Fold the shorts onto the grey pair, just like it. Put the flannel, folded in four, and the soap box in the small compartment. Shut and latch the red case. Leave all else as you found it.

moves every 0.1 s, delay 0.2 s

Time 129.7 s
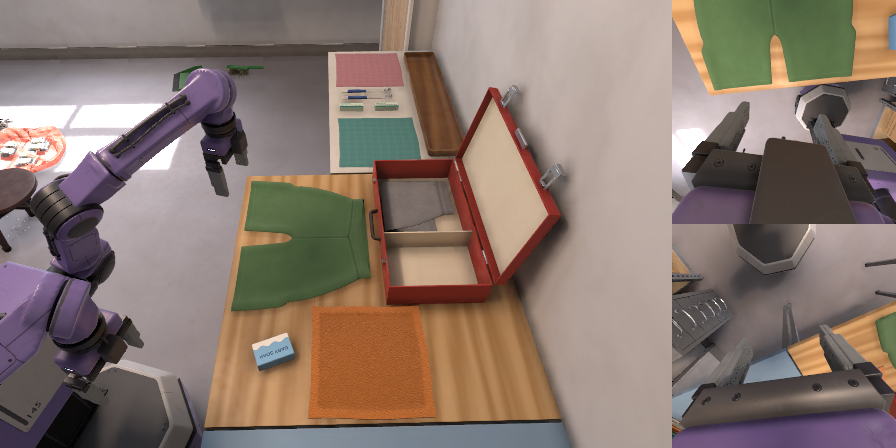C548 R400685332500600500528500596094e345646271 L438666435500600500472500404094e374643390

hold
B500500502
B500500507
B500500516
B500500525
R500500501 L499500501 B500500533
B500500540
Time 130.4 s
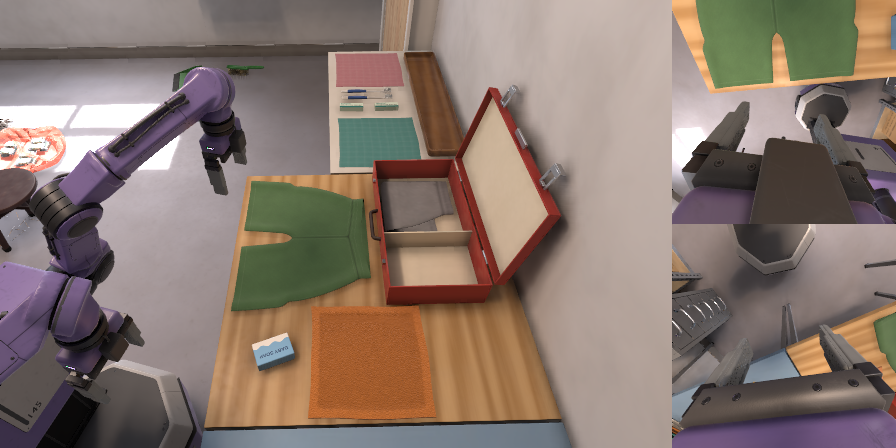C548 R401685333500600500526500597094e347646271 L436666437500600500474500403094e373643391

L499500501 B500500547
B500500555
R500500501 B500500561
L499500501 B500500567
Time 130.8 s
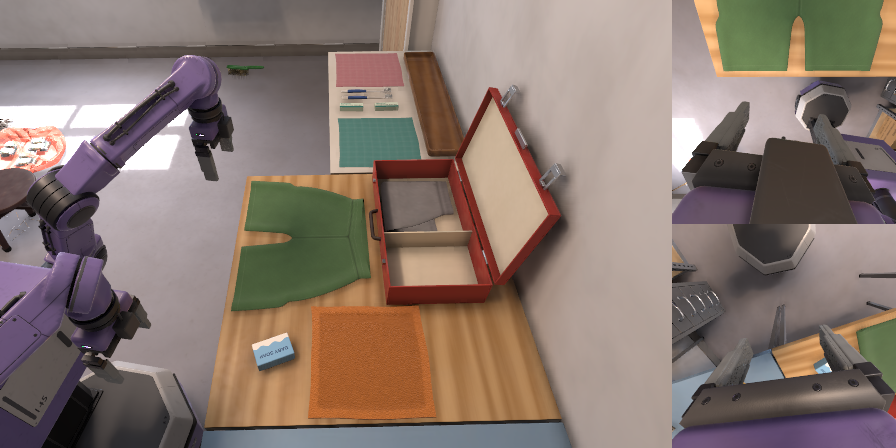C548 R402685343500600500516500599094e355646275 L427666449500600500484500401094e369643397

B500500572
B500500578
B500500582
B500500586
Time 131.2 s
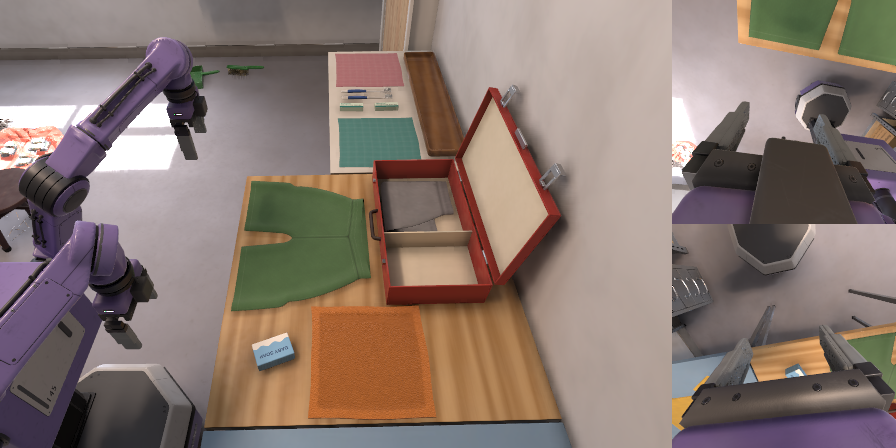C548 R403685359500600500498500600094e369646284 L408667468500600500502500400094e361643406

B500500588
B500500590
L499500500 B500500592
B500500593
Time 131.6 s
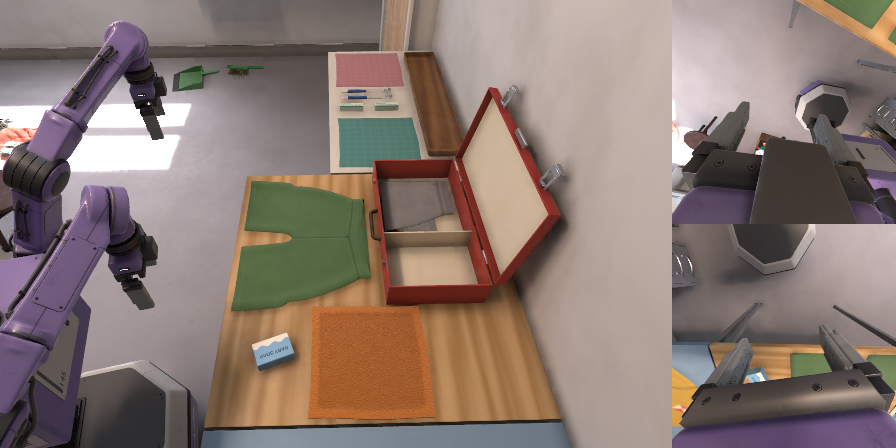C548 R400685377500600500478500598094e383646299 L383667485500600500522500402094e347643416

B500500593
B500500591
B500500590
B500500587
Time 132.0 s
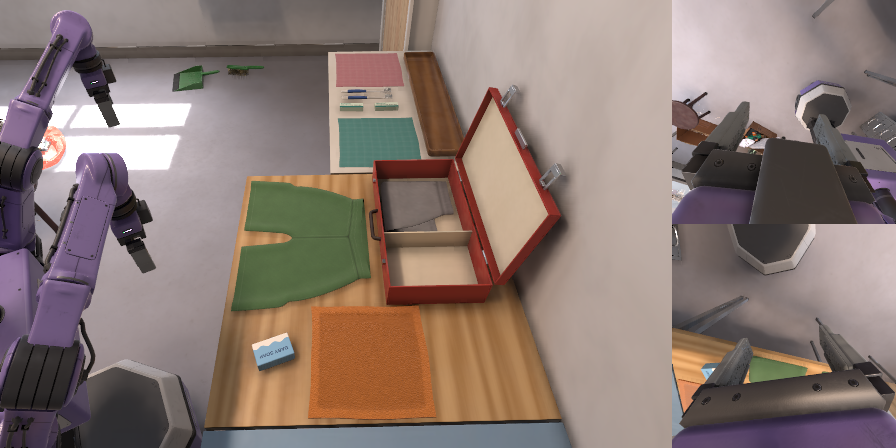C548 R390685401500600500451500587094e395646318 L343667499500600500548500413094e331643422

B500500584
B500500580
B500500576
B500500571
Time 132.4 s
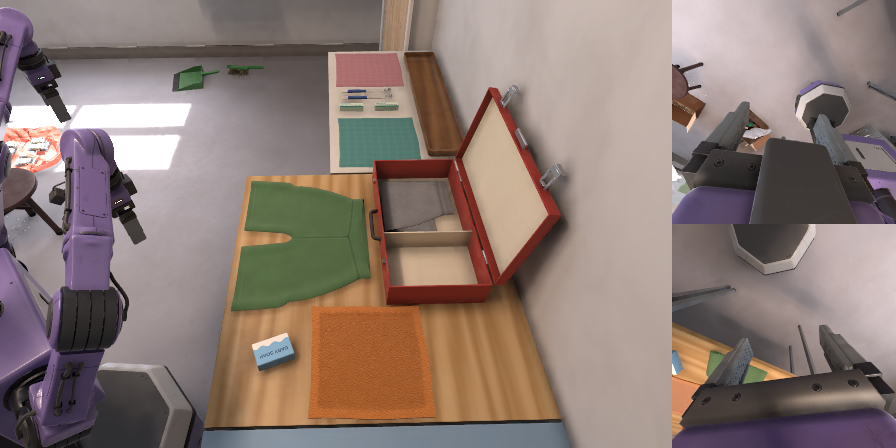C548 R377685418500600500432500573094e401646339 L308667502500600500568500427094e314643425

L501499500 B500500565
B500500559
B500500552
L501500500 B500500544
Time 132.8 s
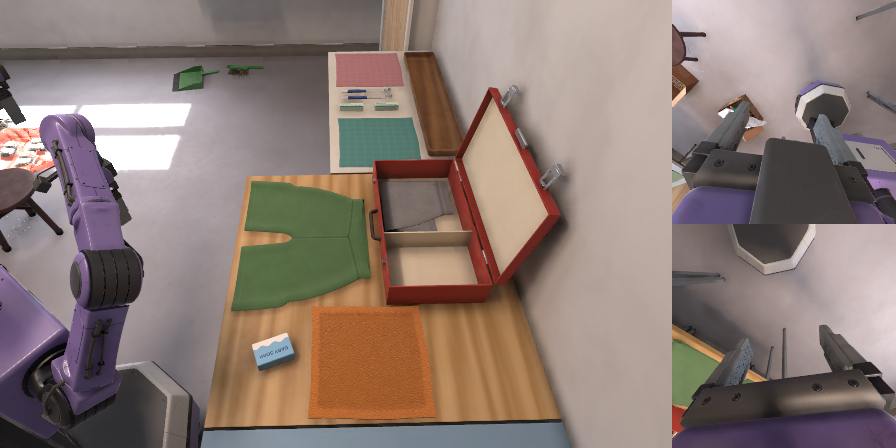C548 R363685429500600500419500558094e403646357 L279667498500600500581500442094e300643423

B500500537
B500500529
L501500500 B500500521
R501500499 B500500512
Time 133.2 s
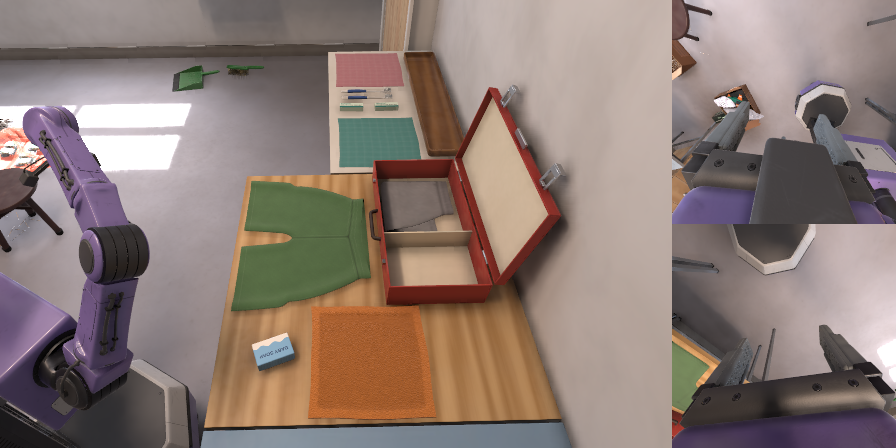C548 R353685435500600500412500547094e402646368 L261666493500600500588500453094e291643421

L502500500 B501500505
B507500501
B518500500
L501500502 B530500500
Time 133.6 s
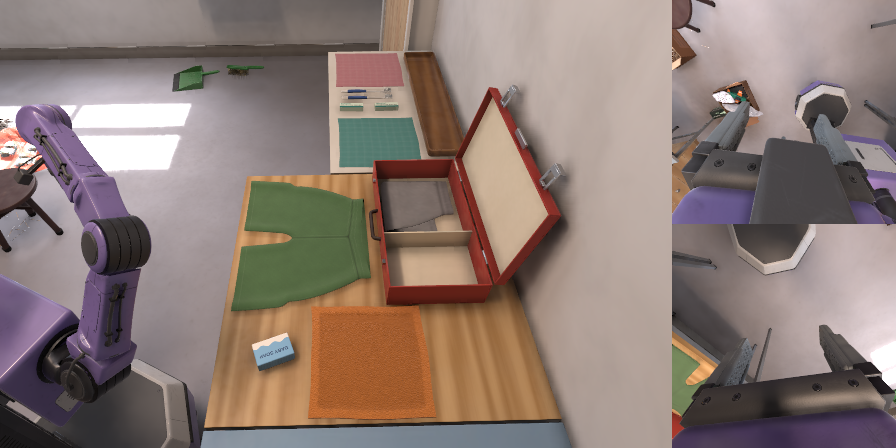C548 R350685436500600500410500543094e401646372 L255667490500600500590500456094e289643420

B542500500
B551500500
R501500501 B560500500
B566500500
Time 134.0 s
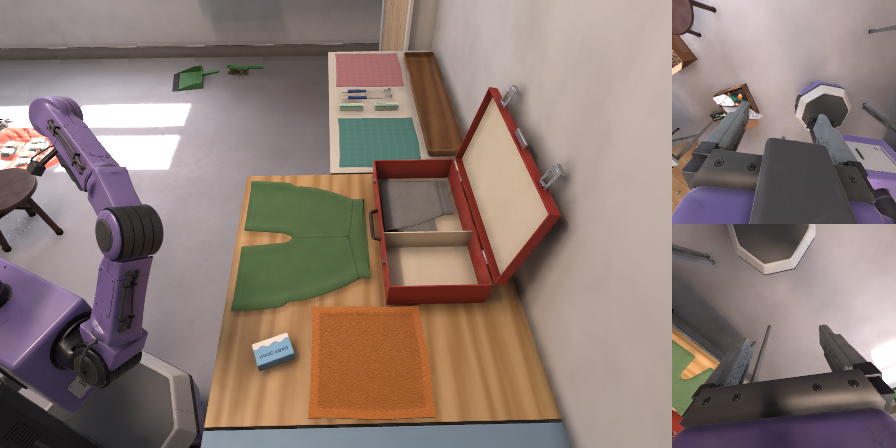C548 R354685445500600500410500543094e406646381 L260666499500600500590500456094e293643429

B571500500
L500501501 B573500500
B574500500
B572500500
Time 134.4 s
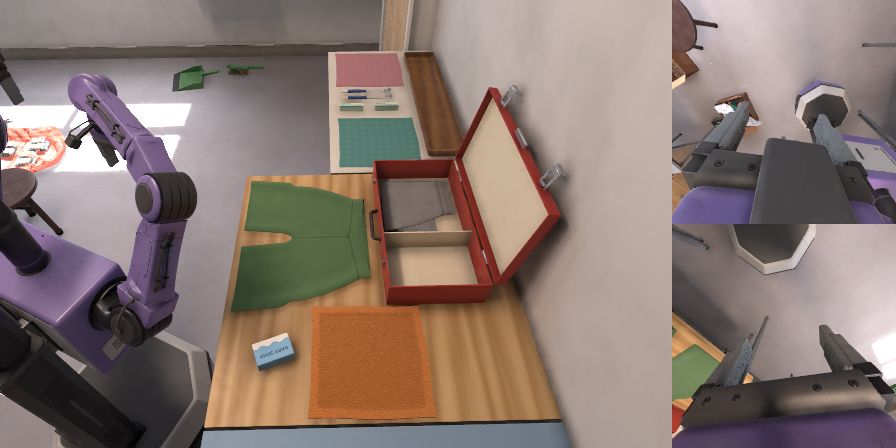C548 R366685468500600500410500543094e417646404 L271666522500600500590500456094e304643452

B568500500
B562500500
B555500500
B546500500
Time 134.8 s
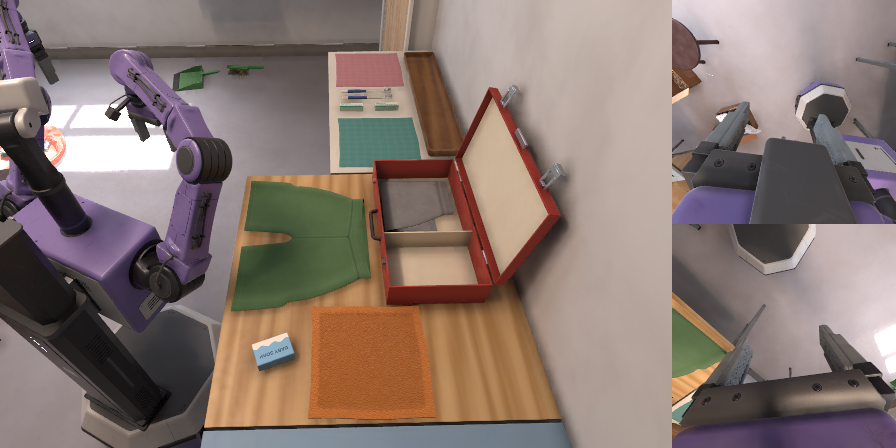C548 R378685494500600500410500543094e429646429 L283667548500600500590500456094e316643478

B535500500
B524500500
B512500500
hold
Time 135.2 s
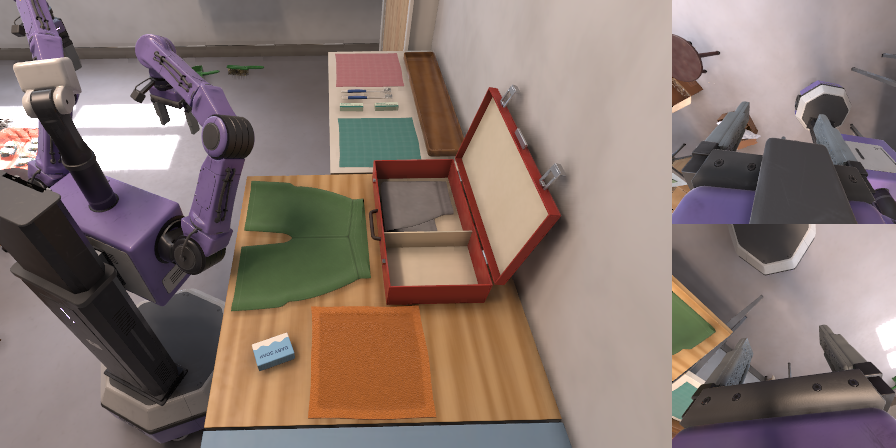C548 R387685512500600500410500543094e438646446 L292667566500600500590500456094e325643495

B500500500
B502500500
B504500500
B505500500
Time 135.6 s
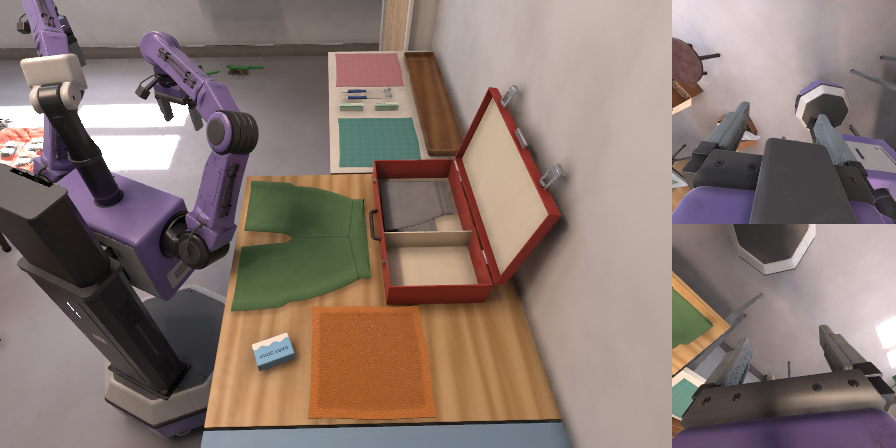C548 R388685514500600500410500543094e439646449 L293666568500600500590500456094e326643498

B506500500
B507500500
B507500500
B508500500
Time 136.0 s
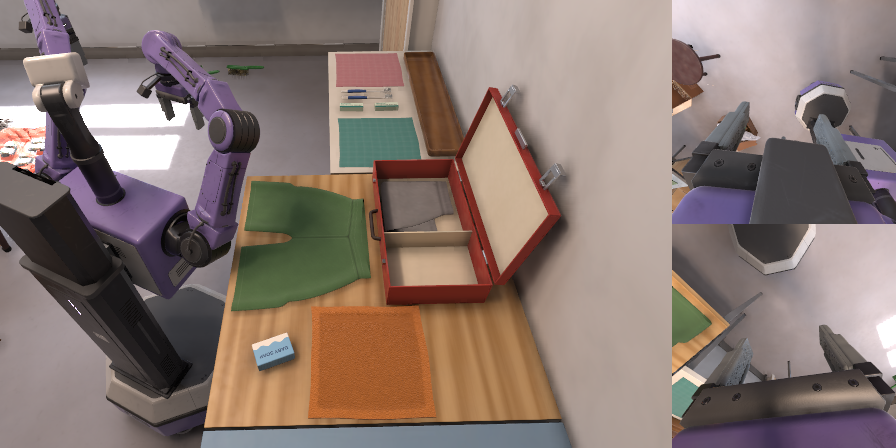C548 R388685515500600500410500543094e440646451 L293667570500600500590500456094e327643499

B509500500
B510500500
B511500500
B511500500
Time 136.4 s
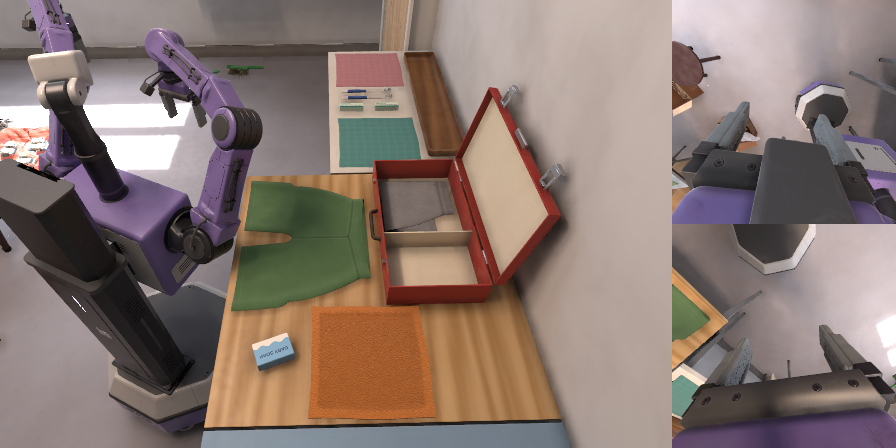C548 R390685518500600500410500543094e441646454 L295666572500600500590500456094e328643502

B512500501
B511500501
B512500500
B512500500
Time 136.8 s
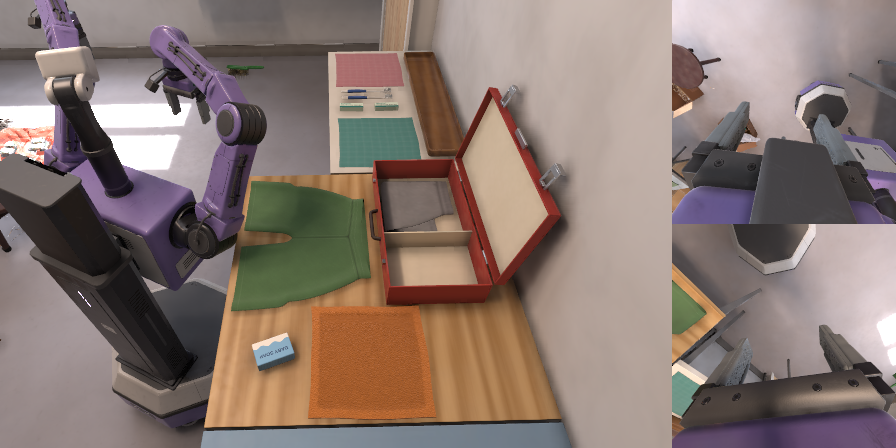C548 R392685522500600500410500543094e443646458 L297667576500600500590500456094e330643506

B512500500
B511500500
B511500500
B511500500
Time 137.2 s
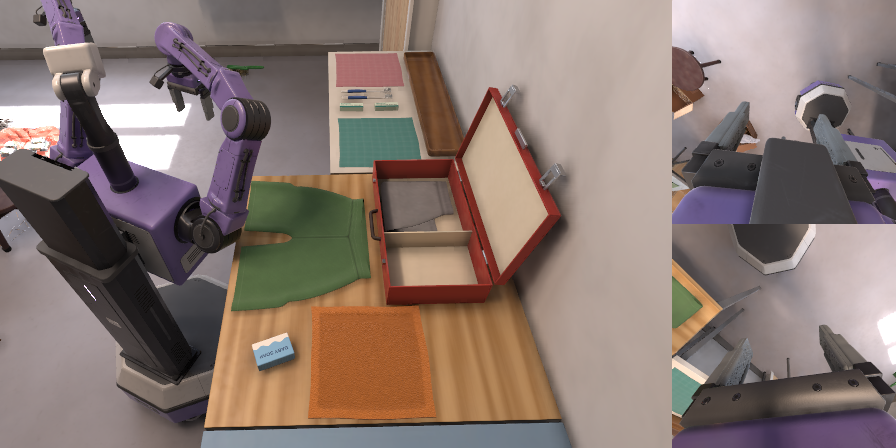C548 R394685527500600500410500543094e445646462 L299667581500600500590500457094e332643510

B510500500
B510500500
B509500500
B508500500
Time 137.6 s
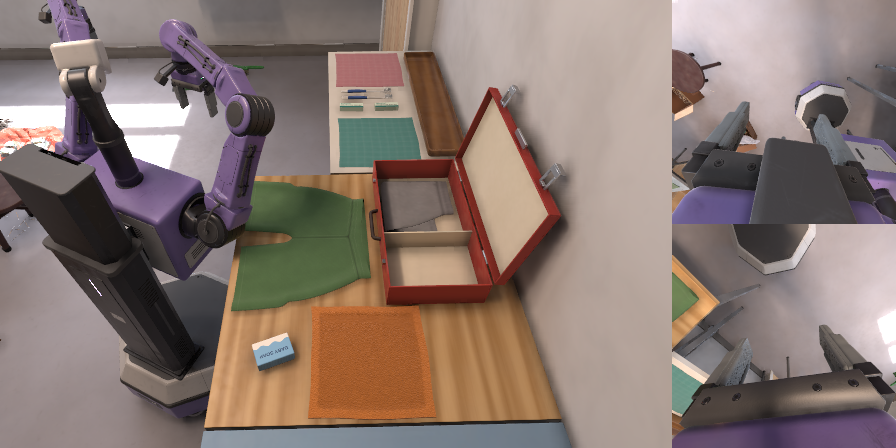C548 R396685530500600500410500543094e447646466 L300667584500600500590500457094e334643514

B507500500
B507500500
B506500500
B504500500
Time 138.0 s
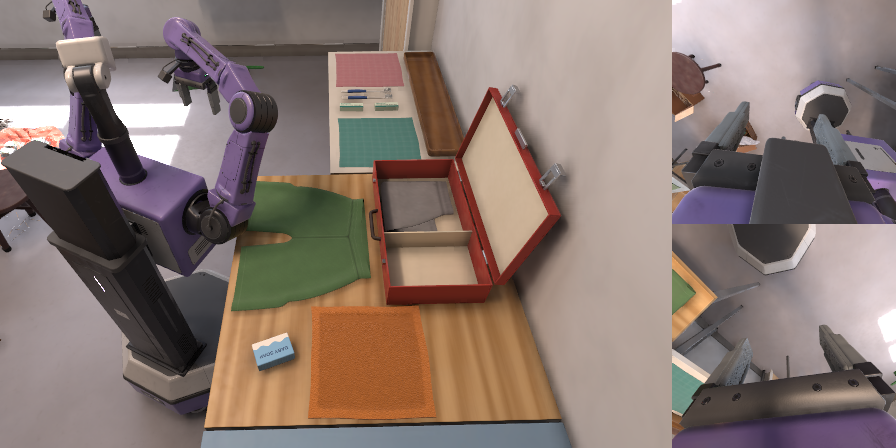C548 R397685533500600500410500543094e448646469 L302667587500600500590500457094e335643517

B503500500
hold
hold
hold
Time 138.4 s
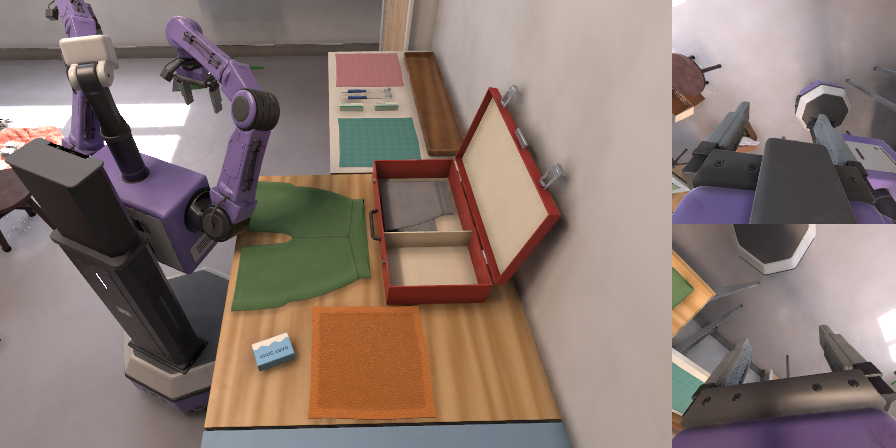C548 R398685535500600500410500543094e449646470 L303667589500600500590500457094e336643519

B501500500
B502500500
B504500500
B504500500
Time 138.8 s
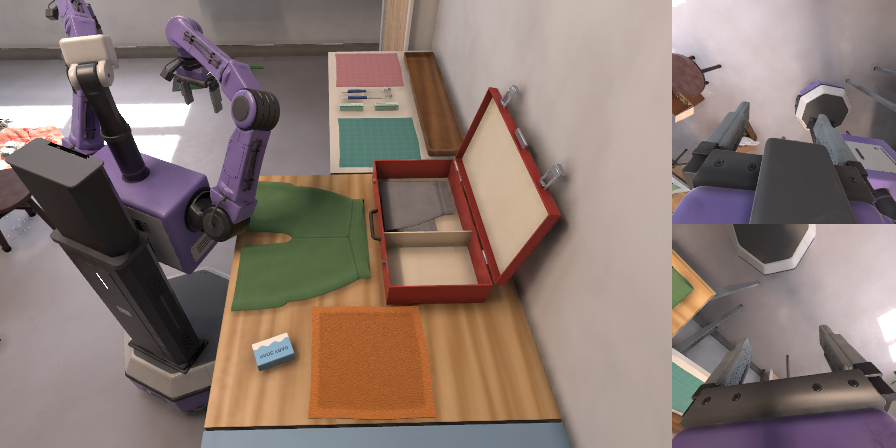C548 R398685535500600500410500543094e449646471 L303667589500600500590500457094e336643519

B505500500
B505500500
B506500500
B505500500
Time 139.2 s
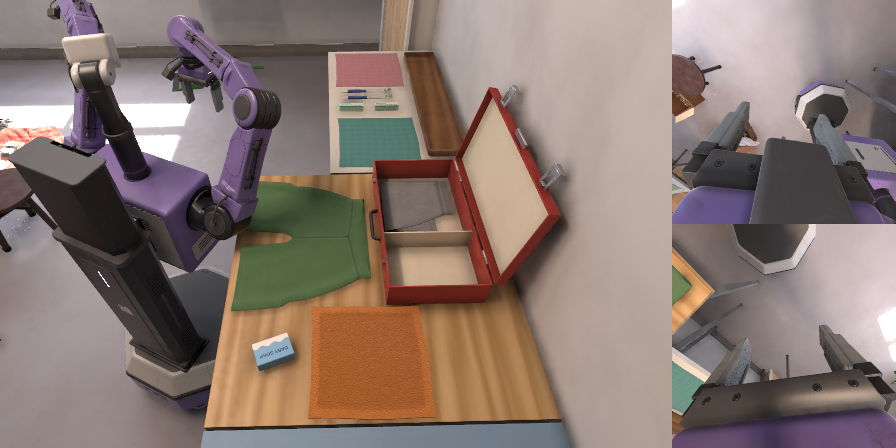C548 R399685537500600500410500543094e450646472 L303667591500600500590500457094e337643520

B505500500
B505500500
B505500500
B505500500
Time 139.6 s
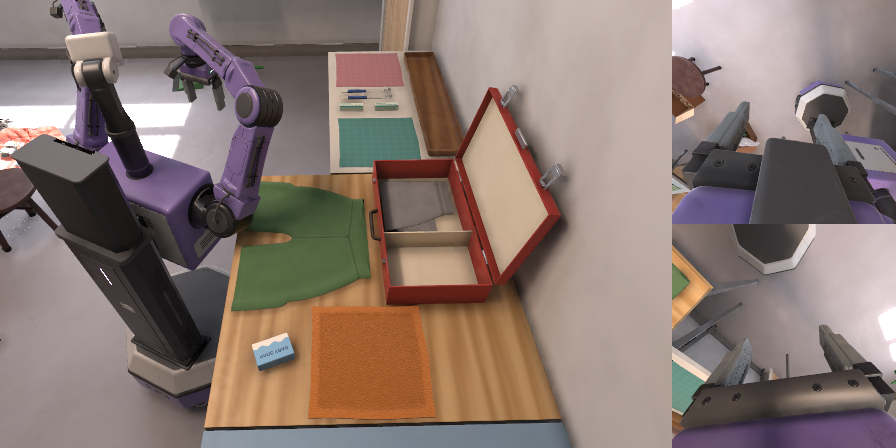C548 R399685539500600500410500543094e451646474 L304667593500600500590500457094e338643522

hold
B503500500
hold
hold
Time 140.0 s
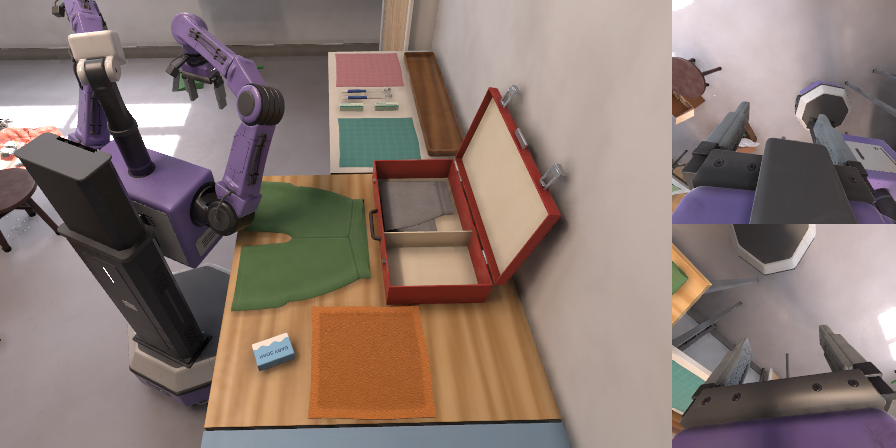C548 R400685540500600500410500543094e452646476 L305667594500600500590500457094e339643524

B500500496
B500500490
B500500481
B500500473
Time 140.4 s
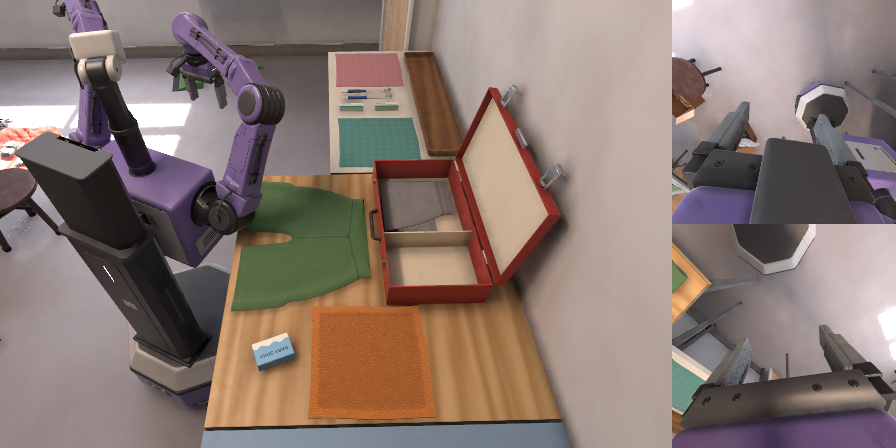C548 R401685541500600500410500543094e452646476 L306667595500600500590500456094e339643524

L501500500 B500500465
B500500458
L501500500 B500500451
R501500499 L502499500 B500500445
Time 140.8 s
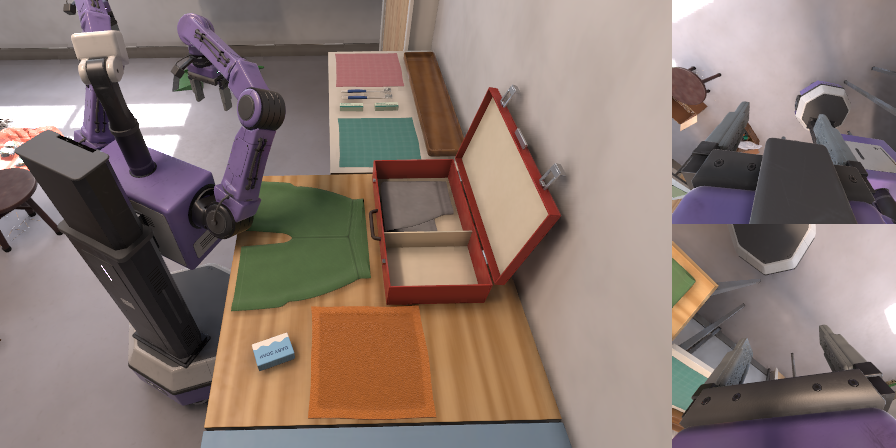C548 R406685538500600500413500549094e453646470 L315667598500600500587500451094e343643526

B500500439
B500500433
B500500427
B500500422
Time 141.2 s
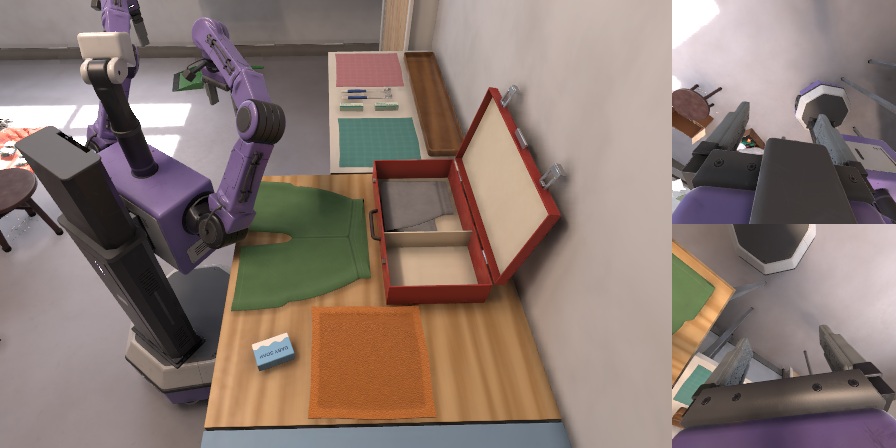C548 R417685531500600500421500561094e453646457 L336667604500600500579500438094e353643528

B500500418
L501500500 B500500415
B500500412
B500500410
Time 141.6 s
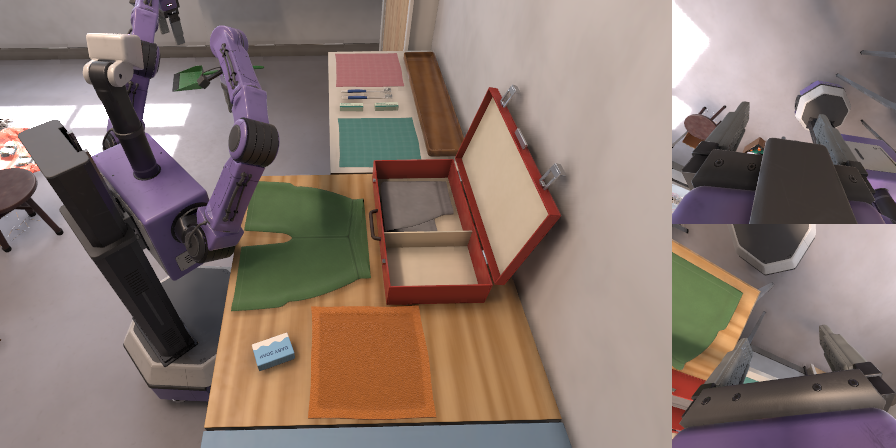C548 R431685518500600500436500577094e451646438 L367666607500600500564500423094e368643529

B500500408
B500500407
B500500407
B500500408
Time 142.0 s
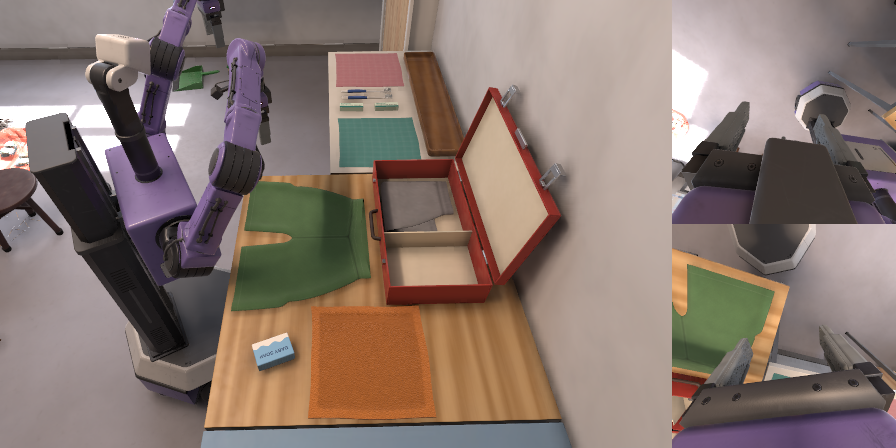C548 R443685500500600500456500590094e443646417 L403667601500600500544500410094e385643526

B500500409
B500500411
B500500414
B500500418
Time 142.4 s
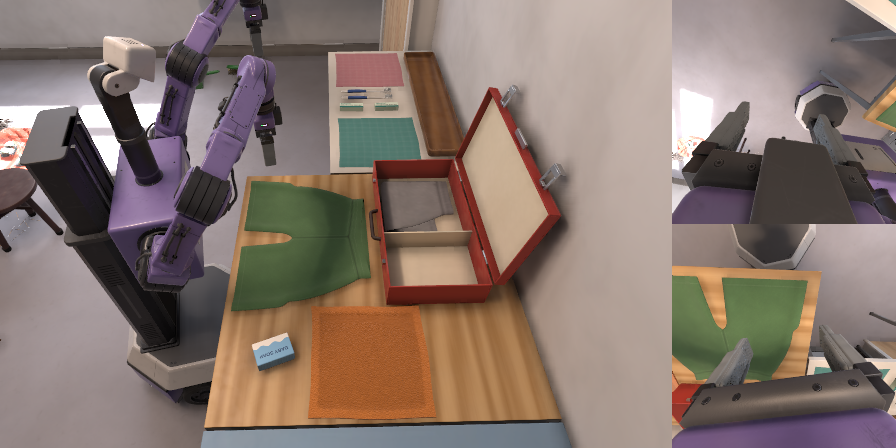C548 R451685481500600500477500597094e430646399 L434667589500600500523500403094e401643518

B500500421
B500500426
L499500500 B500500431
B500500437
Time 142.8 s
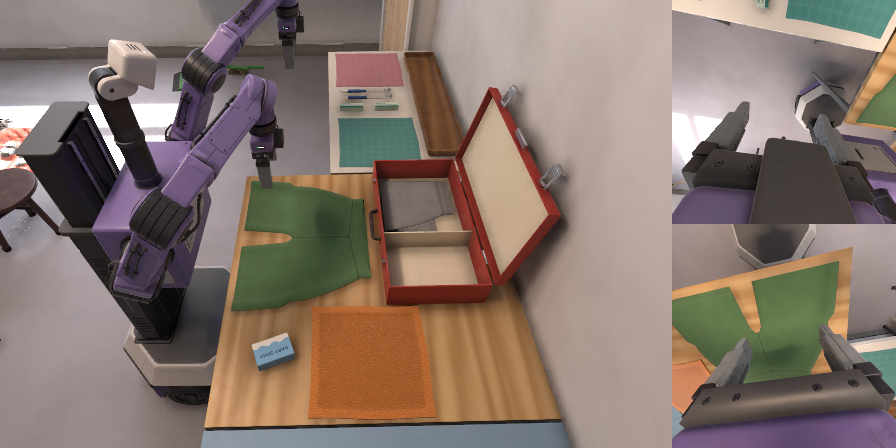C548 R453685460500600500501500600094e415646385 L462667569500600500499500400094e414643508

L499500501 B500500443
B500500450
B500500457
L499500501 B500500465
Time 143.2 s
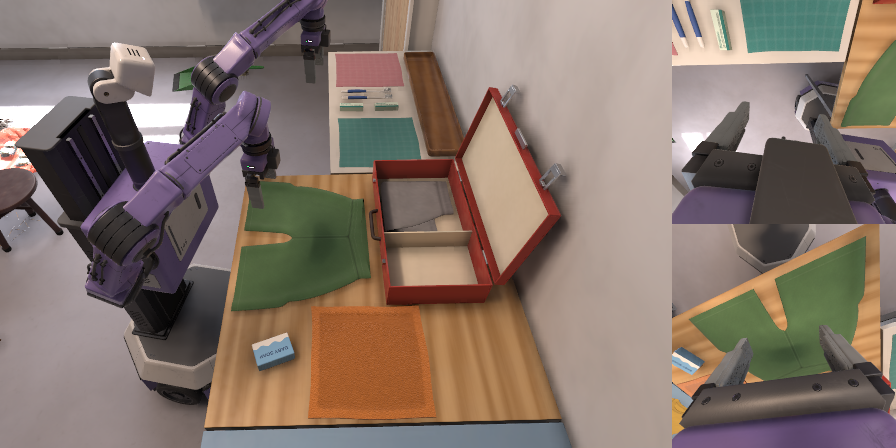C548 R452685442500600500521500598094e401646377 L482667547500600500479500402094e422643498

B500500472
R500500501 B500500480
B500500487
L499500501
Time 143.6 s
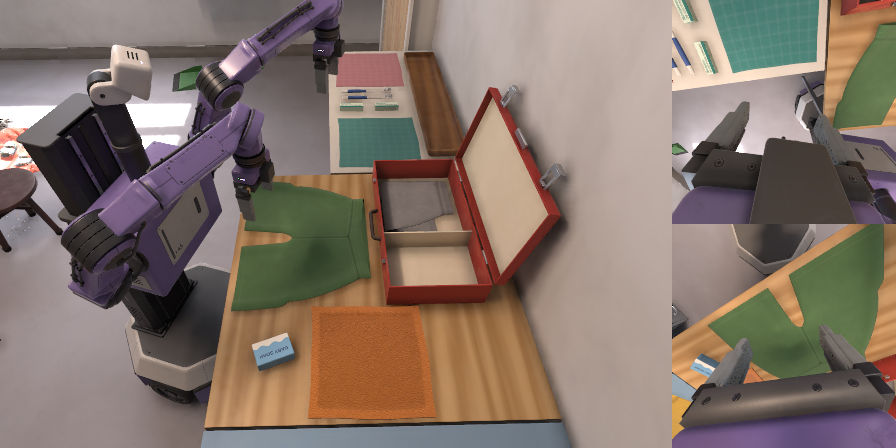C548 R450685433500600500531500595094e392646374 L491667534500600500469500405094e426643492

hold
hold
hold
hold
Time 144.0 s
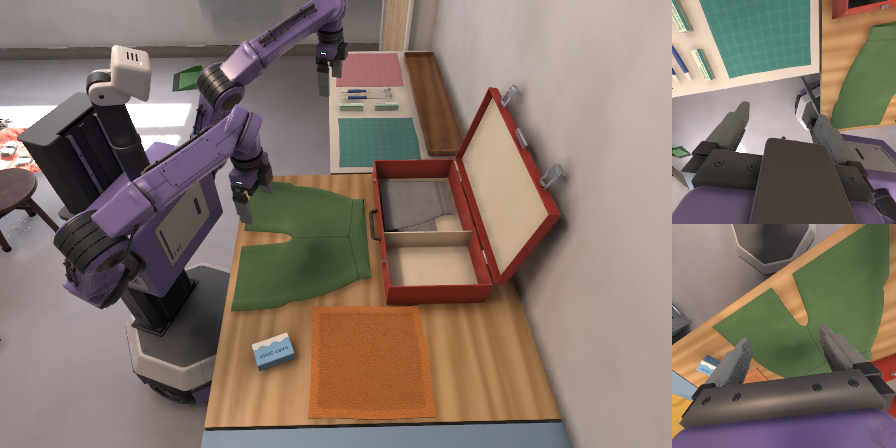C548 R449685431500600500533500594094e390646373 L492667531500600500466500406094e426643491

hold
R500501500e501497498 L500501500e500497497
Re502493497 Le501494494
Re503488494 Le501489490
Re503485493 Le502486488
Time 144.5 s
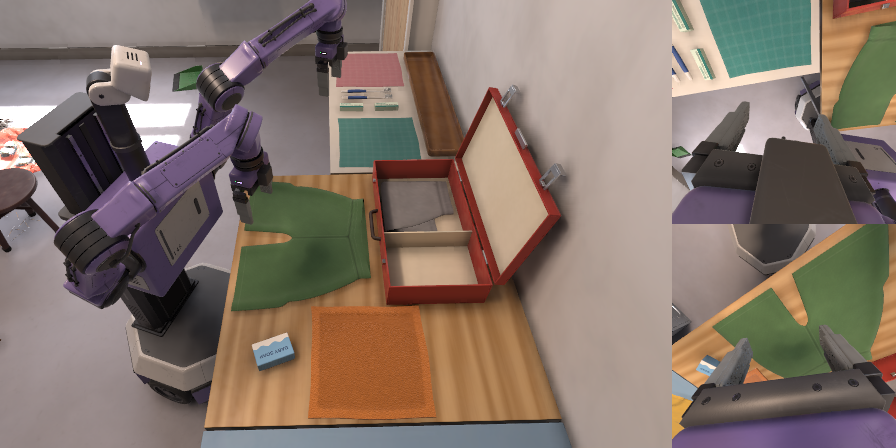C548 R449685431500600500533500594094e390646373 L492667532500600500467500406094e426643491

Re504483493 Le502484487
R500500500e504483494 Le502484488
R500499500e503485495 L500499500e502486490
Re502489496 L500499500e501490493
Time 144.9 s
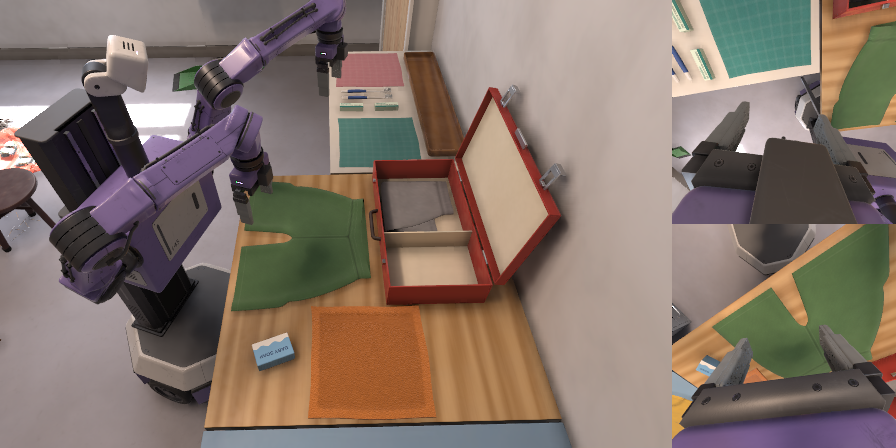C548 R449685431500600500533500594094e391642371 L492667532500600500467500406094e426639487

hold
hold
hold
hold
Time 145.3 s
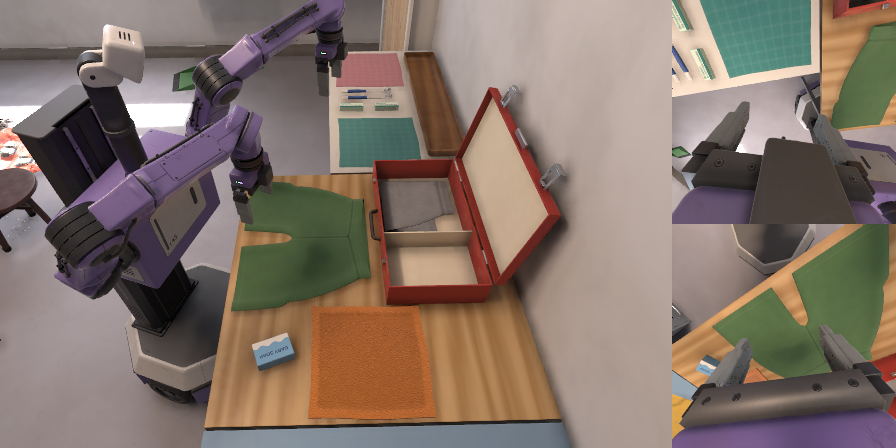C548 R449685431500600500533500594094e392638370 L492667532500600500467500406094e427635485

R499498500 L500498500
R499494500e500495500 L500494500e500495500
R499488500e500488500 L500488500e500488500
R500479500e500480500 L500479500e500480500
R500472500e500474501 L499472500e499474502
R500466500e499471502 L499466500e499471503
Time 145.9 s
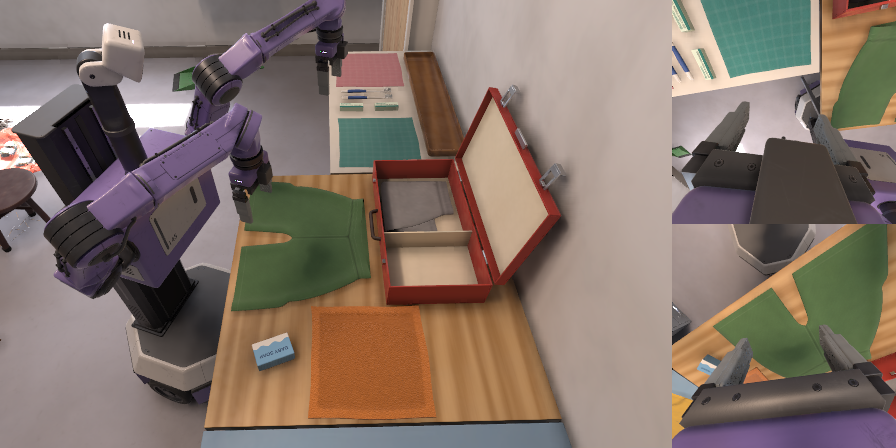C548 R449684431500600500533500594094e392636370 L492666532500600500467500406094e427634485

R500467500e499470502 L499467500e499470503
R500469500e499471501 L500469500e500471501
R500472500e500472500 L500472500e500472500
R500472500e500472500 L501472500e500472500
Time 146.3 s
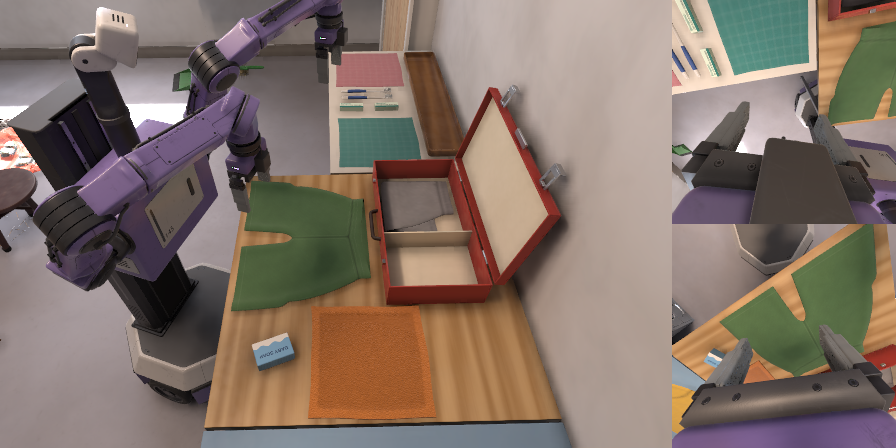C548 R449674431500600500533500594094e392628370 L492656532500600500467500406094e427626485

R500472500e500472500 L500472500e500472500
R500473500e500472500 L500472500e500472500
R500473500e500472500 L500472500e500472500
R500473500e500472500 L500473500e500472499
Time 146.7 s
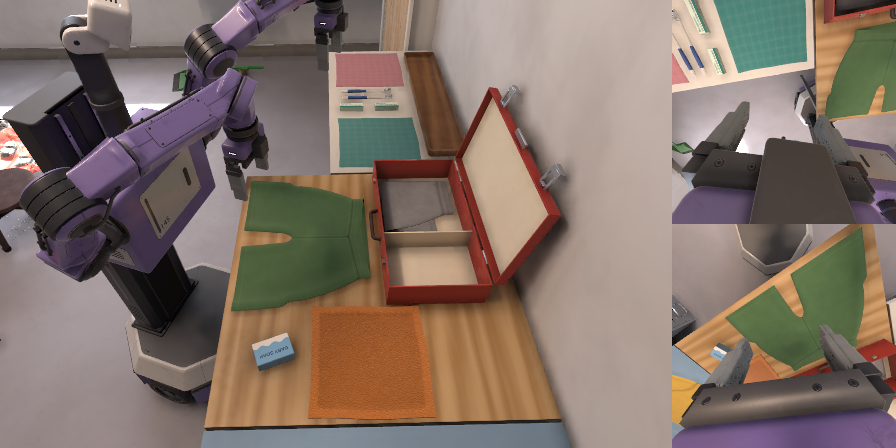C548 R449666431500600500533500594094e392619371 L492648532500600500467500406094e427617486

R500472500e500472500 L500472500e500472499
R500473500e501472499 L500473500e500472499
R500477500e502473498 L500477500e501473497
R500484500e502479498 L500484500e501479496
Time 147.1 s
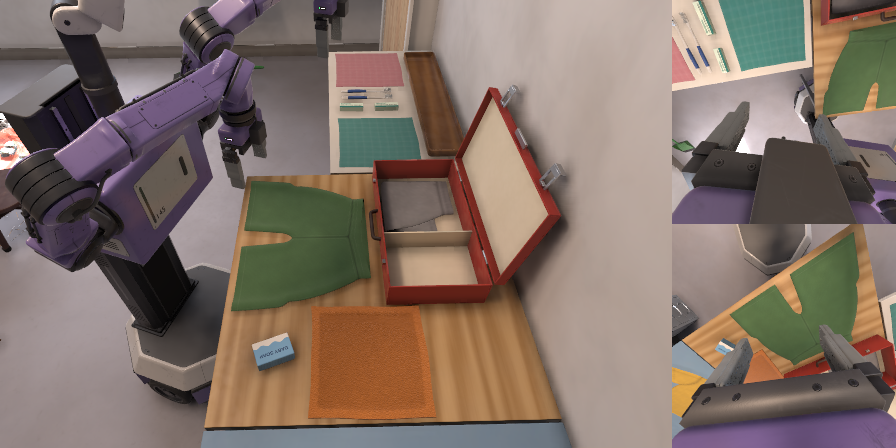C548 R449656431500600500533500594094e392610371 L492638532500600500467500406094e427608486

hold
hold
hold
hold
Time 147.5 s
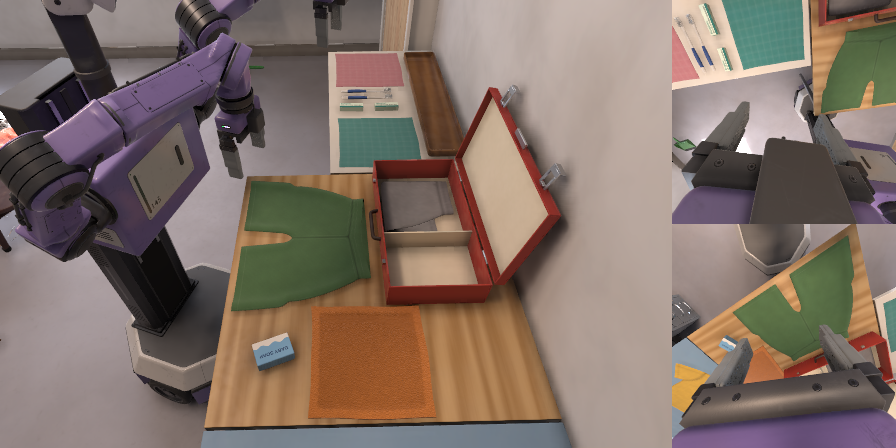C548 R449650431500600500533500594094e392603370 L492632532500600500467500406094e427600485

hold
Le494496506
Le490492510
R499501504500499500495 L501503496500499500495
R497505511500496500500 L502510490500496500500
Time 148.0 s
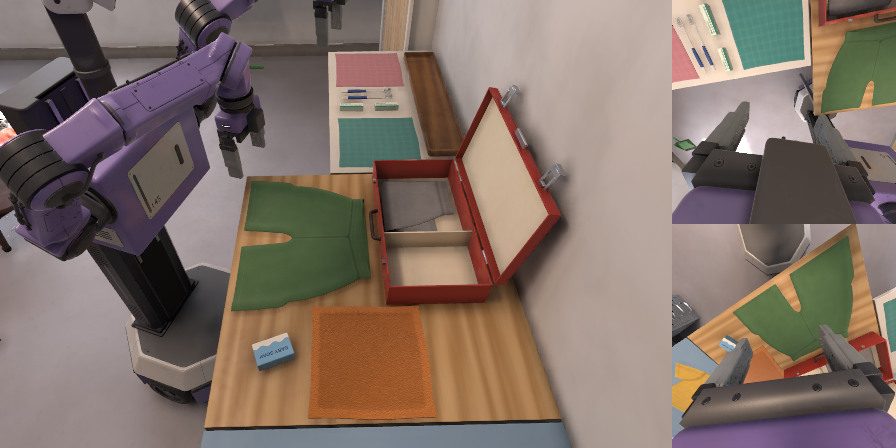C548 R449650431500600500533500594094e392602370 L492632532500600500467500406094e427600485

R497508515500495500500 L503514487500494500500e495501494
R498507512 L503512489e493498499
Le490494508
R498503507500498500495 L502506495500498500495e490493508
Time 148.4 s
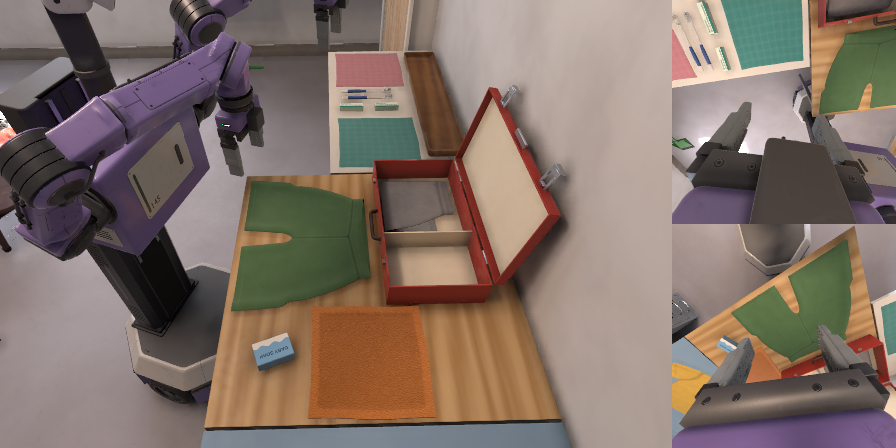C548 R448651434500600500530500595089e393602371 L493634530500600500470500405089e424599485

R497507514500495500500 L503513488500495500500
R496510518500494500500 L505518484500493500500e495500495
R498509515 L505515486e492497502
Le488492515
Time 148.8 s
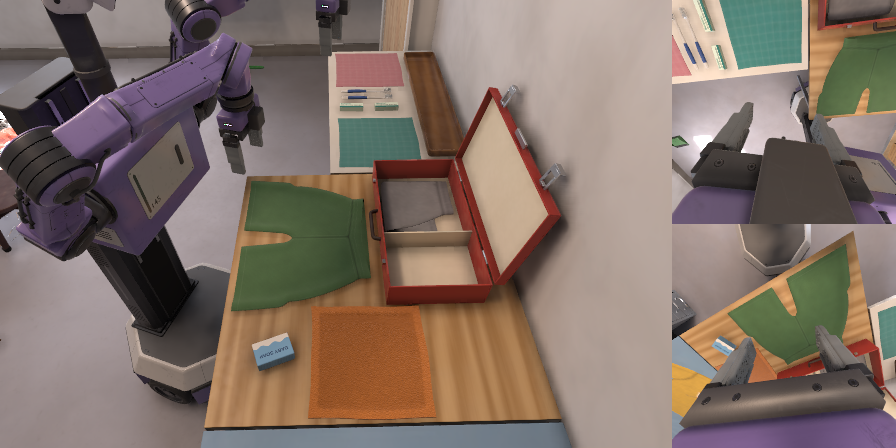C548 R448653437500600500528500596084e394603372 L493637527500600500473500404084e422597487

Le485488525
R498503507500498500495 L500505495500498500495e487490520
R497509516500495500500 L504515486500494500500
R496517525500492500490 L508527476500491500495
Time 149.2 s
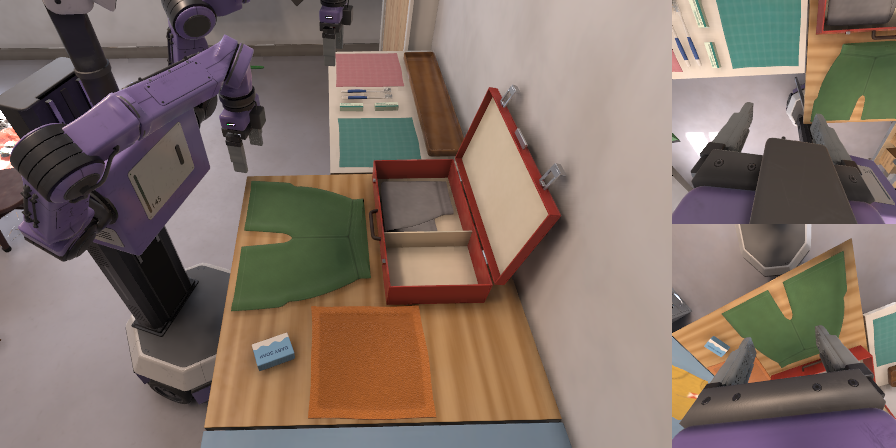C548 R448655440500600500524500597084e396603374 L495641524500600500478500402084e419596489

R495523532500490500500e516507516 L510535469500489500500
R494526535501489500495 L511539466500489500495
R493528536500490500500 L510541464500489500500e504508481
R492529537501490500495 L511542463500490500495e503504492
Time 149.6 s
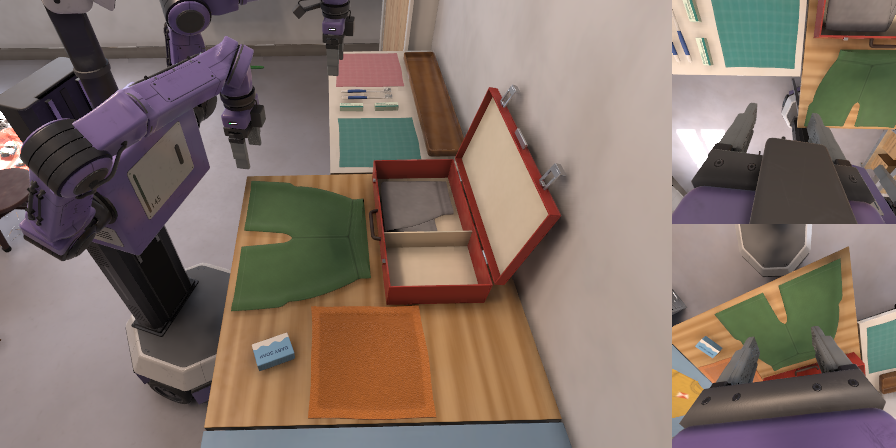C548 R447659447500600500517500599074e399604378 L496647518500600500486500401074e418595489

R493531537500491500500 L511544461500491500500e503501498
R493533536501492500495 L511544461499493500495e505500505
R493534536500494500500 L511545459e507499509
R493536534501495500495 L511545457499498499495e511500509
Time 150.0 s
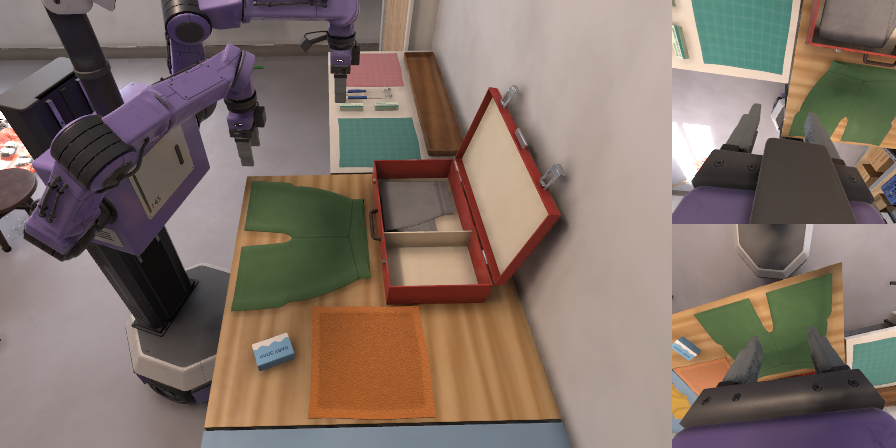C548 R445668458500600500506500600064e405606385 L499661506499600501497501400064e419597485

R492537534 L512545453e515502508
R493538533500498499495 L512544451500500499495e519505504
R493538533 L513543448e523509499
R494532528e514518523 L511535456e520510495
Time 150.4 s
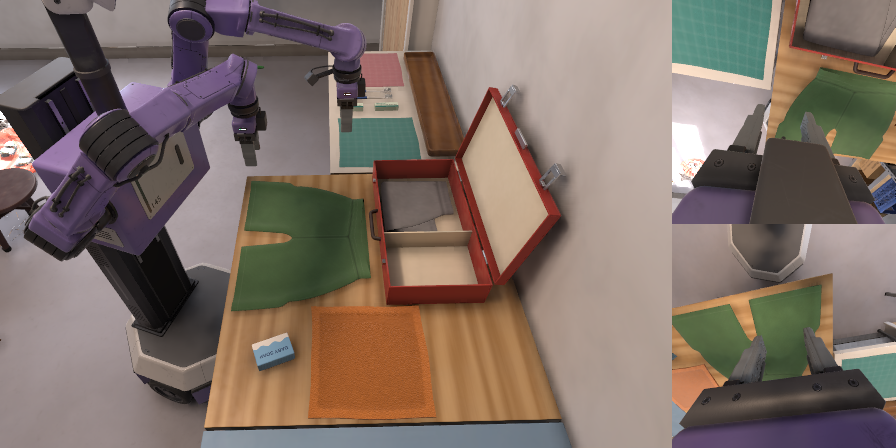C548 R443680469499600500500500600054e410610394 L503675493500600500501500400054e422598487

R495521518e520524508 L507523471
R497510508501500500500e526531494
R499502502e528535487
Re527539486
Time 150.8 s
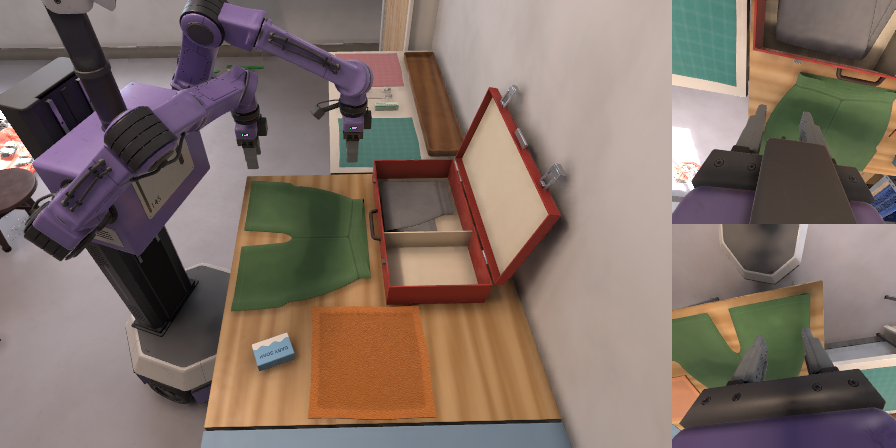C548 R441690479500600499499501600049e415615402 L506687479500600500501500400049e429600486

Re525541488
R500504503500500500495e522541494 L501503497500500500495
R498515510e517536505 L504515485e511505502
R496527518e511529516 L506528473e519510499
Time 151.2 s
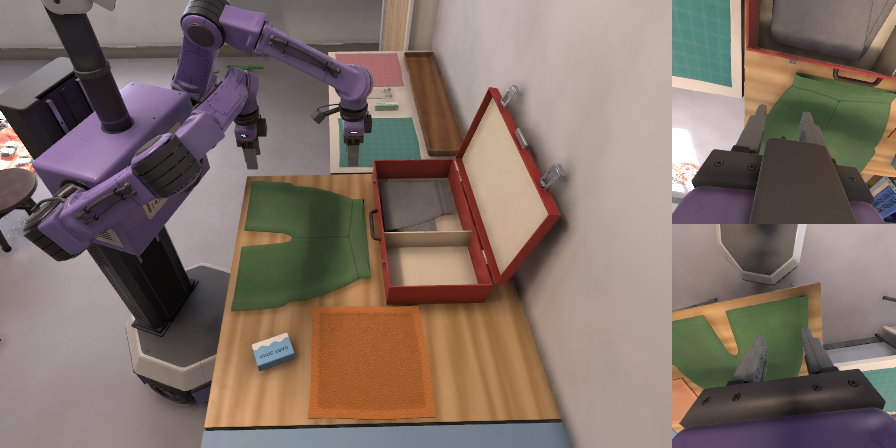C548 R441691479500600500499500600049e423627398 L506688478500600500501500400049e429601486

R495536520e507524519 L507538469e525513501
R496540518e506522517 L507541473
R497539511 L505541481
R498538505 L503541489
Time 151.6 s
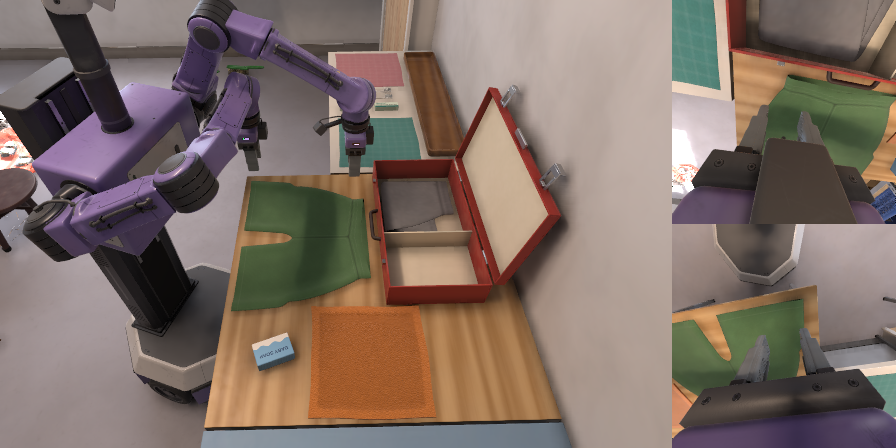C548 R440697483500600500499500600044e428637401 L508694471500600501501501400044e433603485

R499536501e506523501 L501541495
R499535500e506524500 L500541498
R500533501e505523500 L499540500
R500528500e503516501 L499535500
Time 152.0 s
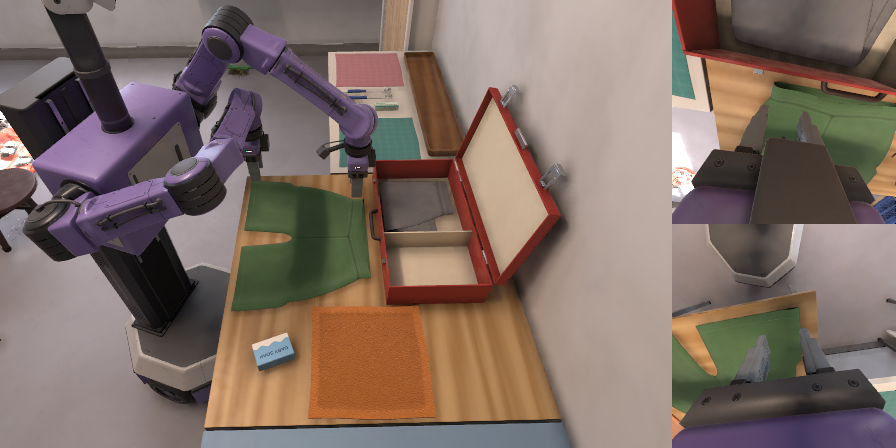C548 R439710486500600499499501600044e429643404 L509708467500600500501500400044e440608483

R500519500e502511500 L499523500
L500511500
hold
hold
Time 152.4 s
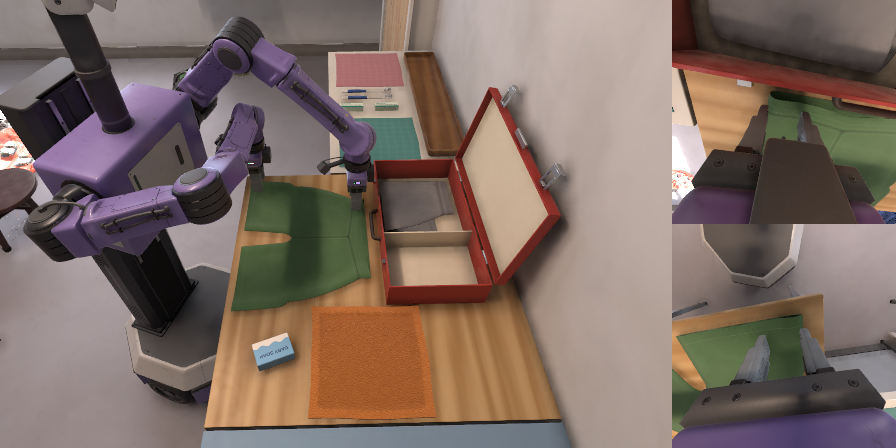C548 R439719486500600500499500600044e431650404 L509719467500600500501500400044e444613481

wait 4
L500499499
hold
hold
hold
R500503499 L500503499
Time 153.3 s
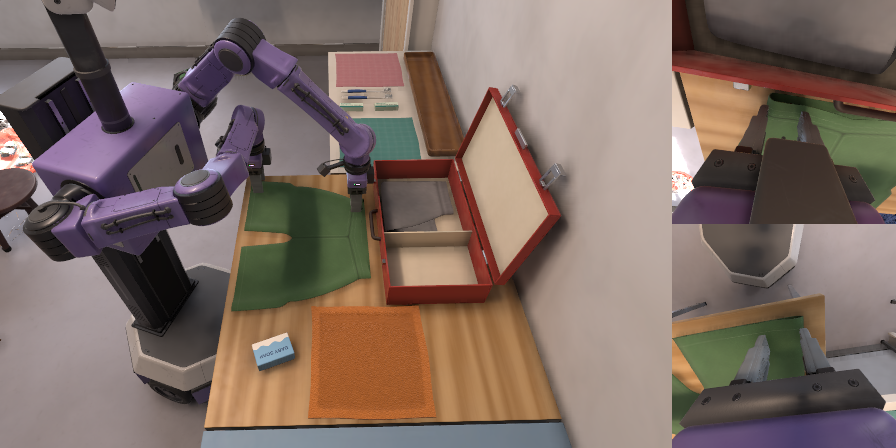C548 R439720486500600500499500600044e431650404 L509720466500600500501500400044e444613481

R500506498501500500500 L500507497
R500508497 L500509497
R500507498 L500507497
L500504498
R500502500
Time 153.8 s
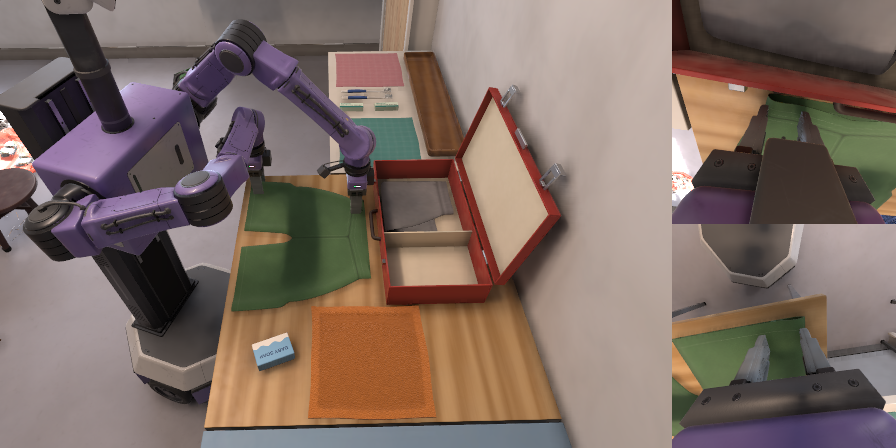C548 R439721486500600500499500600044e431651404 L509721466500600500501500400044e445614481

hold
hold
hold
R500501500 L500501500
R500502500 L500503500
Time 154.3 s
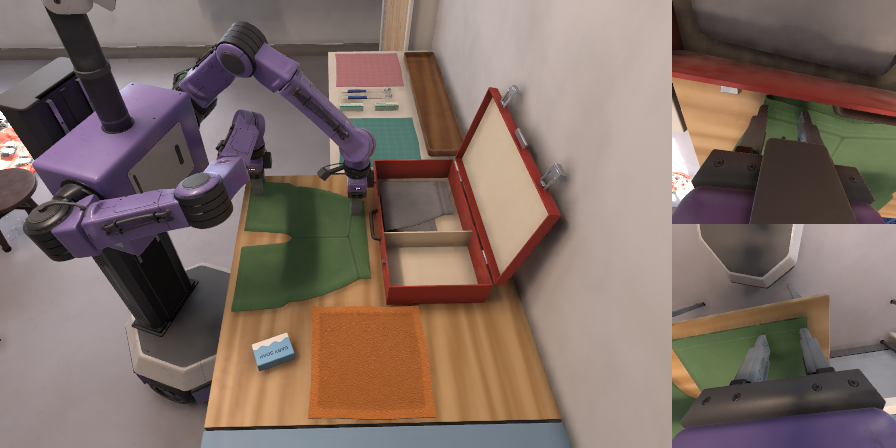C548 R440723486500600501499499600044e431651403 L509722465500600500501500400044e445614480

R500503500 L500504500
R500503500 L500504500
R499503500 L500503500
R499503500 L499503500
R500504500
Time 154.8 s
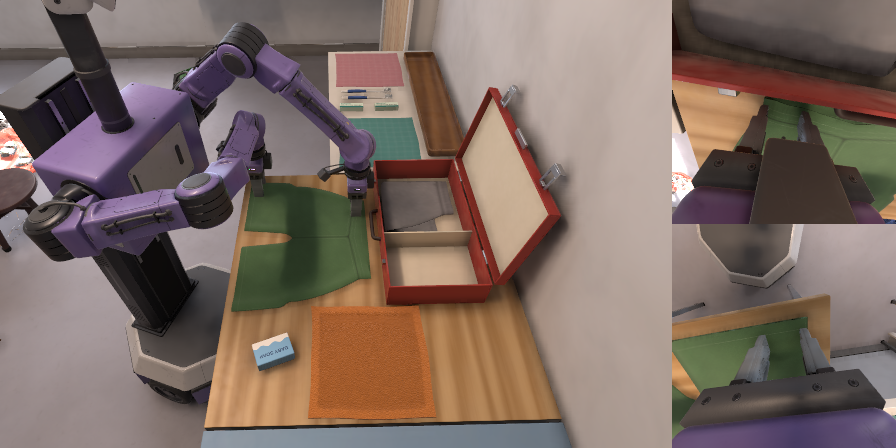C548 R440723486500600501499499600044e431652403 L509723465500600500501500400044e446615480

R500504500
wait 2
R500504500500500500500 L500502500500500501500
R500503500 L500503500
R500503499500500500494 L500503500500500501494
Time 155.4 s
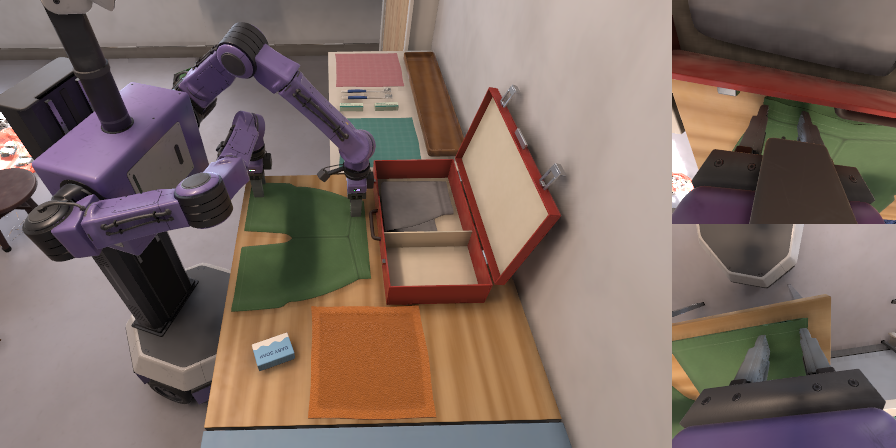C548 R440724486500600500499500600044e431652404 L509724465501600500501500400044e446615480

R500503498 L500503499
R500502497500500500494 L500503498500500500494
R500503496 L500503496
R500503496500500500494 L500503496500500500494
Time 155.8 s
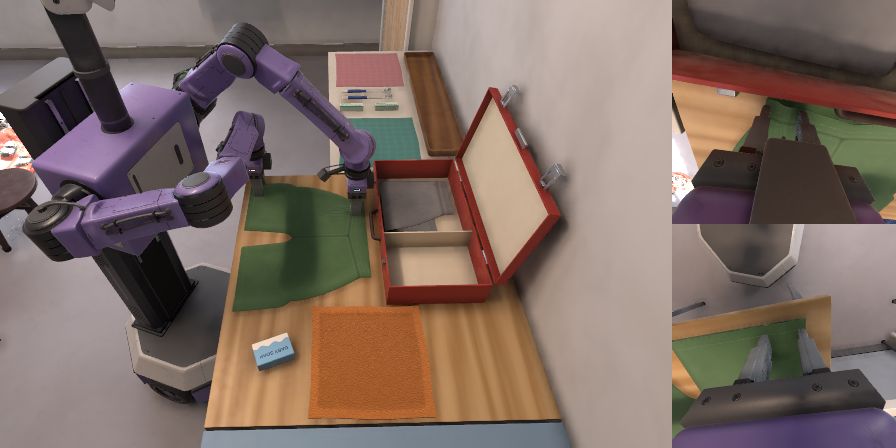C548 R440724486500600500499500600038e431652404 L509724465500600500501500400038e446615480

R501503495 L500503495
R501503495500500501494 L500503495500500501494
R501502495 L500503495
R501503495500500501494 L501503495500500501494
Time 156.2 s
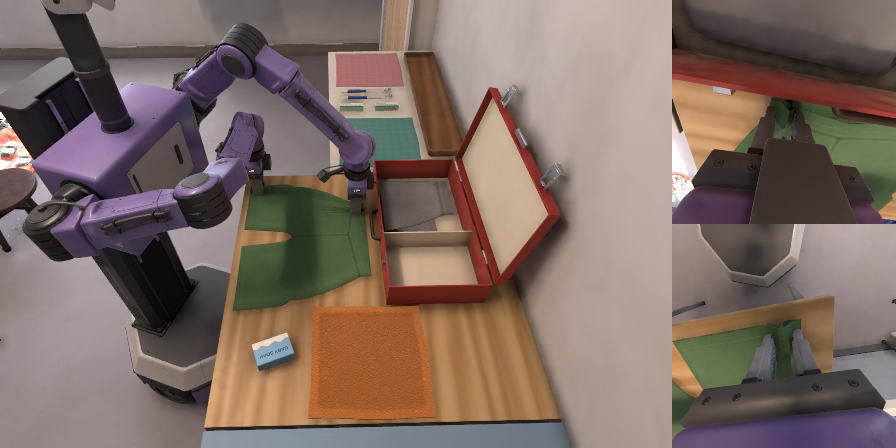C548 R439724485501600500499500600026e431651403 L509724464500600500501500400026e446615480

R501503495 L501503495
R500503495500500500493 L501503495500500500493
R500503495500500500493 L501503495499500500493
R500503495500500500495 L501503495
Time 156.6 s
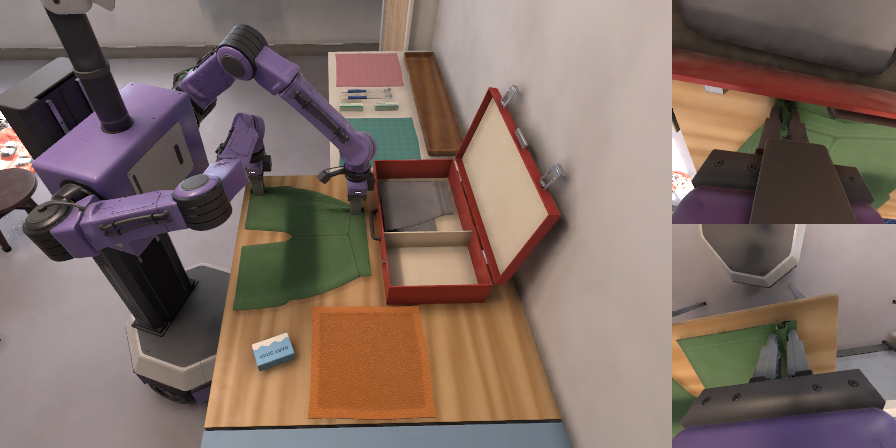C548 R440724483500600500499500600014e431651401 L509723463500600500501500400014e446616479

R500503496500500500495
R501503497500500500495
L500504498
hold
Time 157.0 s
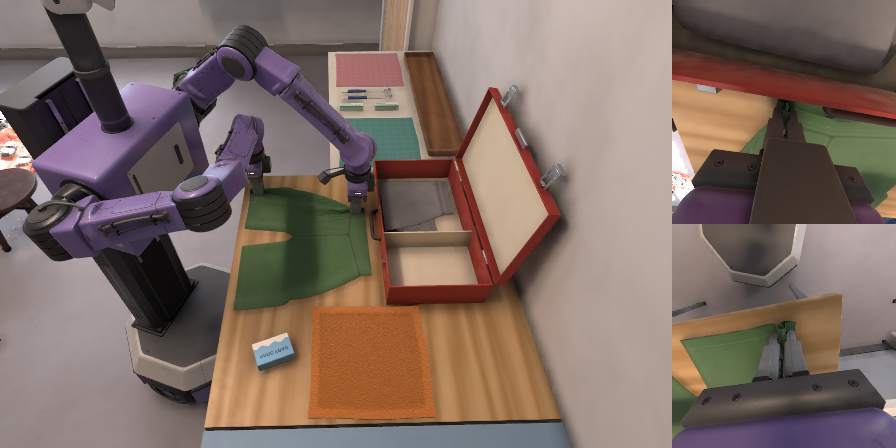C548 R439724482501600501499500600010e431651400 L509723462499600500501500400008e446616479

hold
hold
Le506499511
Le512498524
Le517497536
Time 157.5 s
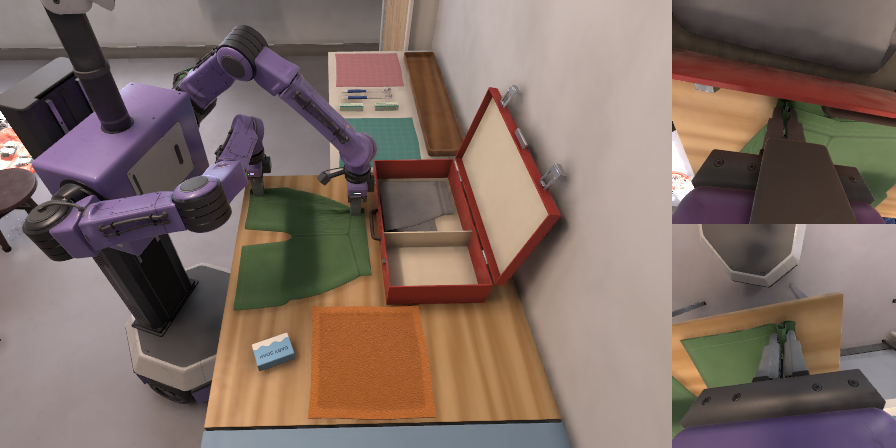C548 R440724482501600501499499600010e431651400 L509723462500600500501500400008e446616479

L501504499500500500500e519500541
Le520503542
R500503499 Le520506543
Le519510543
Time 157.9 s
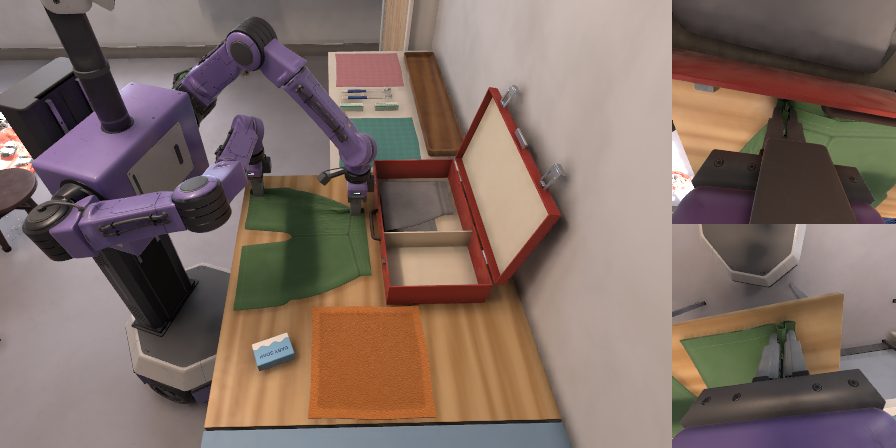C548 R440724482501600501499499600010e431651400 L509723462500600500501500400008e450615488

L500504499e519513544
Le519518544
Le519521543
Le518525542
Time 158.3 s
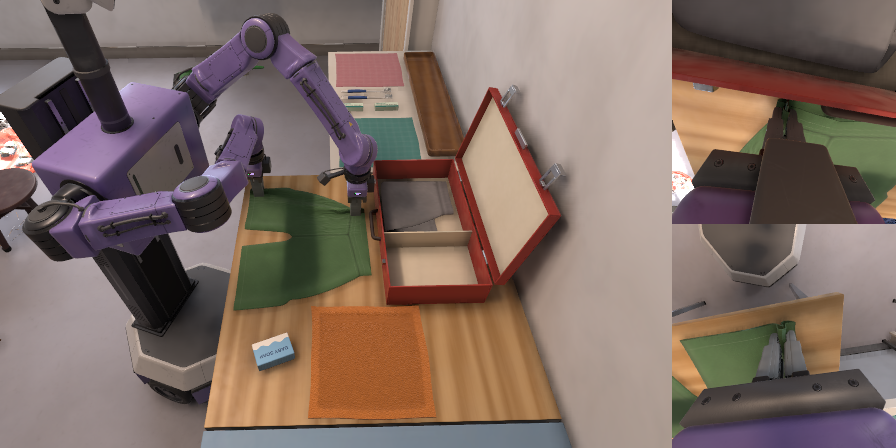C548 R439724482501600501499499600010e431651400 L509723462500600500501500400008e456617501

Le517529541
Le517534540
Le515537538
Le514541535
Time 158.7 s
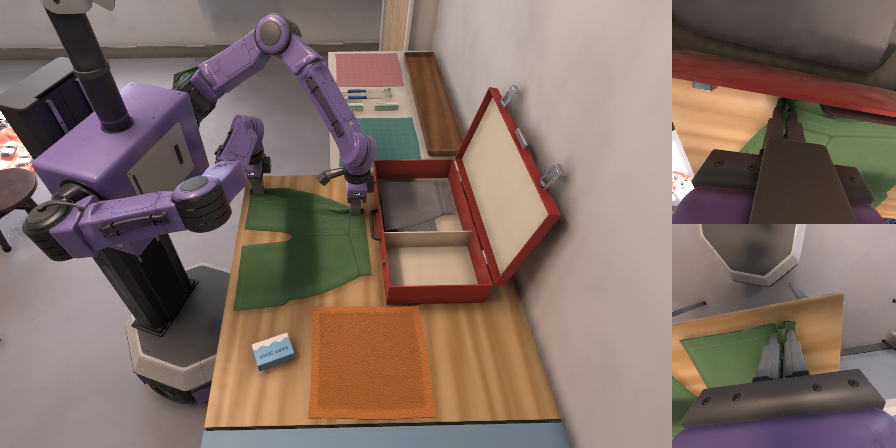C548 R439724482501600501499499600010e431651400 L509723461500600500501500400008e462623514

Le512543532
L501504500e510545529
Le509546524
Le507548521
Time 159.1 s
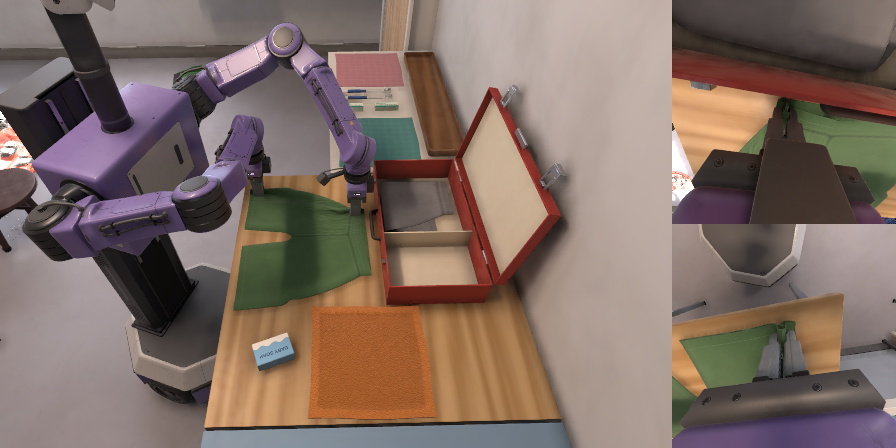C548 R439724482501600501499499600010e431651400 L508723461500600500501500400008e466635525

Le505546517
R500499499500500501500 L501502501501499500500e503535511
R500494498501500501500 L502500500502500499500e502520504
R501489497502500501500 L502497499503500498500e501508500
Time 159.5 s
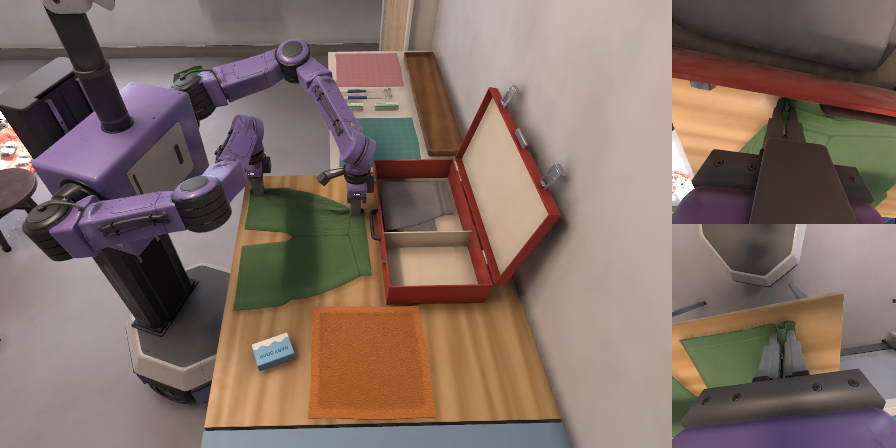C548 R439724482501600501499499600010e431651400 L509723461500600500501500400008e469649532

R501484495503500501500 L501494499503500498500e501499497
R500482495503500501500 L500492498504500498500
R500480494503500501500 L500490497504500498500
R500480493504500500500 L500490496504500498500
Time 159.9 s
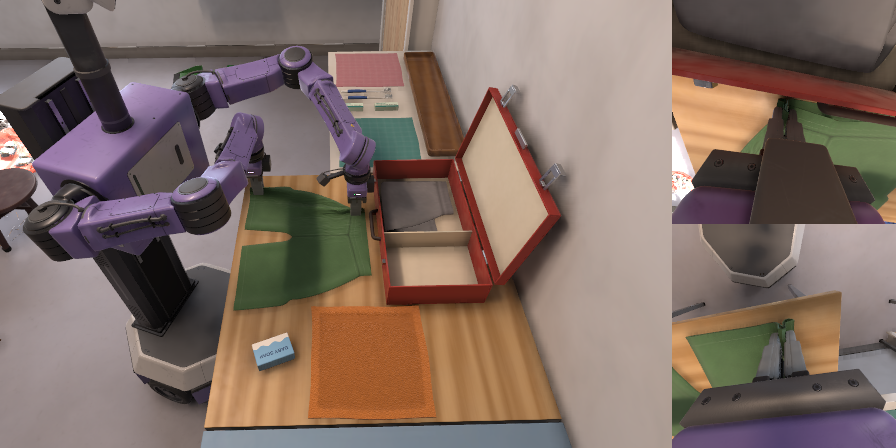C548 R440720481500600503499497600009e431650398 L509722461501600503501503400008e469653533

R500480492504500500500e499495483 L501489495504500498500
R501479490505500500500 L500489495504500498500
R501479488504500500500 L501488495504500498500
R501478487505500500500 L500488494504500498500
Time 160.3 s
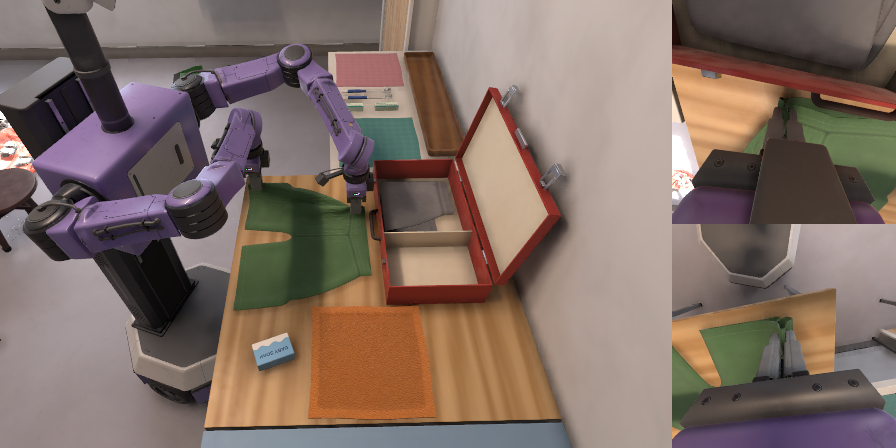C548 R440715479500600507499493600009e431647393 L509719460503600506501506400008e470651531

R500477485504500500500 L500488493504500498500
R500477483505500501500e496497474 L500488492505500498500
R500477481505500501500 L500488491505500498500
R501478479505500501500 L501488490505501498500
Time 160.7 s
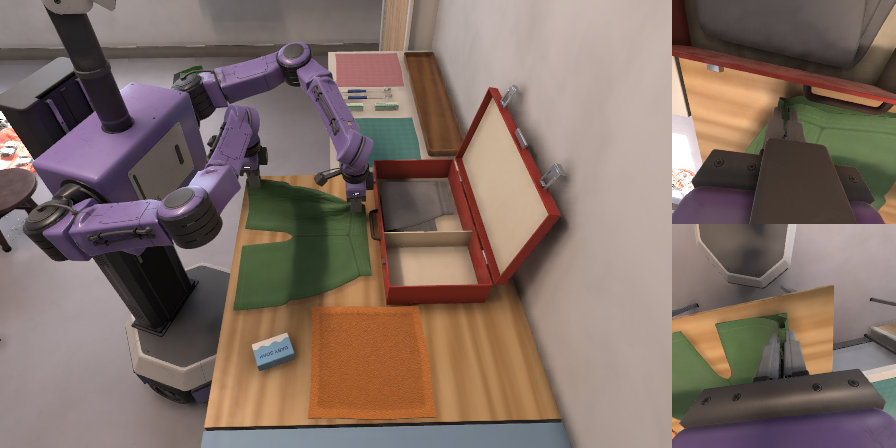C548 R440707475500599512499488599009e430645386 L509715458506599511501511401008e470648527

R501479478505500500500 L501488489505501498500
R501479476505500500500 L501488488505501498500
R501480474506500500500e489501466 L500489488505500498500
R501481472506500501500e488504464 L500489487506500497500
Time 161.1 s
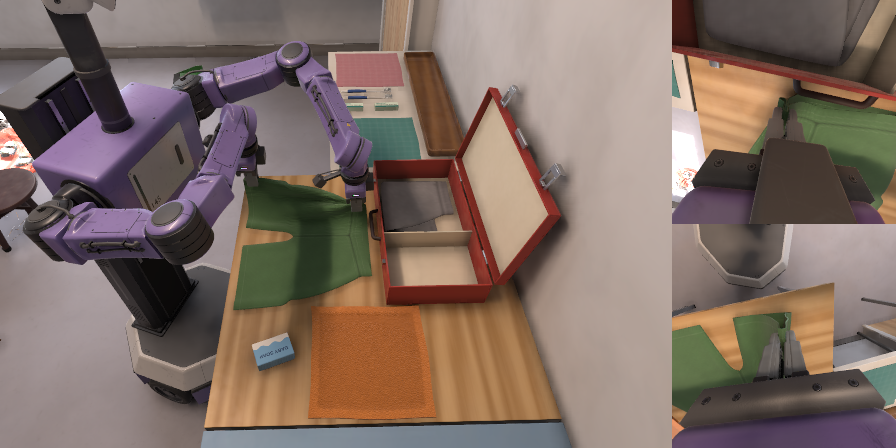C548 R440700468500598518499482598009e428644377 L509711455508598517501516401008e470645522

R501482470506500501500e486506462 L500489486506500497500
R501484469505500501500e485506463 L501490485506501497500
R501485468505500500500 L501491485505501498500e500496477
R502487467505500500500 L501492484505501498500e500498476
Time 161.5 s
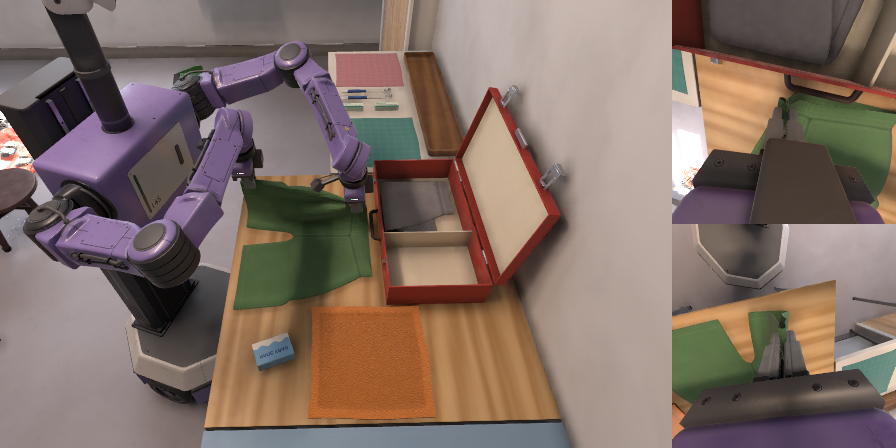C548 R440694459499597525499475597009e424644365 L509708451511597523501523403008e470642516

R502489465506500500500 L501493484505501498500e499498476
R502491464506500501500 L501494483506501497500e498498474
R501493463506500501500 L501495483506501497500e498498473
R501495464506500501500 L501496482506501497500e497499472
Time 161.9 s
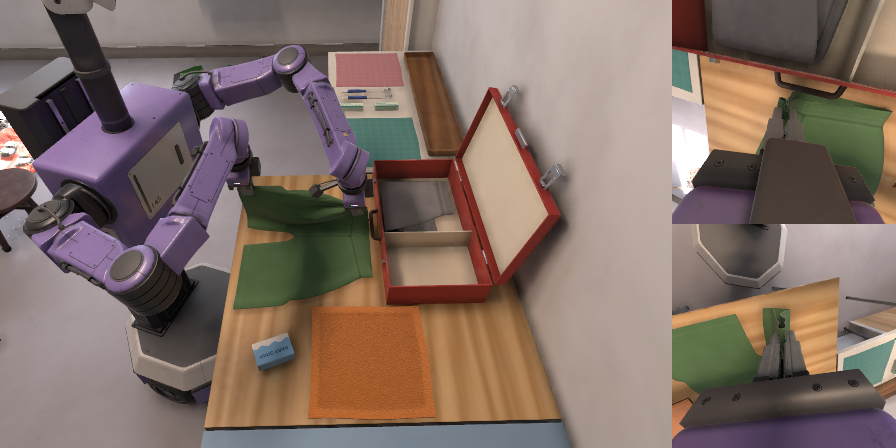C548 R440689449499595531499469595009e418647354 L509705446513595528501528404008e470641508

R501497464506500500500 L501497483506501497500e497500472
R502500464506500500500 L501499483506501497500
R501502464506500500500 L501499483506501498500
R501504464506500500500 L501501483505501498500
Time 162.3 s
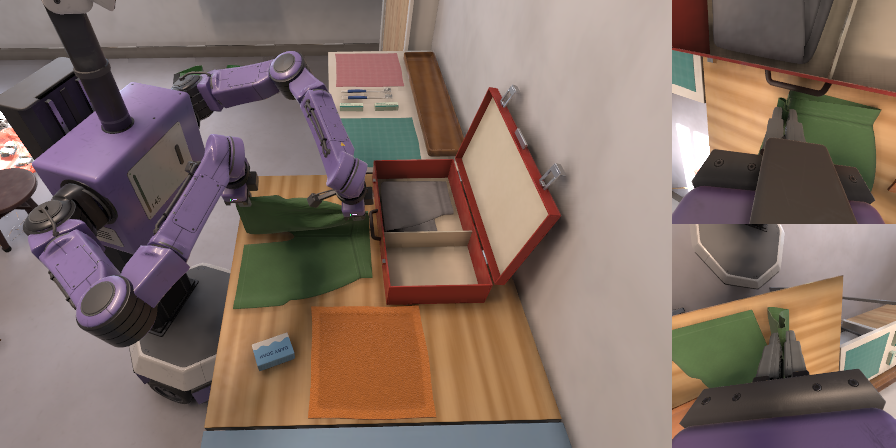C548 R441688437499593537499463593009e409651342 L510704440516593534501534406008e469640500

R501506465506500500500 L501501484505501498500
R501509466505500501500e469517479 L501503485505501497500
R502511468505500501500e470520481 L501503485506501497500
R501513469505500501500 L501505486506501497500
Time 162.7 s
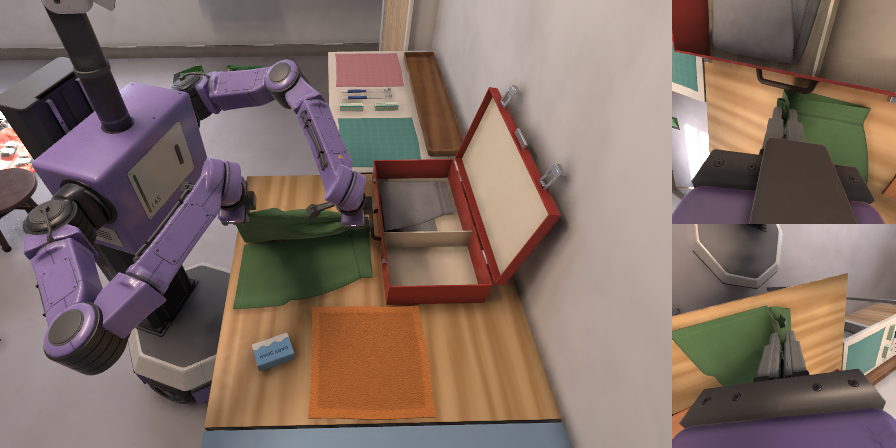C548 R441689426500590544499456590009e398656333 L510704435519590539501540408008e467641491

R501514471506500500500 L500505486505501498500
R501515472506500500500 L500507487505502498500
R501516474505500500500 L500507488505502498500
R501517476505500500500 L501508489505502497500
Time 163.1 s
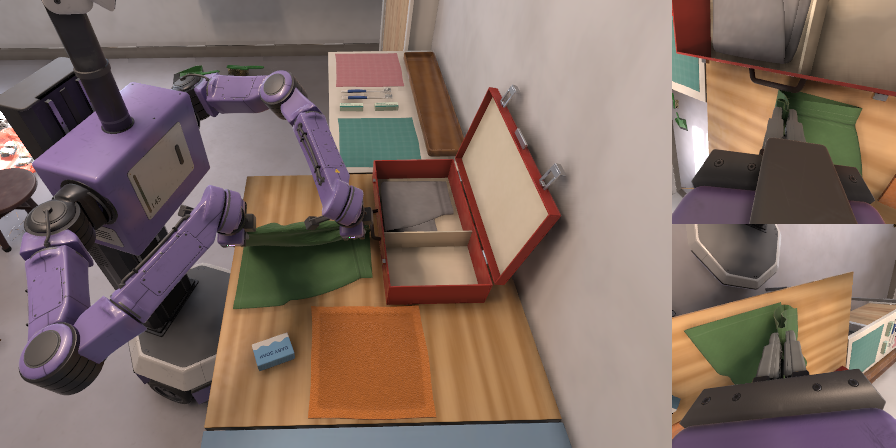C548 R441693416499587550499450587009e388662328 L510706430521587545501545411008e465643483

R501518478505500500500 L501508490505501497500
R500519480505500500500 L501509491505501498500
R500520481505500500500 L500509491505501498500
R500520484505500501500 L500509492505502498500e494516484
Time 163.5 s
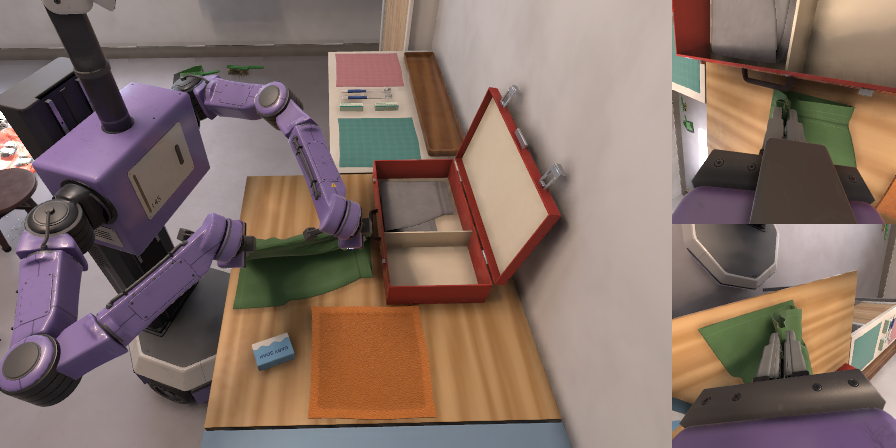C548 R441699408499584555499445584009e380666325 L510708427524584549501550414008e462647476

R501521485504500501500 L500509493504502498500e496517486
R501520487504500501500 L501509494504501498500
R501520489504500500500 L501510496504501498500
R500520490504500500500 L501510496504501498500
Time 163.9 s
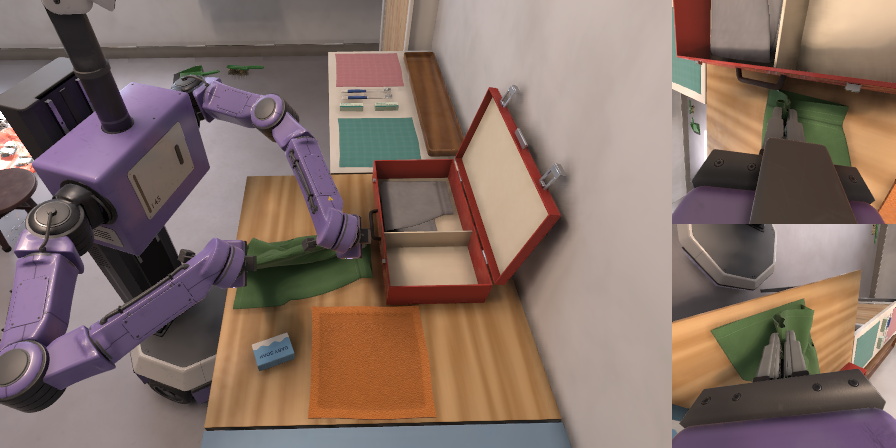C548 R442705403499581559499441581009e374668324 L510711424527581553501555416008e460651470

R499519492504500500500 L500509496504501498500
R499519493504500500500 L500509497504501498500
R500518494504500500500 L500509498503501499500
R500518495503500500500e493510500 L501508498503502499500
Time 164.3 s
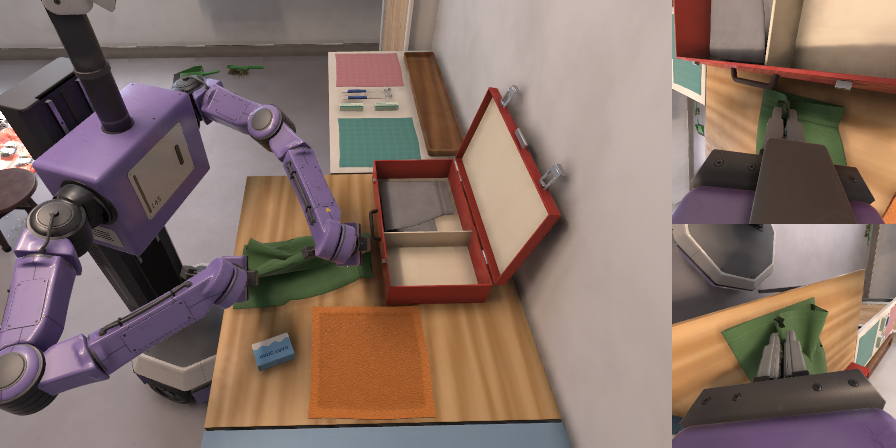C548 R442711400499578563499437578009e370671323 L510714423529578556501558419008e458656467

R500516496503500500500e496509501 L501508499503501499500
R500513498 L500507499
hold
hold
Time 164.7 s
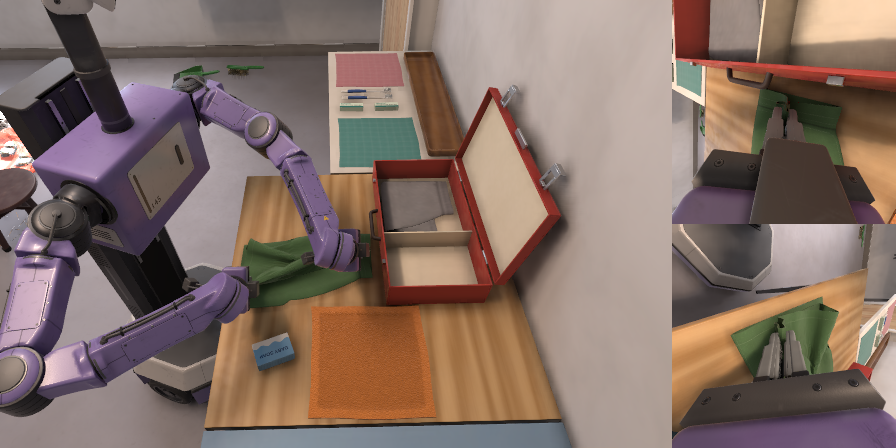C548 R442716399499575566499434575009e368673323 L510717422530576558501561420008e456659464

hold
hold
hold
R499499499500500500510 L501499500500501500510
R500498498501500500518 L501498499500500500519
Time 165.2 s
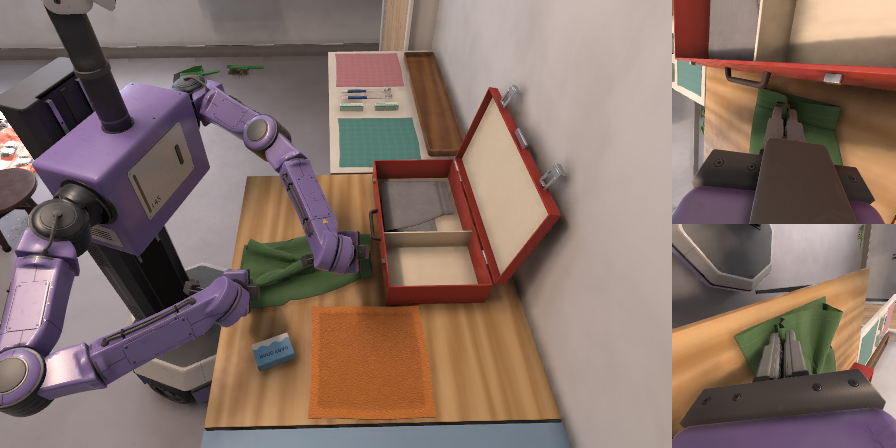C548 R442718398499575566499434575009e368674323 L510718422530575559501561421008e455660463

R500497498 L501498498
R500497498500500500509 L500498497500500500509
R500498498 L500498497
R500498498 L500497498
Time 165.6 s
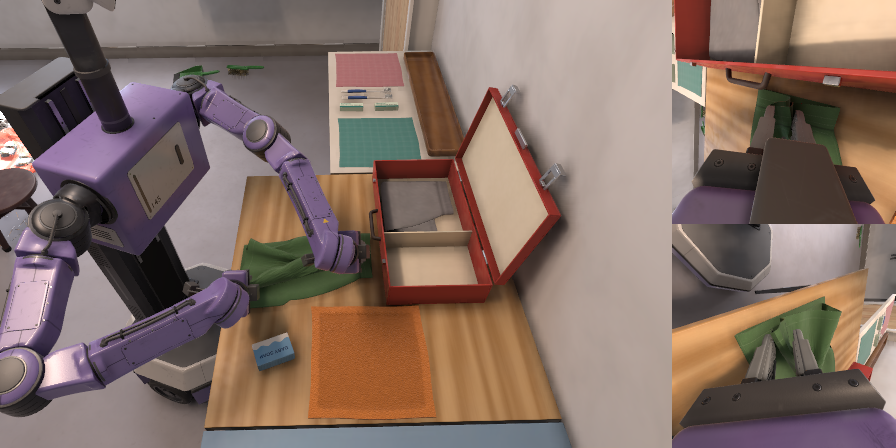C548 R442718398499574567499433574036e367674323 L510717422530575559501561421036e455660462

R500498498500500500500 L500497498
R500497498 L500497498
R500498498
hold
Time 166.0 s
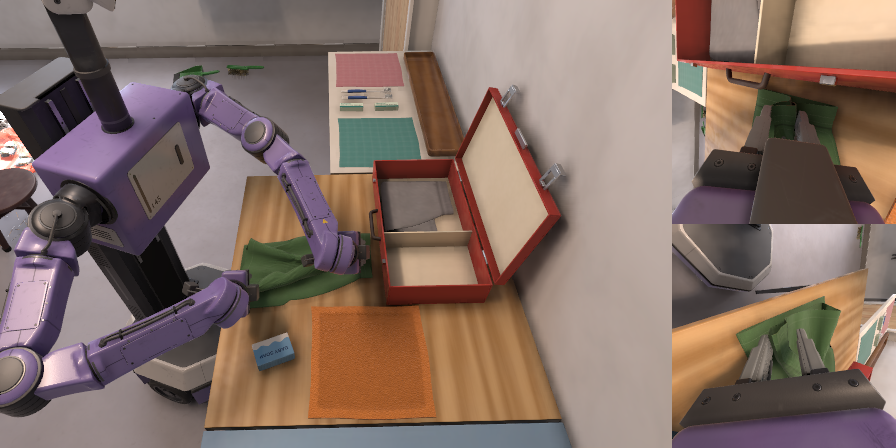C548 R442717397499575566499433575036e367673323 L510717421531575559501561421036e454661461

hold
hold
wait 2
R500500501499500500505 L500500500499500500500
R500500503494500500500 L500500502495500500504
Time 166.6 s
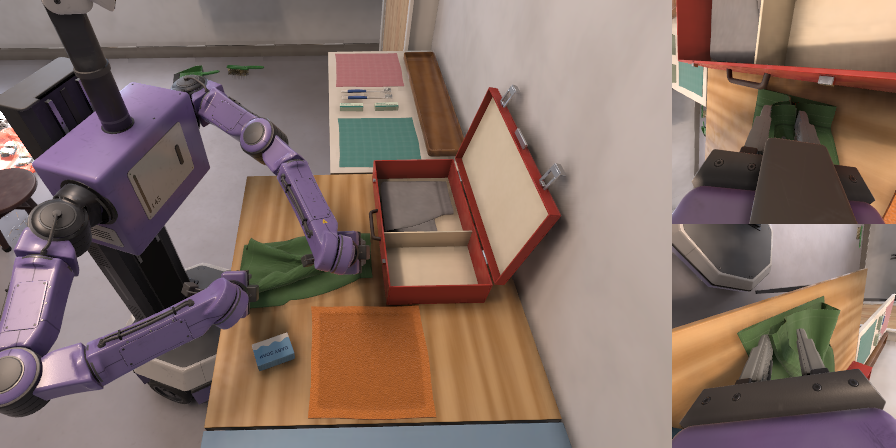C548 R442717397499575567499433575036e367673323 L510716421531575559501562421036e453661461

R500500505488500499505 L500501504489500500508
R500500507482500499500 L500501506484500500500
R500501508480501499506 L499501506482500500512e527475545
R500502506480501499500 L499501505481500500500
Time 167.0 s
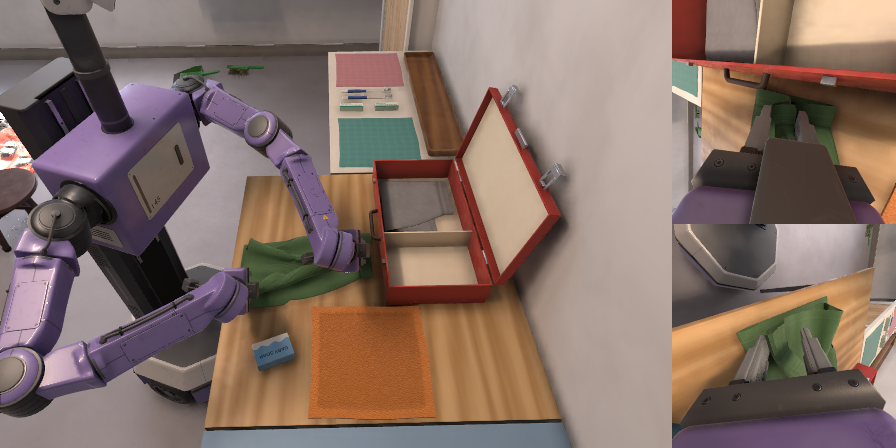C548 R442717397499579561499439579046e368673323 L510716421531578554501557418036e456658464

R500502504480501499505 L499501503482500500516
R500502503481500499500 L500502503482500500500
R500502503481500499505e526495507 L500502502483500500504
R500503502481500500500 L499502502483499500500
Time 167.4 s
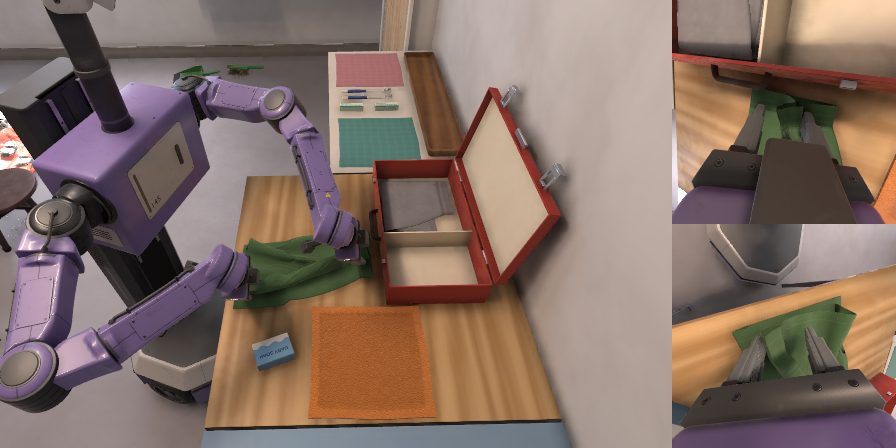C548 R442717399500591543499457591057e375671324 L510717423531587537501539408052e464651477

R500503501481500500500 L499503501483499500500
R500504499480500500500 L500503500482500500500
R500505499480500499500 L500505499481500499500e510504536
R500505497481500499500 L500505498483500499500
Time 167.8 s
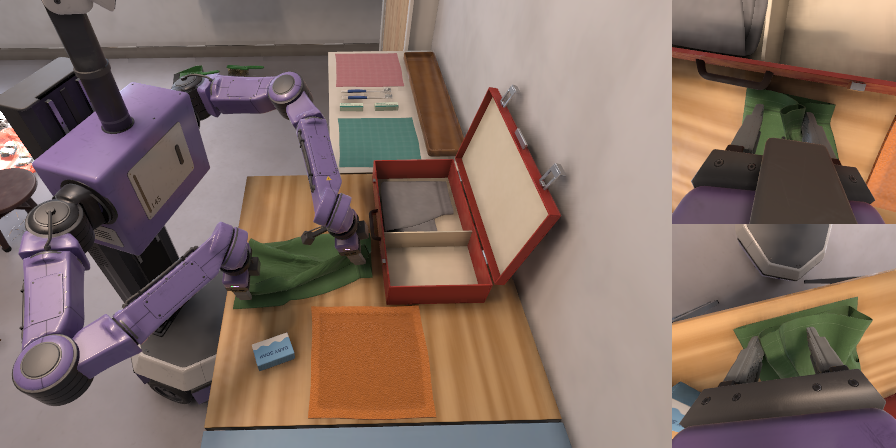C548 R442718400500597523499477597062e383669326 L510718423531593521501521402056e468648489

R500505495484500499500 L500504496485500500500
R500503492e510497506 L500502493
R500502489495500500500 L500501489495500500500
R500500485 L500501484
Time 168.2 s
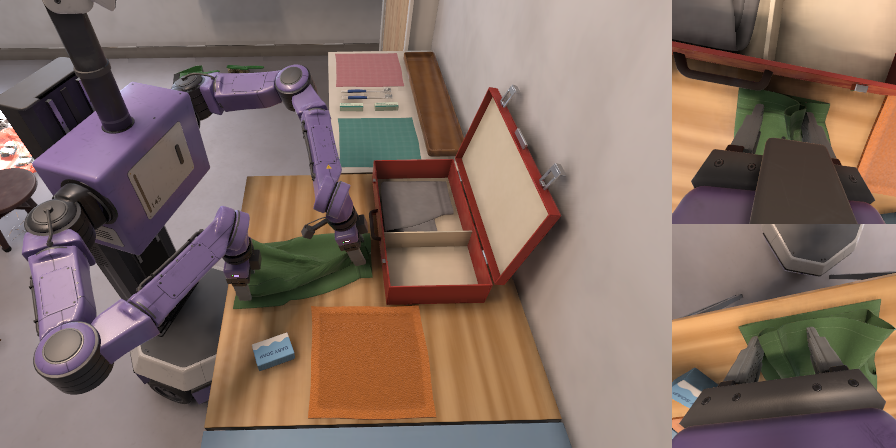C548 R442720399500600503499497600062e391665329 L510719422531595503501503400056e471649499

R500500481 L500500479
R500500478 L501500476
R501500477 L501500474e495507474
R501500477 L501500474e495509473
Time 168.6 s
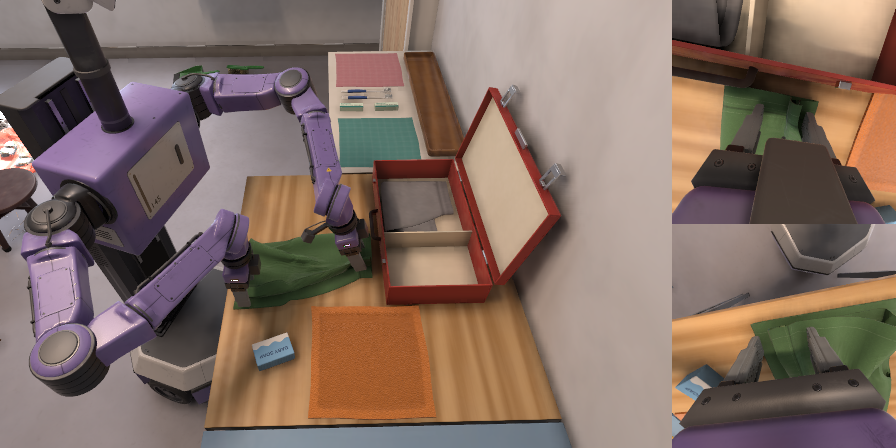C548 R442720394500600500499500600062e390665329 L510719417531595501501500400056e471650497

R501500478 L501500475
R500498479 L500498477
R500497481 L500496479
R500494483 L500493483
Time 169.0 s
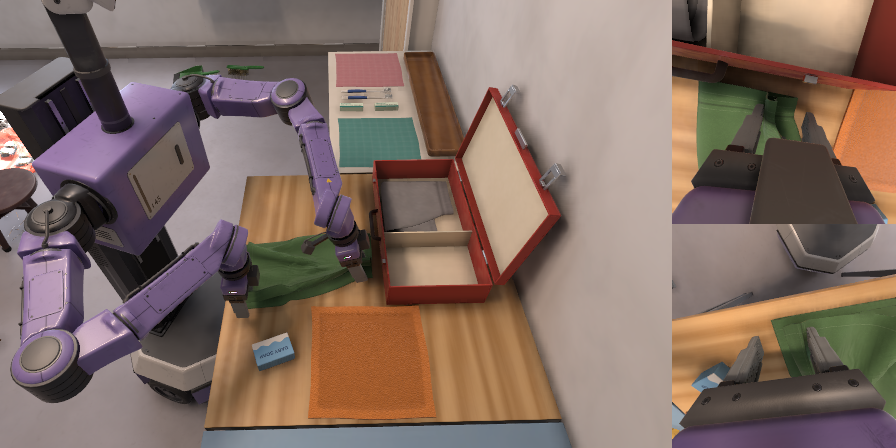C548 R442720387500600501499499600062e384665326 L510719409531595501501501400056e469652489

R501491485 L500491487
R501487489e492498497 L500488492
R500484491 L499485496
R500480494 L499480499
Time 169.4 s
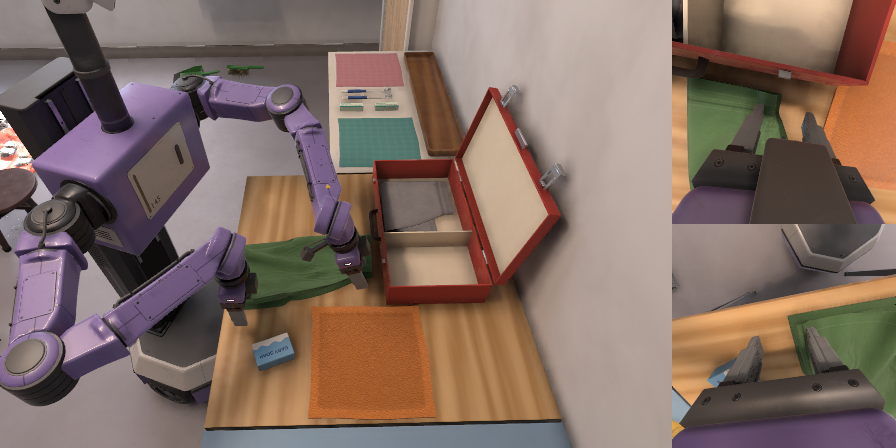C548 R442718382500600500499500600062e380664325 L510717404531595501501500400056e467652483

R500475495 L498475500
R500470496 L497470500
R500465496 L496466500e498486502
R500460497 L495462500e497484502
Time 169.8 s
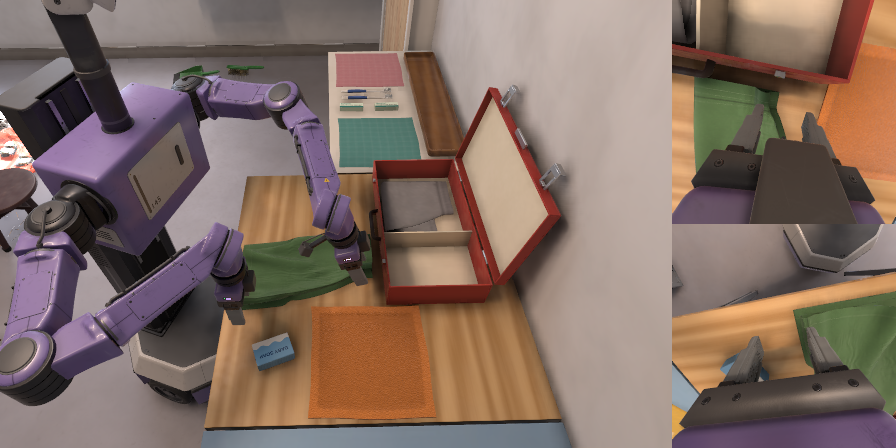C548 R442712379500600500499500600062e378662325 L510711403531595501501500400056e466650482

R500459498 L495461500e497485502
R500469499 L497471500
R500482500 L498483500
hold
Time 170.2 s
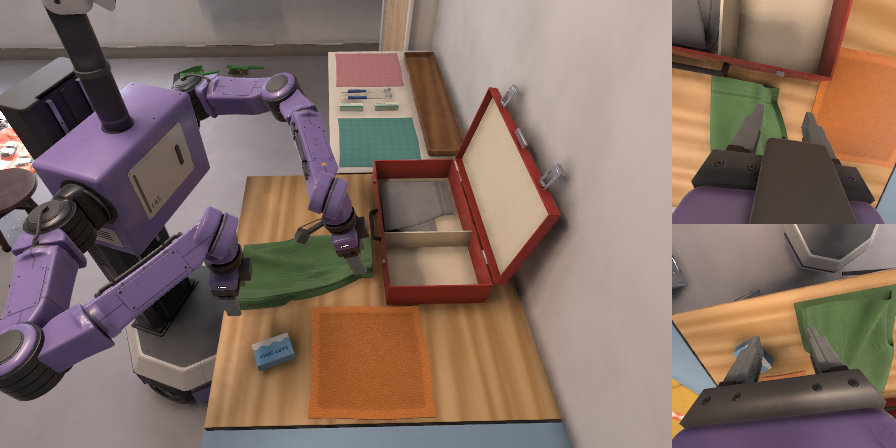C548 R442700378500600500499500600062e378657325 L508699403531595501501500400056e465645483

hold
hold
hold
R499500503500498500500 L495500503500504500500
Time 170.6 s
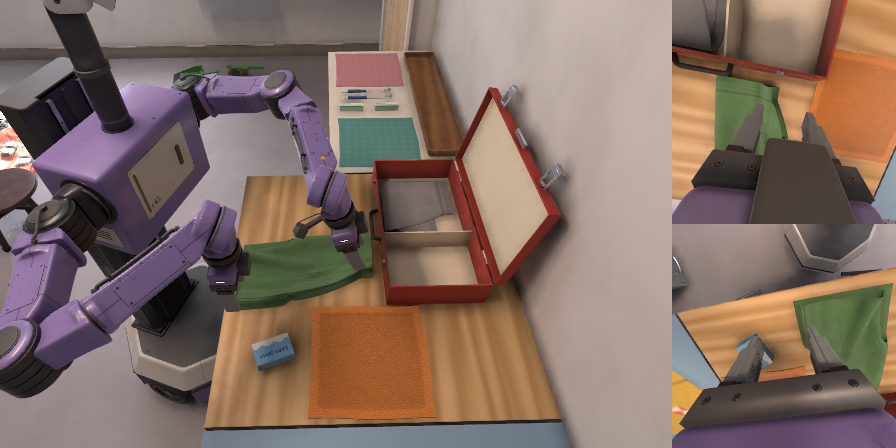C548 R442697378500600500499500600062e378655325 L508697403531595501501500400056e465643483

R498500505500495499500 L490500505501508501503
R497500507500493499500 L486500507501513501500
R496499508500492499503e502505500 L483500508501515501500
R495500509500491499500e502505500 L481500509501516501500
R495500509501491499500 L480500509501517501500
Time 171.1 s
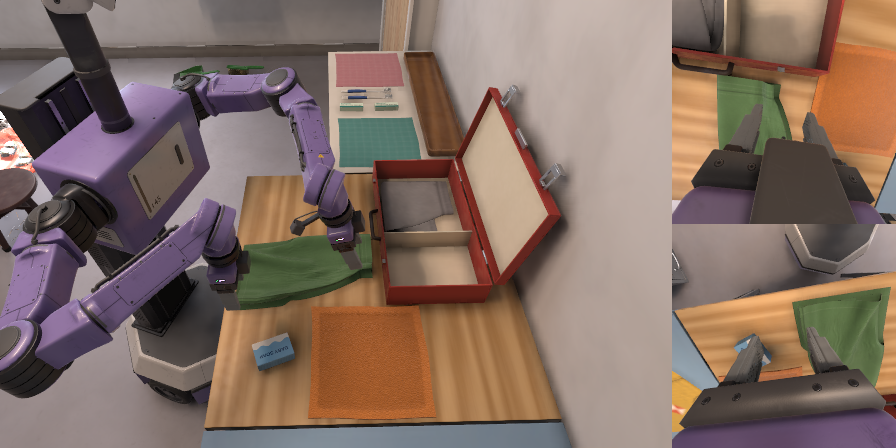C548 R441697379500600500495500600062e378655325 L506697404530595499495501400059e466642485

R495500510501490499500 L479500510502518501500
R495500510501490499500 L478500510502519501503
R494500511501489499500 L476500511502519502500e505502522
R494500512501488499500 L476500512502520502500e505503522
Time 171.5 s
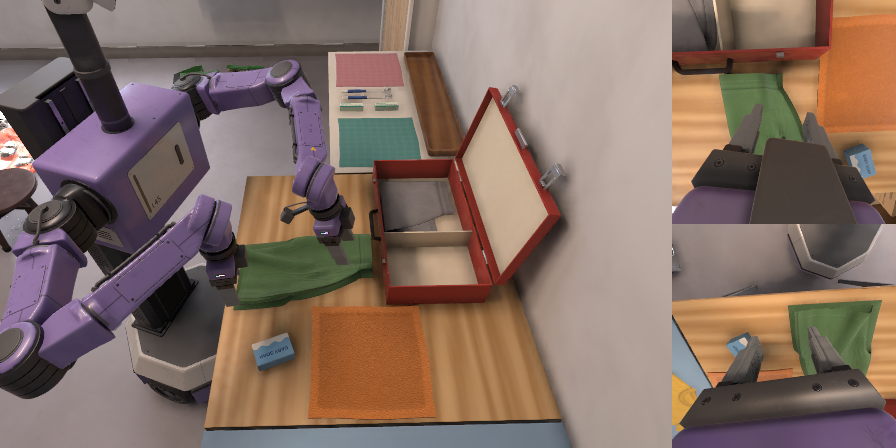C548 R440697382502600501486499599065e379656325 L500697407529595495476502403059e468641492

R494500512501488499500 L475500512502521502500e505505523
R494500513501488499503 L474500512502522501500e504504522
R494500513501488498500 L473500513502523501500e504505521
R494500513501487498500 L472500513502523502503e503505521
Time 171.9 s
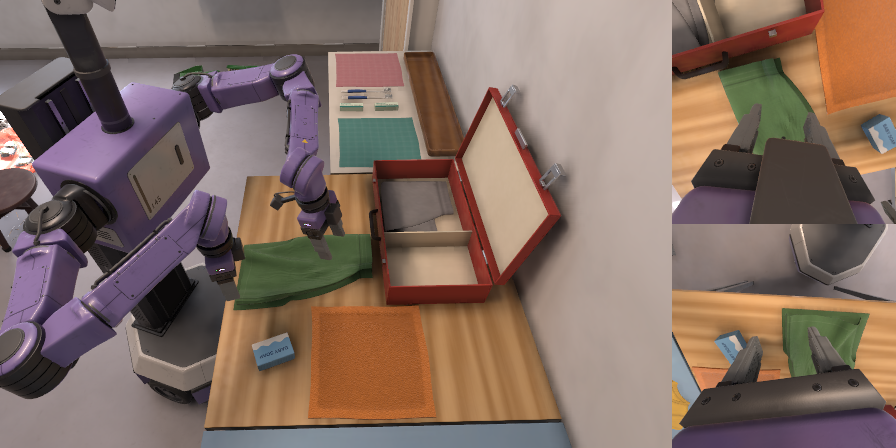C548 R438697386503600502473498596065e380657325 L492697411526596491456503410062e469642500

R494499513501486498500 L472500514502523502500e503506521
R493500514501486499500 L471500514503524502500e502505520
R493500514501486499500 L470500514503524502500e502506519
R493500514501487499500 L470500514503525502500e501505518
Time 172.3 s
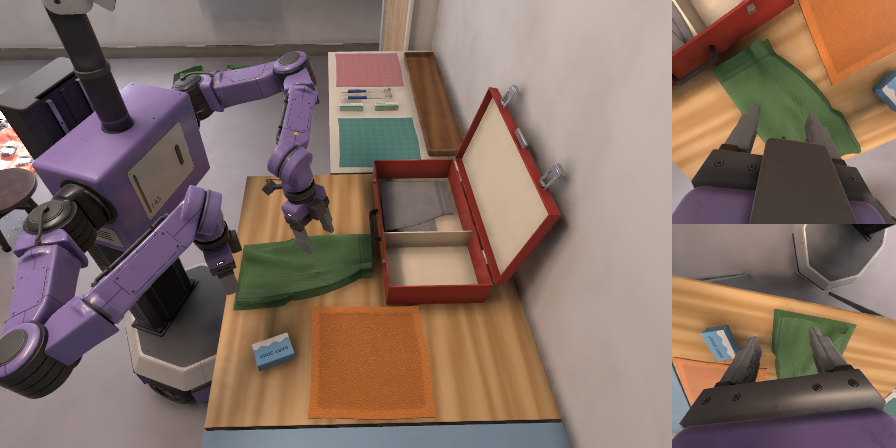C548 R436697390504600504460498592068e380657325 L484697415522597486435504424065e471643507

R493500514501487498500 L470500514502525502500e501507517
R493500514501486498503 L470500515502525502503e501508517
R493500514501486498500 L470500515502524502500
R493500514501486499500 L470500515502524502500
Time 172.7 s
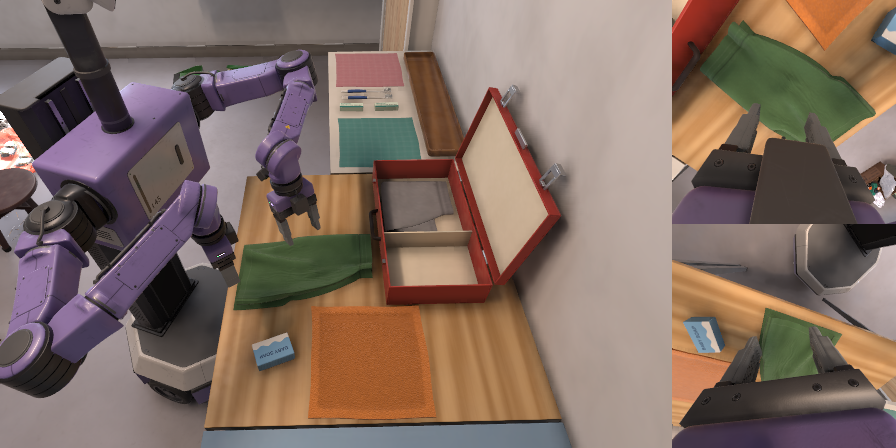C548 R435697394505600505448498586068e382658326 L476697419517597484419505442065e471645512

R493500514501487499500 L470500514502524502500
R493500513501487499500 L471500514502524501500
R493499513501487498500 L472500514503523501500e500506509
R493499513501487498500 L472500514503523501503e501509509
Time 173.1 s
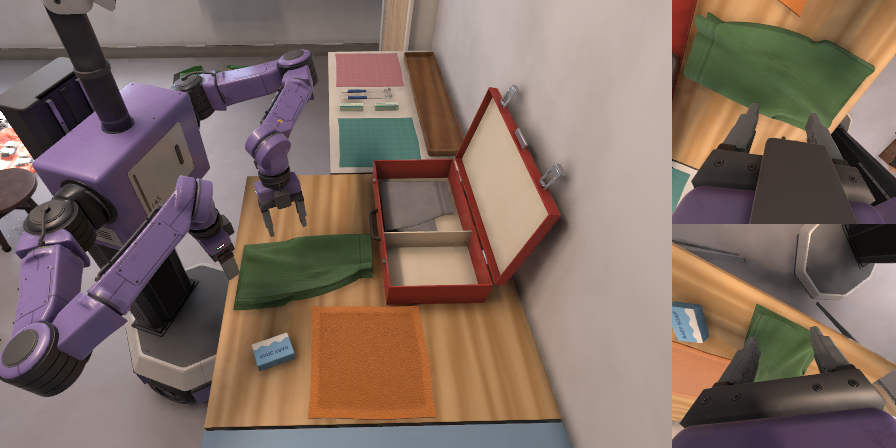C548 R432697399506600507434498575071e384659326 L465697424510598482405504469068e472647517

R494499513501488498503 L473500514503522502500e501509508
R494500512501488499500 L474500514502522502500
R494501512501488499500 L475500513502521502500
R494500511501489499500e507506503 L476500512502520502500
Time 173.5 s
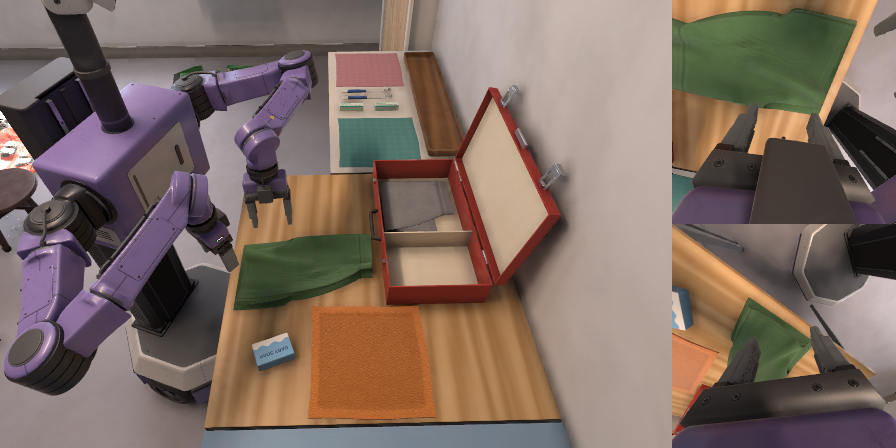C548 R430697403507599509424499565074e386659327 L456697429505598483400504494071e472649520

R494500511501489499500 L477500512502519501500
R495500510501490499500 L478500511502518501504
R495500510500491499500 L479500511501517501500
R496500509500491499503 L480500510501516501503
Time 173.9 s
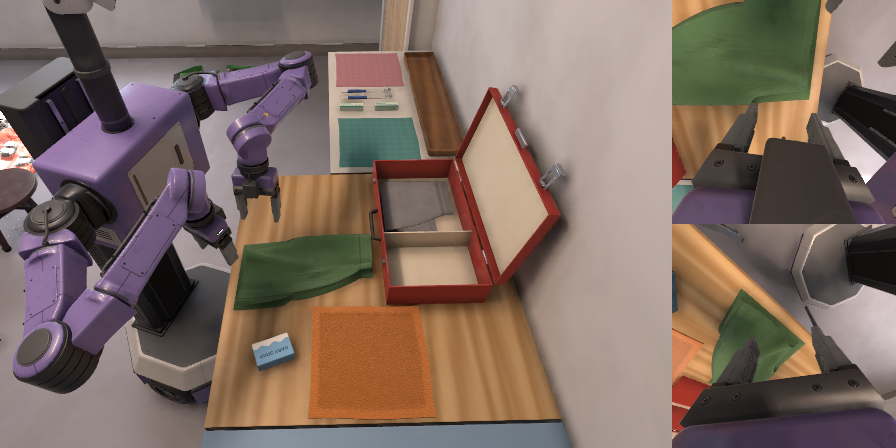C548 R428697407507599511417500555074e388660328 L448697433499599484401502517071e472651522

R496499509500492499500 L481500510501515501500e500504502
R496500508501492499500 L483500509502514501500e501505500
hold
L494500503501505501500
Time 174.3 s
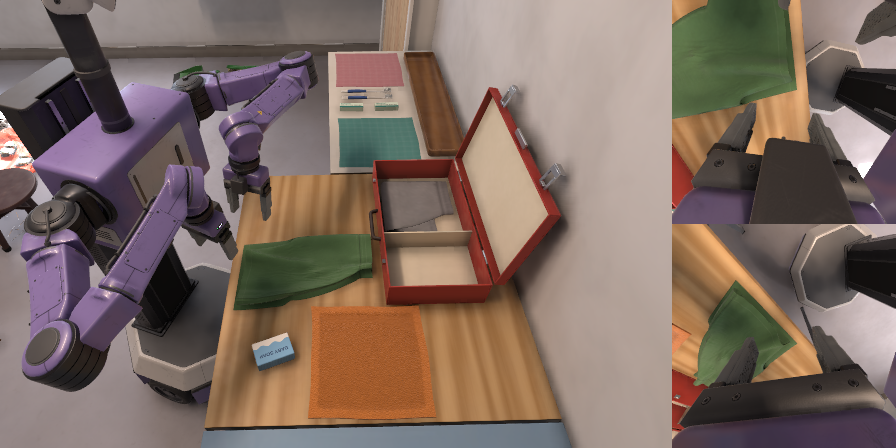C548 R427697410507599512412500547077e390661329 L442697437496599486406501535075e471651524

hold
hold
hold
B500500499
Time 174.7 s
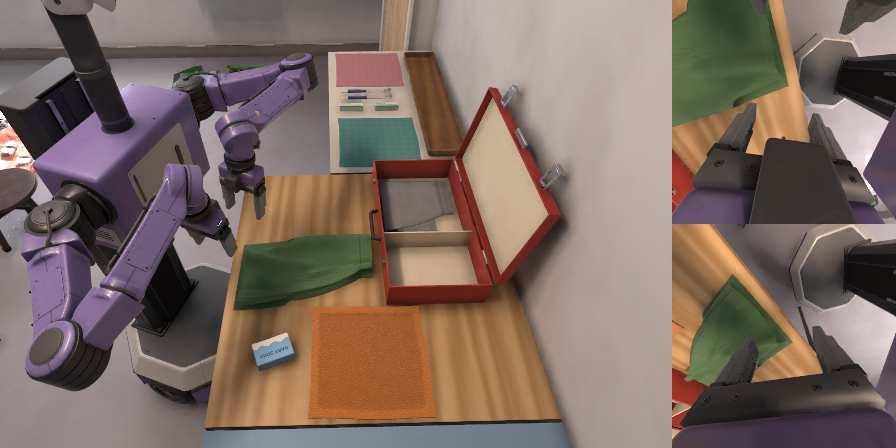C548 R426697411507599513409501543077e391662329 L439697438494599488410500543075e472652523

B500500493
B500500482
B500500467
B500500454
R499500499 B500500442
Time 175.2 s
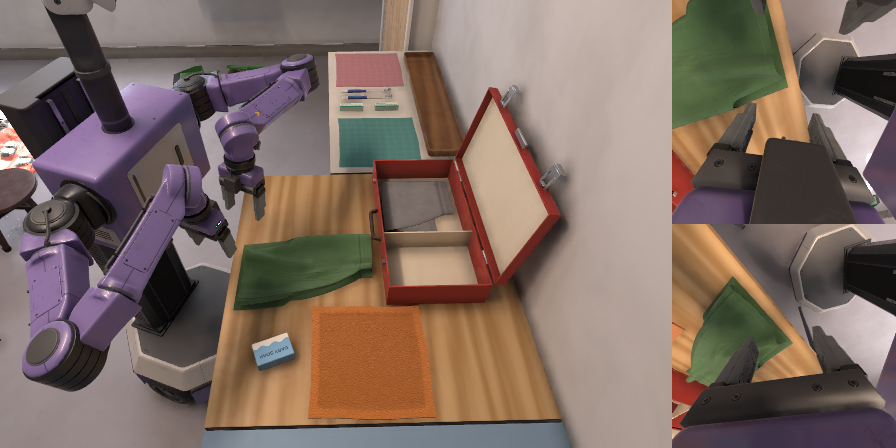C548 R426697410507599512410501544077e388662329 L439697437494599488410500544075e473652521

L499500499 B500500433
B500500425
B500500419
B500500416
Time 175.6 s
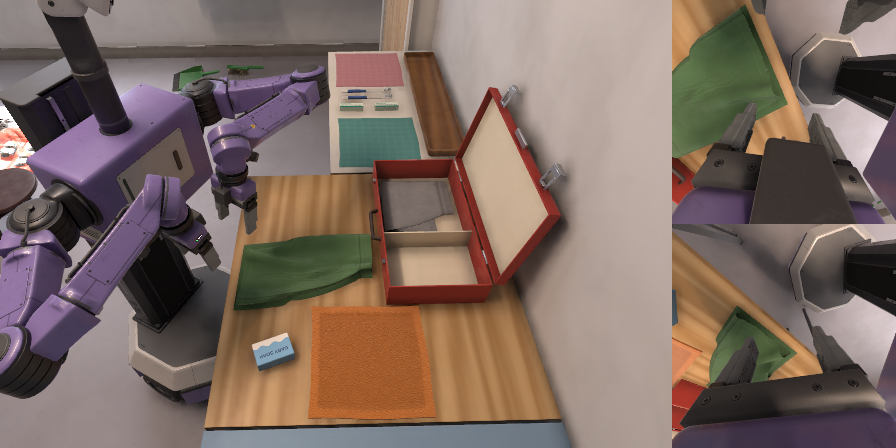C548 R419697403508599512416501555077e369662326 L436697428492599489416500555075e481652505

L500500499500501500500 B500500416
R499499500 B500500418
B500500422
B500500428
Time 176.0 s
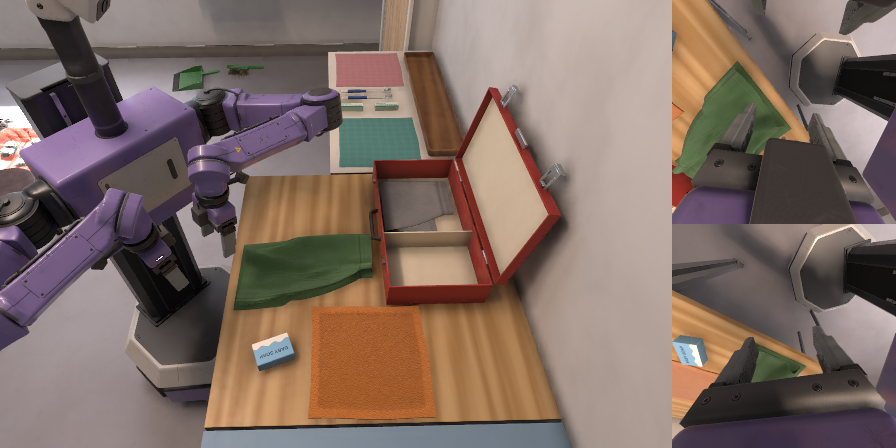C548 R405697392511599510431501572077e339662329 L427697413490599491430500572075e488652477

R500500500 B500500437
B500500448
B500500461
L501499501 B500500474
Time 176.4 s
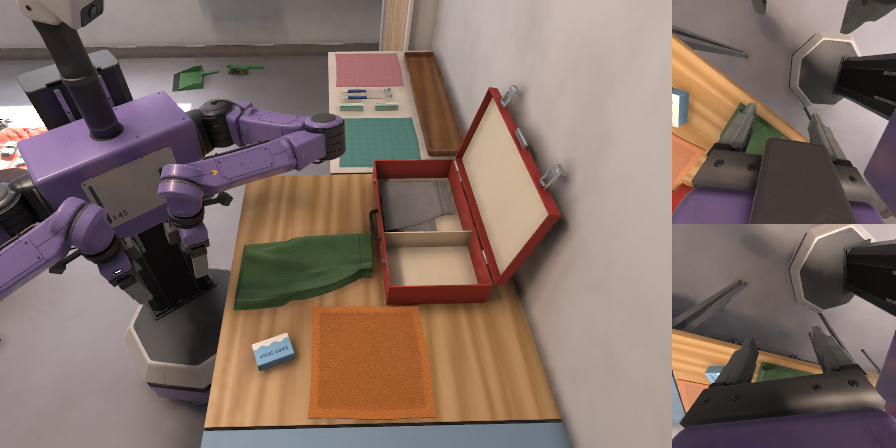C548 R389697384513599507449501586077e313661336 L415697399488599493450500586075e489653452

R501500501
R502500501 L501500502500499500500 B506500497
L501500501 B519500501
B534500501
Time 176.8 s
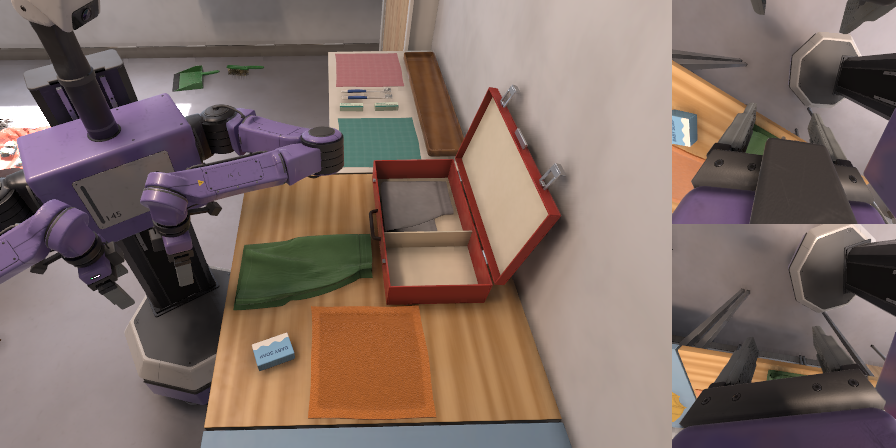C548 R382697382513599506456501590077e303662341 L410697395487599494457500590075e488652441

B548500500
B558500500
B565500500
B567500500
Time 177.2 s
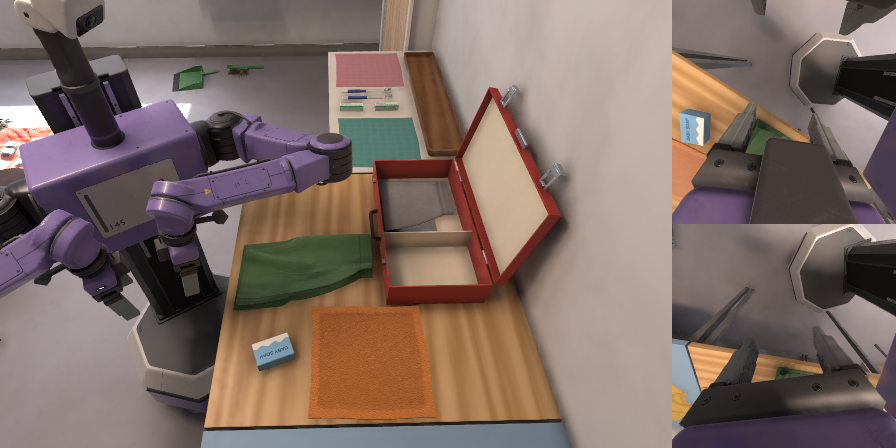C548 R389697373513599506456501590077e310661331 L416697386488599494456500590075e494652432

B565500500
B559500500
B549500500
B536500500
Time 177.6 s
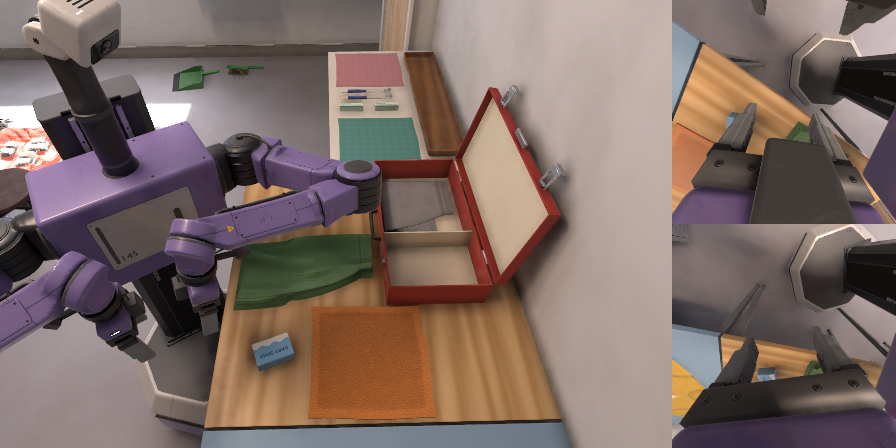C548 R403697351513599506456500590077e323661309 L430697364487599494456499590075e508652410

B521500500
B508500501
B500500507
B499500516
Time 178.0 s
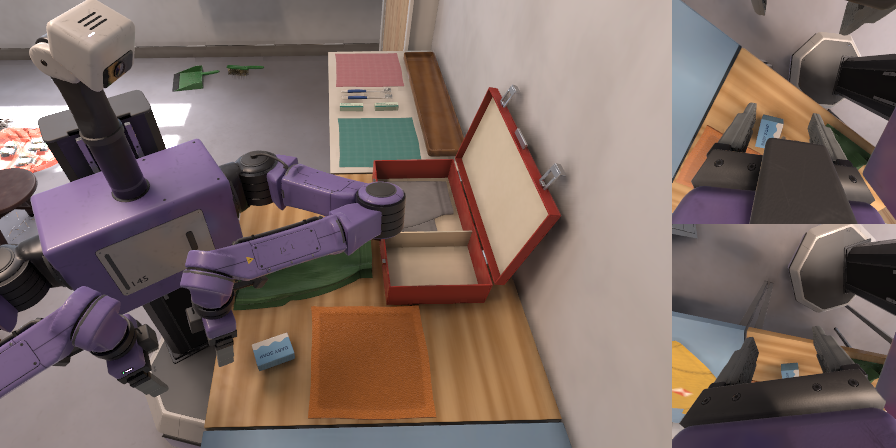C548 R411697337513599506456500590077e332661296 L438697350487599495456499590075e516652397

B499500527
B500500536
B500500545
L500500501 B501500554
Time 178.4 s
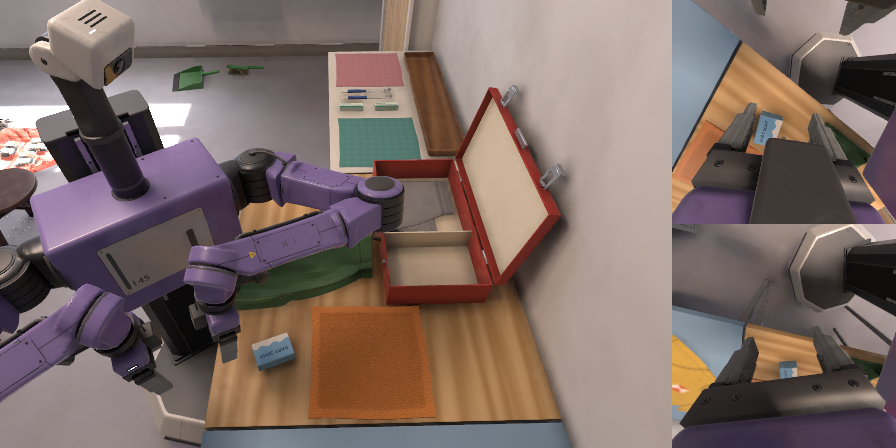C548 R413697339513599506453501588077e336661294 L440697353488599494453500588075e517652401

B500500561
R501500500 L501500501 B500500568
B500500574
R501500501500499500500 B500500580
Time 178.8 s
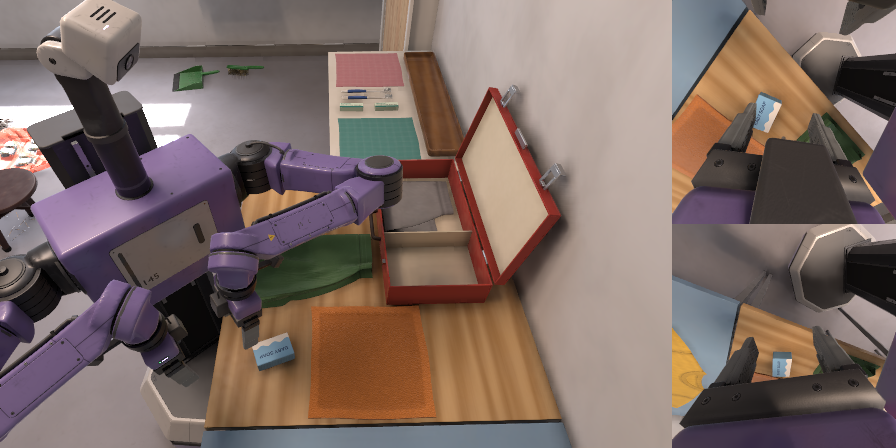C548 R424697342512599508441501581077e353661287 L448697360489599492441500581075e517652419

B500500584
B500500586
B500500589
B500500590
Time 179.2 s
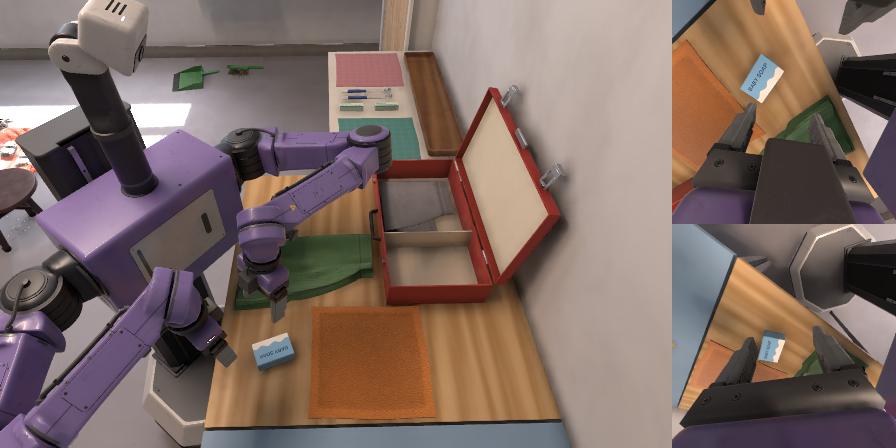C548 R439697351510599510425500566077e381662282 L459697373491599490425499566075e513652446

L500500501 B500500591
B500500589
B500500587
B500500584
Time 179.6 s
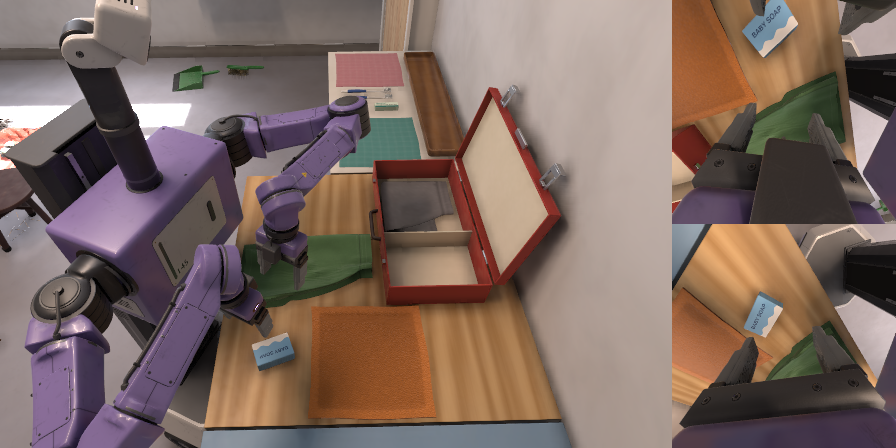C548 R453697364507599513411500545077e414662283 L466697391493599488411499546075e502652475

B500500580
B500500575
B500500569
L500500499 B500500562
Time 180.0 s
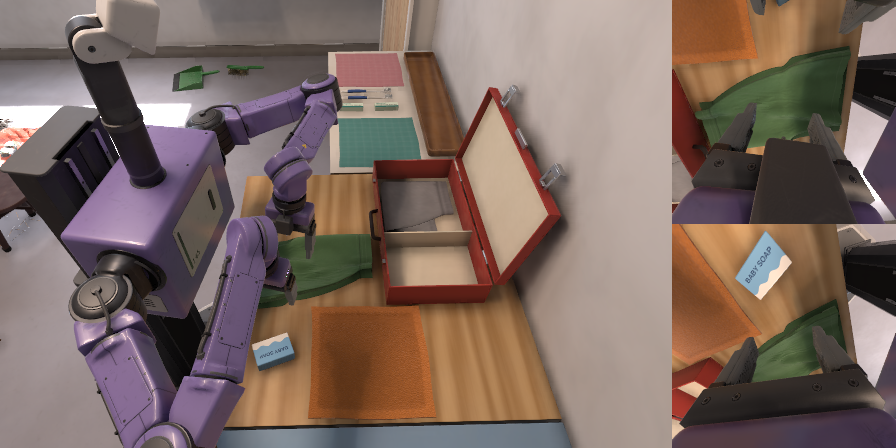C548 R463697380504599514403500523077e444662292 L470697409496599487403499524075e485652499

B500500554
R499499499 B500500545
B500500537
B500500528
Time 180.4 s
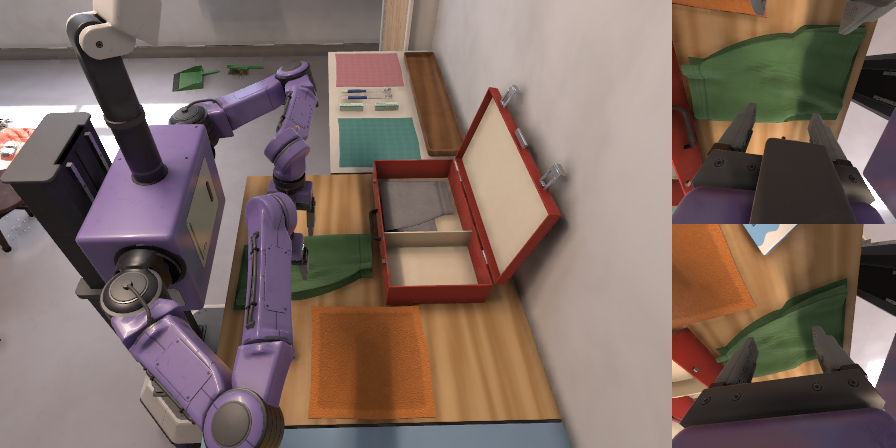C548 R468697393501599514400500506077e464662303 L469697423499599486400499507075e469652514

R500500499 B500500518
R500500499500501500500 L500500499 B500500508
hold
R500500499
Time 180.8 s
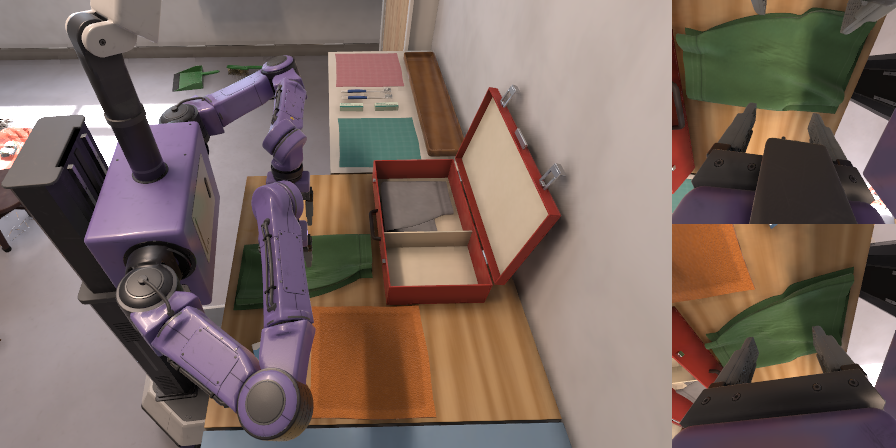C548 R469697399500599514400500497077e473661310 L468697429500599486400499498075e460652520

hold
hold
R500511502498500500500 L500511498502500500500
R499523504496501500500 L500523495504501500500
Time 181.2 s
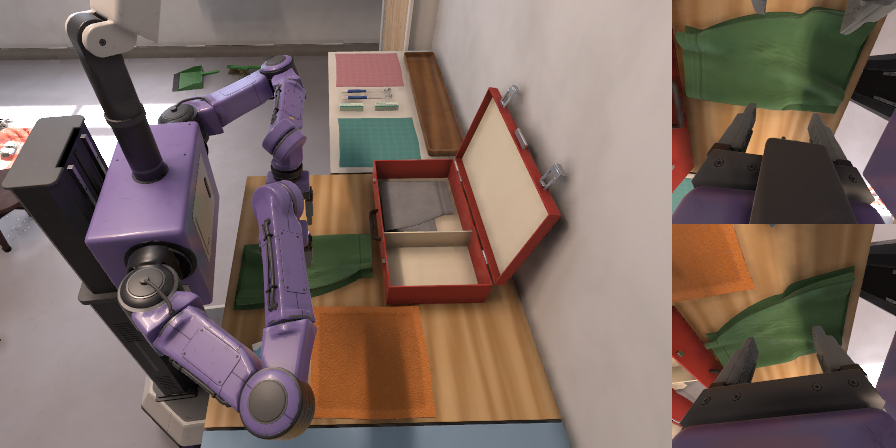C548 R469697399500599514400500498077e473661310 L468697429500599486400499498075e460652520

R499532505495501500500 L500532492505501500500
R499534506495501500500e509516513 L501534492505501500500e512515487
R500531504496501500500e506517510 L501530494
R499527503497500500500 L500527496
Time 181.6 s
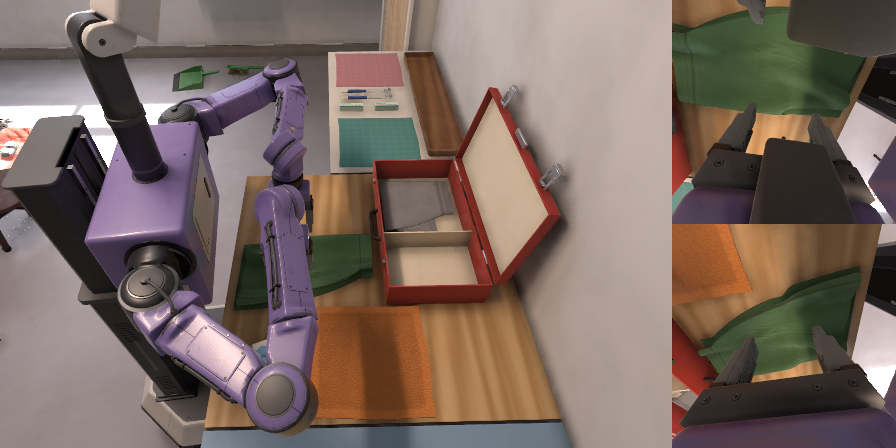C548 R469703400500599510400500499077e475663312 L469703428500600490400500499075e462654517

R500523502 L499523498501501500500
R499521501 L499521499
R500518501 L499518500501500500500
R500517500 L500517500
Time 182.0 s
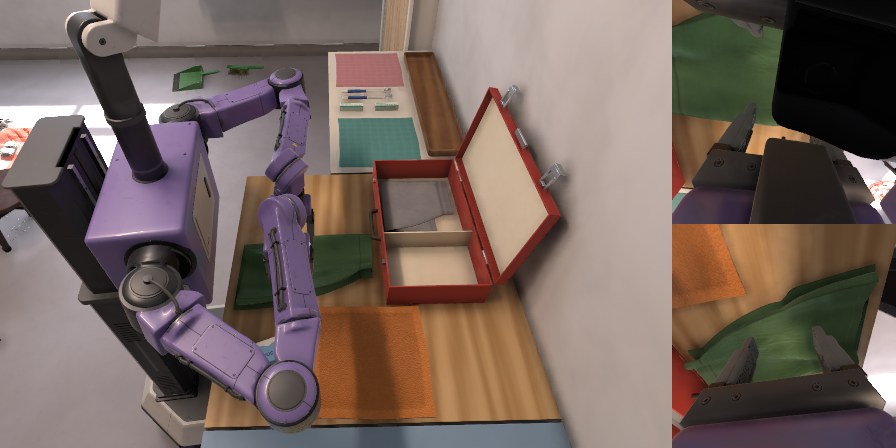C548 R469712401500600507400500499077e477668314 L469712426500600492400500499075e464658514

R500515500 L500515500
R500513500 L500514500e501511500
R500511500 L500511500e501510500
R499508500 L500508500e499509501
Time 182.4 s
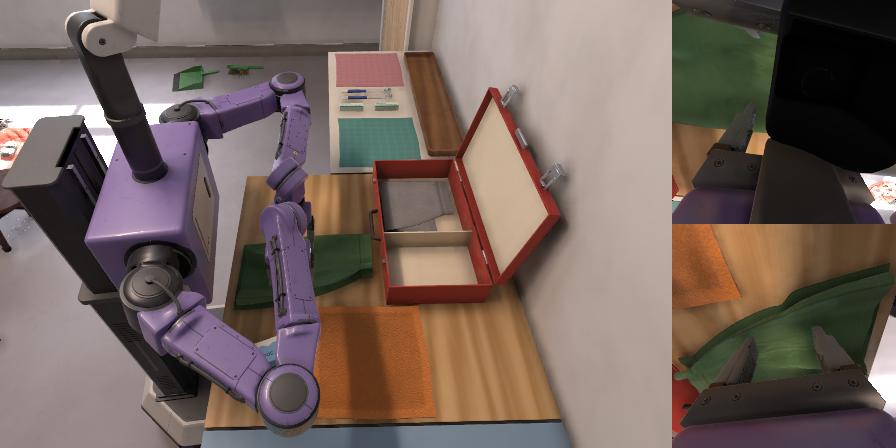C548 R469717401500600507400500499077e476671314 L469717426500600493400500499075e464661514

R500505500 L500505500
L500502500
hold
hold
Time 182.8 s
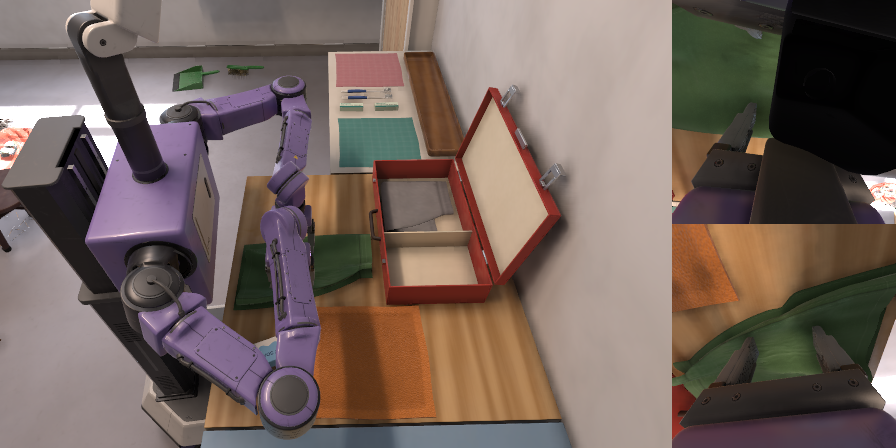C548 R469720401500600507400500499077e476673314 L469720426500600493400500499075e464664514

hold
hold
hold
L499500500
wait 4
R499501500 L500501500
R499502500 L500502500
R499503500 L500503500
R500504500 L500504500
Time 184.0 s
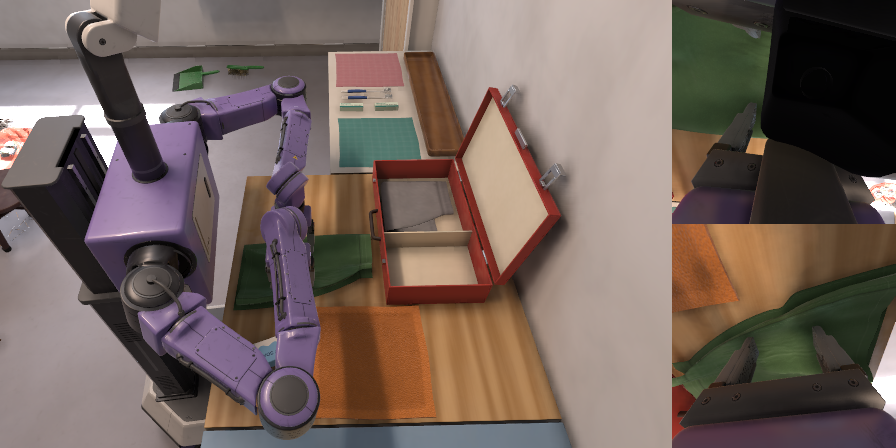C548 R469720401500600507400500499077e476673314 L468720426500600493400500499075e464664514

R500504500 L500504500
R500504500 L500504500
R500504500 L500504500
R500504501500500500497 L500504500
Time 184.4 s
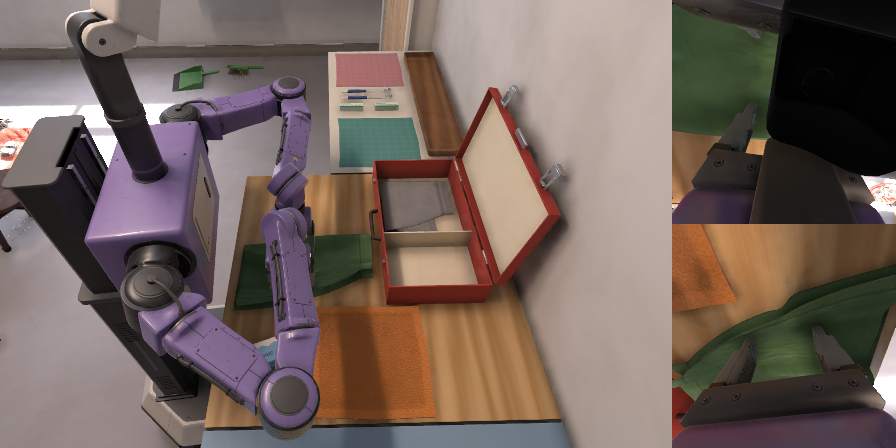C548 R469721401500600507400500499077e476674314 L468721426500600493400500499075e464665514

L500504500
R500503501 L500504500
hold
R500502500
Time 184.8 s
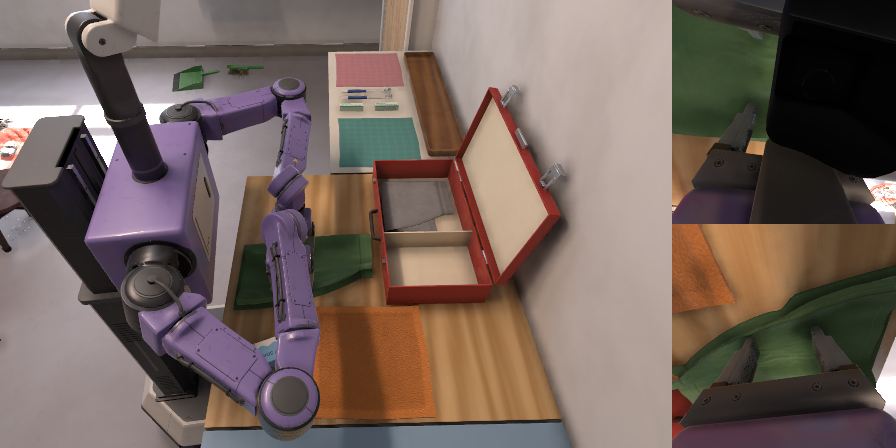C548 R469723401500600507400500499074e476674314 L468723426500600493400500499075e464665514

hold
R500501500500500500503
hold
hold
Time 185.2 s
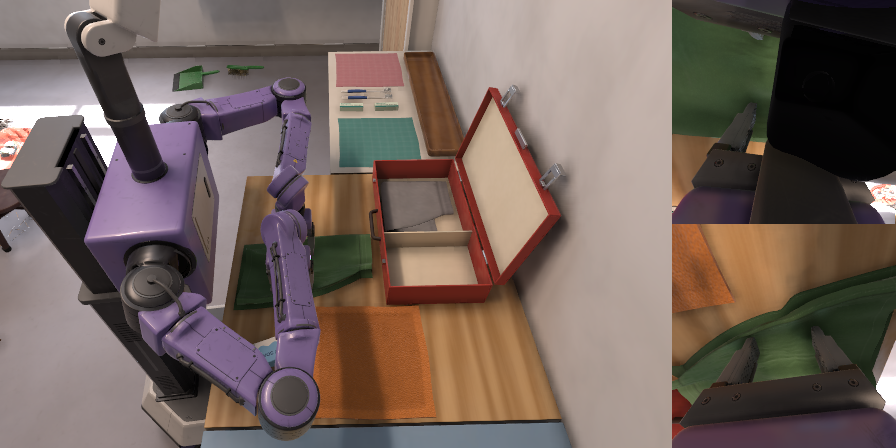C548 R469723401500600507400500499074e476675314 L468723426500600493400500499075e464665514

R500501500500500500497
hold
hold
hold
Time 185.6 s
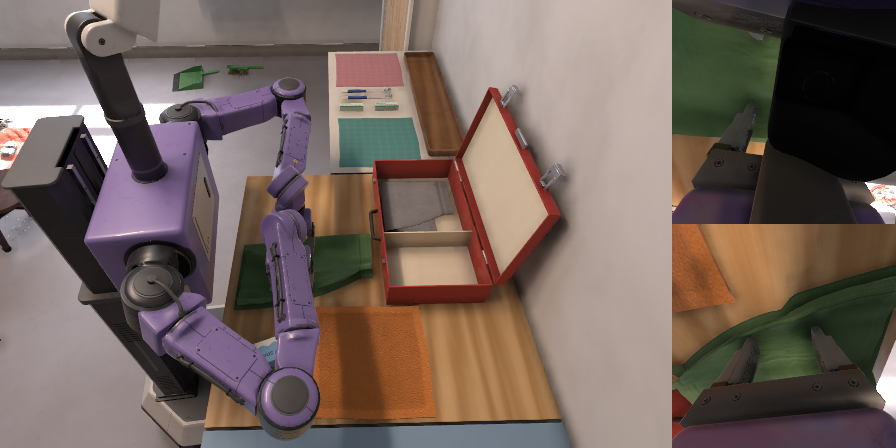C548 R469723401500600507400500499074e476675314 L468723426500600493400500499075e464665514

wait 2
R500502500500500500503
L500503500
R500503500
R500502500500500500497
R500502500500500501493 L500503500500500500493
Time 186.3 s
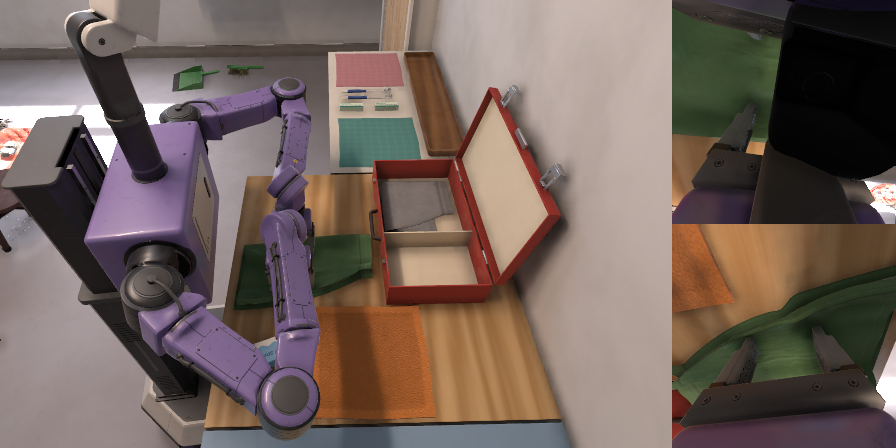C548 R469723402500600507400500499077e476675314 L468723426500600493400500499075e464665514

hold
R501503500500500500497
L500502500500501500504
hold
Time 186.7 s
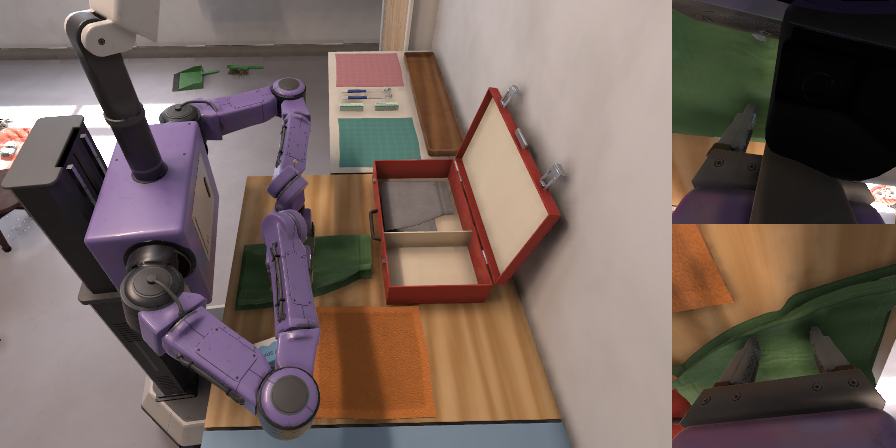C548 R469723402500600507400500499067e476675314 L468723426500600493400500499075e464665514

L500503500500500500497
R501502499
hold
R501502500500500500495 L500503500500500500495
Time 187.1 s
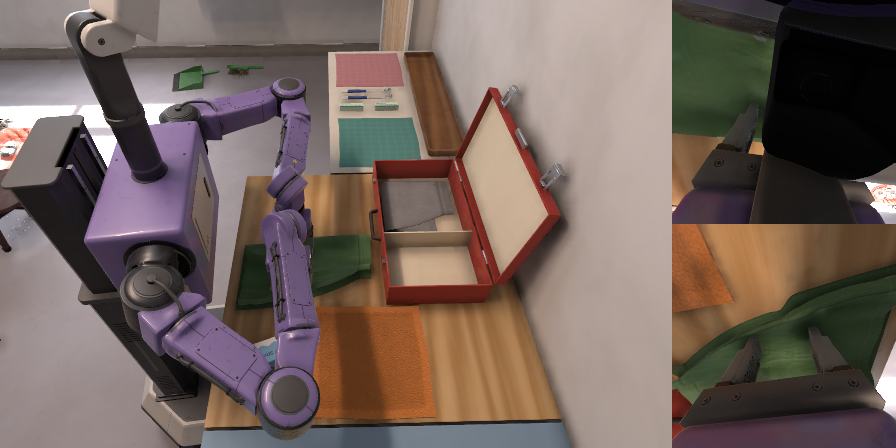C548 R469723402500600507400500499067e476675314 L468723426500600493400500499067e465665514

R501503500
hold
hold
R500502500500500500492 L500502500499500500493
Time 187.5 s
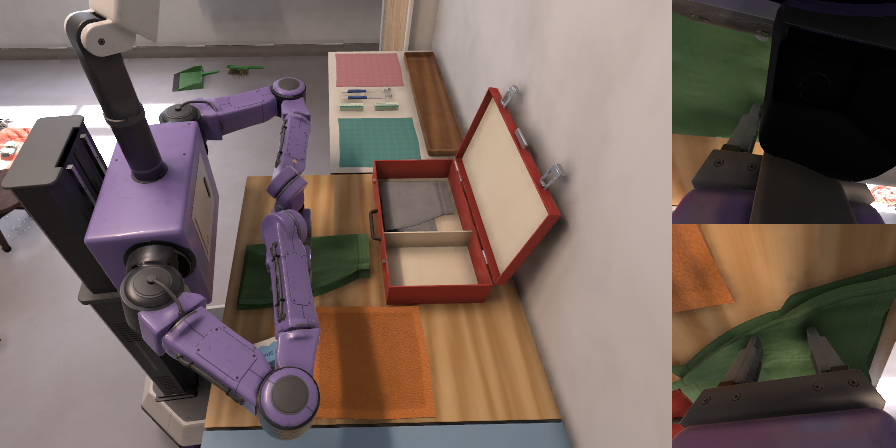C548 R469723401500600507400500499063e476674314 L468723426501600494400500499062e465665514

hold
R500503500 L501503500500500501497
hold
R500503500500500500493 L501503500500500500495
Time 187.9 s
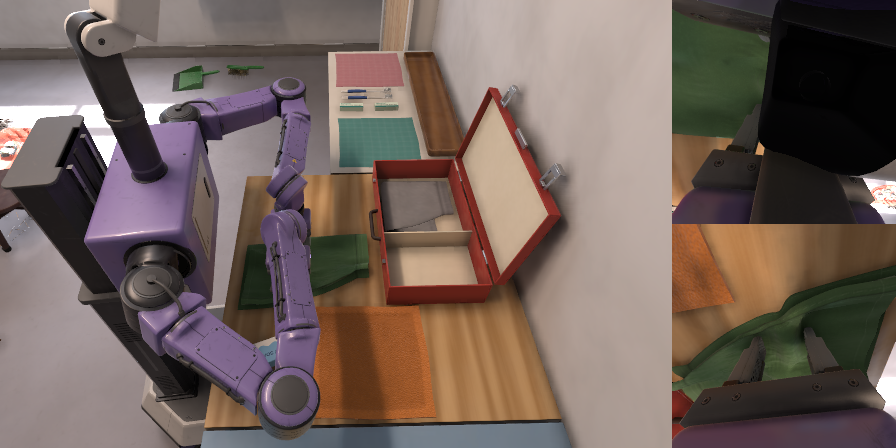C548 R469723402500600507400500499055e476674314 L468723426501600493400500499053e464665514

hold
R501502500 L500503500500500500497
hold
R501503500500500500493 L500502500500500500495
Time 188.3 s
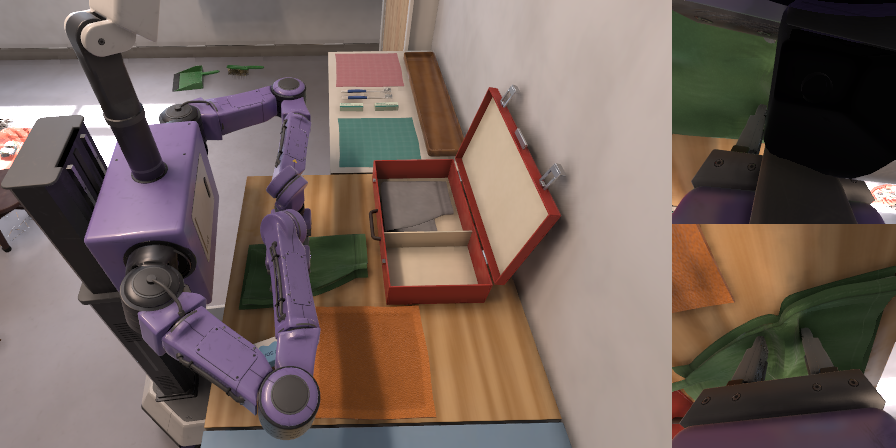C548 R469723402500600507400500499049e476674314 L468723426501600493400500499046e464665514

hold
R500503500500500500497 L500503500500500500497
hold
R500502499500500500495 L501503500500500501495
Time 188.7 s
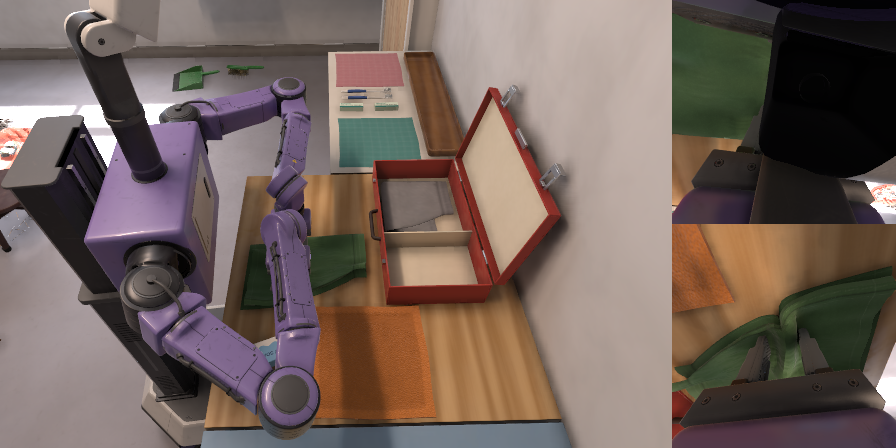C548 R469723402500600507400500499039e476674314 L468723426501600493400501499039e465665514

hold
R501503500500500501492 L501503500500500500493
R501503500
L500503500500500500497
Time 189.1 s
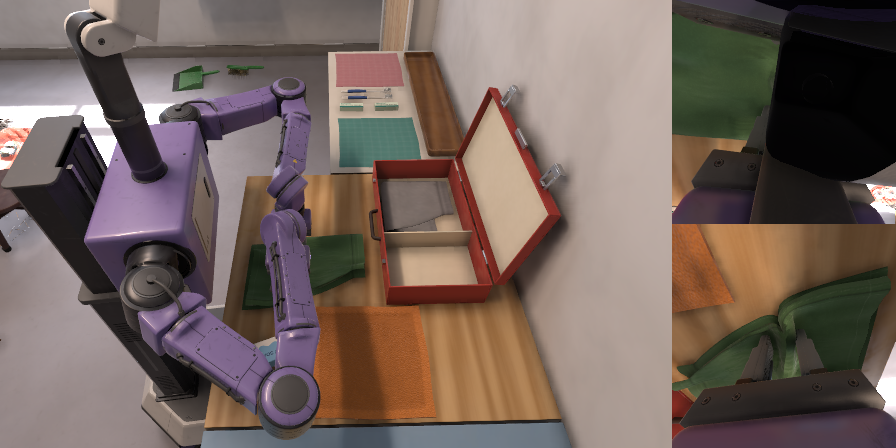C548 R469723401501600507400501499027e476674314 L468723426500600493400500499028e465665514

hold
R501503500500501500493 L500503500500501500494
hold
R500503500500500500490 L500503500500500500490
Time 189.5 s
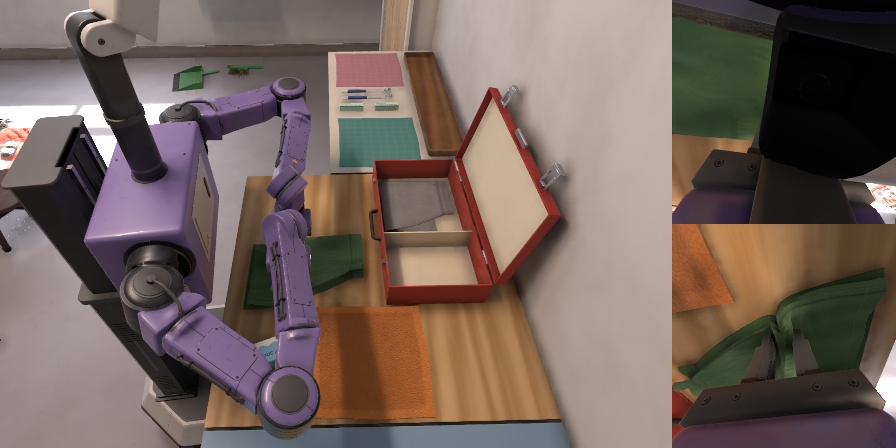C548 R469723402500600507400500499021e476674314 L468723426500600493400500499020e465665514

R500502500500500500490 L500503500500500501490
R500503500500500500494 L500503500500500501493
R501503500500500500494 L500503500500500501493
R501503500500500500495 L500504501500500500495
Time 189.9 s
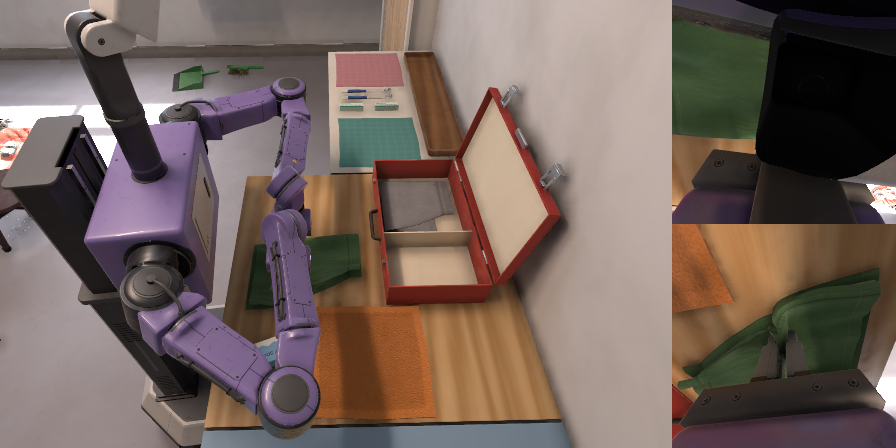C548 R469723402500600507400500499013e476674315 L468723426501600493400501499011e465665514

R501503500500500500495 L500504501500500500495
R501502500500500500495 L499503501500500500495
hold
hold
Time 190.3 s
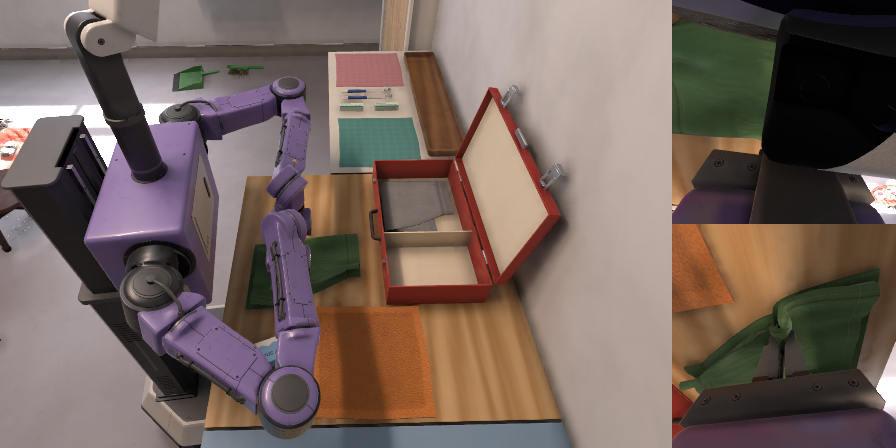C548 R469723402500600507400500499008e476674315 L469723426501600493400501499008e465665514

hold
R501500499 L500501500
R501497499 L500498500500501502500
R501493499 L500495501
R501489500501500500500 L500491501
R500486500 L500488501
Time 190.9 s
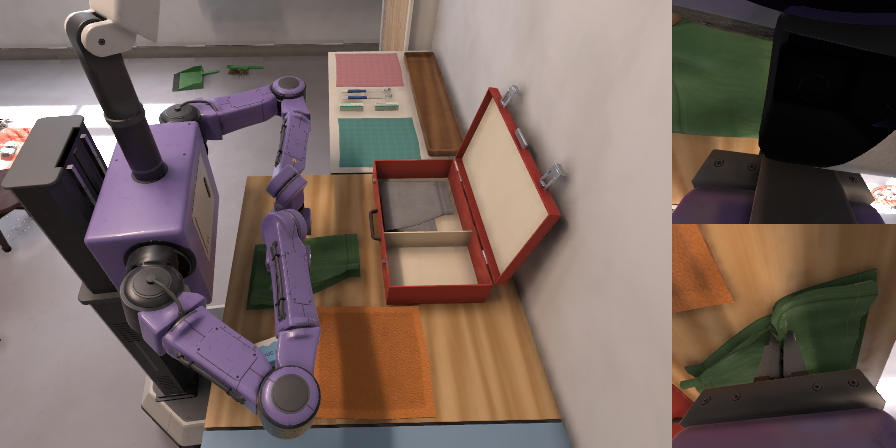C548 R469723402500600507400500499008e476674314 L468722426501600493400501499008e465664514

R500484500 L500486501
R501483500 L500483501
R502480500e502489501 L501481501e499490502
R503477500e502488502 L502477501e499489501
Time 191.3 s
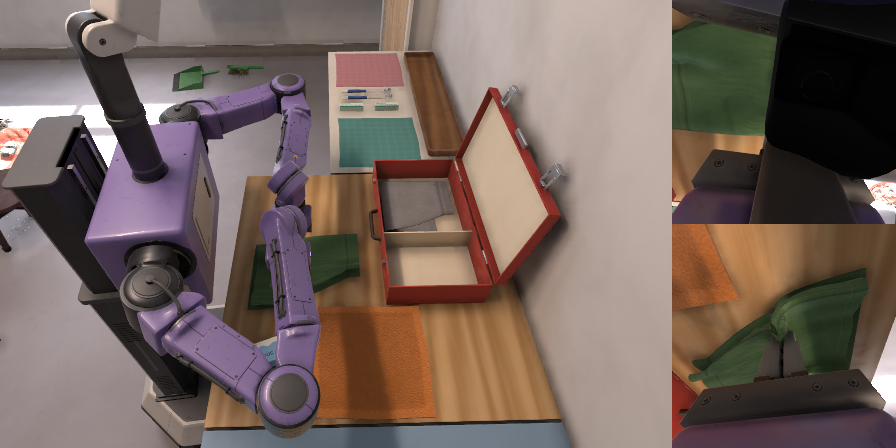C548 R469719402500600508400500499008e476671314 L469719426499600493400499500008e464662514

R503474500 L503475501
R504472501 L504472502
R505470501 L505470502500500500500
R505469502 L506469502
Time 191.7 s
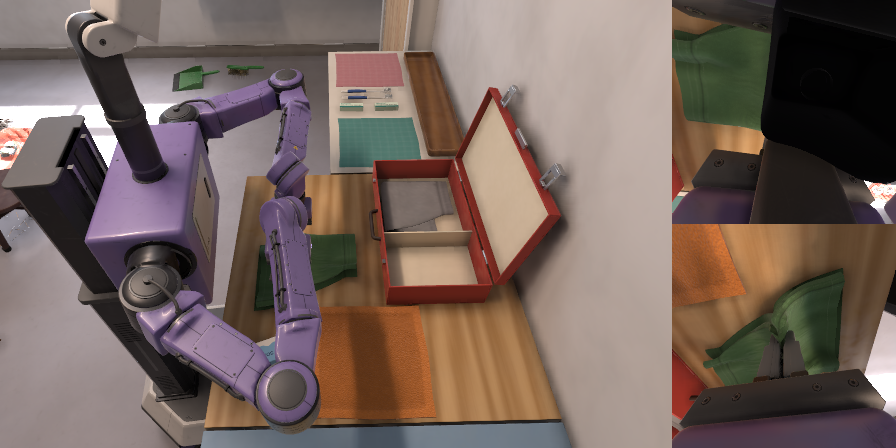C548 R470712402500600508400500499008e477667314 L469712426499600493400499500008e464658514

R506469502e502481504 L506469503e497484500
R506469502e502483506 L507469503
R507471502 L507470503
R507472503 L507472504
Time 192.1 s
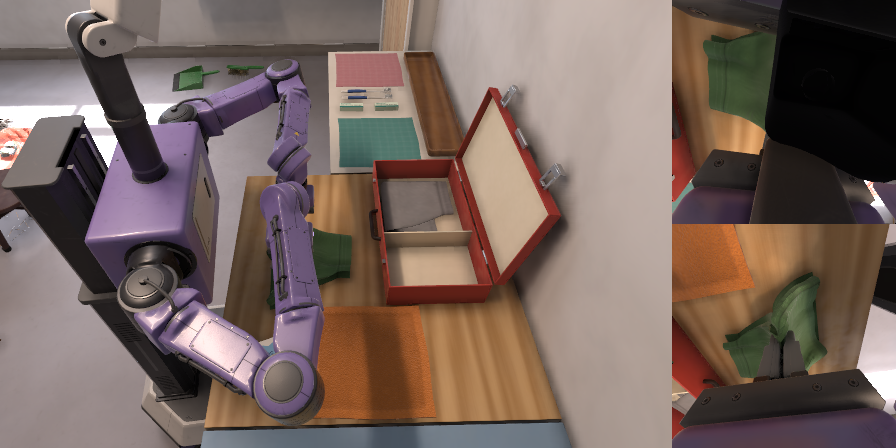C548 R471702402500600508400500499008e477660315 L471703427499600493400499500008e463652514

R508474504 L507473504
R508475505 L508475506500500499500
R509475506500500499500 L509475507
R510475508500500498500 L510476509500500498500
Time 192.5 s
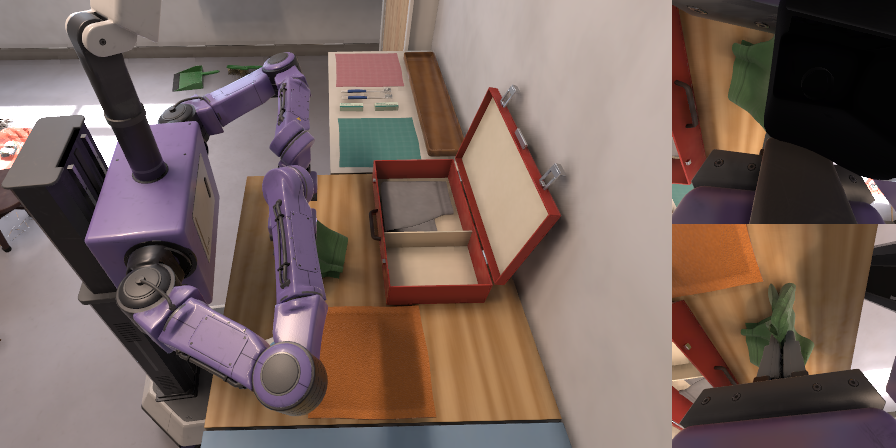C548 R473693403500600508400500499008e478655317 L473694428499600493400499499008e462647515

R510476509500500497500e504485512 L510476510500500498500e493490504
R511477510500500497500e504486513 L511476511501500497500e493491505
R511477511500500497500e504488514 L511477512501500497500
R512477512500500496500 L512477513501500496500
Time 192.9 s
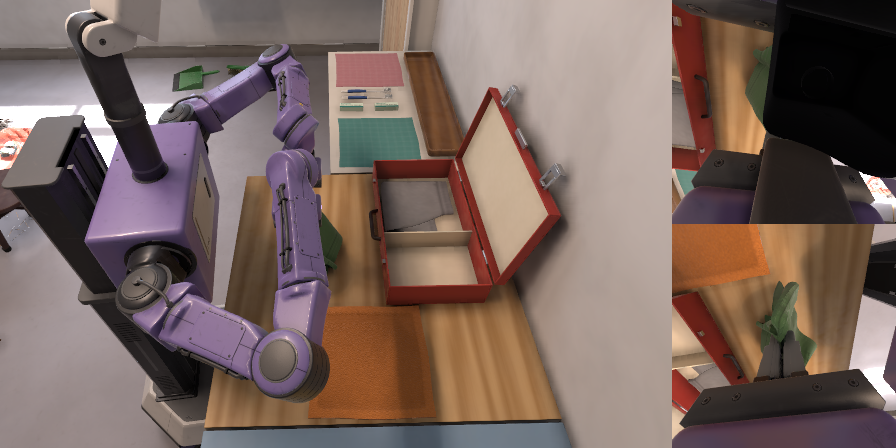C548 R477685405502600508400502499008e479650319 L476686430501600492400501500008e460643516

R512479512 L512479513500500496500
R509485509500500497500 L509485510500500497500
hold
hold
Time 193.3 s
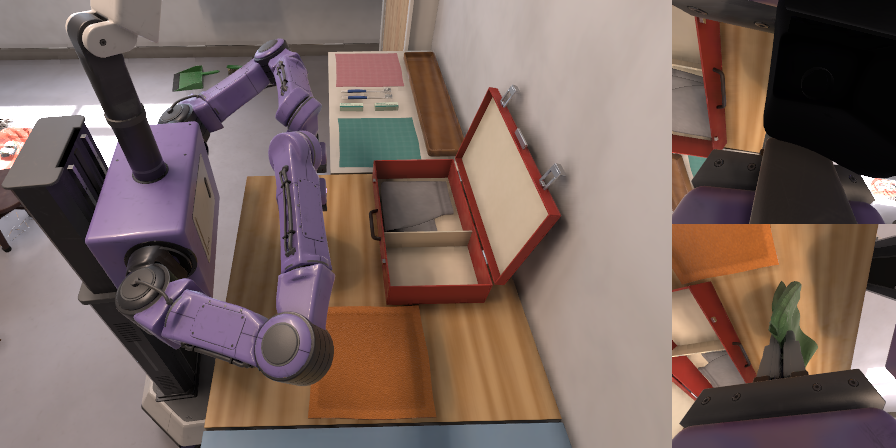C548 R480678409505600508400505499008e480645324 L480679434505600493400504499008e458640518

hold
hold
R500500500
hold
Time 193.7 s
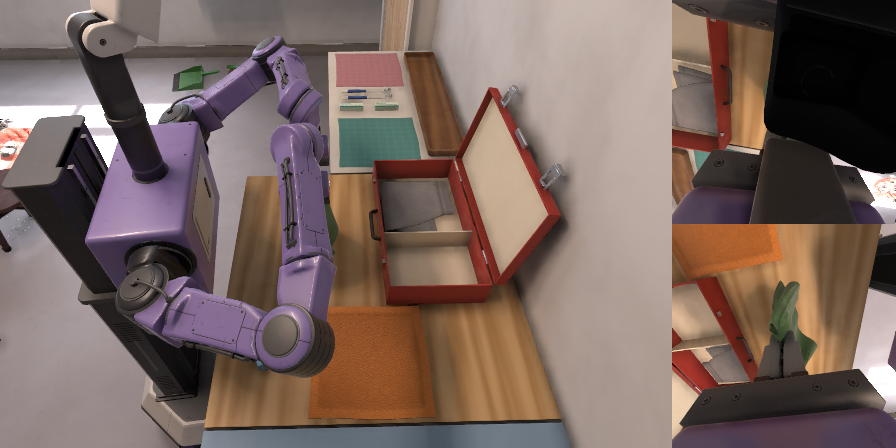C548 R482676410506599508400506499008e480644325 L481676435506600493400506500008e457640519

L500500500
hold
hold
hold
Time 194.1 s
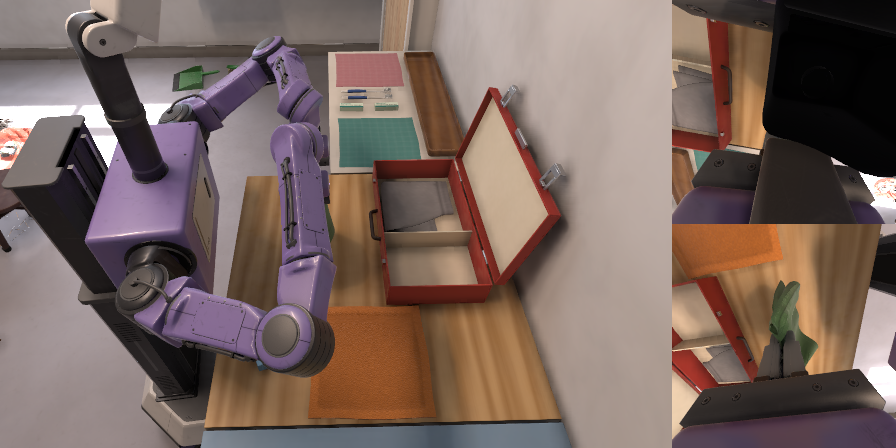C548 R482676410506599508400506499008e480644325 L481676435506600493400506500008e457639519

hold
hold
R504492505499500498500 L504492506500500498500
R508485511499500497500 L508484511501500497500
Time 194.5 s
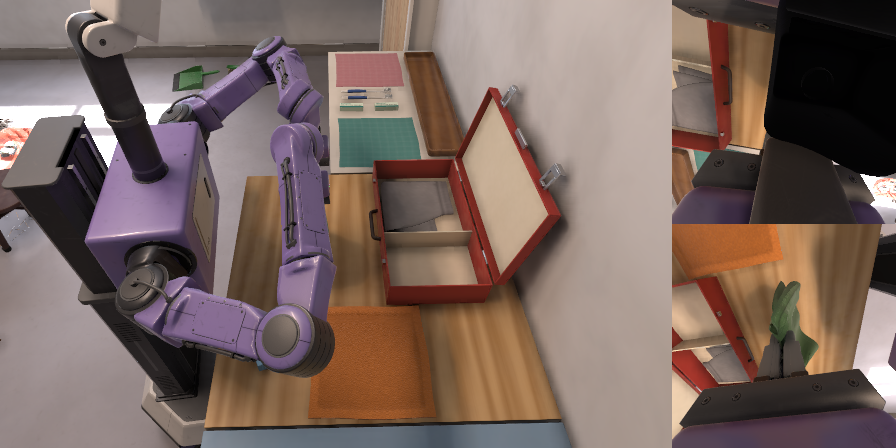C548 R482676410506599508400507499008e480644325 L481676435506600493400506500008e457639518

R513478517499500495500 L513478517501500495500
R515477519500500494500 L515476519501500494500
R517478520500500494500e503487522 L517478520500500493500e491497509
R519480521500500493500e503489523 L519479520500500493500e492500509
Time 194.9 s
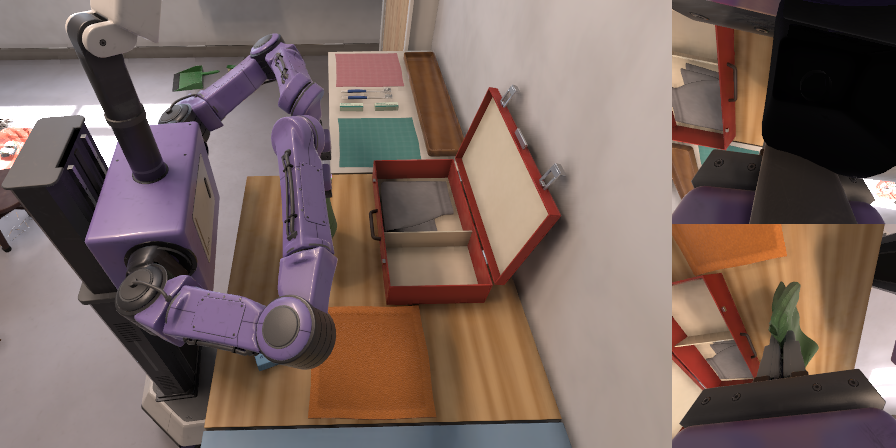C548 R484673413509599507400509499008e481641328 L483673437508599493400508500008e455638520

R521482522500501493500e504491525 L521481521501500493500e493502509
R522484523500501492500 L522483523501500493500
R523486524500500492500 L523485524501500492500
R524488524500500492500 L524488525500500492500
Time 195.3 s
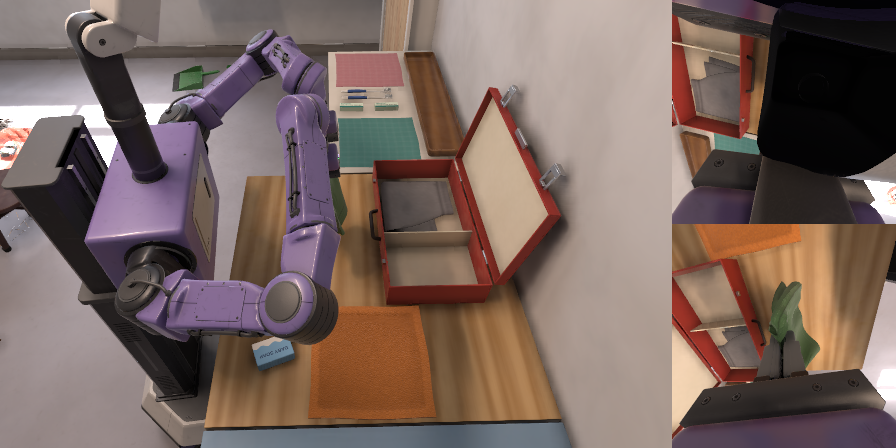C548 R490666419515599507401516499008e482637336 L489666444515599493401515500008e452637523

R526490526500500492500 L526491526500500491500
R528492529501500491500e504502529 L528493529500499491500
R531493532501500490500e505505533 L531493532501499490500
R533494535501500490500e505508536 L533494535501500490500e495518512
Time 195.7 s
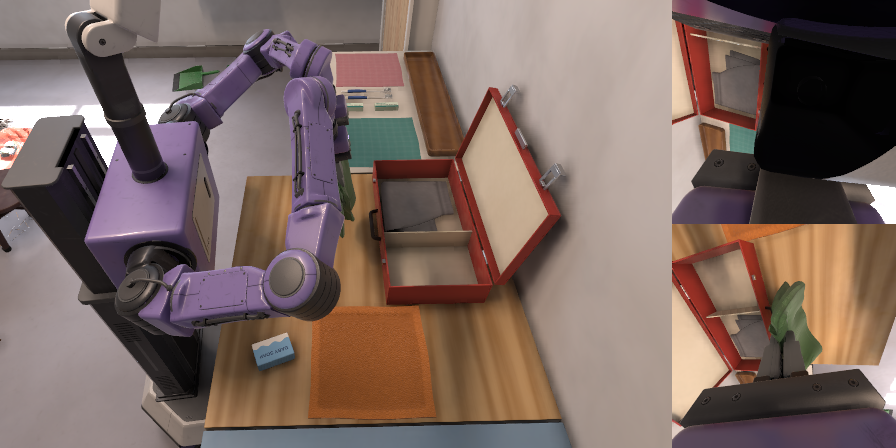C548 R497662427523597506403523499008e483635344 L497662451523597493403523500008e450639526

R535495537501500489500e503507538 L536494536501500489500
R537496537501500489500e502510539 L538496537500500489500
R539497536501500488500e501511538 L539496536500500489500
R540497533500500488500e500514537 L540497534501500489500
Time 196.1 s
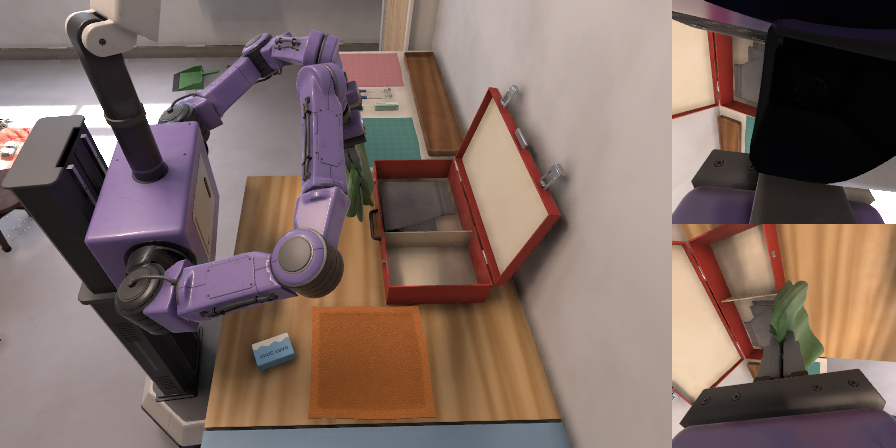C548 R508660437533594506406533500008e484636355 L507660461533594494406533500008e448643530

R540497528501500488500 L540497528501500489500
R540498522501500489500 L540498523501499489500
R540499516501499489500 L540499517500500489500
R541500512501499489500 L541500512500500489500
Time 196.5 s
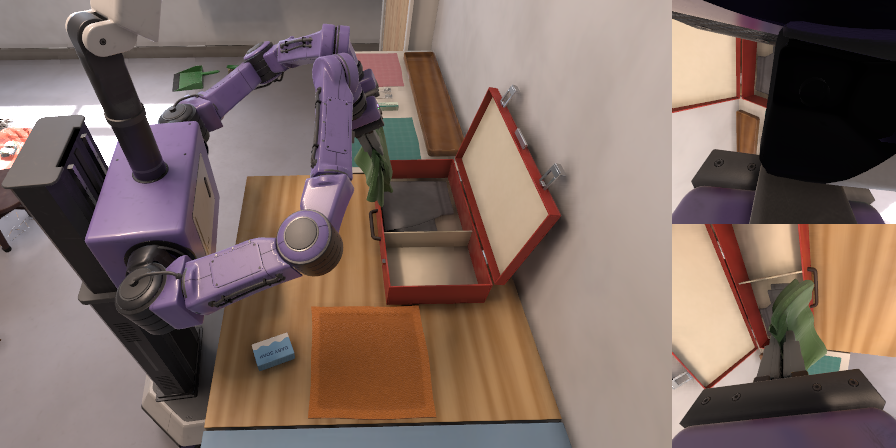C548 R520659448544590506410544500008e484640367 L520659472544590493410544500008e448649532

R543502509500500489500e500513514 L542502508501500489500e510515492
R545503508501500489500e500513513 L544503507501500489500e513515491
R546505507501500489500e499512512 L545504506501500489500e515516490
R546505506501500489500e499510511 L545506506500500489500e513514489
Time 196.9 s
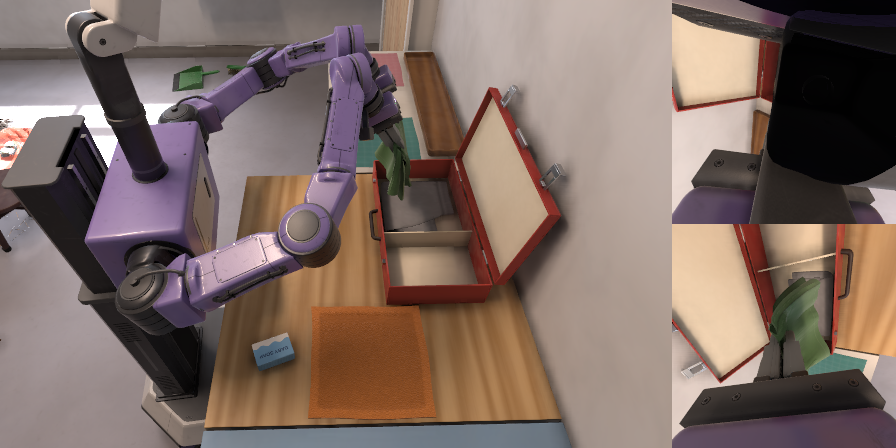C548 R533659452553584507416554499008e484642373 L533659477553584493415553499008e450653531

R543506505500500490500e498509512 L543506505500500490500e511513488
R540507504500500491500 L539507504500500491500e512510489
R535508503500500492500 L535507502500500492500e510510490
R531508502501500493500 L530508502500499493500e509507491
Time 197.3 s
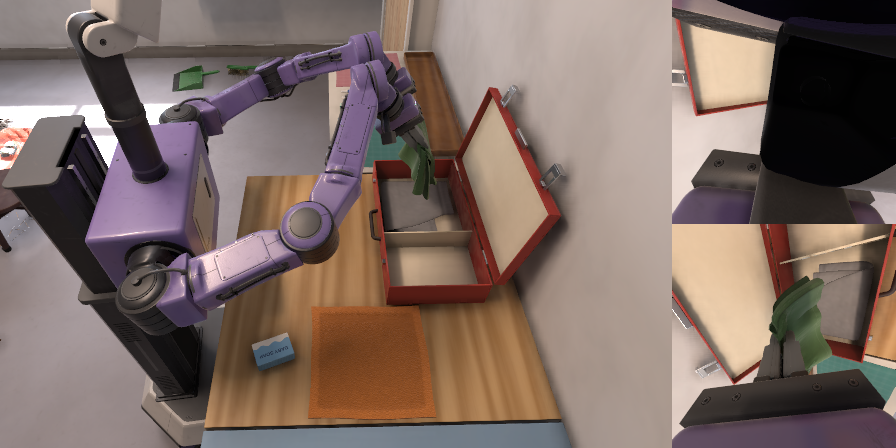C548 R548661454562578507422562500008e484646377 L547661479562578494422562500007e454658527

R526509501 L525509500e508508491
R521510500501500496500 L521509500500500496500
R519512500 L518511499500500497500
R517513500500499497500 L516513500500500497500
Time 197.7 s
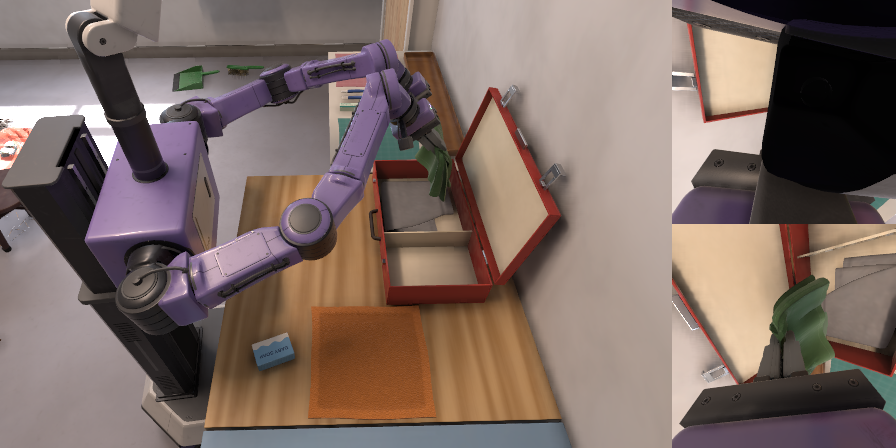C548 R558663455567574507426568500008e483648381 L558664480567574494426567499007e458660524

R515515500 L514515500
R514517500500500498500 L513517500500500498500
R512519500500500498500 L512519500
R510521500 L510520500500500498500
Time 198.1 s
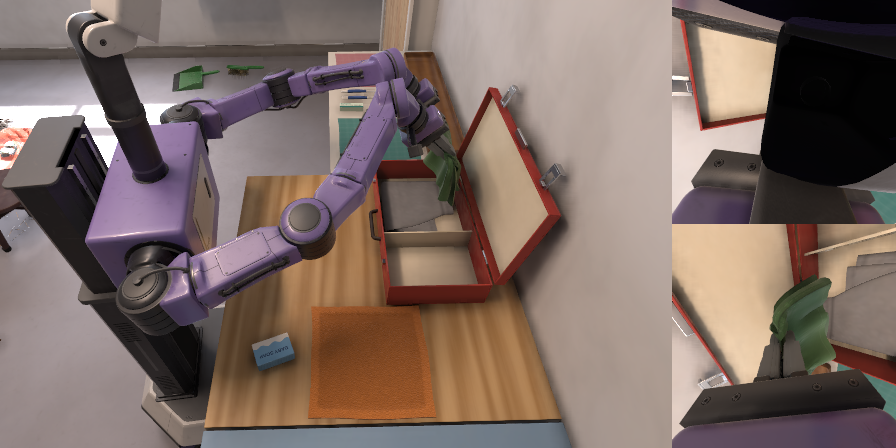C548 R564668455569572507428569499008e482650382 L563668479569572494428569499007e459662522

R507522500 L507522500e501512499
R505521500 L505521500
R502515500 L502515500
L501508500
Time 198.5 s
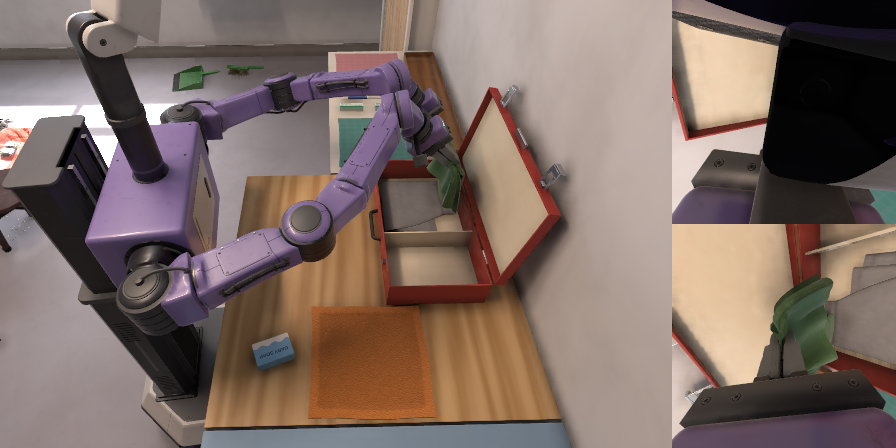C548 R567674455570571507429570499008e483652383 L567674479570571494429570499007e460665521

hold
hold
hold
hold
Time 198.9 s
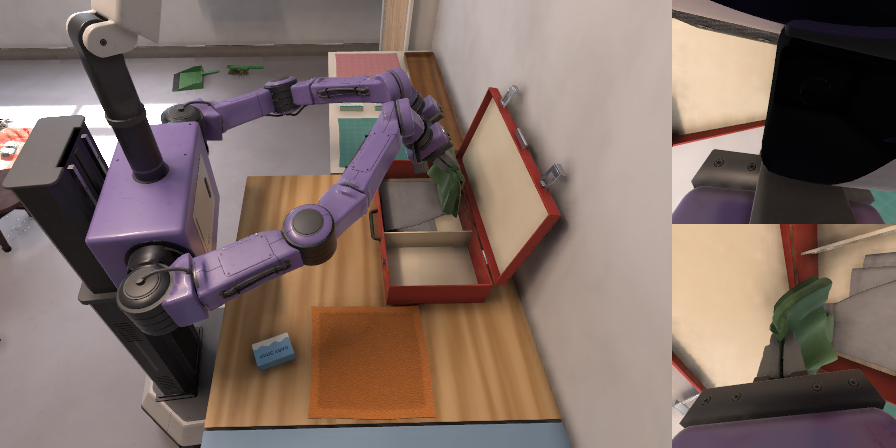C548 R568678455570571507429571499008e483654382 L568678479570571494429571499007e460667521

hold
hold
hold
hold
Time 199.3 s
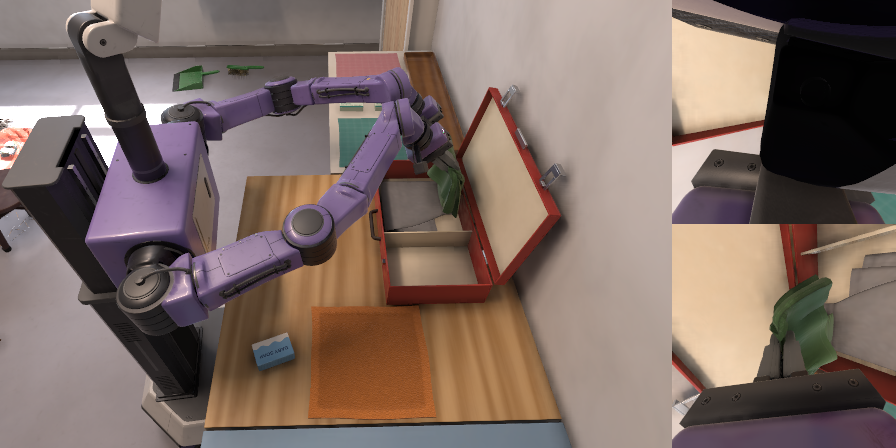C548 R568678455570571507429571499008e483654382 L568678479570571494429571499007e460667521

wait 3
R500500500
R500503499 L499503499
R499507499 L499506499
R498510499501500501500 L498510499500500501500
R497512500 L497511500
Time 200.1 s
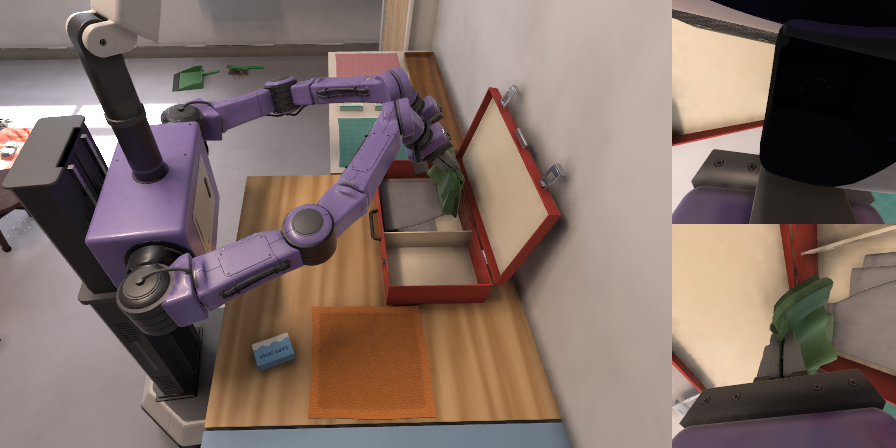C548 R568678455570571507429571499008e483654382 L568678479570571494429571499007e460667521

R496513500501500502500e503509498 L496513500500500502500
R495513500500500503500 L495513500500501503500
R494514500500500504500 L494514500500501504500
R494514500500500504500 L493514500500500504500
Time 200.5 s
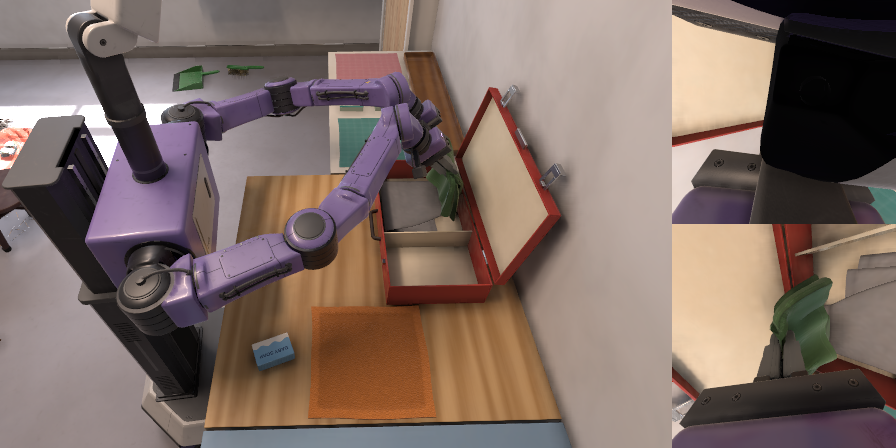C548 R567682455570571507428570500008e484655381 L567682479570571494428570499007e459668522

R493515500500500504500 L492515500500500504500e499506501
R493514499500500504500 L492514500500500504500
R493514499500500504500 L493514500500500504500
R494513499 L494513500500500503500
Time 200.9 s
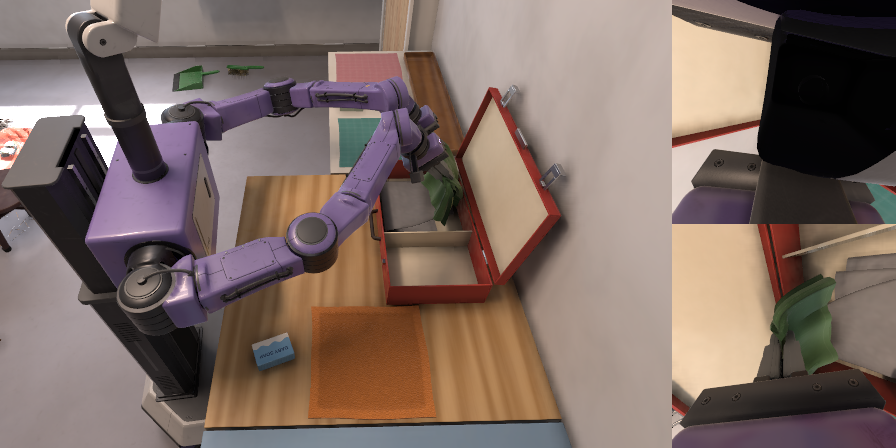C548 R566686455567574508426567500008e484658381 L565686479567574493426567499007e458669522

R494513500499500503500 L495513499500500503500
R495513500 L495513500500500503500
R495512500500500502500 L495512500
R496512500500500502500 L495512500500500502500
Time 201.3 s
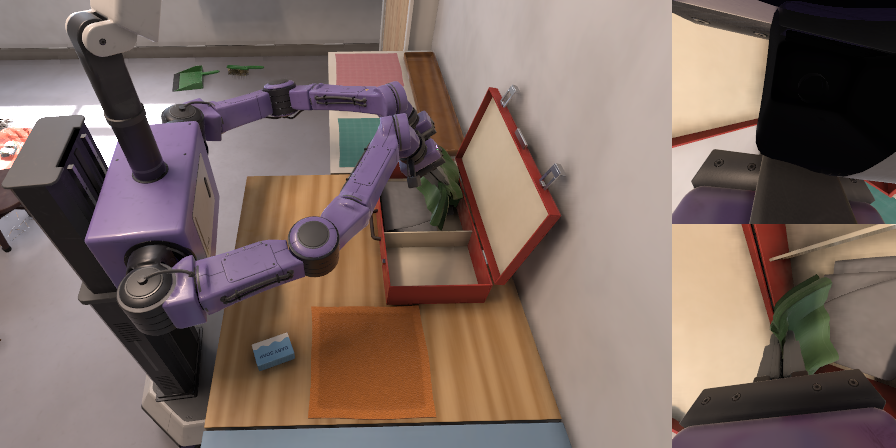C548 R563691455564577508423564500008e485659380 L563691479564577494423564500007e458671523

R497508499
hold
R499501500
hold
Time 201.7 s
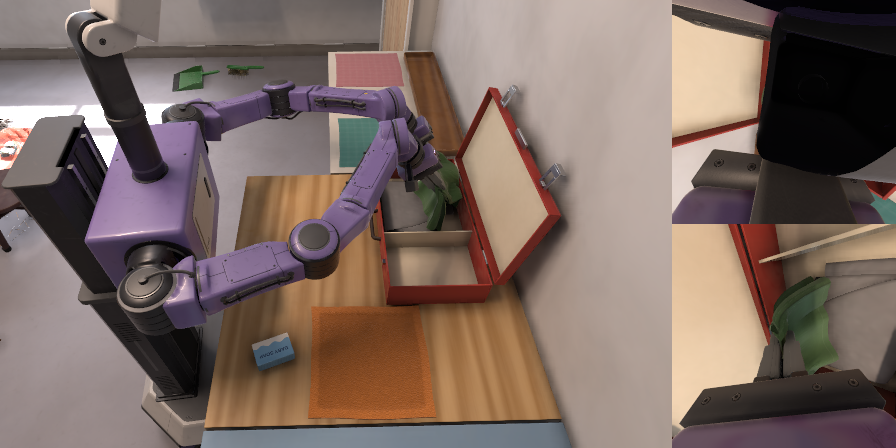C548 R562694455562578507421562500008e485661379 L562694479562578494421562500007e457672524

hold
R506497500500500498500 L507498500500500497500
R513495500500499495500e498502504 L513496500500500495500e503505495
R517494500500499494500 L518495500500500494500
R518496500500499494500 L518496500500500494500
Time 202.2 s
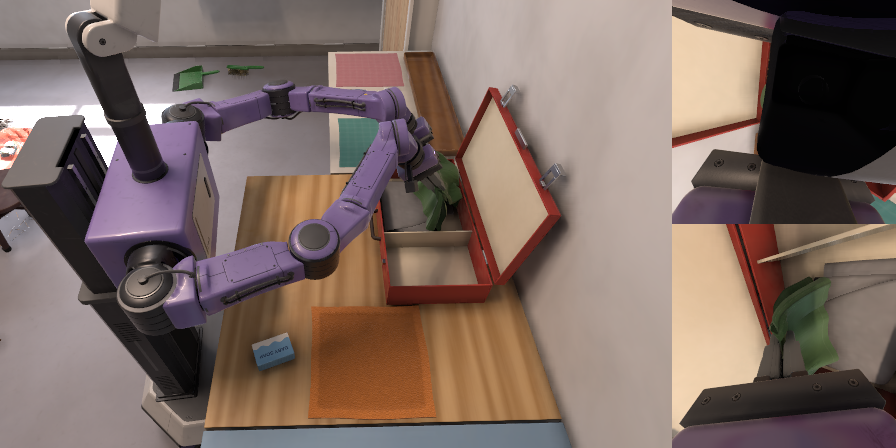C548 R562695455562578507422562500008e485661379 L562694479562578494422562500007e457672524

R515497500500500494500 L516497501500500494500
R512498500500500495500 L512498501500500495500
R508498500500500496500 L508498500500500496500
R505499500500500497500 L506499500500499497500
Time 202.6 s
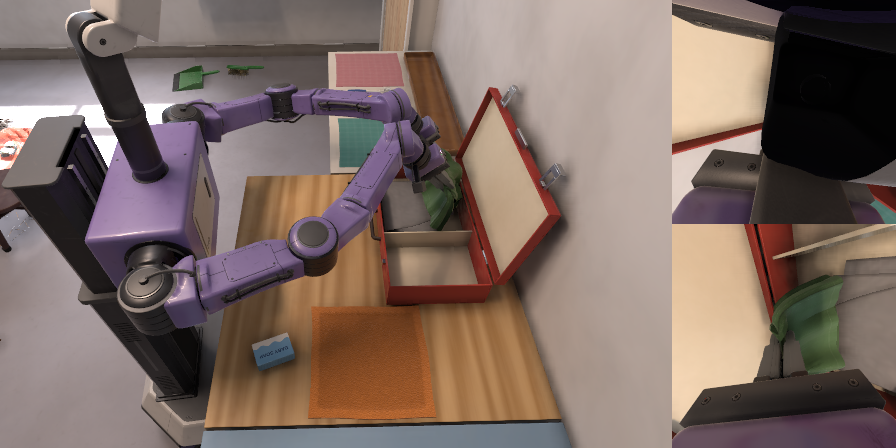C548 R568693455567574508426567499008e484661381 L568693479567574493426567499007e459673521

R502501500 L502501500
R500504500 L500504500
R497506500 L497506500
R495506500 L494507500
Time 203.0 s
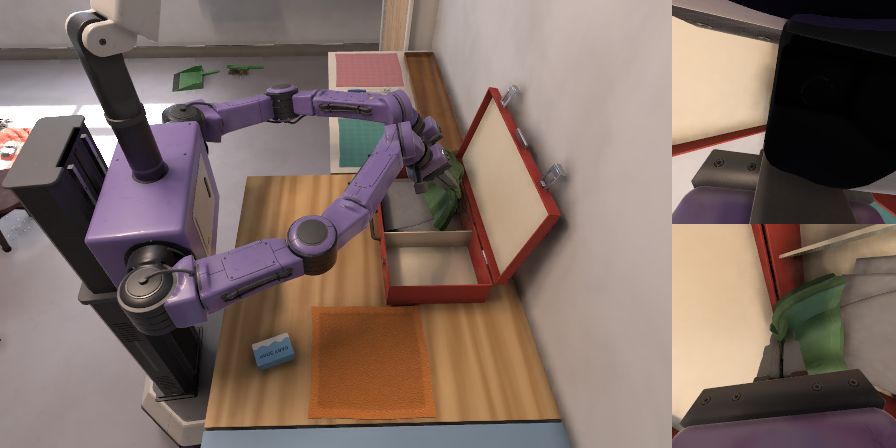C548 R570693455569572508428569499008e484661382 L570693479569572494428569499007e459673521

R491505500500500501500 L491505500500501501500
R488503499500500502500 L487503499500501502500
R483502499500500504500 L483501499500500504500
R480501499500500506500e503503492 L480501499500500506500e494499507
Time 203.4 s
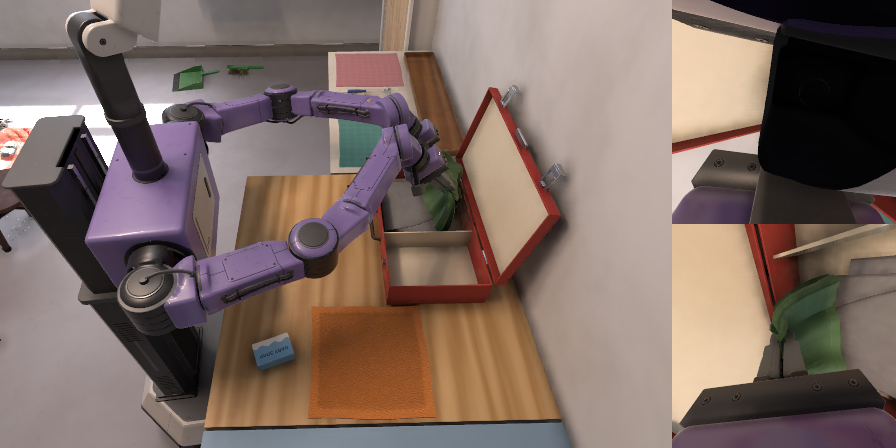C548 R568695455569572508428569499008e484662381 L568695479569572494428569499007e458674522

R477501499500500507500 L478501499500500507500e495499506
R477501499500500508500 L477501499500500508500e495499506
R478501499500500507500 L478501499500500507500
R480501499500500507500 L480501500500500507500
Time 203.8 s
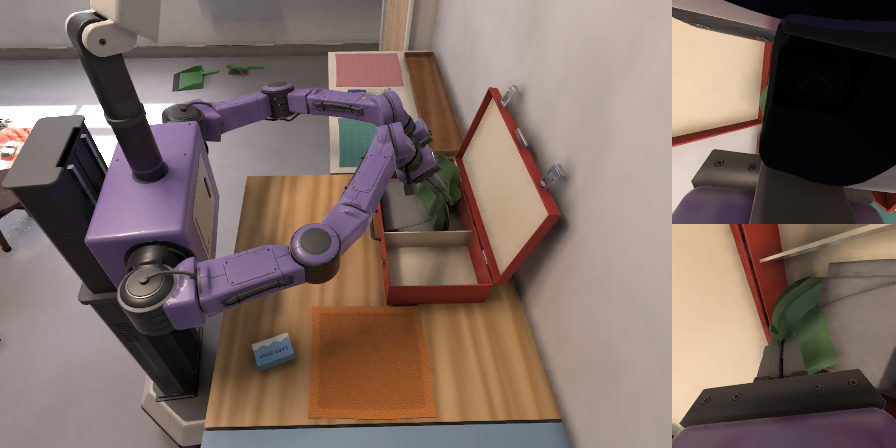C548 R562696455564576508424565499008e485662378 L562696479565576494424565499007e456673524

R481502499499500506500 L481502499500500507500
R481503499499500506500 L481503500500500507500
R481504499499500507500 L481504499500500507500
R482504499500500507500 L482504500500500507500
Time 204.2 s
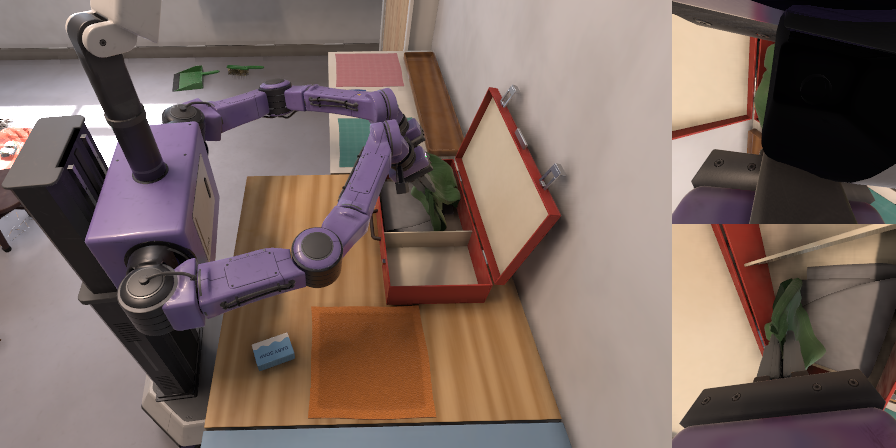C548 R555696455559581508419559499008e486662376 L555696479559581494419559499007e454672526

R482505500500500507500 L482505500500500507500
R483506499500500507500 L483507500500500507500e498501502
R483508499500500508500e499506499 L483509499499500507500
R484509499500500508500 L484510499499500508500
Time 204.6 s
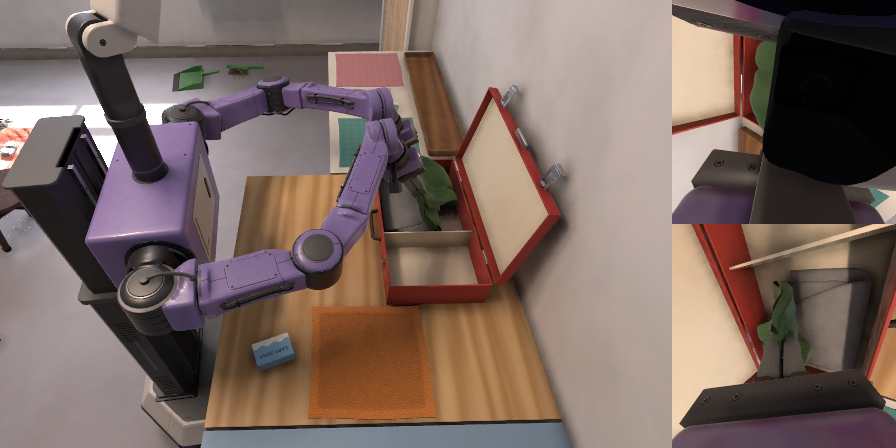C548 R549698455553585508415553499008e486662375 L549698479553585494415553499007e453671528

R485511499500500508500 L485510499500500508500
R485512500499500508500 L485511500500500508500
R486512500499500507500 L486511500500500507500
R487512500499500507500 L487512500500500507500
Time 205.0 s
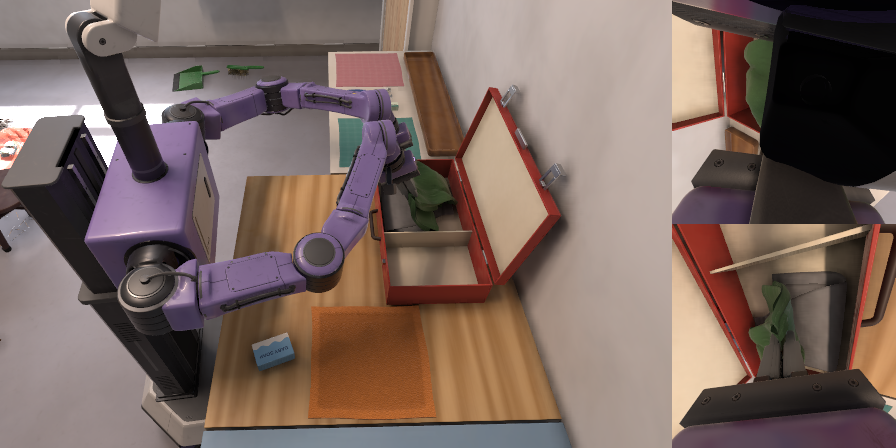C548 R544701455545589508411546499008e487664374 L544701479546589493411546499007e452672529

R488512499500500507500 L488512499500500507500
R489513499500500507500 L489513499500500507500
R490512499500500507500 L490512499500500507500
R491512500500500507500 L491512500500500507500e500505499
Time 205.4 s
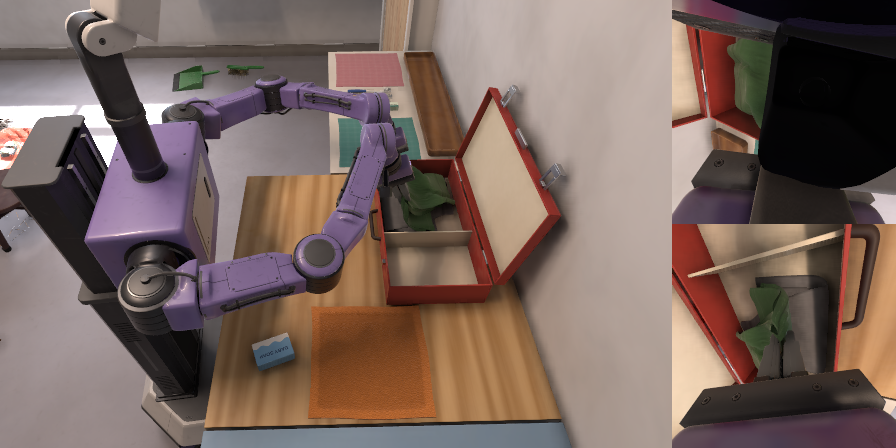C548 R540705455538592507408539499008e487665374 L540705479539592494408539499007e451671530

R493511500500500506500 L492512500500500506500
R494511500500500505500 L494511500499500506500
R495510499500500505500 L496510500500500505500
R496509499500500505500e499507503 L496509500500500505500
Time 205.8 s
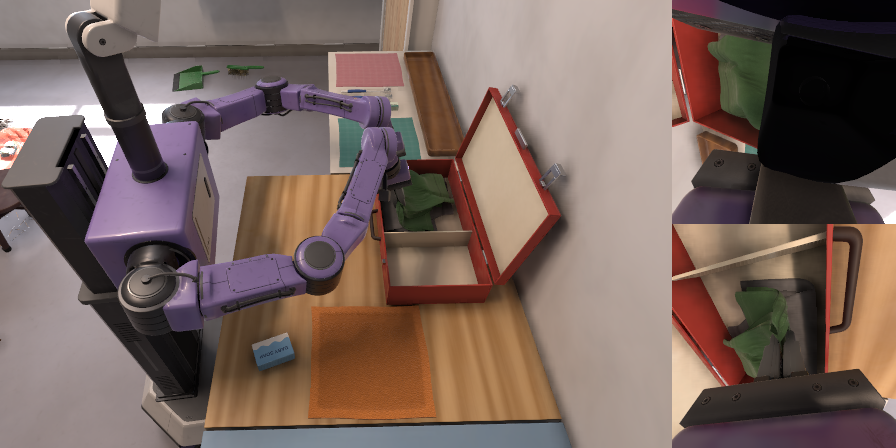C548 R538708455532594508405532499008e486667374 L537708479533594494405533499007e451672529

R497508499500500505500 L497509500500500504500
R498508500 L497508500500500504500
R498506500500500502500
R499503500
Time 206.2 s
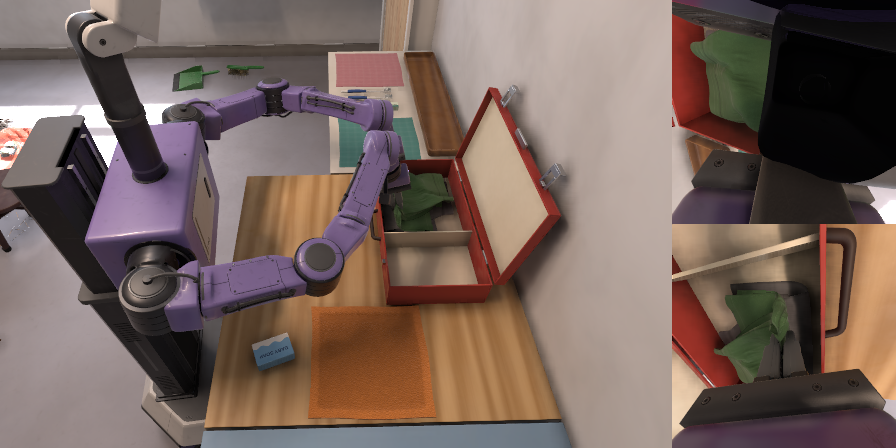C548 R536711455527596508404527499008e486669375 L536711479528596493404528499007e452673529

hold
L500500499
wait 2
L500500500
hold
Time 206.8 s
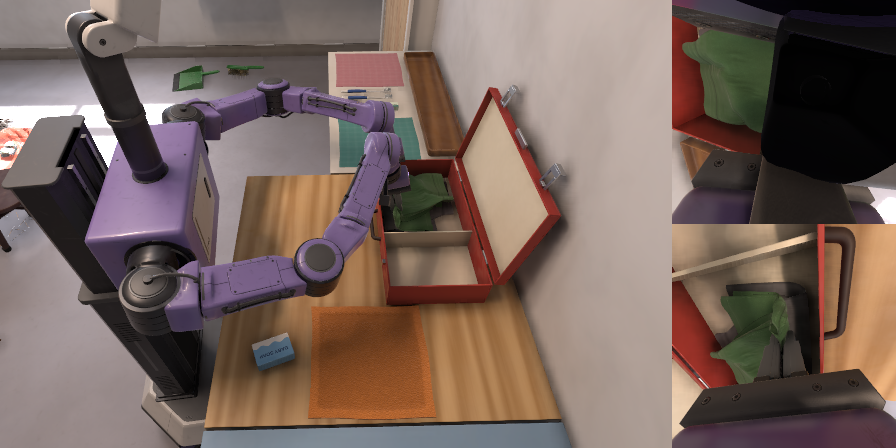C548 R536712455526596508403526499008e486669375 L536713479526596494403526499007e452673528

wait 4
R499501499500500501500 L500501499500500501500
R499503498499501502500 L500502498
L499503498500500502500
R500503497499501502510 L499503498499500502510
R500502498500500502500 L499502499499500502500
R500501498500500502518 L500501499499500502512
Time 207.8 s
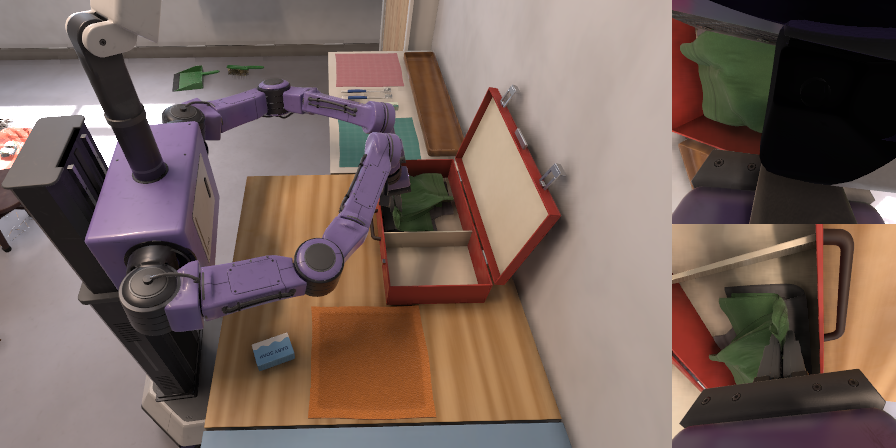C548 R536713454525597507403525499008e486669375 L536713479525597493403525499007e453673528

R500500499500500502500 L501500499500500502500
R500500499500500502510 L501500499500500502510
R501500500500500502500 L501500499500500502500
R501500500500500502500 L500500499500500502500
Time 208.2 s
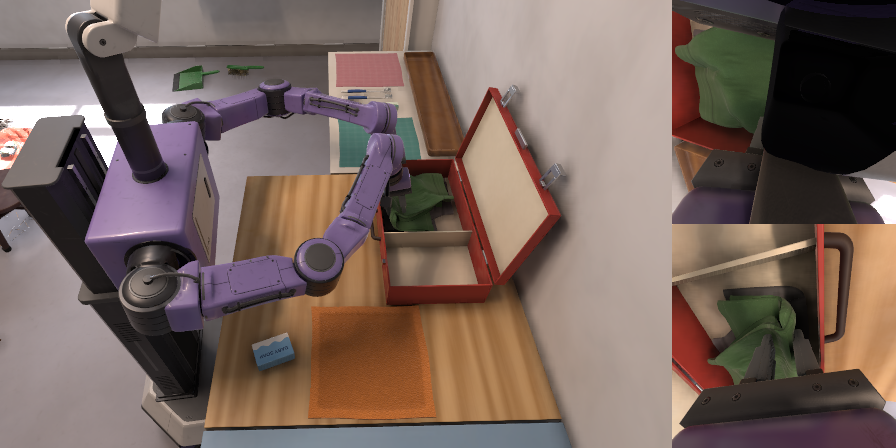C548 R536714454523597507403523499038e486669375 L536714478523597493403523499038e453673527

R500498500500500502500 L500498499500500503500
R499496500500500502500 L499496500
R498492499500500503500 L498492500500500503500
R498489499 L497489500
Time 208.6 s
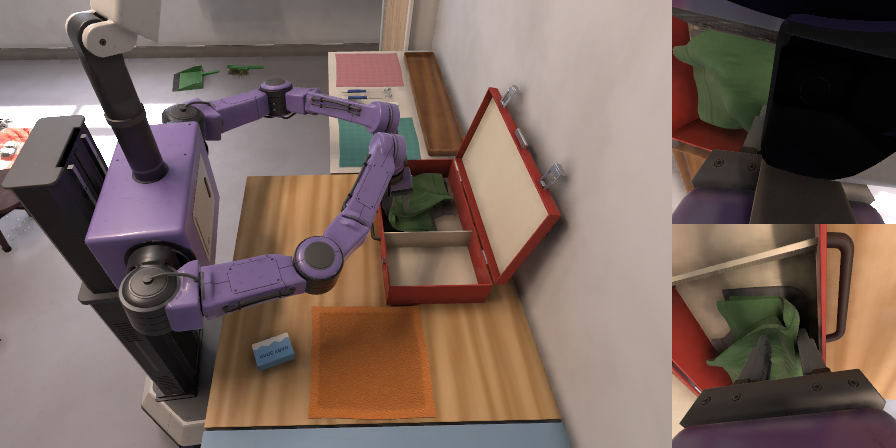C548 R536713454520598507402520499038e486669376 L536713478520598493402520499037e454673526

R497486500500500502500 L497486500500500502500
R496484500500500502506 L497484500500500502506
R496482500e500493502 L496481500e502493499
R496479500500500501506e500492502 L496479500500500501512
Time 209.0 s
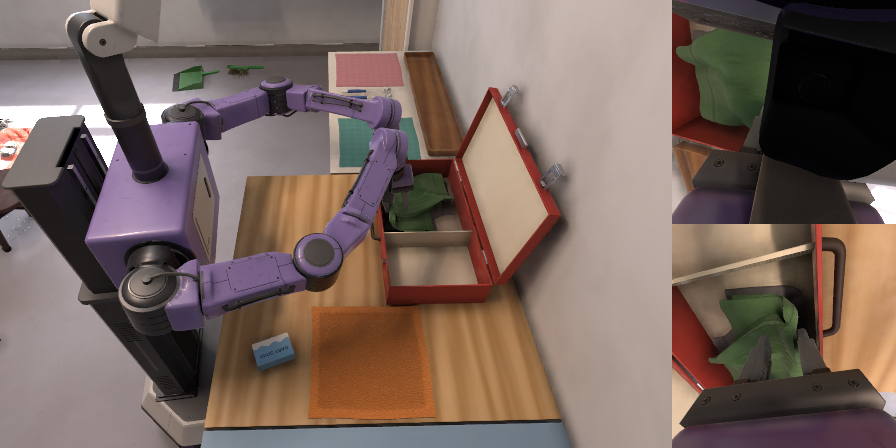C548 R535710454518598507402518499040e486667377 L535710478518598493402518499037e455671526

R495476500e500491500 L495477499
R495474500500500500506e501489500 L495474499500500500506
R494470500e500486500 L494470500e500490501
R494469500 L494469500e500485501
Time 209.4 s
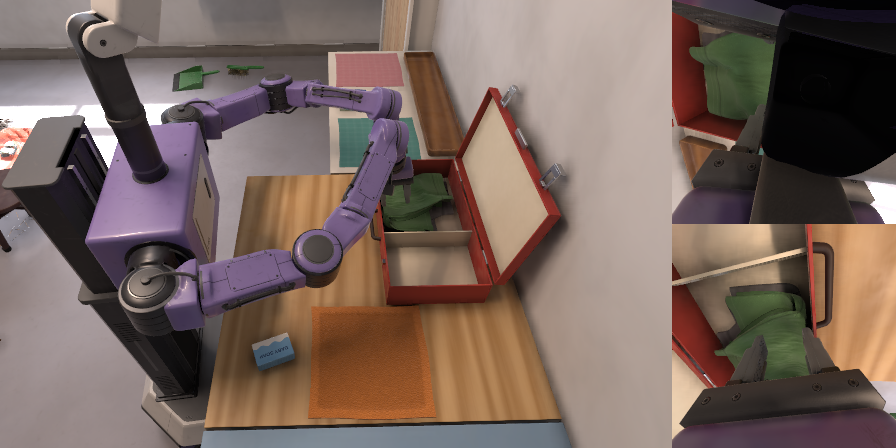C548 R534704454517598507401517500057e486665377 L534704478517598493401517499056e455668526

R495477500 L496476500
hold
hold
hold
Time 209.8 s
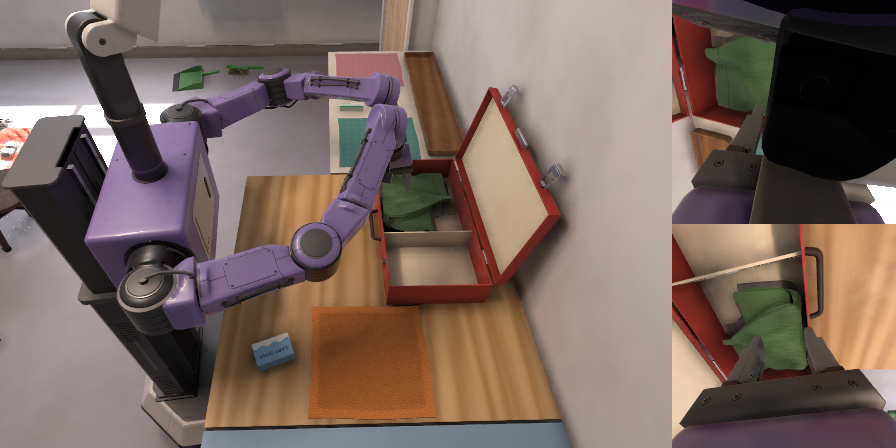C548 R532695454517598507401517499056e486660377 L532695478517598493401517499055e455664526

hold
hold
B500500496
B500500484
B500500466
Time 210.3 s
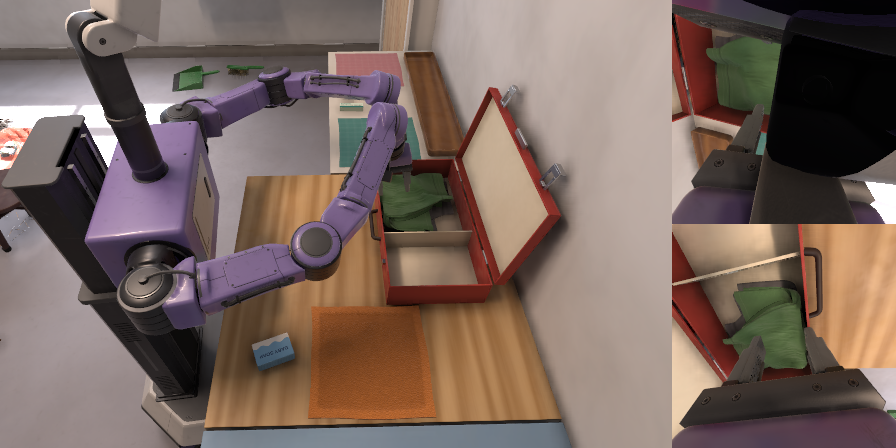C548 R532694454517598507401517499056e486660377 L532694478517598493401517499055e455663526

R501500497 L500500498 B500500447
L501500496 B500500435
B500500428
R500500498 B500500429
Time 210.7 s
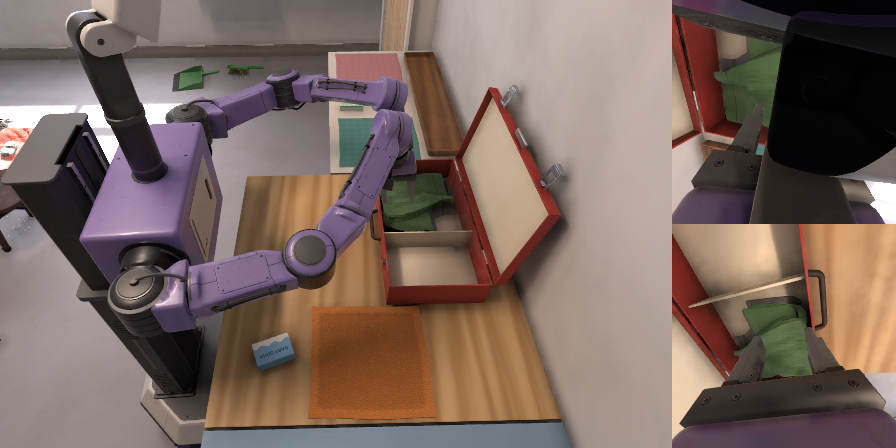C548 R534694446517598506402517505056e482660370 L536694470517598492402517505055e464663521

B500500434
B500500446
R500499501 B500500462
B500500481
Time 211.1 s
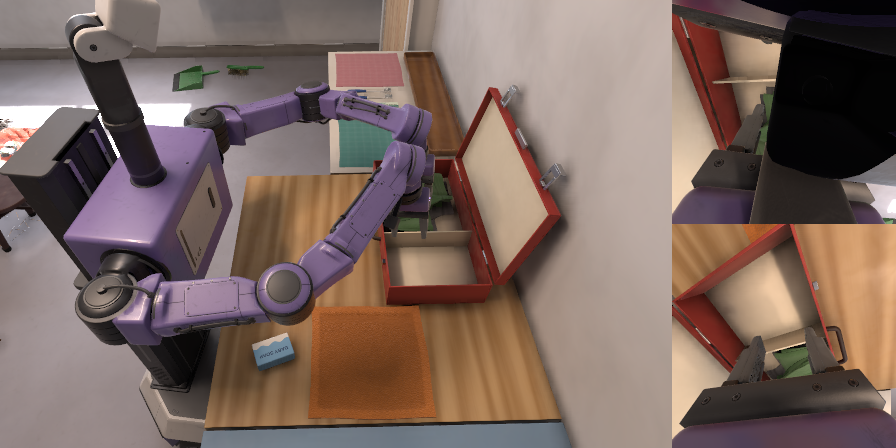C548 R538694414518598502405517526056e472660353 L544694437514598489405517525055e483663505

R500499503 L500500503
hold
R500500502
L499500500
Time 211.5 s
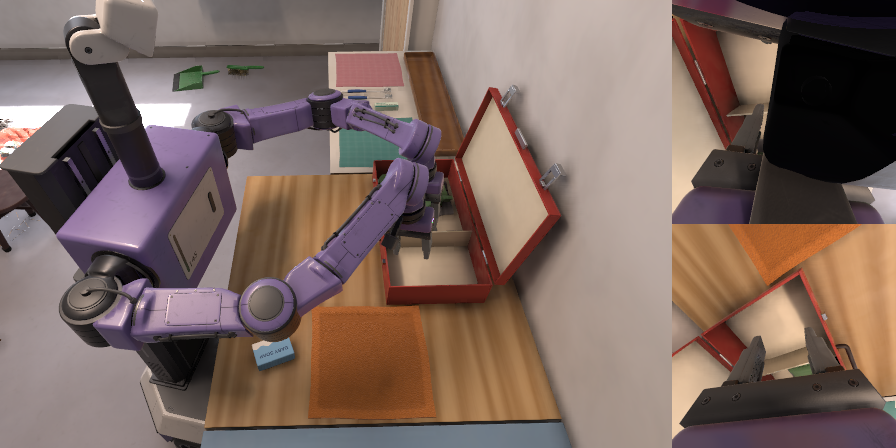C548 R538694403518598501407517533056e468660347 L546694426514598488407517532055e490663498

hold
hold
hold
hold
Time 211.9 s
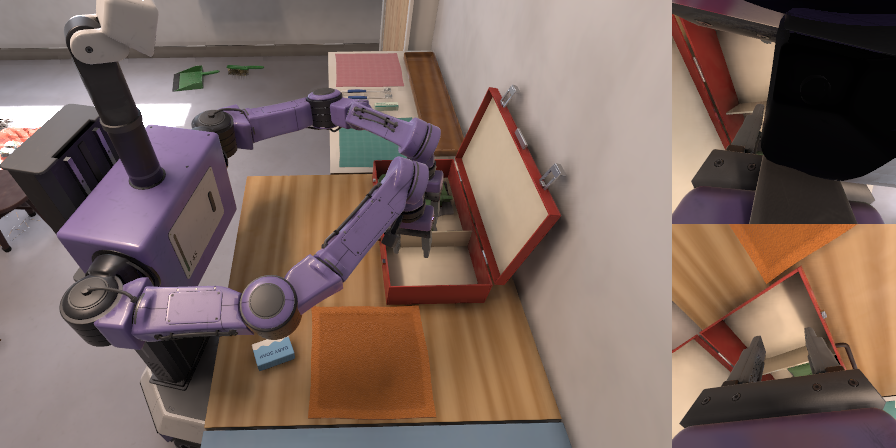C548 R538694404518598501407517533056e468660348 L546694427514598488407517532055e489663498

hold
R493500480501497503500 L491500483501497503500
R487500461501494505497 L483500467501494505497
R481500443501492508500e494510446 L476500453502492507500e512488468
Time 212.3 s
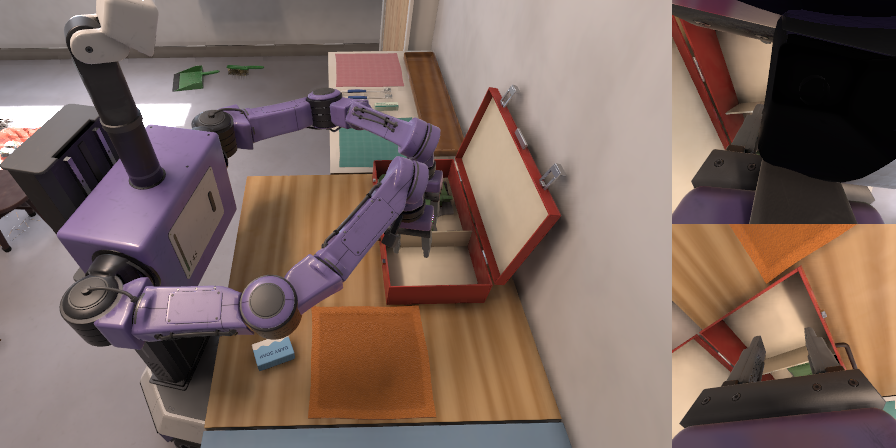C548 R538694404518598501407517532056e468659348 L546694427514598488407517532055e489663499

R479501437501491509500 L474499447502491508500e511489465
R479501439501491509500 L474499449502492508500e511490461
R480501443501492508500 L474500454502492507500e509490463
R481502446500492507500 L475500456502492506500e507490464
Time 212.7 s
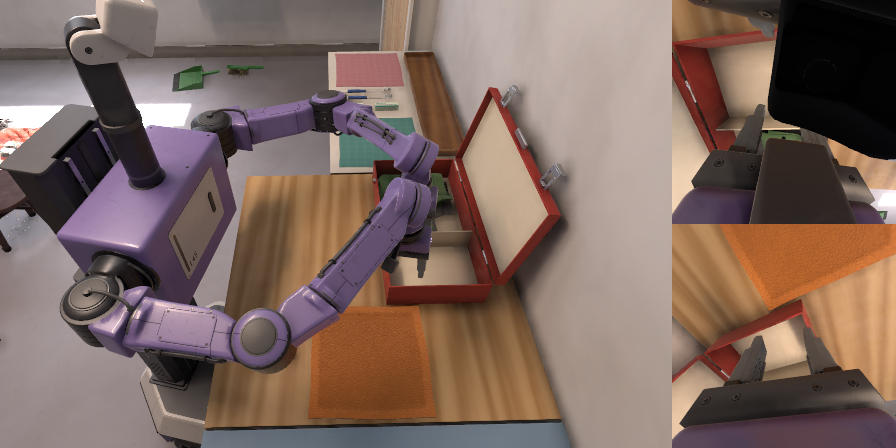C548 R532694388511599504404510525053e466662334 L538695413507599491403509524052e492660491

R481502447500493506497 L476500457502492505497e505491466
R482502450500493505500 L477501460502493504500
R483502454500493504500 L478501463502494503500
R484503457500493503500 L479502465502494502500
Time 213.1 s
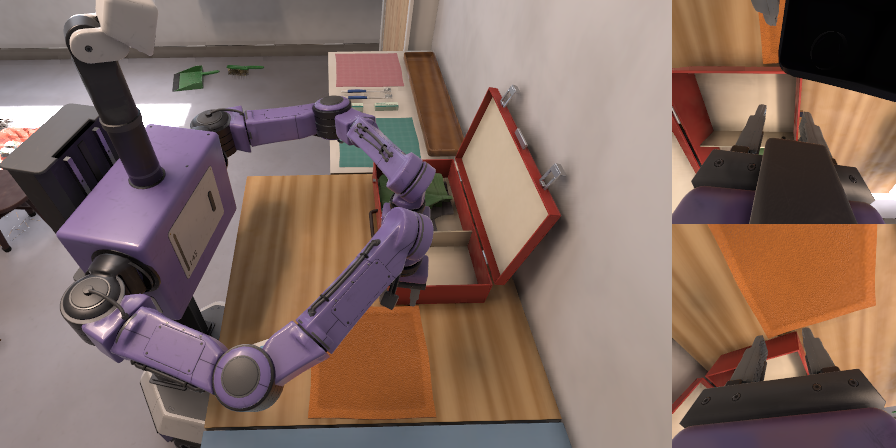C548 R526695371504600505401503517050e462664320 L530695400501600494401502516049e494657479

R484504459499494502500 L478502466502494501500e500494472
R484506459499494501500 L478504466502494500500e499496473
R484507460498494501497 L478506466502494500497e498498473
R484508462498494501500 L479508468502494500497e498498472
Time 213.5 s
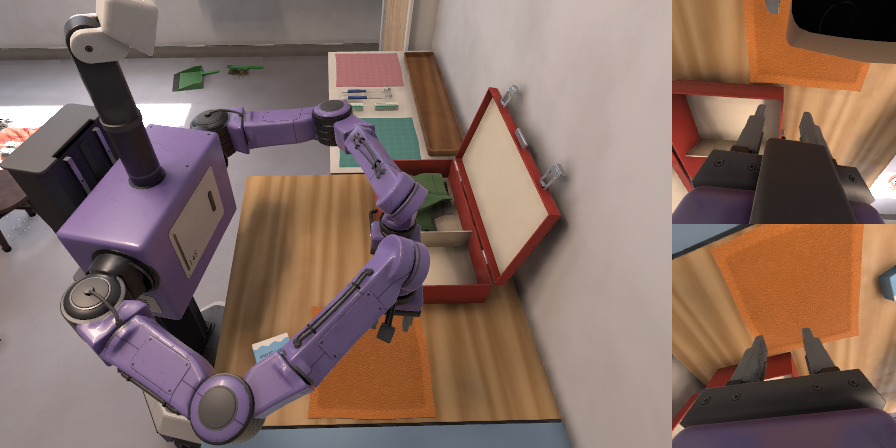C548 R520696358501600505400500509050e455665309 L523695389499600496400500509049e495654469

R485509464497495501500 L479509469502495500500e497499473
R487511468497496500500 L481511473502495500500
R489513472497496500500 L483513476502496500500
R491514479e488511489 L488514482
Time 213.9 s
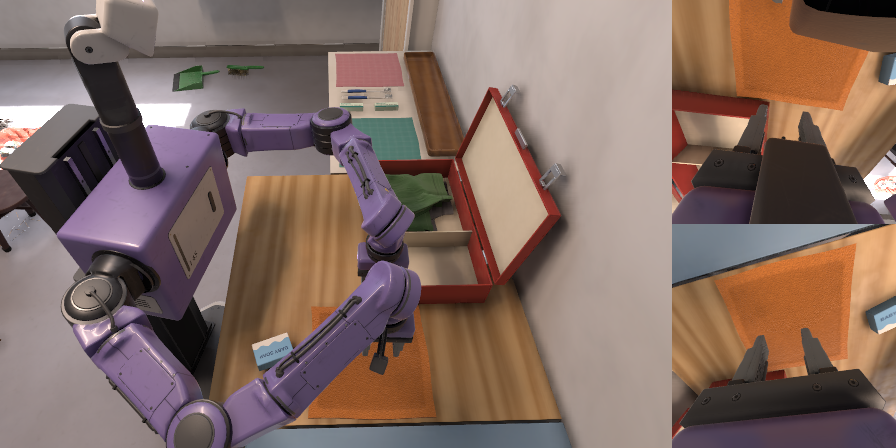C548 R515698346500600503400500503047e449667301 L516698378500600499400500503046e494653460

R493514485498497500500 L491515488501498500500
R496516492 L494516493
R498518496 L497518497
R498521499 L498522499e501514502
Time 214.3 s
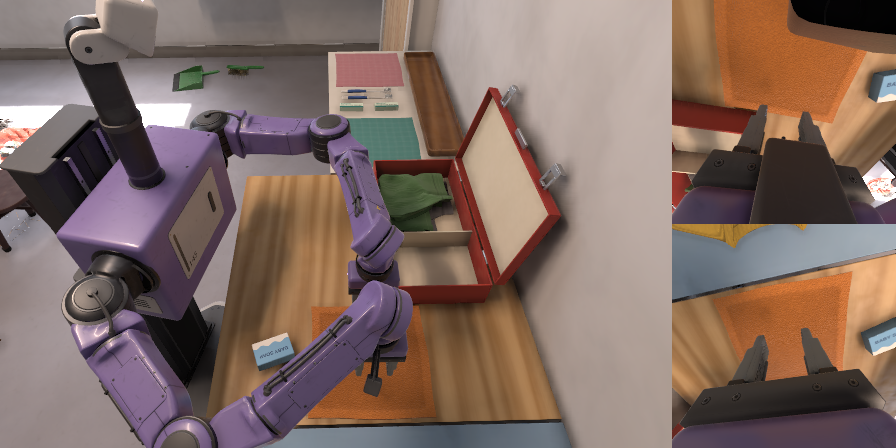C548 R512703339500600501400500499047e444670296 L512702373500600500400500499046e493654454

R499523500 L499525500e501517503
R499526500 L499528500e501519504
R500526500 L500527500e501516501
R500520500 L500520500e501513500
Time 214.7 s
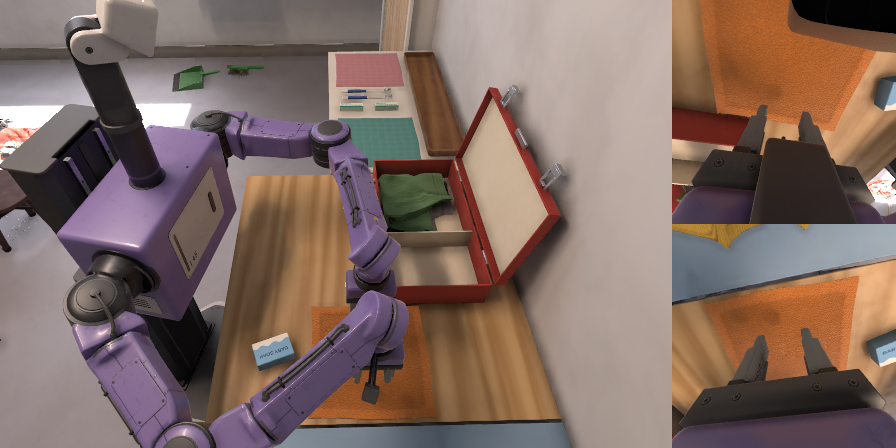C548 R512709338500600500400500499047e442674296 L511709372500600500400500499046e493657454

L500512500e500508501
Le500504500
hold
hold
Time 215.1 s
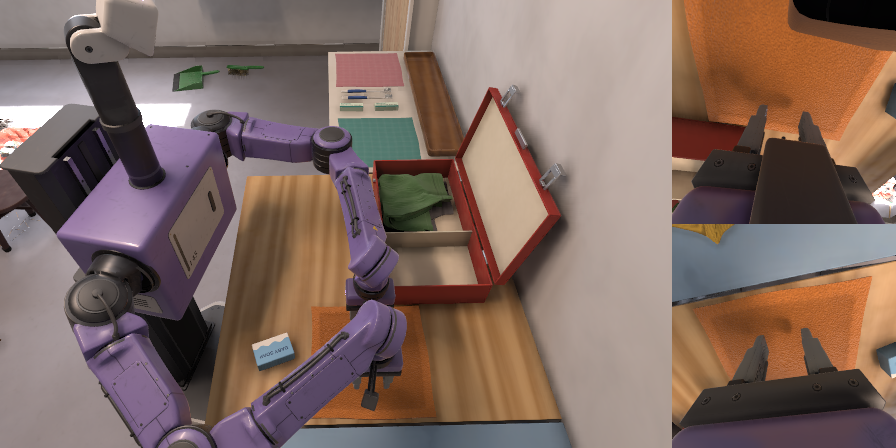C548 R512715338500600500400500499047e441678296 L511715372500600500400500499046e493662454

hold
R500504500 L500504501
R500509500 L500508501
R501513501 L501513501499500499500
R501514501e500510503 L501514500
R501514501 L501514500
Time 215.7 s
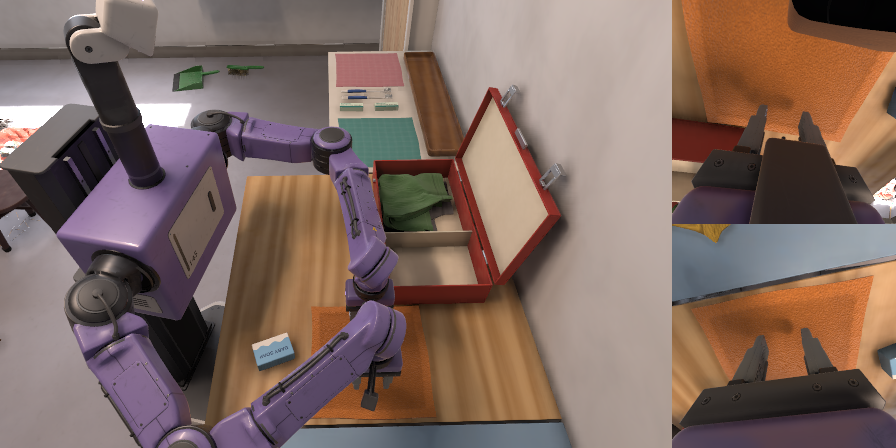C548 R511717338500600500400500499047e441678296 L511717372500600500400500499046e493663454

R501514500500501500500 L500513500
R500510500 L500510501
R500506500
hold
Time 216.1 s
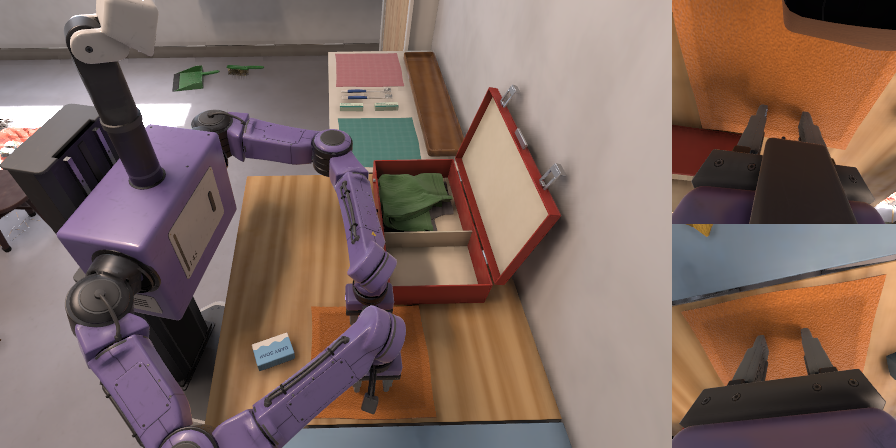C548 R512721339500600500400500499047e441681296 L512721372500600500400500499046e493665455

hold
hold
R500500500 L501501500
R500501500 L501502500
R500502500 L500503500
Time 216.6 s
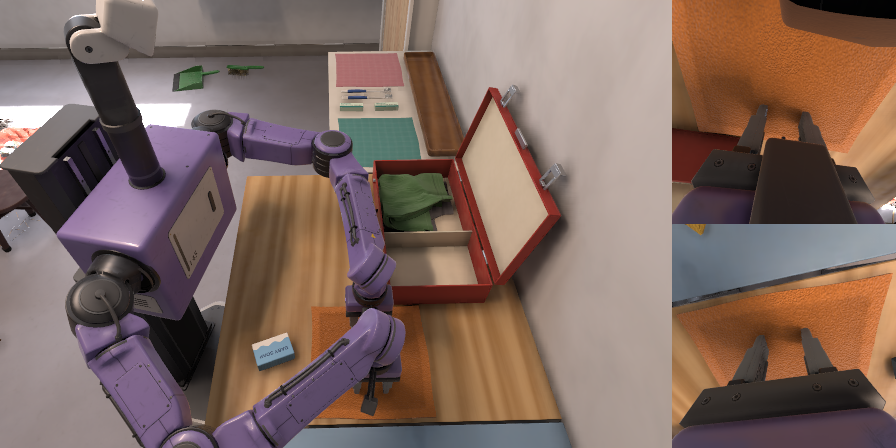C548 R512723339500600500400500500047e441682297 L512722372500600500400500499046e493666455

R500503500 L500504500
R500504500 L500504500500500500497
R500504500500500500497 L500504500500500500496
L500504500
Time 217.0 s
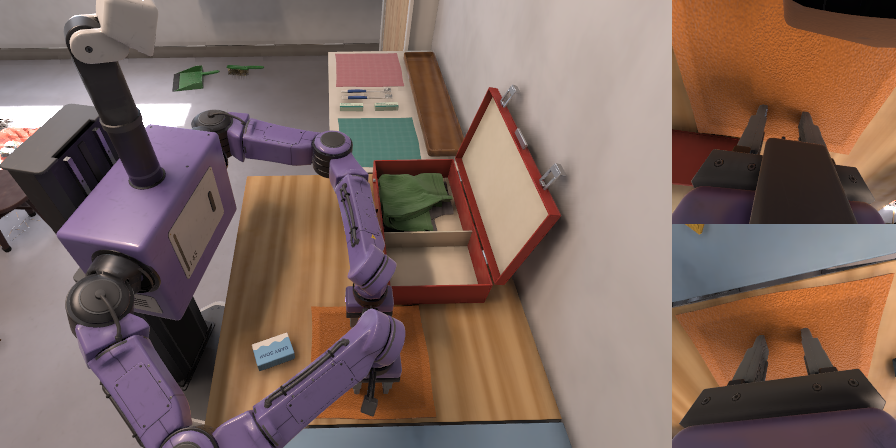C548 R512723339500600500400500500047e441682297 L512723372501600499400501499046e493666455

L500504500500500500503
hold
L500503500
hold
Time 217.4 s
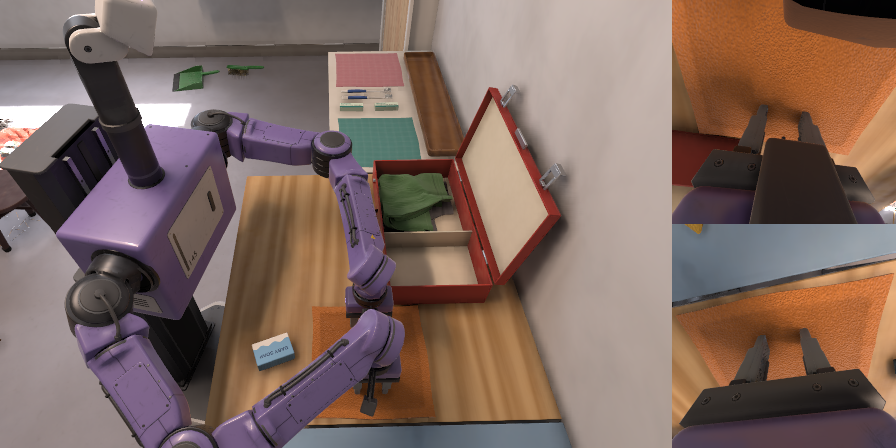C548 R512723339500600500400500500045e441682297 L512723372501600499400501499045e493666455

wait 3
R500503500500500501496 L500503500500500500495
hold
L500503500500500500497
R500503500500500500497
hold
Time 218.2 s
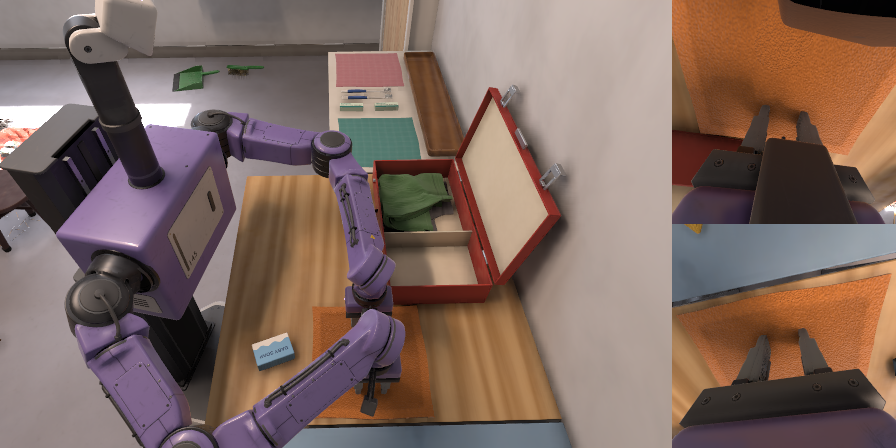C548 R512723339500600500400500500041e441682297 L512723372501600499400501499038e493666455

hold
R500503500500499500496 L501504500501500501496
hold
L501503500
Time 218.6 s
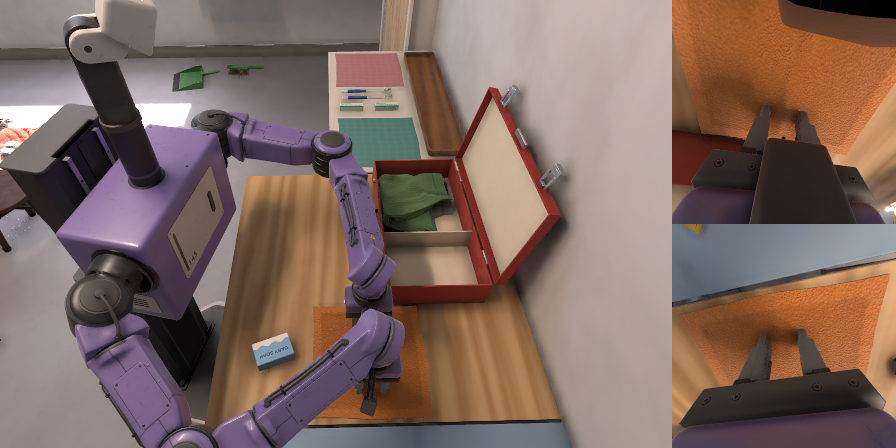C548 R512723339500600500400500500038e441682297 L512723372501600499400501499038e493666455

hold
R501504500500500501494 L501503500500500500494
hold
R501503499
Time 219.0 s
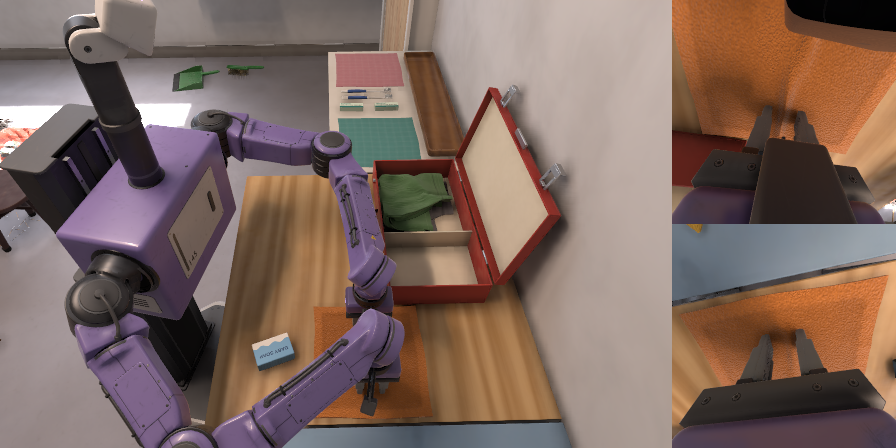C548 R512723339500600500400500499029e441682297 L512723372500600500400500499028e493666454

hold
R501503499500500500494 L500504500500499500494
hold
R500504500500500500497 L500503500
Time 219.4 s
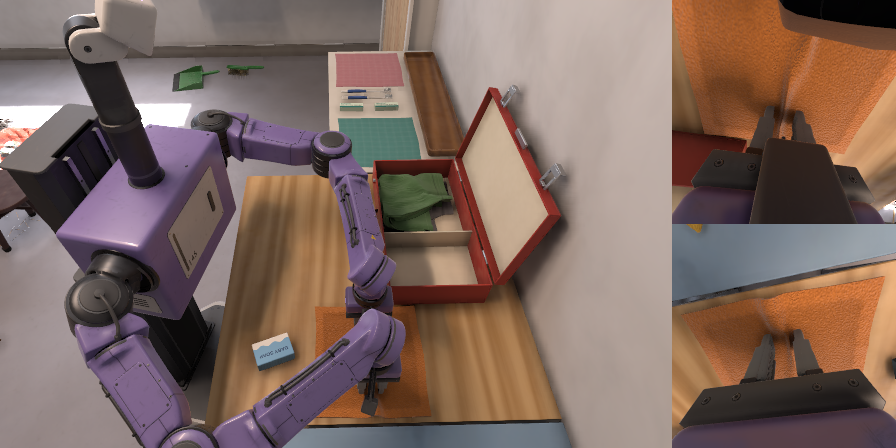C548 R512723339500600500400500499023e441682297 L512723372500600500400500500022e493666454

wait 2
R500503500
hold
L501504500
hold
L501503500
R500504500500500500503
hold
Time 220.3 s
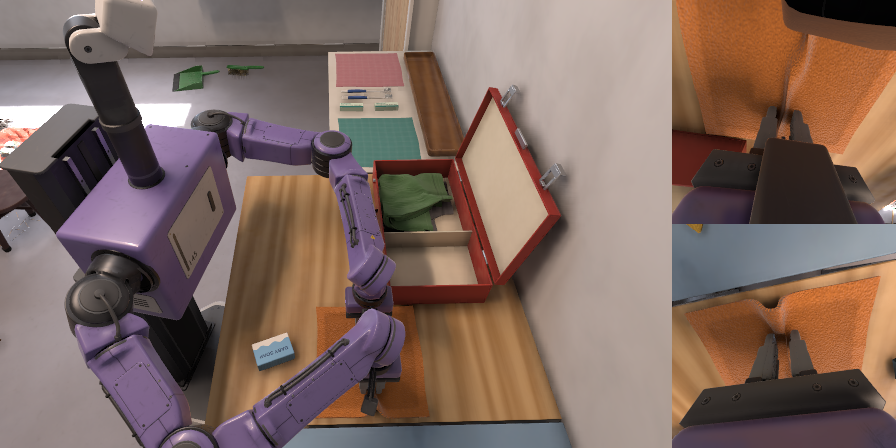C548 R512723339500600500400500499020e441682297 L512723372501600499400501499022e493666455

hold
R500503499500500501497
hold
hold
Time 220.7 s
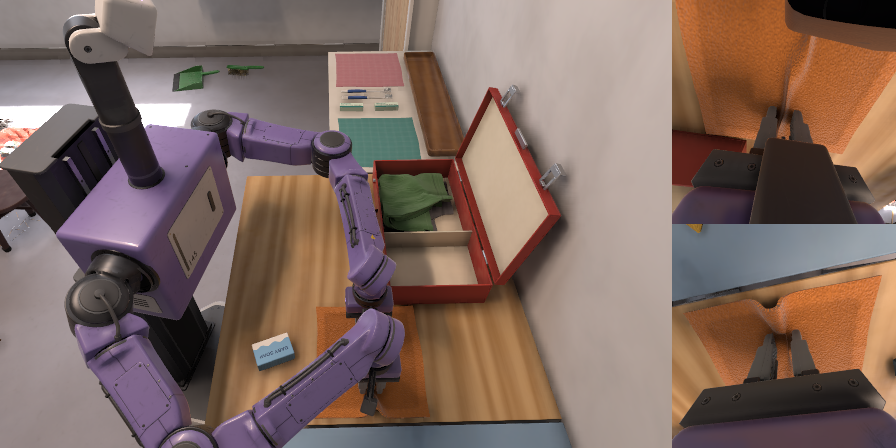C548 R512723339500600500400500500023e441682297 L512723372500600500400500499022e493666455

L500504500
R501504499500500500500
L500503500
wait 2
L501504500
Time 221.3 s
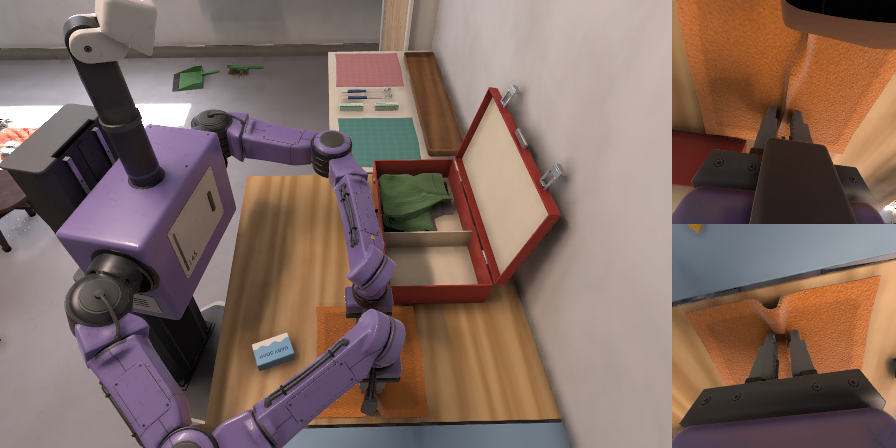C548 R512723339500600500400500500021e441682297 L511723372501600499400501499022e493666455

hold
hold
L501503500
hold
hold
L501504500
hold
R500503499
L501503500
R500504499
hold
hold
L501504500
hold
hold
L501503500
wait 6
L501504500
hold
hold
L501503500
hold
hold
R500503499500500500496 L501504500500500500494
hold
R501504499 L500503500
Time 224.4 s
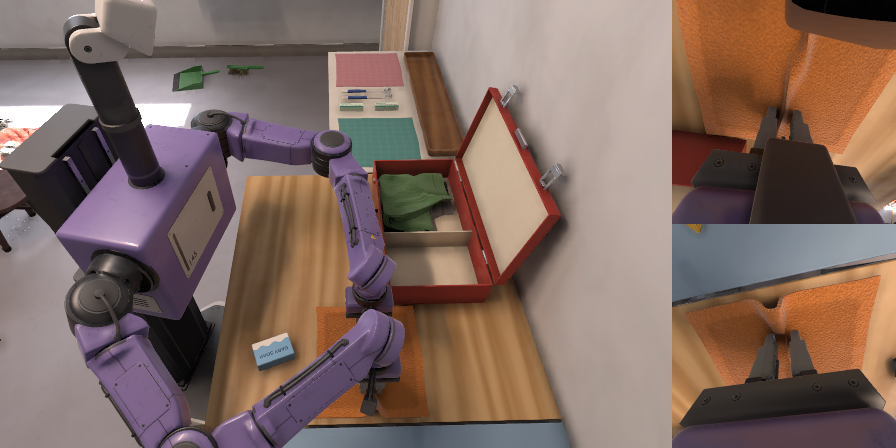C548 R512723339500600500400500500021e441682296 L512723372500600499400500499022e493666454

hold
R501504500499500501491 L500503500500500500492
R500504500499500501491 L501504500500500500492
R500504500
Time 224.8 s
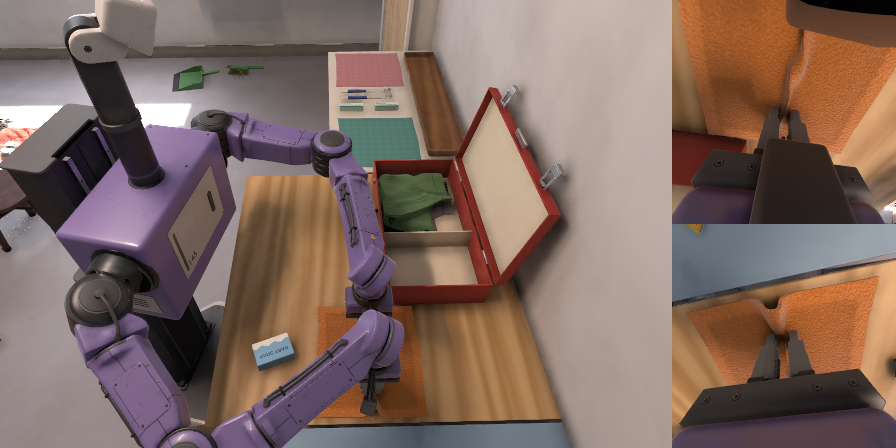C548 R512723339501600501400501500017e440682296 L512723372501600499400501499017e493666455

L501503500
hold
hold
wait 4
L501504500
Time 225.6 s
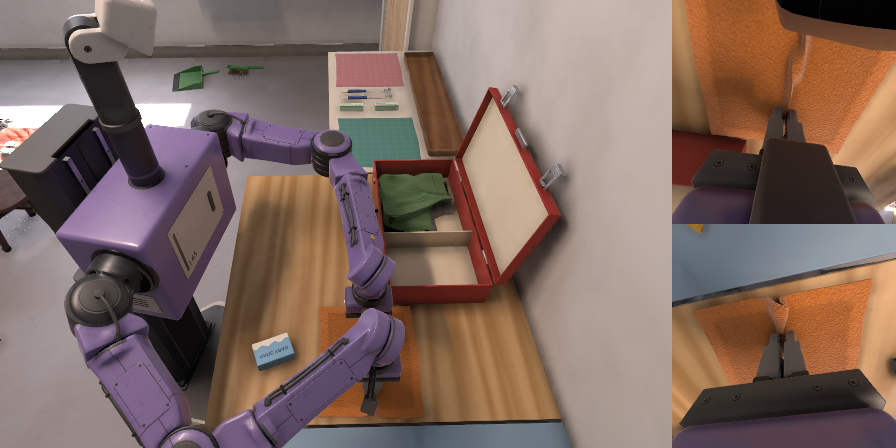C548 R512723339500600500400500500009e441682297 L511723372501600499400501499008e493665455

hold
L501503500
R500504499
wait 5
L501504500
hold
L501503500
hold
hold
hold
hold
L501504500
hold
L501503500
hold
hold
hold
hold
L501504500
hold
L501503500
hold
hold
L501504500501500500495
hold
L501503500
hold
hold
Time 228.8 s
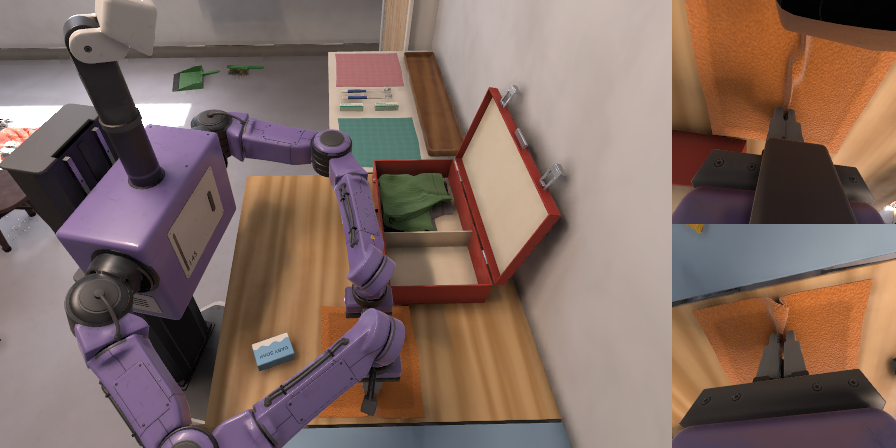C548 R512723339500600500400500500009e441682297 L512723372501600500400501499004e493665454

hold
L501504500
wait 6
L501503500
hold
hold
R500502499 L501501500
R500499499 L501499500
R500496499500499500500 L501495500
R500493500 L501492500
R500489500500499499500 L500489500
R500487500 L500486501500500499500
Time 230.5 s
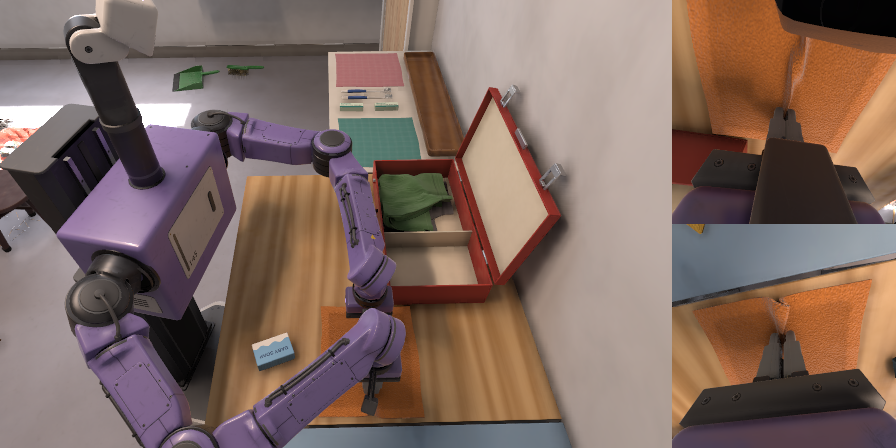C548 R512723339500600500400500500008e441681296 L512723372501600500400501499004e493665454

R501484500500500497500 L501484501500500498500
R502482500500500497500 L502481501500500497500
R502478500501500495500e498495497 L502478500500500496500e499489501
R502474500501500494500 L503474500500500494500e500488501
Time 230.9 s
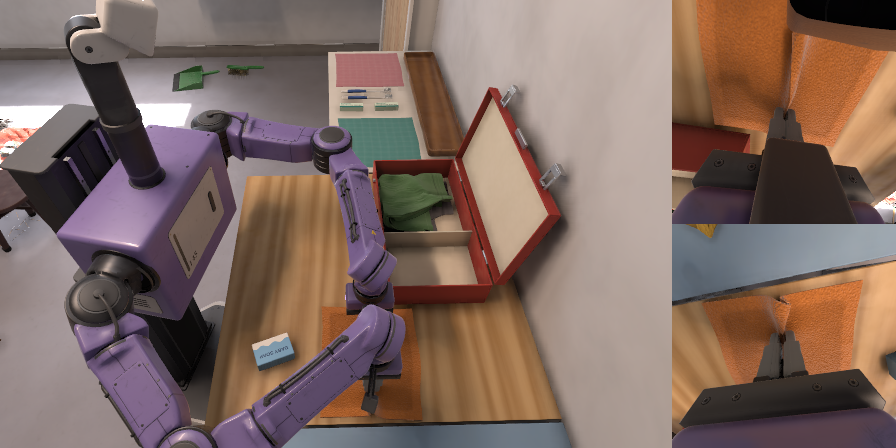C548 R512719339501600500400501499008e441679296 L512719372502600500400502499004e493662455

R503472500500500492500 L503472500500499493500
R503471500500500492500 L504471500500500491500
R504473500500500492500 L503473500501500491500
R504475500500500492500 L503475501501500491500
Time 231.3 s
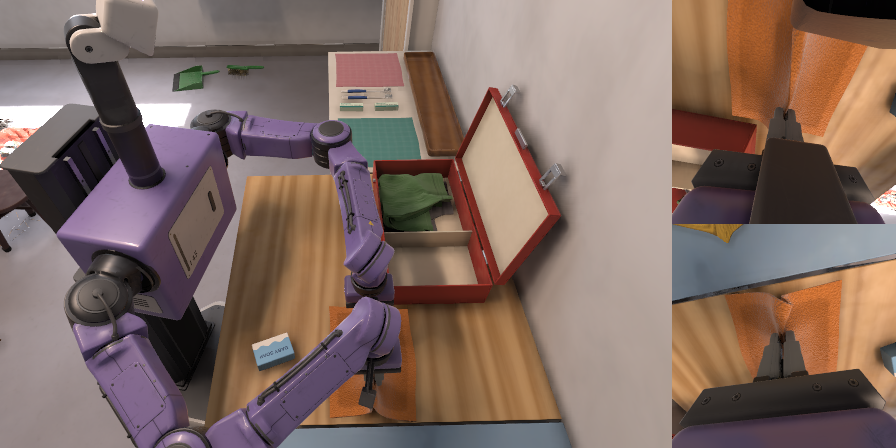C548 R513712339507600501400507499008e440677295 L513711372507600500400507499004e493658455

R504478500500500492500e497496496 L503478501501500492500
R503480500500500493500e497499497 L503480500500500493500
R502482500500500493500 L503483500500500493500
R502484500500500494500 L503484500500500493500
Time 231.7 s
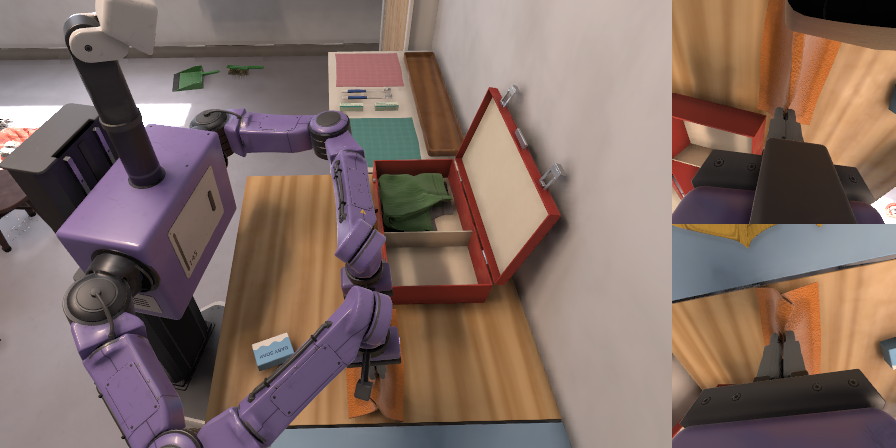C548 R514704339515599500401515499008e439674293 L514704372515599500401515499004e493652455

R503486500500500493500 L502486500500500493500
R502488500500500494500 L502487500500500494500
R502491500 L502491500
R501495500
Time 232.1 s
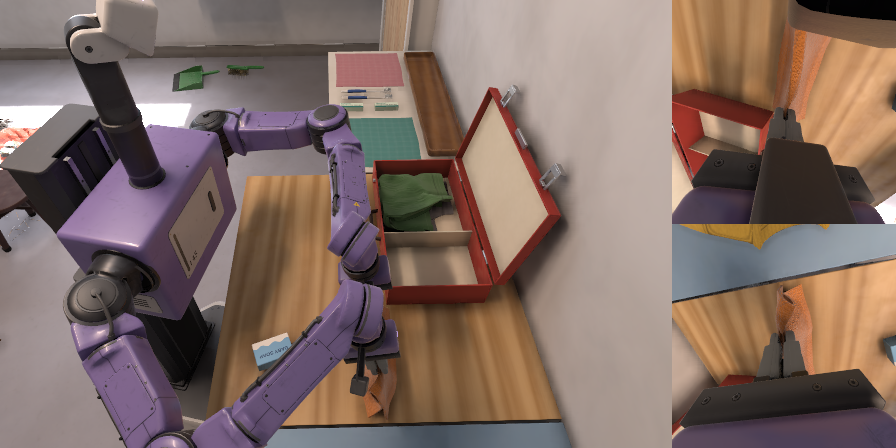C548 R515698339523597500403523499008e438674292 L515698372524597500403524499004e492648456

hold
hold
hold
hold
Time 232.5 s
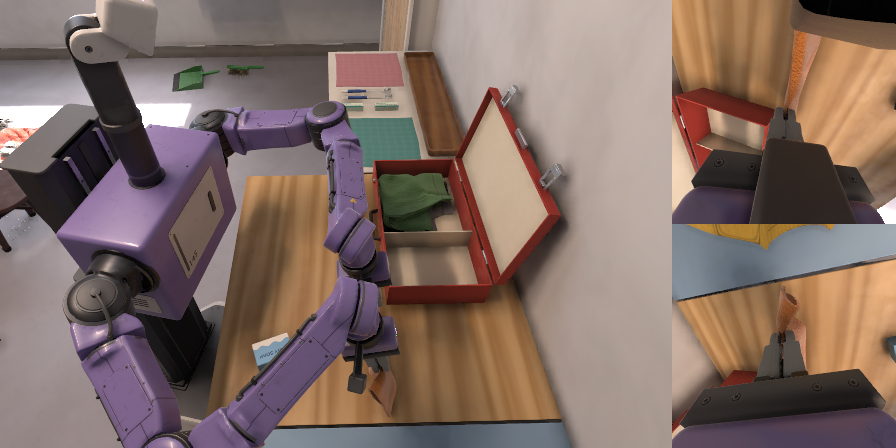C548 R515696339527596500404527499008e438673292 L515696372527596500404527499004e492647456

hold
hold
hold
hold
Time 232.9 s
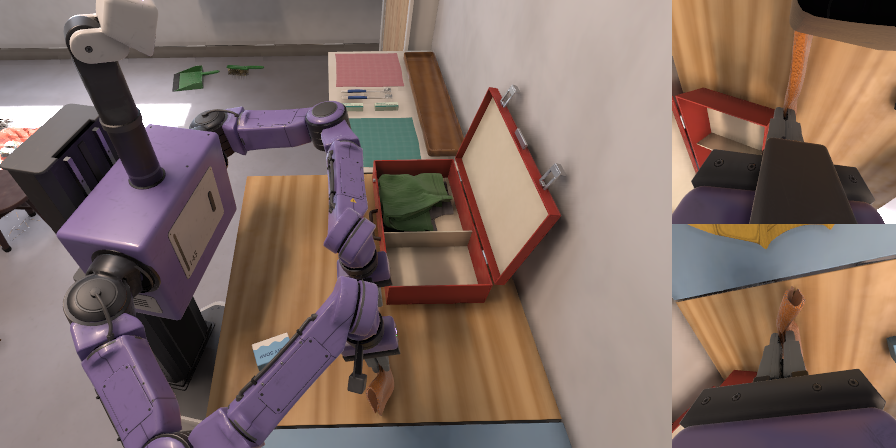C548 R515696339527596500404527499008e438673292 L515696372527596500404527499004e492647456

hold
hold
hold
hold
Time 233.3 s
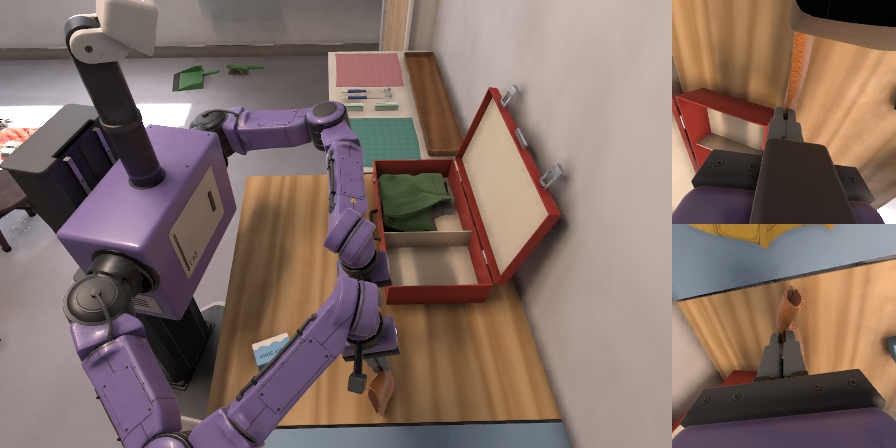C548 R515696339527596500404527499008e438673292 L515696372527596500404527499004e492647456

hold
hold
R496500500500500498500 L495501501500500498500e501503501
R492501501500500497500 L491501501501500497500
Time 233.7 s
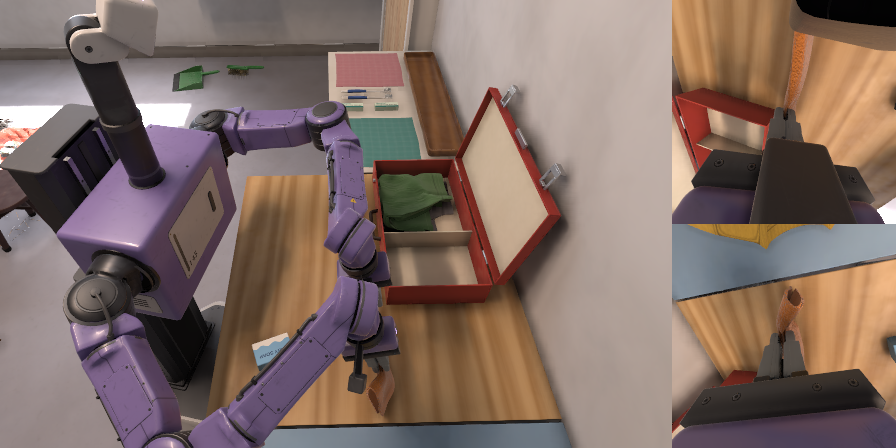C548 R515696339527596500404527499008e438673292 L515696372527596500404527499004e492647456

R487502501501500496500 L487503500501500496500
R485503500501501496500 L485503500501500496500
R484504500500501496500 L484504499500500496500
R484505500500500497500 L484505500500500496500
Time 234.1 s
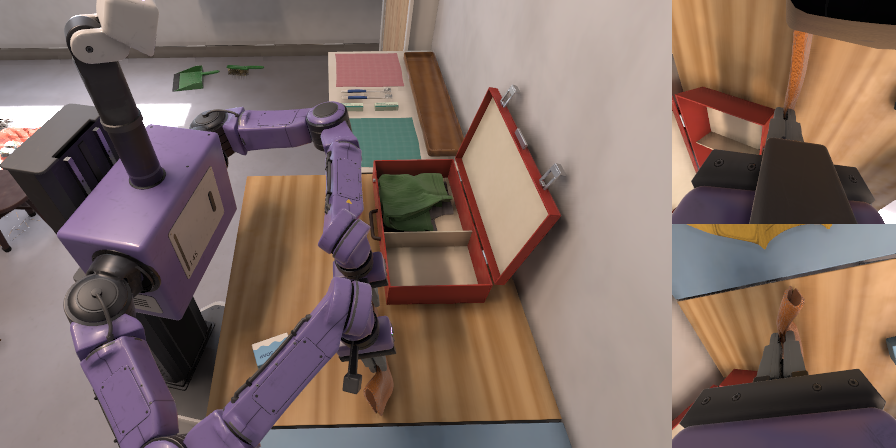C548 R514696339529596500404529499008e436674291 L513696373529596500404529499004e492647456

R484506500500500497500 L484506500
R483507500500500497500e483506491 L483507500500500497500
R482509499500500497500 L482508499500500497500
R482510499500500497500 L481510499500500496500
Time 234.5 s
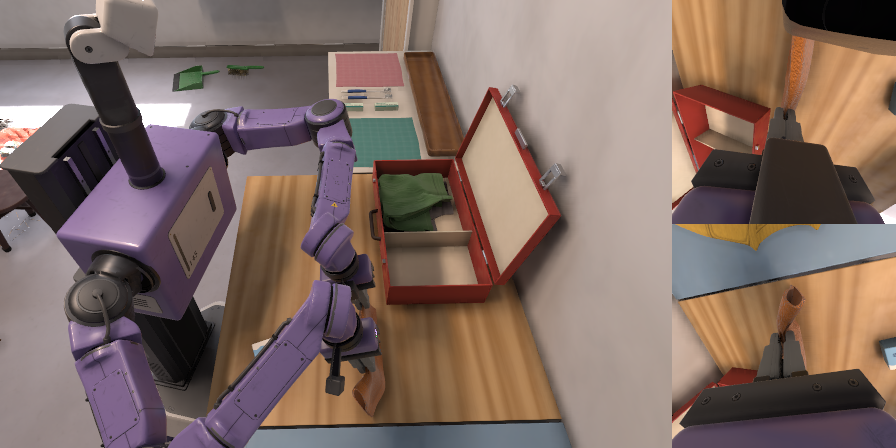C548 R509698339533594500406533499008e431675288 L508698372533594500406533499004e492646456

R482512499500500497500e478496489 L481512500e500502497
R482513500500500497500 L481513500501500497500e500502496
R481514500500500497500 L481514500501500497500e500503495
R481515500500500497500 L482515500
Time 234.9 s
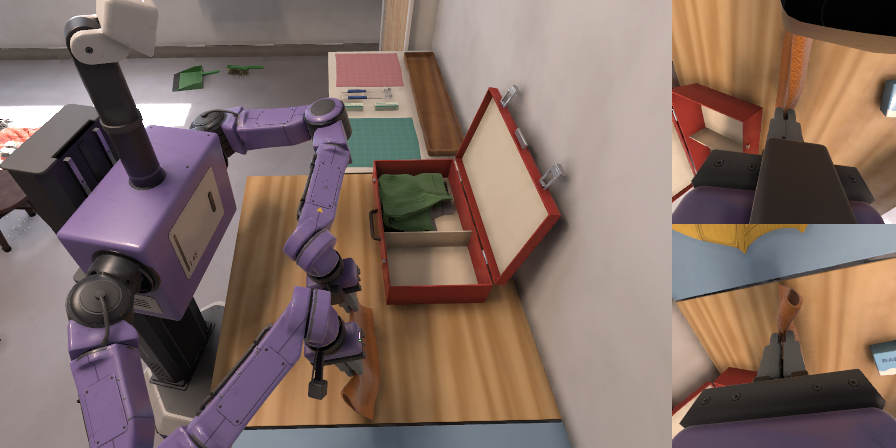C548 R503701339536593500407536500008e425676285 L502701372536593500407536499004e491645456

R481517499 L482517500500500497500
R482518499500500498500 L482518500
R484518500500500498500 L484518500500500498500
R485518500 L485518500500500498500
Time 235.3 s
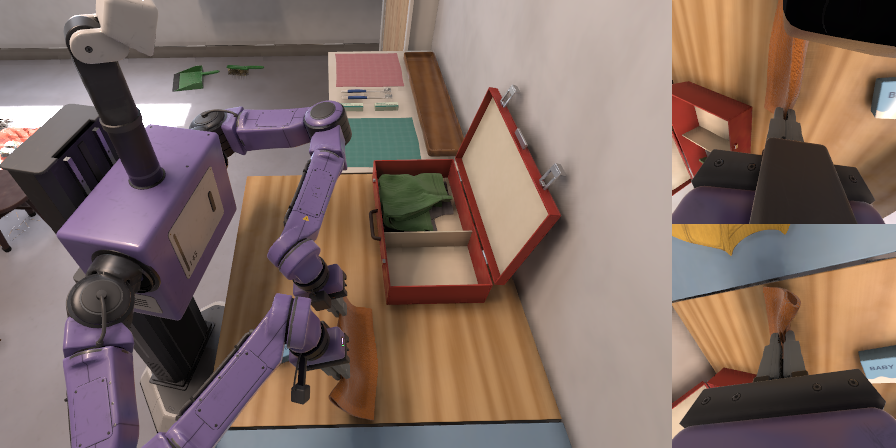C548 R497705339539592500408539500008e417675282 L497705372539592501408539499004e491646454

R487518500 L487517500e500507493
R489517500500500499500 L489517499500500498500
R490517500 L490517500
R491517500 L491518500
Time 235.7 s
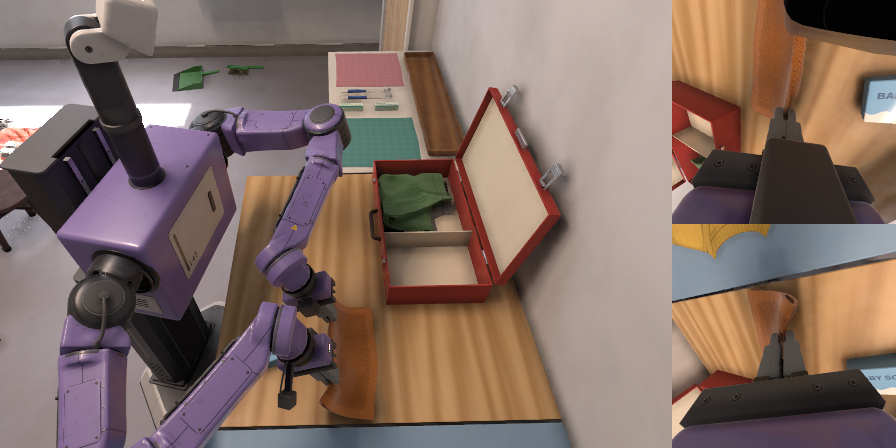C548 R492711339541591500409541500008e411675280 L492711372541591500409541499004e491647452

R491517499500500499500 L491517500500500499500
R492515499 L492515500
R494512500 L494512500500500499500
R496508500500500499500 L496508500
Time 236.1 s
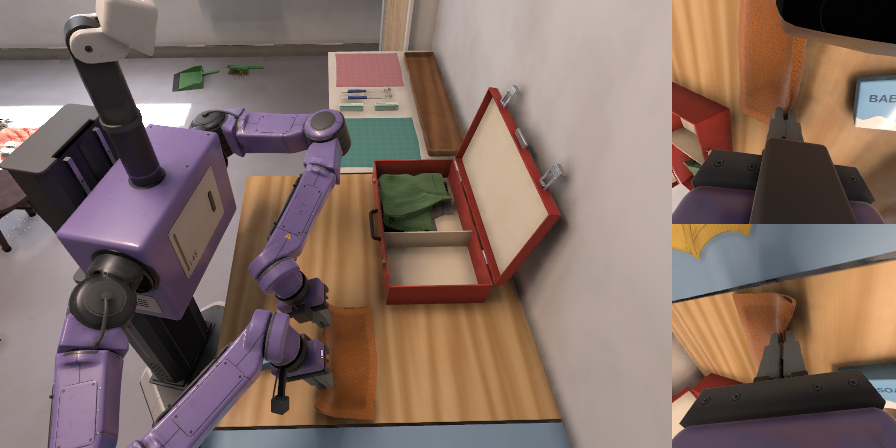C548 R489717339542591500409542500008e407675279 L489717372542591501409542499004e491649450

L498505500
hold
hold
hold
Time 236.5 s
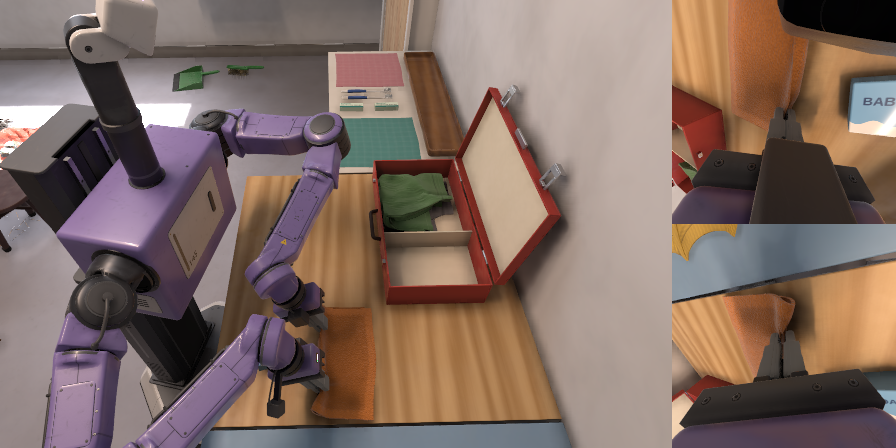C548 R488720339542591500409542500008e405675279 L487720372542591500409542499004e491650449

hold
R499500500500499500508 L500499500500500500512
R499500500500499500518 L500499500500500500522
hold
R499499500500500500506 L500499500500500500506
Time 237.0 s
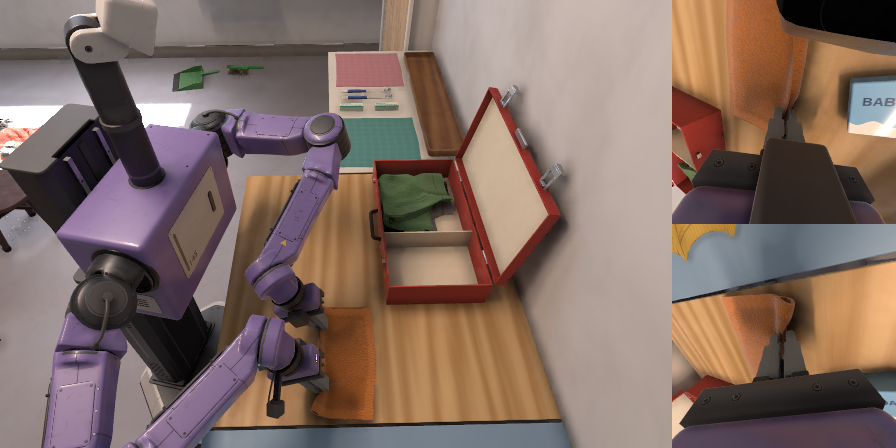C548 R487720339543590500410543500009e405675279 L487720372542591500409542499007e491650449

L499498500e501503502
R499498500 Le501503502
R498495500500500502500 L497495500500500501500
R496491500500500503500 L496491500500500503500
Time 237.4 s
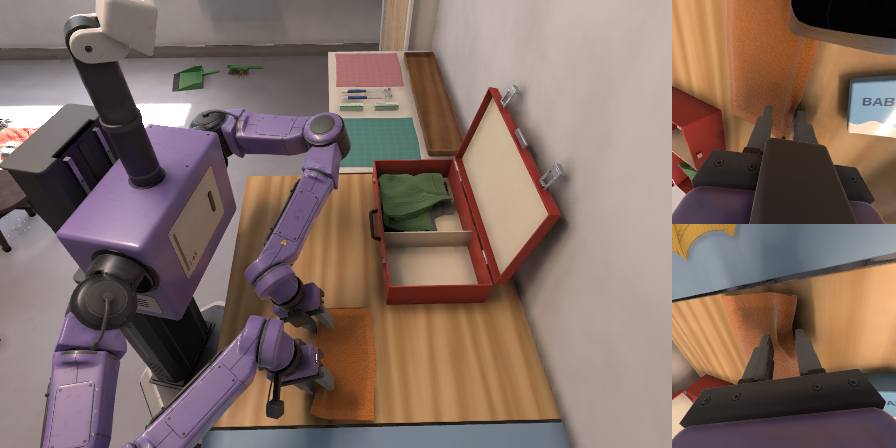C548 R487720339543591501409543499032e405675279 L487720372542591501409542499032e491650449

R494486500500500505500 L494486500500500505500
R493483500500500506508 L493482500499500507508
R494480500500500508500e511499502 L494480500499500508500
R496479500500500509508 L496479500499500509507
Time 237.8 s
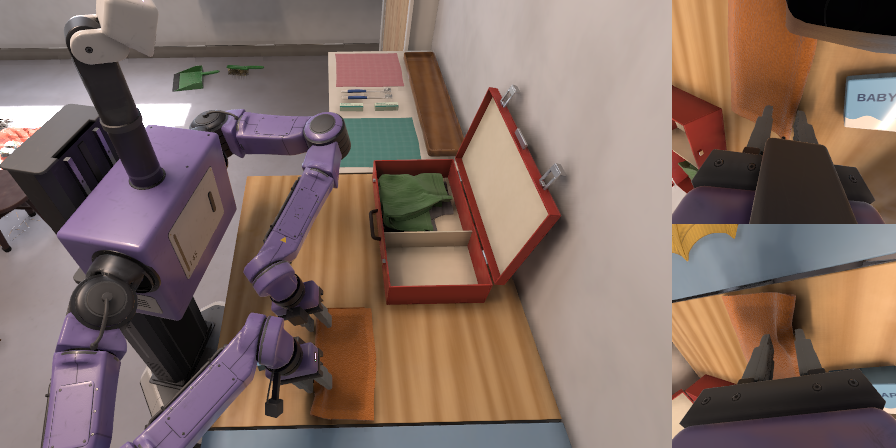C548 R486718339541591501409541499032e405674279 L486718372541591500409541499032e491650449

R498478500500500510500 L498479500500500510500
R499477500500500511508 L499478500500500511508e501497507
R499476501499500512500 L499476500500500512500e501497507
R500476501499500513500 L499475500500500512500e501498507
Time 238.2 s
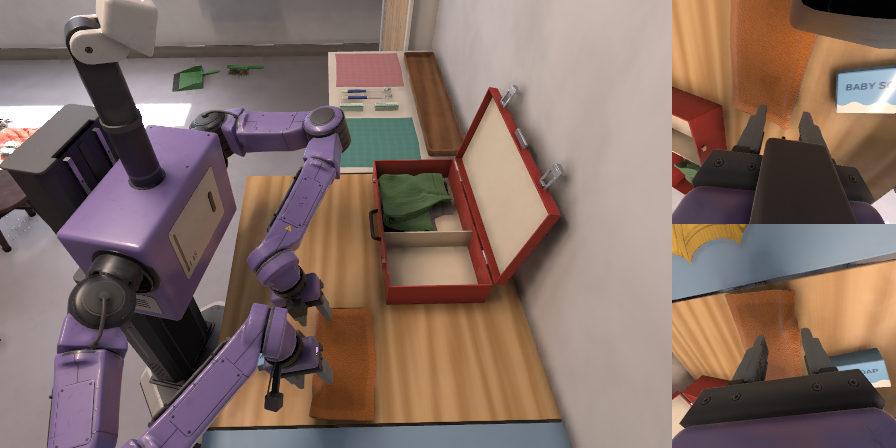C548 R484711339532595501405532499048e409674279 L484711372532595500405532499048e491647452

R500482501 L500482500500500509500
L500490500
R500496500500500502500 L500496500500500502500
hold
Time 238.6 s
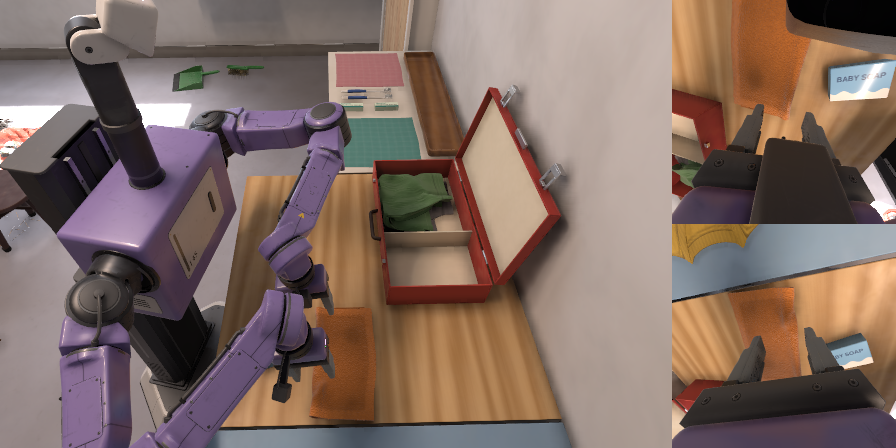C548 R484704339519598501402519499056e416671281 L484704372519598500402519499056e491646454

hold
R500500500
R499500495500499501504 L502501499499496501500
R497498488501498504500 L505501497497489503500
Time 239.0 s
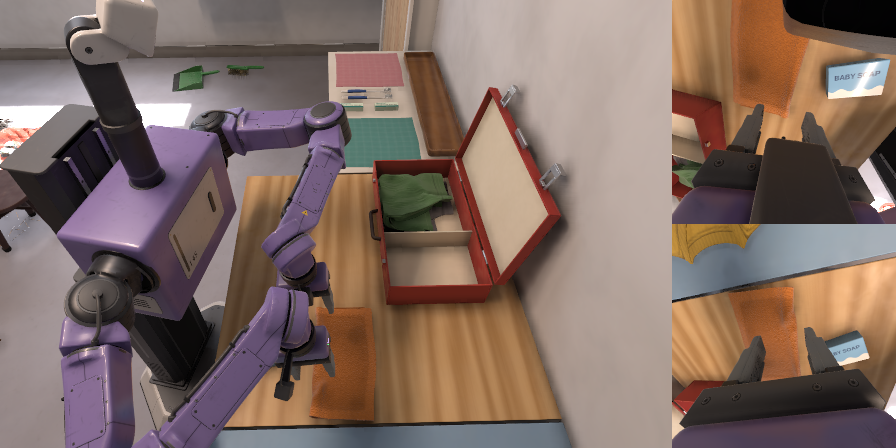C548 R484703339518598501402518499056e417671281 L484703372517598500402517499056e491646454

R496497480502497506505 L508500495496482504500
R496495476503496508500 L510500494495479505500
R496495475502496508504 L510500493494477505500e501502502
R496495476502495507500 L509500493494478506500
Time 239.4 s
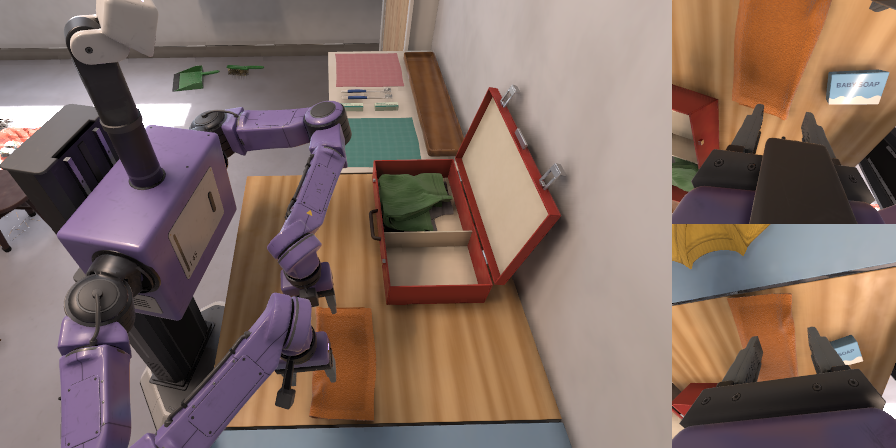C548 R483702335514599502401514497064e416670281 L486703371515599499402514487056e491646454

R496495477501496507504 L509500494494477505500
R496496479502496506500 L509500494495478505500
R496496480501496506504 L508500493496478504500
R495496481501496505500 L508500493497479504500
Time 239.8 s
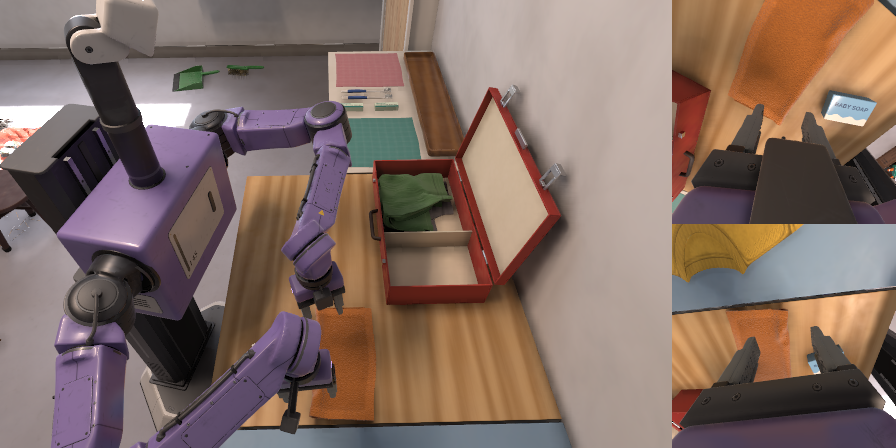C548 R482701327505600505400506493072e412668279 L489703369509600496407507463056e491646455

R495496483501495504504 L507500493498479503500e498497495
R495496485501495502500 L507500493498480503500e498498493
R495496487500495501500 L506500493499480502500e498499492
R495496488500496501500 L506501492500480502500
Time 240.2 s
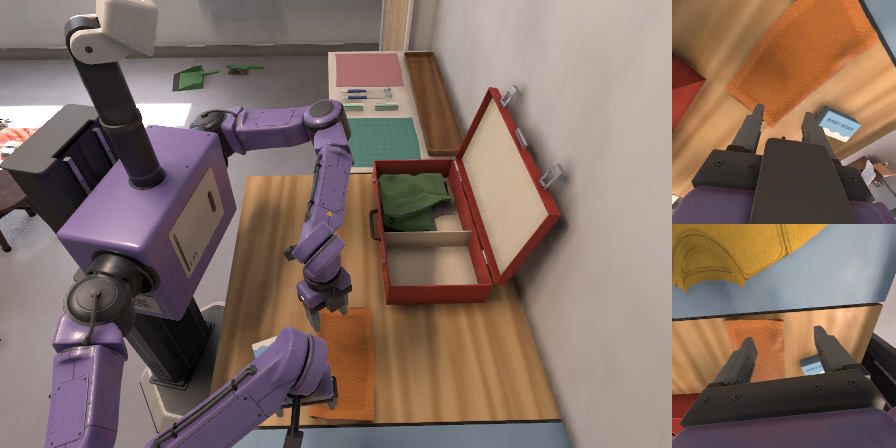C548 R480700321500600507401501488080e410667279 L491703367506600495419502442056e491644454

R495496489499496500503 L505501492500479502500
R495497489499495500500 L505502491501478502500
R495497489499495500500 L505502491501477502500
R494497490498494500500e493501499 L504503490501477502500e494496485
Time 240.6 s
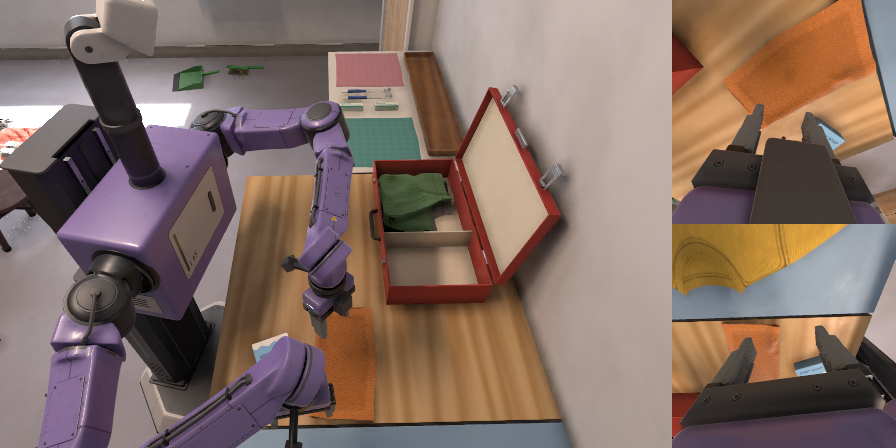C548 R479698318499600507401500483083e407666278 L493704364504600496434500425056e490644451

R494496491498494500504 L505504490500477502500e495498486
R493497491498494499500 L505505490500477501500e495499486
R494497492498494499500 L505505490501477501500e494499486
R494497492498495499500 L504506490501478501500e494500486
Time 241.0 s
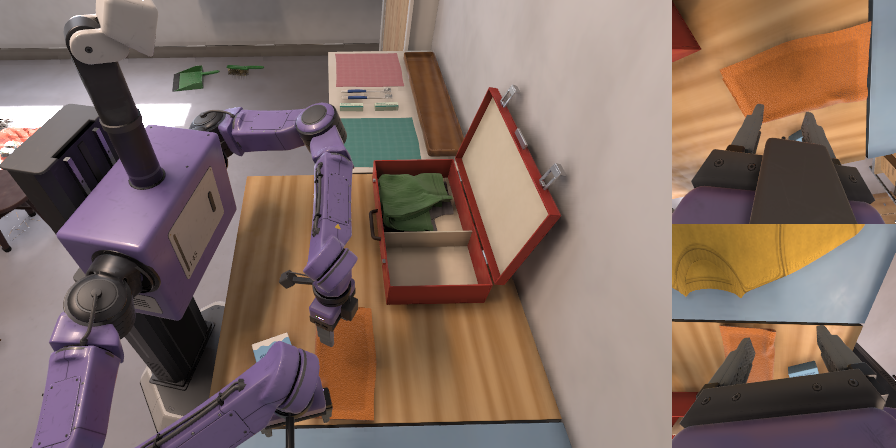C548 R477697314499600505403500477087e405666278 L494705361503600498455499411056e488642446

R494497493498495500503 L503507491501480502500
R495497494498495500500 L503507492500482502500
R496497495498496500500 L503508493500484501500
R496498496498496499500 L503508493500486501500
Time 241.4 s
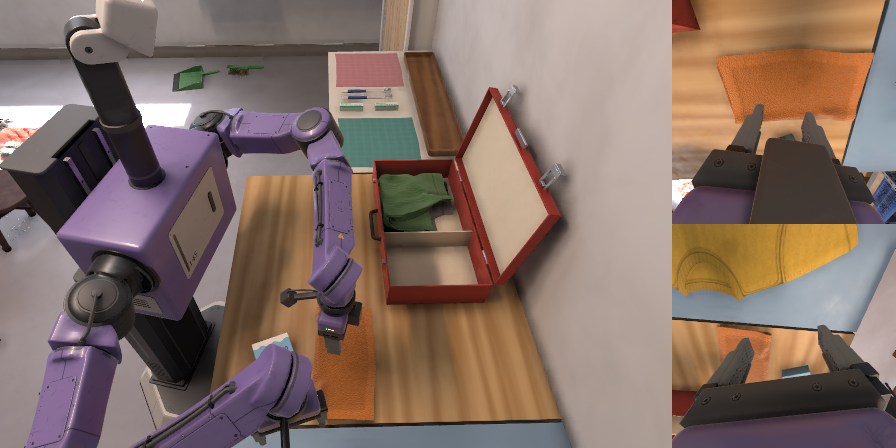C548 R475697312499600503404500471090e402666278 L495707358502600500477500403056e486642442

R497498496498497499504 L502508494500489501500
R497499497 L501509496500492501500
R498499498499499500500 L501509497500495500500
L500510499
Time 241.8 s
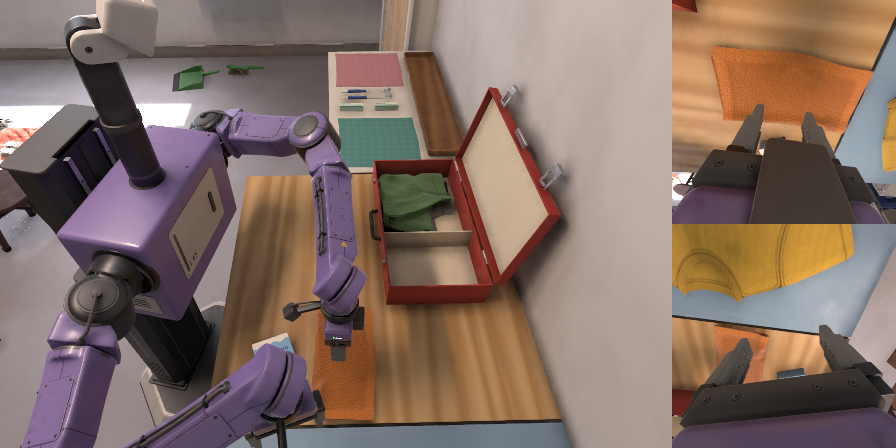C548 R474696310500600501406500467094e401665277 L496709356500600500492500400056e484642438

L500512499e502508499
L500514500
L500516500
L500518500
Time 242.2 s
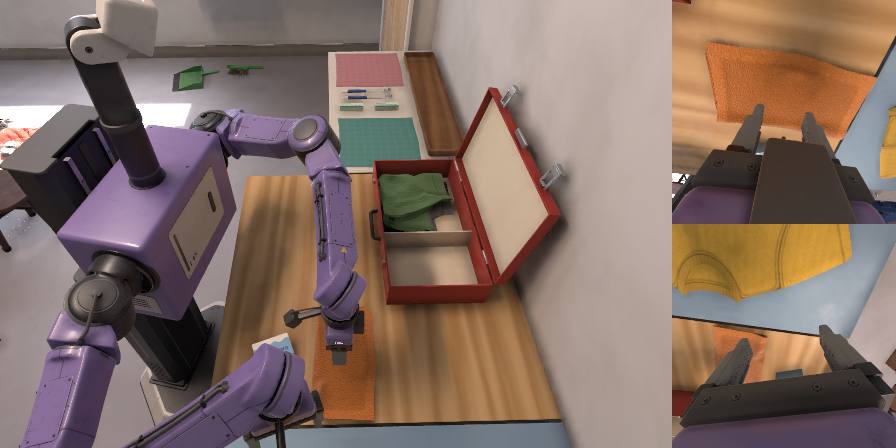C548 R473696310500600500406500466094e400665277 L496712355500600500496500400056e484644437

L500519500
L500520499
L500517500
hold
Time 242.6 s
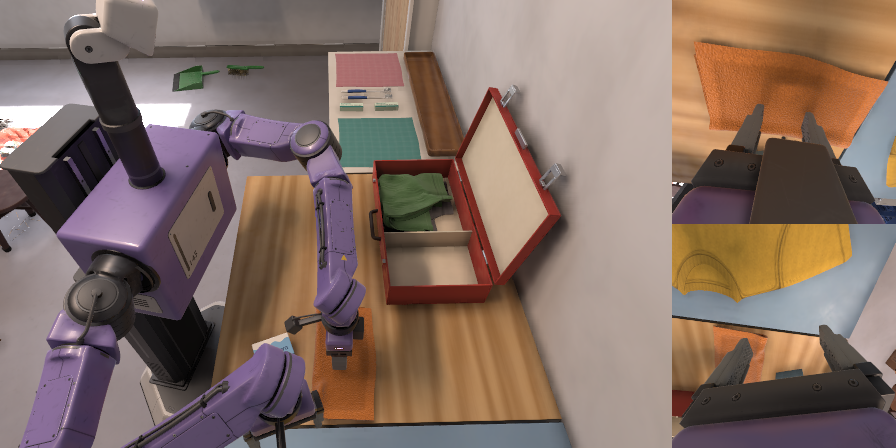C548 R473696310500600500406500466094e400665277 L496717355500600500496500400056e485647437

hold
hold
hold
L500501500
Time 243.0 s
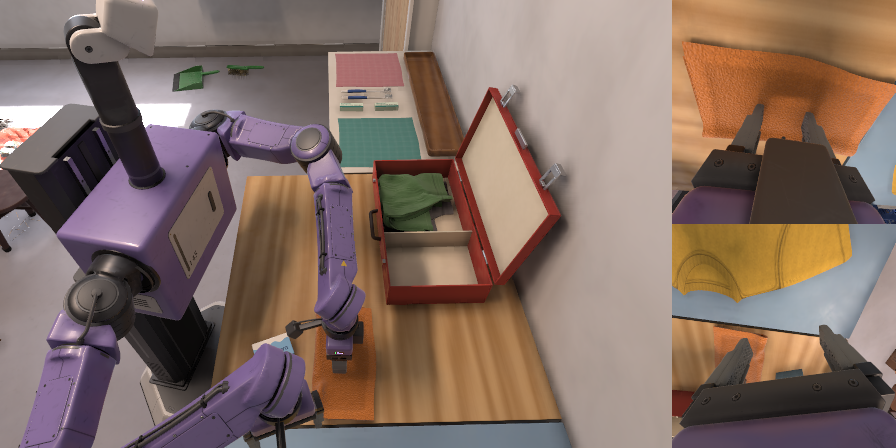C548 R473696310500600500406500466094e400665277 L496722355500600500496500400056e485648436

L500502500
L500503500
L500503500
L500504500
hold
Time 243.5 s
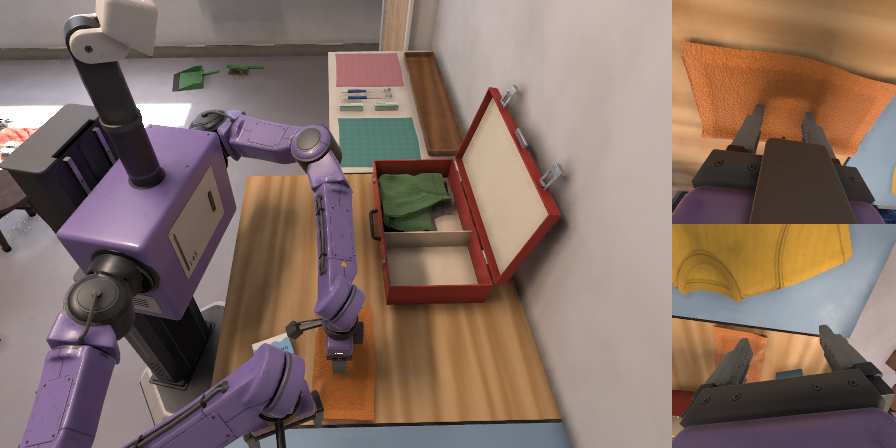C548 R473696310500600500406500466094e400665277 L496722355500600500496500400056e485649436

hold
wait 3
L500503500500500500493
hold
R501500500
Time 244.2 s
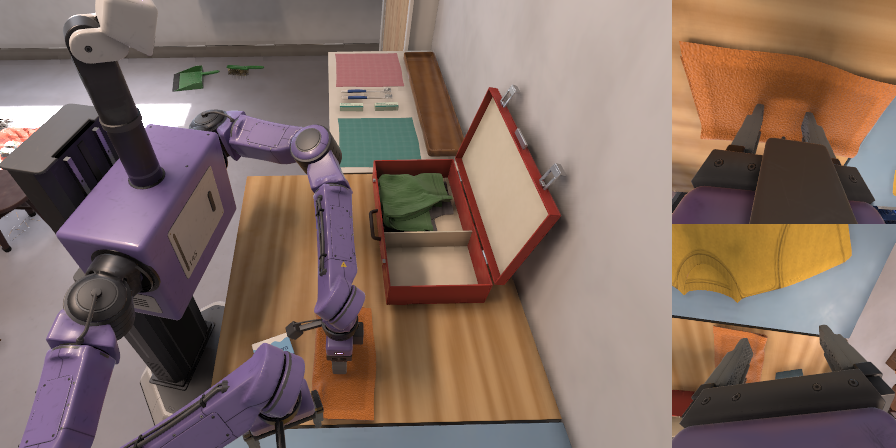C548 R473696310500600500406500466094e400665277 L496723355501600500496500400056e485649436

hold
L500503500500500500493
hold
hold
hold
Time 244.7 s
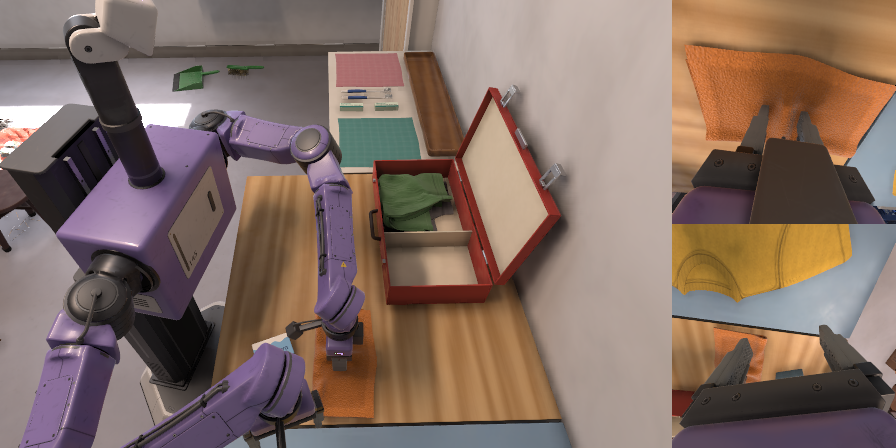C548 R473696310500600500406500466094e400665277 L496723355501600500496500400042e485649436

L500503500500500501493
hold
hold
hold
hold
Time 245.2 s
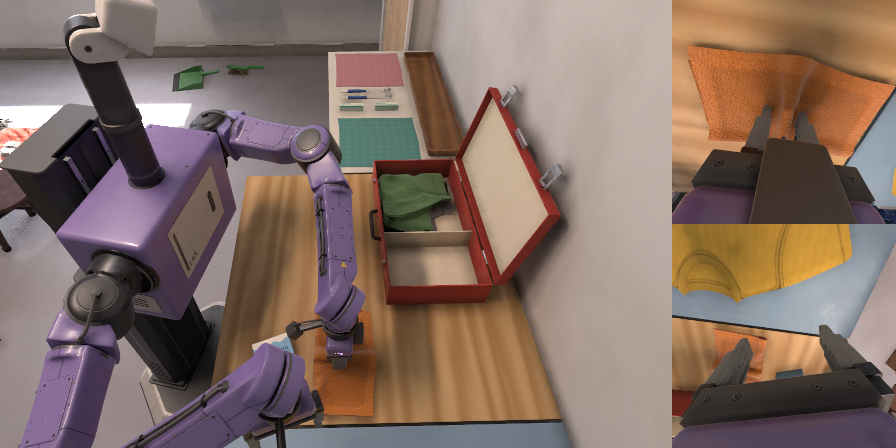C548 R473696310500600500406500466094e400665277 L496723355500600500496500400035e485649436

hold
hold
hold
hold
L500504500
hold
L500503500
hold
hold
hold
hold
L500504500
hold
L500503500
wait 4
L500504500
hold
L500503500
hold
hold
hold
L500504500
hold
L500503500
hold
hold
L500504500
hold
L500503500
hold
hold
L500504500
hold
L500503500
hold
hold
L500504500
hold
hold
L500503500
hold
hold
L500503500500500500493
hold
L500504500
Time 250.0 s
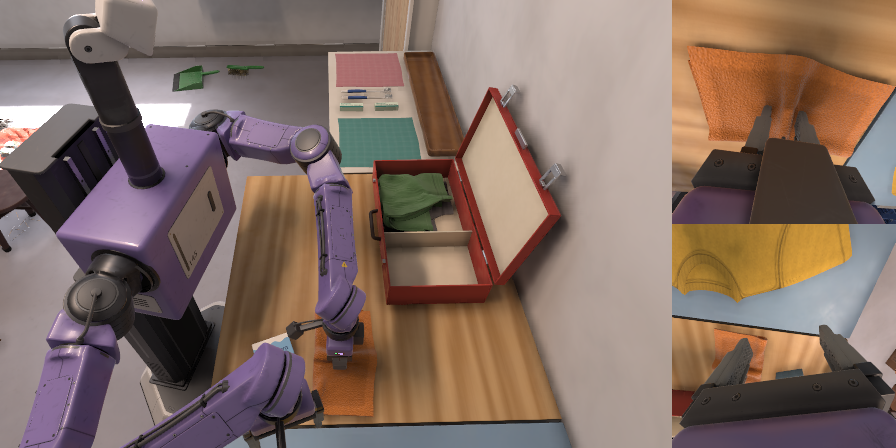C548 R473696310500600500406500466094e400665277 L496723355500600500496500400035e485649436

L500504501500500500497
L500503501
hold
L500503500501500500495
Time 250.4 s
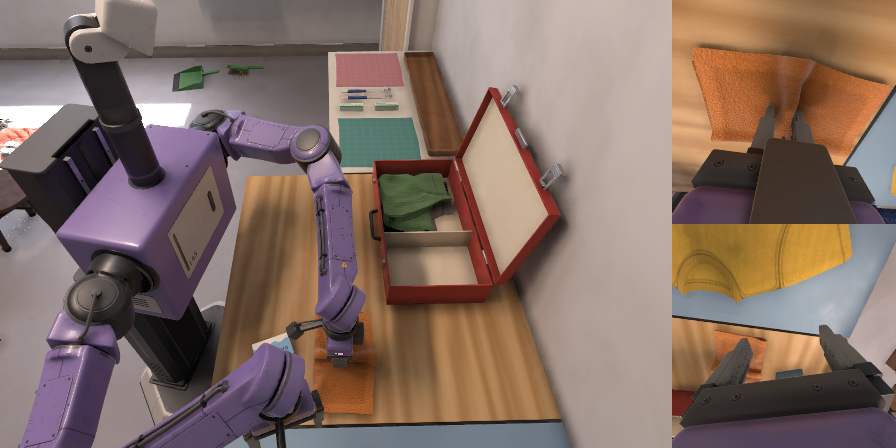C548 R473696310500600500406500466094e400665277 L496723355500600500496500400026e485649436

hold
L500504500
hold
L500503501500500500492
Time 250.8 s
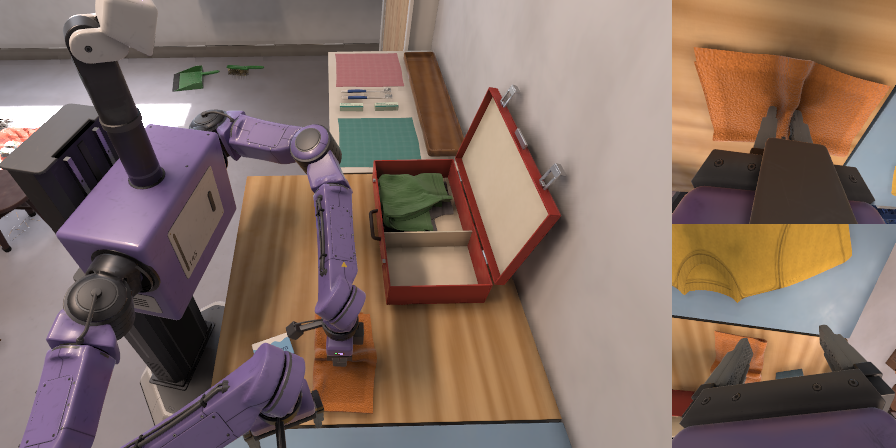C548 R473696310500600500406500466094e400665277 L496723355500600500496500400022e485649436

hold
hold
hold
L500504500500500500492
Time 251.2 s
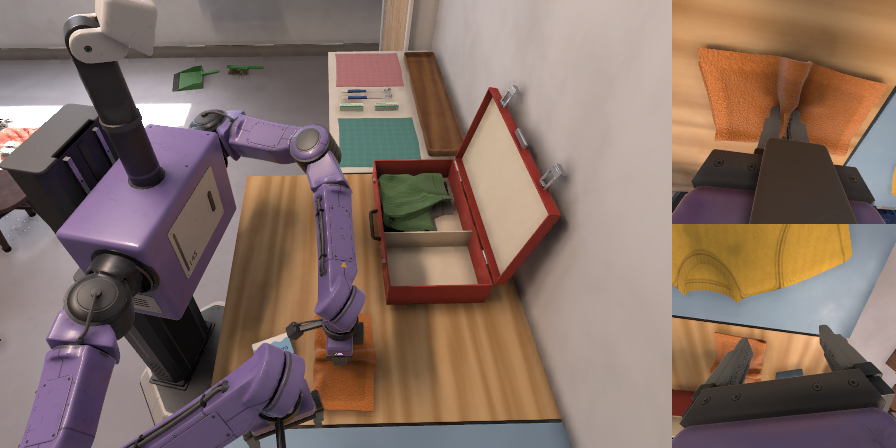C548 R473696310500600500406500466094e400665277 L496723355500600500496500400016e485648436

L500503500500500500492
L500504500500500500494
L500503500500500500494
L500504501501500500494
L500503501501500500494
L500503501501500500494
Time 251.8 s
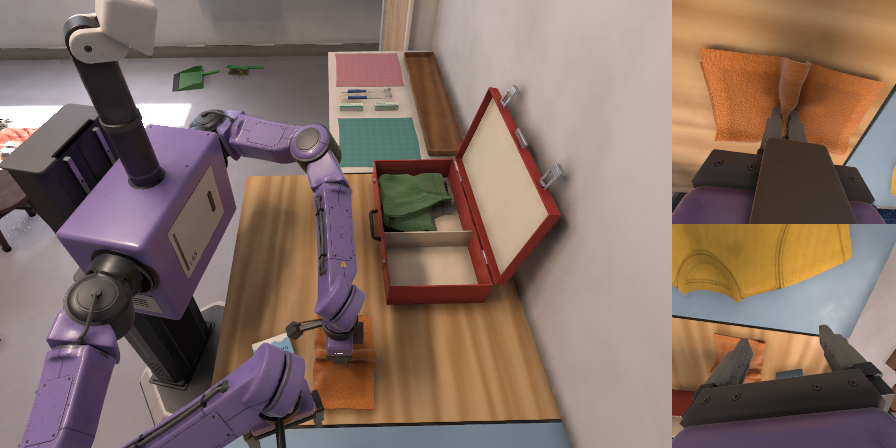C548 R473696310500600500406500466094e400665277 L496722355501600499496499400011e485648436

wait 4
L500499500
L500497501500500501500
L500492501
L500488501500501501500
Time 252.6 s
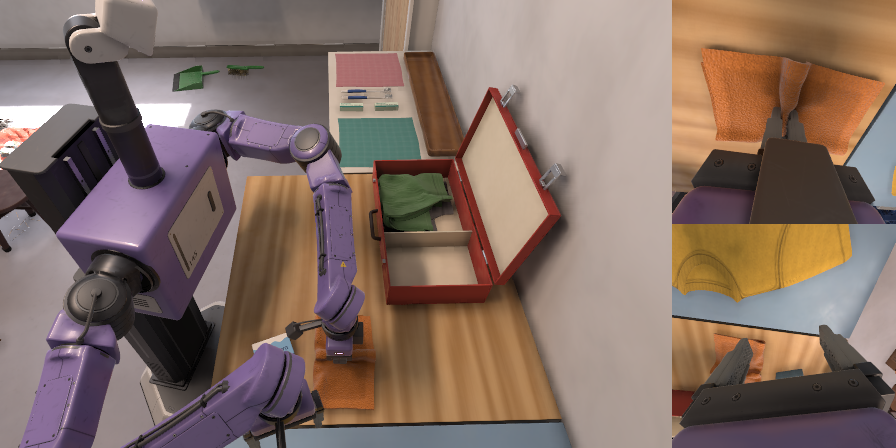C548 R473696310500600500406500466094e400665277 L496722355501600500496500400011e485648436

L500482501
L500478501
L501473502500502500500
L502468504500503500500e500488506
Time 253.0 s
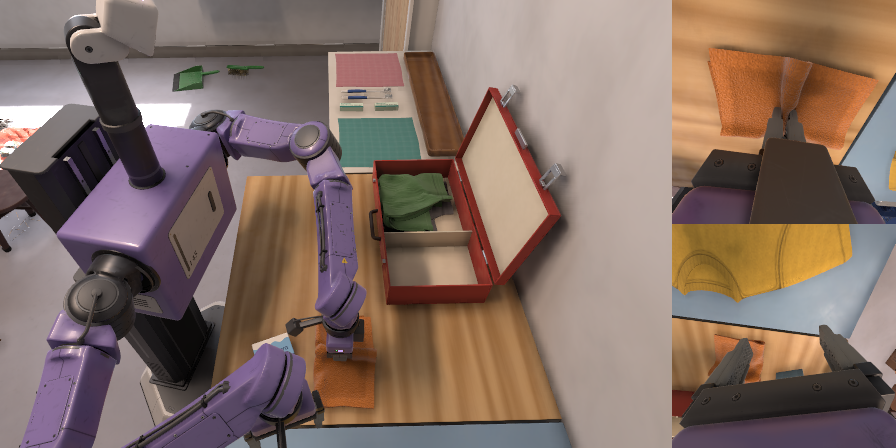C548 R474696310500600500406500466094e400665277 L496720355500600500496500400009e485646436

L503462506500506500500
L504458508500508500500
L505456510501511500500
L505456511501512500500e498484511
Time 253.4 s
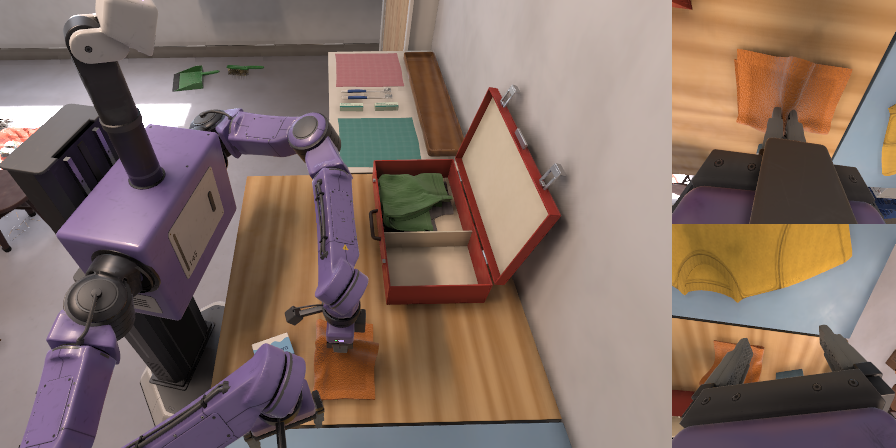C548 R474696310500600500406500466094e400664277 L497710356500600500493500400009e484642438

L506459512501514500500
L507463513500515500500
L509466515501517499500
L510468516501519498500
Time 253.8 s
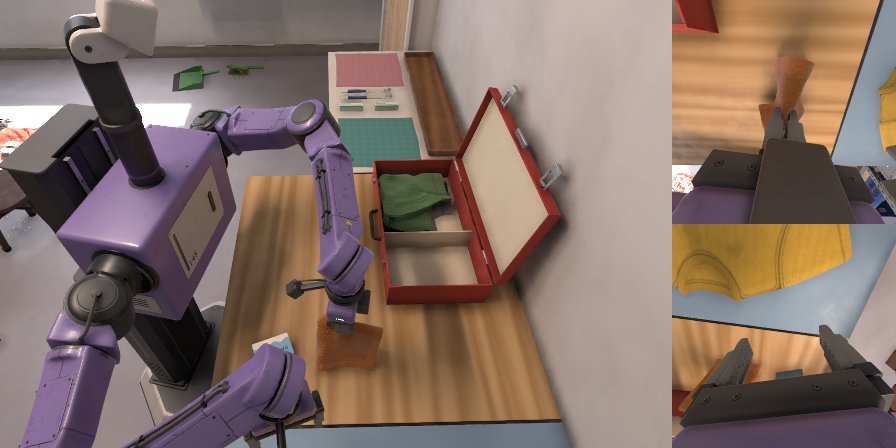C548 R473696310500600500406500466094e400665277 L498696359500600500480500402009e484637442

L512470518501521497500e502493515
L513472519501523496500e504495517
L514475521501523496500e505497518
L515479522501523496500e505498518
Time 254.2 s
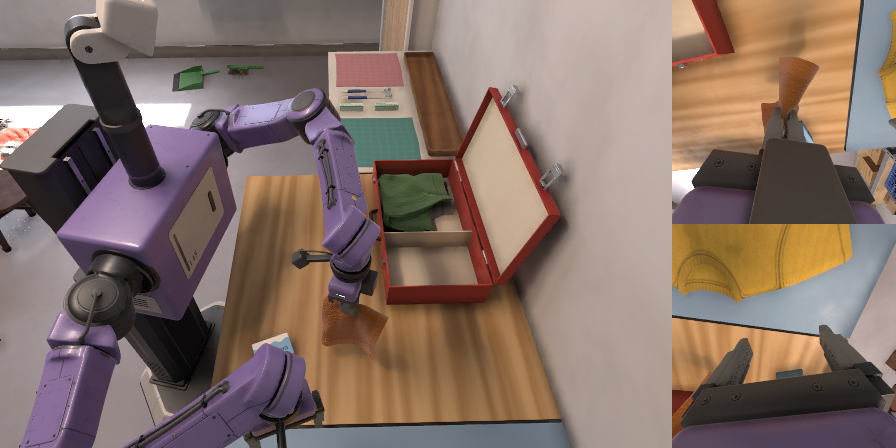C548 R474696310500600500406500466094e400665277 L502685364502600500462501408009e484633446

L517483523502522496500e505500519
L519485525502522496500
L522488528503523496500
L524489530503524495500
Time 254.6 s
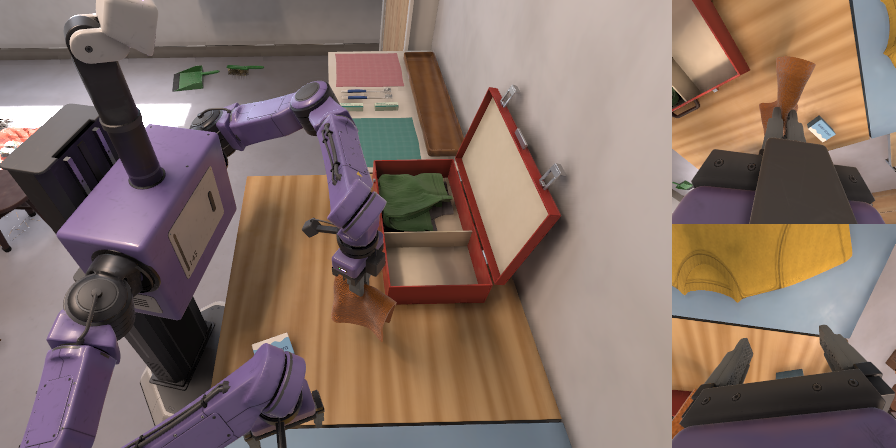C548 R474696310500600500406500466094e400665277 L507678370506600500440504420009e486632452

L526490532503524495500e507507526
L527490533503523495500e507509526
L529492534504522495500e507512525
L530493534504521494500
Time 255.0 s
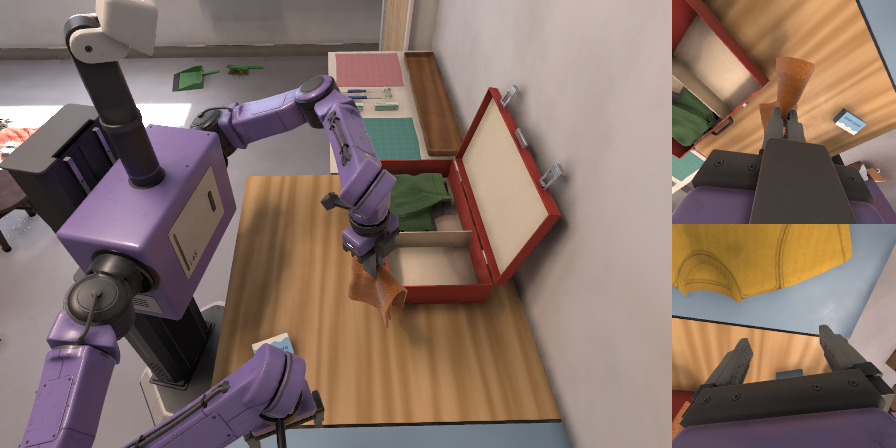C548 R474696310500600500406500466094e400664277 L514674379511599500422509438009e488633460

L531495532504520494500
L531496530504519494500
L532498529504517494500
L533500527504516494500
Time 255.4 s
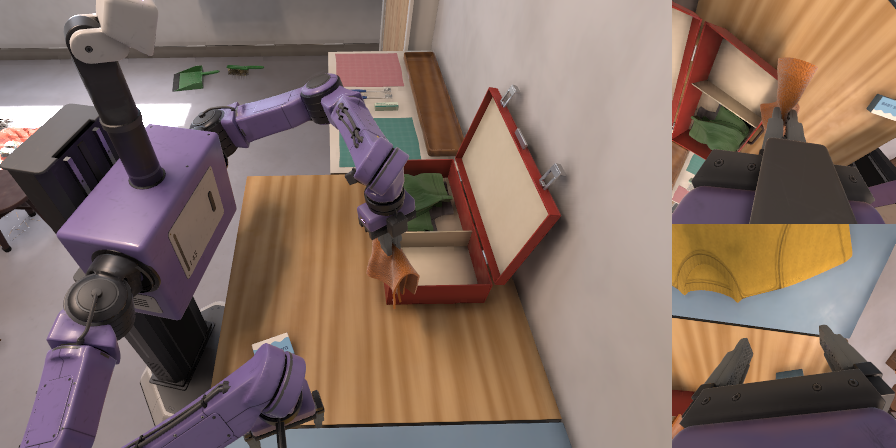C548 R474696310500600500406500466094e400665277 L524672390517599501411516458009e490637468

L535502528504515494500e504517517
L536502527504515493500e505519514
L537504527504515493500
L538504526504514493500
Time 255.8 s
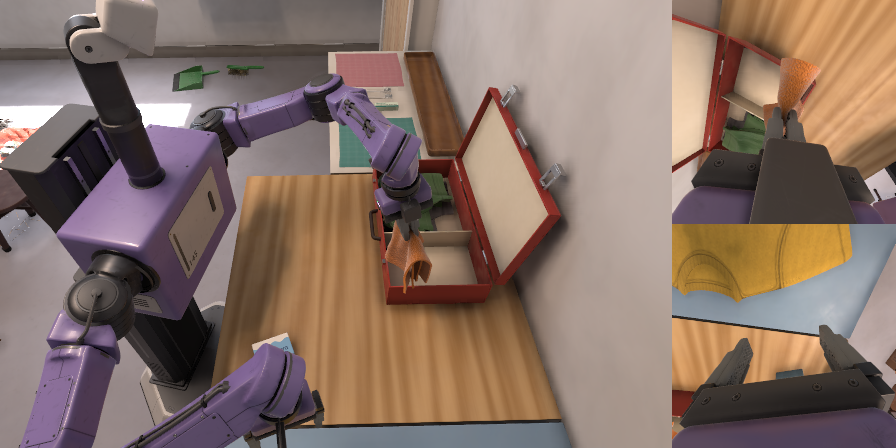C548 R474696310500600500406500466094e400665277 L534672398523597501406523475009e491640473

L537505523504512493500
L535506521504510493500
L532507516503508493500
L529507512503506494500e502513501
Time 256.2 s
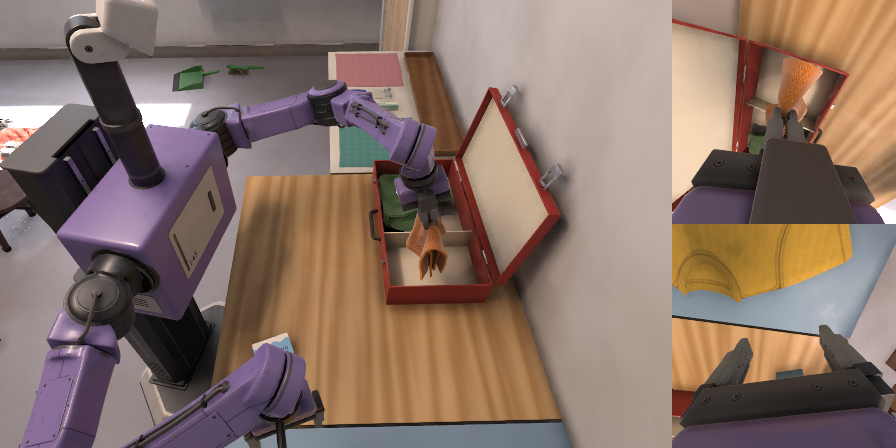C548 R474696310500600500406500466094e400665277 L546673406530595501405530491009e493646477

L525508508502504494500e503515499
L522510505501502495500e503514497
L520512503501501495500
L519515502500501495500
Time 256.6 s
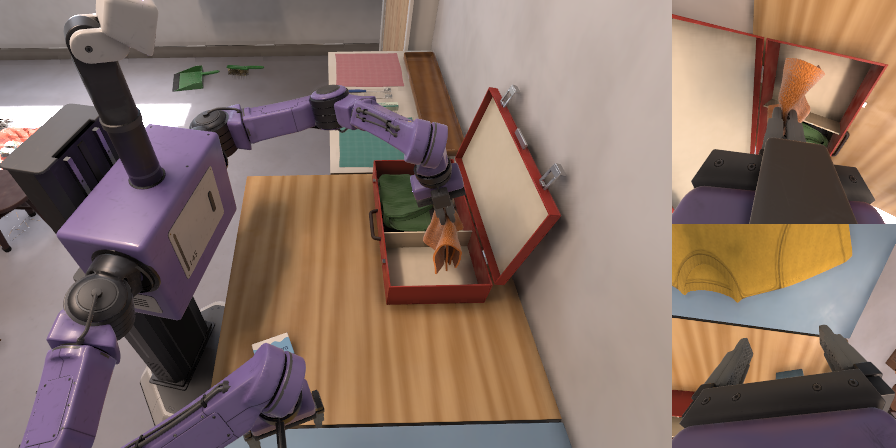C548 R474696310500600500406500466094e400665277 L556675411536593501407536499009e493650478

L517518502
L516520502500501496500
L515523502500500496500
L513525501
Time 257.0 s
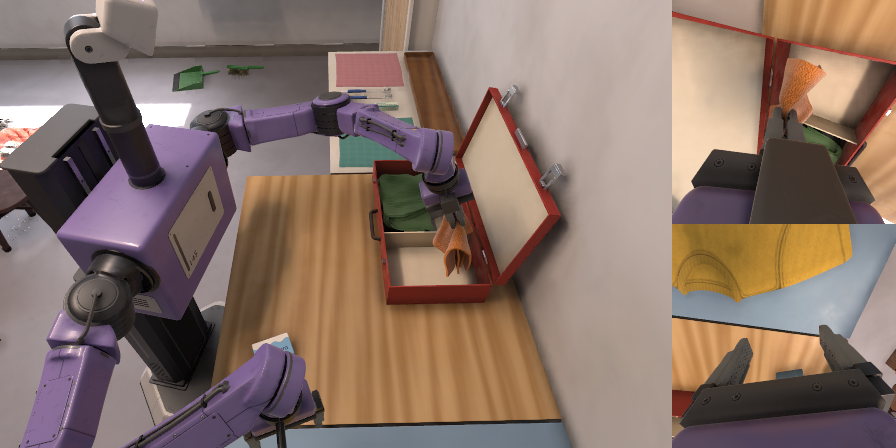C548 R474696310500600500406500466094e400665277 L562680411541591501409541500009e494653477

L511526500500500497500
L509526500500500497500e500515503
L506519500e500514502
Le500508502
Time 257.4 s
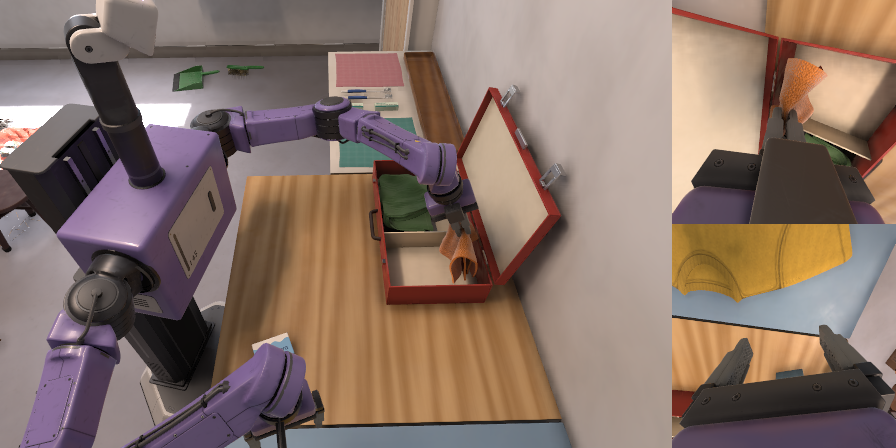C548 R474696310500600500406500466094e400665277 L567687412544590501410544500009e494657477

hold
hold
hold
hold
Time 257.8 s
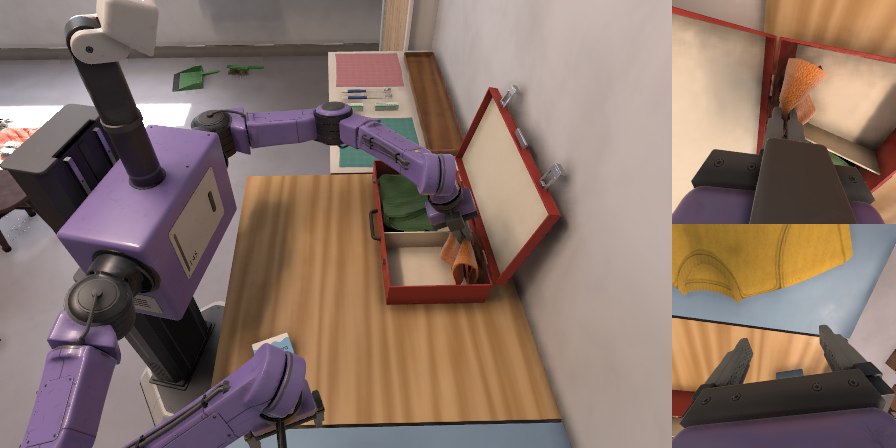C548 R474696310500600500406500466094e400664277 L568692412545589501411545499009e495660477

hold
L502503500500500497500
L504506500500500494500
L504508500500501492500
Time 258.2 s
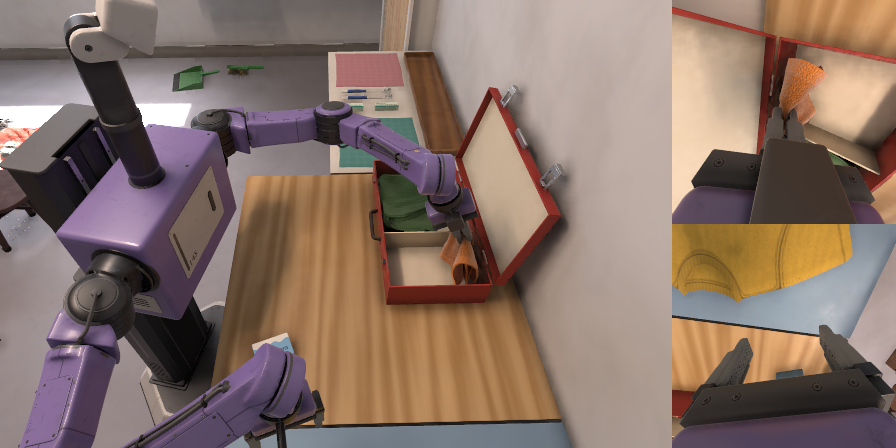C548 R474696310500600500406500466094e400664277 L568692412545589501411545499009e495660477

L504508501500501492500
L502507500499501493500
L500507500
L497506500500500497500
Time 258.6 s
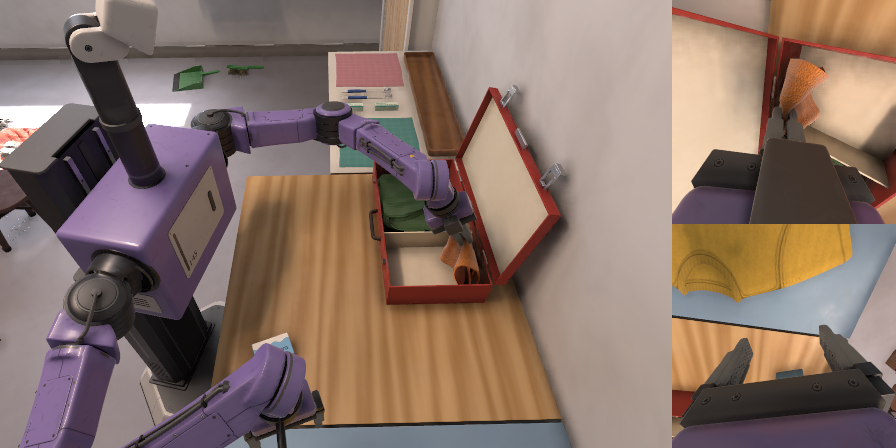C548 R474696310500600500406500466094e400664277 L570694412552586501414552500008e494661479

L493505500
L487504500500500500500
L481504500e498505510
L477504500500500501500
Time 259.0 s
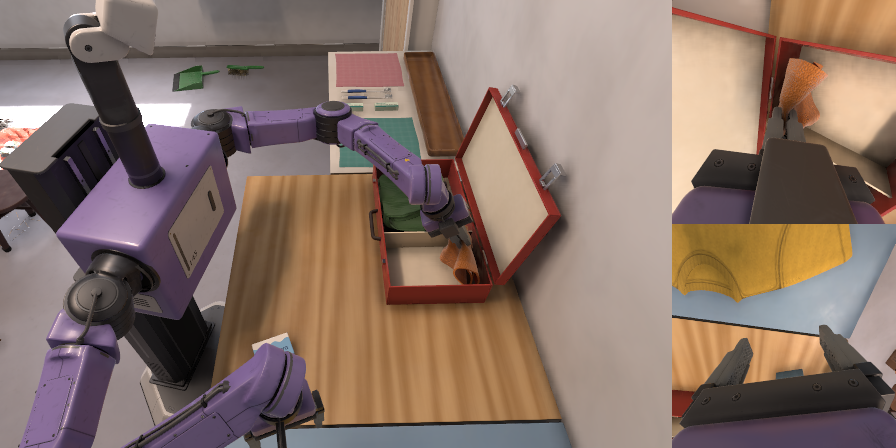C548 R474696310500600500406500466094e400664277 L569696412555584500416555500008e494662482

L476504499500500502500
L477504499
L478505499500500502500
L478506500500500503500
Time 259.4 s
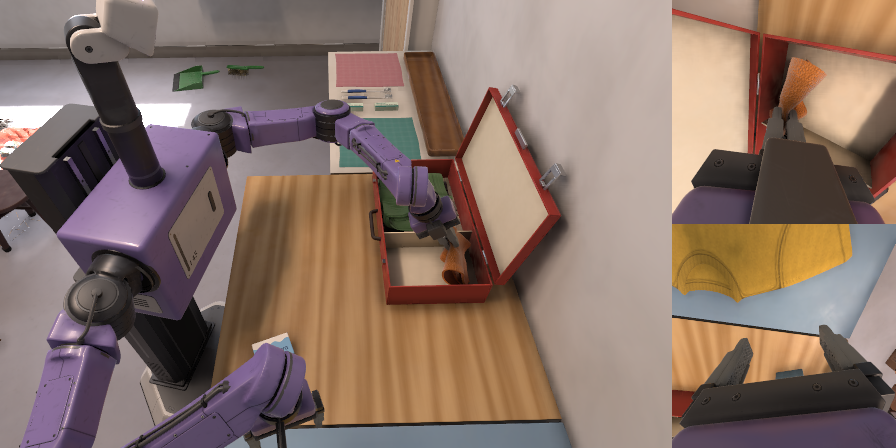C548 R474696310500600500406500466094e400665277 L562698412553585500415553500008e494663485

L479506500500500503500
L480507500500500504500e499502504
L481507499e499503504
L482509499500500504500e499505503
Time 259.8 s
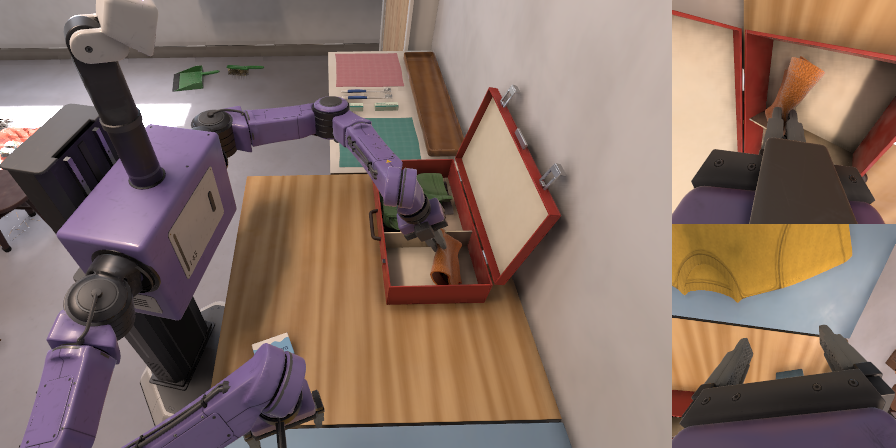C548 R474696310500600500406500466094e400665277 L555700412551586500414551499008e493663488

L483510499500500504500
L484512500500500504500
L485514500500500504500
L487515500500500504500
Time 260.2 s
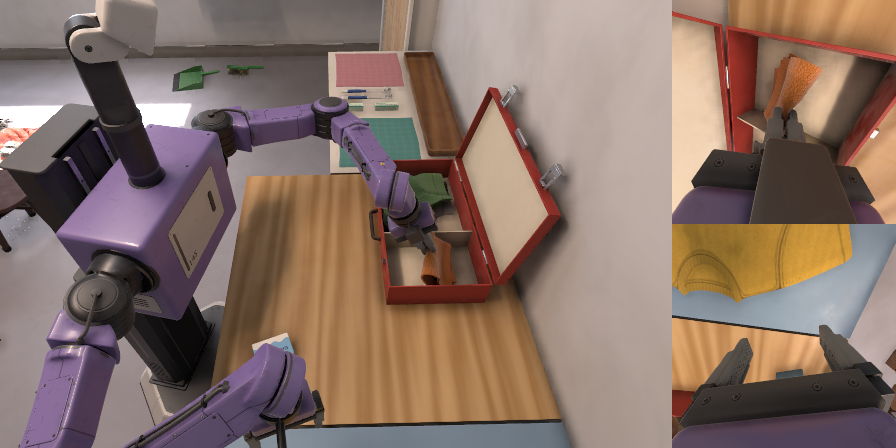C548 R474696310500600500406500466094e400664277 L549702411548588500412548499009e493664489

L490515500
L494516500
L497516500
L499517500500500501500
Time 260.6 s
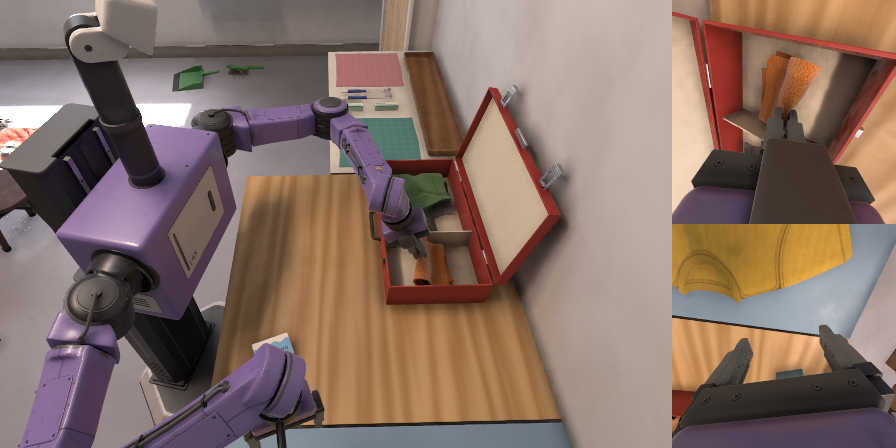C548 R474696310500600500406500466094e400664277 L545707411545590500410545499009e492665490

L500516500e500511498
L501515500e500510498
L502514500
L503511500
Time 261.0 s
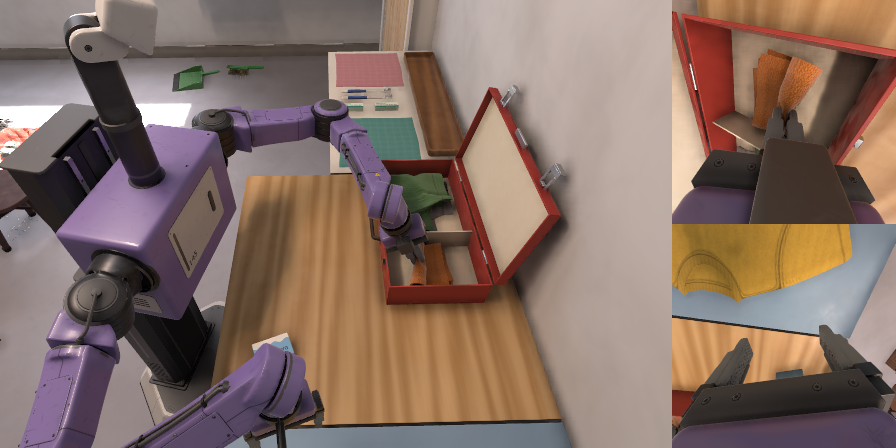C548 R474696310500600500406500466094e400664277 L545712411544590500410544499009e492667490

L505510500
L507509500500500499500
L510508501500500498500
L513507501500500497500
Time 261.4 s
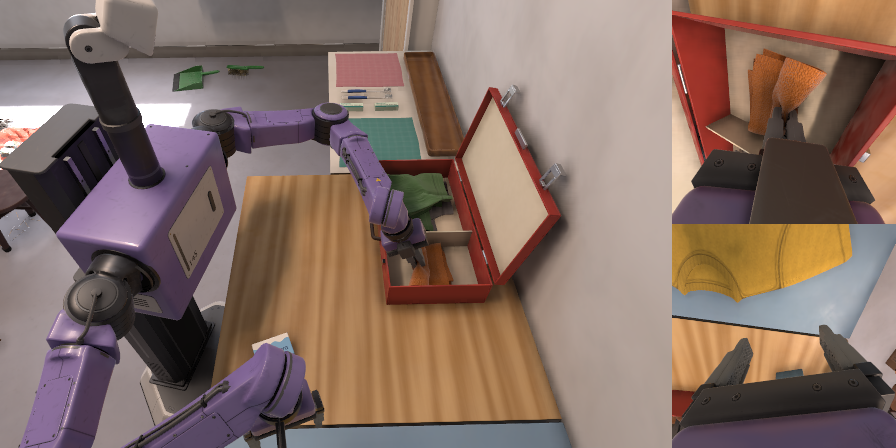C548 R473696310500600500406500466094e400664277 L546716411544590500410544499009e492669490

L514505501500500497500
L512504501
hold
hold
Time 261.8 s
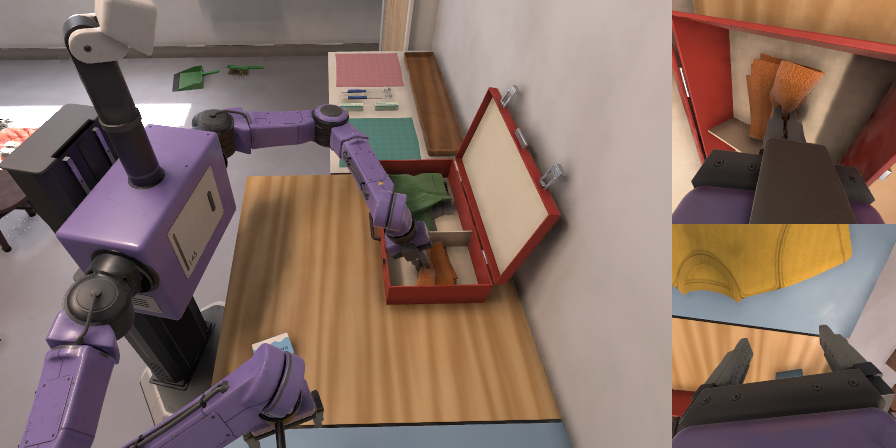C548 R473696310500600500406500466094e400664277 L549717411547588500412547499008e492670489

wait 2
L498500500500500502500
L494497500500500504500
L490496499500500506500e500499500
L488496499500500507500
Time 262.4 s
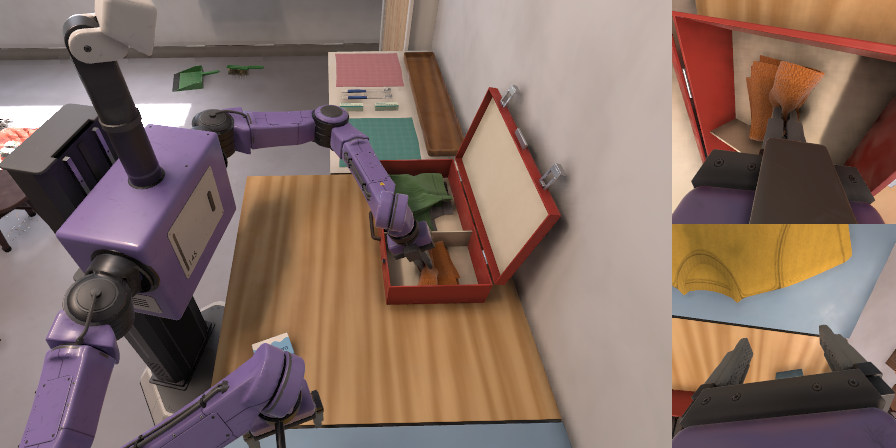C548 R473696310500600500406500466094e400664277 L550717411547588500412547499008e492670489

L487498499500500507500
L487498499500500508500
L486499499500500508500
L485500499500500509500
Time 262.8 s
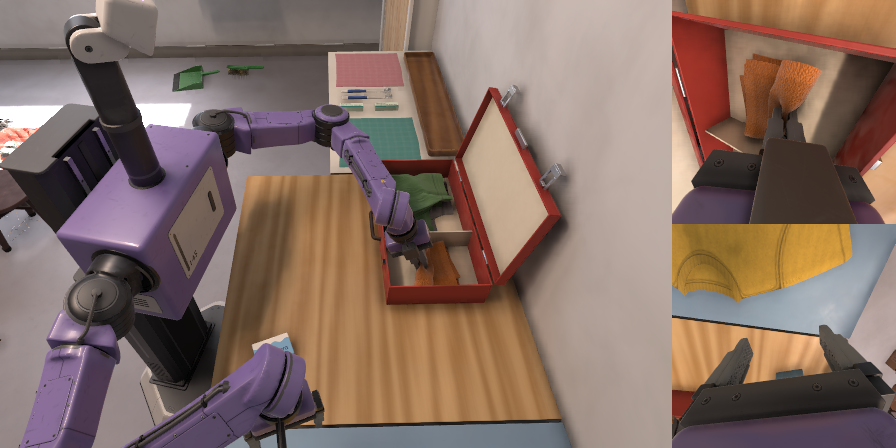C548 R474696310500600500406500466094e400665277 L547716411541591500409541499009e492670489

L485500499500500509500
L486500499500500509500
L487500499499500509500
L488501499499500509500e501501497
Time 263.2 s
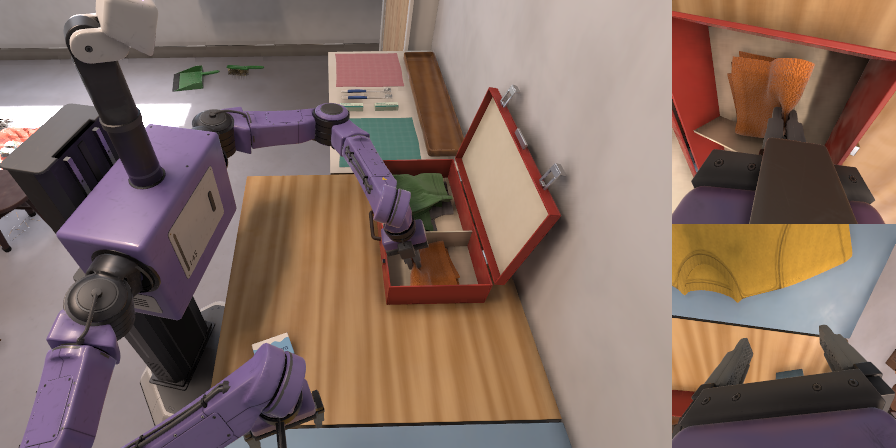C548 R474696310500600500406500466094e400664277 L542716411533594501406533499009e492668488

L489502500499500509500e501502497
L489503500500500510500e501502496
L490504500500500510500
L491504499500500509500
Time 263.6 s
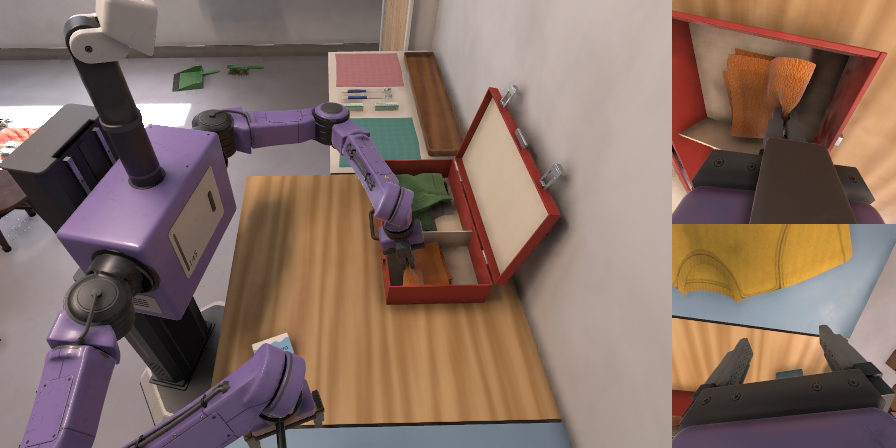C548 R474696310500600500406500466094e400665277 L539716411524597500403524499008e493668488

L494504500500500507500
L496502500
hold
hold
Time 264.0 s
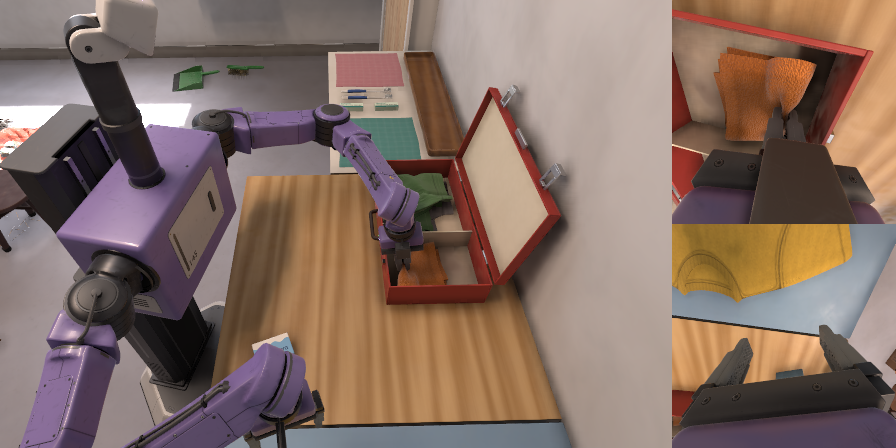C548 R474696310500600500406500466094e400665277 L536718411515599500401515499008e493668487

hold
L500500500500500500510
L500500500500500500519
hold
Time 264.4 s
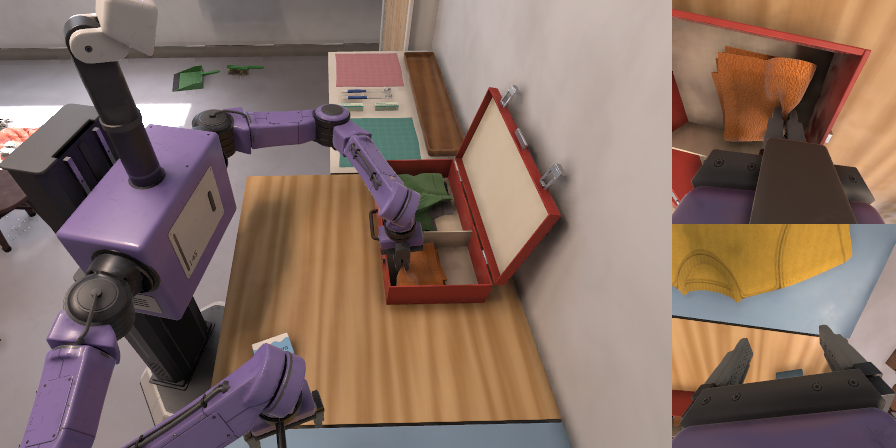C548 R474696310500600500406500466094e400665277 L535718411514599500401514499012e493668487

L500500500500500501506
hold
hold
L500498500499500501500
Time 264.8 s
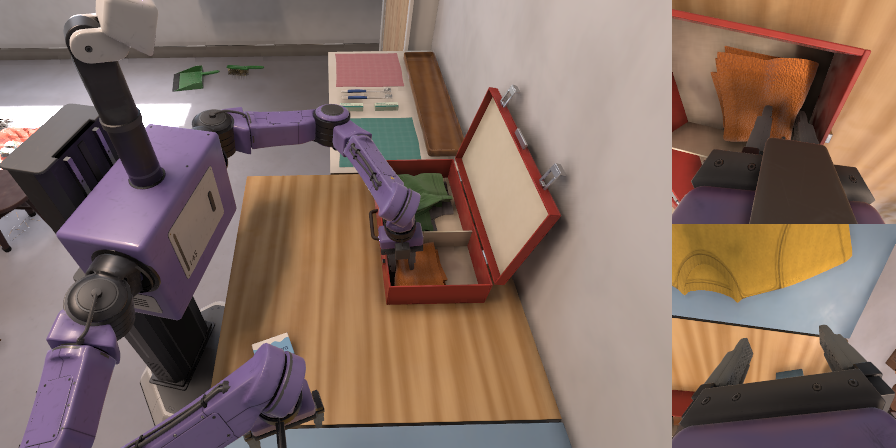C548 R474696310500600500406500466094e400665277 L535718411513599500401513499033e493668487

L500495500499500502500
L500490500
L499486500500500502500
L498483500500500502500
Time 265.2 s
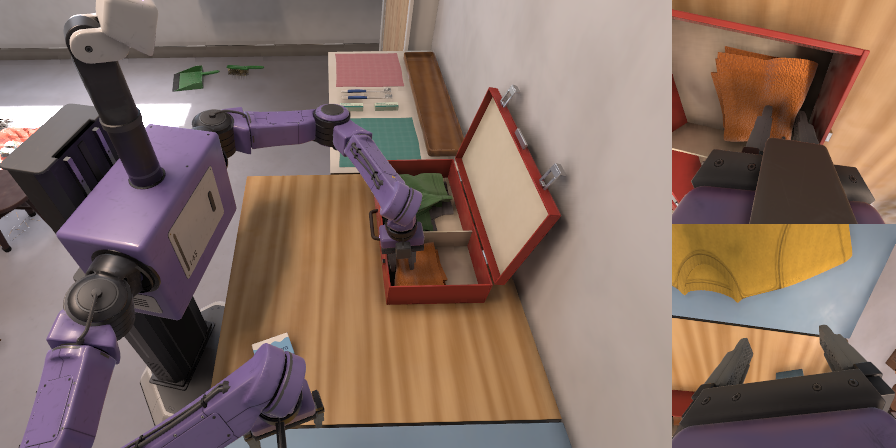C548 R474696310500600500406500466094e400665277 L535717411512599500401512499033e493668487

L497481500500500503506
L497478500e501489498
L496477499500500503510e501490497
L495474499e501488496
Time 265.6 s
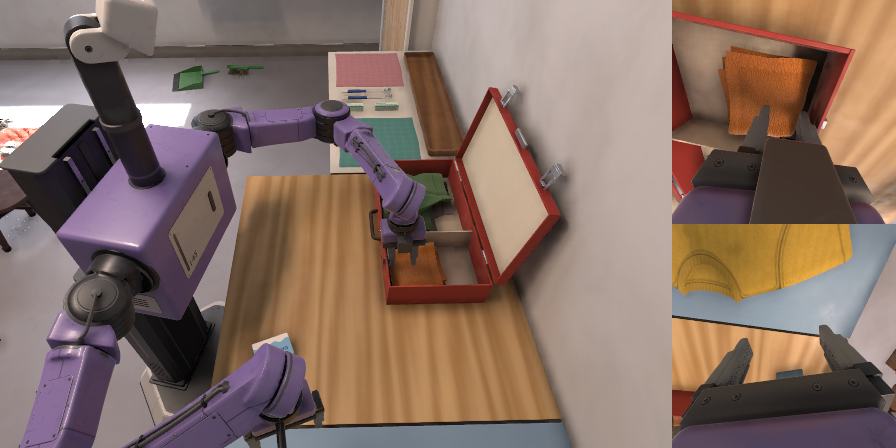C548 R474696310500600500406500466094e400665277 L535712411509600500400509499039e493665486

L494472498500500502510e501486496
L493469497500500502500e500482497
L492467497500500502500e500481496
L493476498
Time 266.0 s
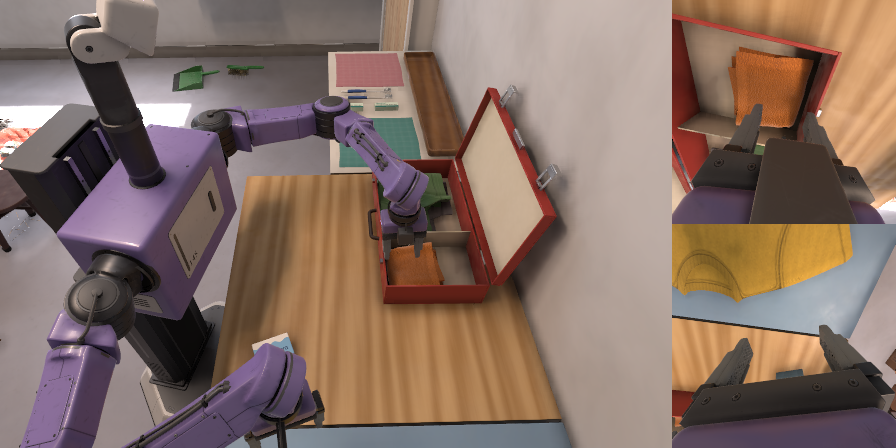C548 R474696310500600500406500466094e400665277 L533704410507600500400507499059e493661486

L496487499
hold
L500499500
hold
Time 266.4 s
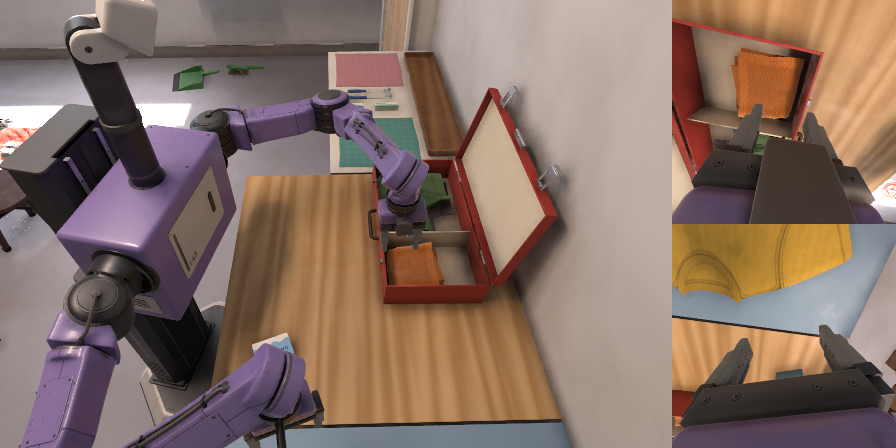C548 R473696310500600500406500466094e400665277 L531697410506600500400506499059e493656485

hold
L487500490498498501505
L473500479496496502510
L461499470494494503500e501498495
L456499467493494503505e501498495
L456499467493494503500e501499494
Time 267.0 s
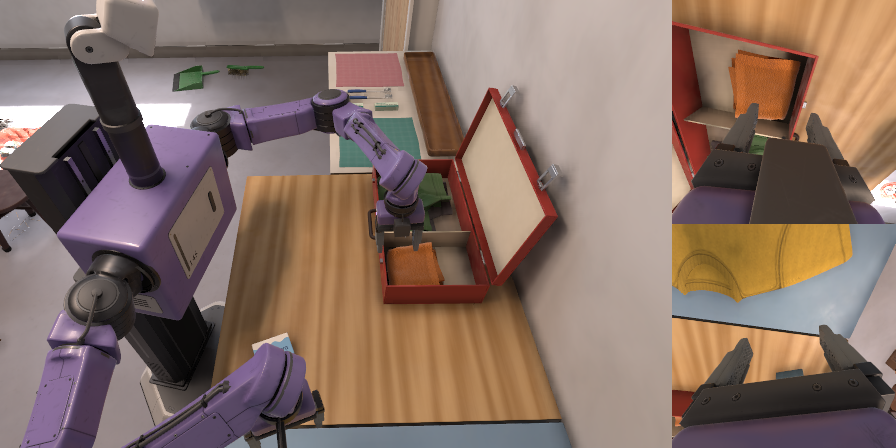C548 R474696310500600500406500466094e400665277 L530696408505600499400505498070e493656484

L455500467493494502505e502500491
L455500468494494502500e502499489
L455500468494493501503e502499488
L454501468494493501500e502498485
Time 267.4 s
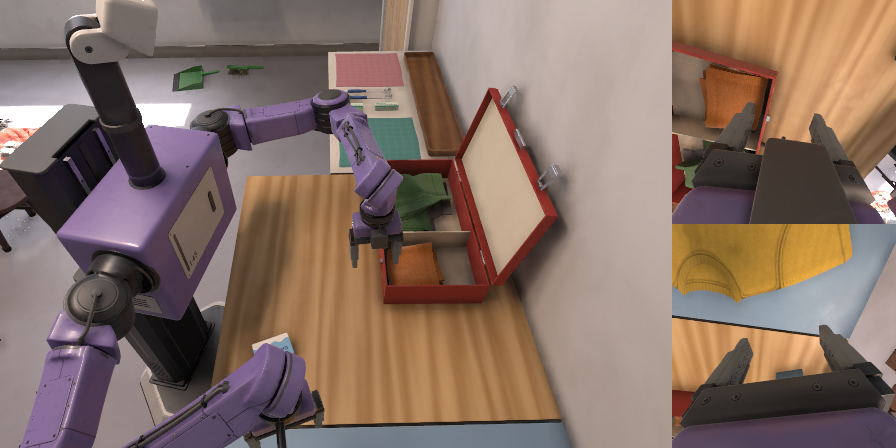C548 R474696310500600500406500466094e400665277 L516696398503600492400502492080e494655482

L452501468494493500503e502498483
L450502467494493500500
L448504467494493499503
L447505467494493499500
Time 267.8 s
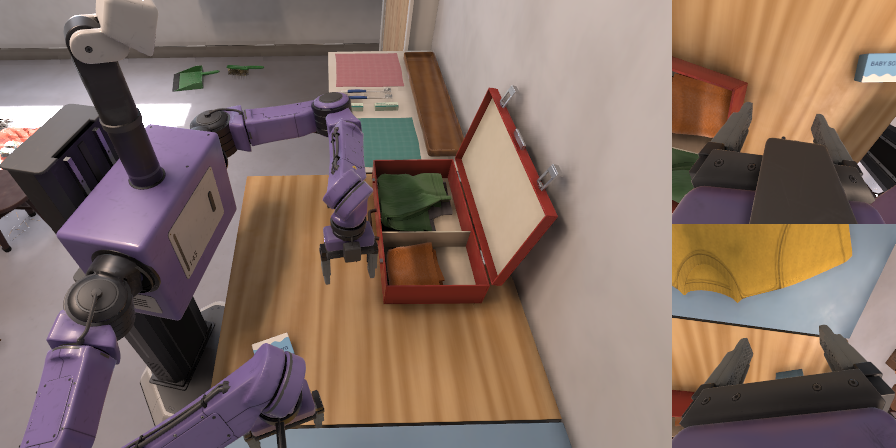C548 R474696310500600500406500466094e400665277 L500696387502599485401500483086e494655478

L447507468494493499500e500494471
L450507469495494499500e500496471
L453509471495494499505e499498469
L460509473495495499500e498499470
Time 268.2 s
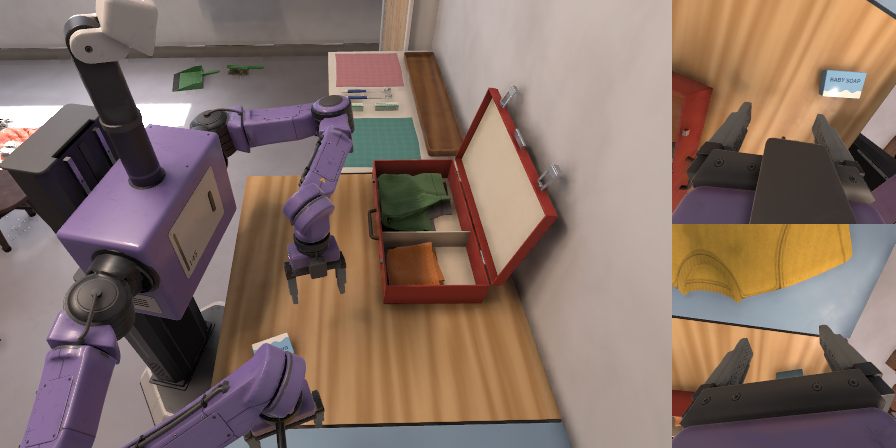C548 R474696310500600500406500466094e400665277 L483698377505598479403500475089e494652471

L465510476496496499500e498499474
L472511480496497499500e497501476
L477513482497498499500e497502478
L481516485497498499500e498506482
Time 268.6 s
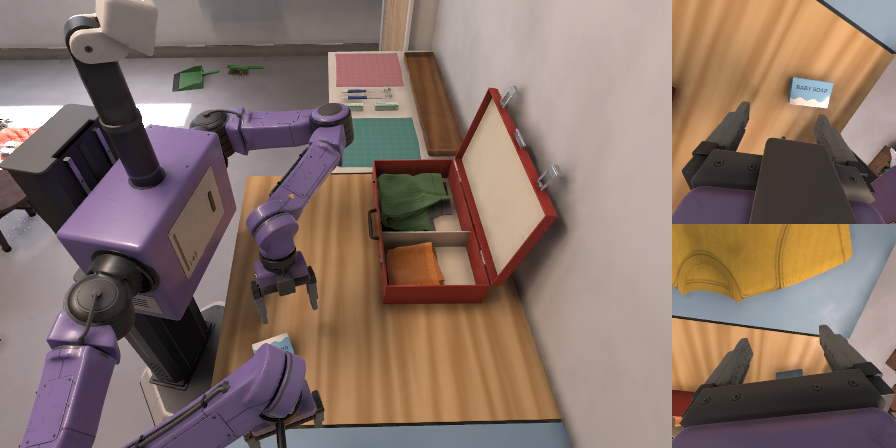C548 R474696310500600500406500466094e400665277 L469701368508597475405500469094e494652461

L484518486e498508483
L487521488498499499500e499512486
L491522490498499499500
L495516494
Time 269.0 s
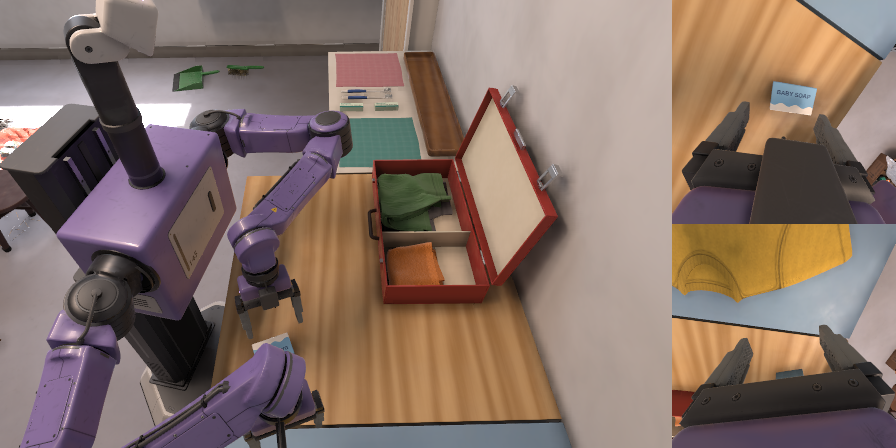C548 R474696310500600500406500466094e400665277 L462705363509596472406500467094e493653454

L498509497
hold
hold
hold
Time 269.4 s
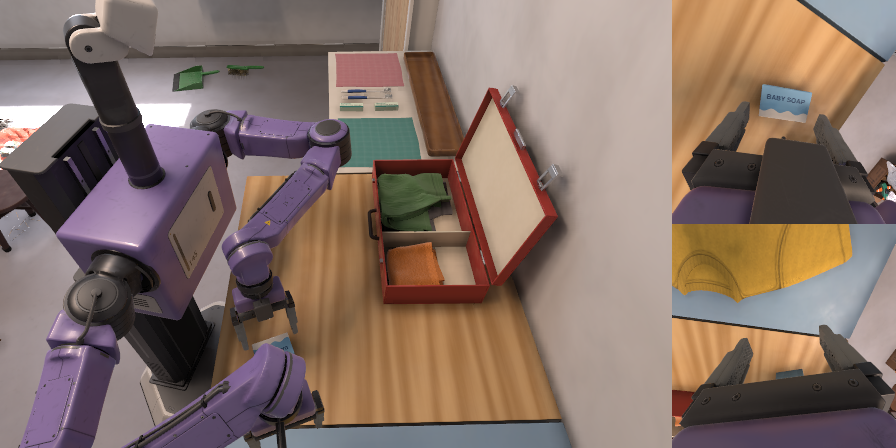C548 R474696310500600500406500466094e400664277 L460711361510595471406500466094e492656451

L501509497
L502517495
L503523493
L503523493e499517493
L502520494
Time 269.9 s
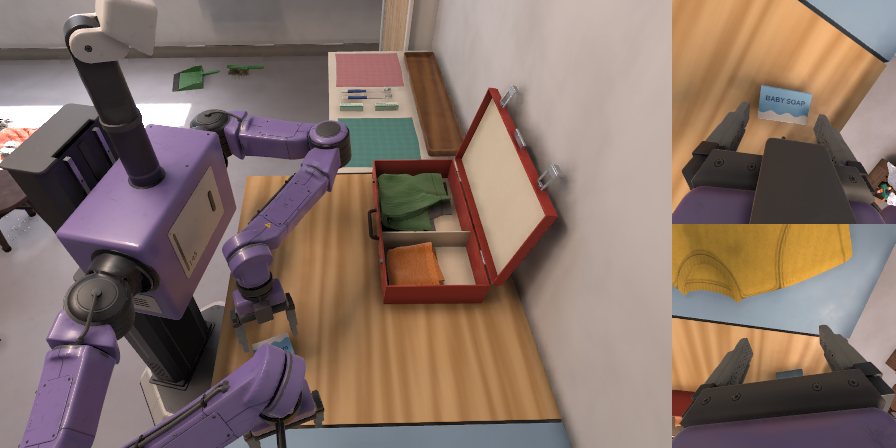C548 R474696310500600500406500466094e400664277 L460713360511595471406500466094e492657451

L502516495
L501513496
L501509497
L501506498
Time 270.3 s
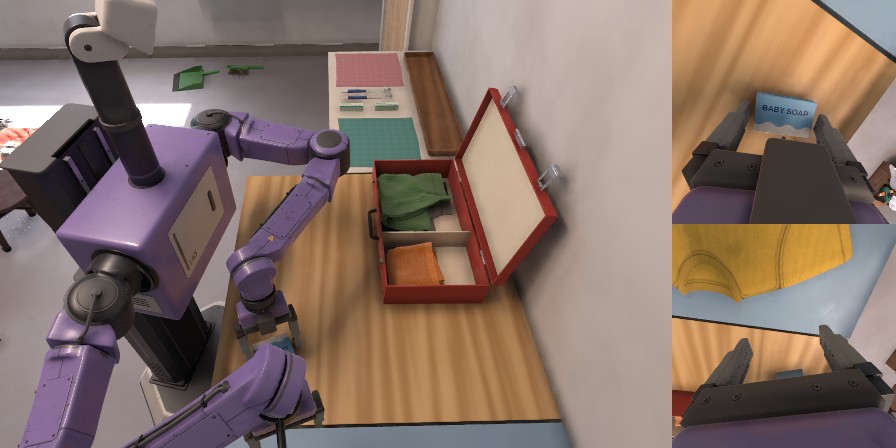C548 R474696310500600500406500466094e400664277 L461720358510595471406500466094e492661449

hold
hold
hold
L500500500500500500497
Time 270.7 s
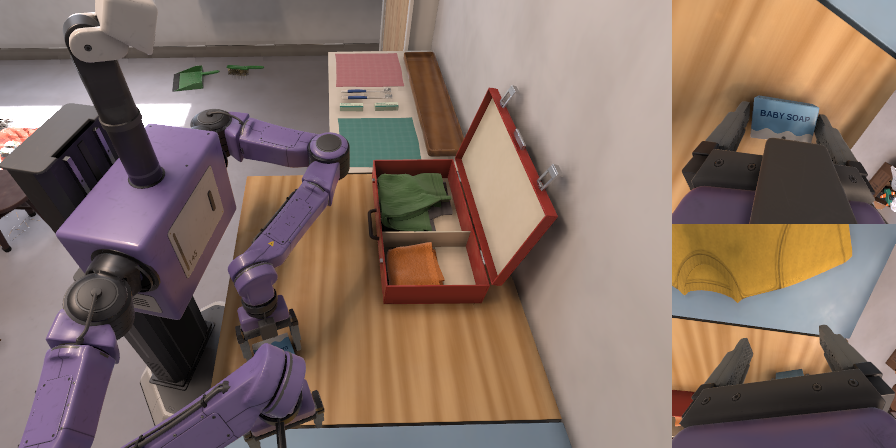C548 R474696310500600500406500466094e400664277 L461722357510595471406500466094e492663448

hold
L500500500500500500497
hold
L500500501500500500497
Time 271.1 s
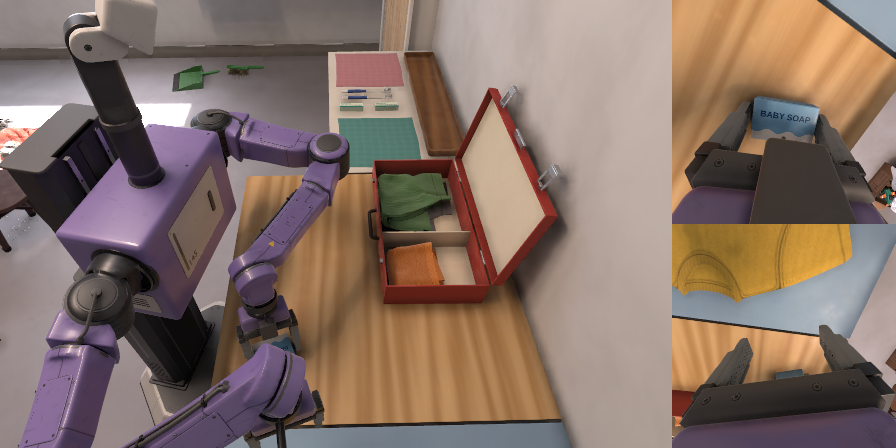C548 R474696310500600500406500466094e400664277 L461723357510595471406500466087e492663448

hold
L500500501500500500497
hold
L500500500500500500497
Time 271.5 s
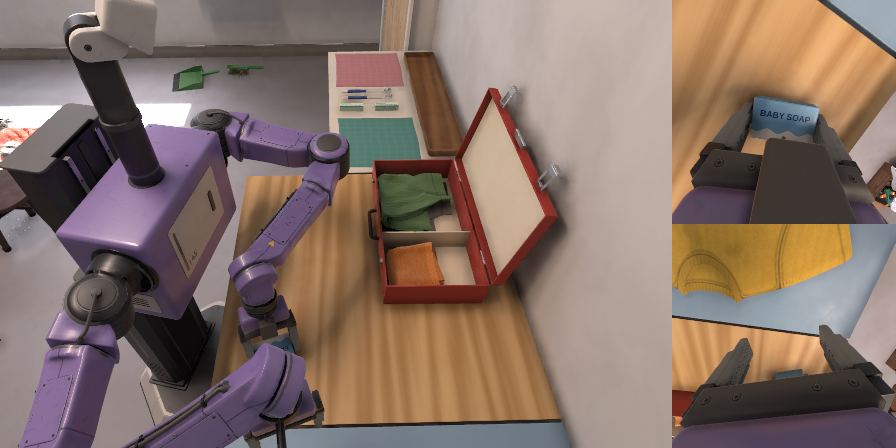C548 R474696310500600500406500466094e400664277 L461722357510595471406500466082e492663448

hold
L500501500500500500497
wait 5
L500492500
L500484500
L501476501e501489504
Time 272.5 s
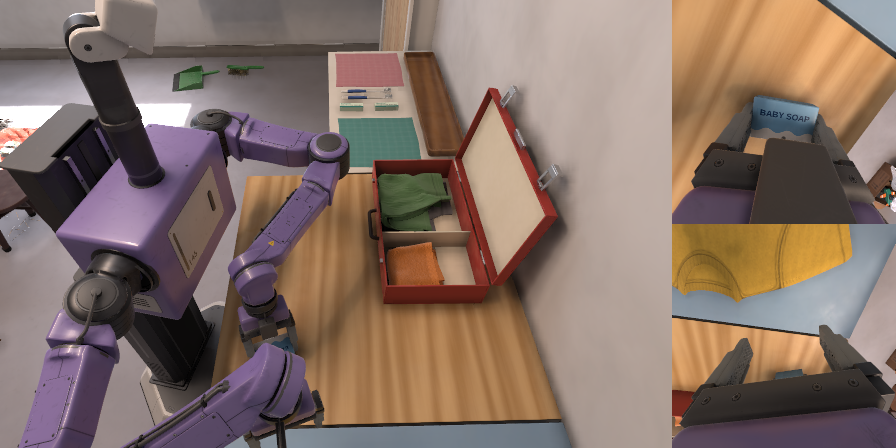C548 R474696310500600500406500466094e400664277 L461722357510595471406500466080e492663448

L502474502
L505473504500499500500
L508472507500497500500
L514470511500494500500
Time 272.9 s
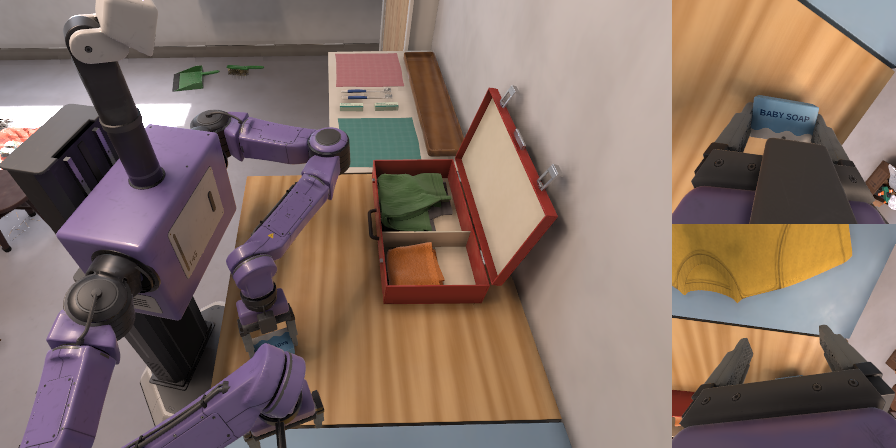C548 R473696310500600500406500466094e400665277 L462716357510595471406500466080e492660449

L519469515500491500500e502481518
L526469520500489500500e502481523
L531470523500486500500e502483527
L535472525500485500500
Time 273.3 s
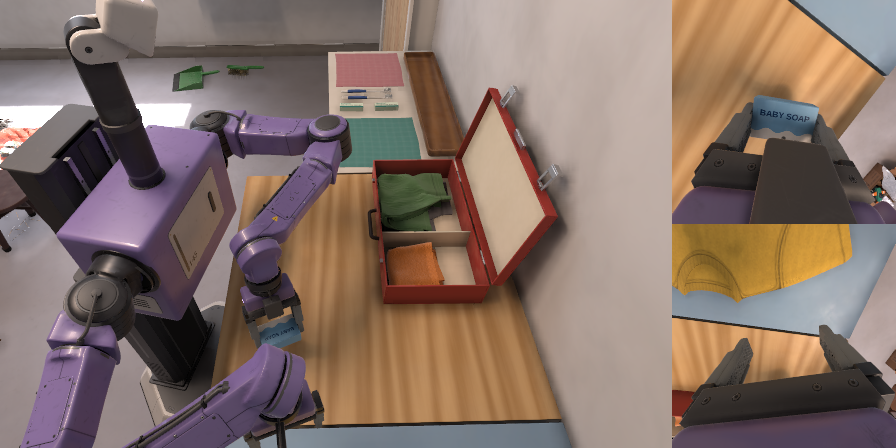C548 R474696310500600500406500466094e400665277 L465708360512595471408500462080e492653453

L537474526500483500500
L538479527500483500500
L538483528500483500500e499489529
L539489529500483500500e499494528
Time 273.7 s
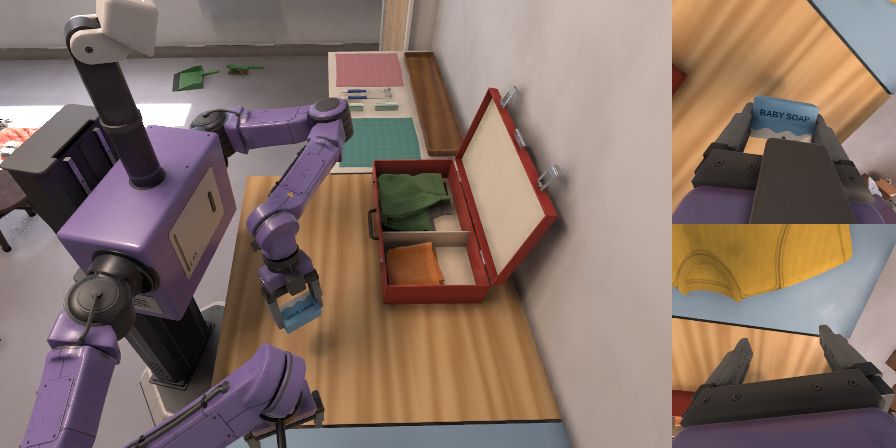C548 R474696310500600500406500466094e400665277 L477698368517595474416500445080e493648462

L540492530501483500500e499496528
L543495532501482500500e498497528
L545495534500480500500e497498528
L548496536500479500500
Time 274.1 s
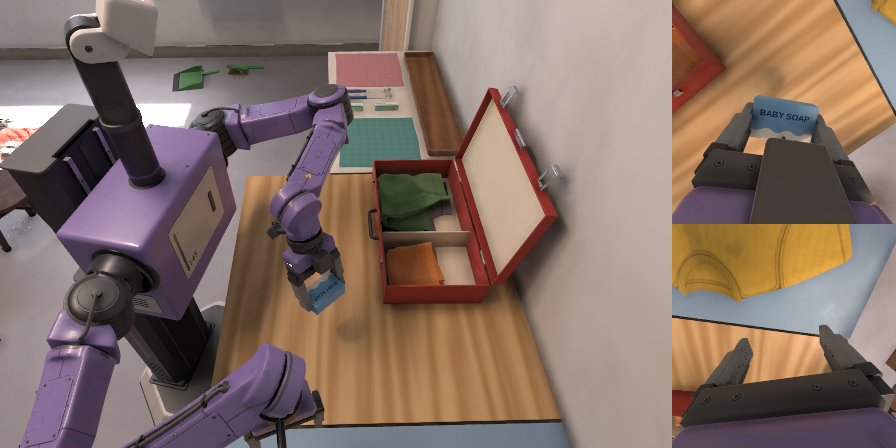C548 R474696310500600500406500466094e400665277 L490694377521595477428500431080e493645471

L550496537500479500500
L552497537500479500500
L552497537500479500500e495499521
L553497535500479500500e496501518
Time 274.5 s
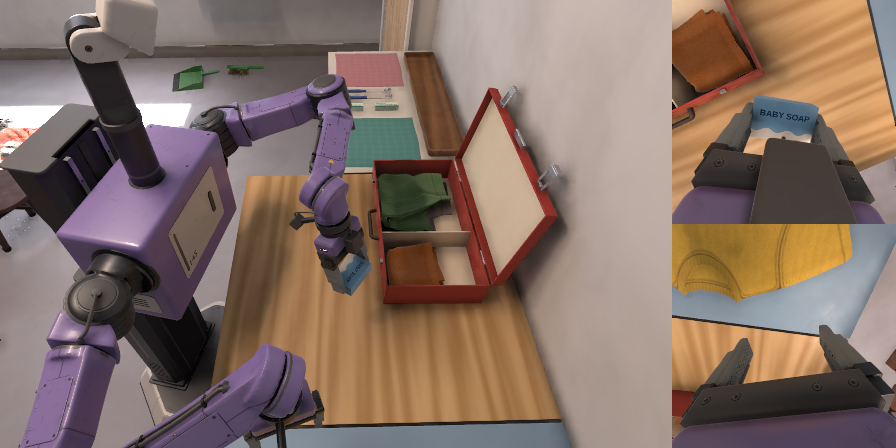C548 R474696310500600500406500466094e400664277 L505693388525595483445499416080e492644480

L552498532501480500500e498503511
L551498528501482499500e499503507
L549499523500484499500e500503502
L547500519500486499500e501504499
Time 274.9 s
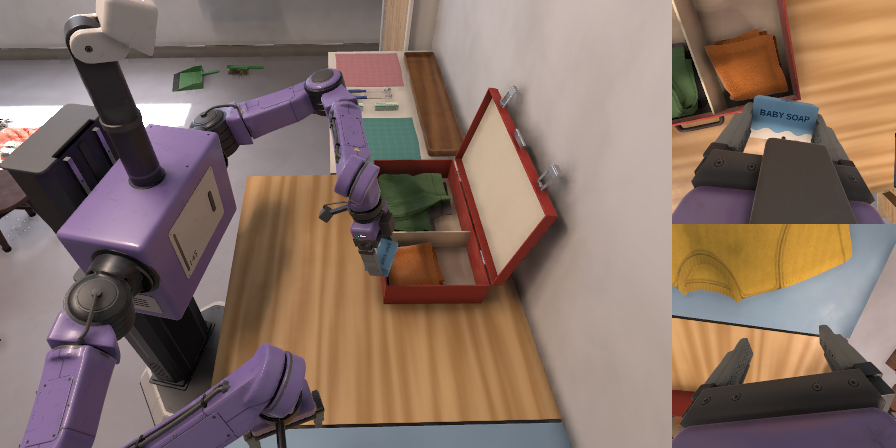C548 R474696310500600500406500466094e400665277 L522692398528595489465499406080e491644487

L547501516500487500500e503505493
L547503514500488500500
L548504512500489500500
L547507511500490499500
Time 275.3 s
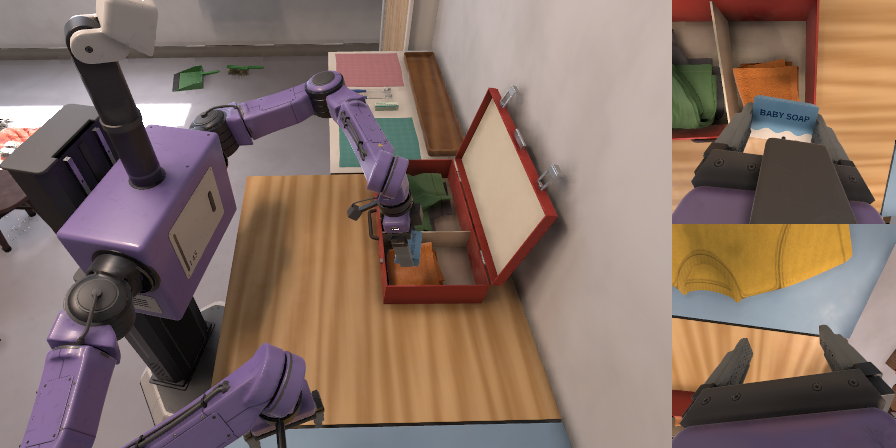C548 R474696310500600500406500466094e400665277 L538692404530595494481499402080e491646487

L546508510500490499500e505508482
L543509509500491499500e505510481
L540510508500492499500e505510480
L534512506e505510481
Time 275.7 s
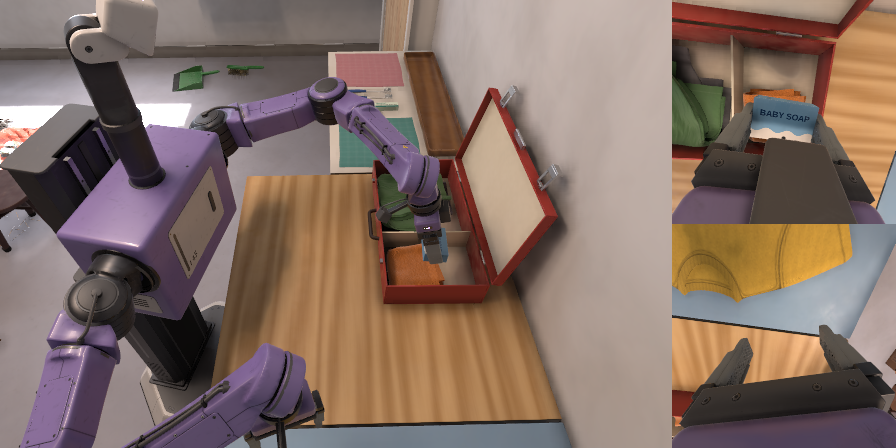C548 R474696310500600500406500466094e400665277 L553694408530595497492500400080e492647482

L529513503500496499500e504510482
L523516502
L519519500
L516523500
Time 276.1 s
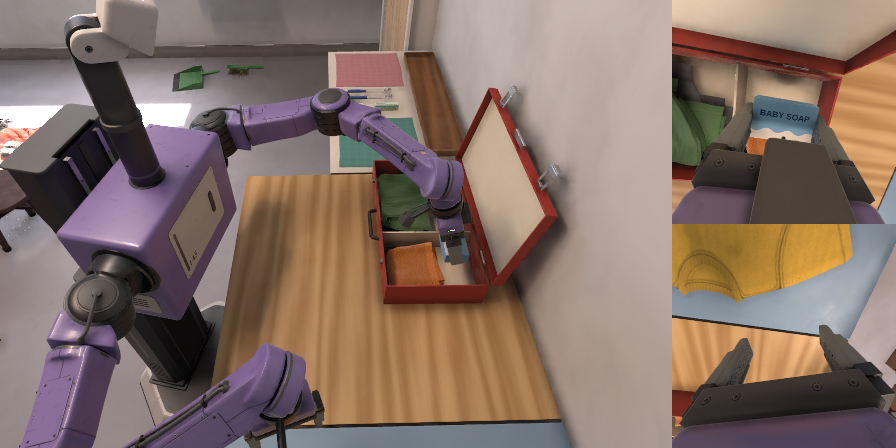C548 R474696310500600500406500466094e400665277 L564698409530595499499500400080e494650475

L514526500
L511527500
L508527500
L505523500
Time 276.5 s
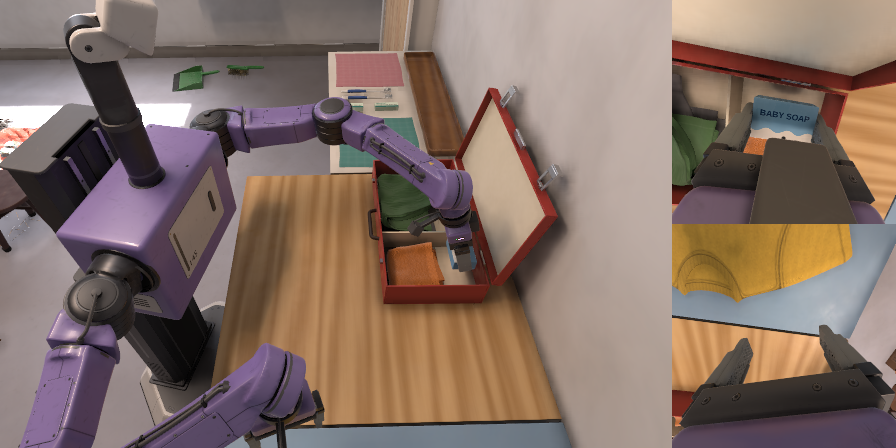C548 R474696310500600500406500466094e400664277 L569706409531595500499500400080e495654471

L502521500e502513497
L500518500
L500517500
L500515500
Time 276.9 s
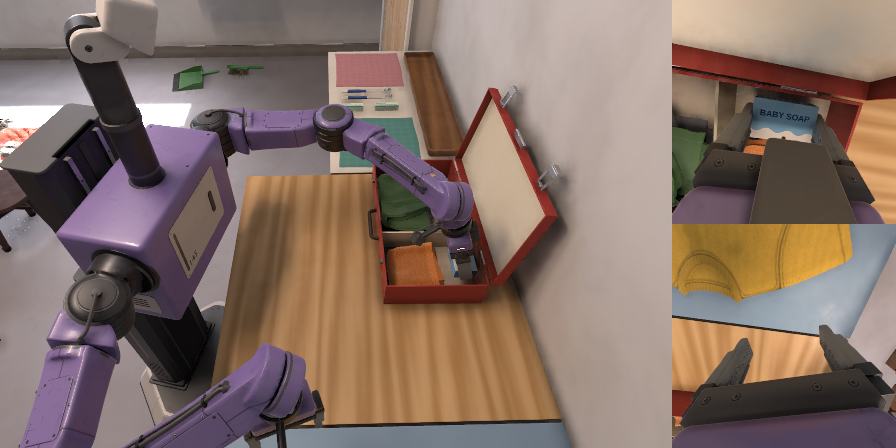C548 R474696310500600500406500466094e400664277 L571713409531595500499500400080e495658469

L500513500
L500509500
hold
hold
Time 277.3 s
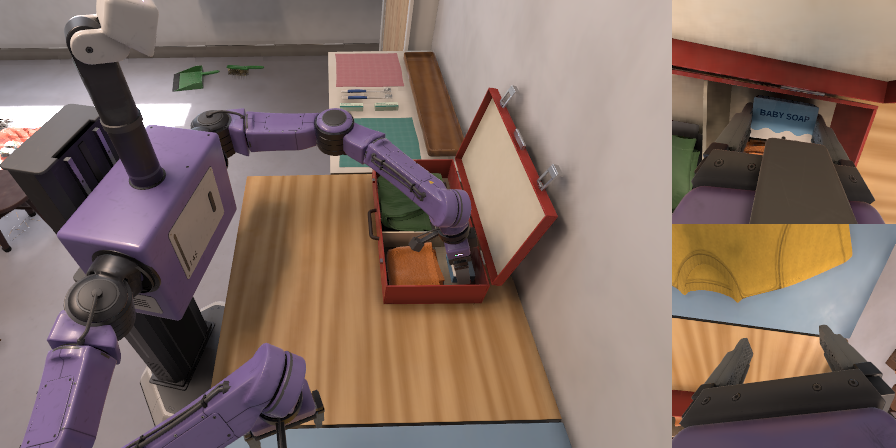C548 R474696310500600500406500466094e400665277 L571718409531595499499500400080e495661469

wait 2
L499500500
L500501500
L500502500
L500503500
L500503500
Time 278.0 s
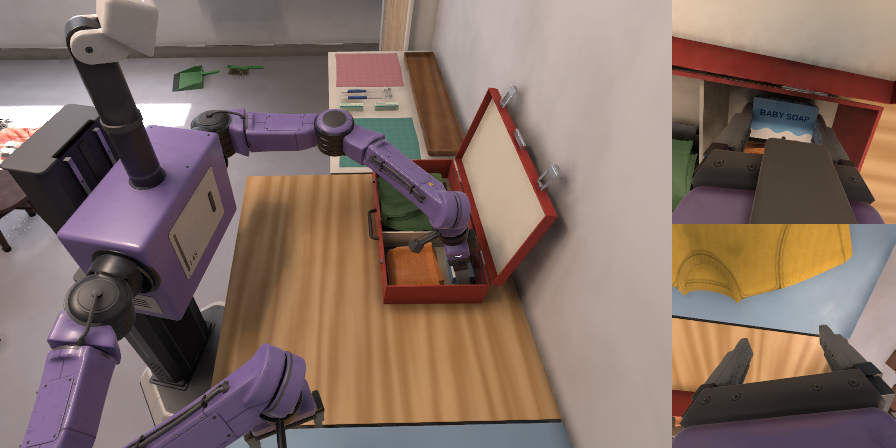C548 R474696310500600500406500466094e400665277 L571719409531595499499500400080e495661469

L499504500
L500503500
L499503500
L500503500
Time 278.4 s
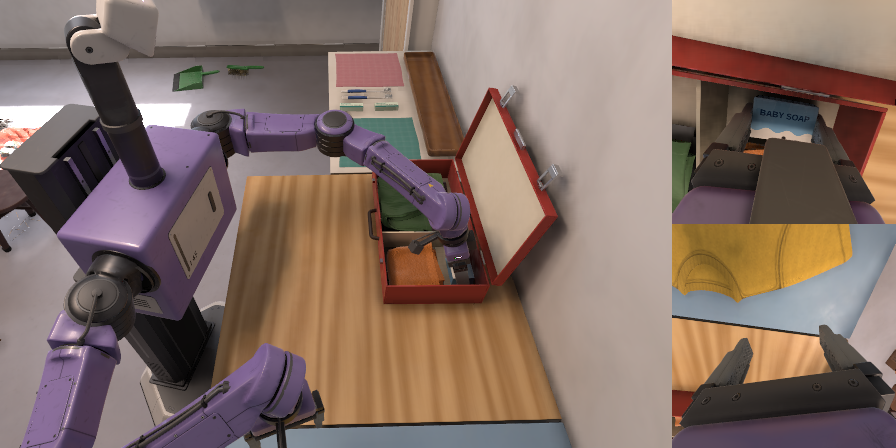C548 R474696310500600500406500466094e400665277 L571720409531595499499500400080e495662469

L500503500
L500503500
L500500500
hold
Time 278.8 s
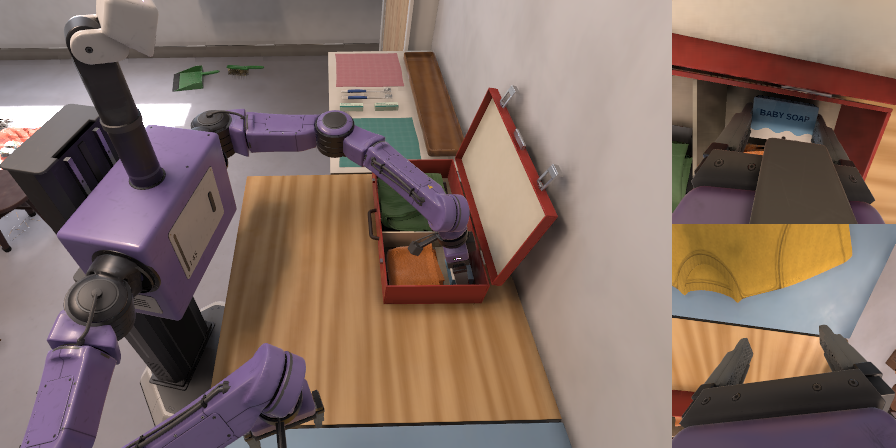C548 R474696310500600500406500466094e400665277 L571721409531595500499500400080e495662469

hold
hold
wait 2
L500500500500500500514
hold
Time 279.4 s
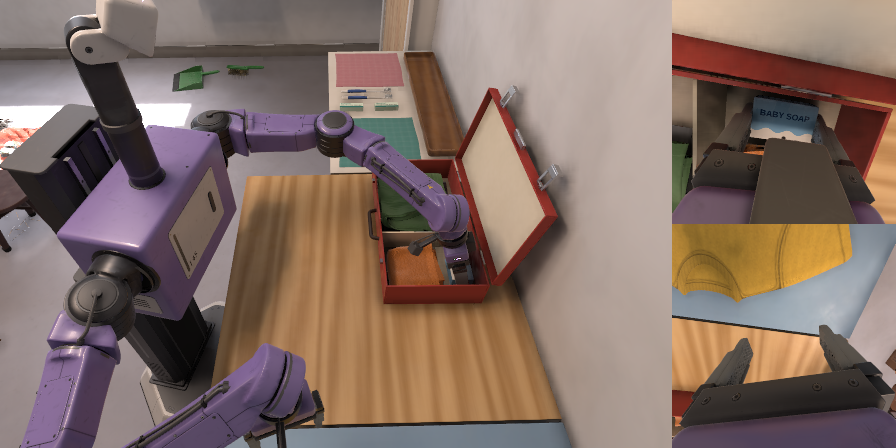C548 R474696310500600500406500466094e400665277 L571721409531595500499500400080e495662469

hold
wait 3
L498494501
L496488500
L495480500
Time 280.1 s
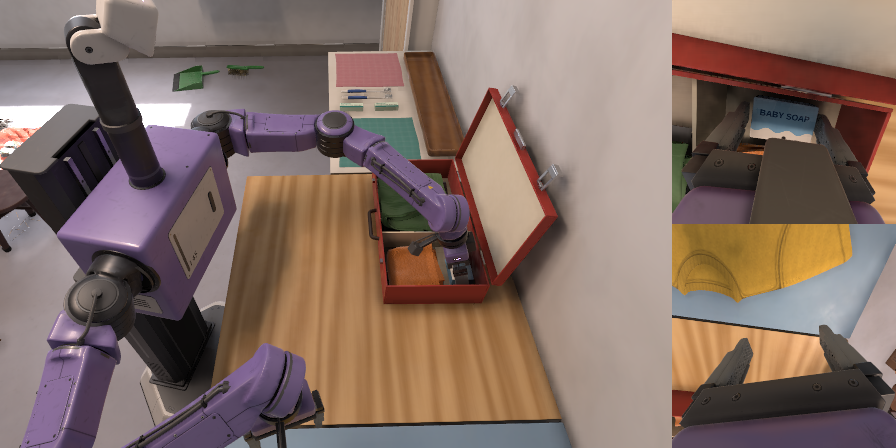C548 R474696310500600500406500466094e400665277 L571721409531595500499500400094e495662469

L493476500
L493472500
L491469501
L491465502e498486509
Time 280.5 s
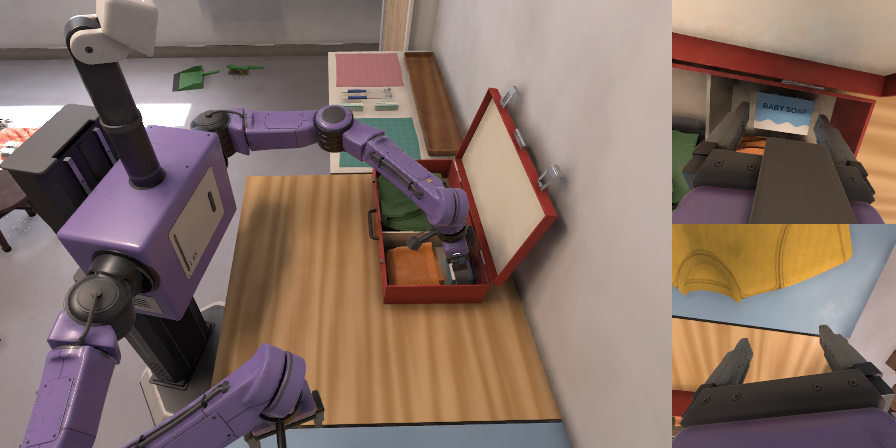C548 R474696310500600500406500466094e400665277 L569716409531595500499500400094e495659470

L490461502
L489456502
L489456502500500501500
L492466502
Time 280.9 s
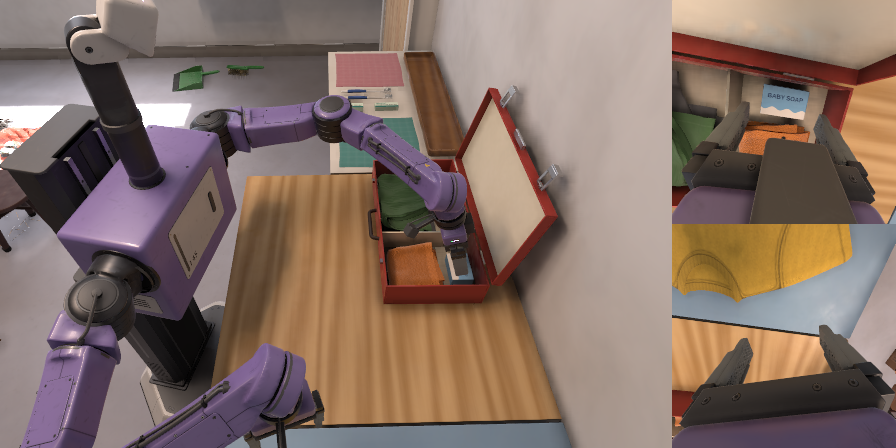C548 R474696310500600500406500466094e400665277 L566704410531595499499500400094e494654473

hold
hold
L500499500
hold
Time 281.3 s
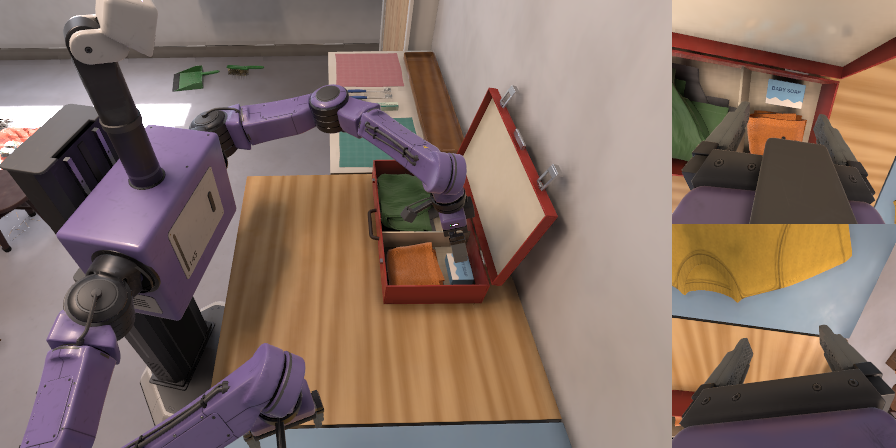C548 R473696310500600500406500466094e400665277 L564694410531595500499500400094e493648475

hold
R500498500 L500498500
R500493500e500493500 L500493500e500496501
R500485500e500485500 L500485500e501488501
R500476500e500475500 L500476500e501478501
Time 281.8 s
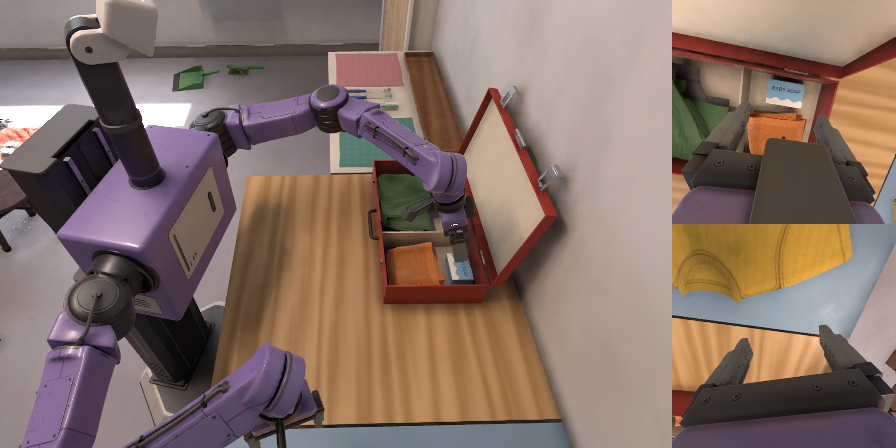C548 R474696310500600500406500466094e400665277 L564694410530595500499500400094e493648475

R499468500e500469500 L499468500e500470501
R499462500e501466500 L499462500e499465500
R500462500e501467500 L500462500e499465500
R500465500e501468500 L500464500e499466500
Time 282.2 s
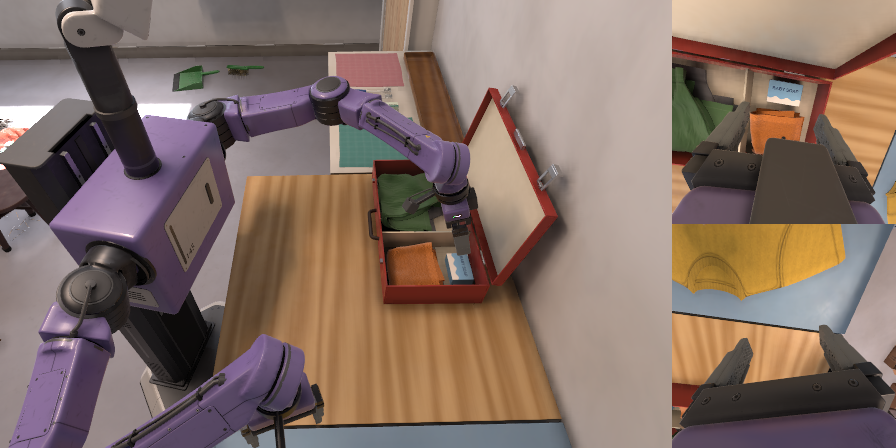C548 R474688310500600500406500466094e400659277 L564686410531595500499500400094e494643475

R500468501e501469500 L500468500e500468500
R500469500e500469500 L500469500e500469500
R500469500e500468500 L500469500e500469500
R500470500e500468500 L500470500e500469501
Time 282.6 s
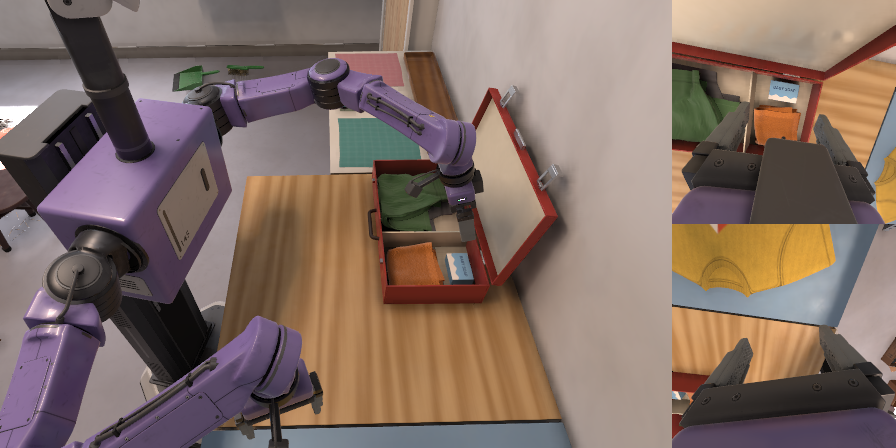C548 R474677310500600500406500466094e401648277 L564675410531595500499500400094e493632475

R500474500e498469500 L500474501e500471501
R500481500e498476500 L500482501e500478502
hold
hold
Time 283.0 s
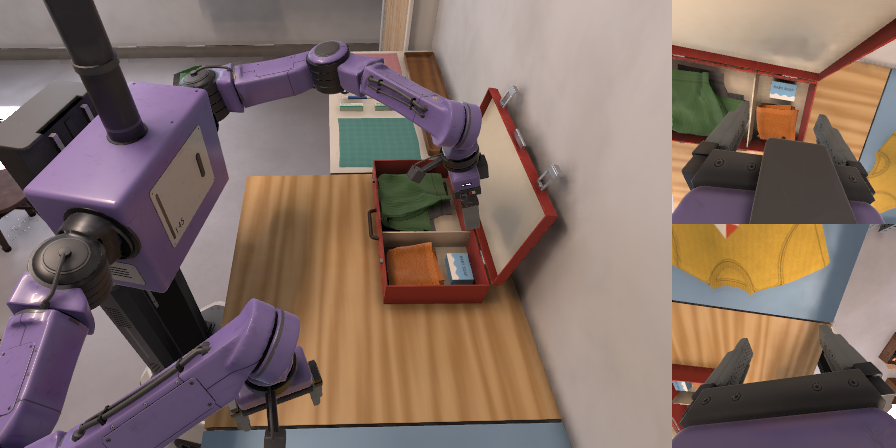C548 R474667310500600500406500466094e401638277 L564666410531595500499500400094e493622475

hold
hold
hold
L506484514500500496500
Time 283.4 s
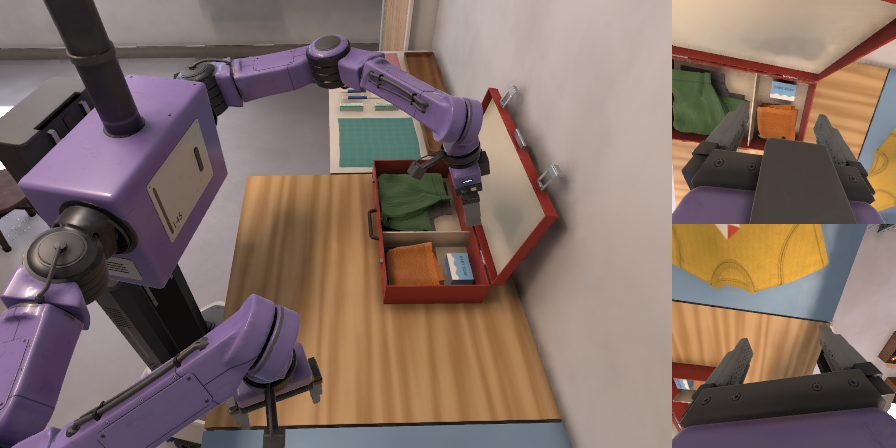C548 R474666310500600500406500466094e400635277 L564665410530595500499500400094e494619475

L512470528500500492497
L517458540500500490500
L518457544500500489497e492488531
L519460541500500490500e492492526
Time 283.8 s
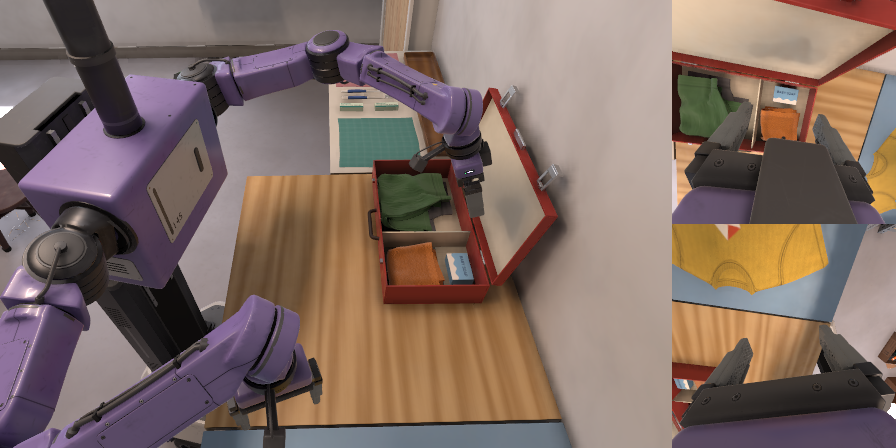C548 R474666310500600500406500466094e400635277 L566659415535594500499500400091e493617478

L519465537500499490497e493496523
L520472532501499491500
R500500500 L520479528501500492500
L521486524501500493500
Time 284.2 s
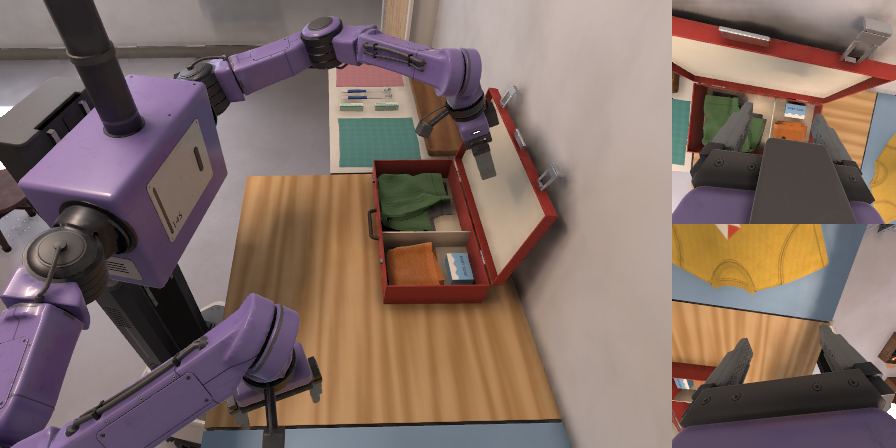C548 R474666310500600500406500466094e400635277 L572647428545589499499499400085e491614487

L521492520500500494497
L521495518500500494500
L521497516500500495500
L521498515500500495500
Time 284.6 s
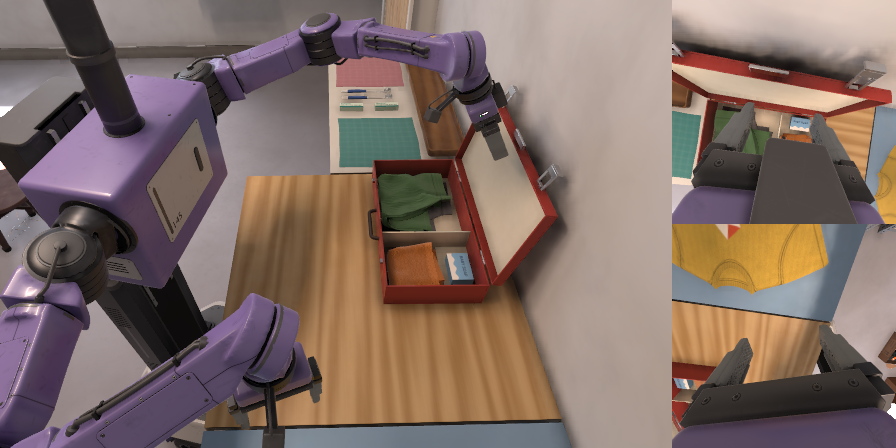C548 R474666310500600500406500466094e400635277 L579642435552586500500500400082e490613490

L521498513500500495500
L521499512
L521499510500500496497
L521499508
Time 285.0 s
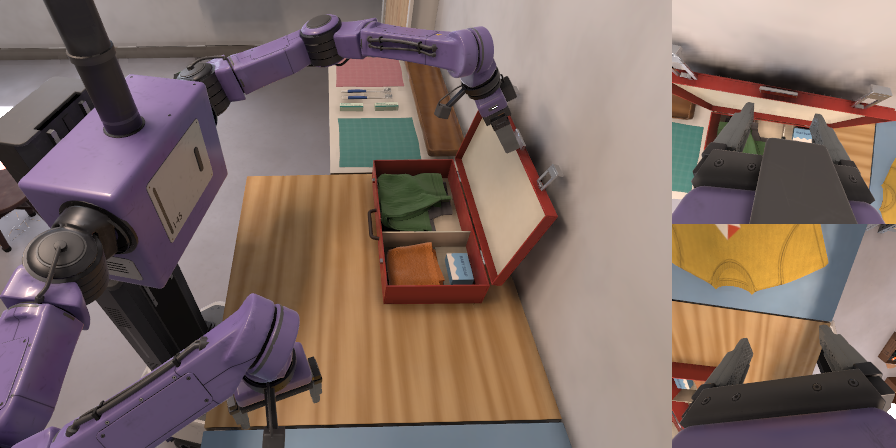C548 R474666310500600500406500466094e400635277 L586642440556583499499500400082e490614490

L520499505
L515499503
L508500501500500499500
hold
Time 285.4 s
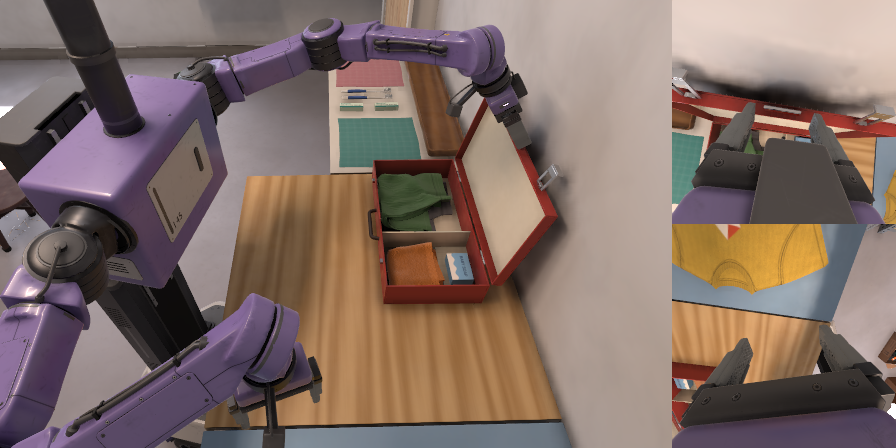C548 R474666310500600500406500466094e400635277 L593642442558581500500500400079e491615486

hold
L500499501
hold
hold
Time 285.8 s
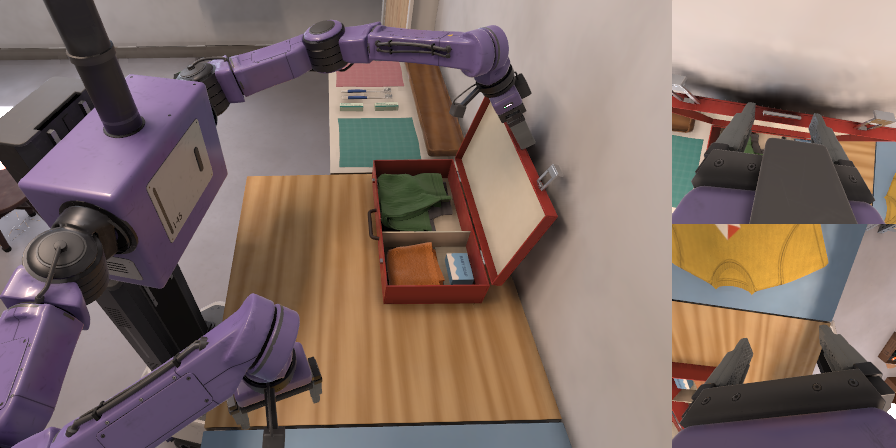C548 R474666310500600500406500466094e400635277 L594642442559581499499500400079e491615485

hold
L502503500e503505497
L505507500
L506510500
L507510500
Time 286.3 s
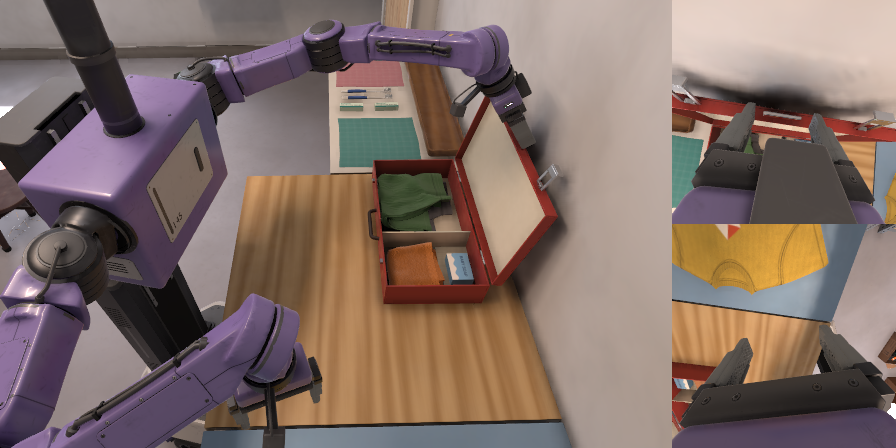C548 R474666310500600500406500466094e400635277 L594641442559581499499500400079e491615485

L506508500
L505506501
L504505501
L503504500
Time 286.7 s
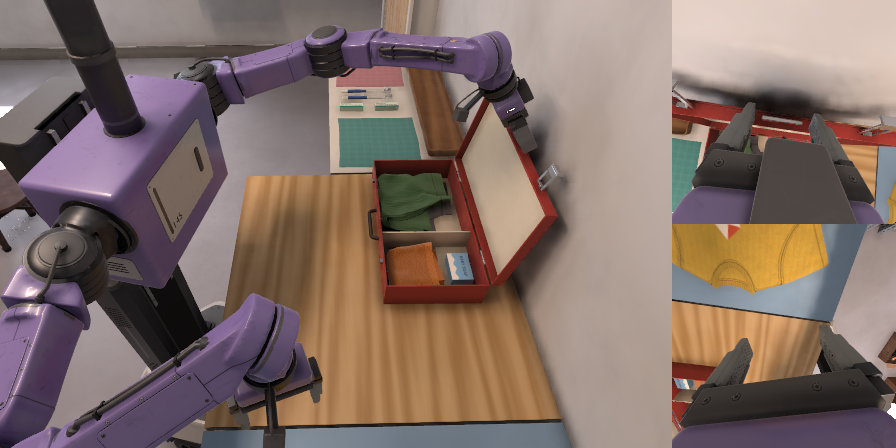C548 R474666310500600500406500466094e400635277 L596645442559581499499500400079e492617483

L502503500
hold
hold
hold
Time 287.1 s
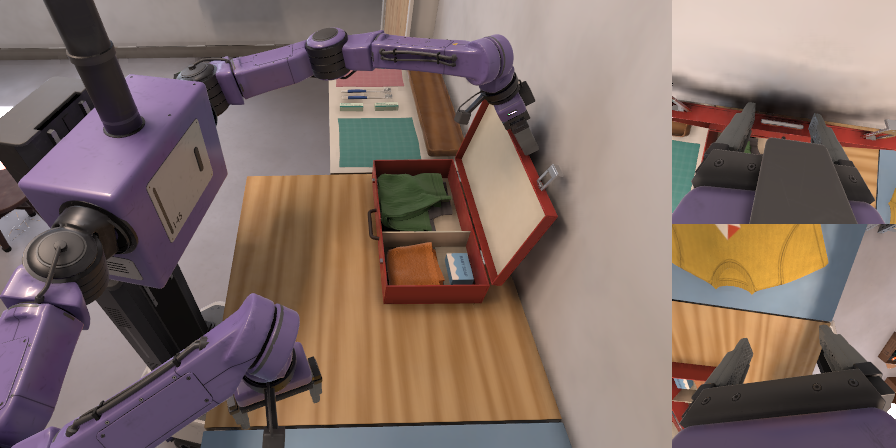C548 R474666310500600500406500466094e400635277 L597646442559581499499500400079e493618482

L500500500501499500493
hold
L500500500500500500493
L500499500500500500500
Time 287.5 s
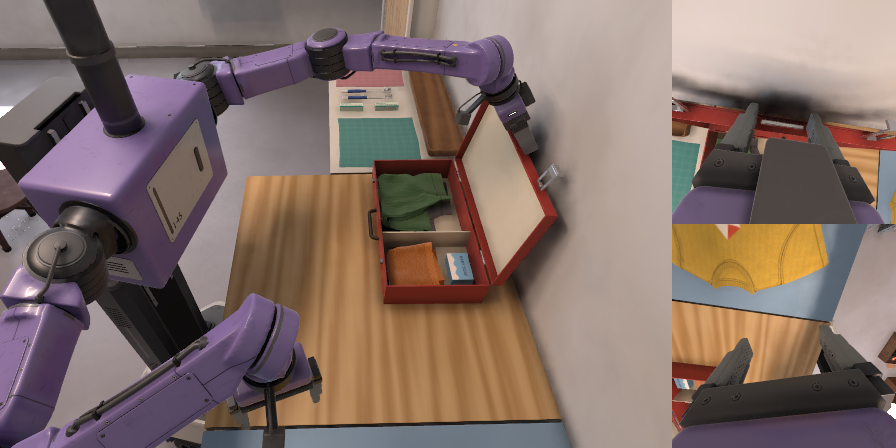C548 R474666310500600500406500466094e400635277 L598646442559581500500500400072e493618482

L499499500500500500493
L499500500500500500500
L499500500500500500493
hold
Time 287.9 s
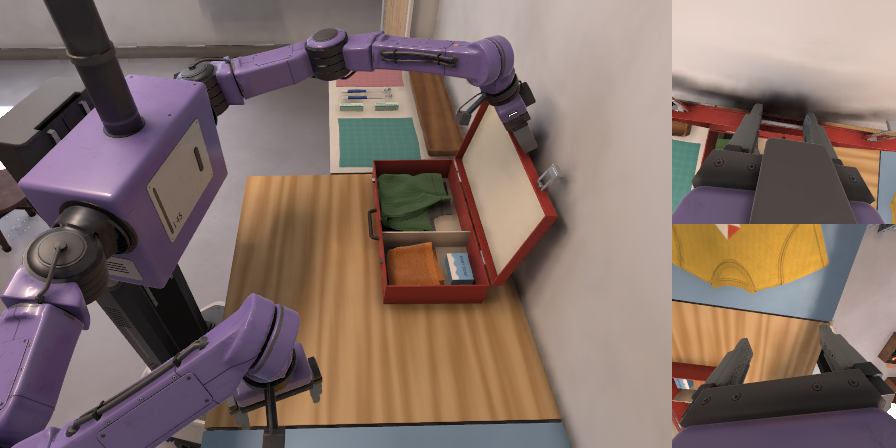C548 R474666310500600500406500466094e400635277 L598646442559581500500500400059e493618481

L500500500
L500500500500500500504
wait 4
L497499500
L493499500500500499500
L489498500500500498500
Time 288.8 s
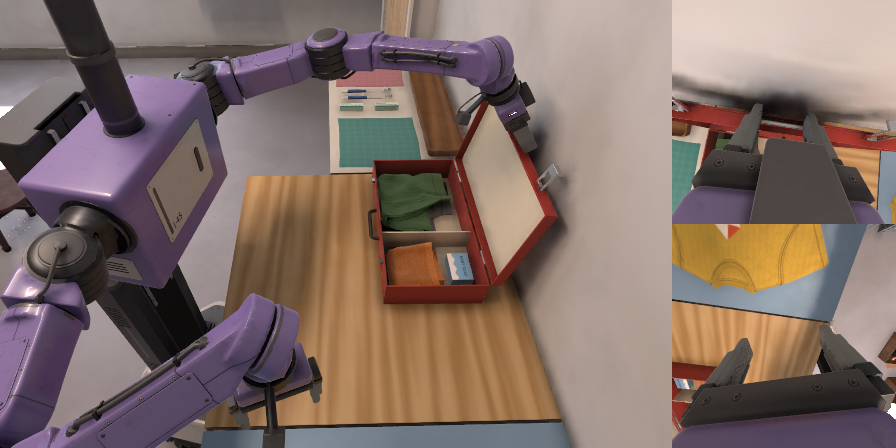C548 R474666310500600500406500466094e400635277 L597646442559581500500500400060e493618481

L485497500500500498500
L481497500500500498500
L478497500500501497500
L476498500500501497500e490501529
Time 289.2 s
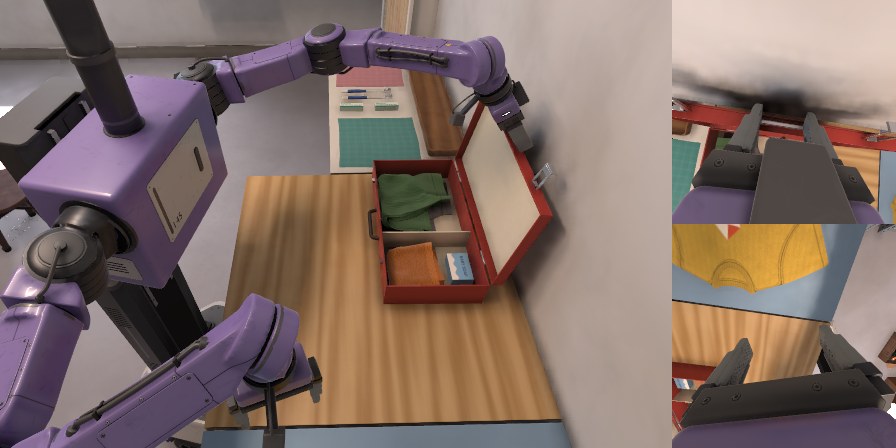C548 R474666310500600500406500466094e400635277 L594645442561579500500500400060e492617486

L474498500500501496500
L473499500500501496500
L473500500500500496500
L473501500500500496500
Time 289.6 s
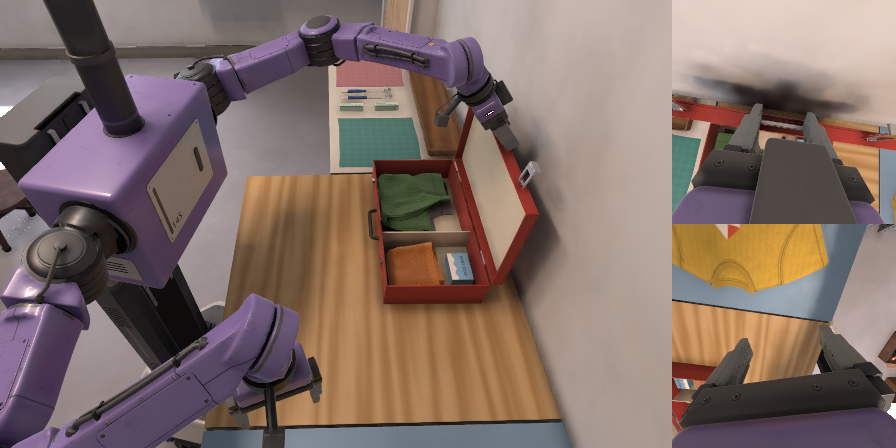C548 R474666310500600500406500466094e400635277 L588645442564577500500500400060e489617495

L473501500500500497500
L474502500500500497500
L476503500500500497500e490504518
L479503500500500497500
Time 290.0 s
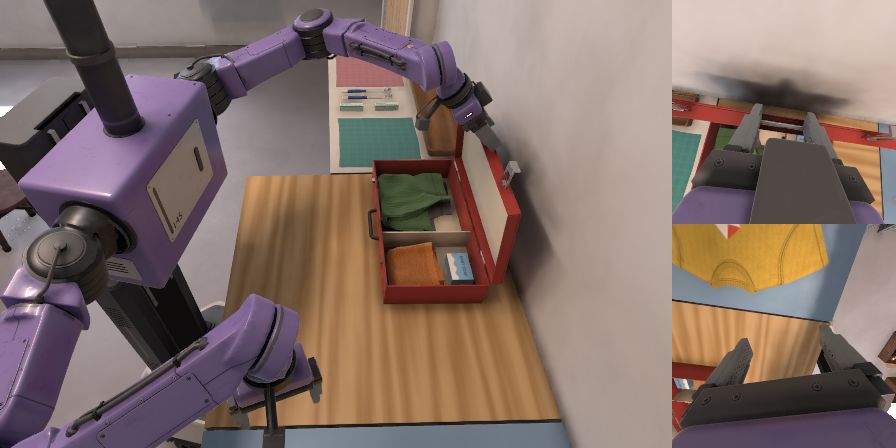C548 R474666310500600500406500466094e400635277 L578645442569573500500500400060e485617503

L481503500500500497500
L487502500
hold
hold
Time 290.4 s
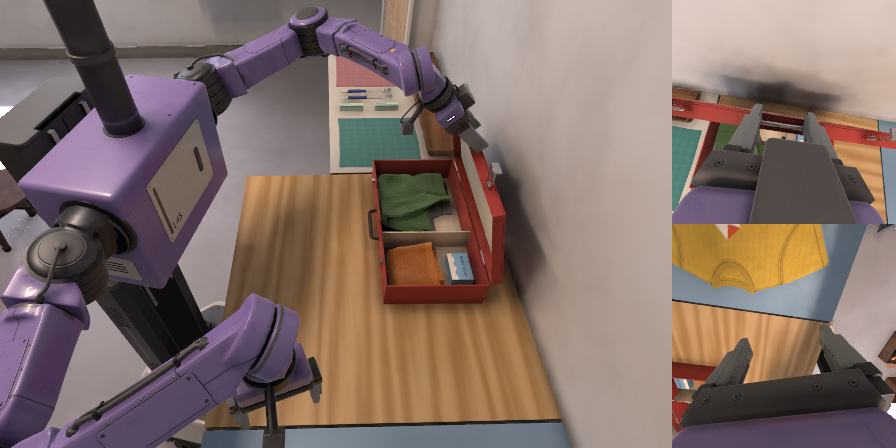C548 R474666310500600500406500466094e400635277 L571645442572570500500500400060e482618508

hold
L494501500500500500500
L487503500500500499500
L477506500500500497500
L471508500500500496500
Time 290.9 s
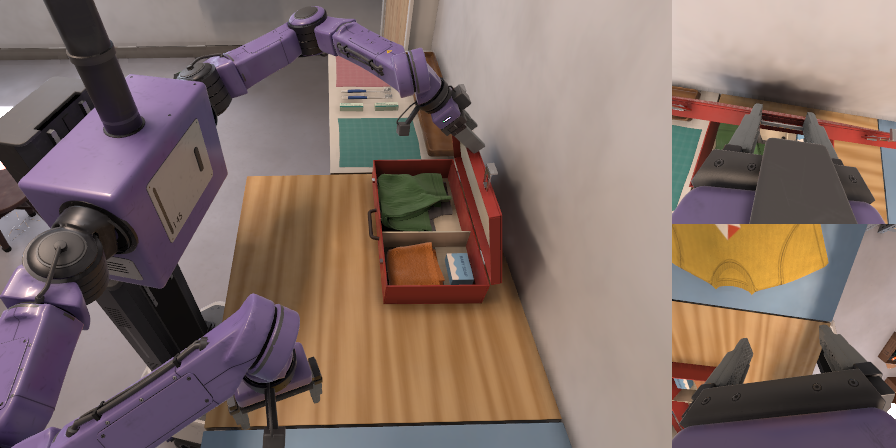C548 R474666310500600500406500466094e400635277 L570646442572569500500500400060e481618510

L469510500500500495500
L470511500500500496500
L473511500500500496500
L474512500500500496500e491508512
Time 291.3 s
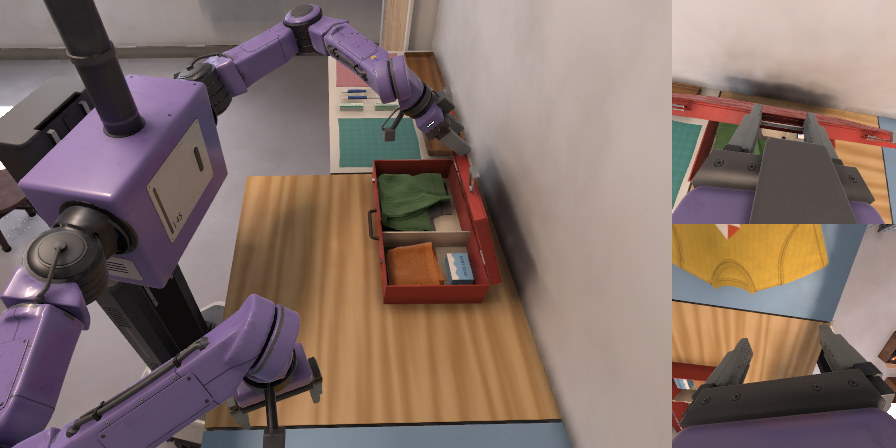C548 R474666310500600500406500466094e400635277 L563648442575566500500500400060e478618514

L475512500500500496500e492510511
L475513500500500496500
L476514500500500495500
L476515500500500495500
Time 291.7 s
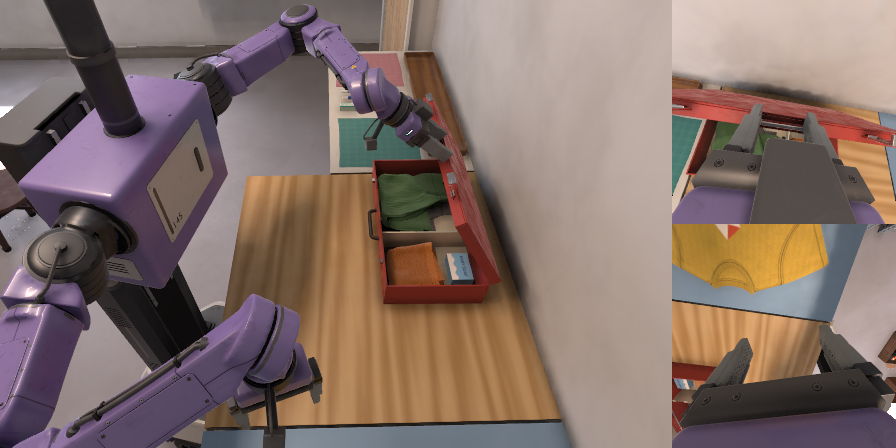C548 R474666310500600500406500466094e400635277 L554652442578562500500500400060e475621518

L476516500500500495500
L477517500500500496500
L477518500500500496500
L478519500500500496500
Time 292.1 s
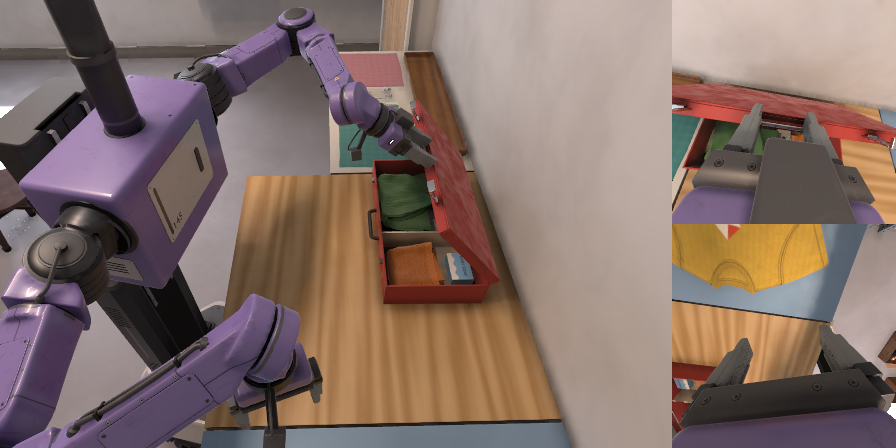C548 R474666310500600500406500466094e400635277 L547656442582557500500500400060e473623522

L479519500500500496500
L480520500500500495500
L481521500500500495500
L482521500500500495500
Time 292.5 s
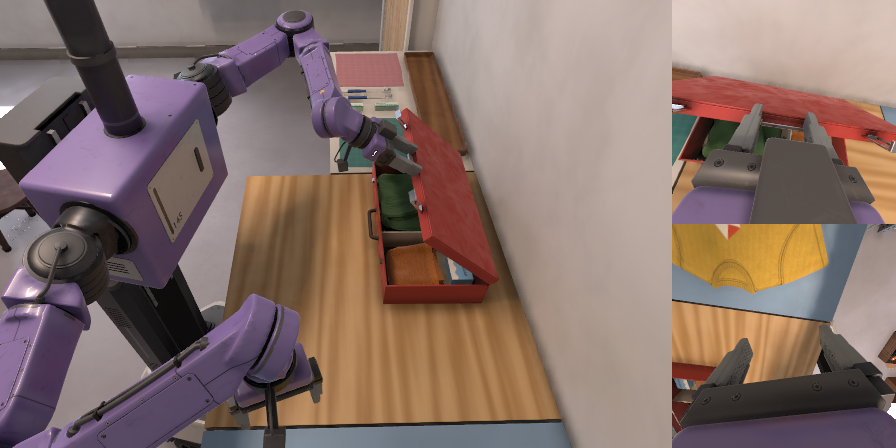C548 R474666310500600500406500466094e400635277 L540662442585553500500500400060e471626523

L482522500500500496500
L483522500500500496500
L484524500500500496500
L485524500500500495500
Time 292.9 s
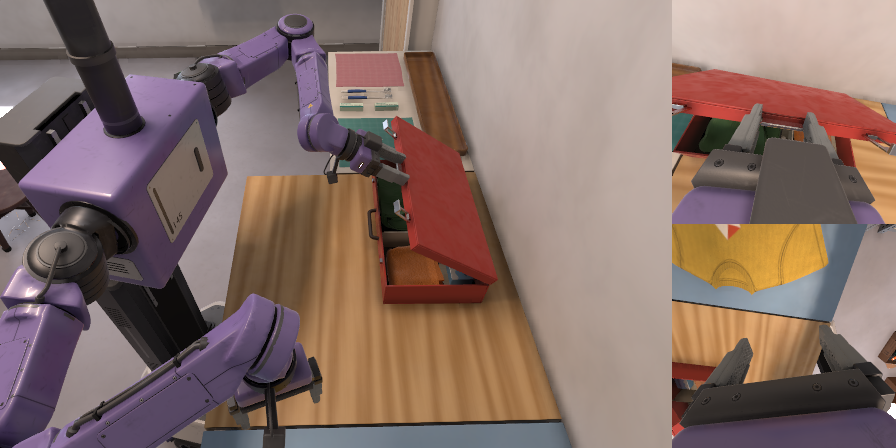C548 R474666310500600500406500466094e400635277 L534669442588548500500500400060e471629524

L486524500500500495500
L486525500500500495500
L487525500500500496500
L488526500500500496500
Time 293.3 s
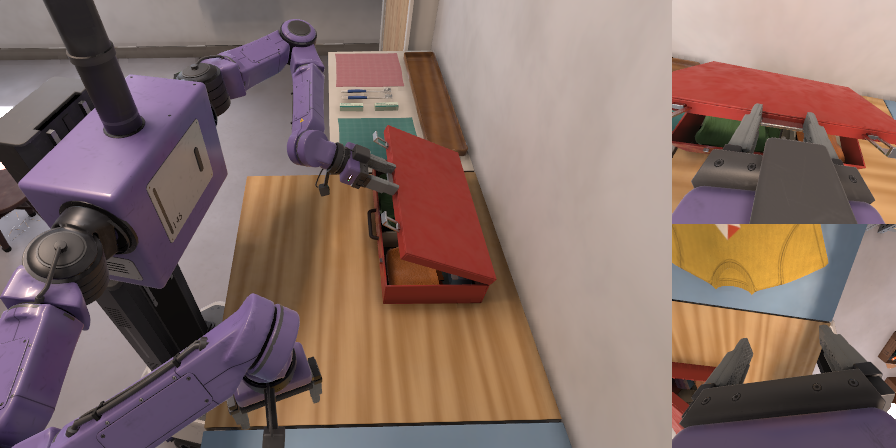C548 R474666310500600500406500466094e400635277 L529676442590543500500500400060e472632524

L489529500500500495500e505518494
L489531500500500495500
L491528500500500495500
L493524500500500496500
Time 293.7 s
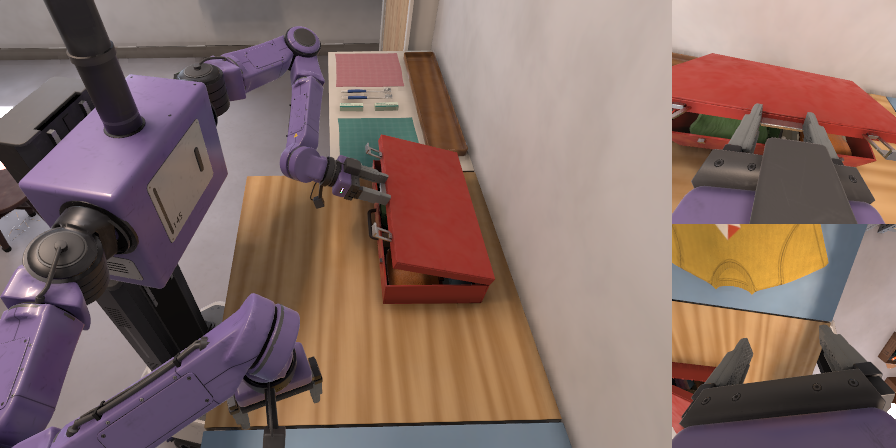C548 R474666310500600500406500466094e400635277 L526685442593538500500500400060e473636522

L495516500
hold
hold
hold
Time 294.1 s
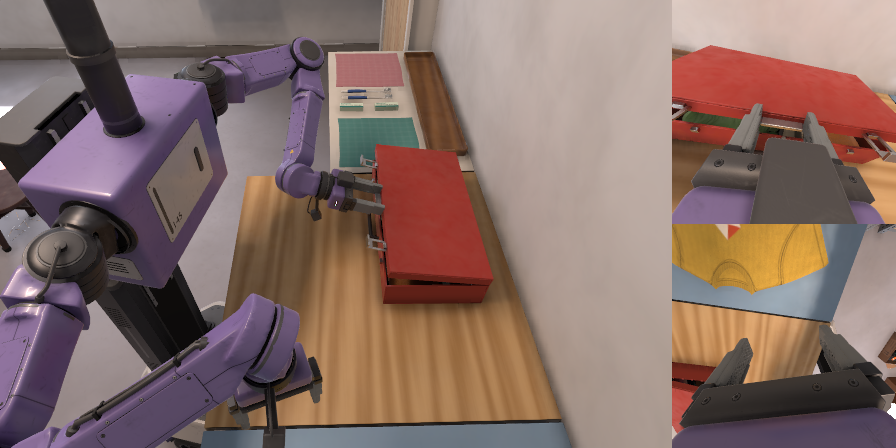C548 R474666310500600500406500466094e400635277 L523693442595532500500500400060e475642520

hold
hold
L499501500
L498503500
L498505500
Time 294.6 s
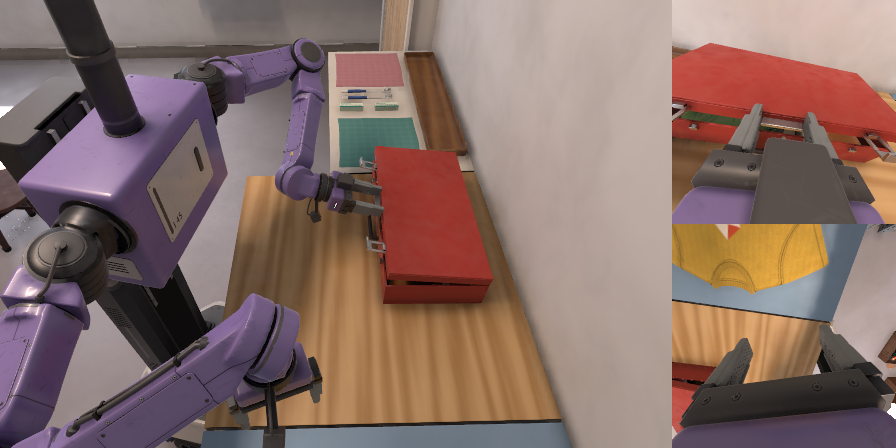C548 R474666310500600500406500466094e400635277 L523694442595532500500500400060e475642519

L497507500
L497508500
L497509500
L498508500
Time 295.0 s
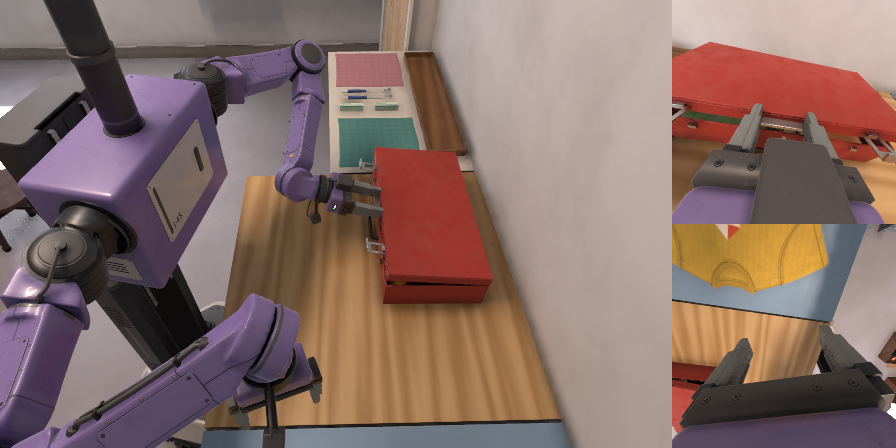C548 R474666310500600500406500466094e400635277 L523695442595531500500500400060e475643519

L498507500
L498507500
L498507500500500501500
L499507500
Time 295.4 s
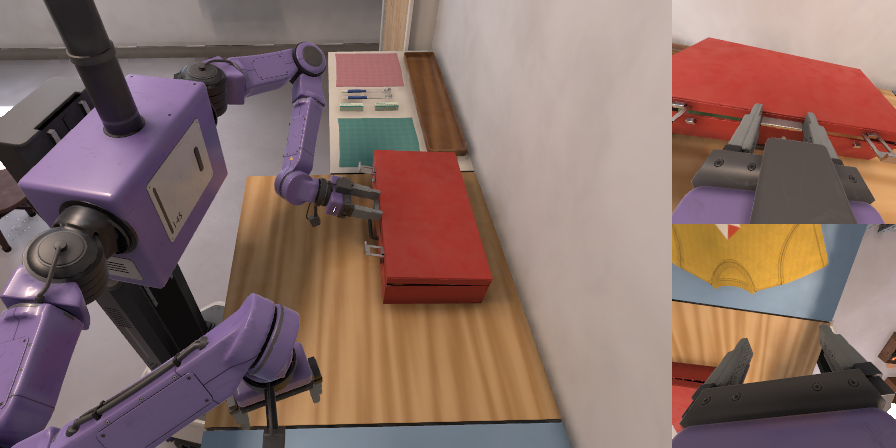C548 R474666310500600500406500466094e400635277 L523697442595532500500500400060e476644518

L499506500
L499506500
L499505500
L499505500
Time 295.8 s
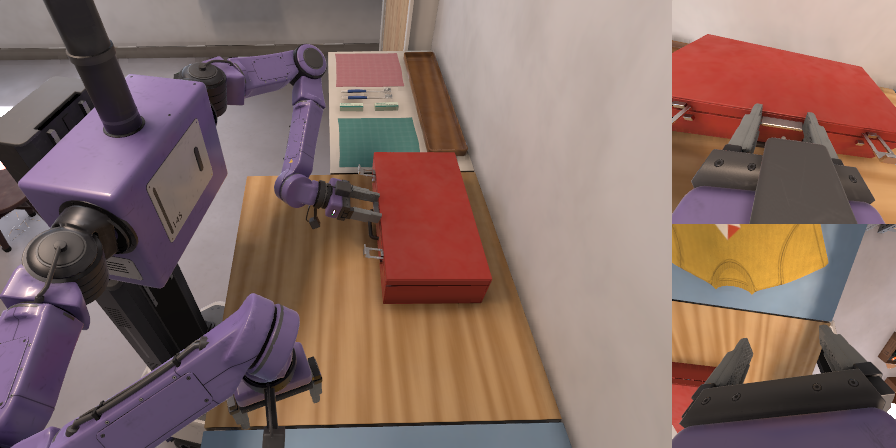C548 R474666310500600500406500466094e400635277 L522699442595531500500500400060e476645518

L499504500
L500500500500500500500
L500500500500500501500
hold
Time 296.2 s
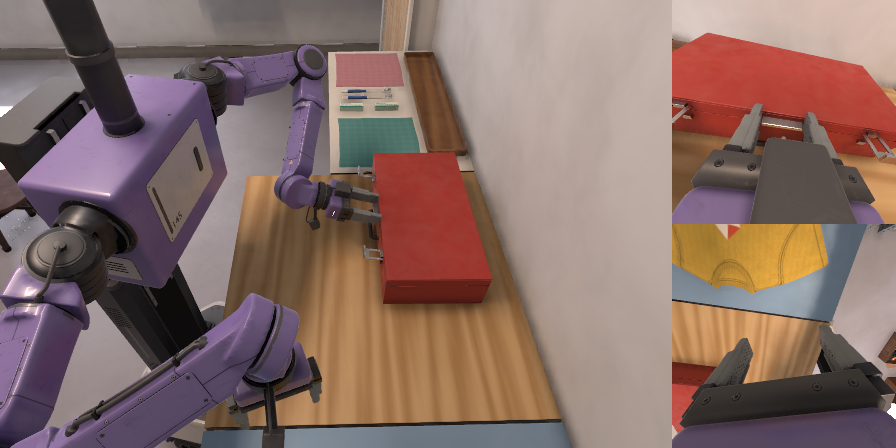C548 R473666310500600500406500466094e400635277 L522700442595531500500500400060e476645517

hold
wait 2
L500500500500500500516
L500500500500500501500
hold
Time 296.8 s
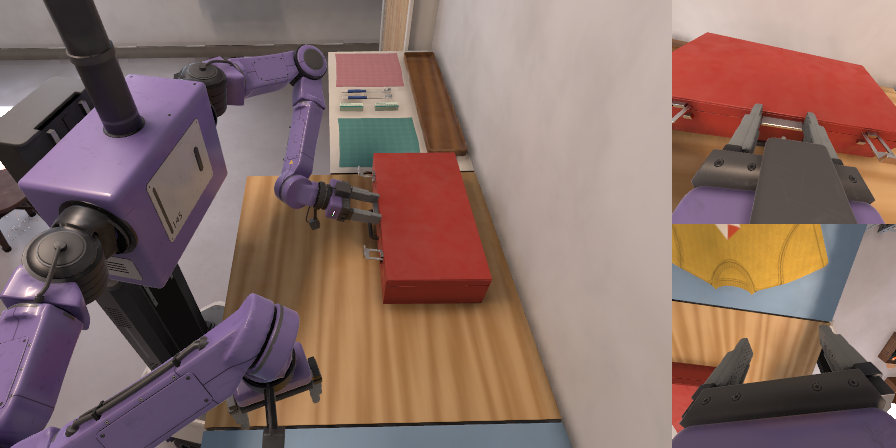C548 R474666310500600500406500466094e400635277 L522700442595532500500500400060e476645517

hold
hold
hold
R502500506500496500500 L499495500500500503500
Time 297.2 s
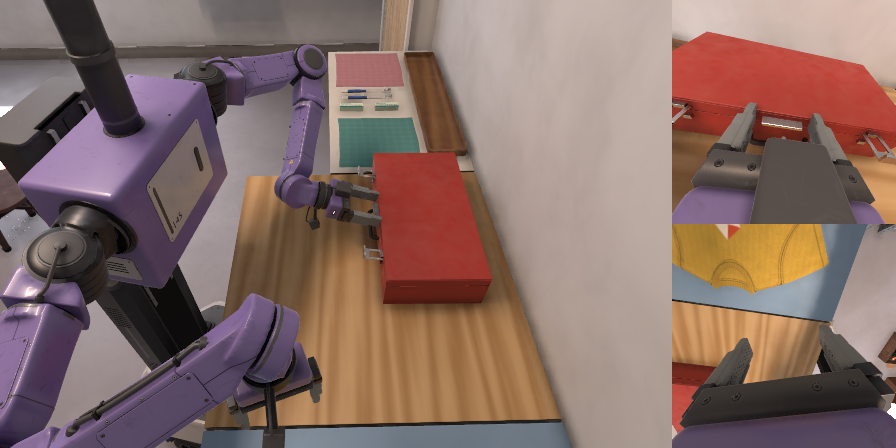C548 R474666310500600500406500466094e400635277 L522700442595532500500500400076e476645517

R505501512500491500495 L498491500500500506500
R508502520500487500500e518500502 L497487500500500509500
R510502524500486500500 L497486501500500511500
R512503527500486500500 L498487501500500512500
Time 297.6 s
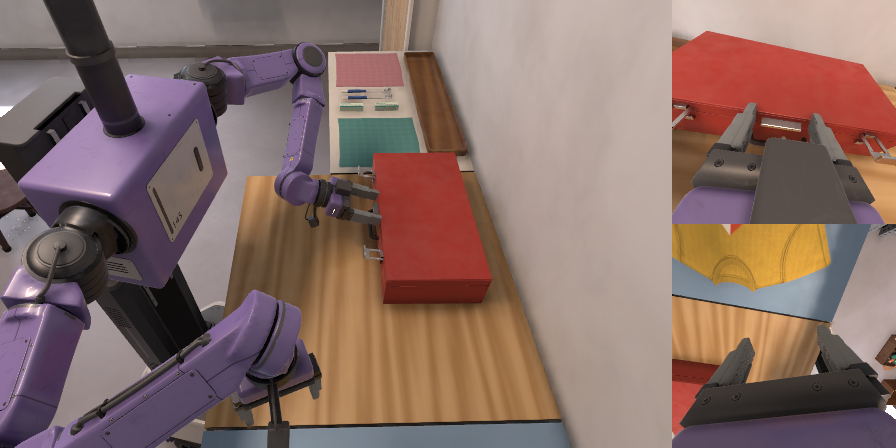C548 R474666312500600500408500462089e401635278 L522699442593536500500500400076e476644518

R514503530500485500496 L498487502500500512500
R515504532500485500500 L498489501500500513500
R517505534500484499497 L499490502500500513491
R519505538500484499500 L500492504500500514500
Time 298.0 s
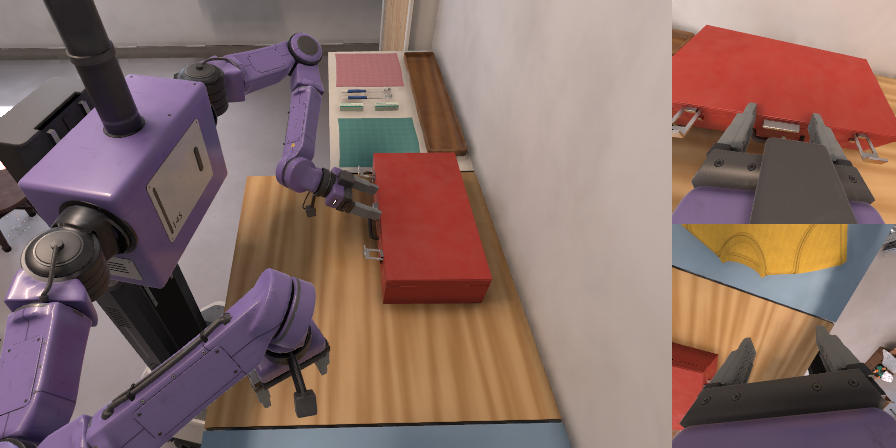C548 R478667321499600500415499447085e409635279 L521694443588547500500500400076e474639521

R521506542500483498497e539511515 L501492506500500516486
R524506547500483497500e544514520 L501493510499500517500
R527507552500482496497e547515525 L502494514499500519491
R530509556500482495500e548517530 L501495518499500520500
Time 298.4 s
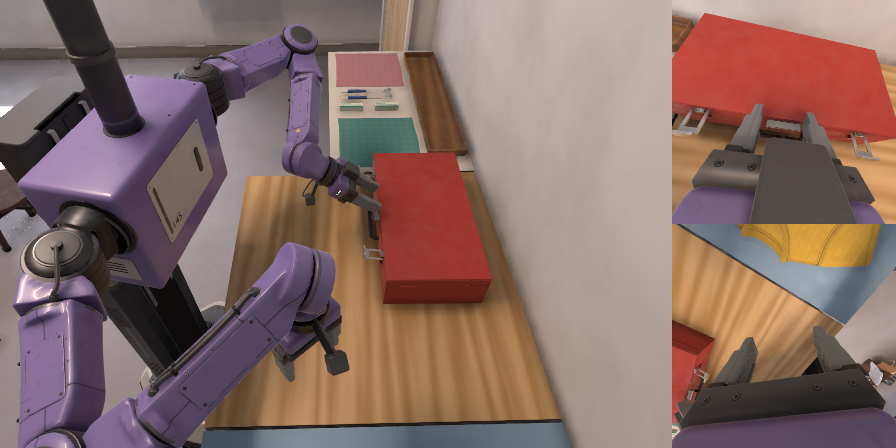C548 R485669332500600500426500433079e420637282 L521692444579561500500501400058e471635524

R531510560499482494497e548516534 L502494521500500520490
R532511562499482493500e547520540 L501495522500500520500
R533511562499482493497 L502495523500500519491
R532511560499482493500 L501497523499500518500
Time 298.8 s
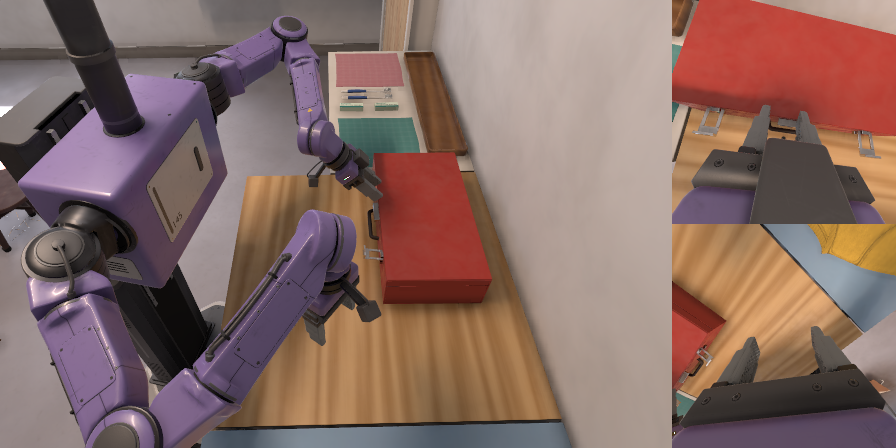C548 R495671350505600499441503420073e436642290 L522690450565576500499501400039e466631529

R531511558499483493500e535519546 L501497523499500517495
R529513557499484493500e531520548 L498499522499500516500
R529513557499484493497e527521550 L495499522500500515495
R529514557498484493500e524520553 L492500523500500514500
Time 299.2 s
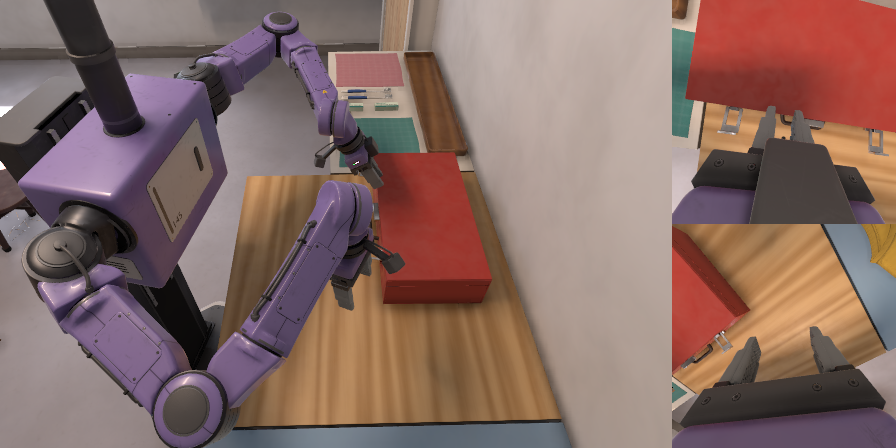C548 R505675368512599499458505410070e449647304 L522689457548587500499500400025e460630532

R530515558498484493500e521520557 L489500525500499514495
R530516558497485493500e517518557 L485501526500499513500
R530517558497485492496e513517558 L483501527500500513495
R528517556497485492500e509514555 L481502526500500512500
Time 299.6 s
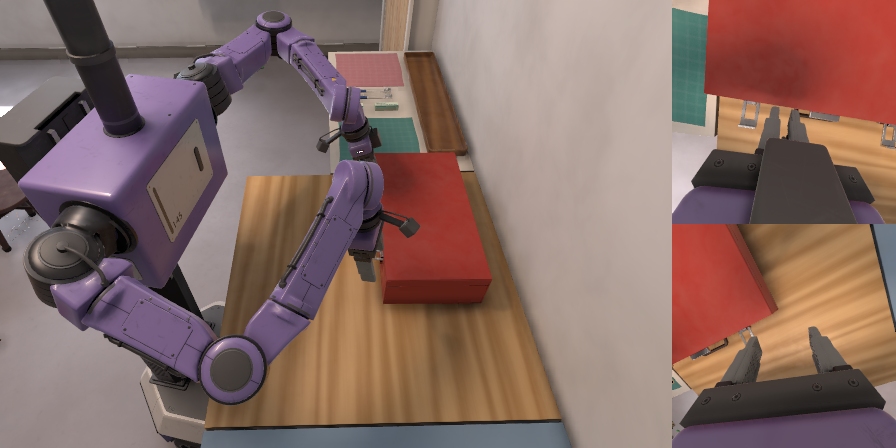C548 R515679386519598500474505403067e458654320 L520689464534594500499500400015e456630534

R527517553497486492500e506510552 L481502524500500511500
R524517547497488493500e504505546 L482502521500500510500
R522516542497490494497e502502541 L485502518500500509490
R518516534498492495500 L488503514500500507500
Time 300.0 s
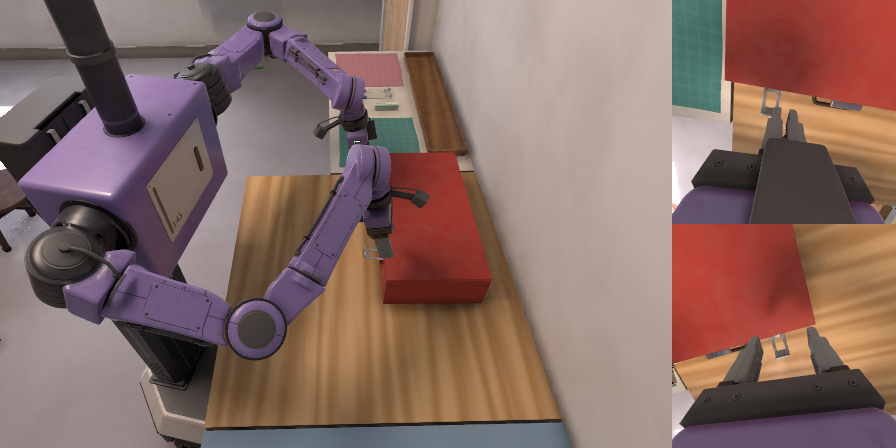C548 R524685404526597500490502400063e462658338 L514689473522598500499500400010e450632537

R515515526499494496500 L491503510
R511514518 L495503506
R508513512 L497504502500500501500
R505513509 L499505500
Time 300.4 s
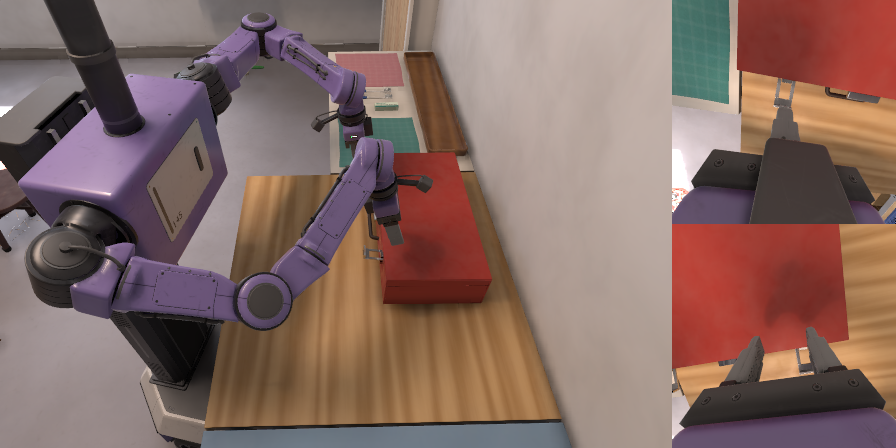C548 R530690415530595500499500400060e464658350 L511690477515599500499500400000e446633539

R505512507 L500507500
R504512506 L501508500
R503511505e498504507 L501509500
R502511503 L502510500
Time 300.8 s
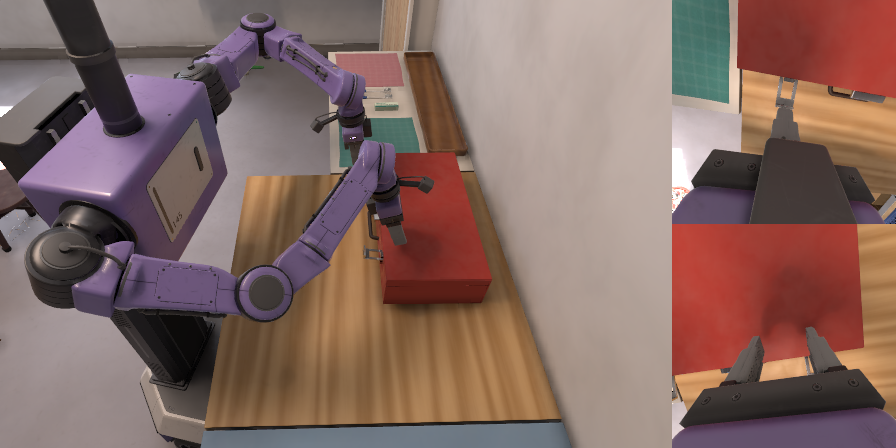C548 R532694418531595500500500400060e463658354 L510692478514599500499500400000e445633539

R501510502 L502510500
R501507501
L501504500
hold
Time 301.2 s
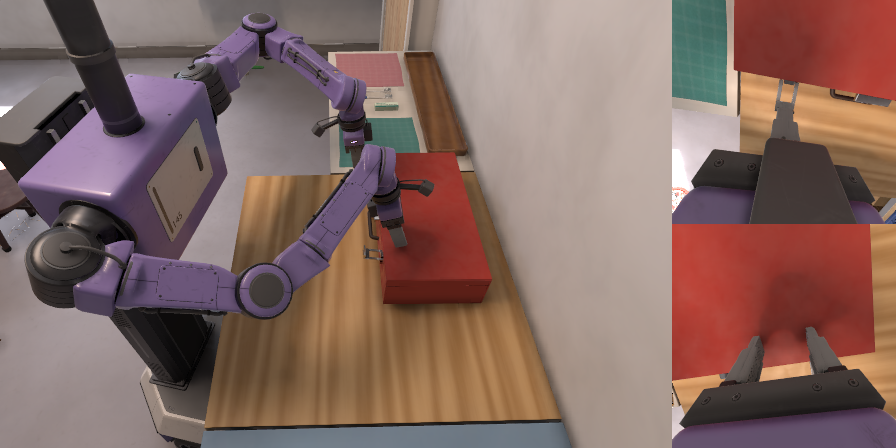C548 R533697419531595500500500400060e463659355 L511695478514599500499500400000e446633539

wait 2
R500500500
R500503500
R500505500
R499507500
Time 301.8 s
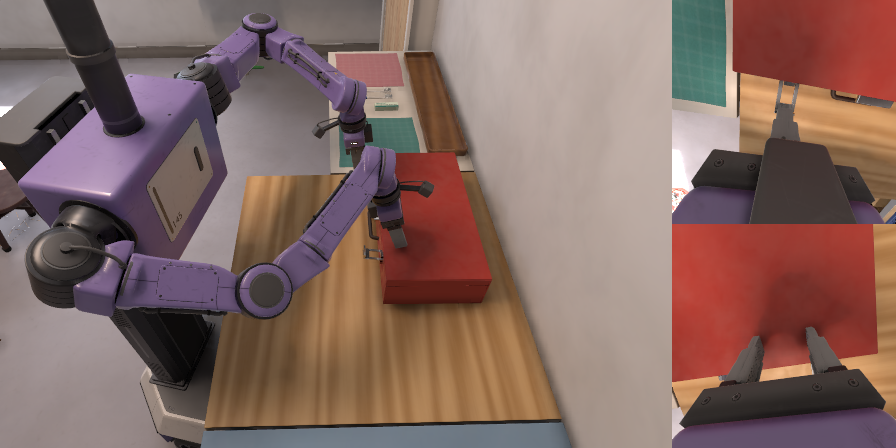C548 R533698419531595500500500400060e463659356 L511696478514599500499500400000e446633539

R500507500
R500508500
hold
R500509500
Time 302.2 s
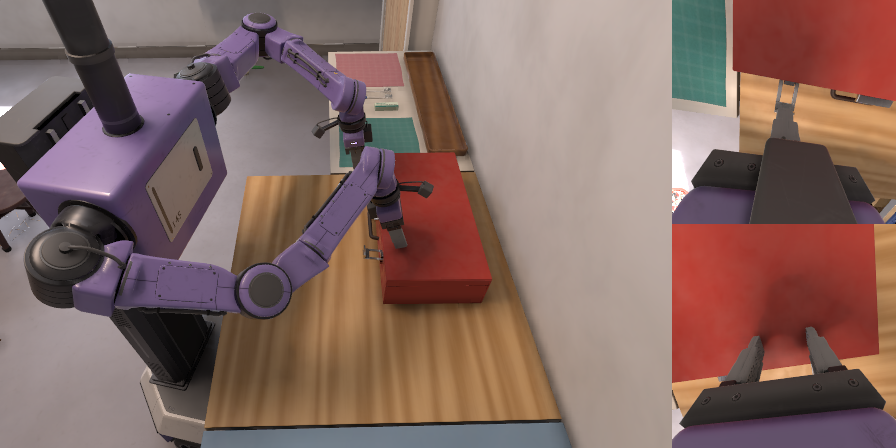C548 R533698420532595500500500400060e463659356 L511696478514599500499500400000e446633539

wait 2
L501501500
L502503500
L502505500
L503507500500499501500
L503508500500499500500
L502508501500499498500
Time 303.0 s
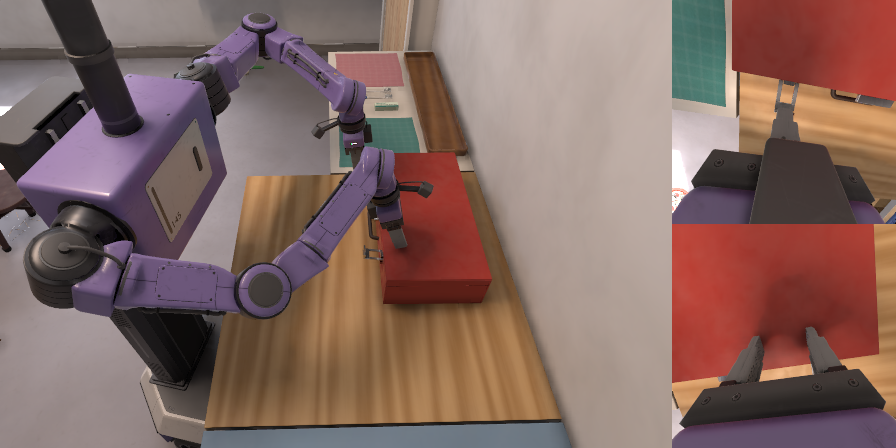C548 R533698420532595500500500400060e463659356 L511696478514599500499500400000e446633539

L500508501500500496500
L499507500500500495500
L499507500501500494500
L500507500500500494500
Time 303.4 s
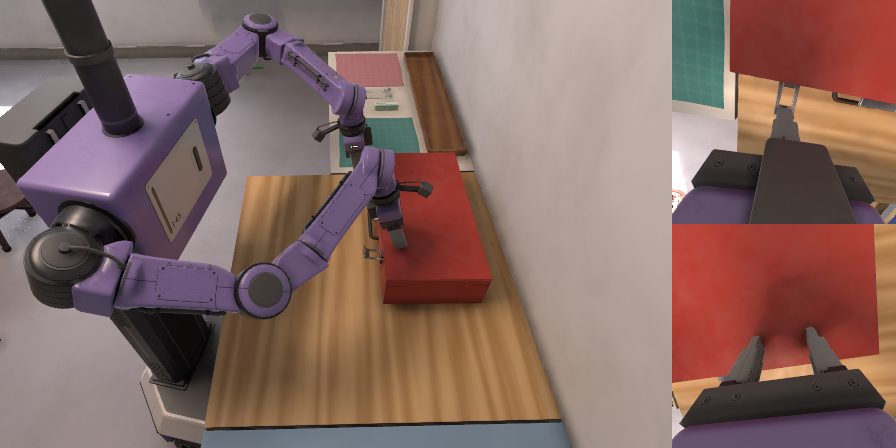C548 R533698420532595500500500400060e463659356 L511699478516599500500500400000e446633539

L500508500500500494500
L500507500500500494500
L500508500500500494500
L500508500500500494500
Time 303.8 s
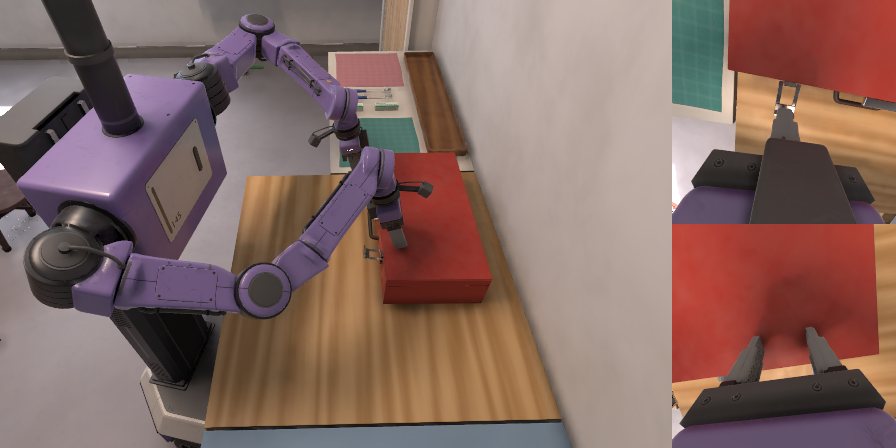C548 R533698420532595500500500400060e463659356 L511701478522598500500500400000e444634540

L501508500500500494500
L501508500500500494500
L502508500500500494500
L502508500500500494500
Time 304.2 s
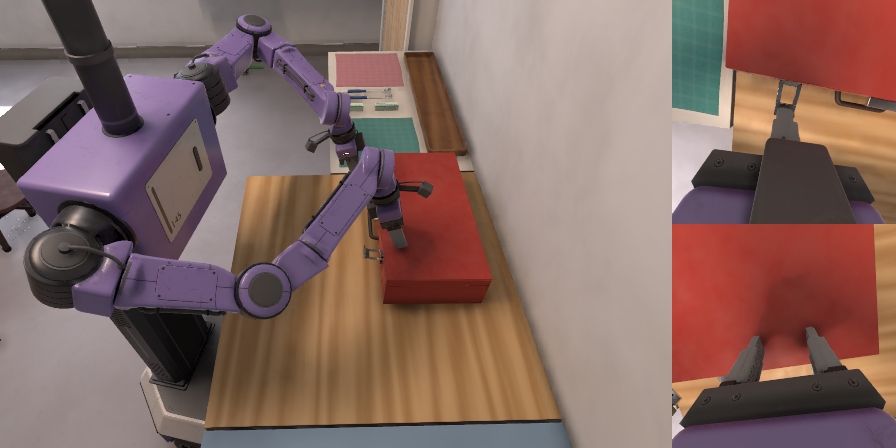C548 R533698420532595500500500400060e463659356 L510703478528596500500500400000e441635540

L503508500500500494500
L503508500500500494500
L503508501500500494500
L503508501500500494500
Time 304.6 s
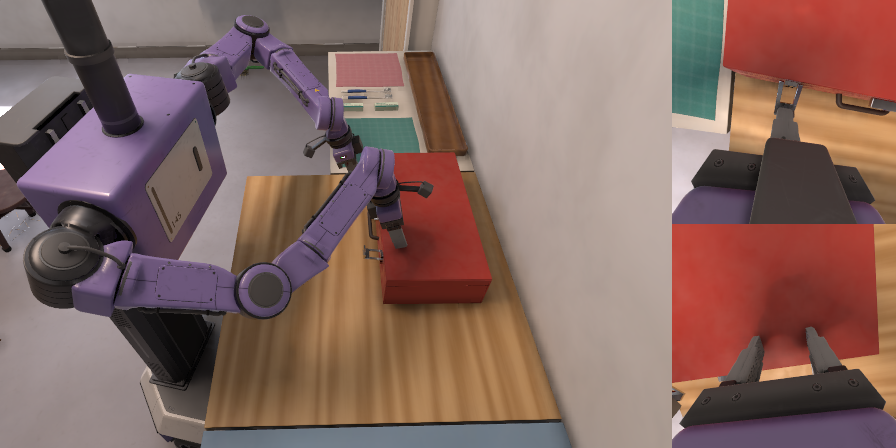C548 R533698420532595500500500400060e463659356 L511705478535594500500500400000e439636541

L504507500500500494500
L504507500500500494500
L505507500500500494500
L505508500501500494500
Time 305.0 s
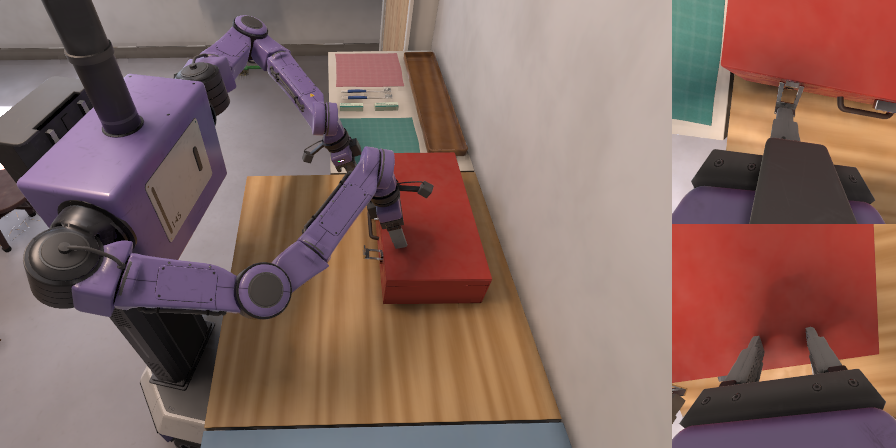C548 R533698420532595500500500400060e463659356 L511707478542591500500500400000e438636541

L505507500500500494500
L506507500500500494500
L506507500500500493500
L506507500500500493500
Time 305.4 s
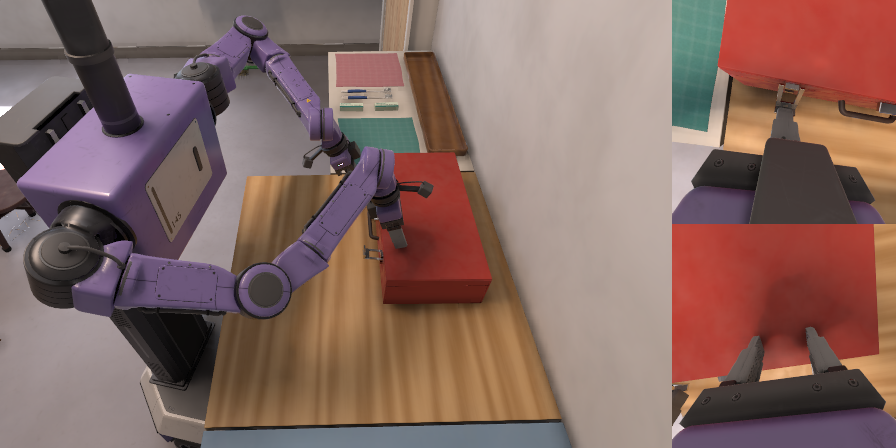C548 R533698420532595500500500400060e463659356 L513710478548588500500500400000e438636541

L507507500500500493500
L507506500500500494500
L506505500500500495500
hold
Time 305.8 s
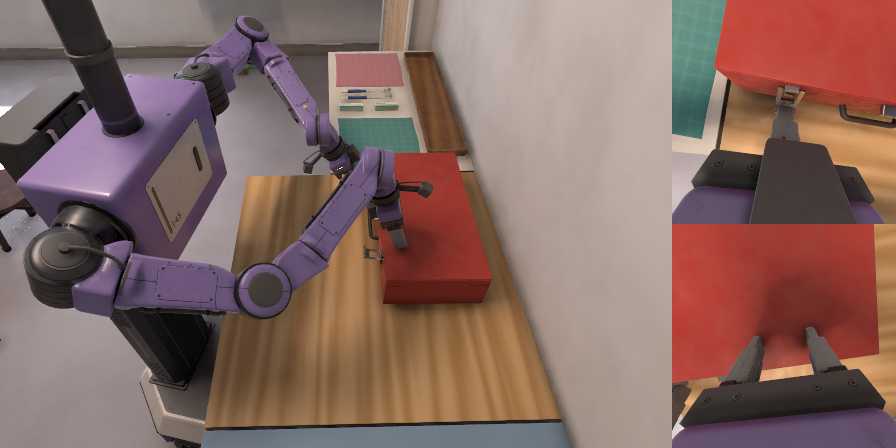C548 R533698420532595500500500400060e463659356 L514712478554584500500500400000e438637541

hold
hold
hold
hold
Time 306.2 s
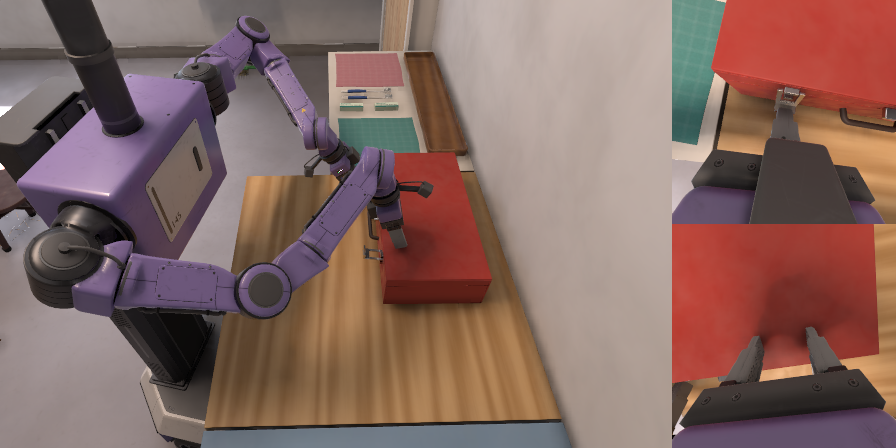C548 R533698420532595500500500400060e463659356 L515713478558581500500500400000e438637541

hold
L502501500
hold
hold
L502501501
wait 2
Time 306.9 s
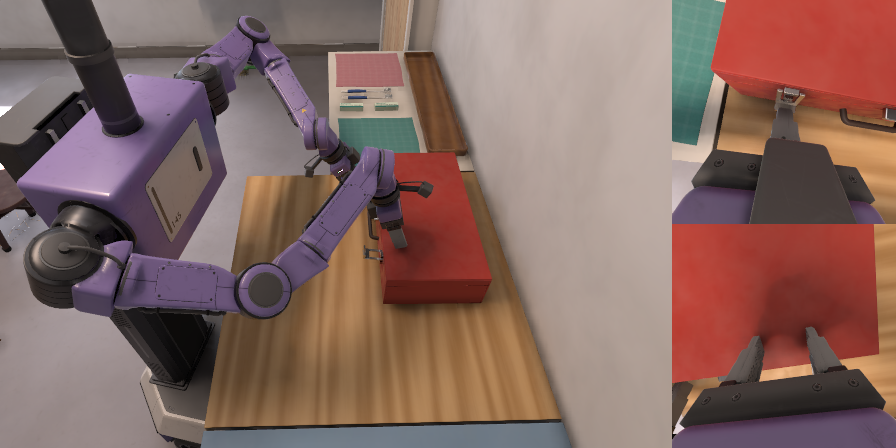C548 R533698420532595500500500400060e463659356 L516713477558581500500500400000e439637541

L501501500
hold
hold
L501501500500501500500
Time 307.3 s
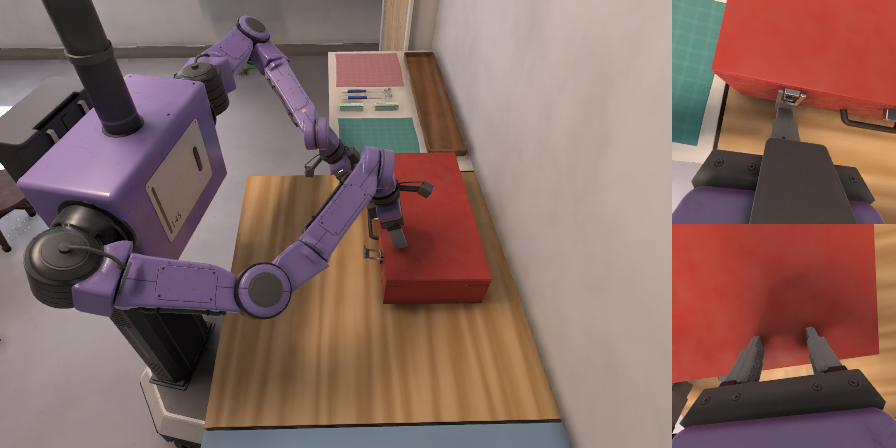C548 R533698420532595500500500400060e463659356 L516713478558581500500500400000e439637541

L502502500500501498500
L504502500501501497500
L505503500501501496500
L505502500500500496500
L506503500500500496500
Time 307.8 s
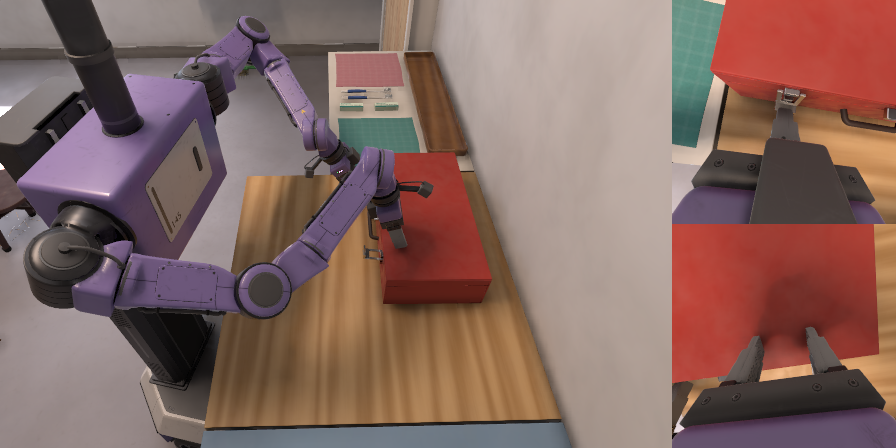C548 R533698420532595500500500400060e463659356 L516713478560580500500500400000e439637541

L506503500500500497500
L507504501500500497500
L508504501500500497500
R500510500 L509504501500500497500
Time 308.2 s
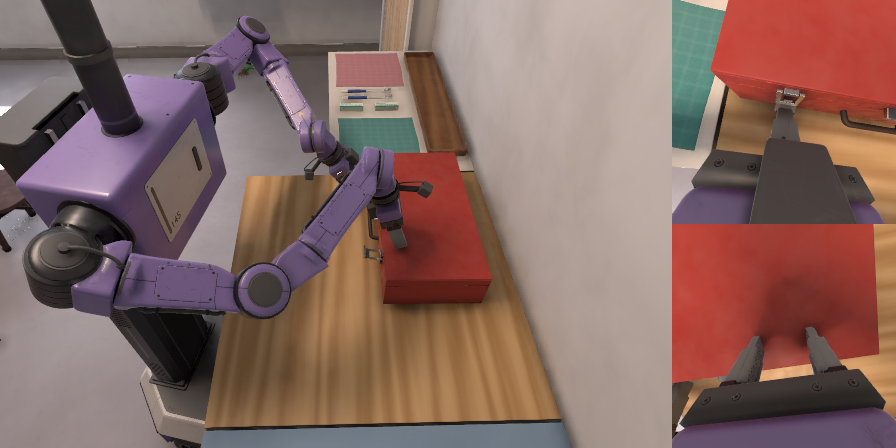C548 R533698420532595500500500400060e463659356 L516713478563578500500500400000e439637541

L509504501500500497500
L509504501500500497500
L510504501
L510505501
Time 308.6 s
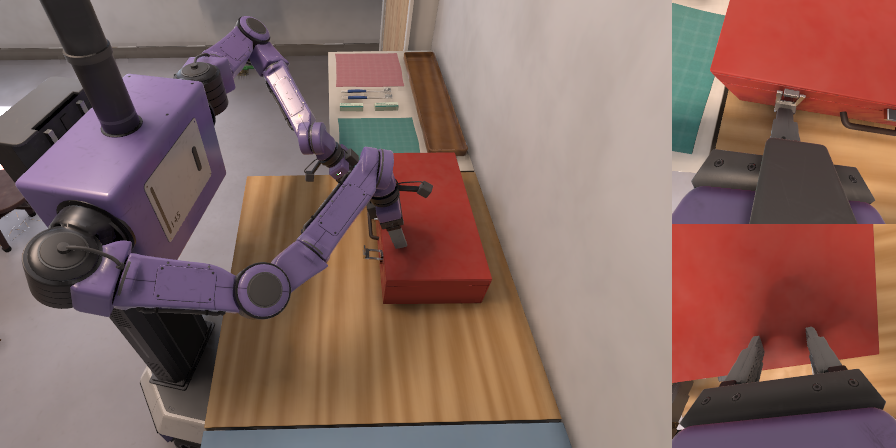C548 R533698420533595500500500400060e463659356 L517713478566576500499500400000e439637541

L510505501
L511505501
hold
hold
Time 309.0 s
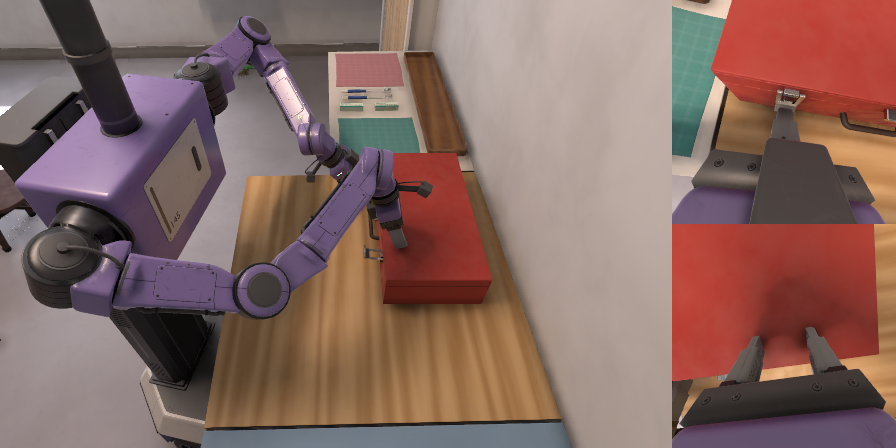C548 R533698419533594500500500400060e463659356 L518713478567574500499500400000e439637541

hold
L502503500
hold
hold
hold
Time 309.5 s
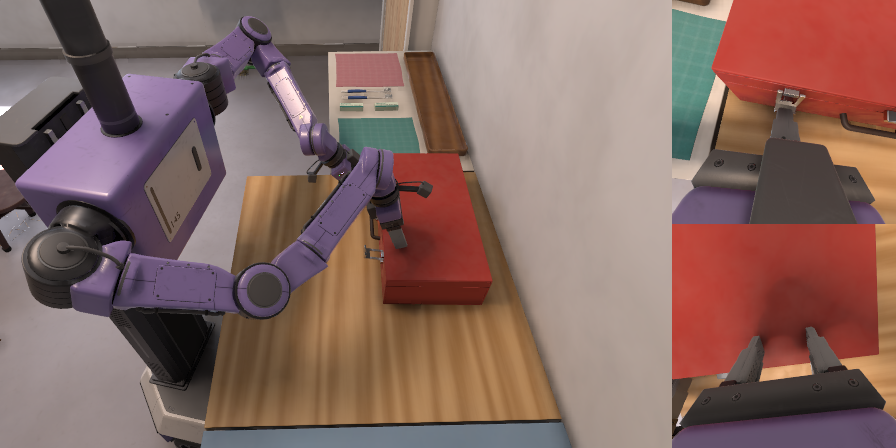C548 R533698419533594500500500400060e463659355 L519713478567574500499500400000e440637541

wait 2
R499507500 L499502500500501502500
R499504500 L497500499500501504500
R499500499 L494496500500501506500
R498497499 L494492500500501507500
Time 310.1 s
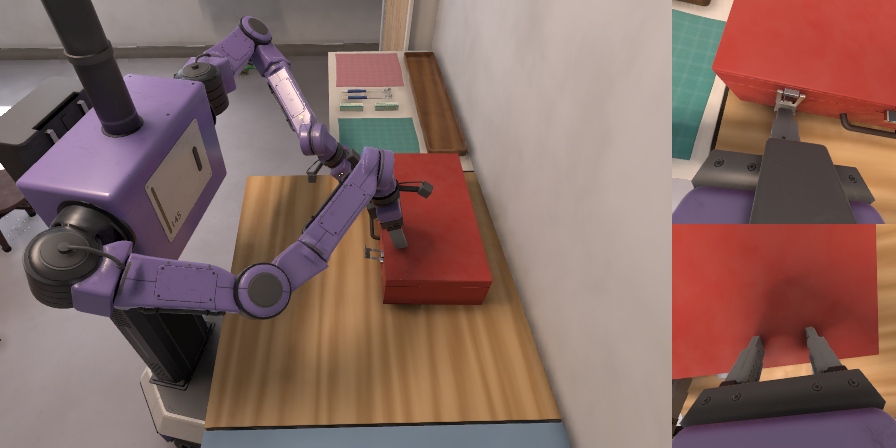C548 R533698419532595500500500400060e463659355 L519713478567574500499500400000e440637541

R497495498 L494488500500501508500
R497492498500500500493 L494487499500501509510
R496492496500500501500 L496484498500501510507
R494492495500500502492 L497482498500500512500
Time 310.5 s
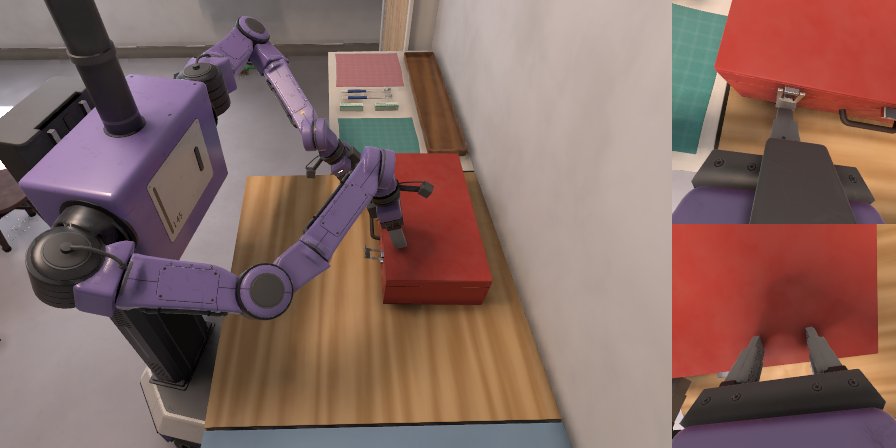C548 R532698419531595500500500400060e463659355 L517712478562579499498500400000e437637541

R490493492500501504500e499503494 L499478497500500513506
R487493490500501505492 L499475495500500515511
R484493488500501506500 L499473493500500515500
R482494487500501507493 L499473491500500516505
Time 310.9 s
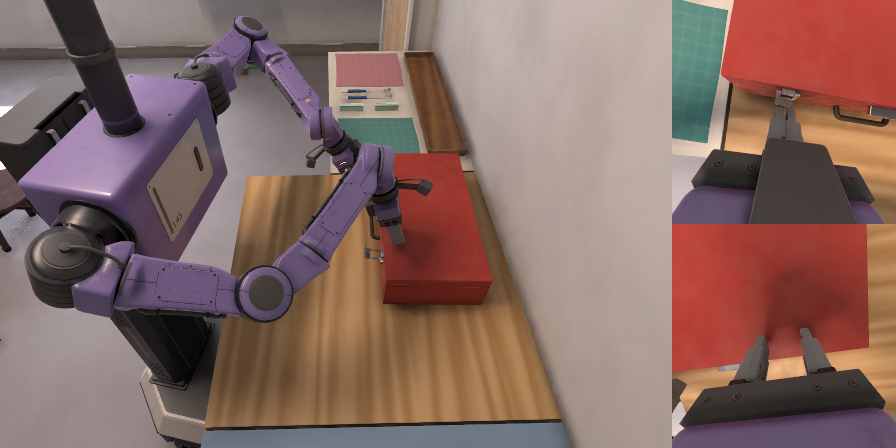C548 R531695418530596500500500400046e463658353 L516706477552586499498500400010e437636541

R482495487500501507500 L499477490500500515500
R482497488500501506494 L500481488500500514508
R483499489499501505500e498504489 L503487485500500513500
R482500491499500505493e498505490 L507492481500500512508
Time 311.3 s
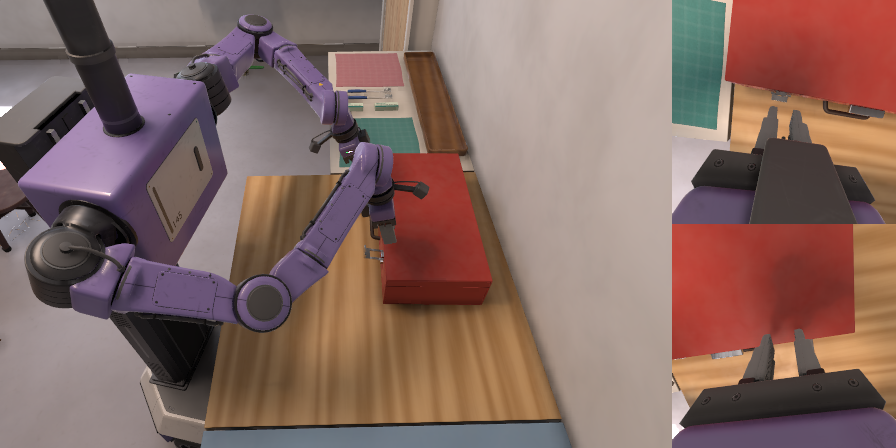C548 R525693414523597500499501400031e463659349 L516698475537593499498500400020e443634540

R482501492e497506490 L514495474500500512500
R482502492500500504495e497506489 L520496468500500511508
R482503492500500504500 L526496463500500511500
R483504492500500504496 L529497460500500510508
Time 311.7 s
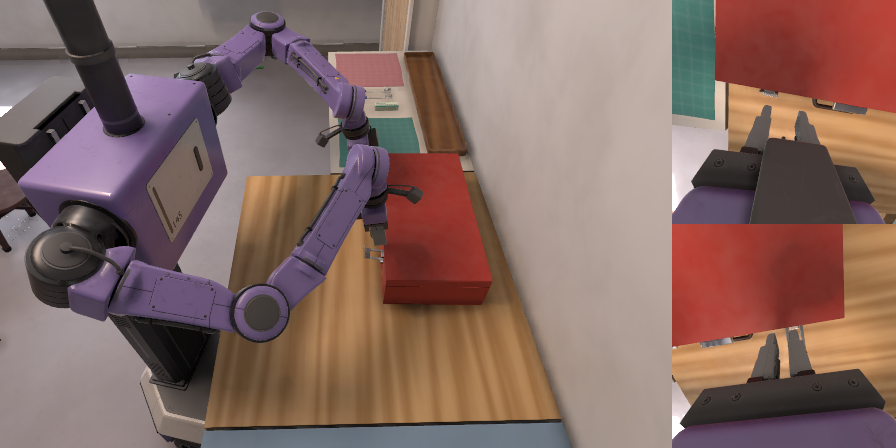C548 R520692411518598500498500400018e462660346 L517694470524597500498500400036e453631536

R483504493500500503500 L530498459500500509500
R486504494500500503493 L529498461499500507508
R489504496 L525499466499500505500e534494465
R492504497 L521499472499500503500e526499471
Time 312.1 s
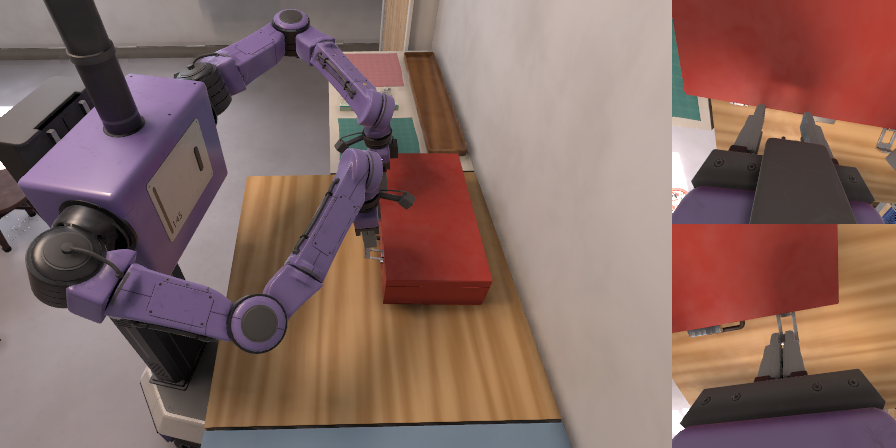C548 R514693409515599500498500400007e461662342 L526693458512599500498501400052e470626524

R495505499 L516501479500500502500
R497505500 L512503484
R499507500 L509507488
R500507500 L507511491
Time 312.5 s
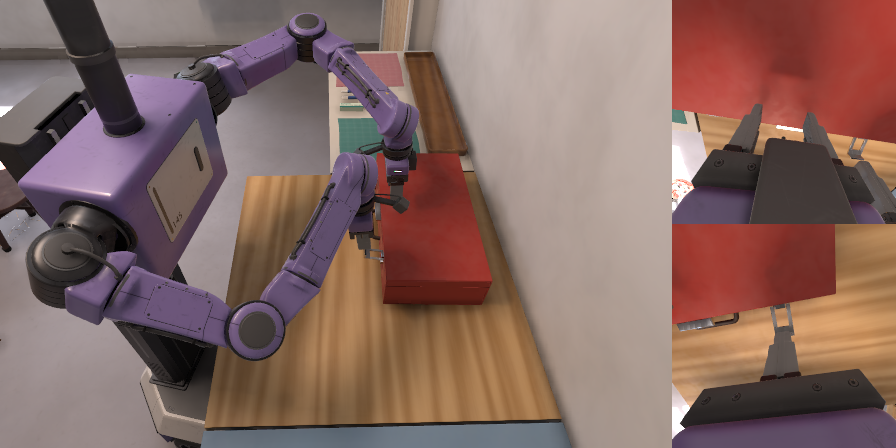C548 R511695408513599500498500400000e461663340 L533693447507600500498500400060e480624514

R501508499 L505514493
R502508500 L503516495
L502512497
R501504500
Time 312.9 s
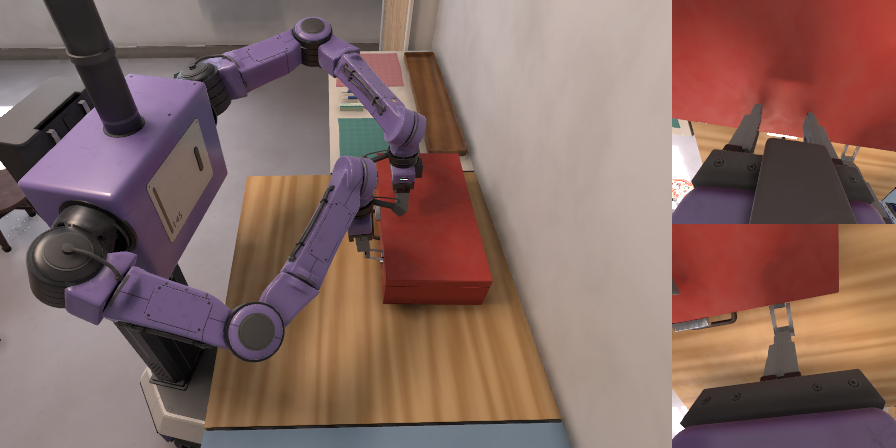C548 R511697408513599500498500400000e460664340 L535696444506600500498500400060e483625510

Re498504502
hold
hold
hold
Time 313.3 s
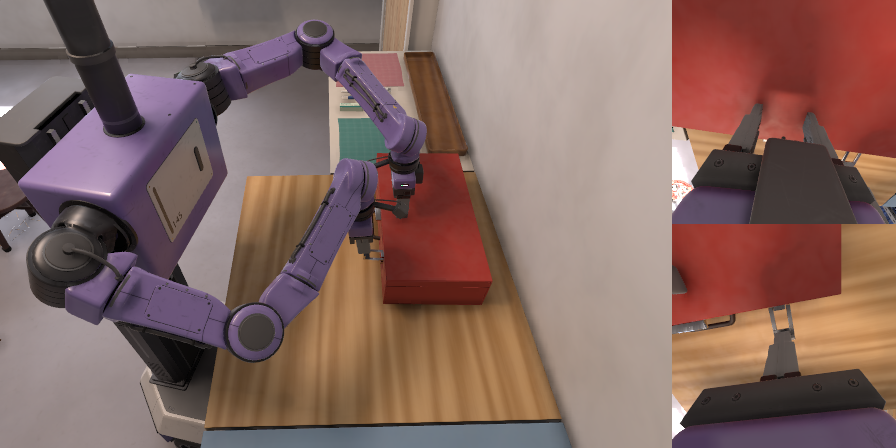C548 R511699408513599500498500400000e460664340 L536699443506600500498500400060e483626509

hold
hold
hold
L499499500
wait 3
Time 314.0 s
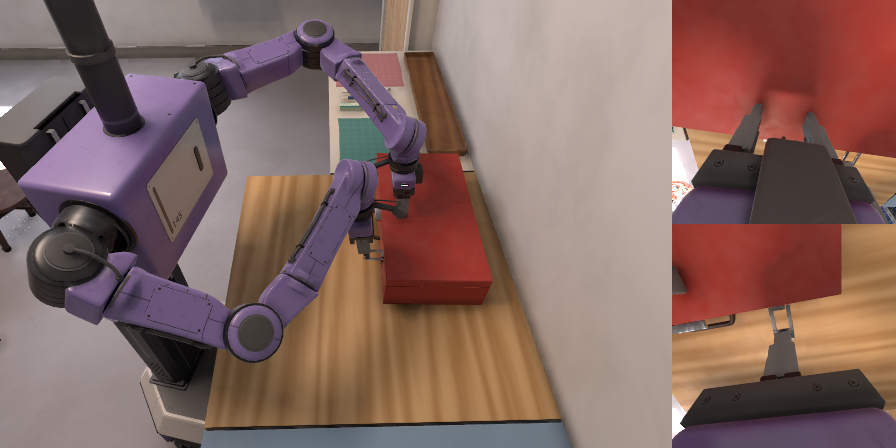C548 R511699408513599500498500400000e460665340 L536699443506600500498500400060e483626509

hold
L500501500
L500504500
L500507500
L500509500
L500511500
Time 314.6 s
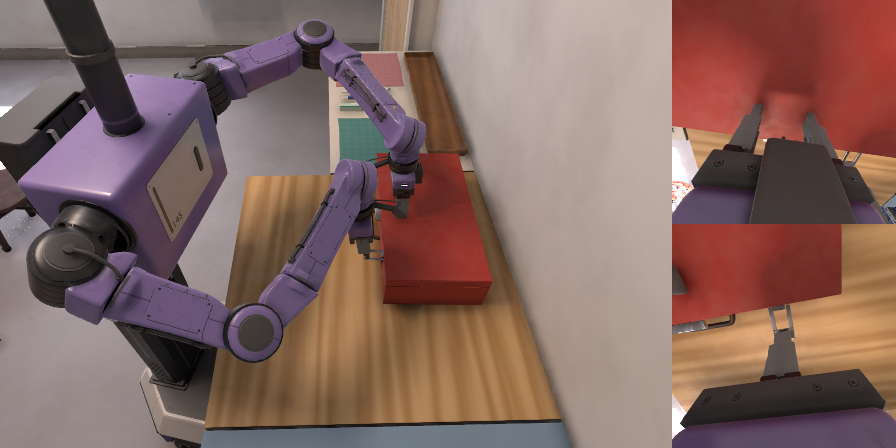C548 R511699408513599500498500400000e460665340 L536699443506600500498500400060e483626509

hold
hold
hold
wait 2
R503500500
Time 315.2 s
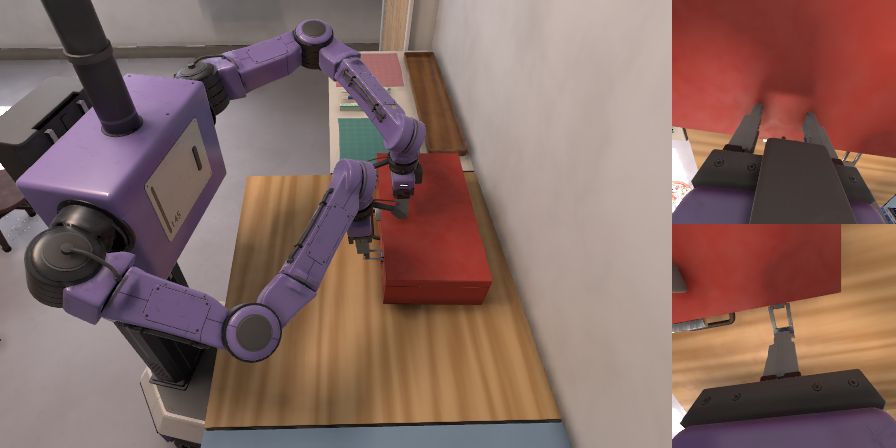C548 R511698408513599500498500400000e460665340 L536699443507600500498500400060e484626509

R505499500500501500500
R505499500500501499500
R504502500500501497500
R501505500500500495500
R500507500500500494500
R500507500500500494500
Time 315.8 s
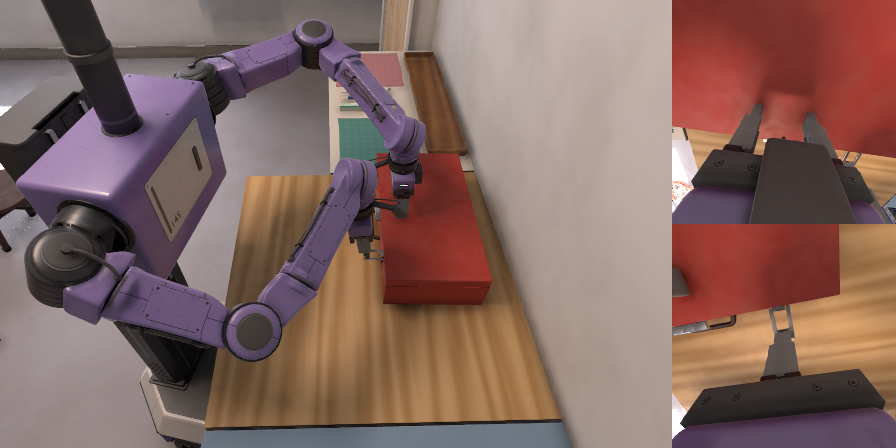C548 R512698408514599500497500400000e460665340 L536699443507600500498500400060e484626509

R500508500500500495500
R500508500500500495500
R500508500500500495500e494510497
R501508500500500494500
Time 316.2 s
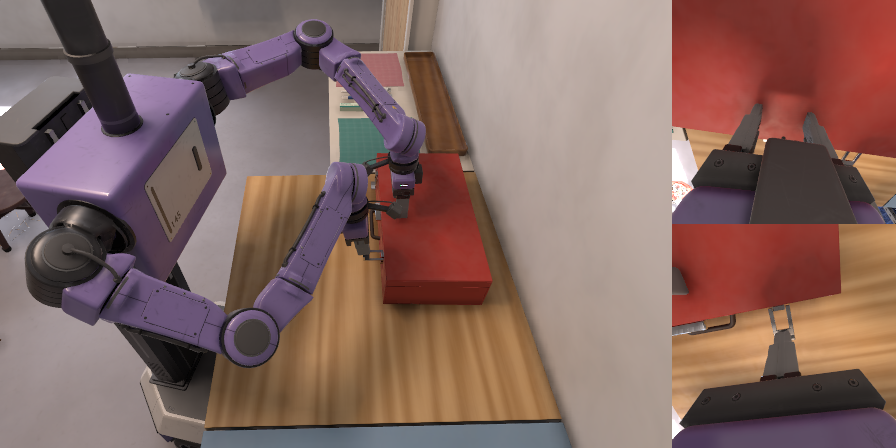C548 R511700408521598500497500400000e458667338 L536699443507600500498500400060e484626509

R502508500500500494500
R502509500500500494500
R502508500500500494500
R502508500500500494500
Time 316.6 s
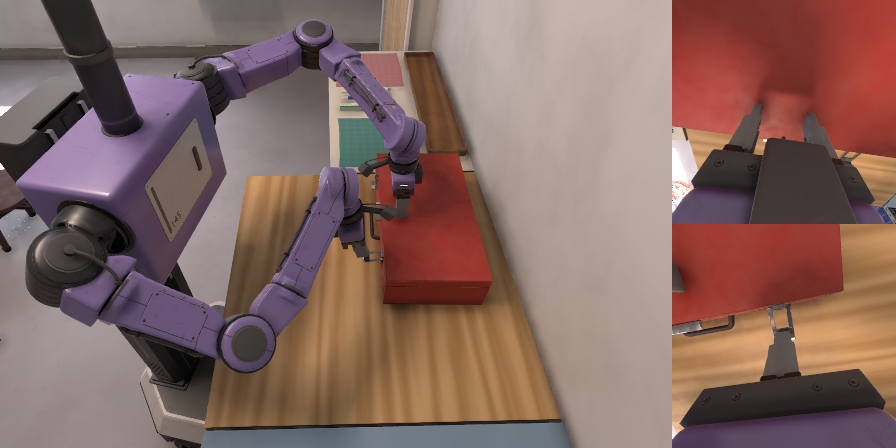C548 R511702408527596499497500400000e456670337 L536699443507600500498500400060e484626509

R503508500500500494500
R503509500500500494500
R503509500500500494500e495507497
R504508499500500494500e495507498
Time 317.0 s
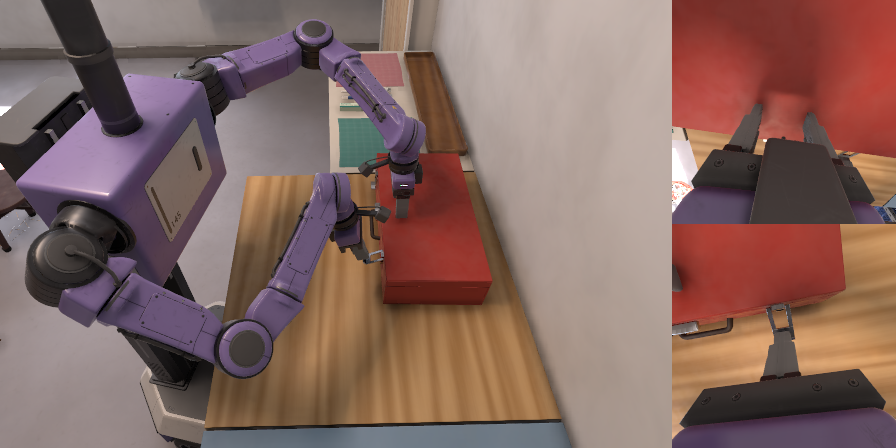C548 R511704408534594499497500400000e455671336 L536699443507600500498500400060e484626509

R504508500500500494500e495507498
R504508500500500494500e496505497
R505508500500500494500e496504497
R505508500500500494500e496504497
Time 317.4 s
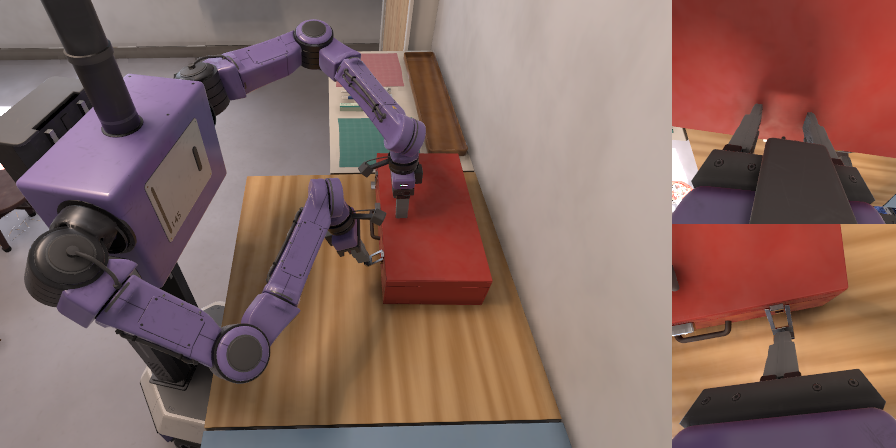C548 R511707408540592499497500400000e454673335 L536699443507600500498500400060e484626509

R506508500500500494500
R506508500500500494500
R506508500500500494500
R507507500500500494500
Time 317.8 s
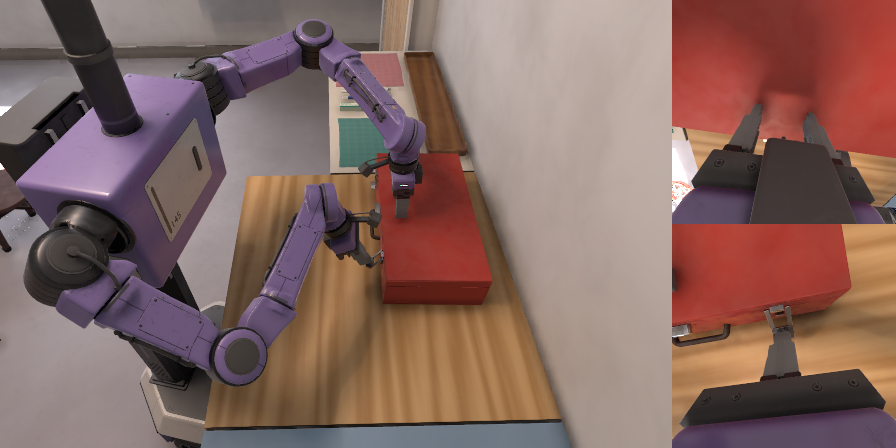C548 R512709408546589499497500400000e452675334 L536699443507600500498500400060e484626509

R507507500500499494500
R507506500500499493500
R508506500500500493500
R507506500500500494500e497503499
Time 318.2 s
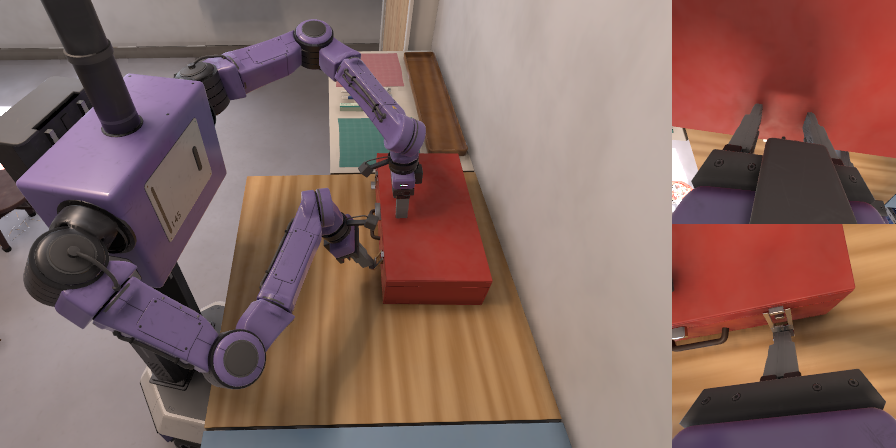C548 R514711408552585499497500400000e452675333 L536699443507600500498500400060e484626509

R507505500500500495500e497504500
R506505500500500496500
R506504500500500496500
R506504500500500496500
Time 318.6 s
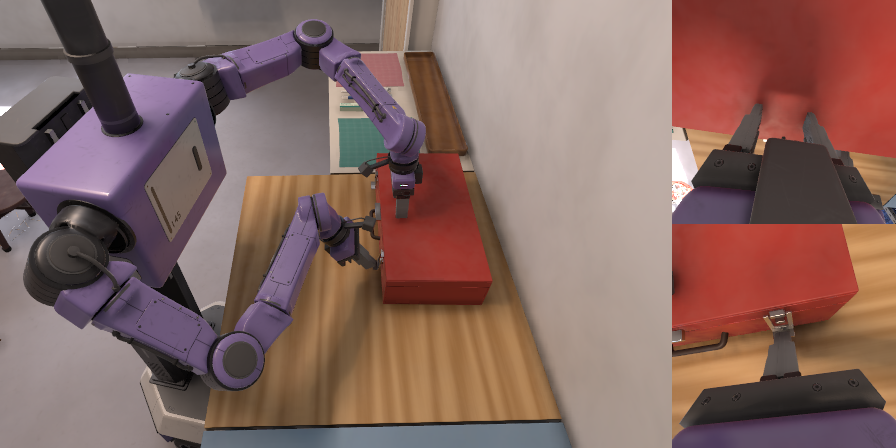C548 R516712408558581499498500400000e451676332 L536699443507600500498500400060e484626509

R506504500500500496500
R507504500500500497500
R508504500500500497500
R509504499500500497500 L500512500
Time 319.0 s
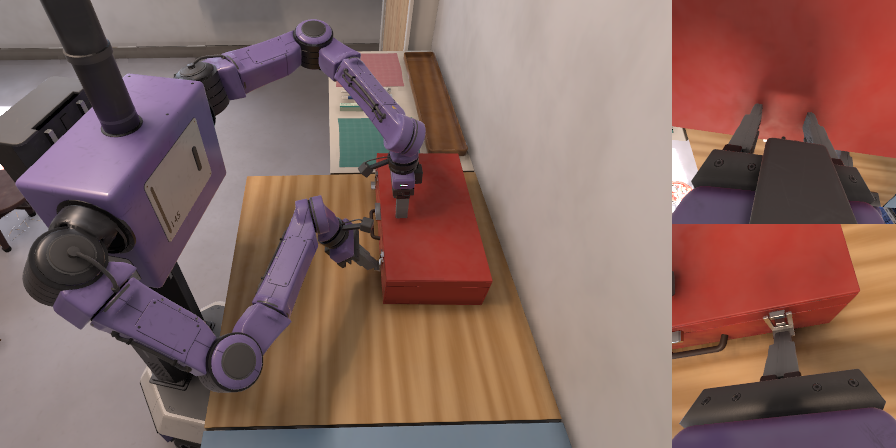C548 R517713408562578499498500400000e450676332 L536699443507600500498500400060e484626509

R510505499500500497500
hold
hold
hold
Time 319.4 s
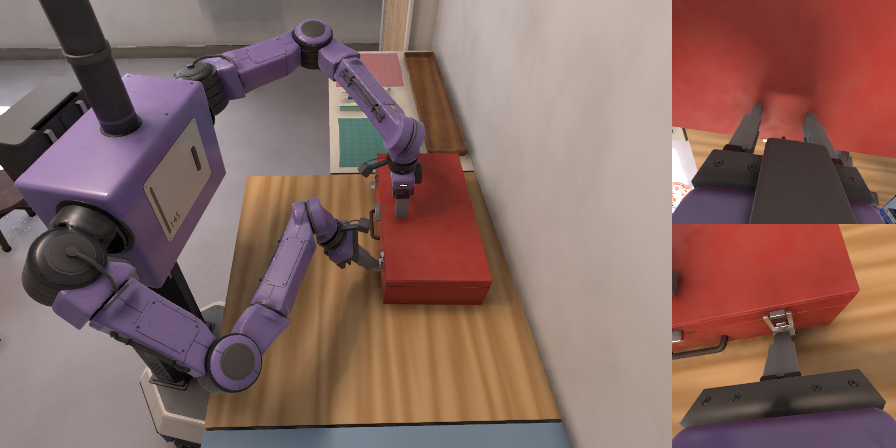C548 R517713408565576499498500400000e450676331 L536699443507600500498500400060e484626509

L499513500
hold
R510505499
R511505499
hold
R512505499
hold
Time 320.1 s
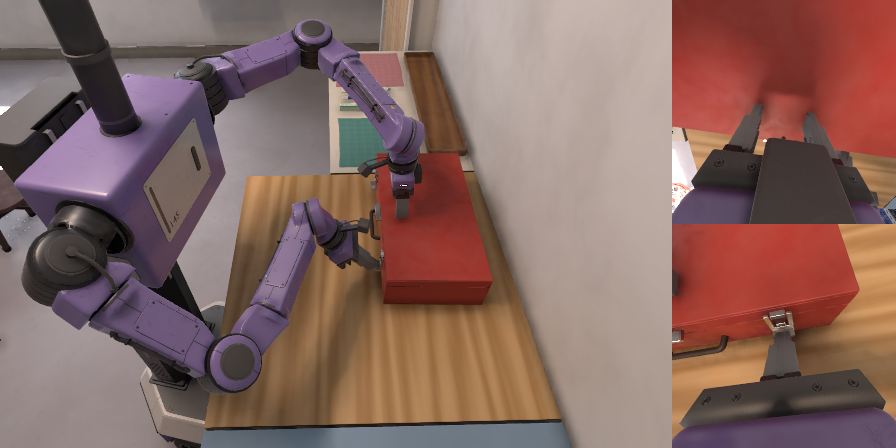C548 R517713408565576499498500400000e450676331 L536699443508600500498500400060e484626509

R511505500
hold
hold
hold
R507504499
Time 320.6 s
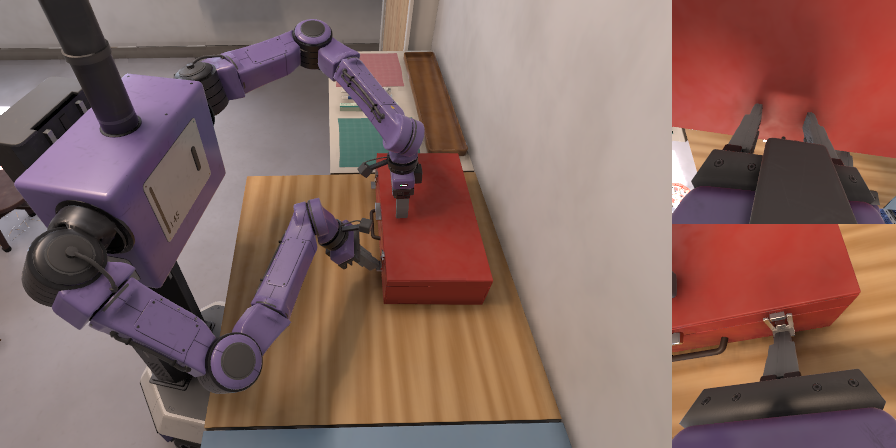C548 R518713408565576499498500400000e451676331 L536699443508600500498500400060e483626509

R505502499
R502499499
R499497499
R495493499e497503499
R491490500500500500510
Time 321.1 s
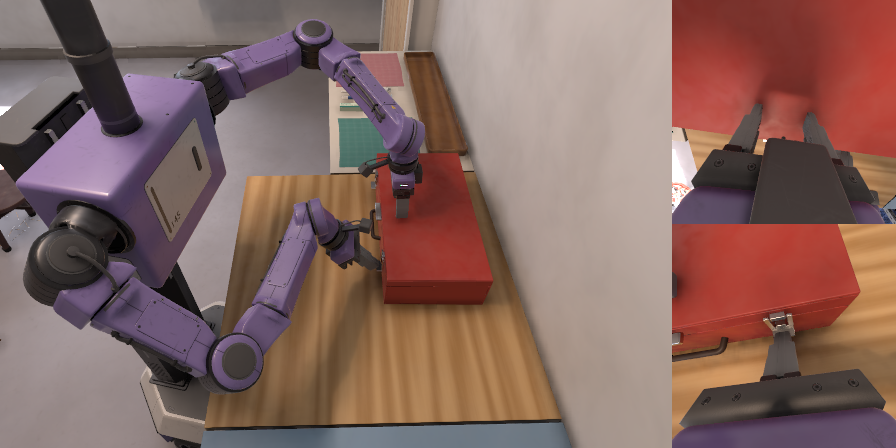C548 R518713408565576499498500400000e451676331 L536699443508600500498500400060e483626509

R489487499500500502500 L498509500
R489485497500500505520 L497504500
R489481493500500510500 L496496501
R488478490500500513510e502497499 L495488501
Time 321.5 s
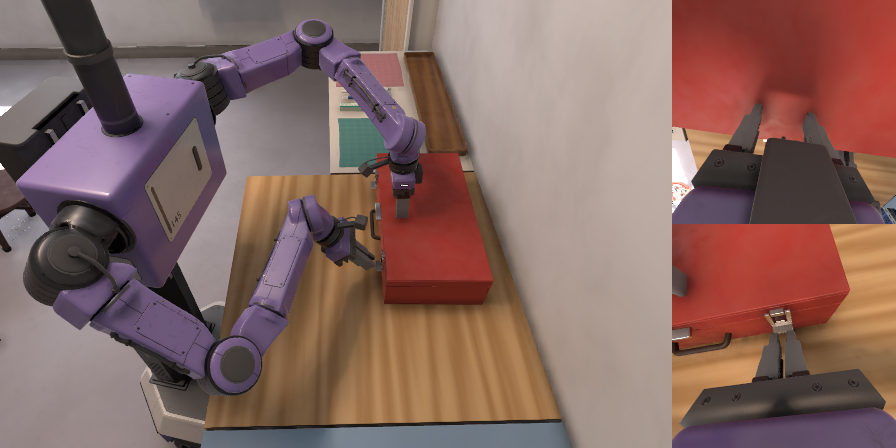C548 R515710408565576499498500400020e450676330 L536699443507600500498500400060e484626509

R485475488499500515500e503497500 L493480502
R484474487499500516511e503496501 L493474502500500500506
R484475487500500515500e504494499 L491476503
R486477486500500514510e505492497 L490479505500500500507
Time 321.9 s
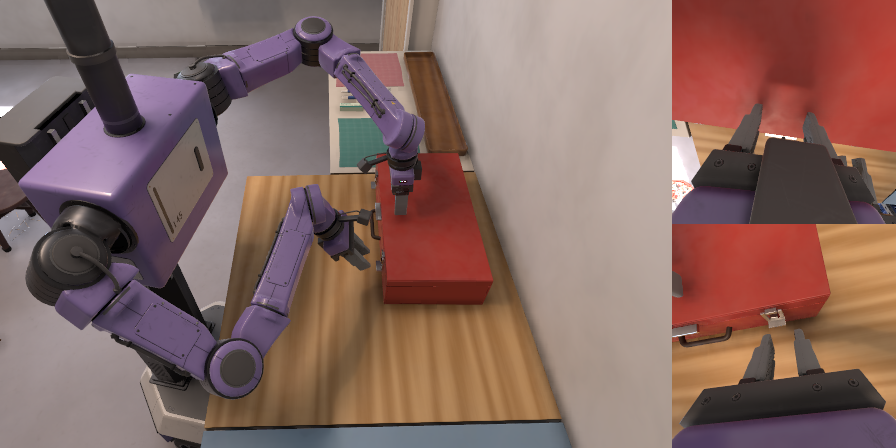C548 R511703405554584499498500400041e450675329 L534695444507600500498500400060e483624510

R486479485500500513500e505490494 L487481507
R485479484500501512511e506487492 L483482509500500500506
R485478483499501511500e506484489 L478482512
R484479482499500511511 L473483515500500500506
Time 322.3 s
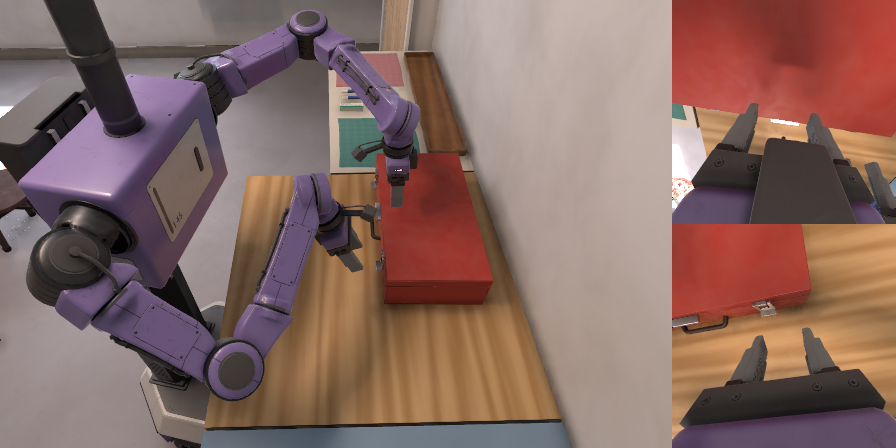C548 R507696401542591499498500400051e452673328 L532689445507600500498500400071e480622513

R485479480499500511500e508473480 L470484517
R485480479500500511511e508466475 L466484519500500501505
R485480478500500511500e506466474 L463485521
R484480477500500511510 L460485523500500501506
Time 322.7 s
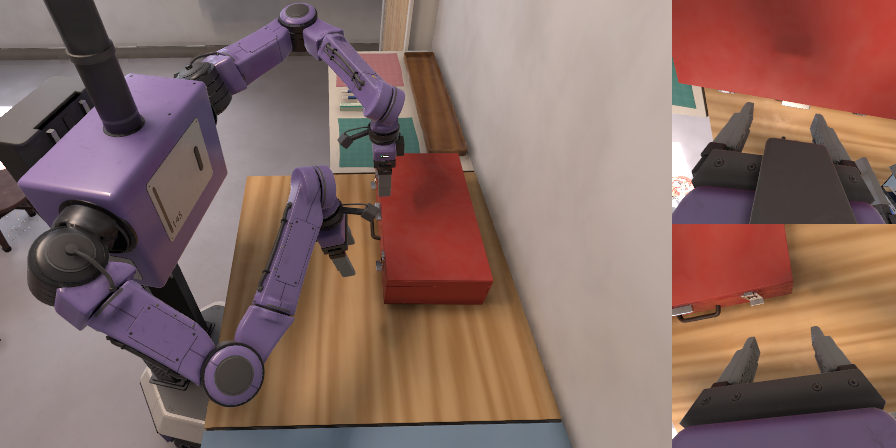C548 R501688395530595499498500400084e453668324 L523683450507600499498500400088e474620519

R484480476500500510500 L457486525
R485481477500501509500 L457488525
R489486483500501507500 L468492519
R494492490 L481496511
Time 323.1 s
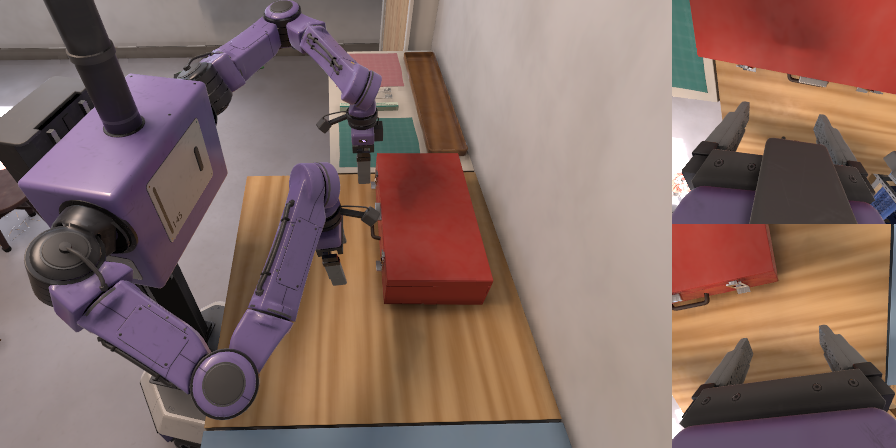C548 R496682387519598499498500400094e455657316 L511678458507600499498499400094e464622528

L493499504
hold
hold
hold
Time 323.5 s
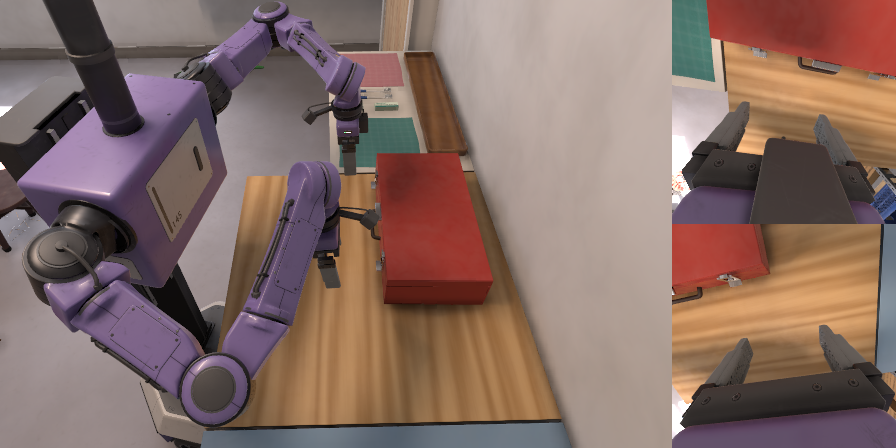C548 R494679384514599499497500400094e454652312 L504676462507600499498499400094e457624534

hold
hold
hold
hold
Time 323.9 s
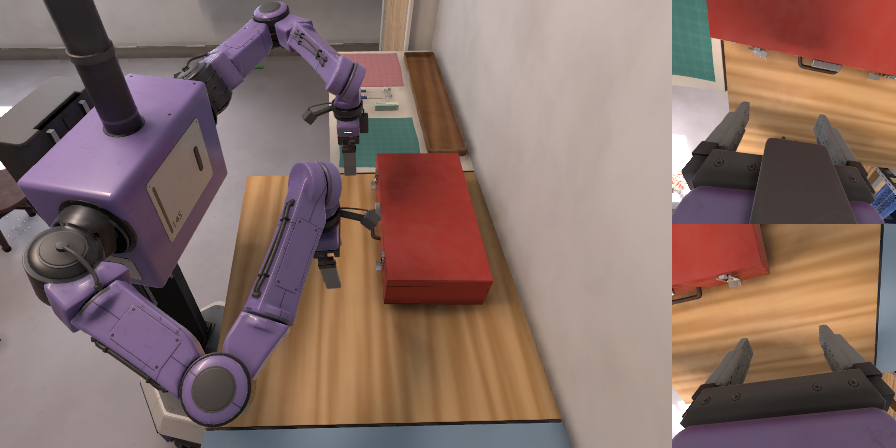C548 R494679384514599499497500400094e454652312 L504676462506600499498500400094e457624534

hold
hold
hold
hold
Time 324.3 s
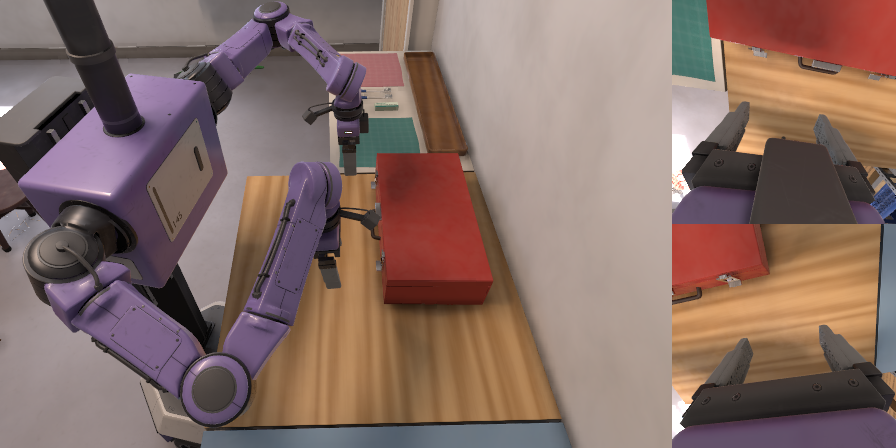C548 R494679384514599499497500400094e454652312 L504676462506600499498500400094e457624534

hold
hold
hold
hold
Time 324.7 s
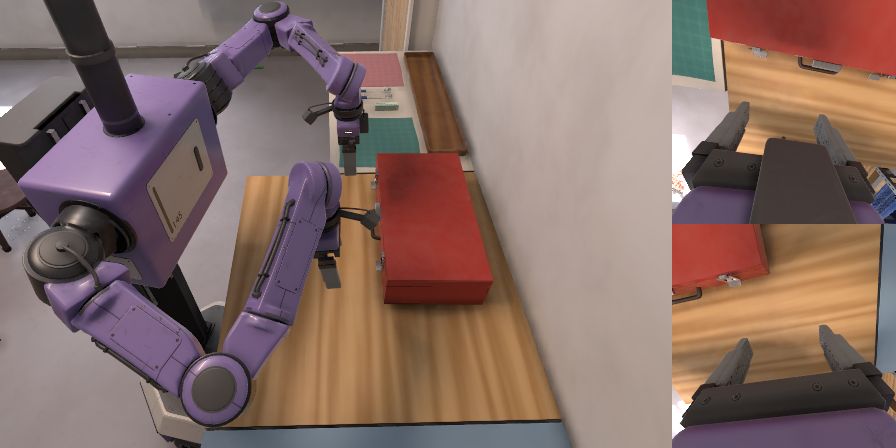C548 R494679384514599499497500400094e454652312 L504676462506600499498500400094e457624534

done
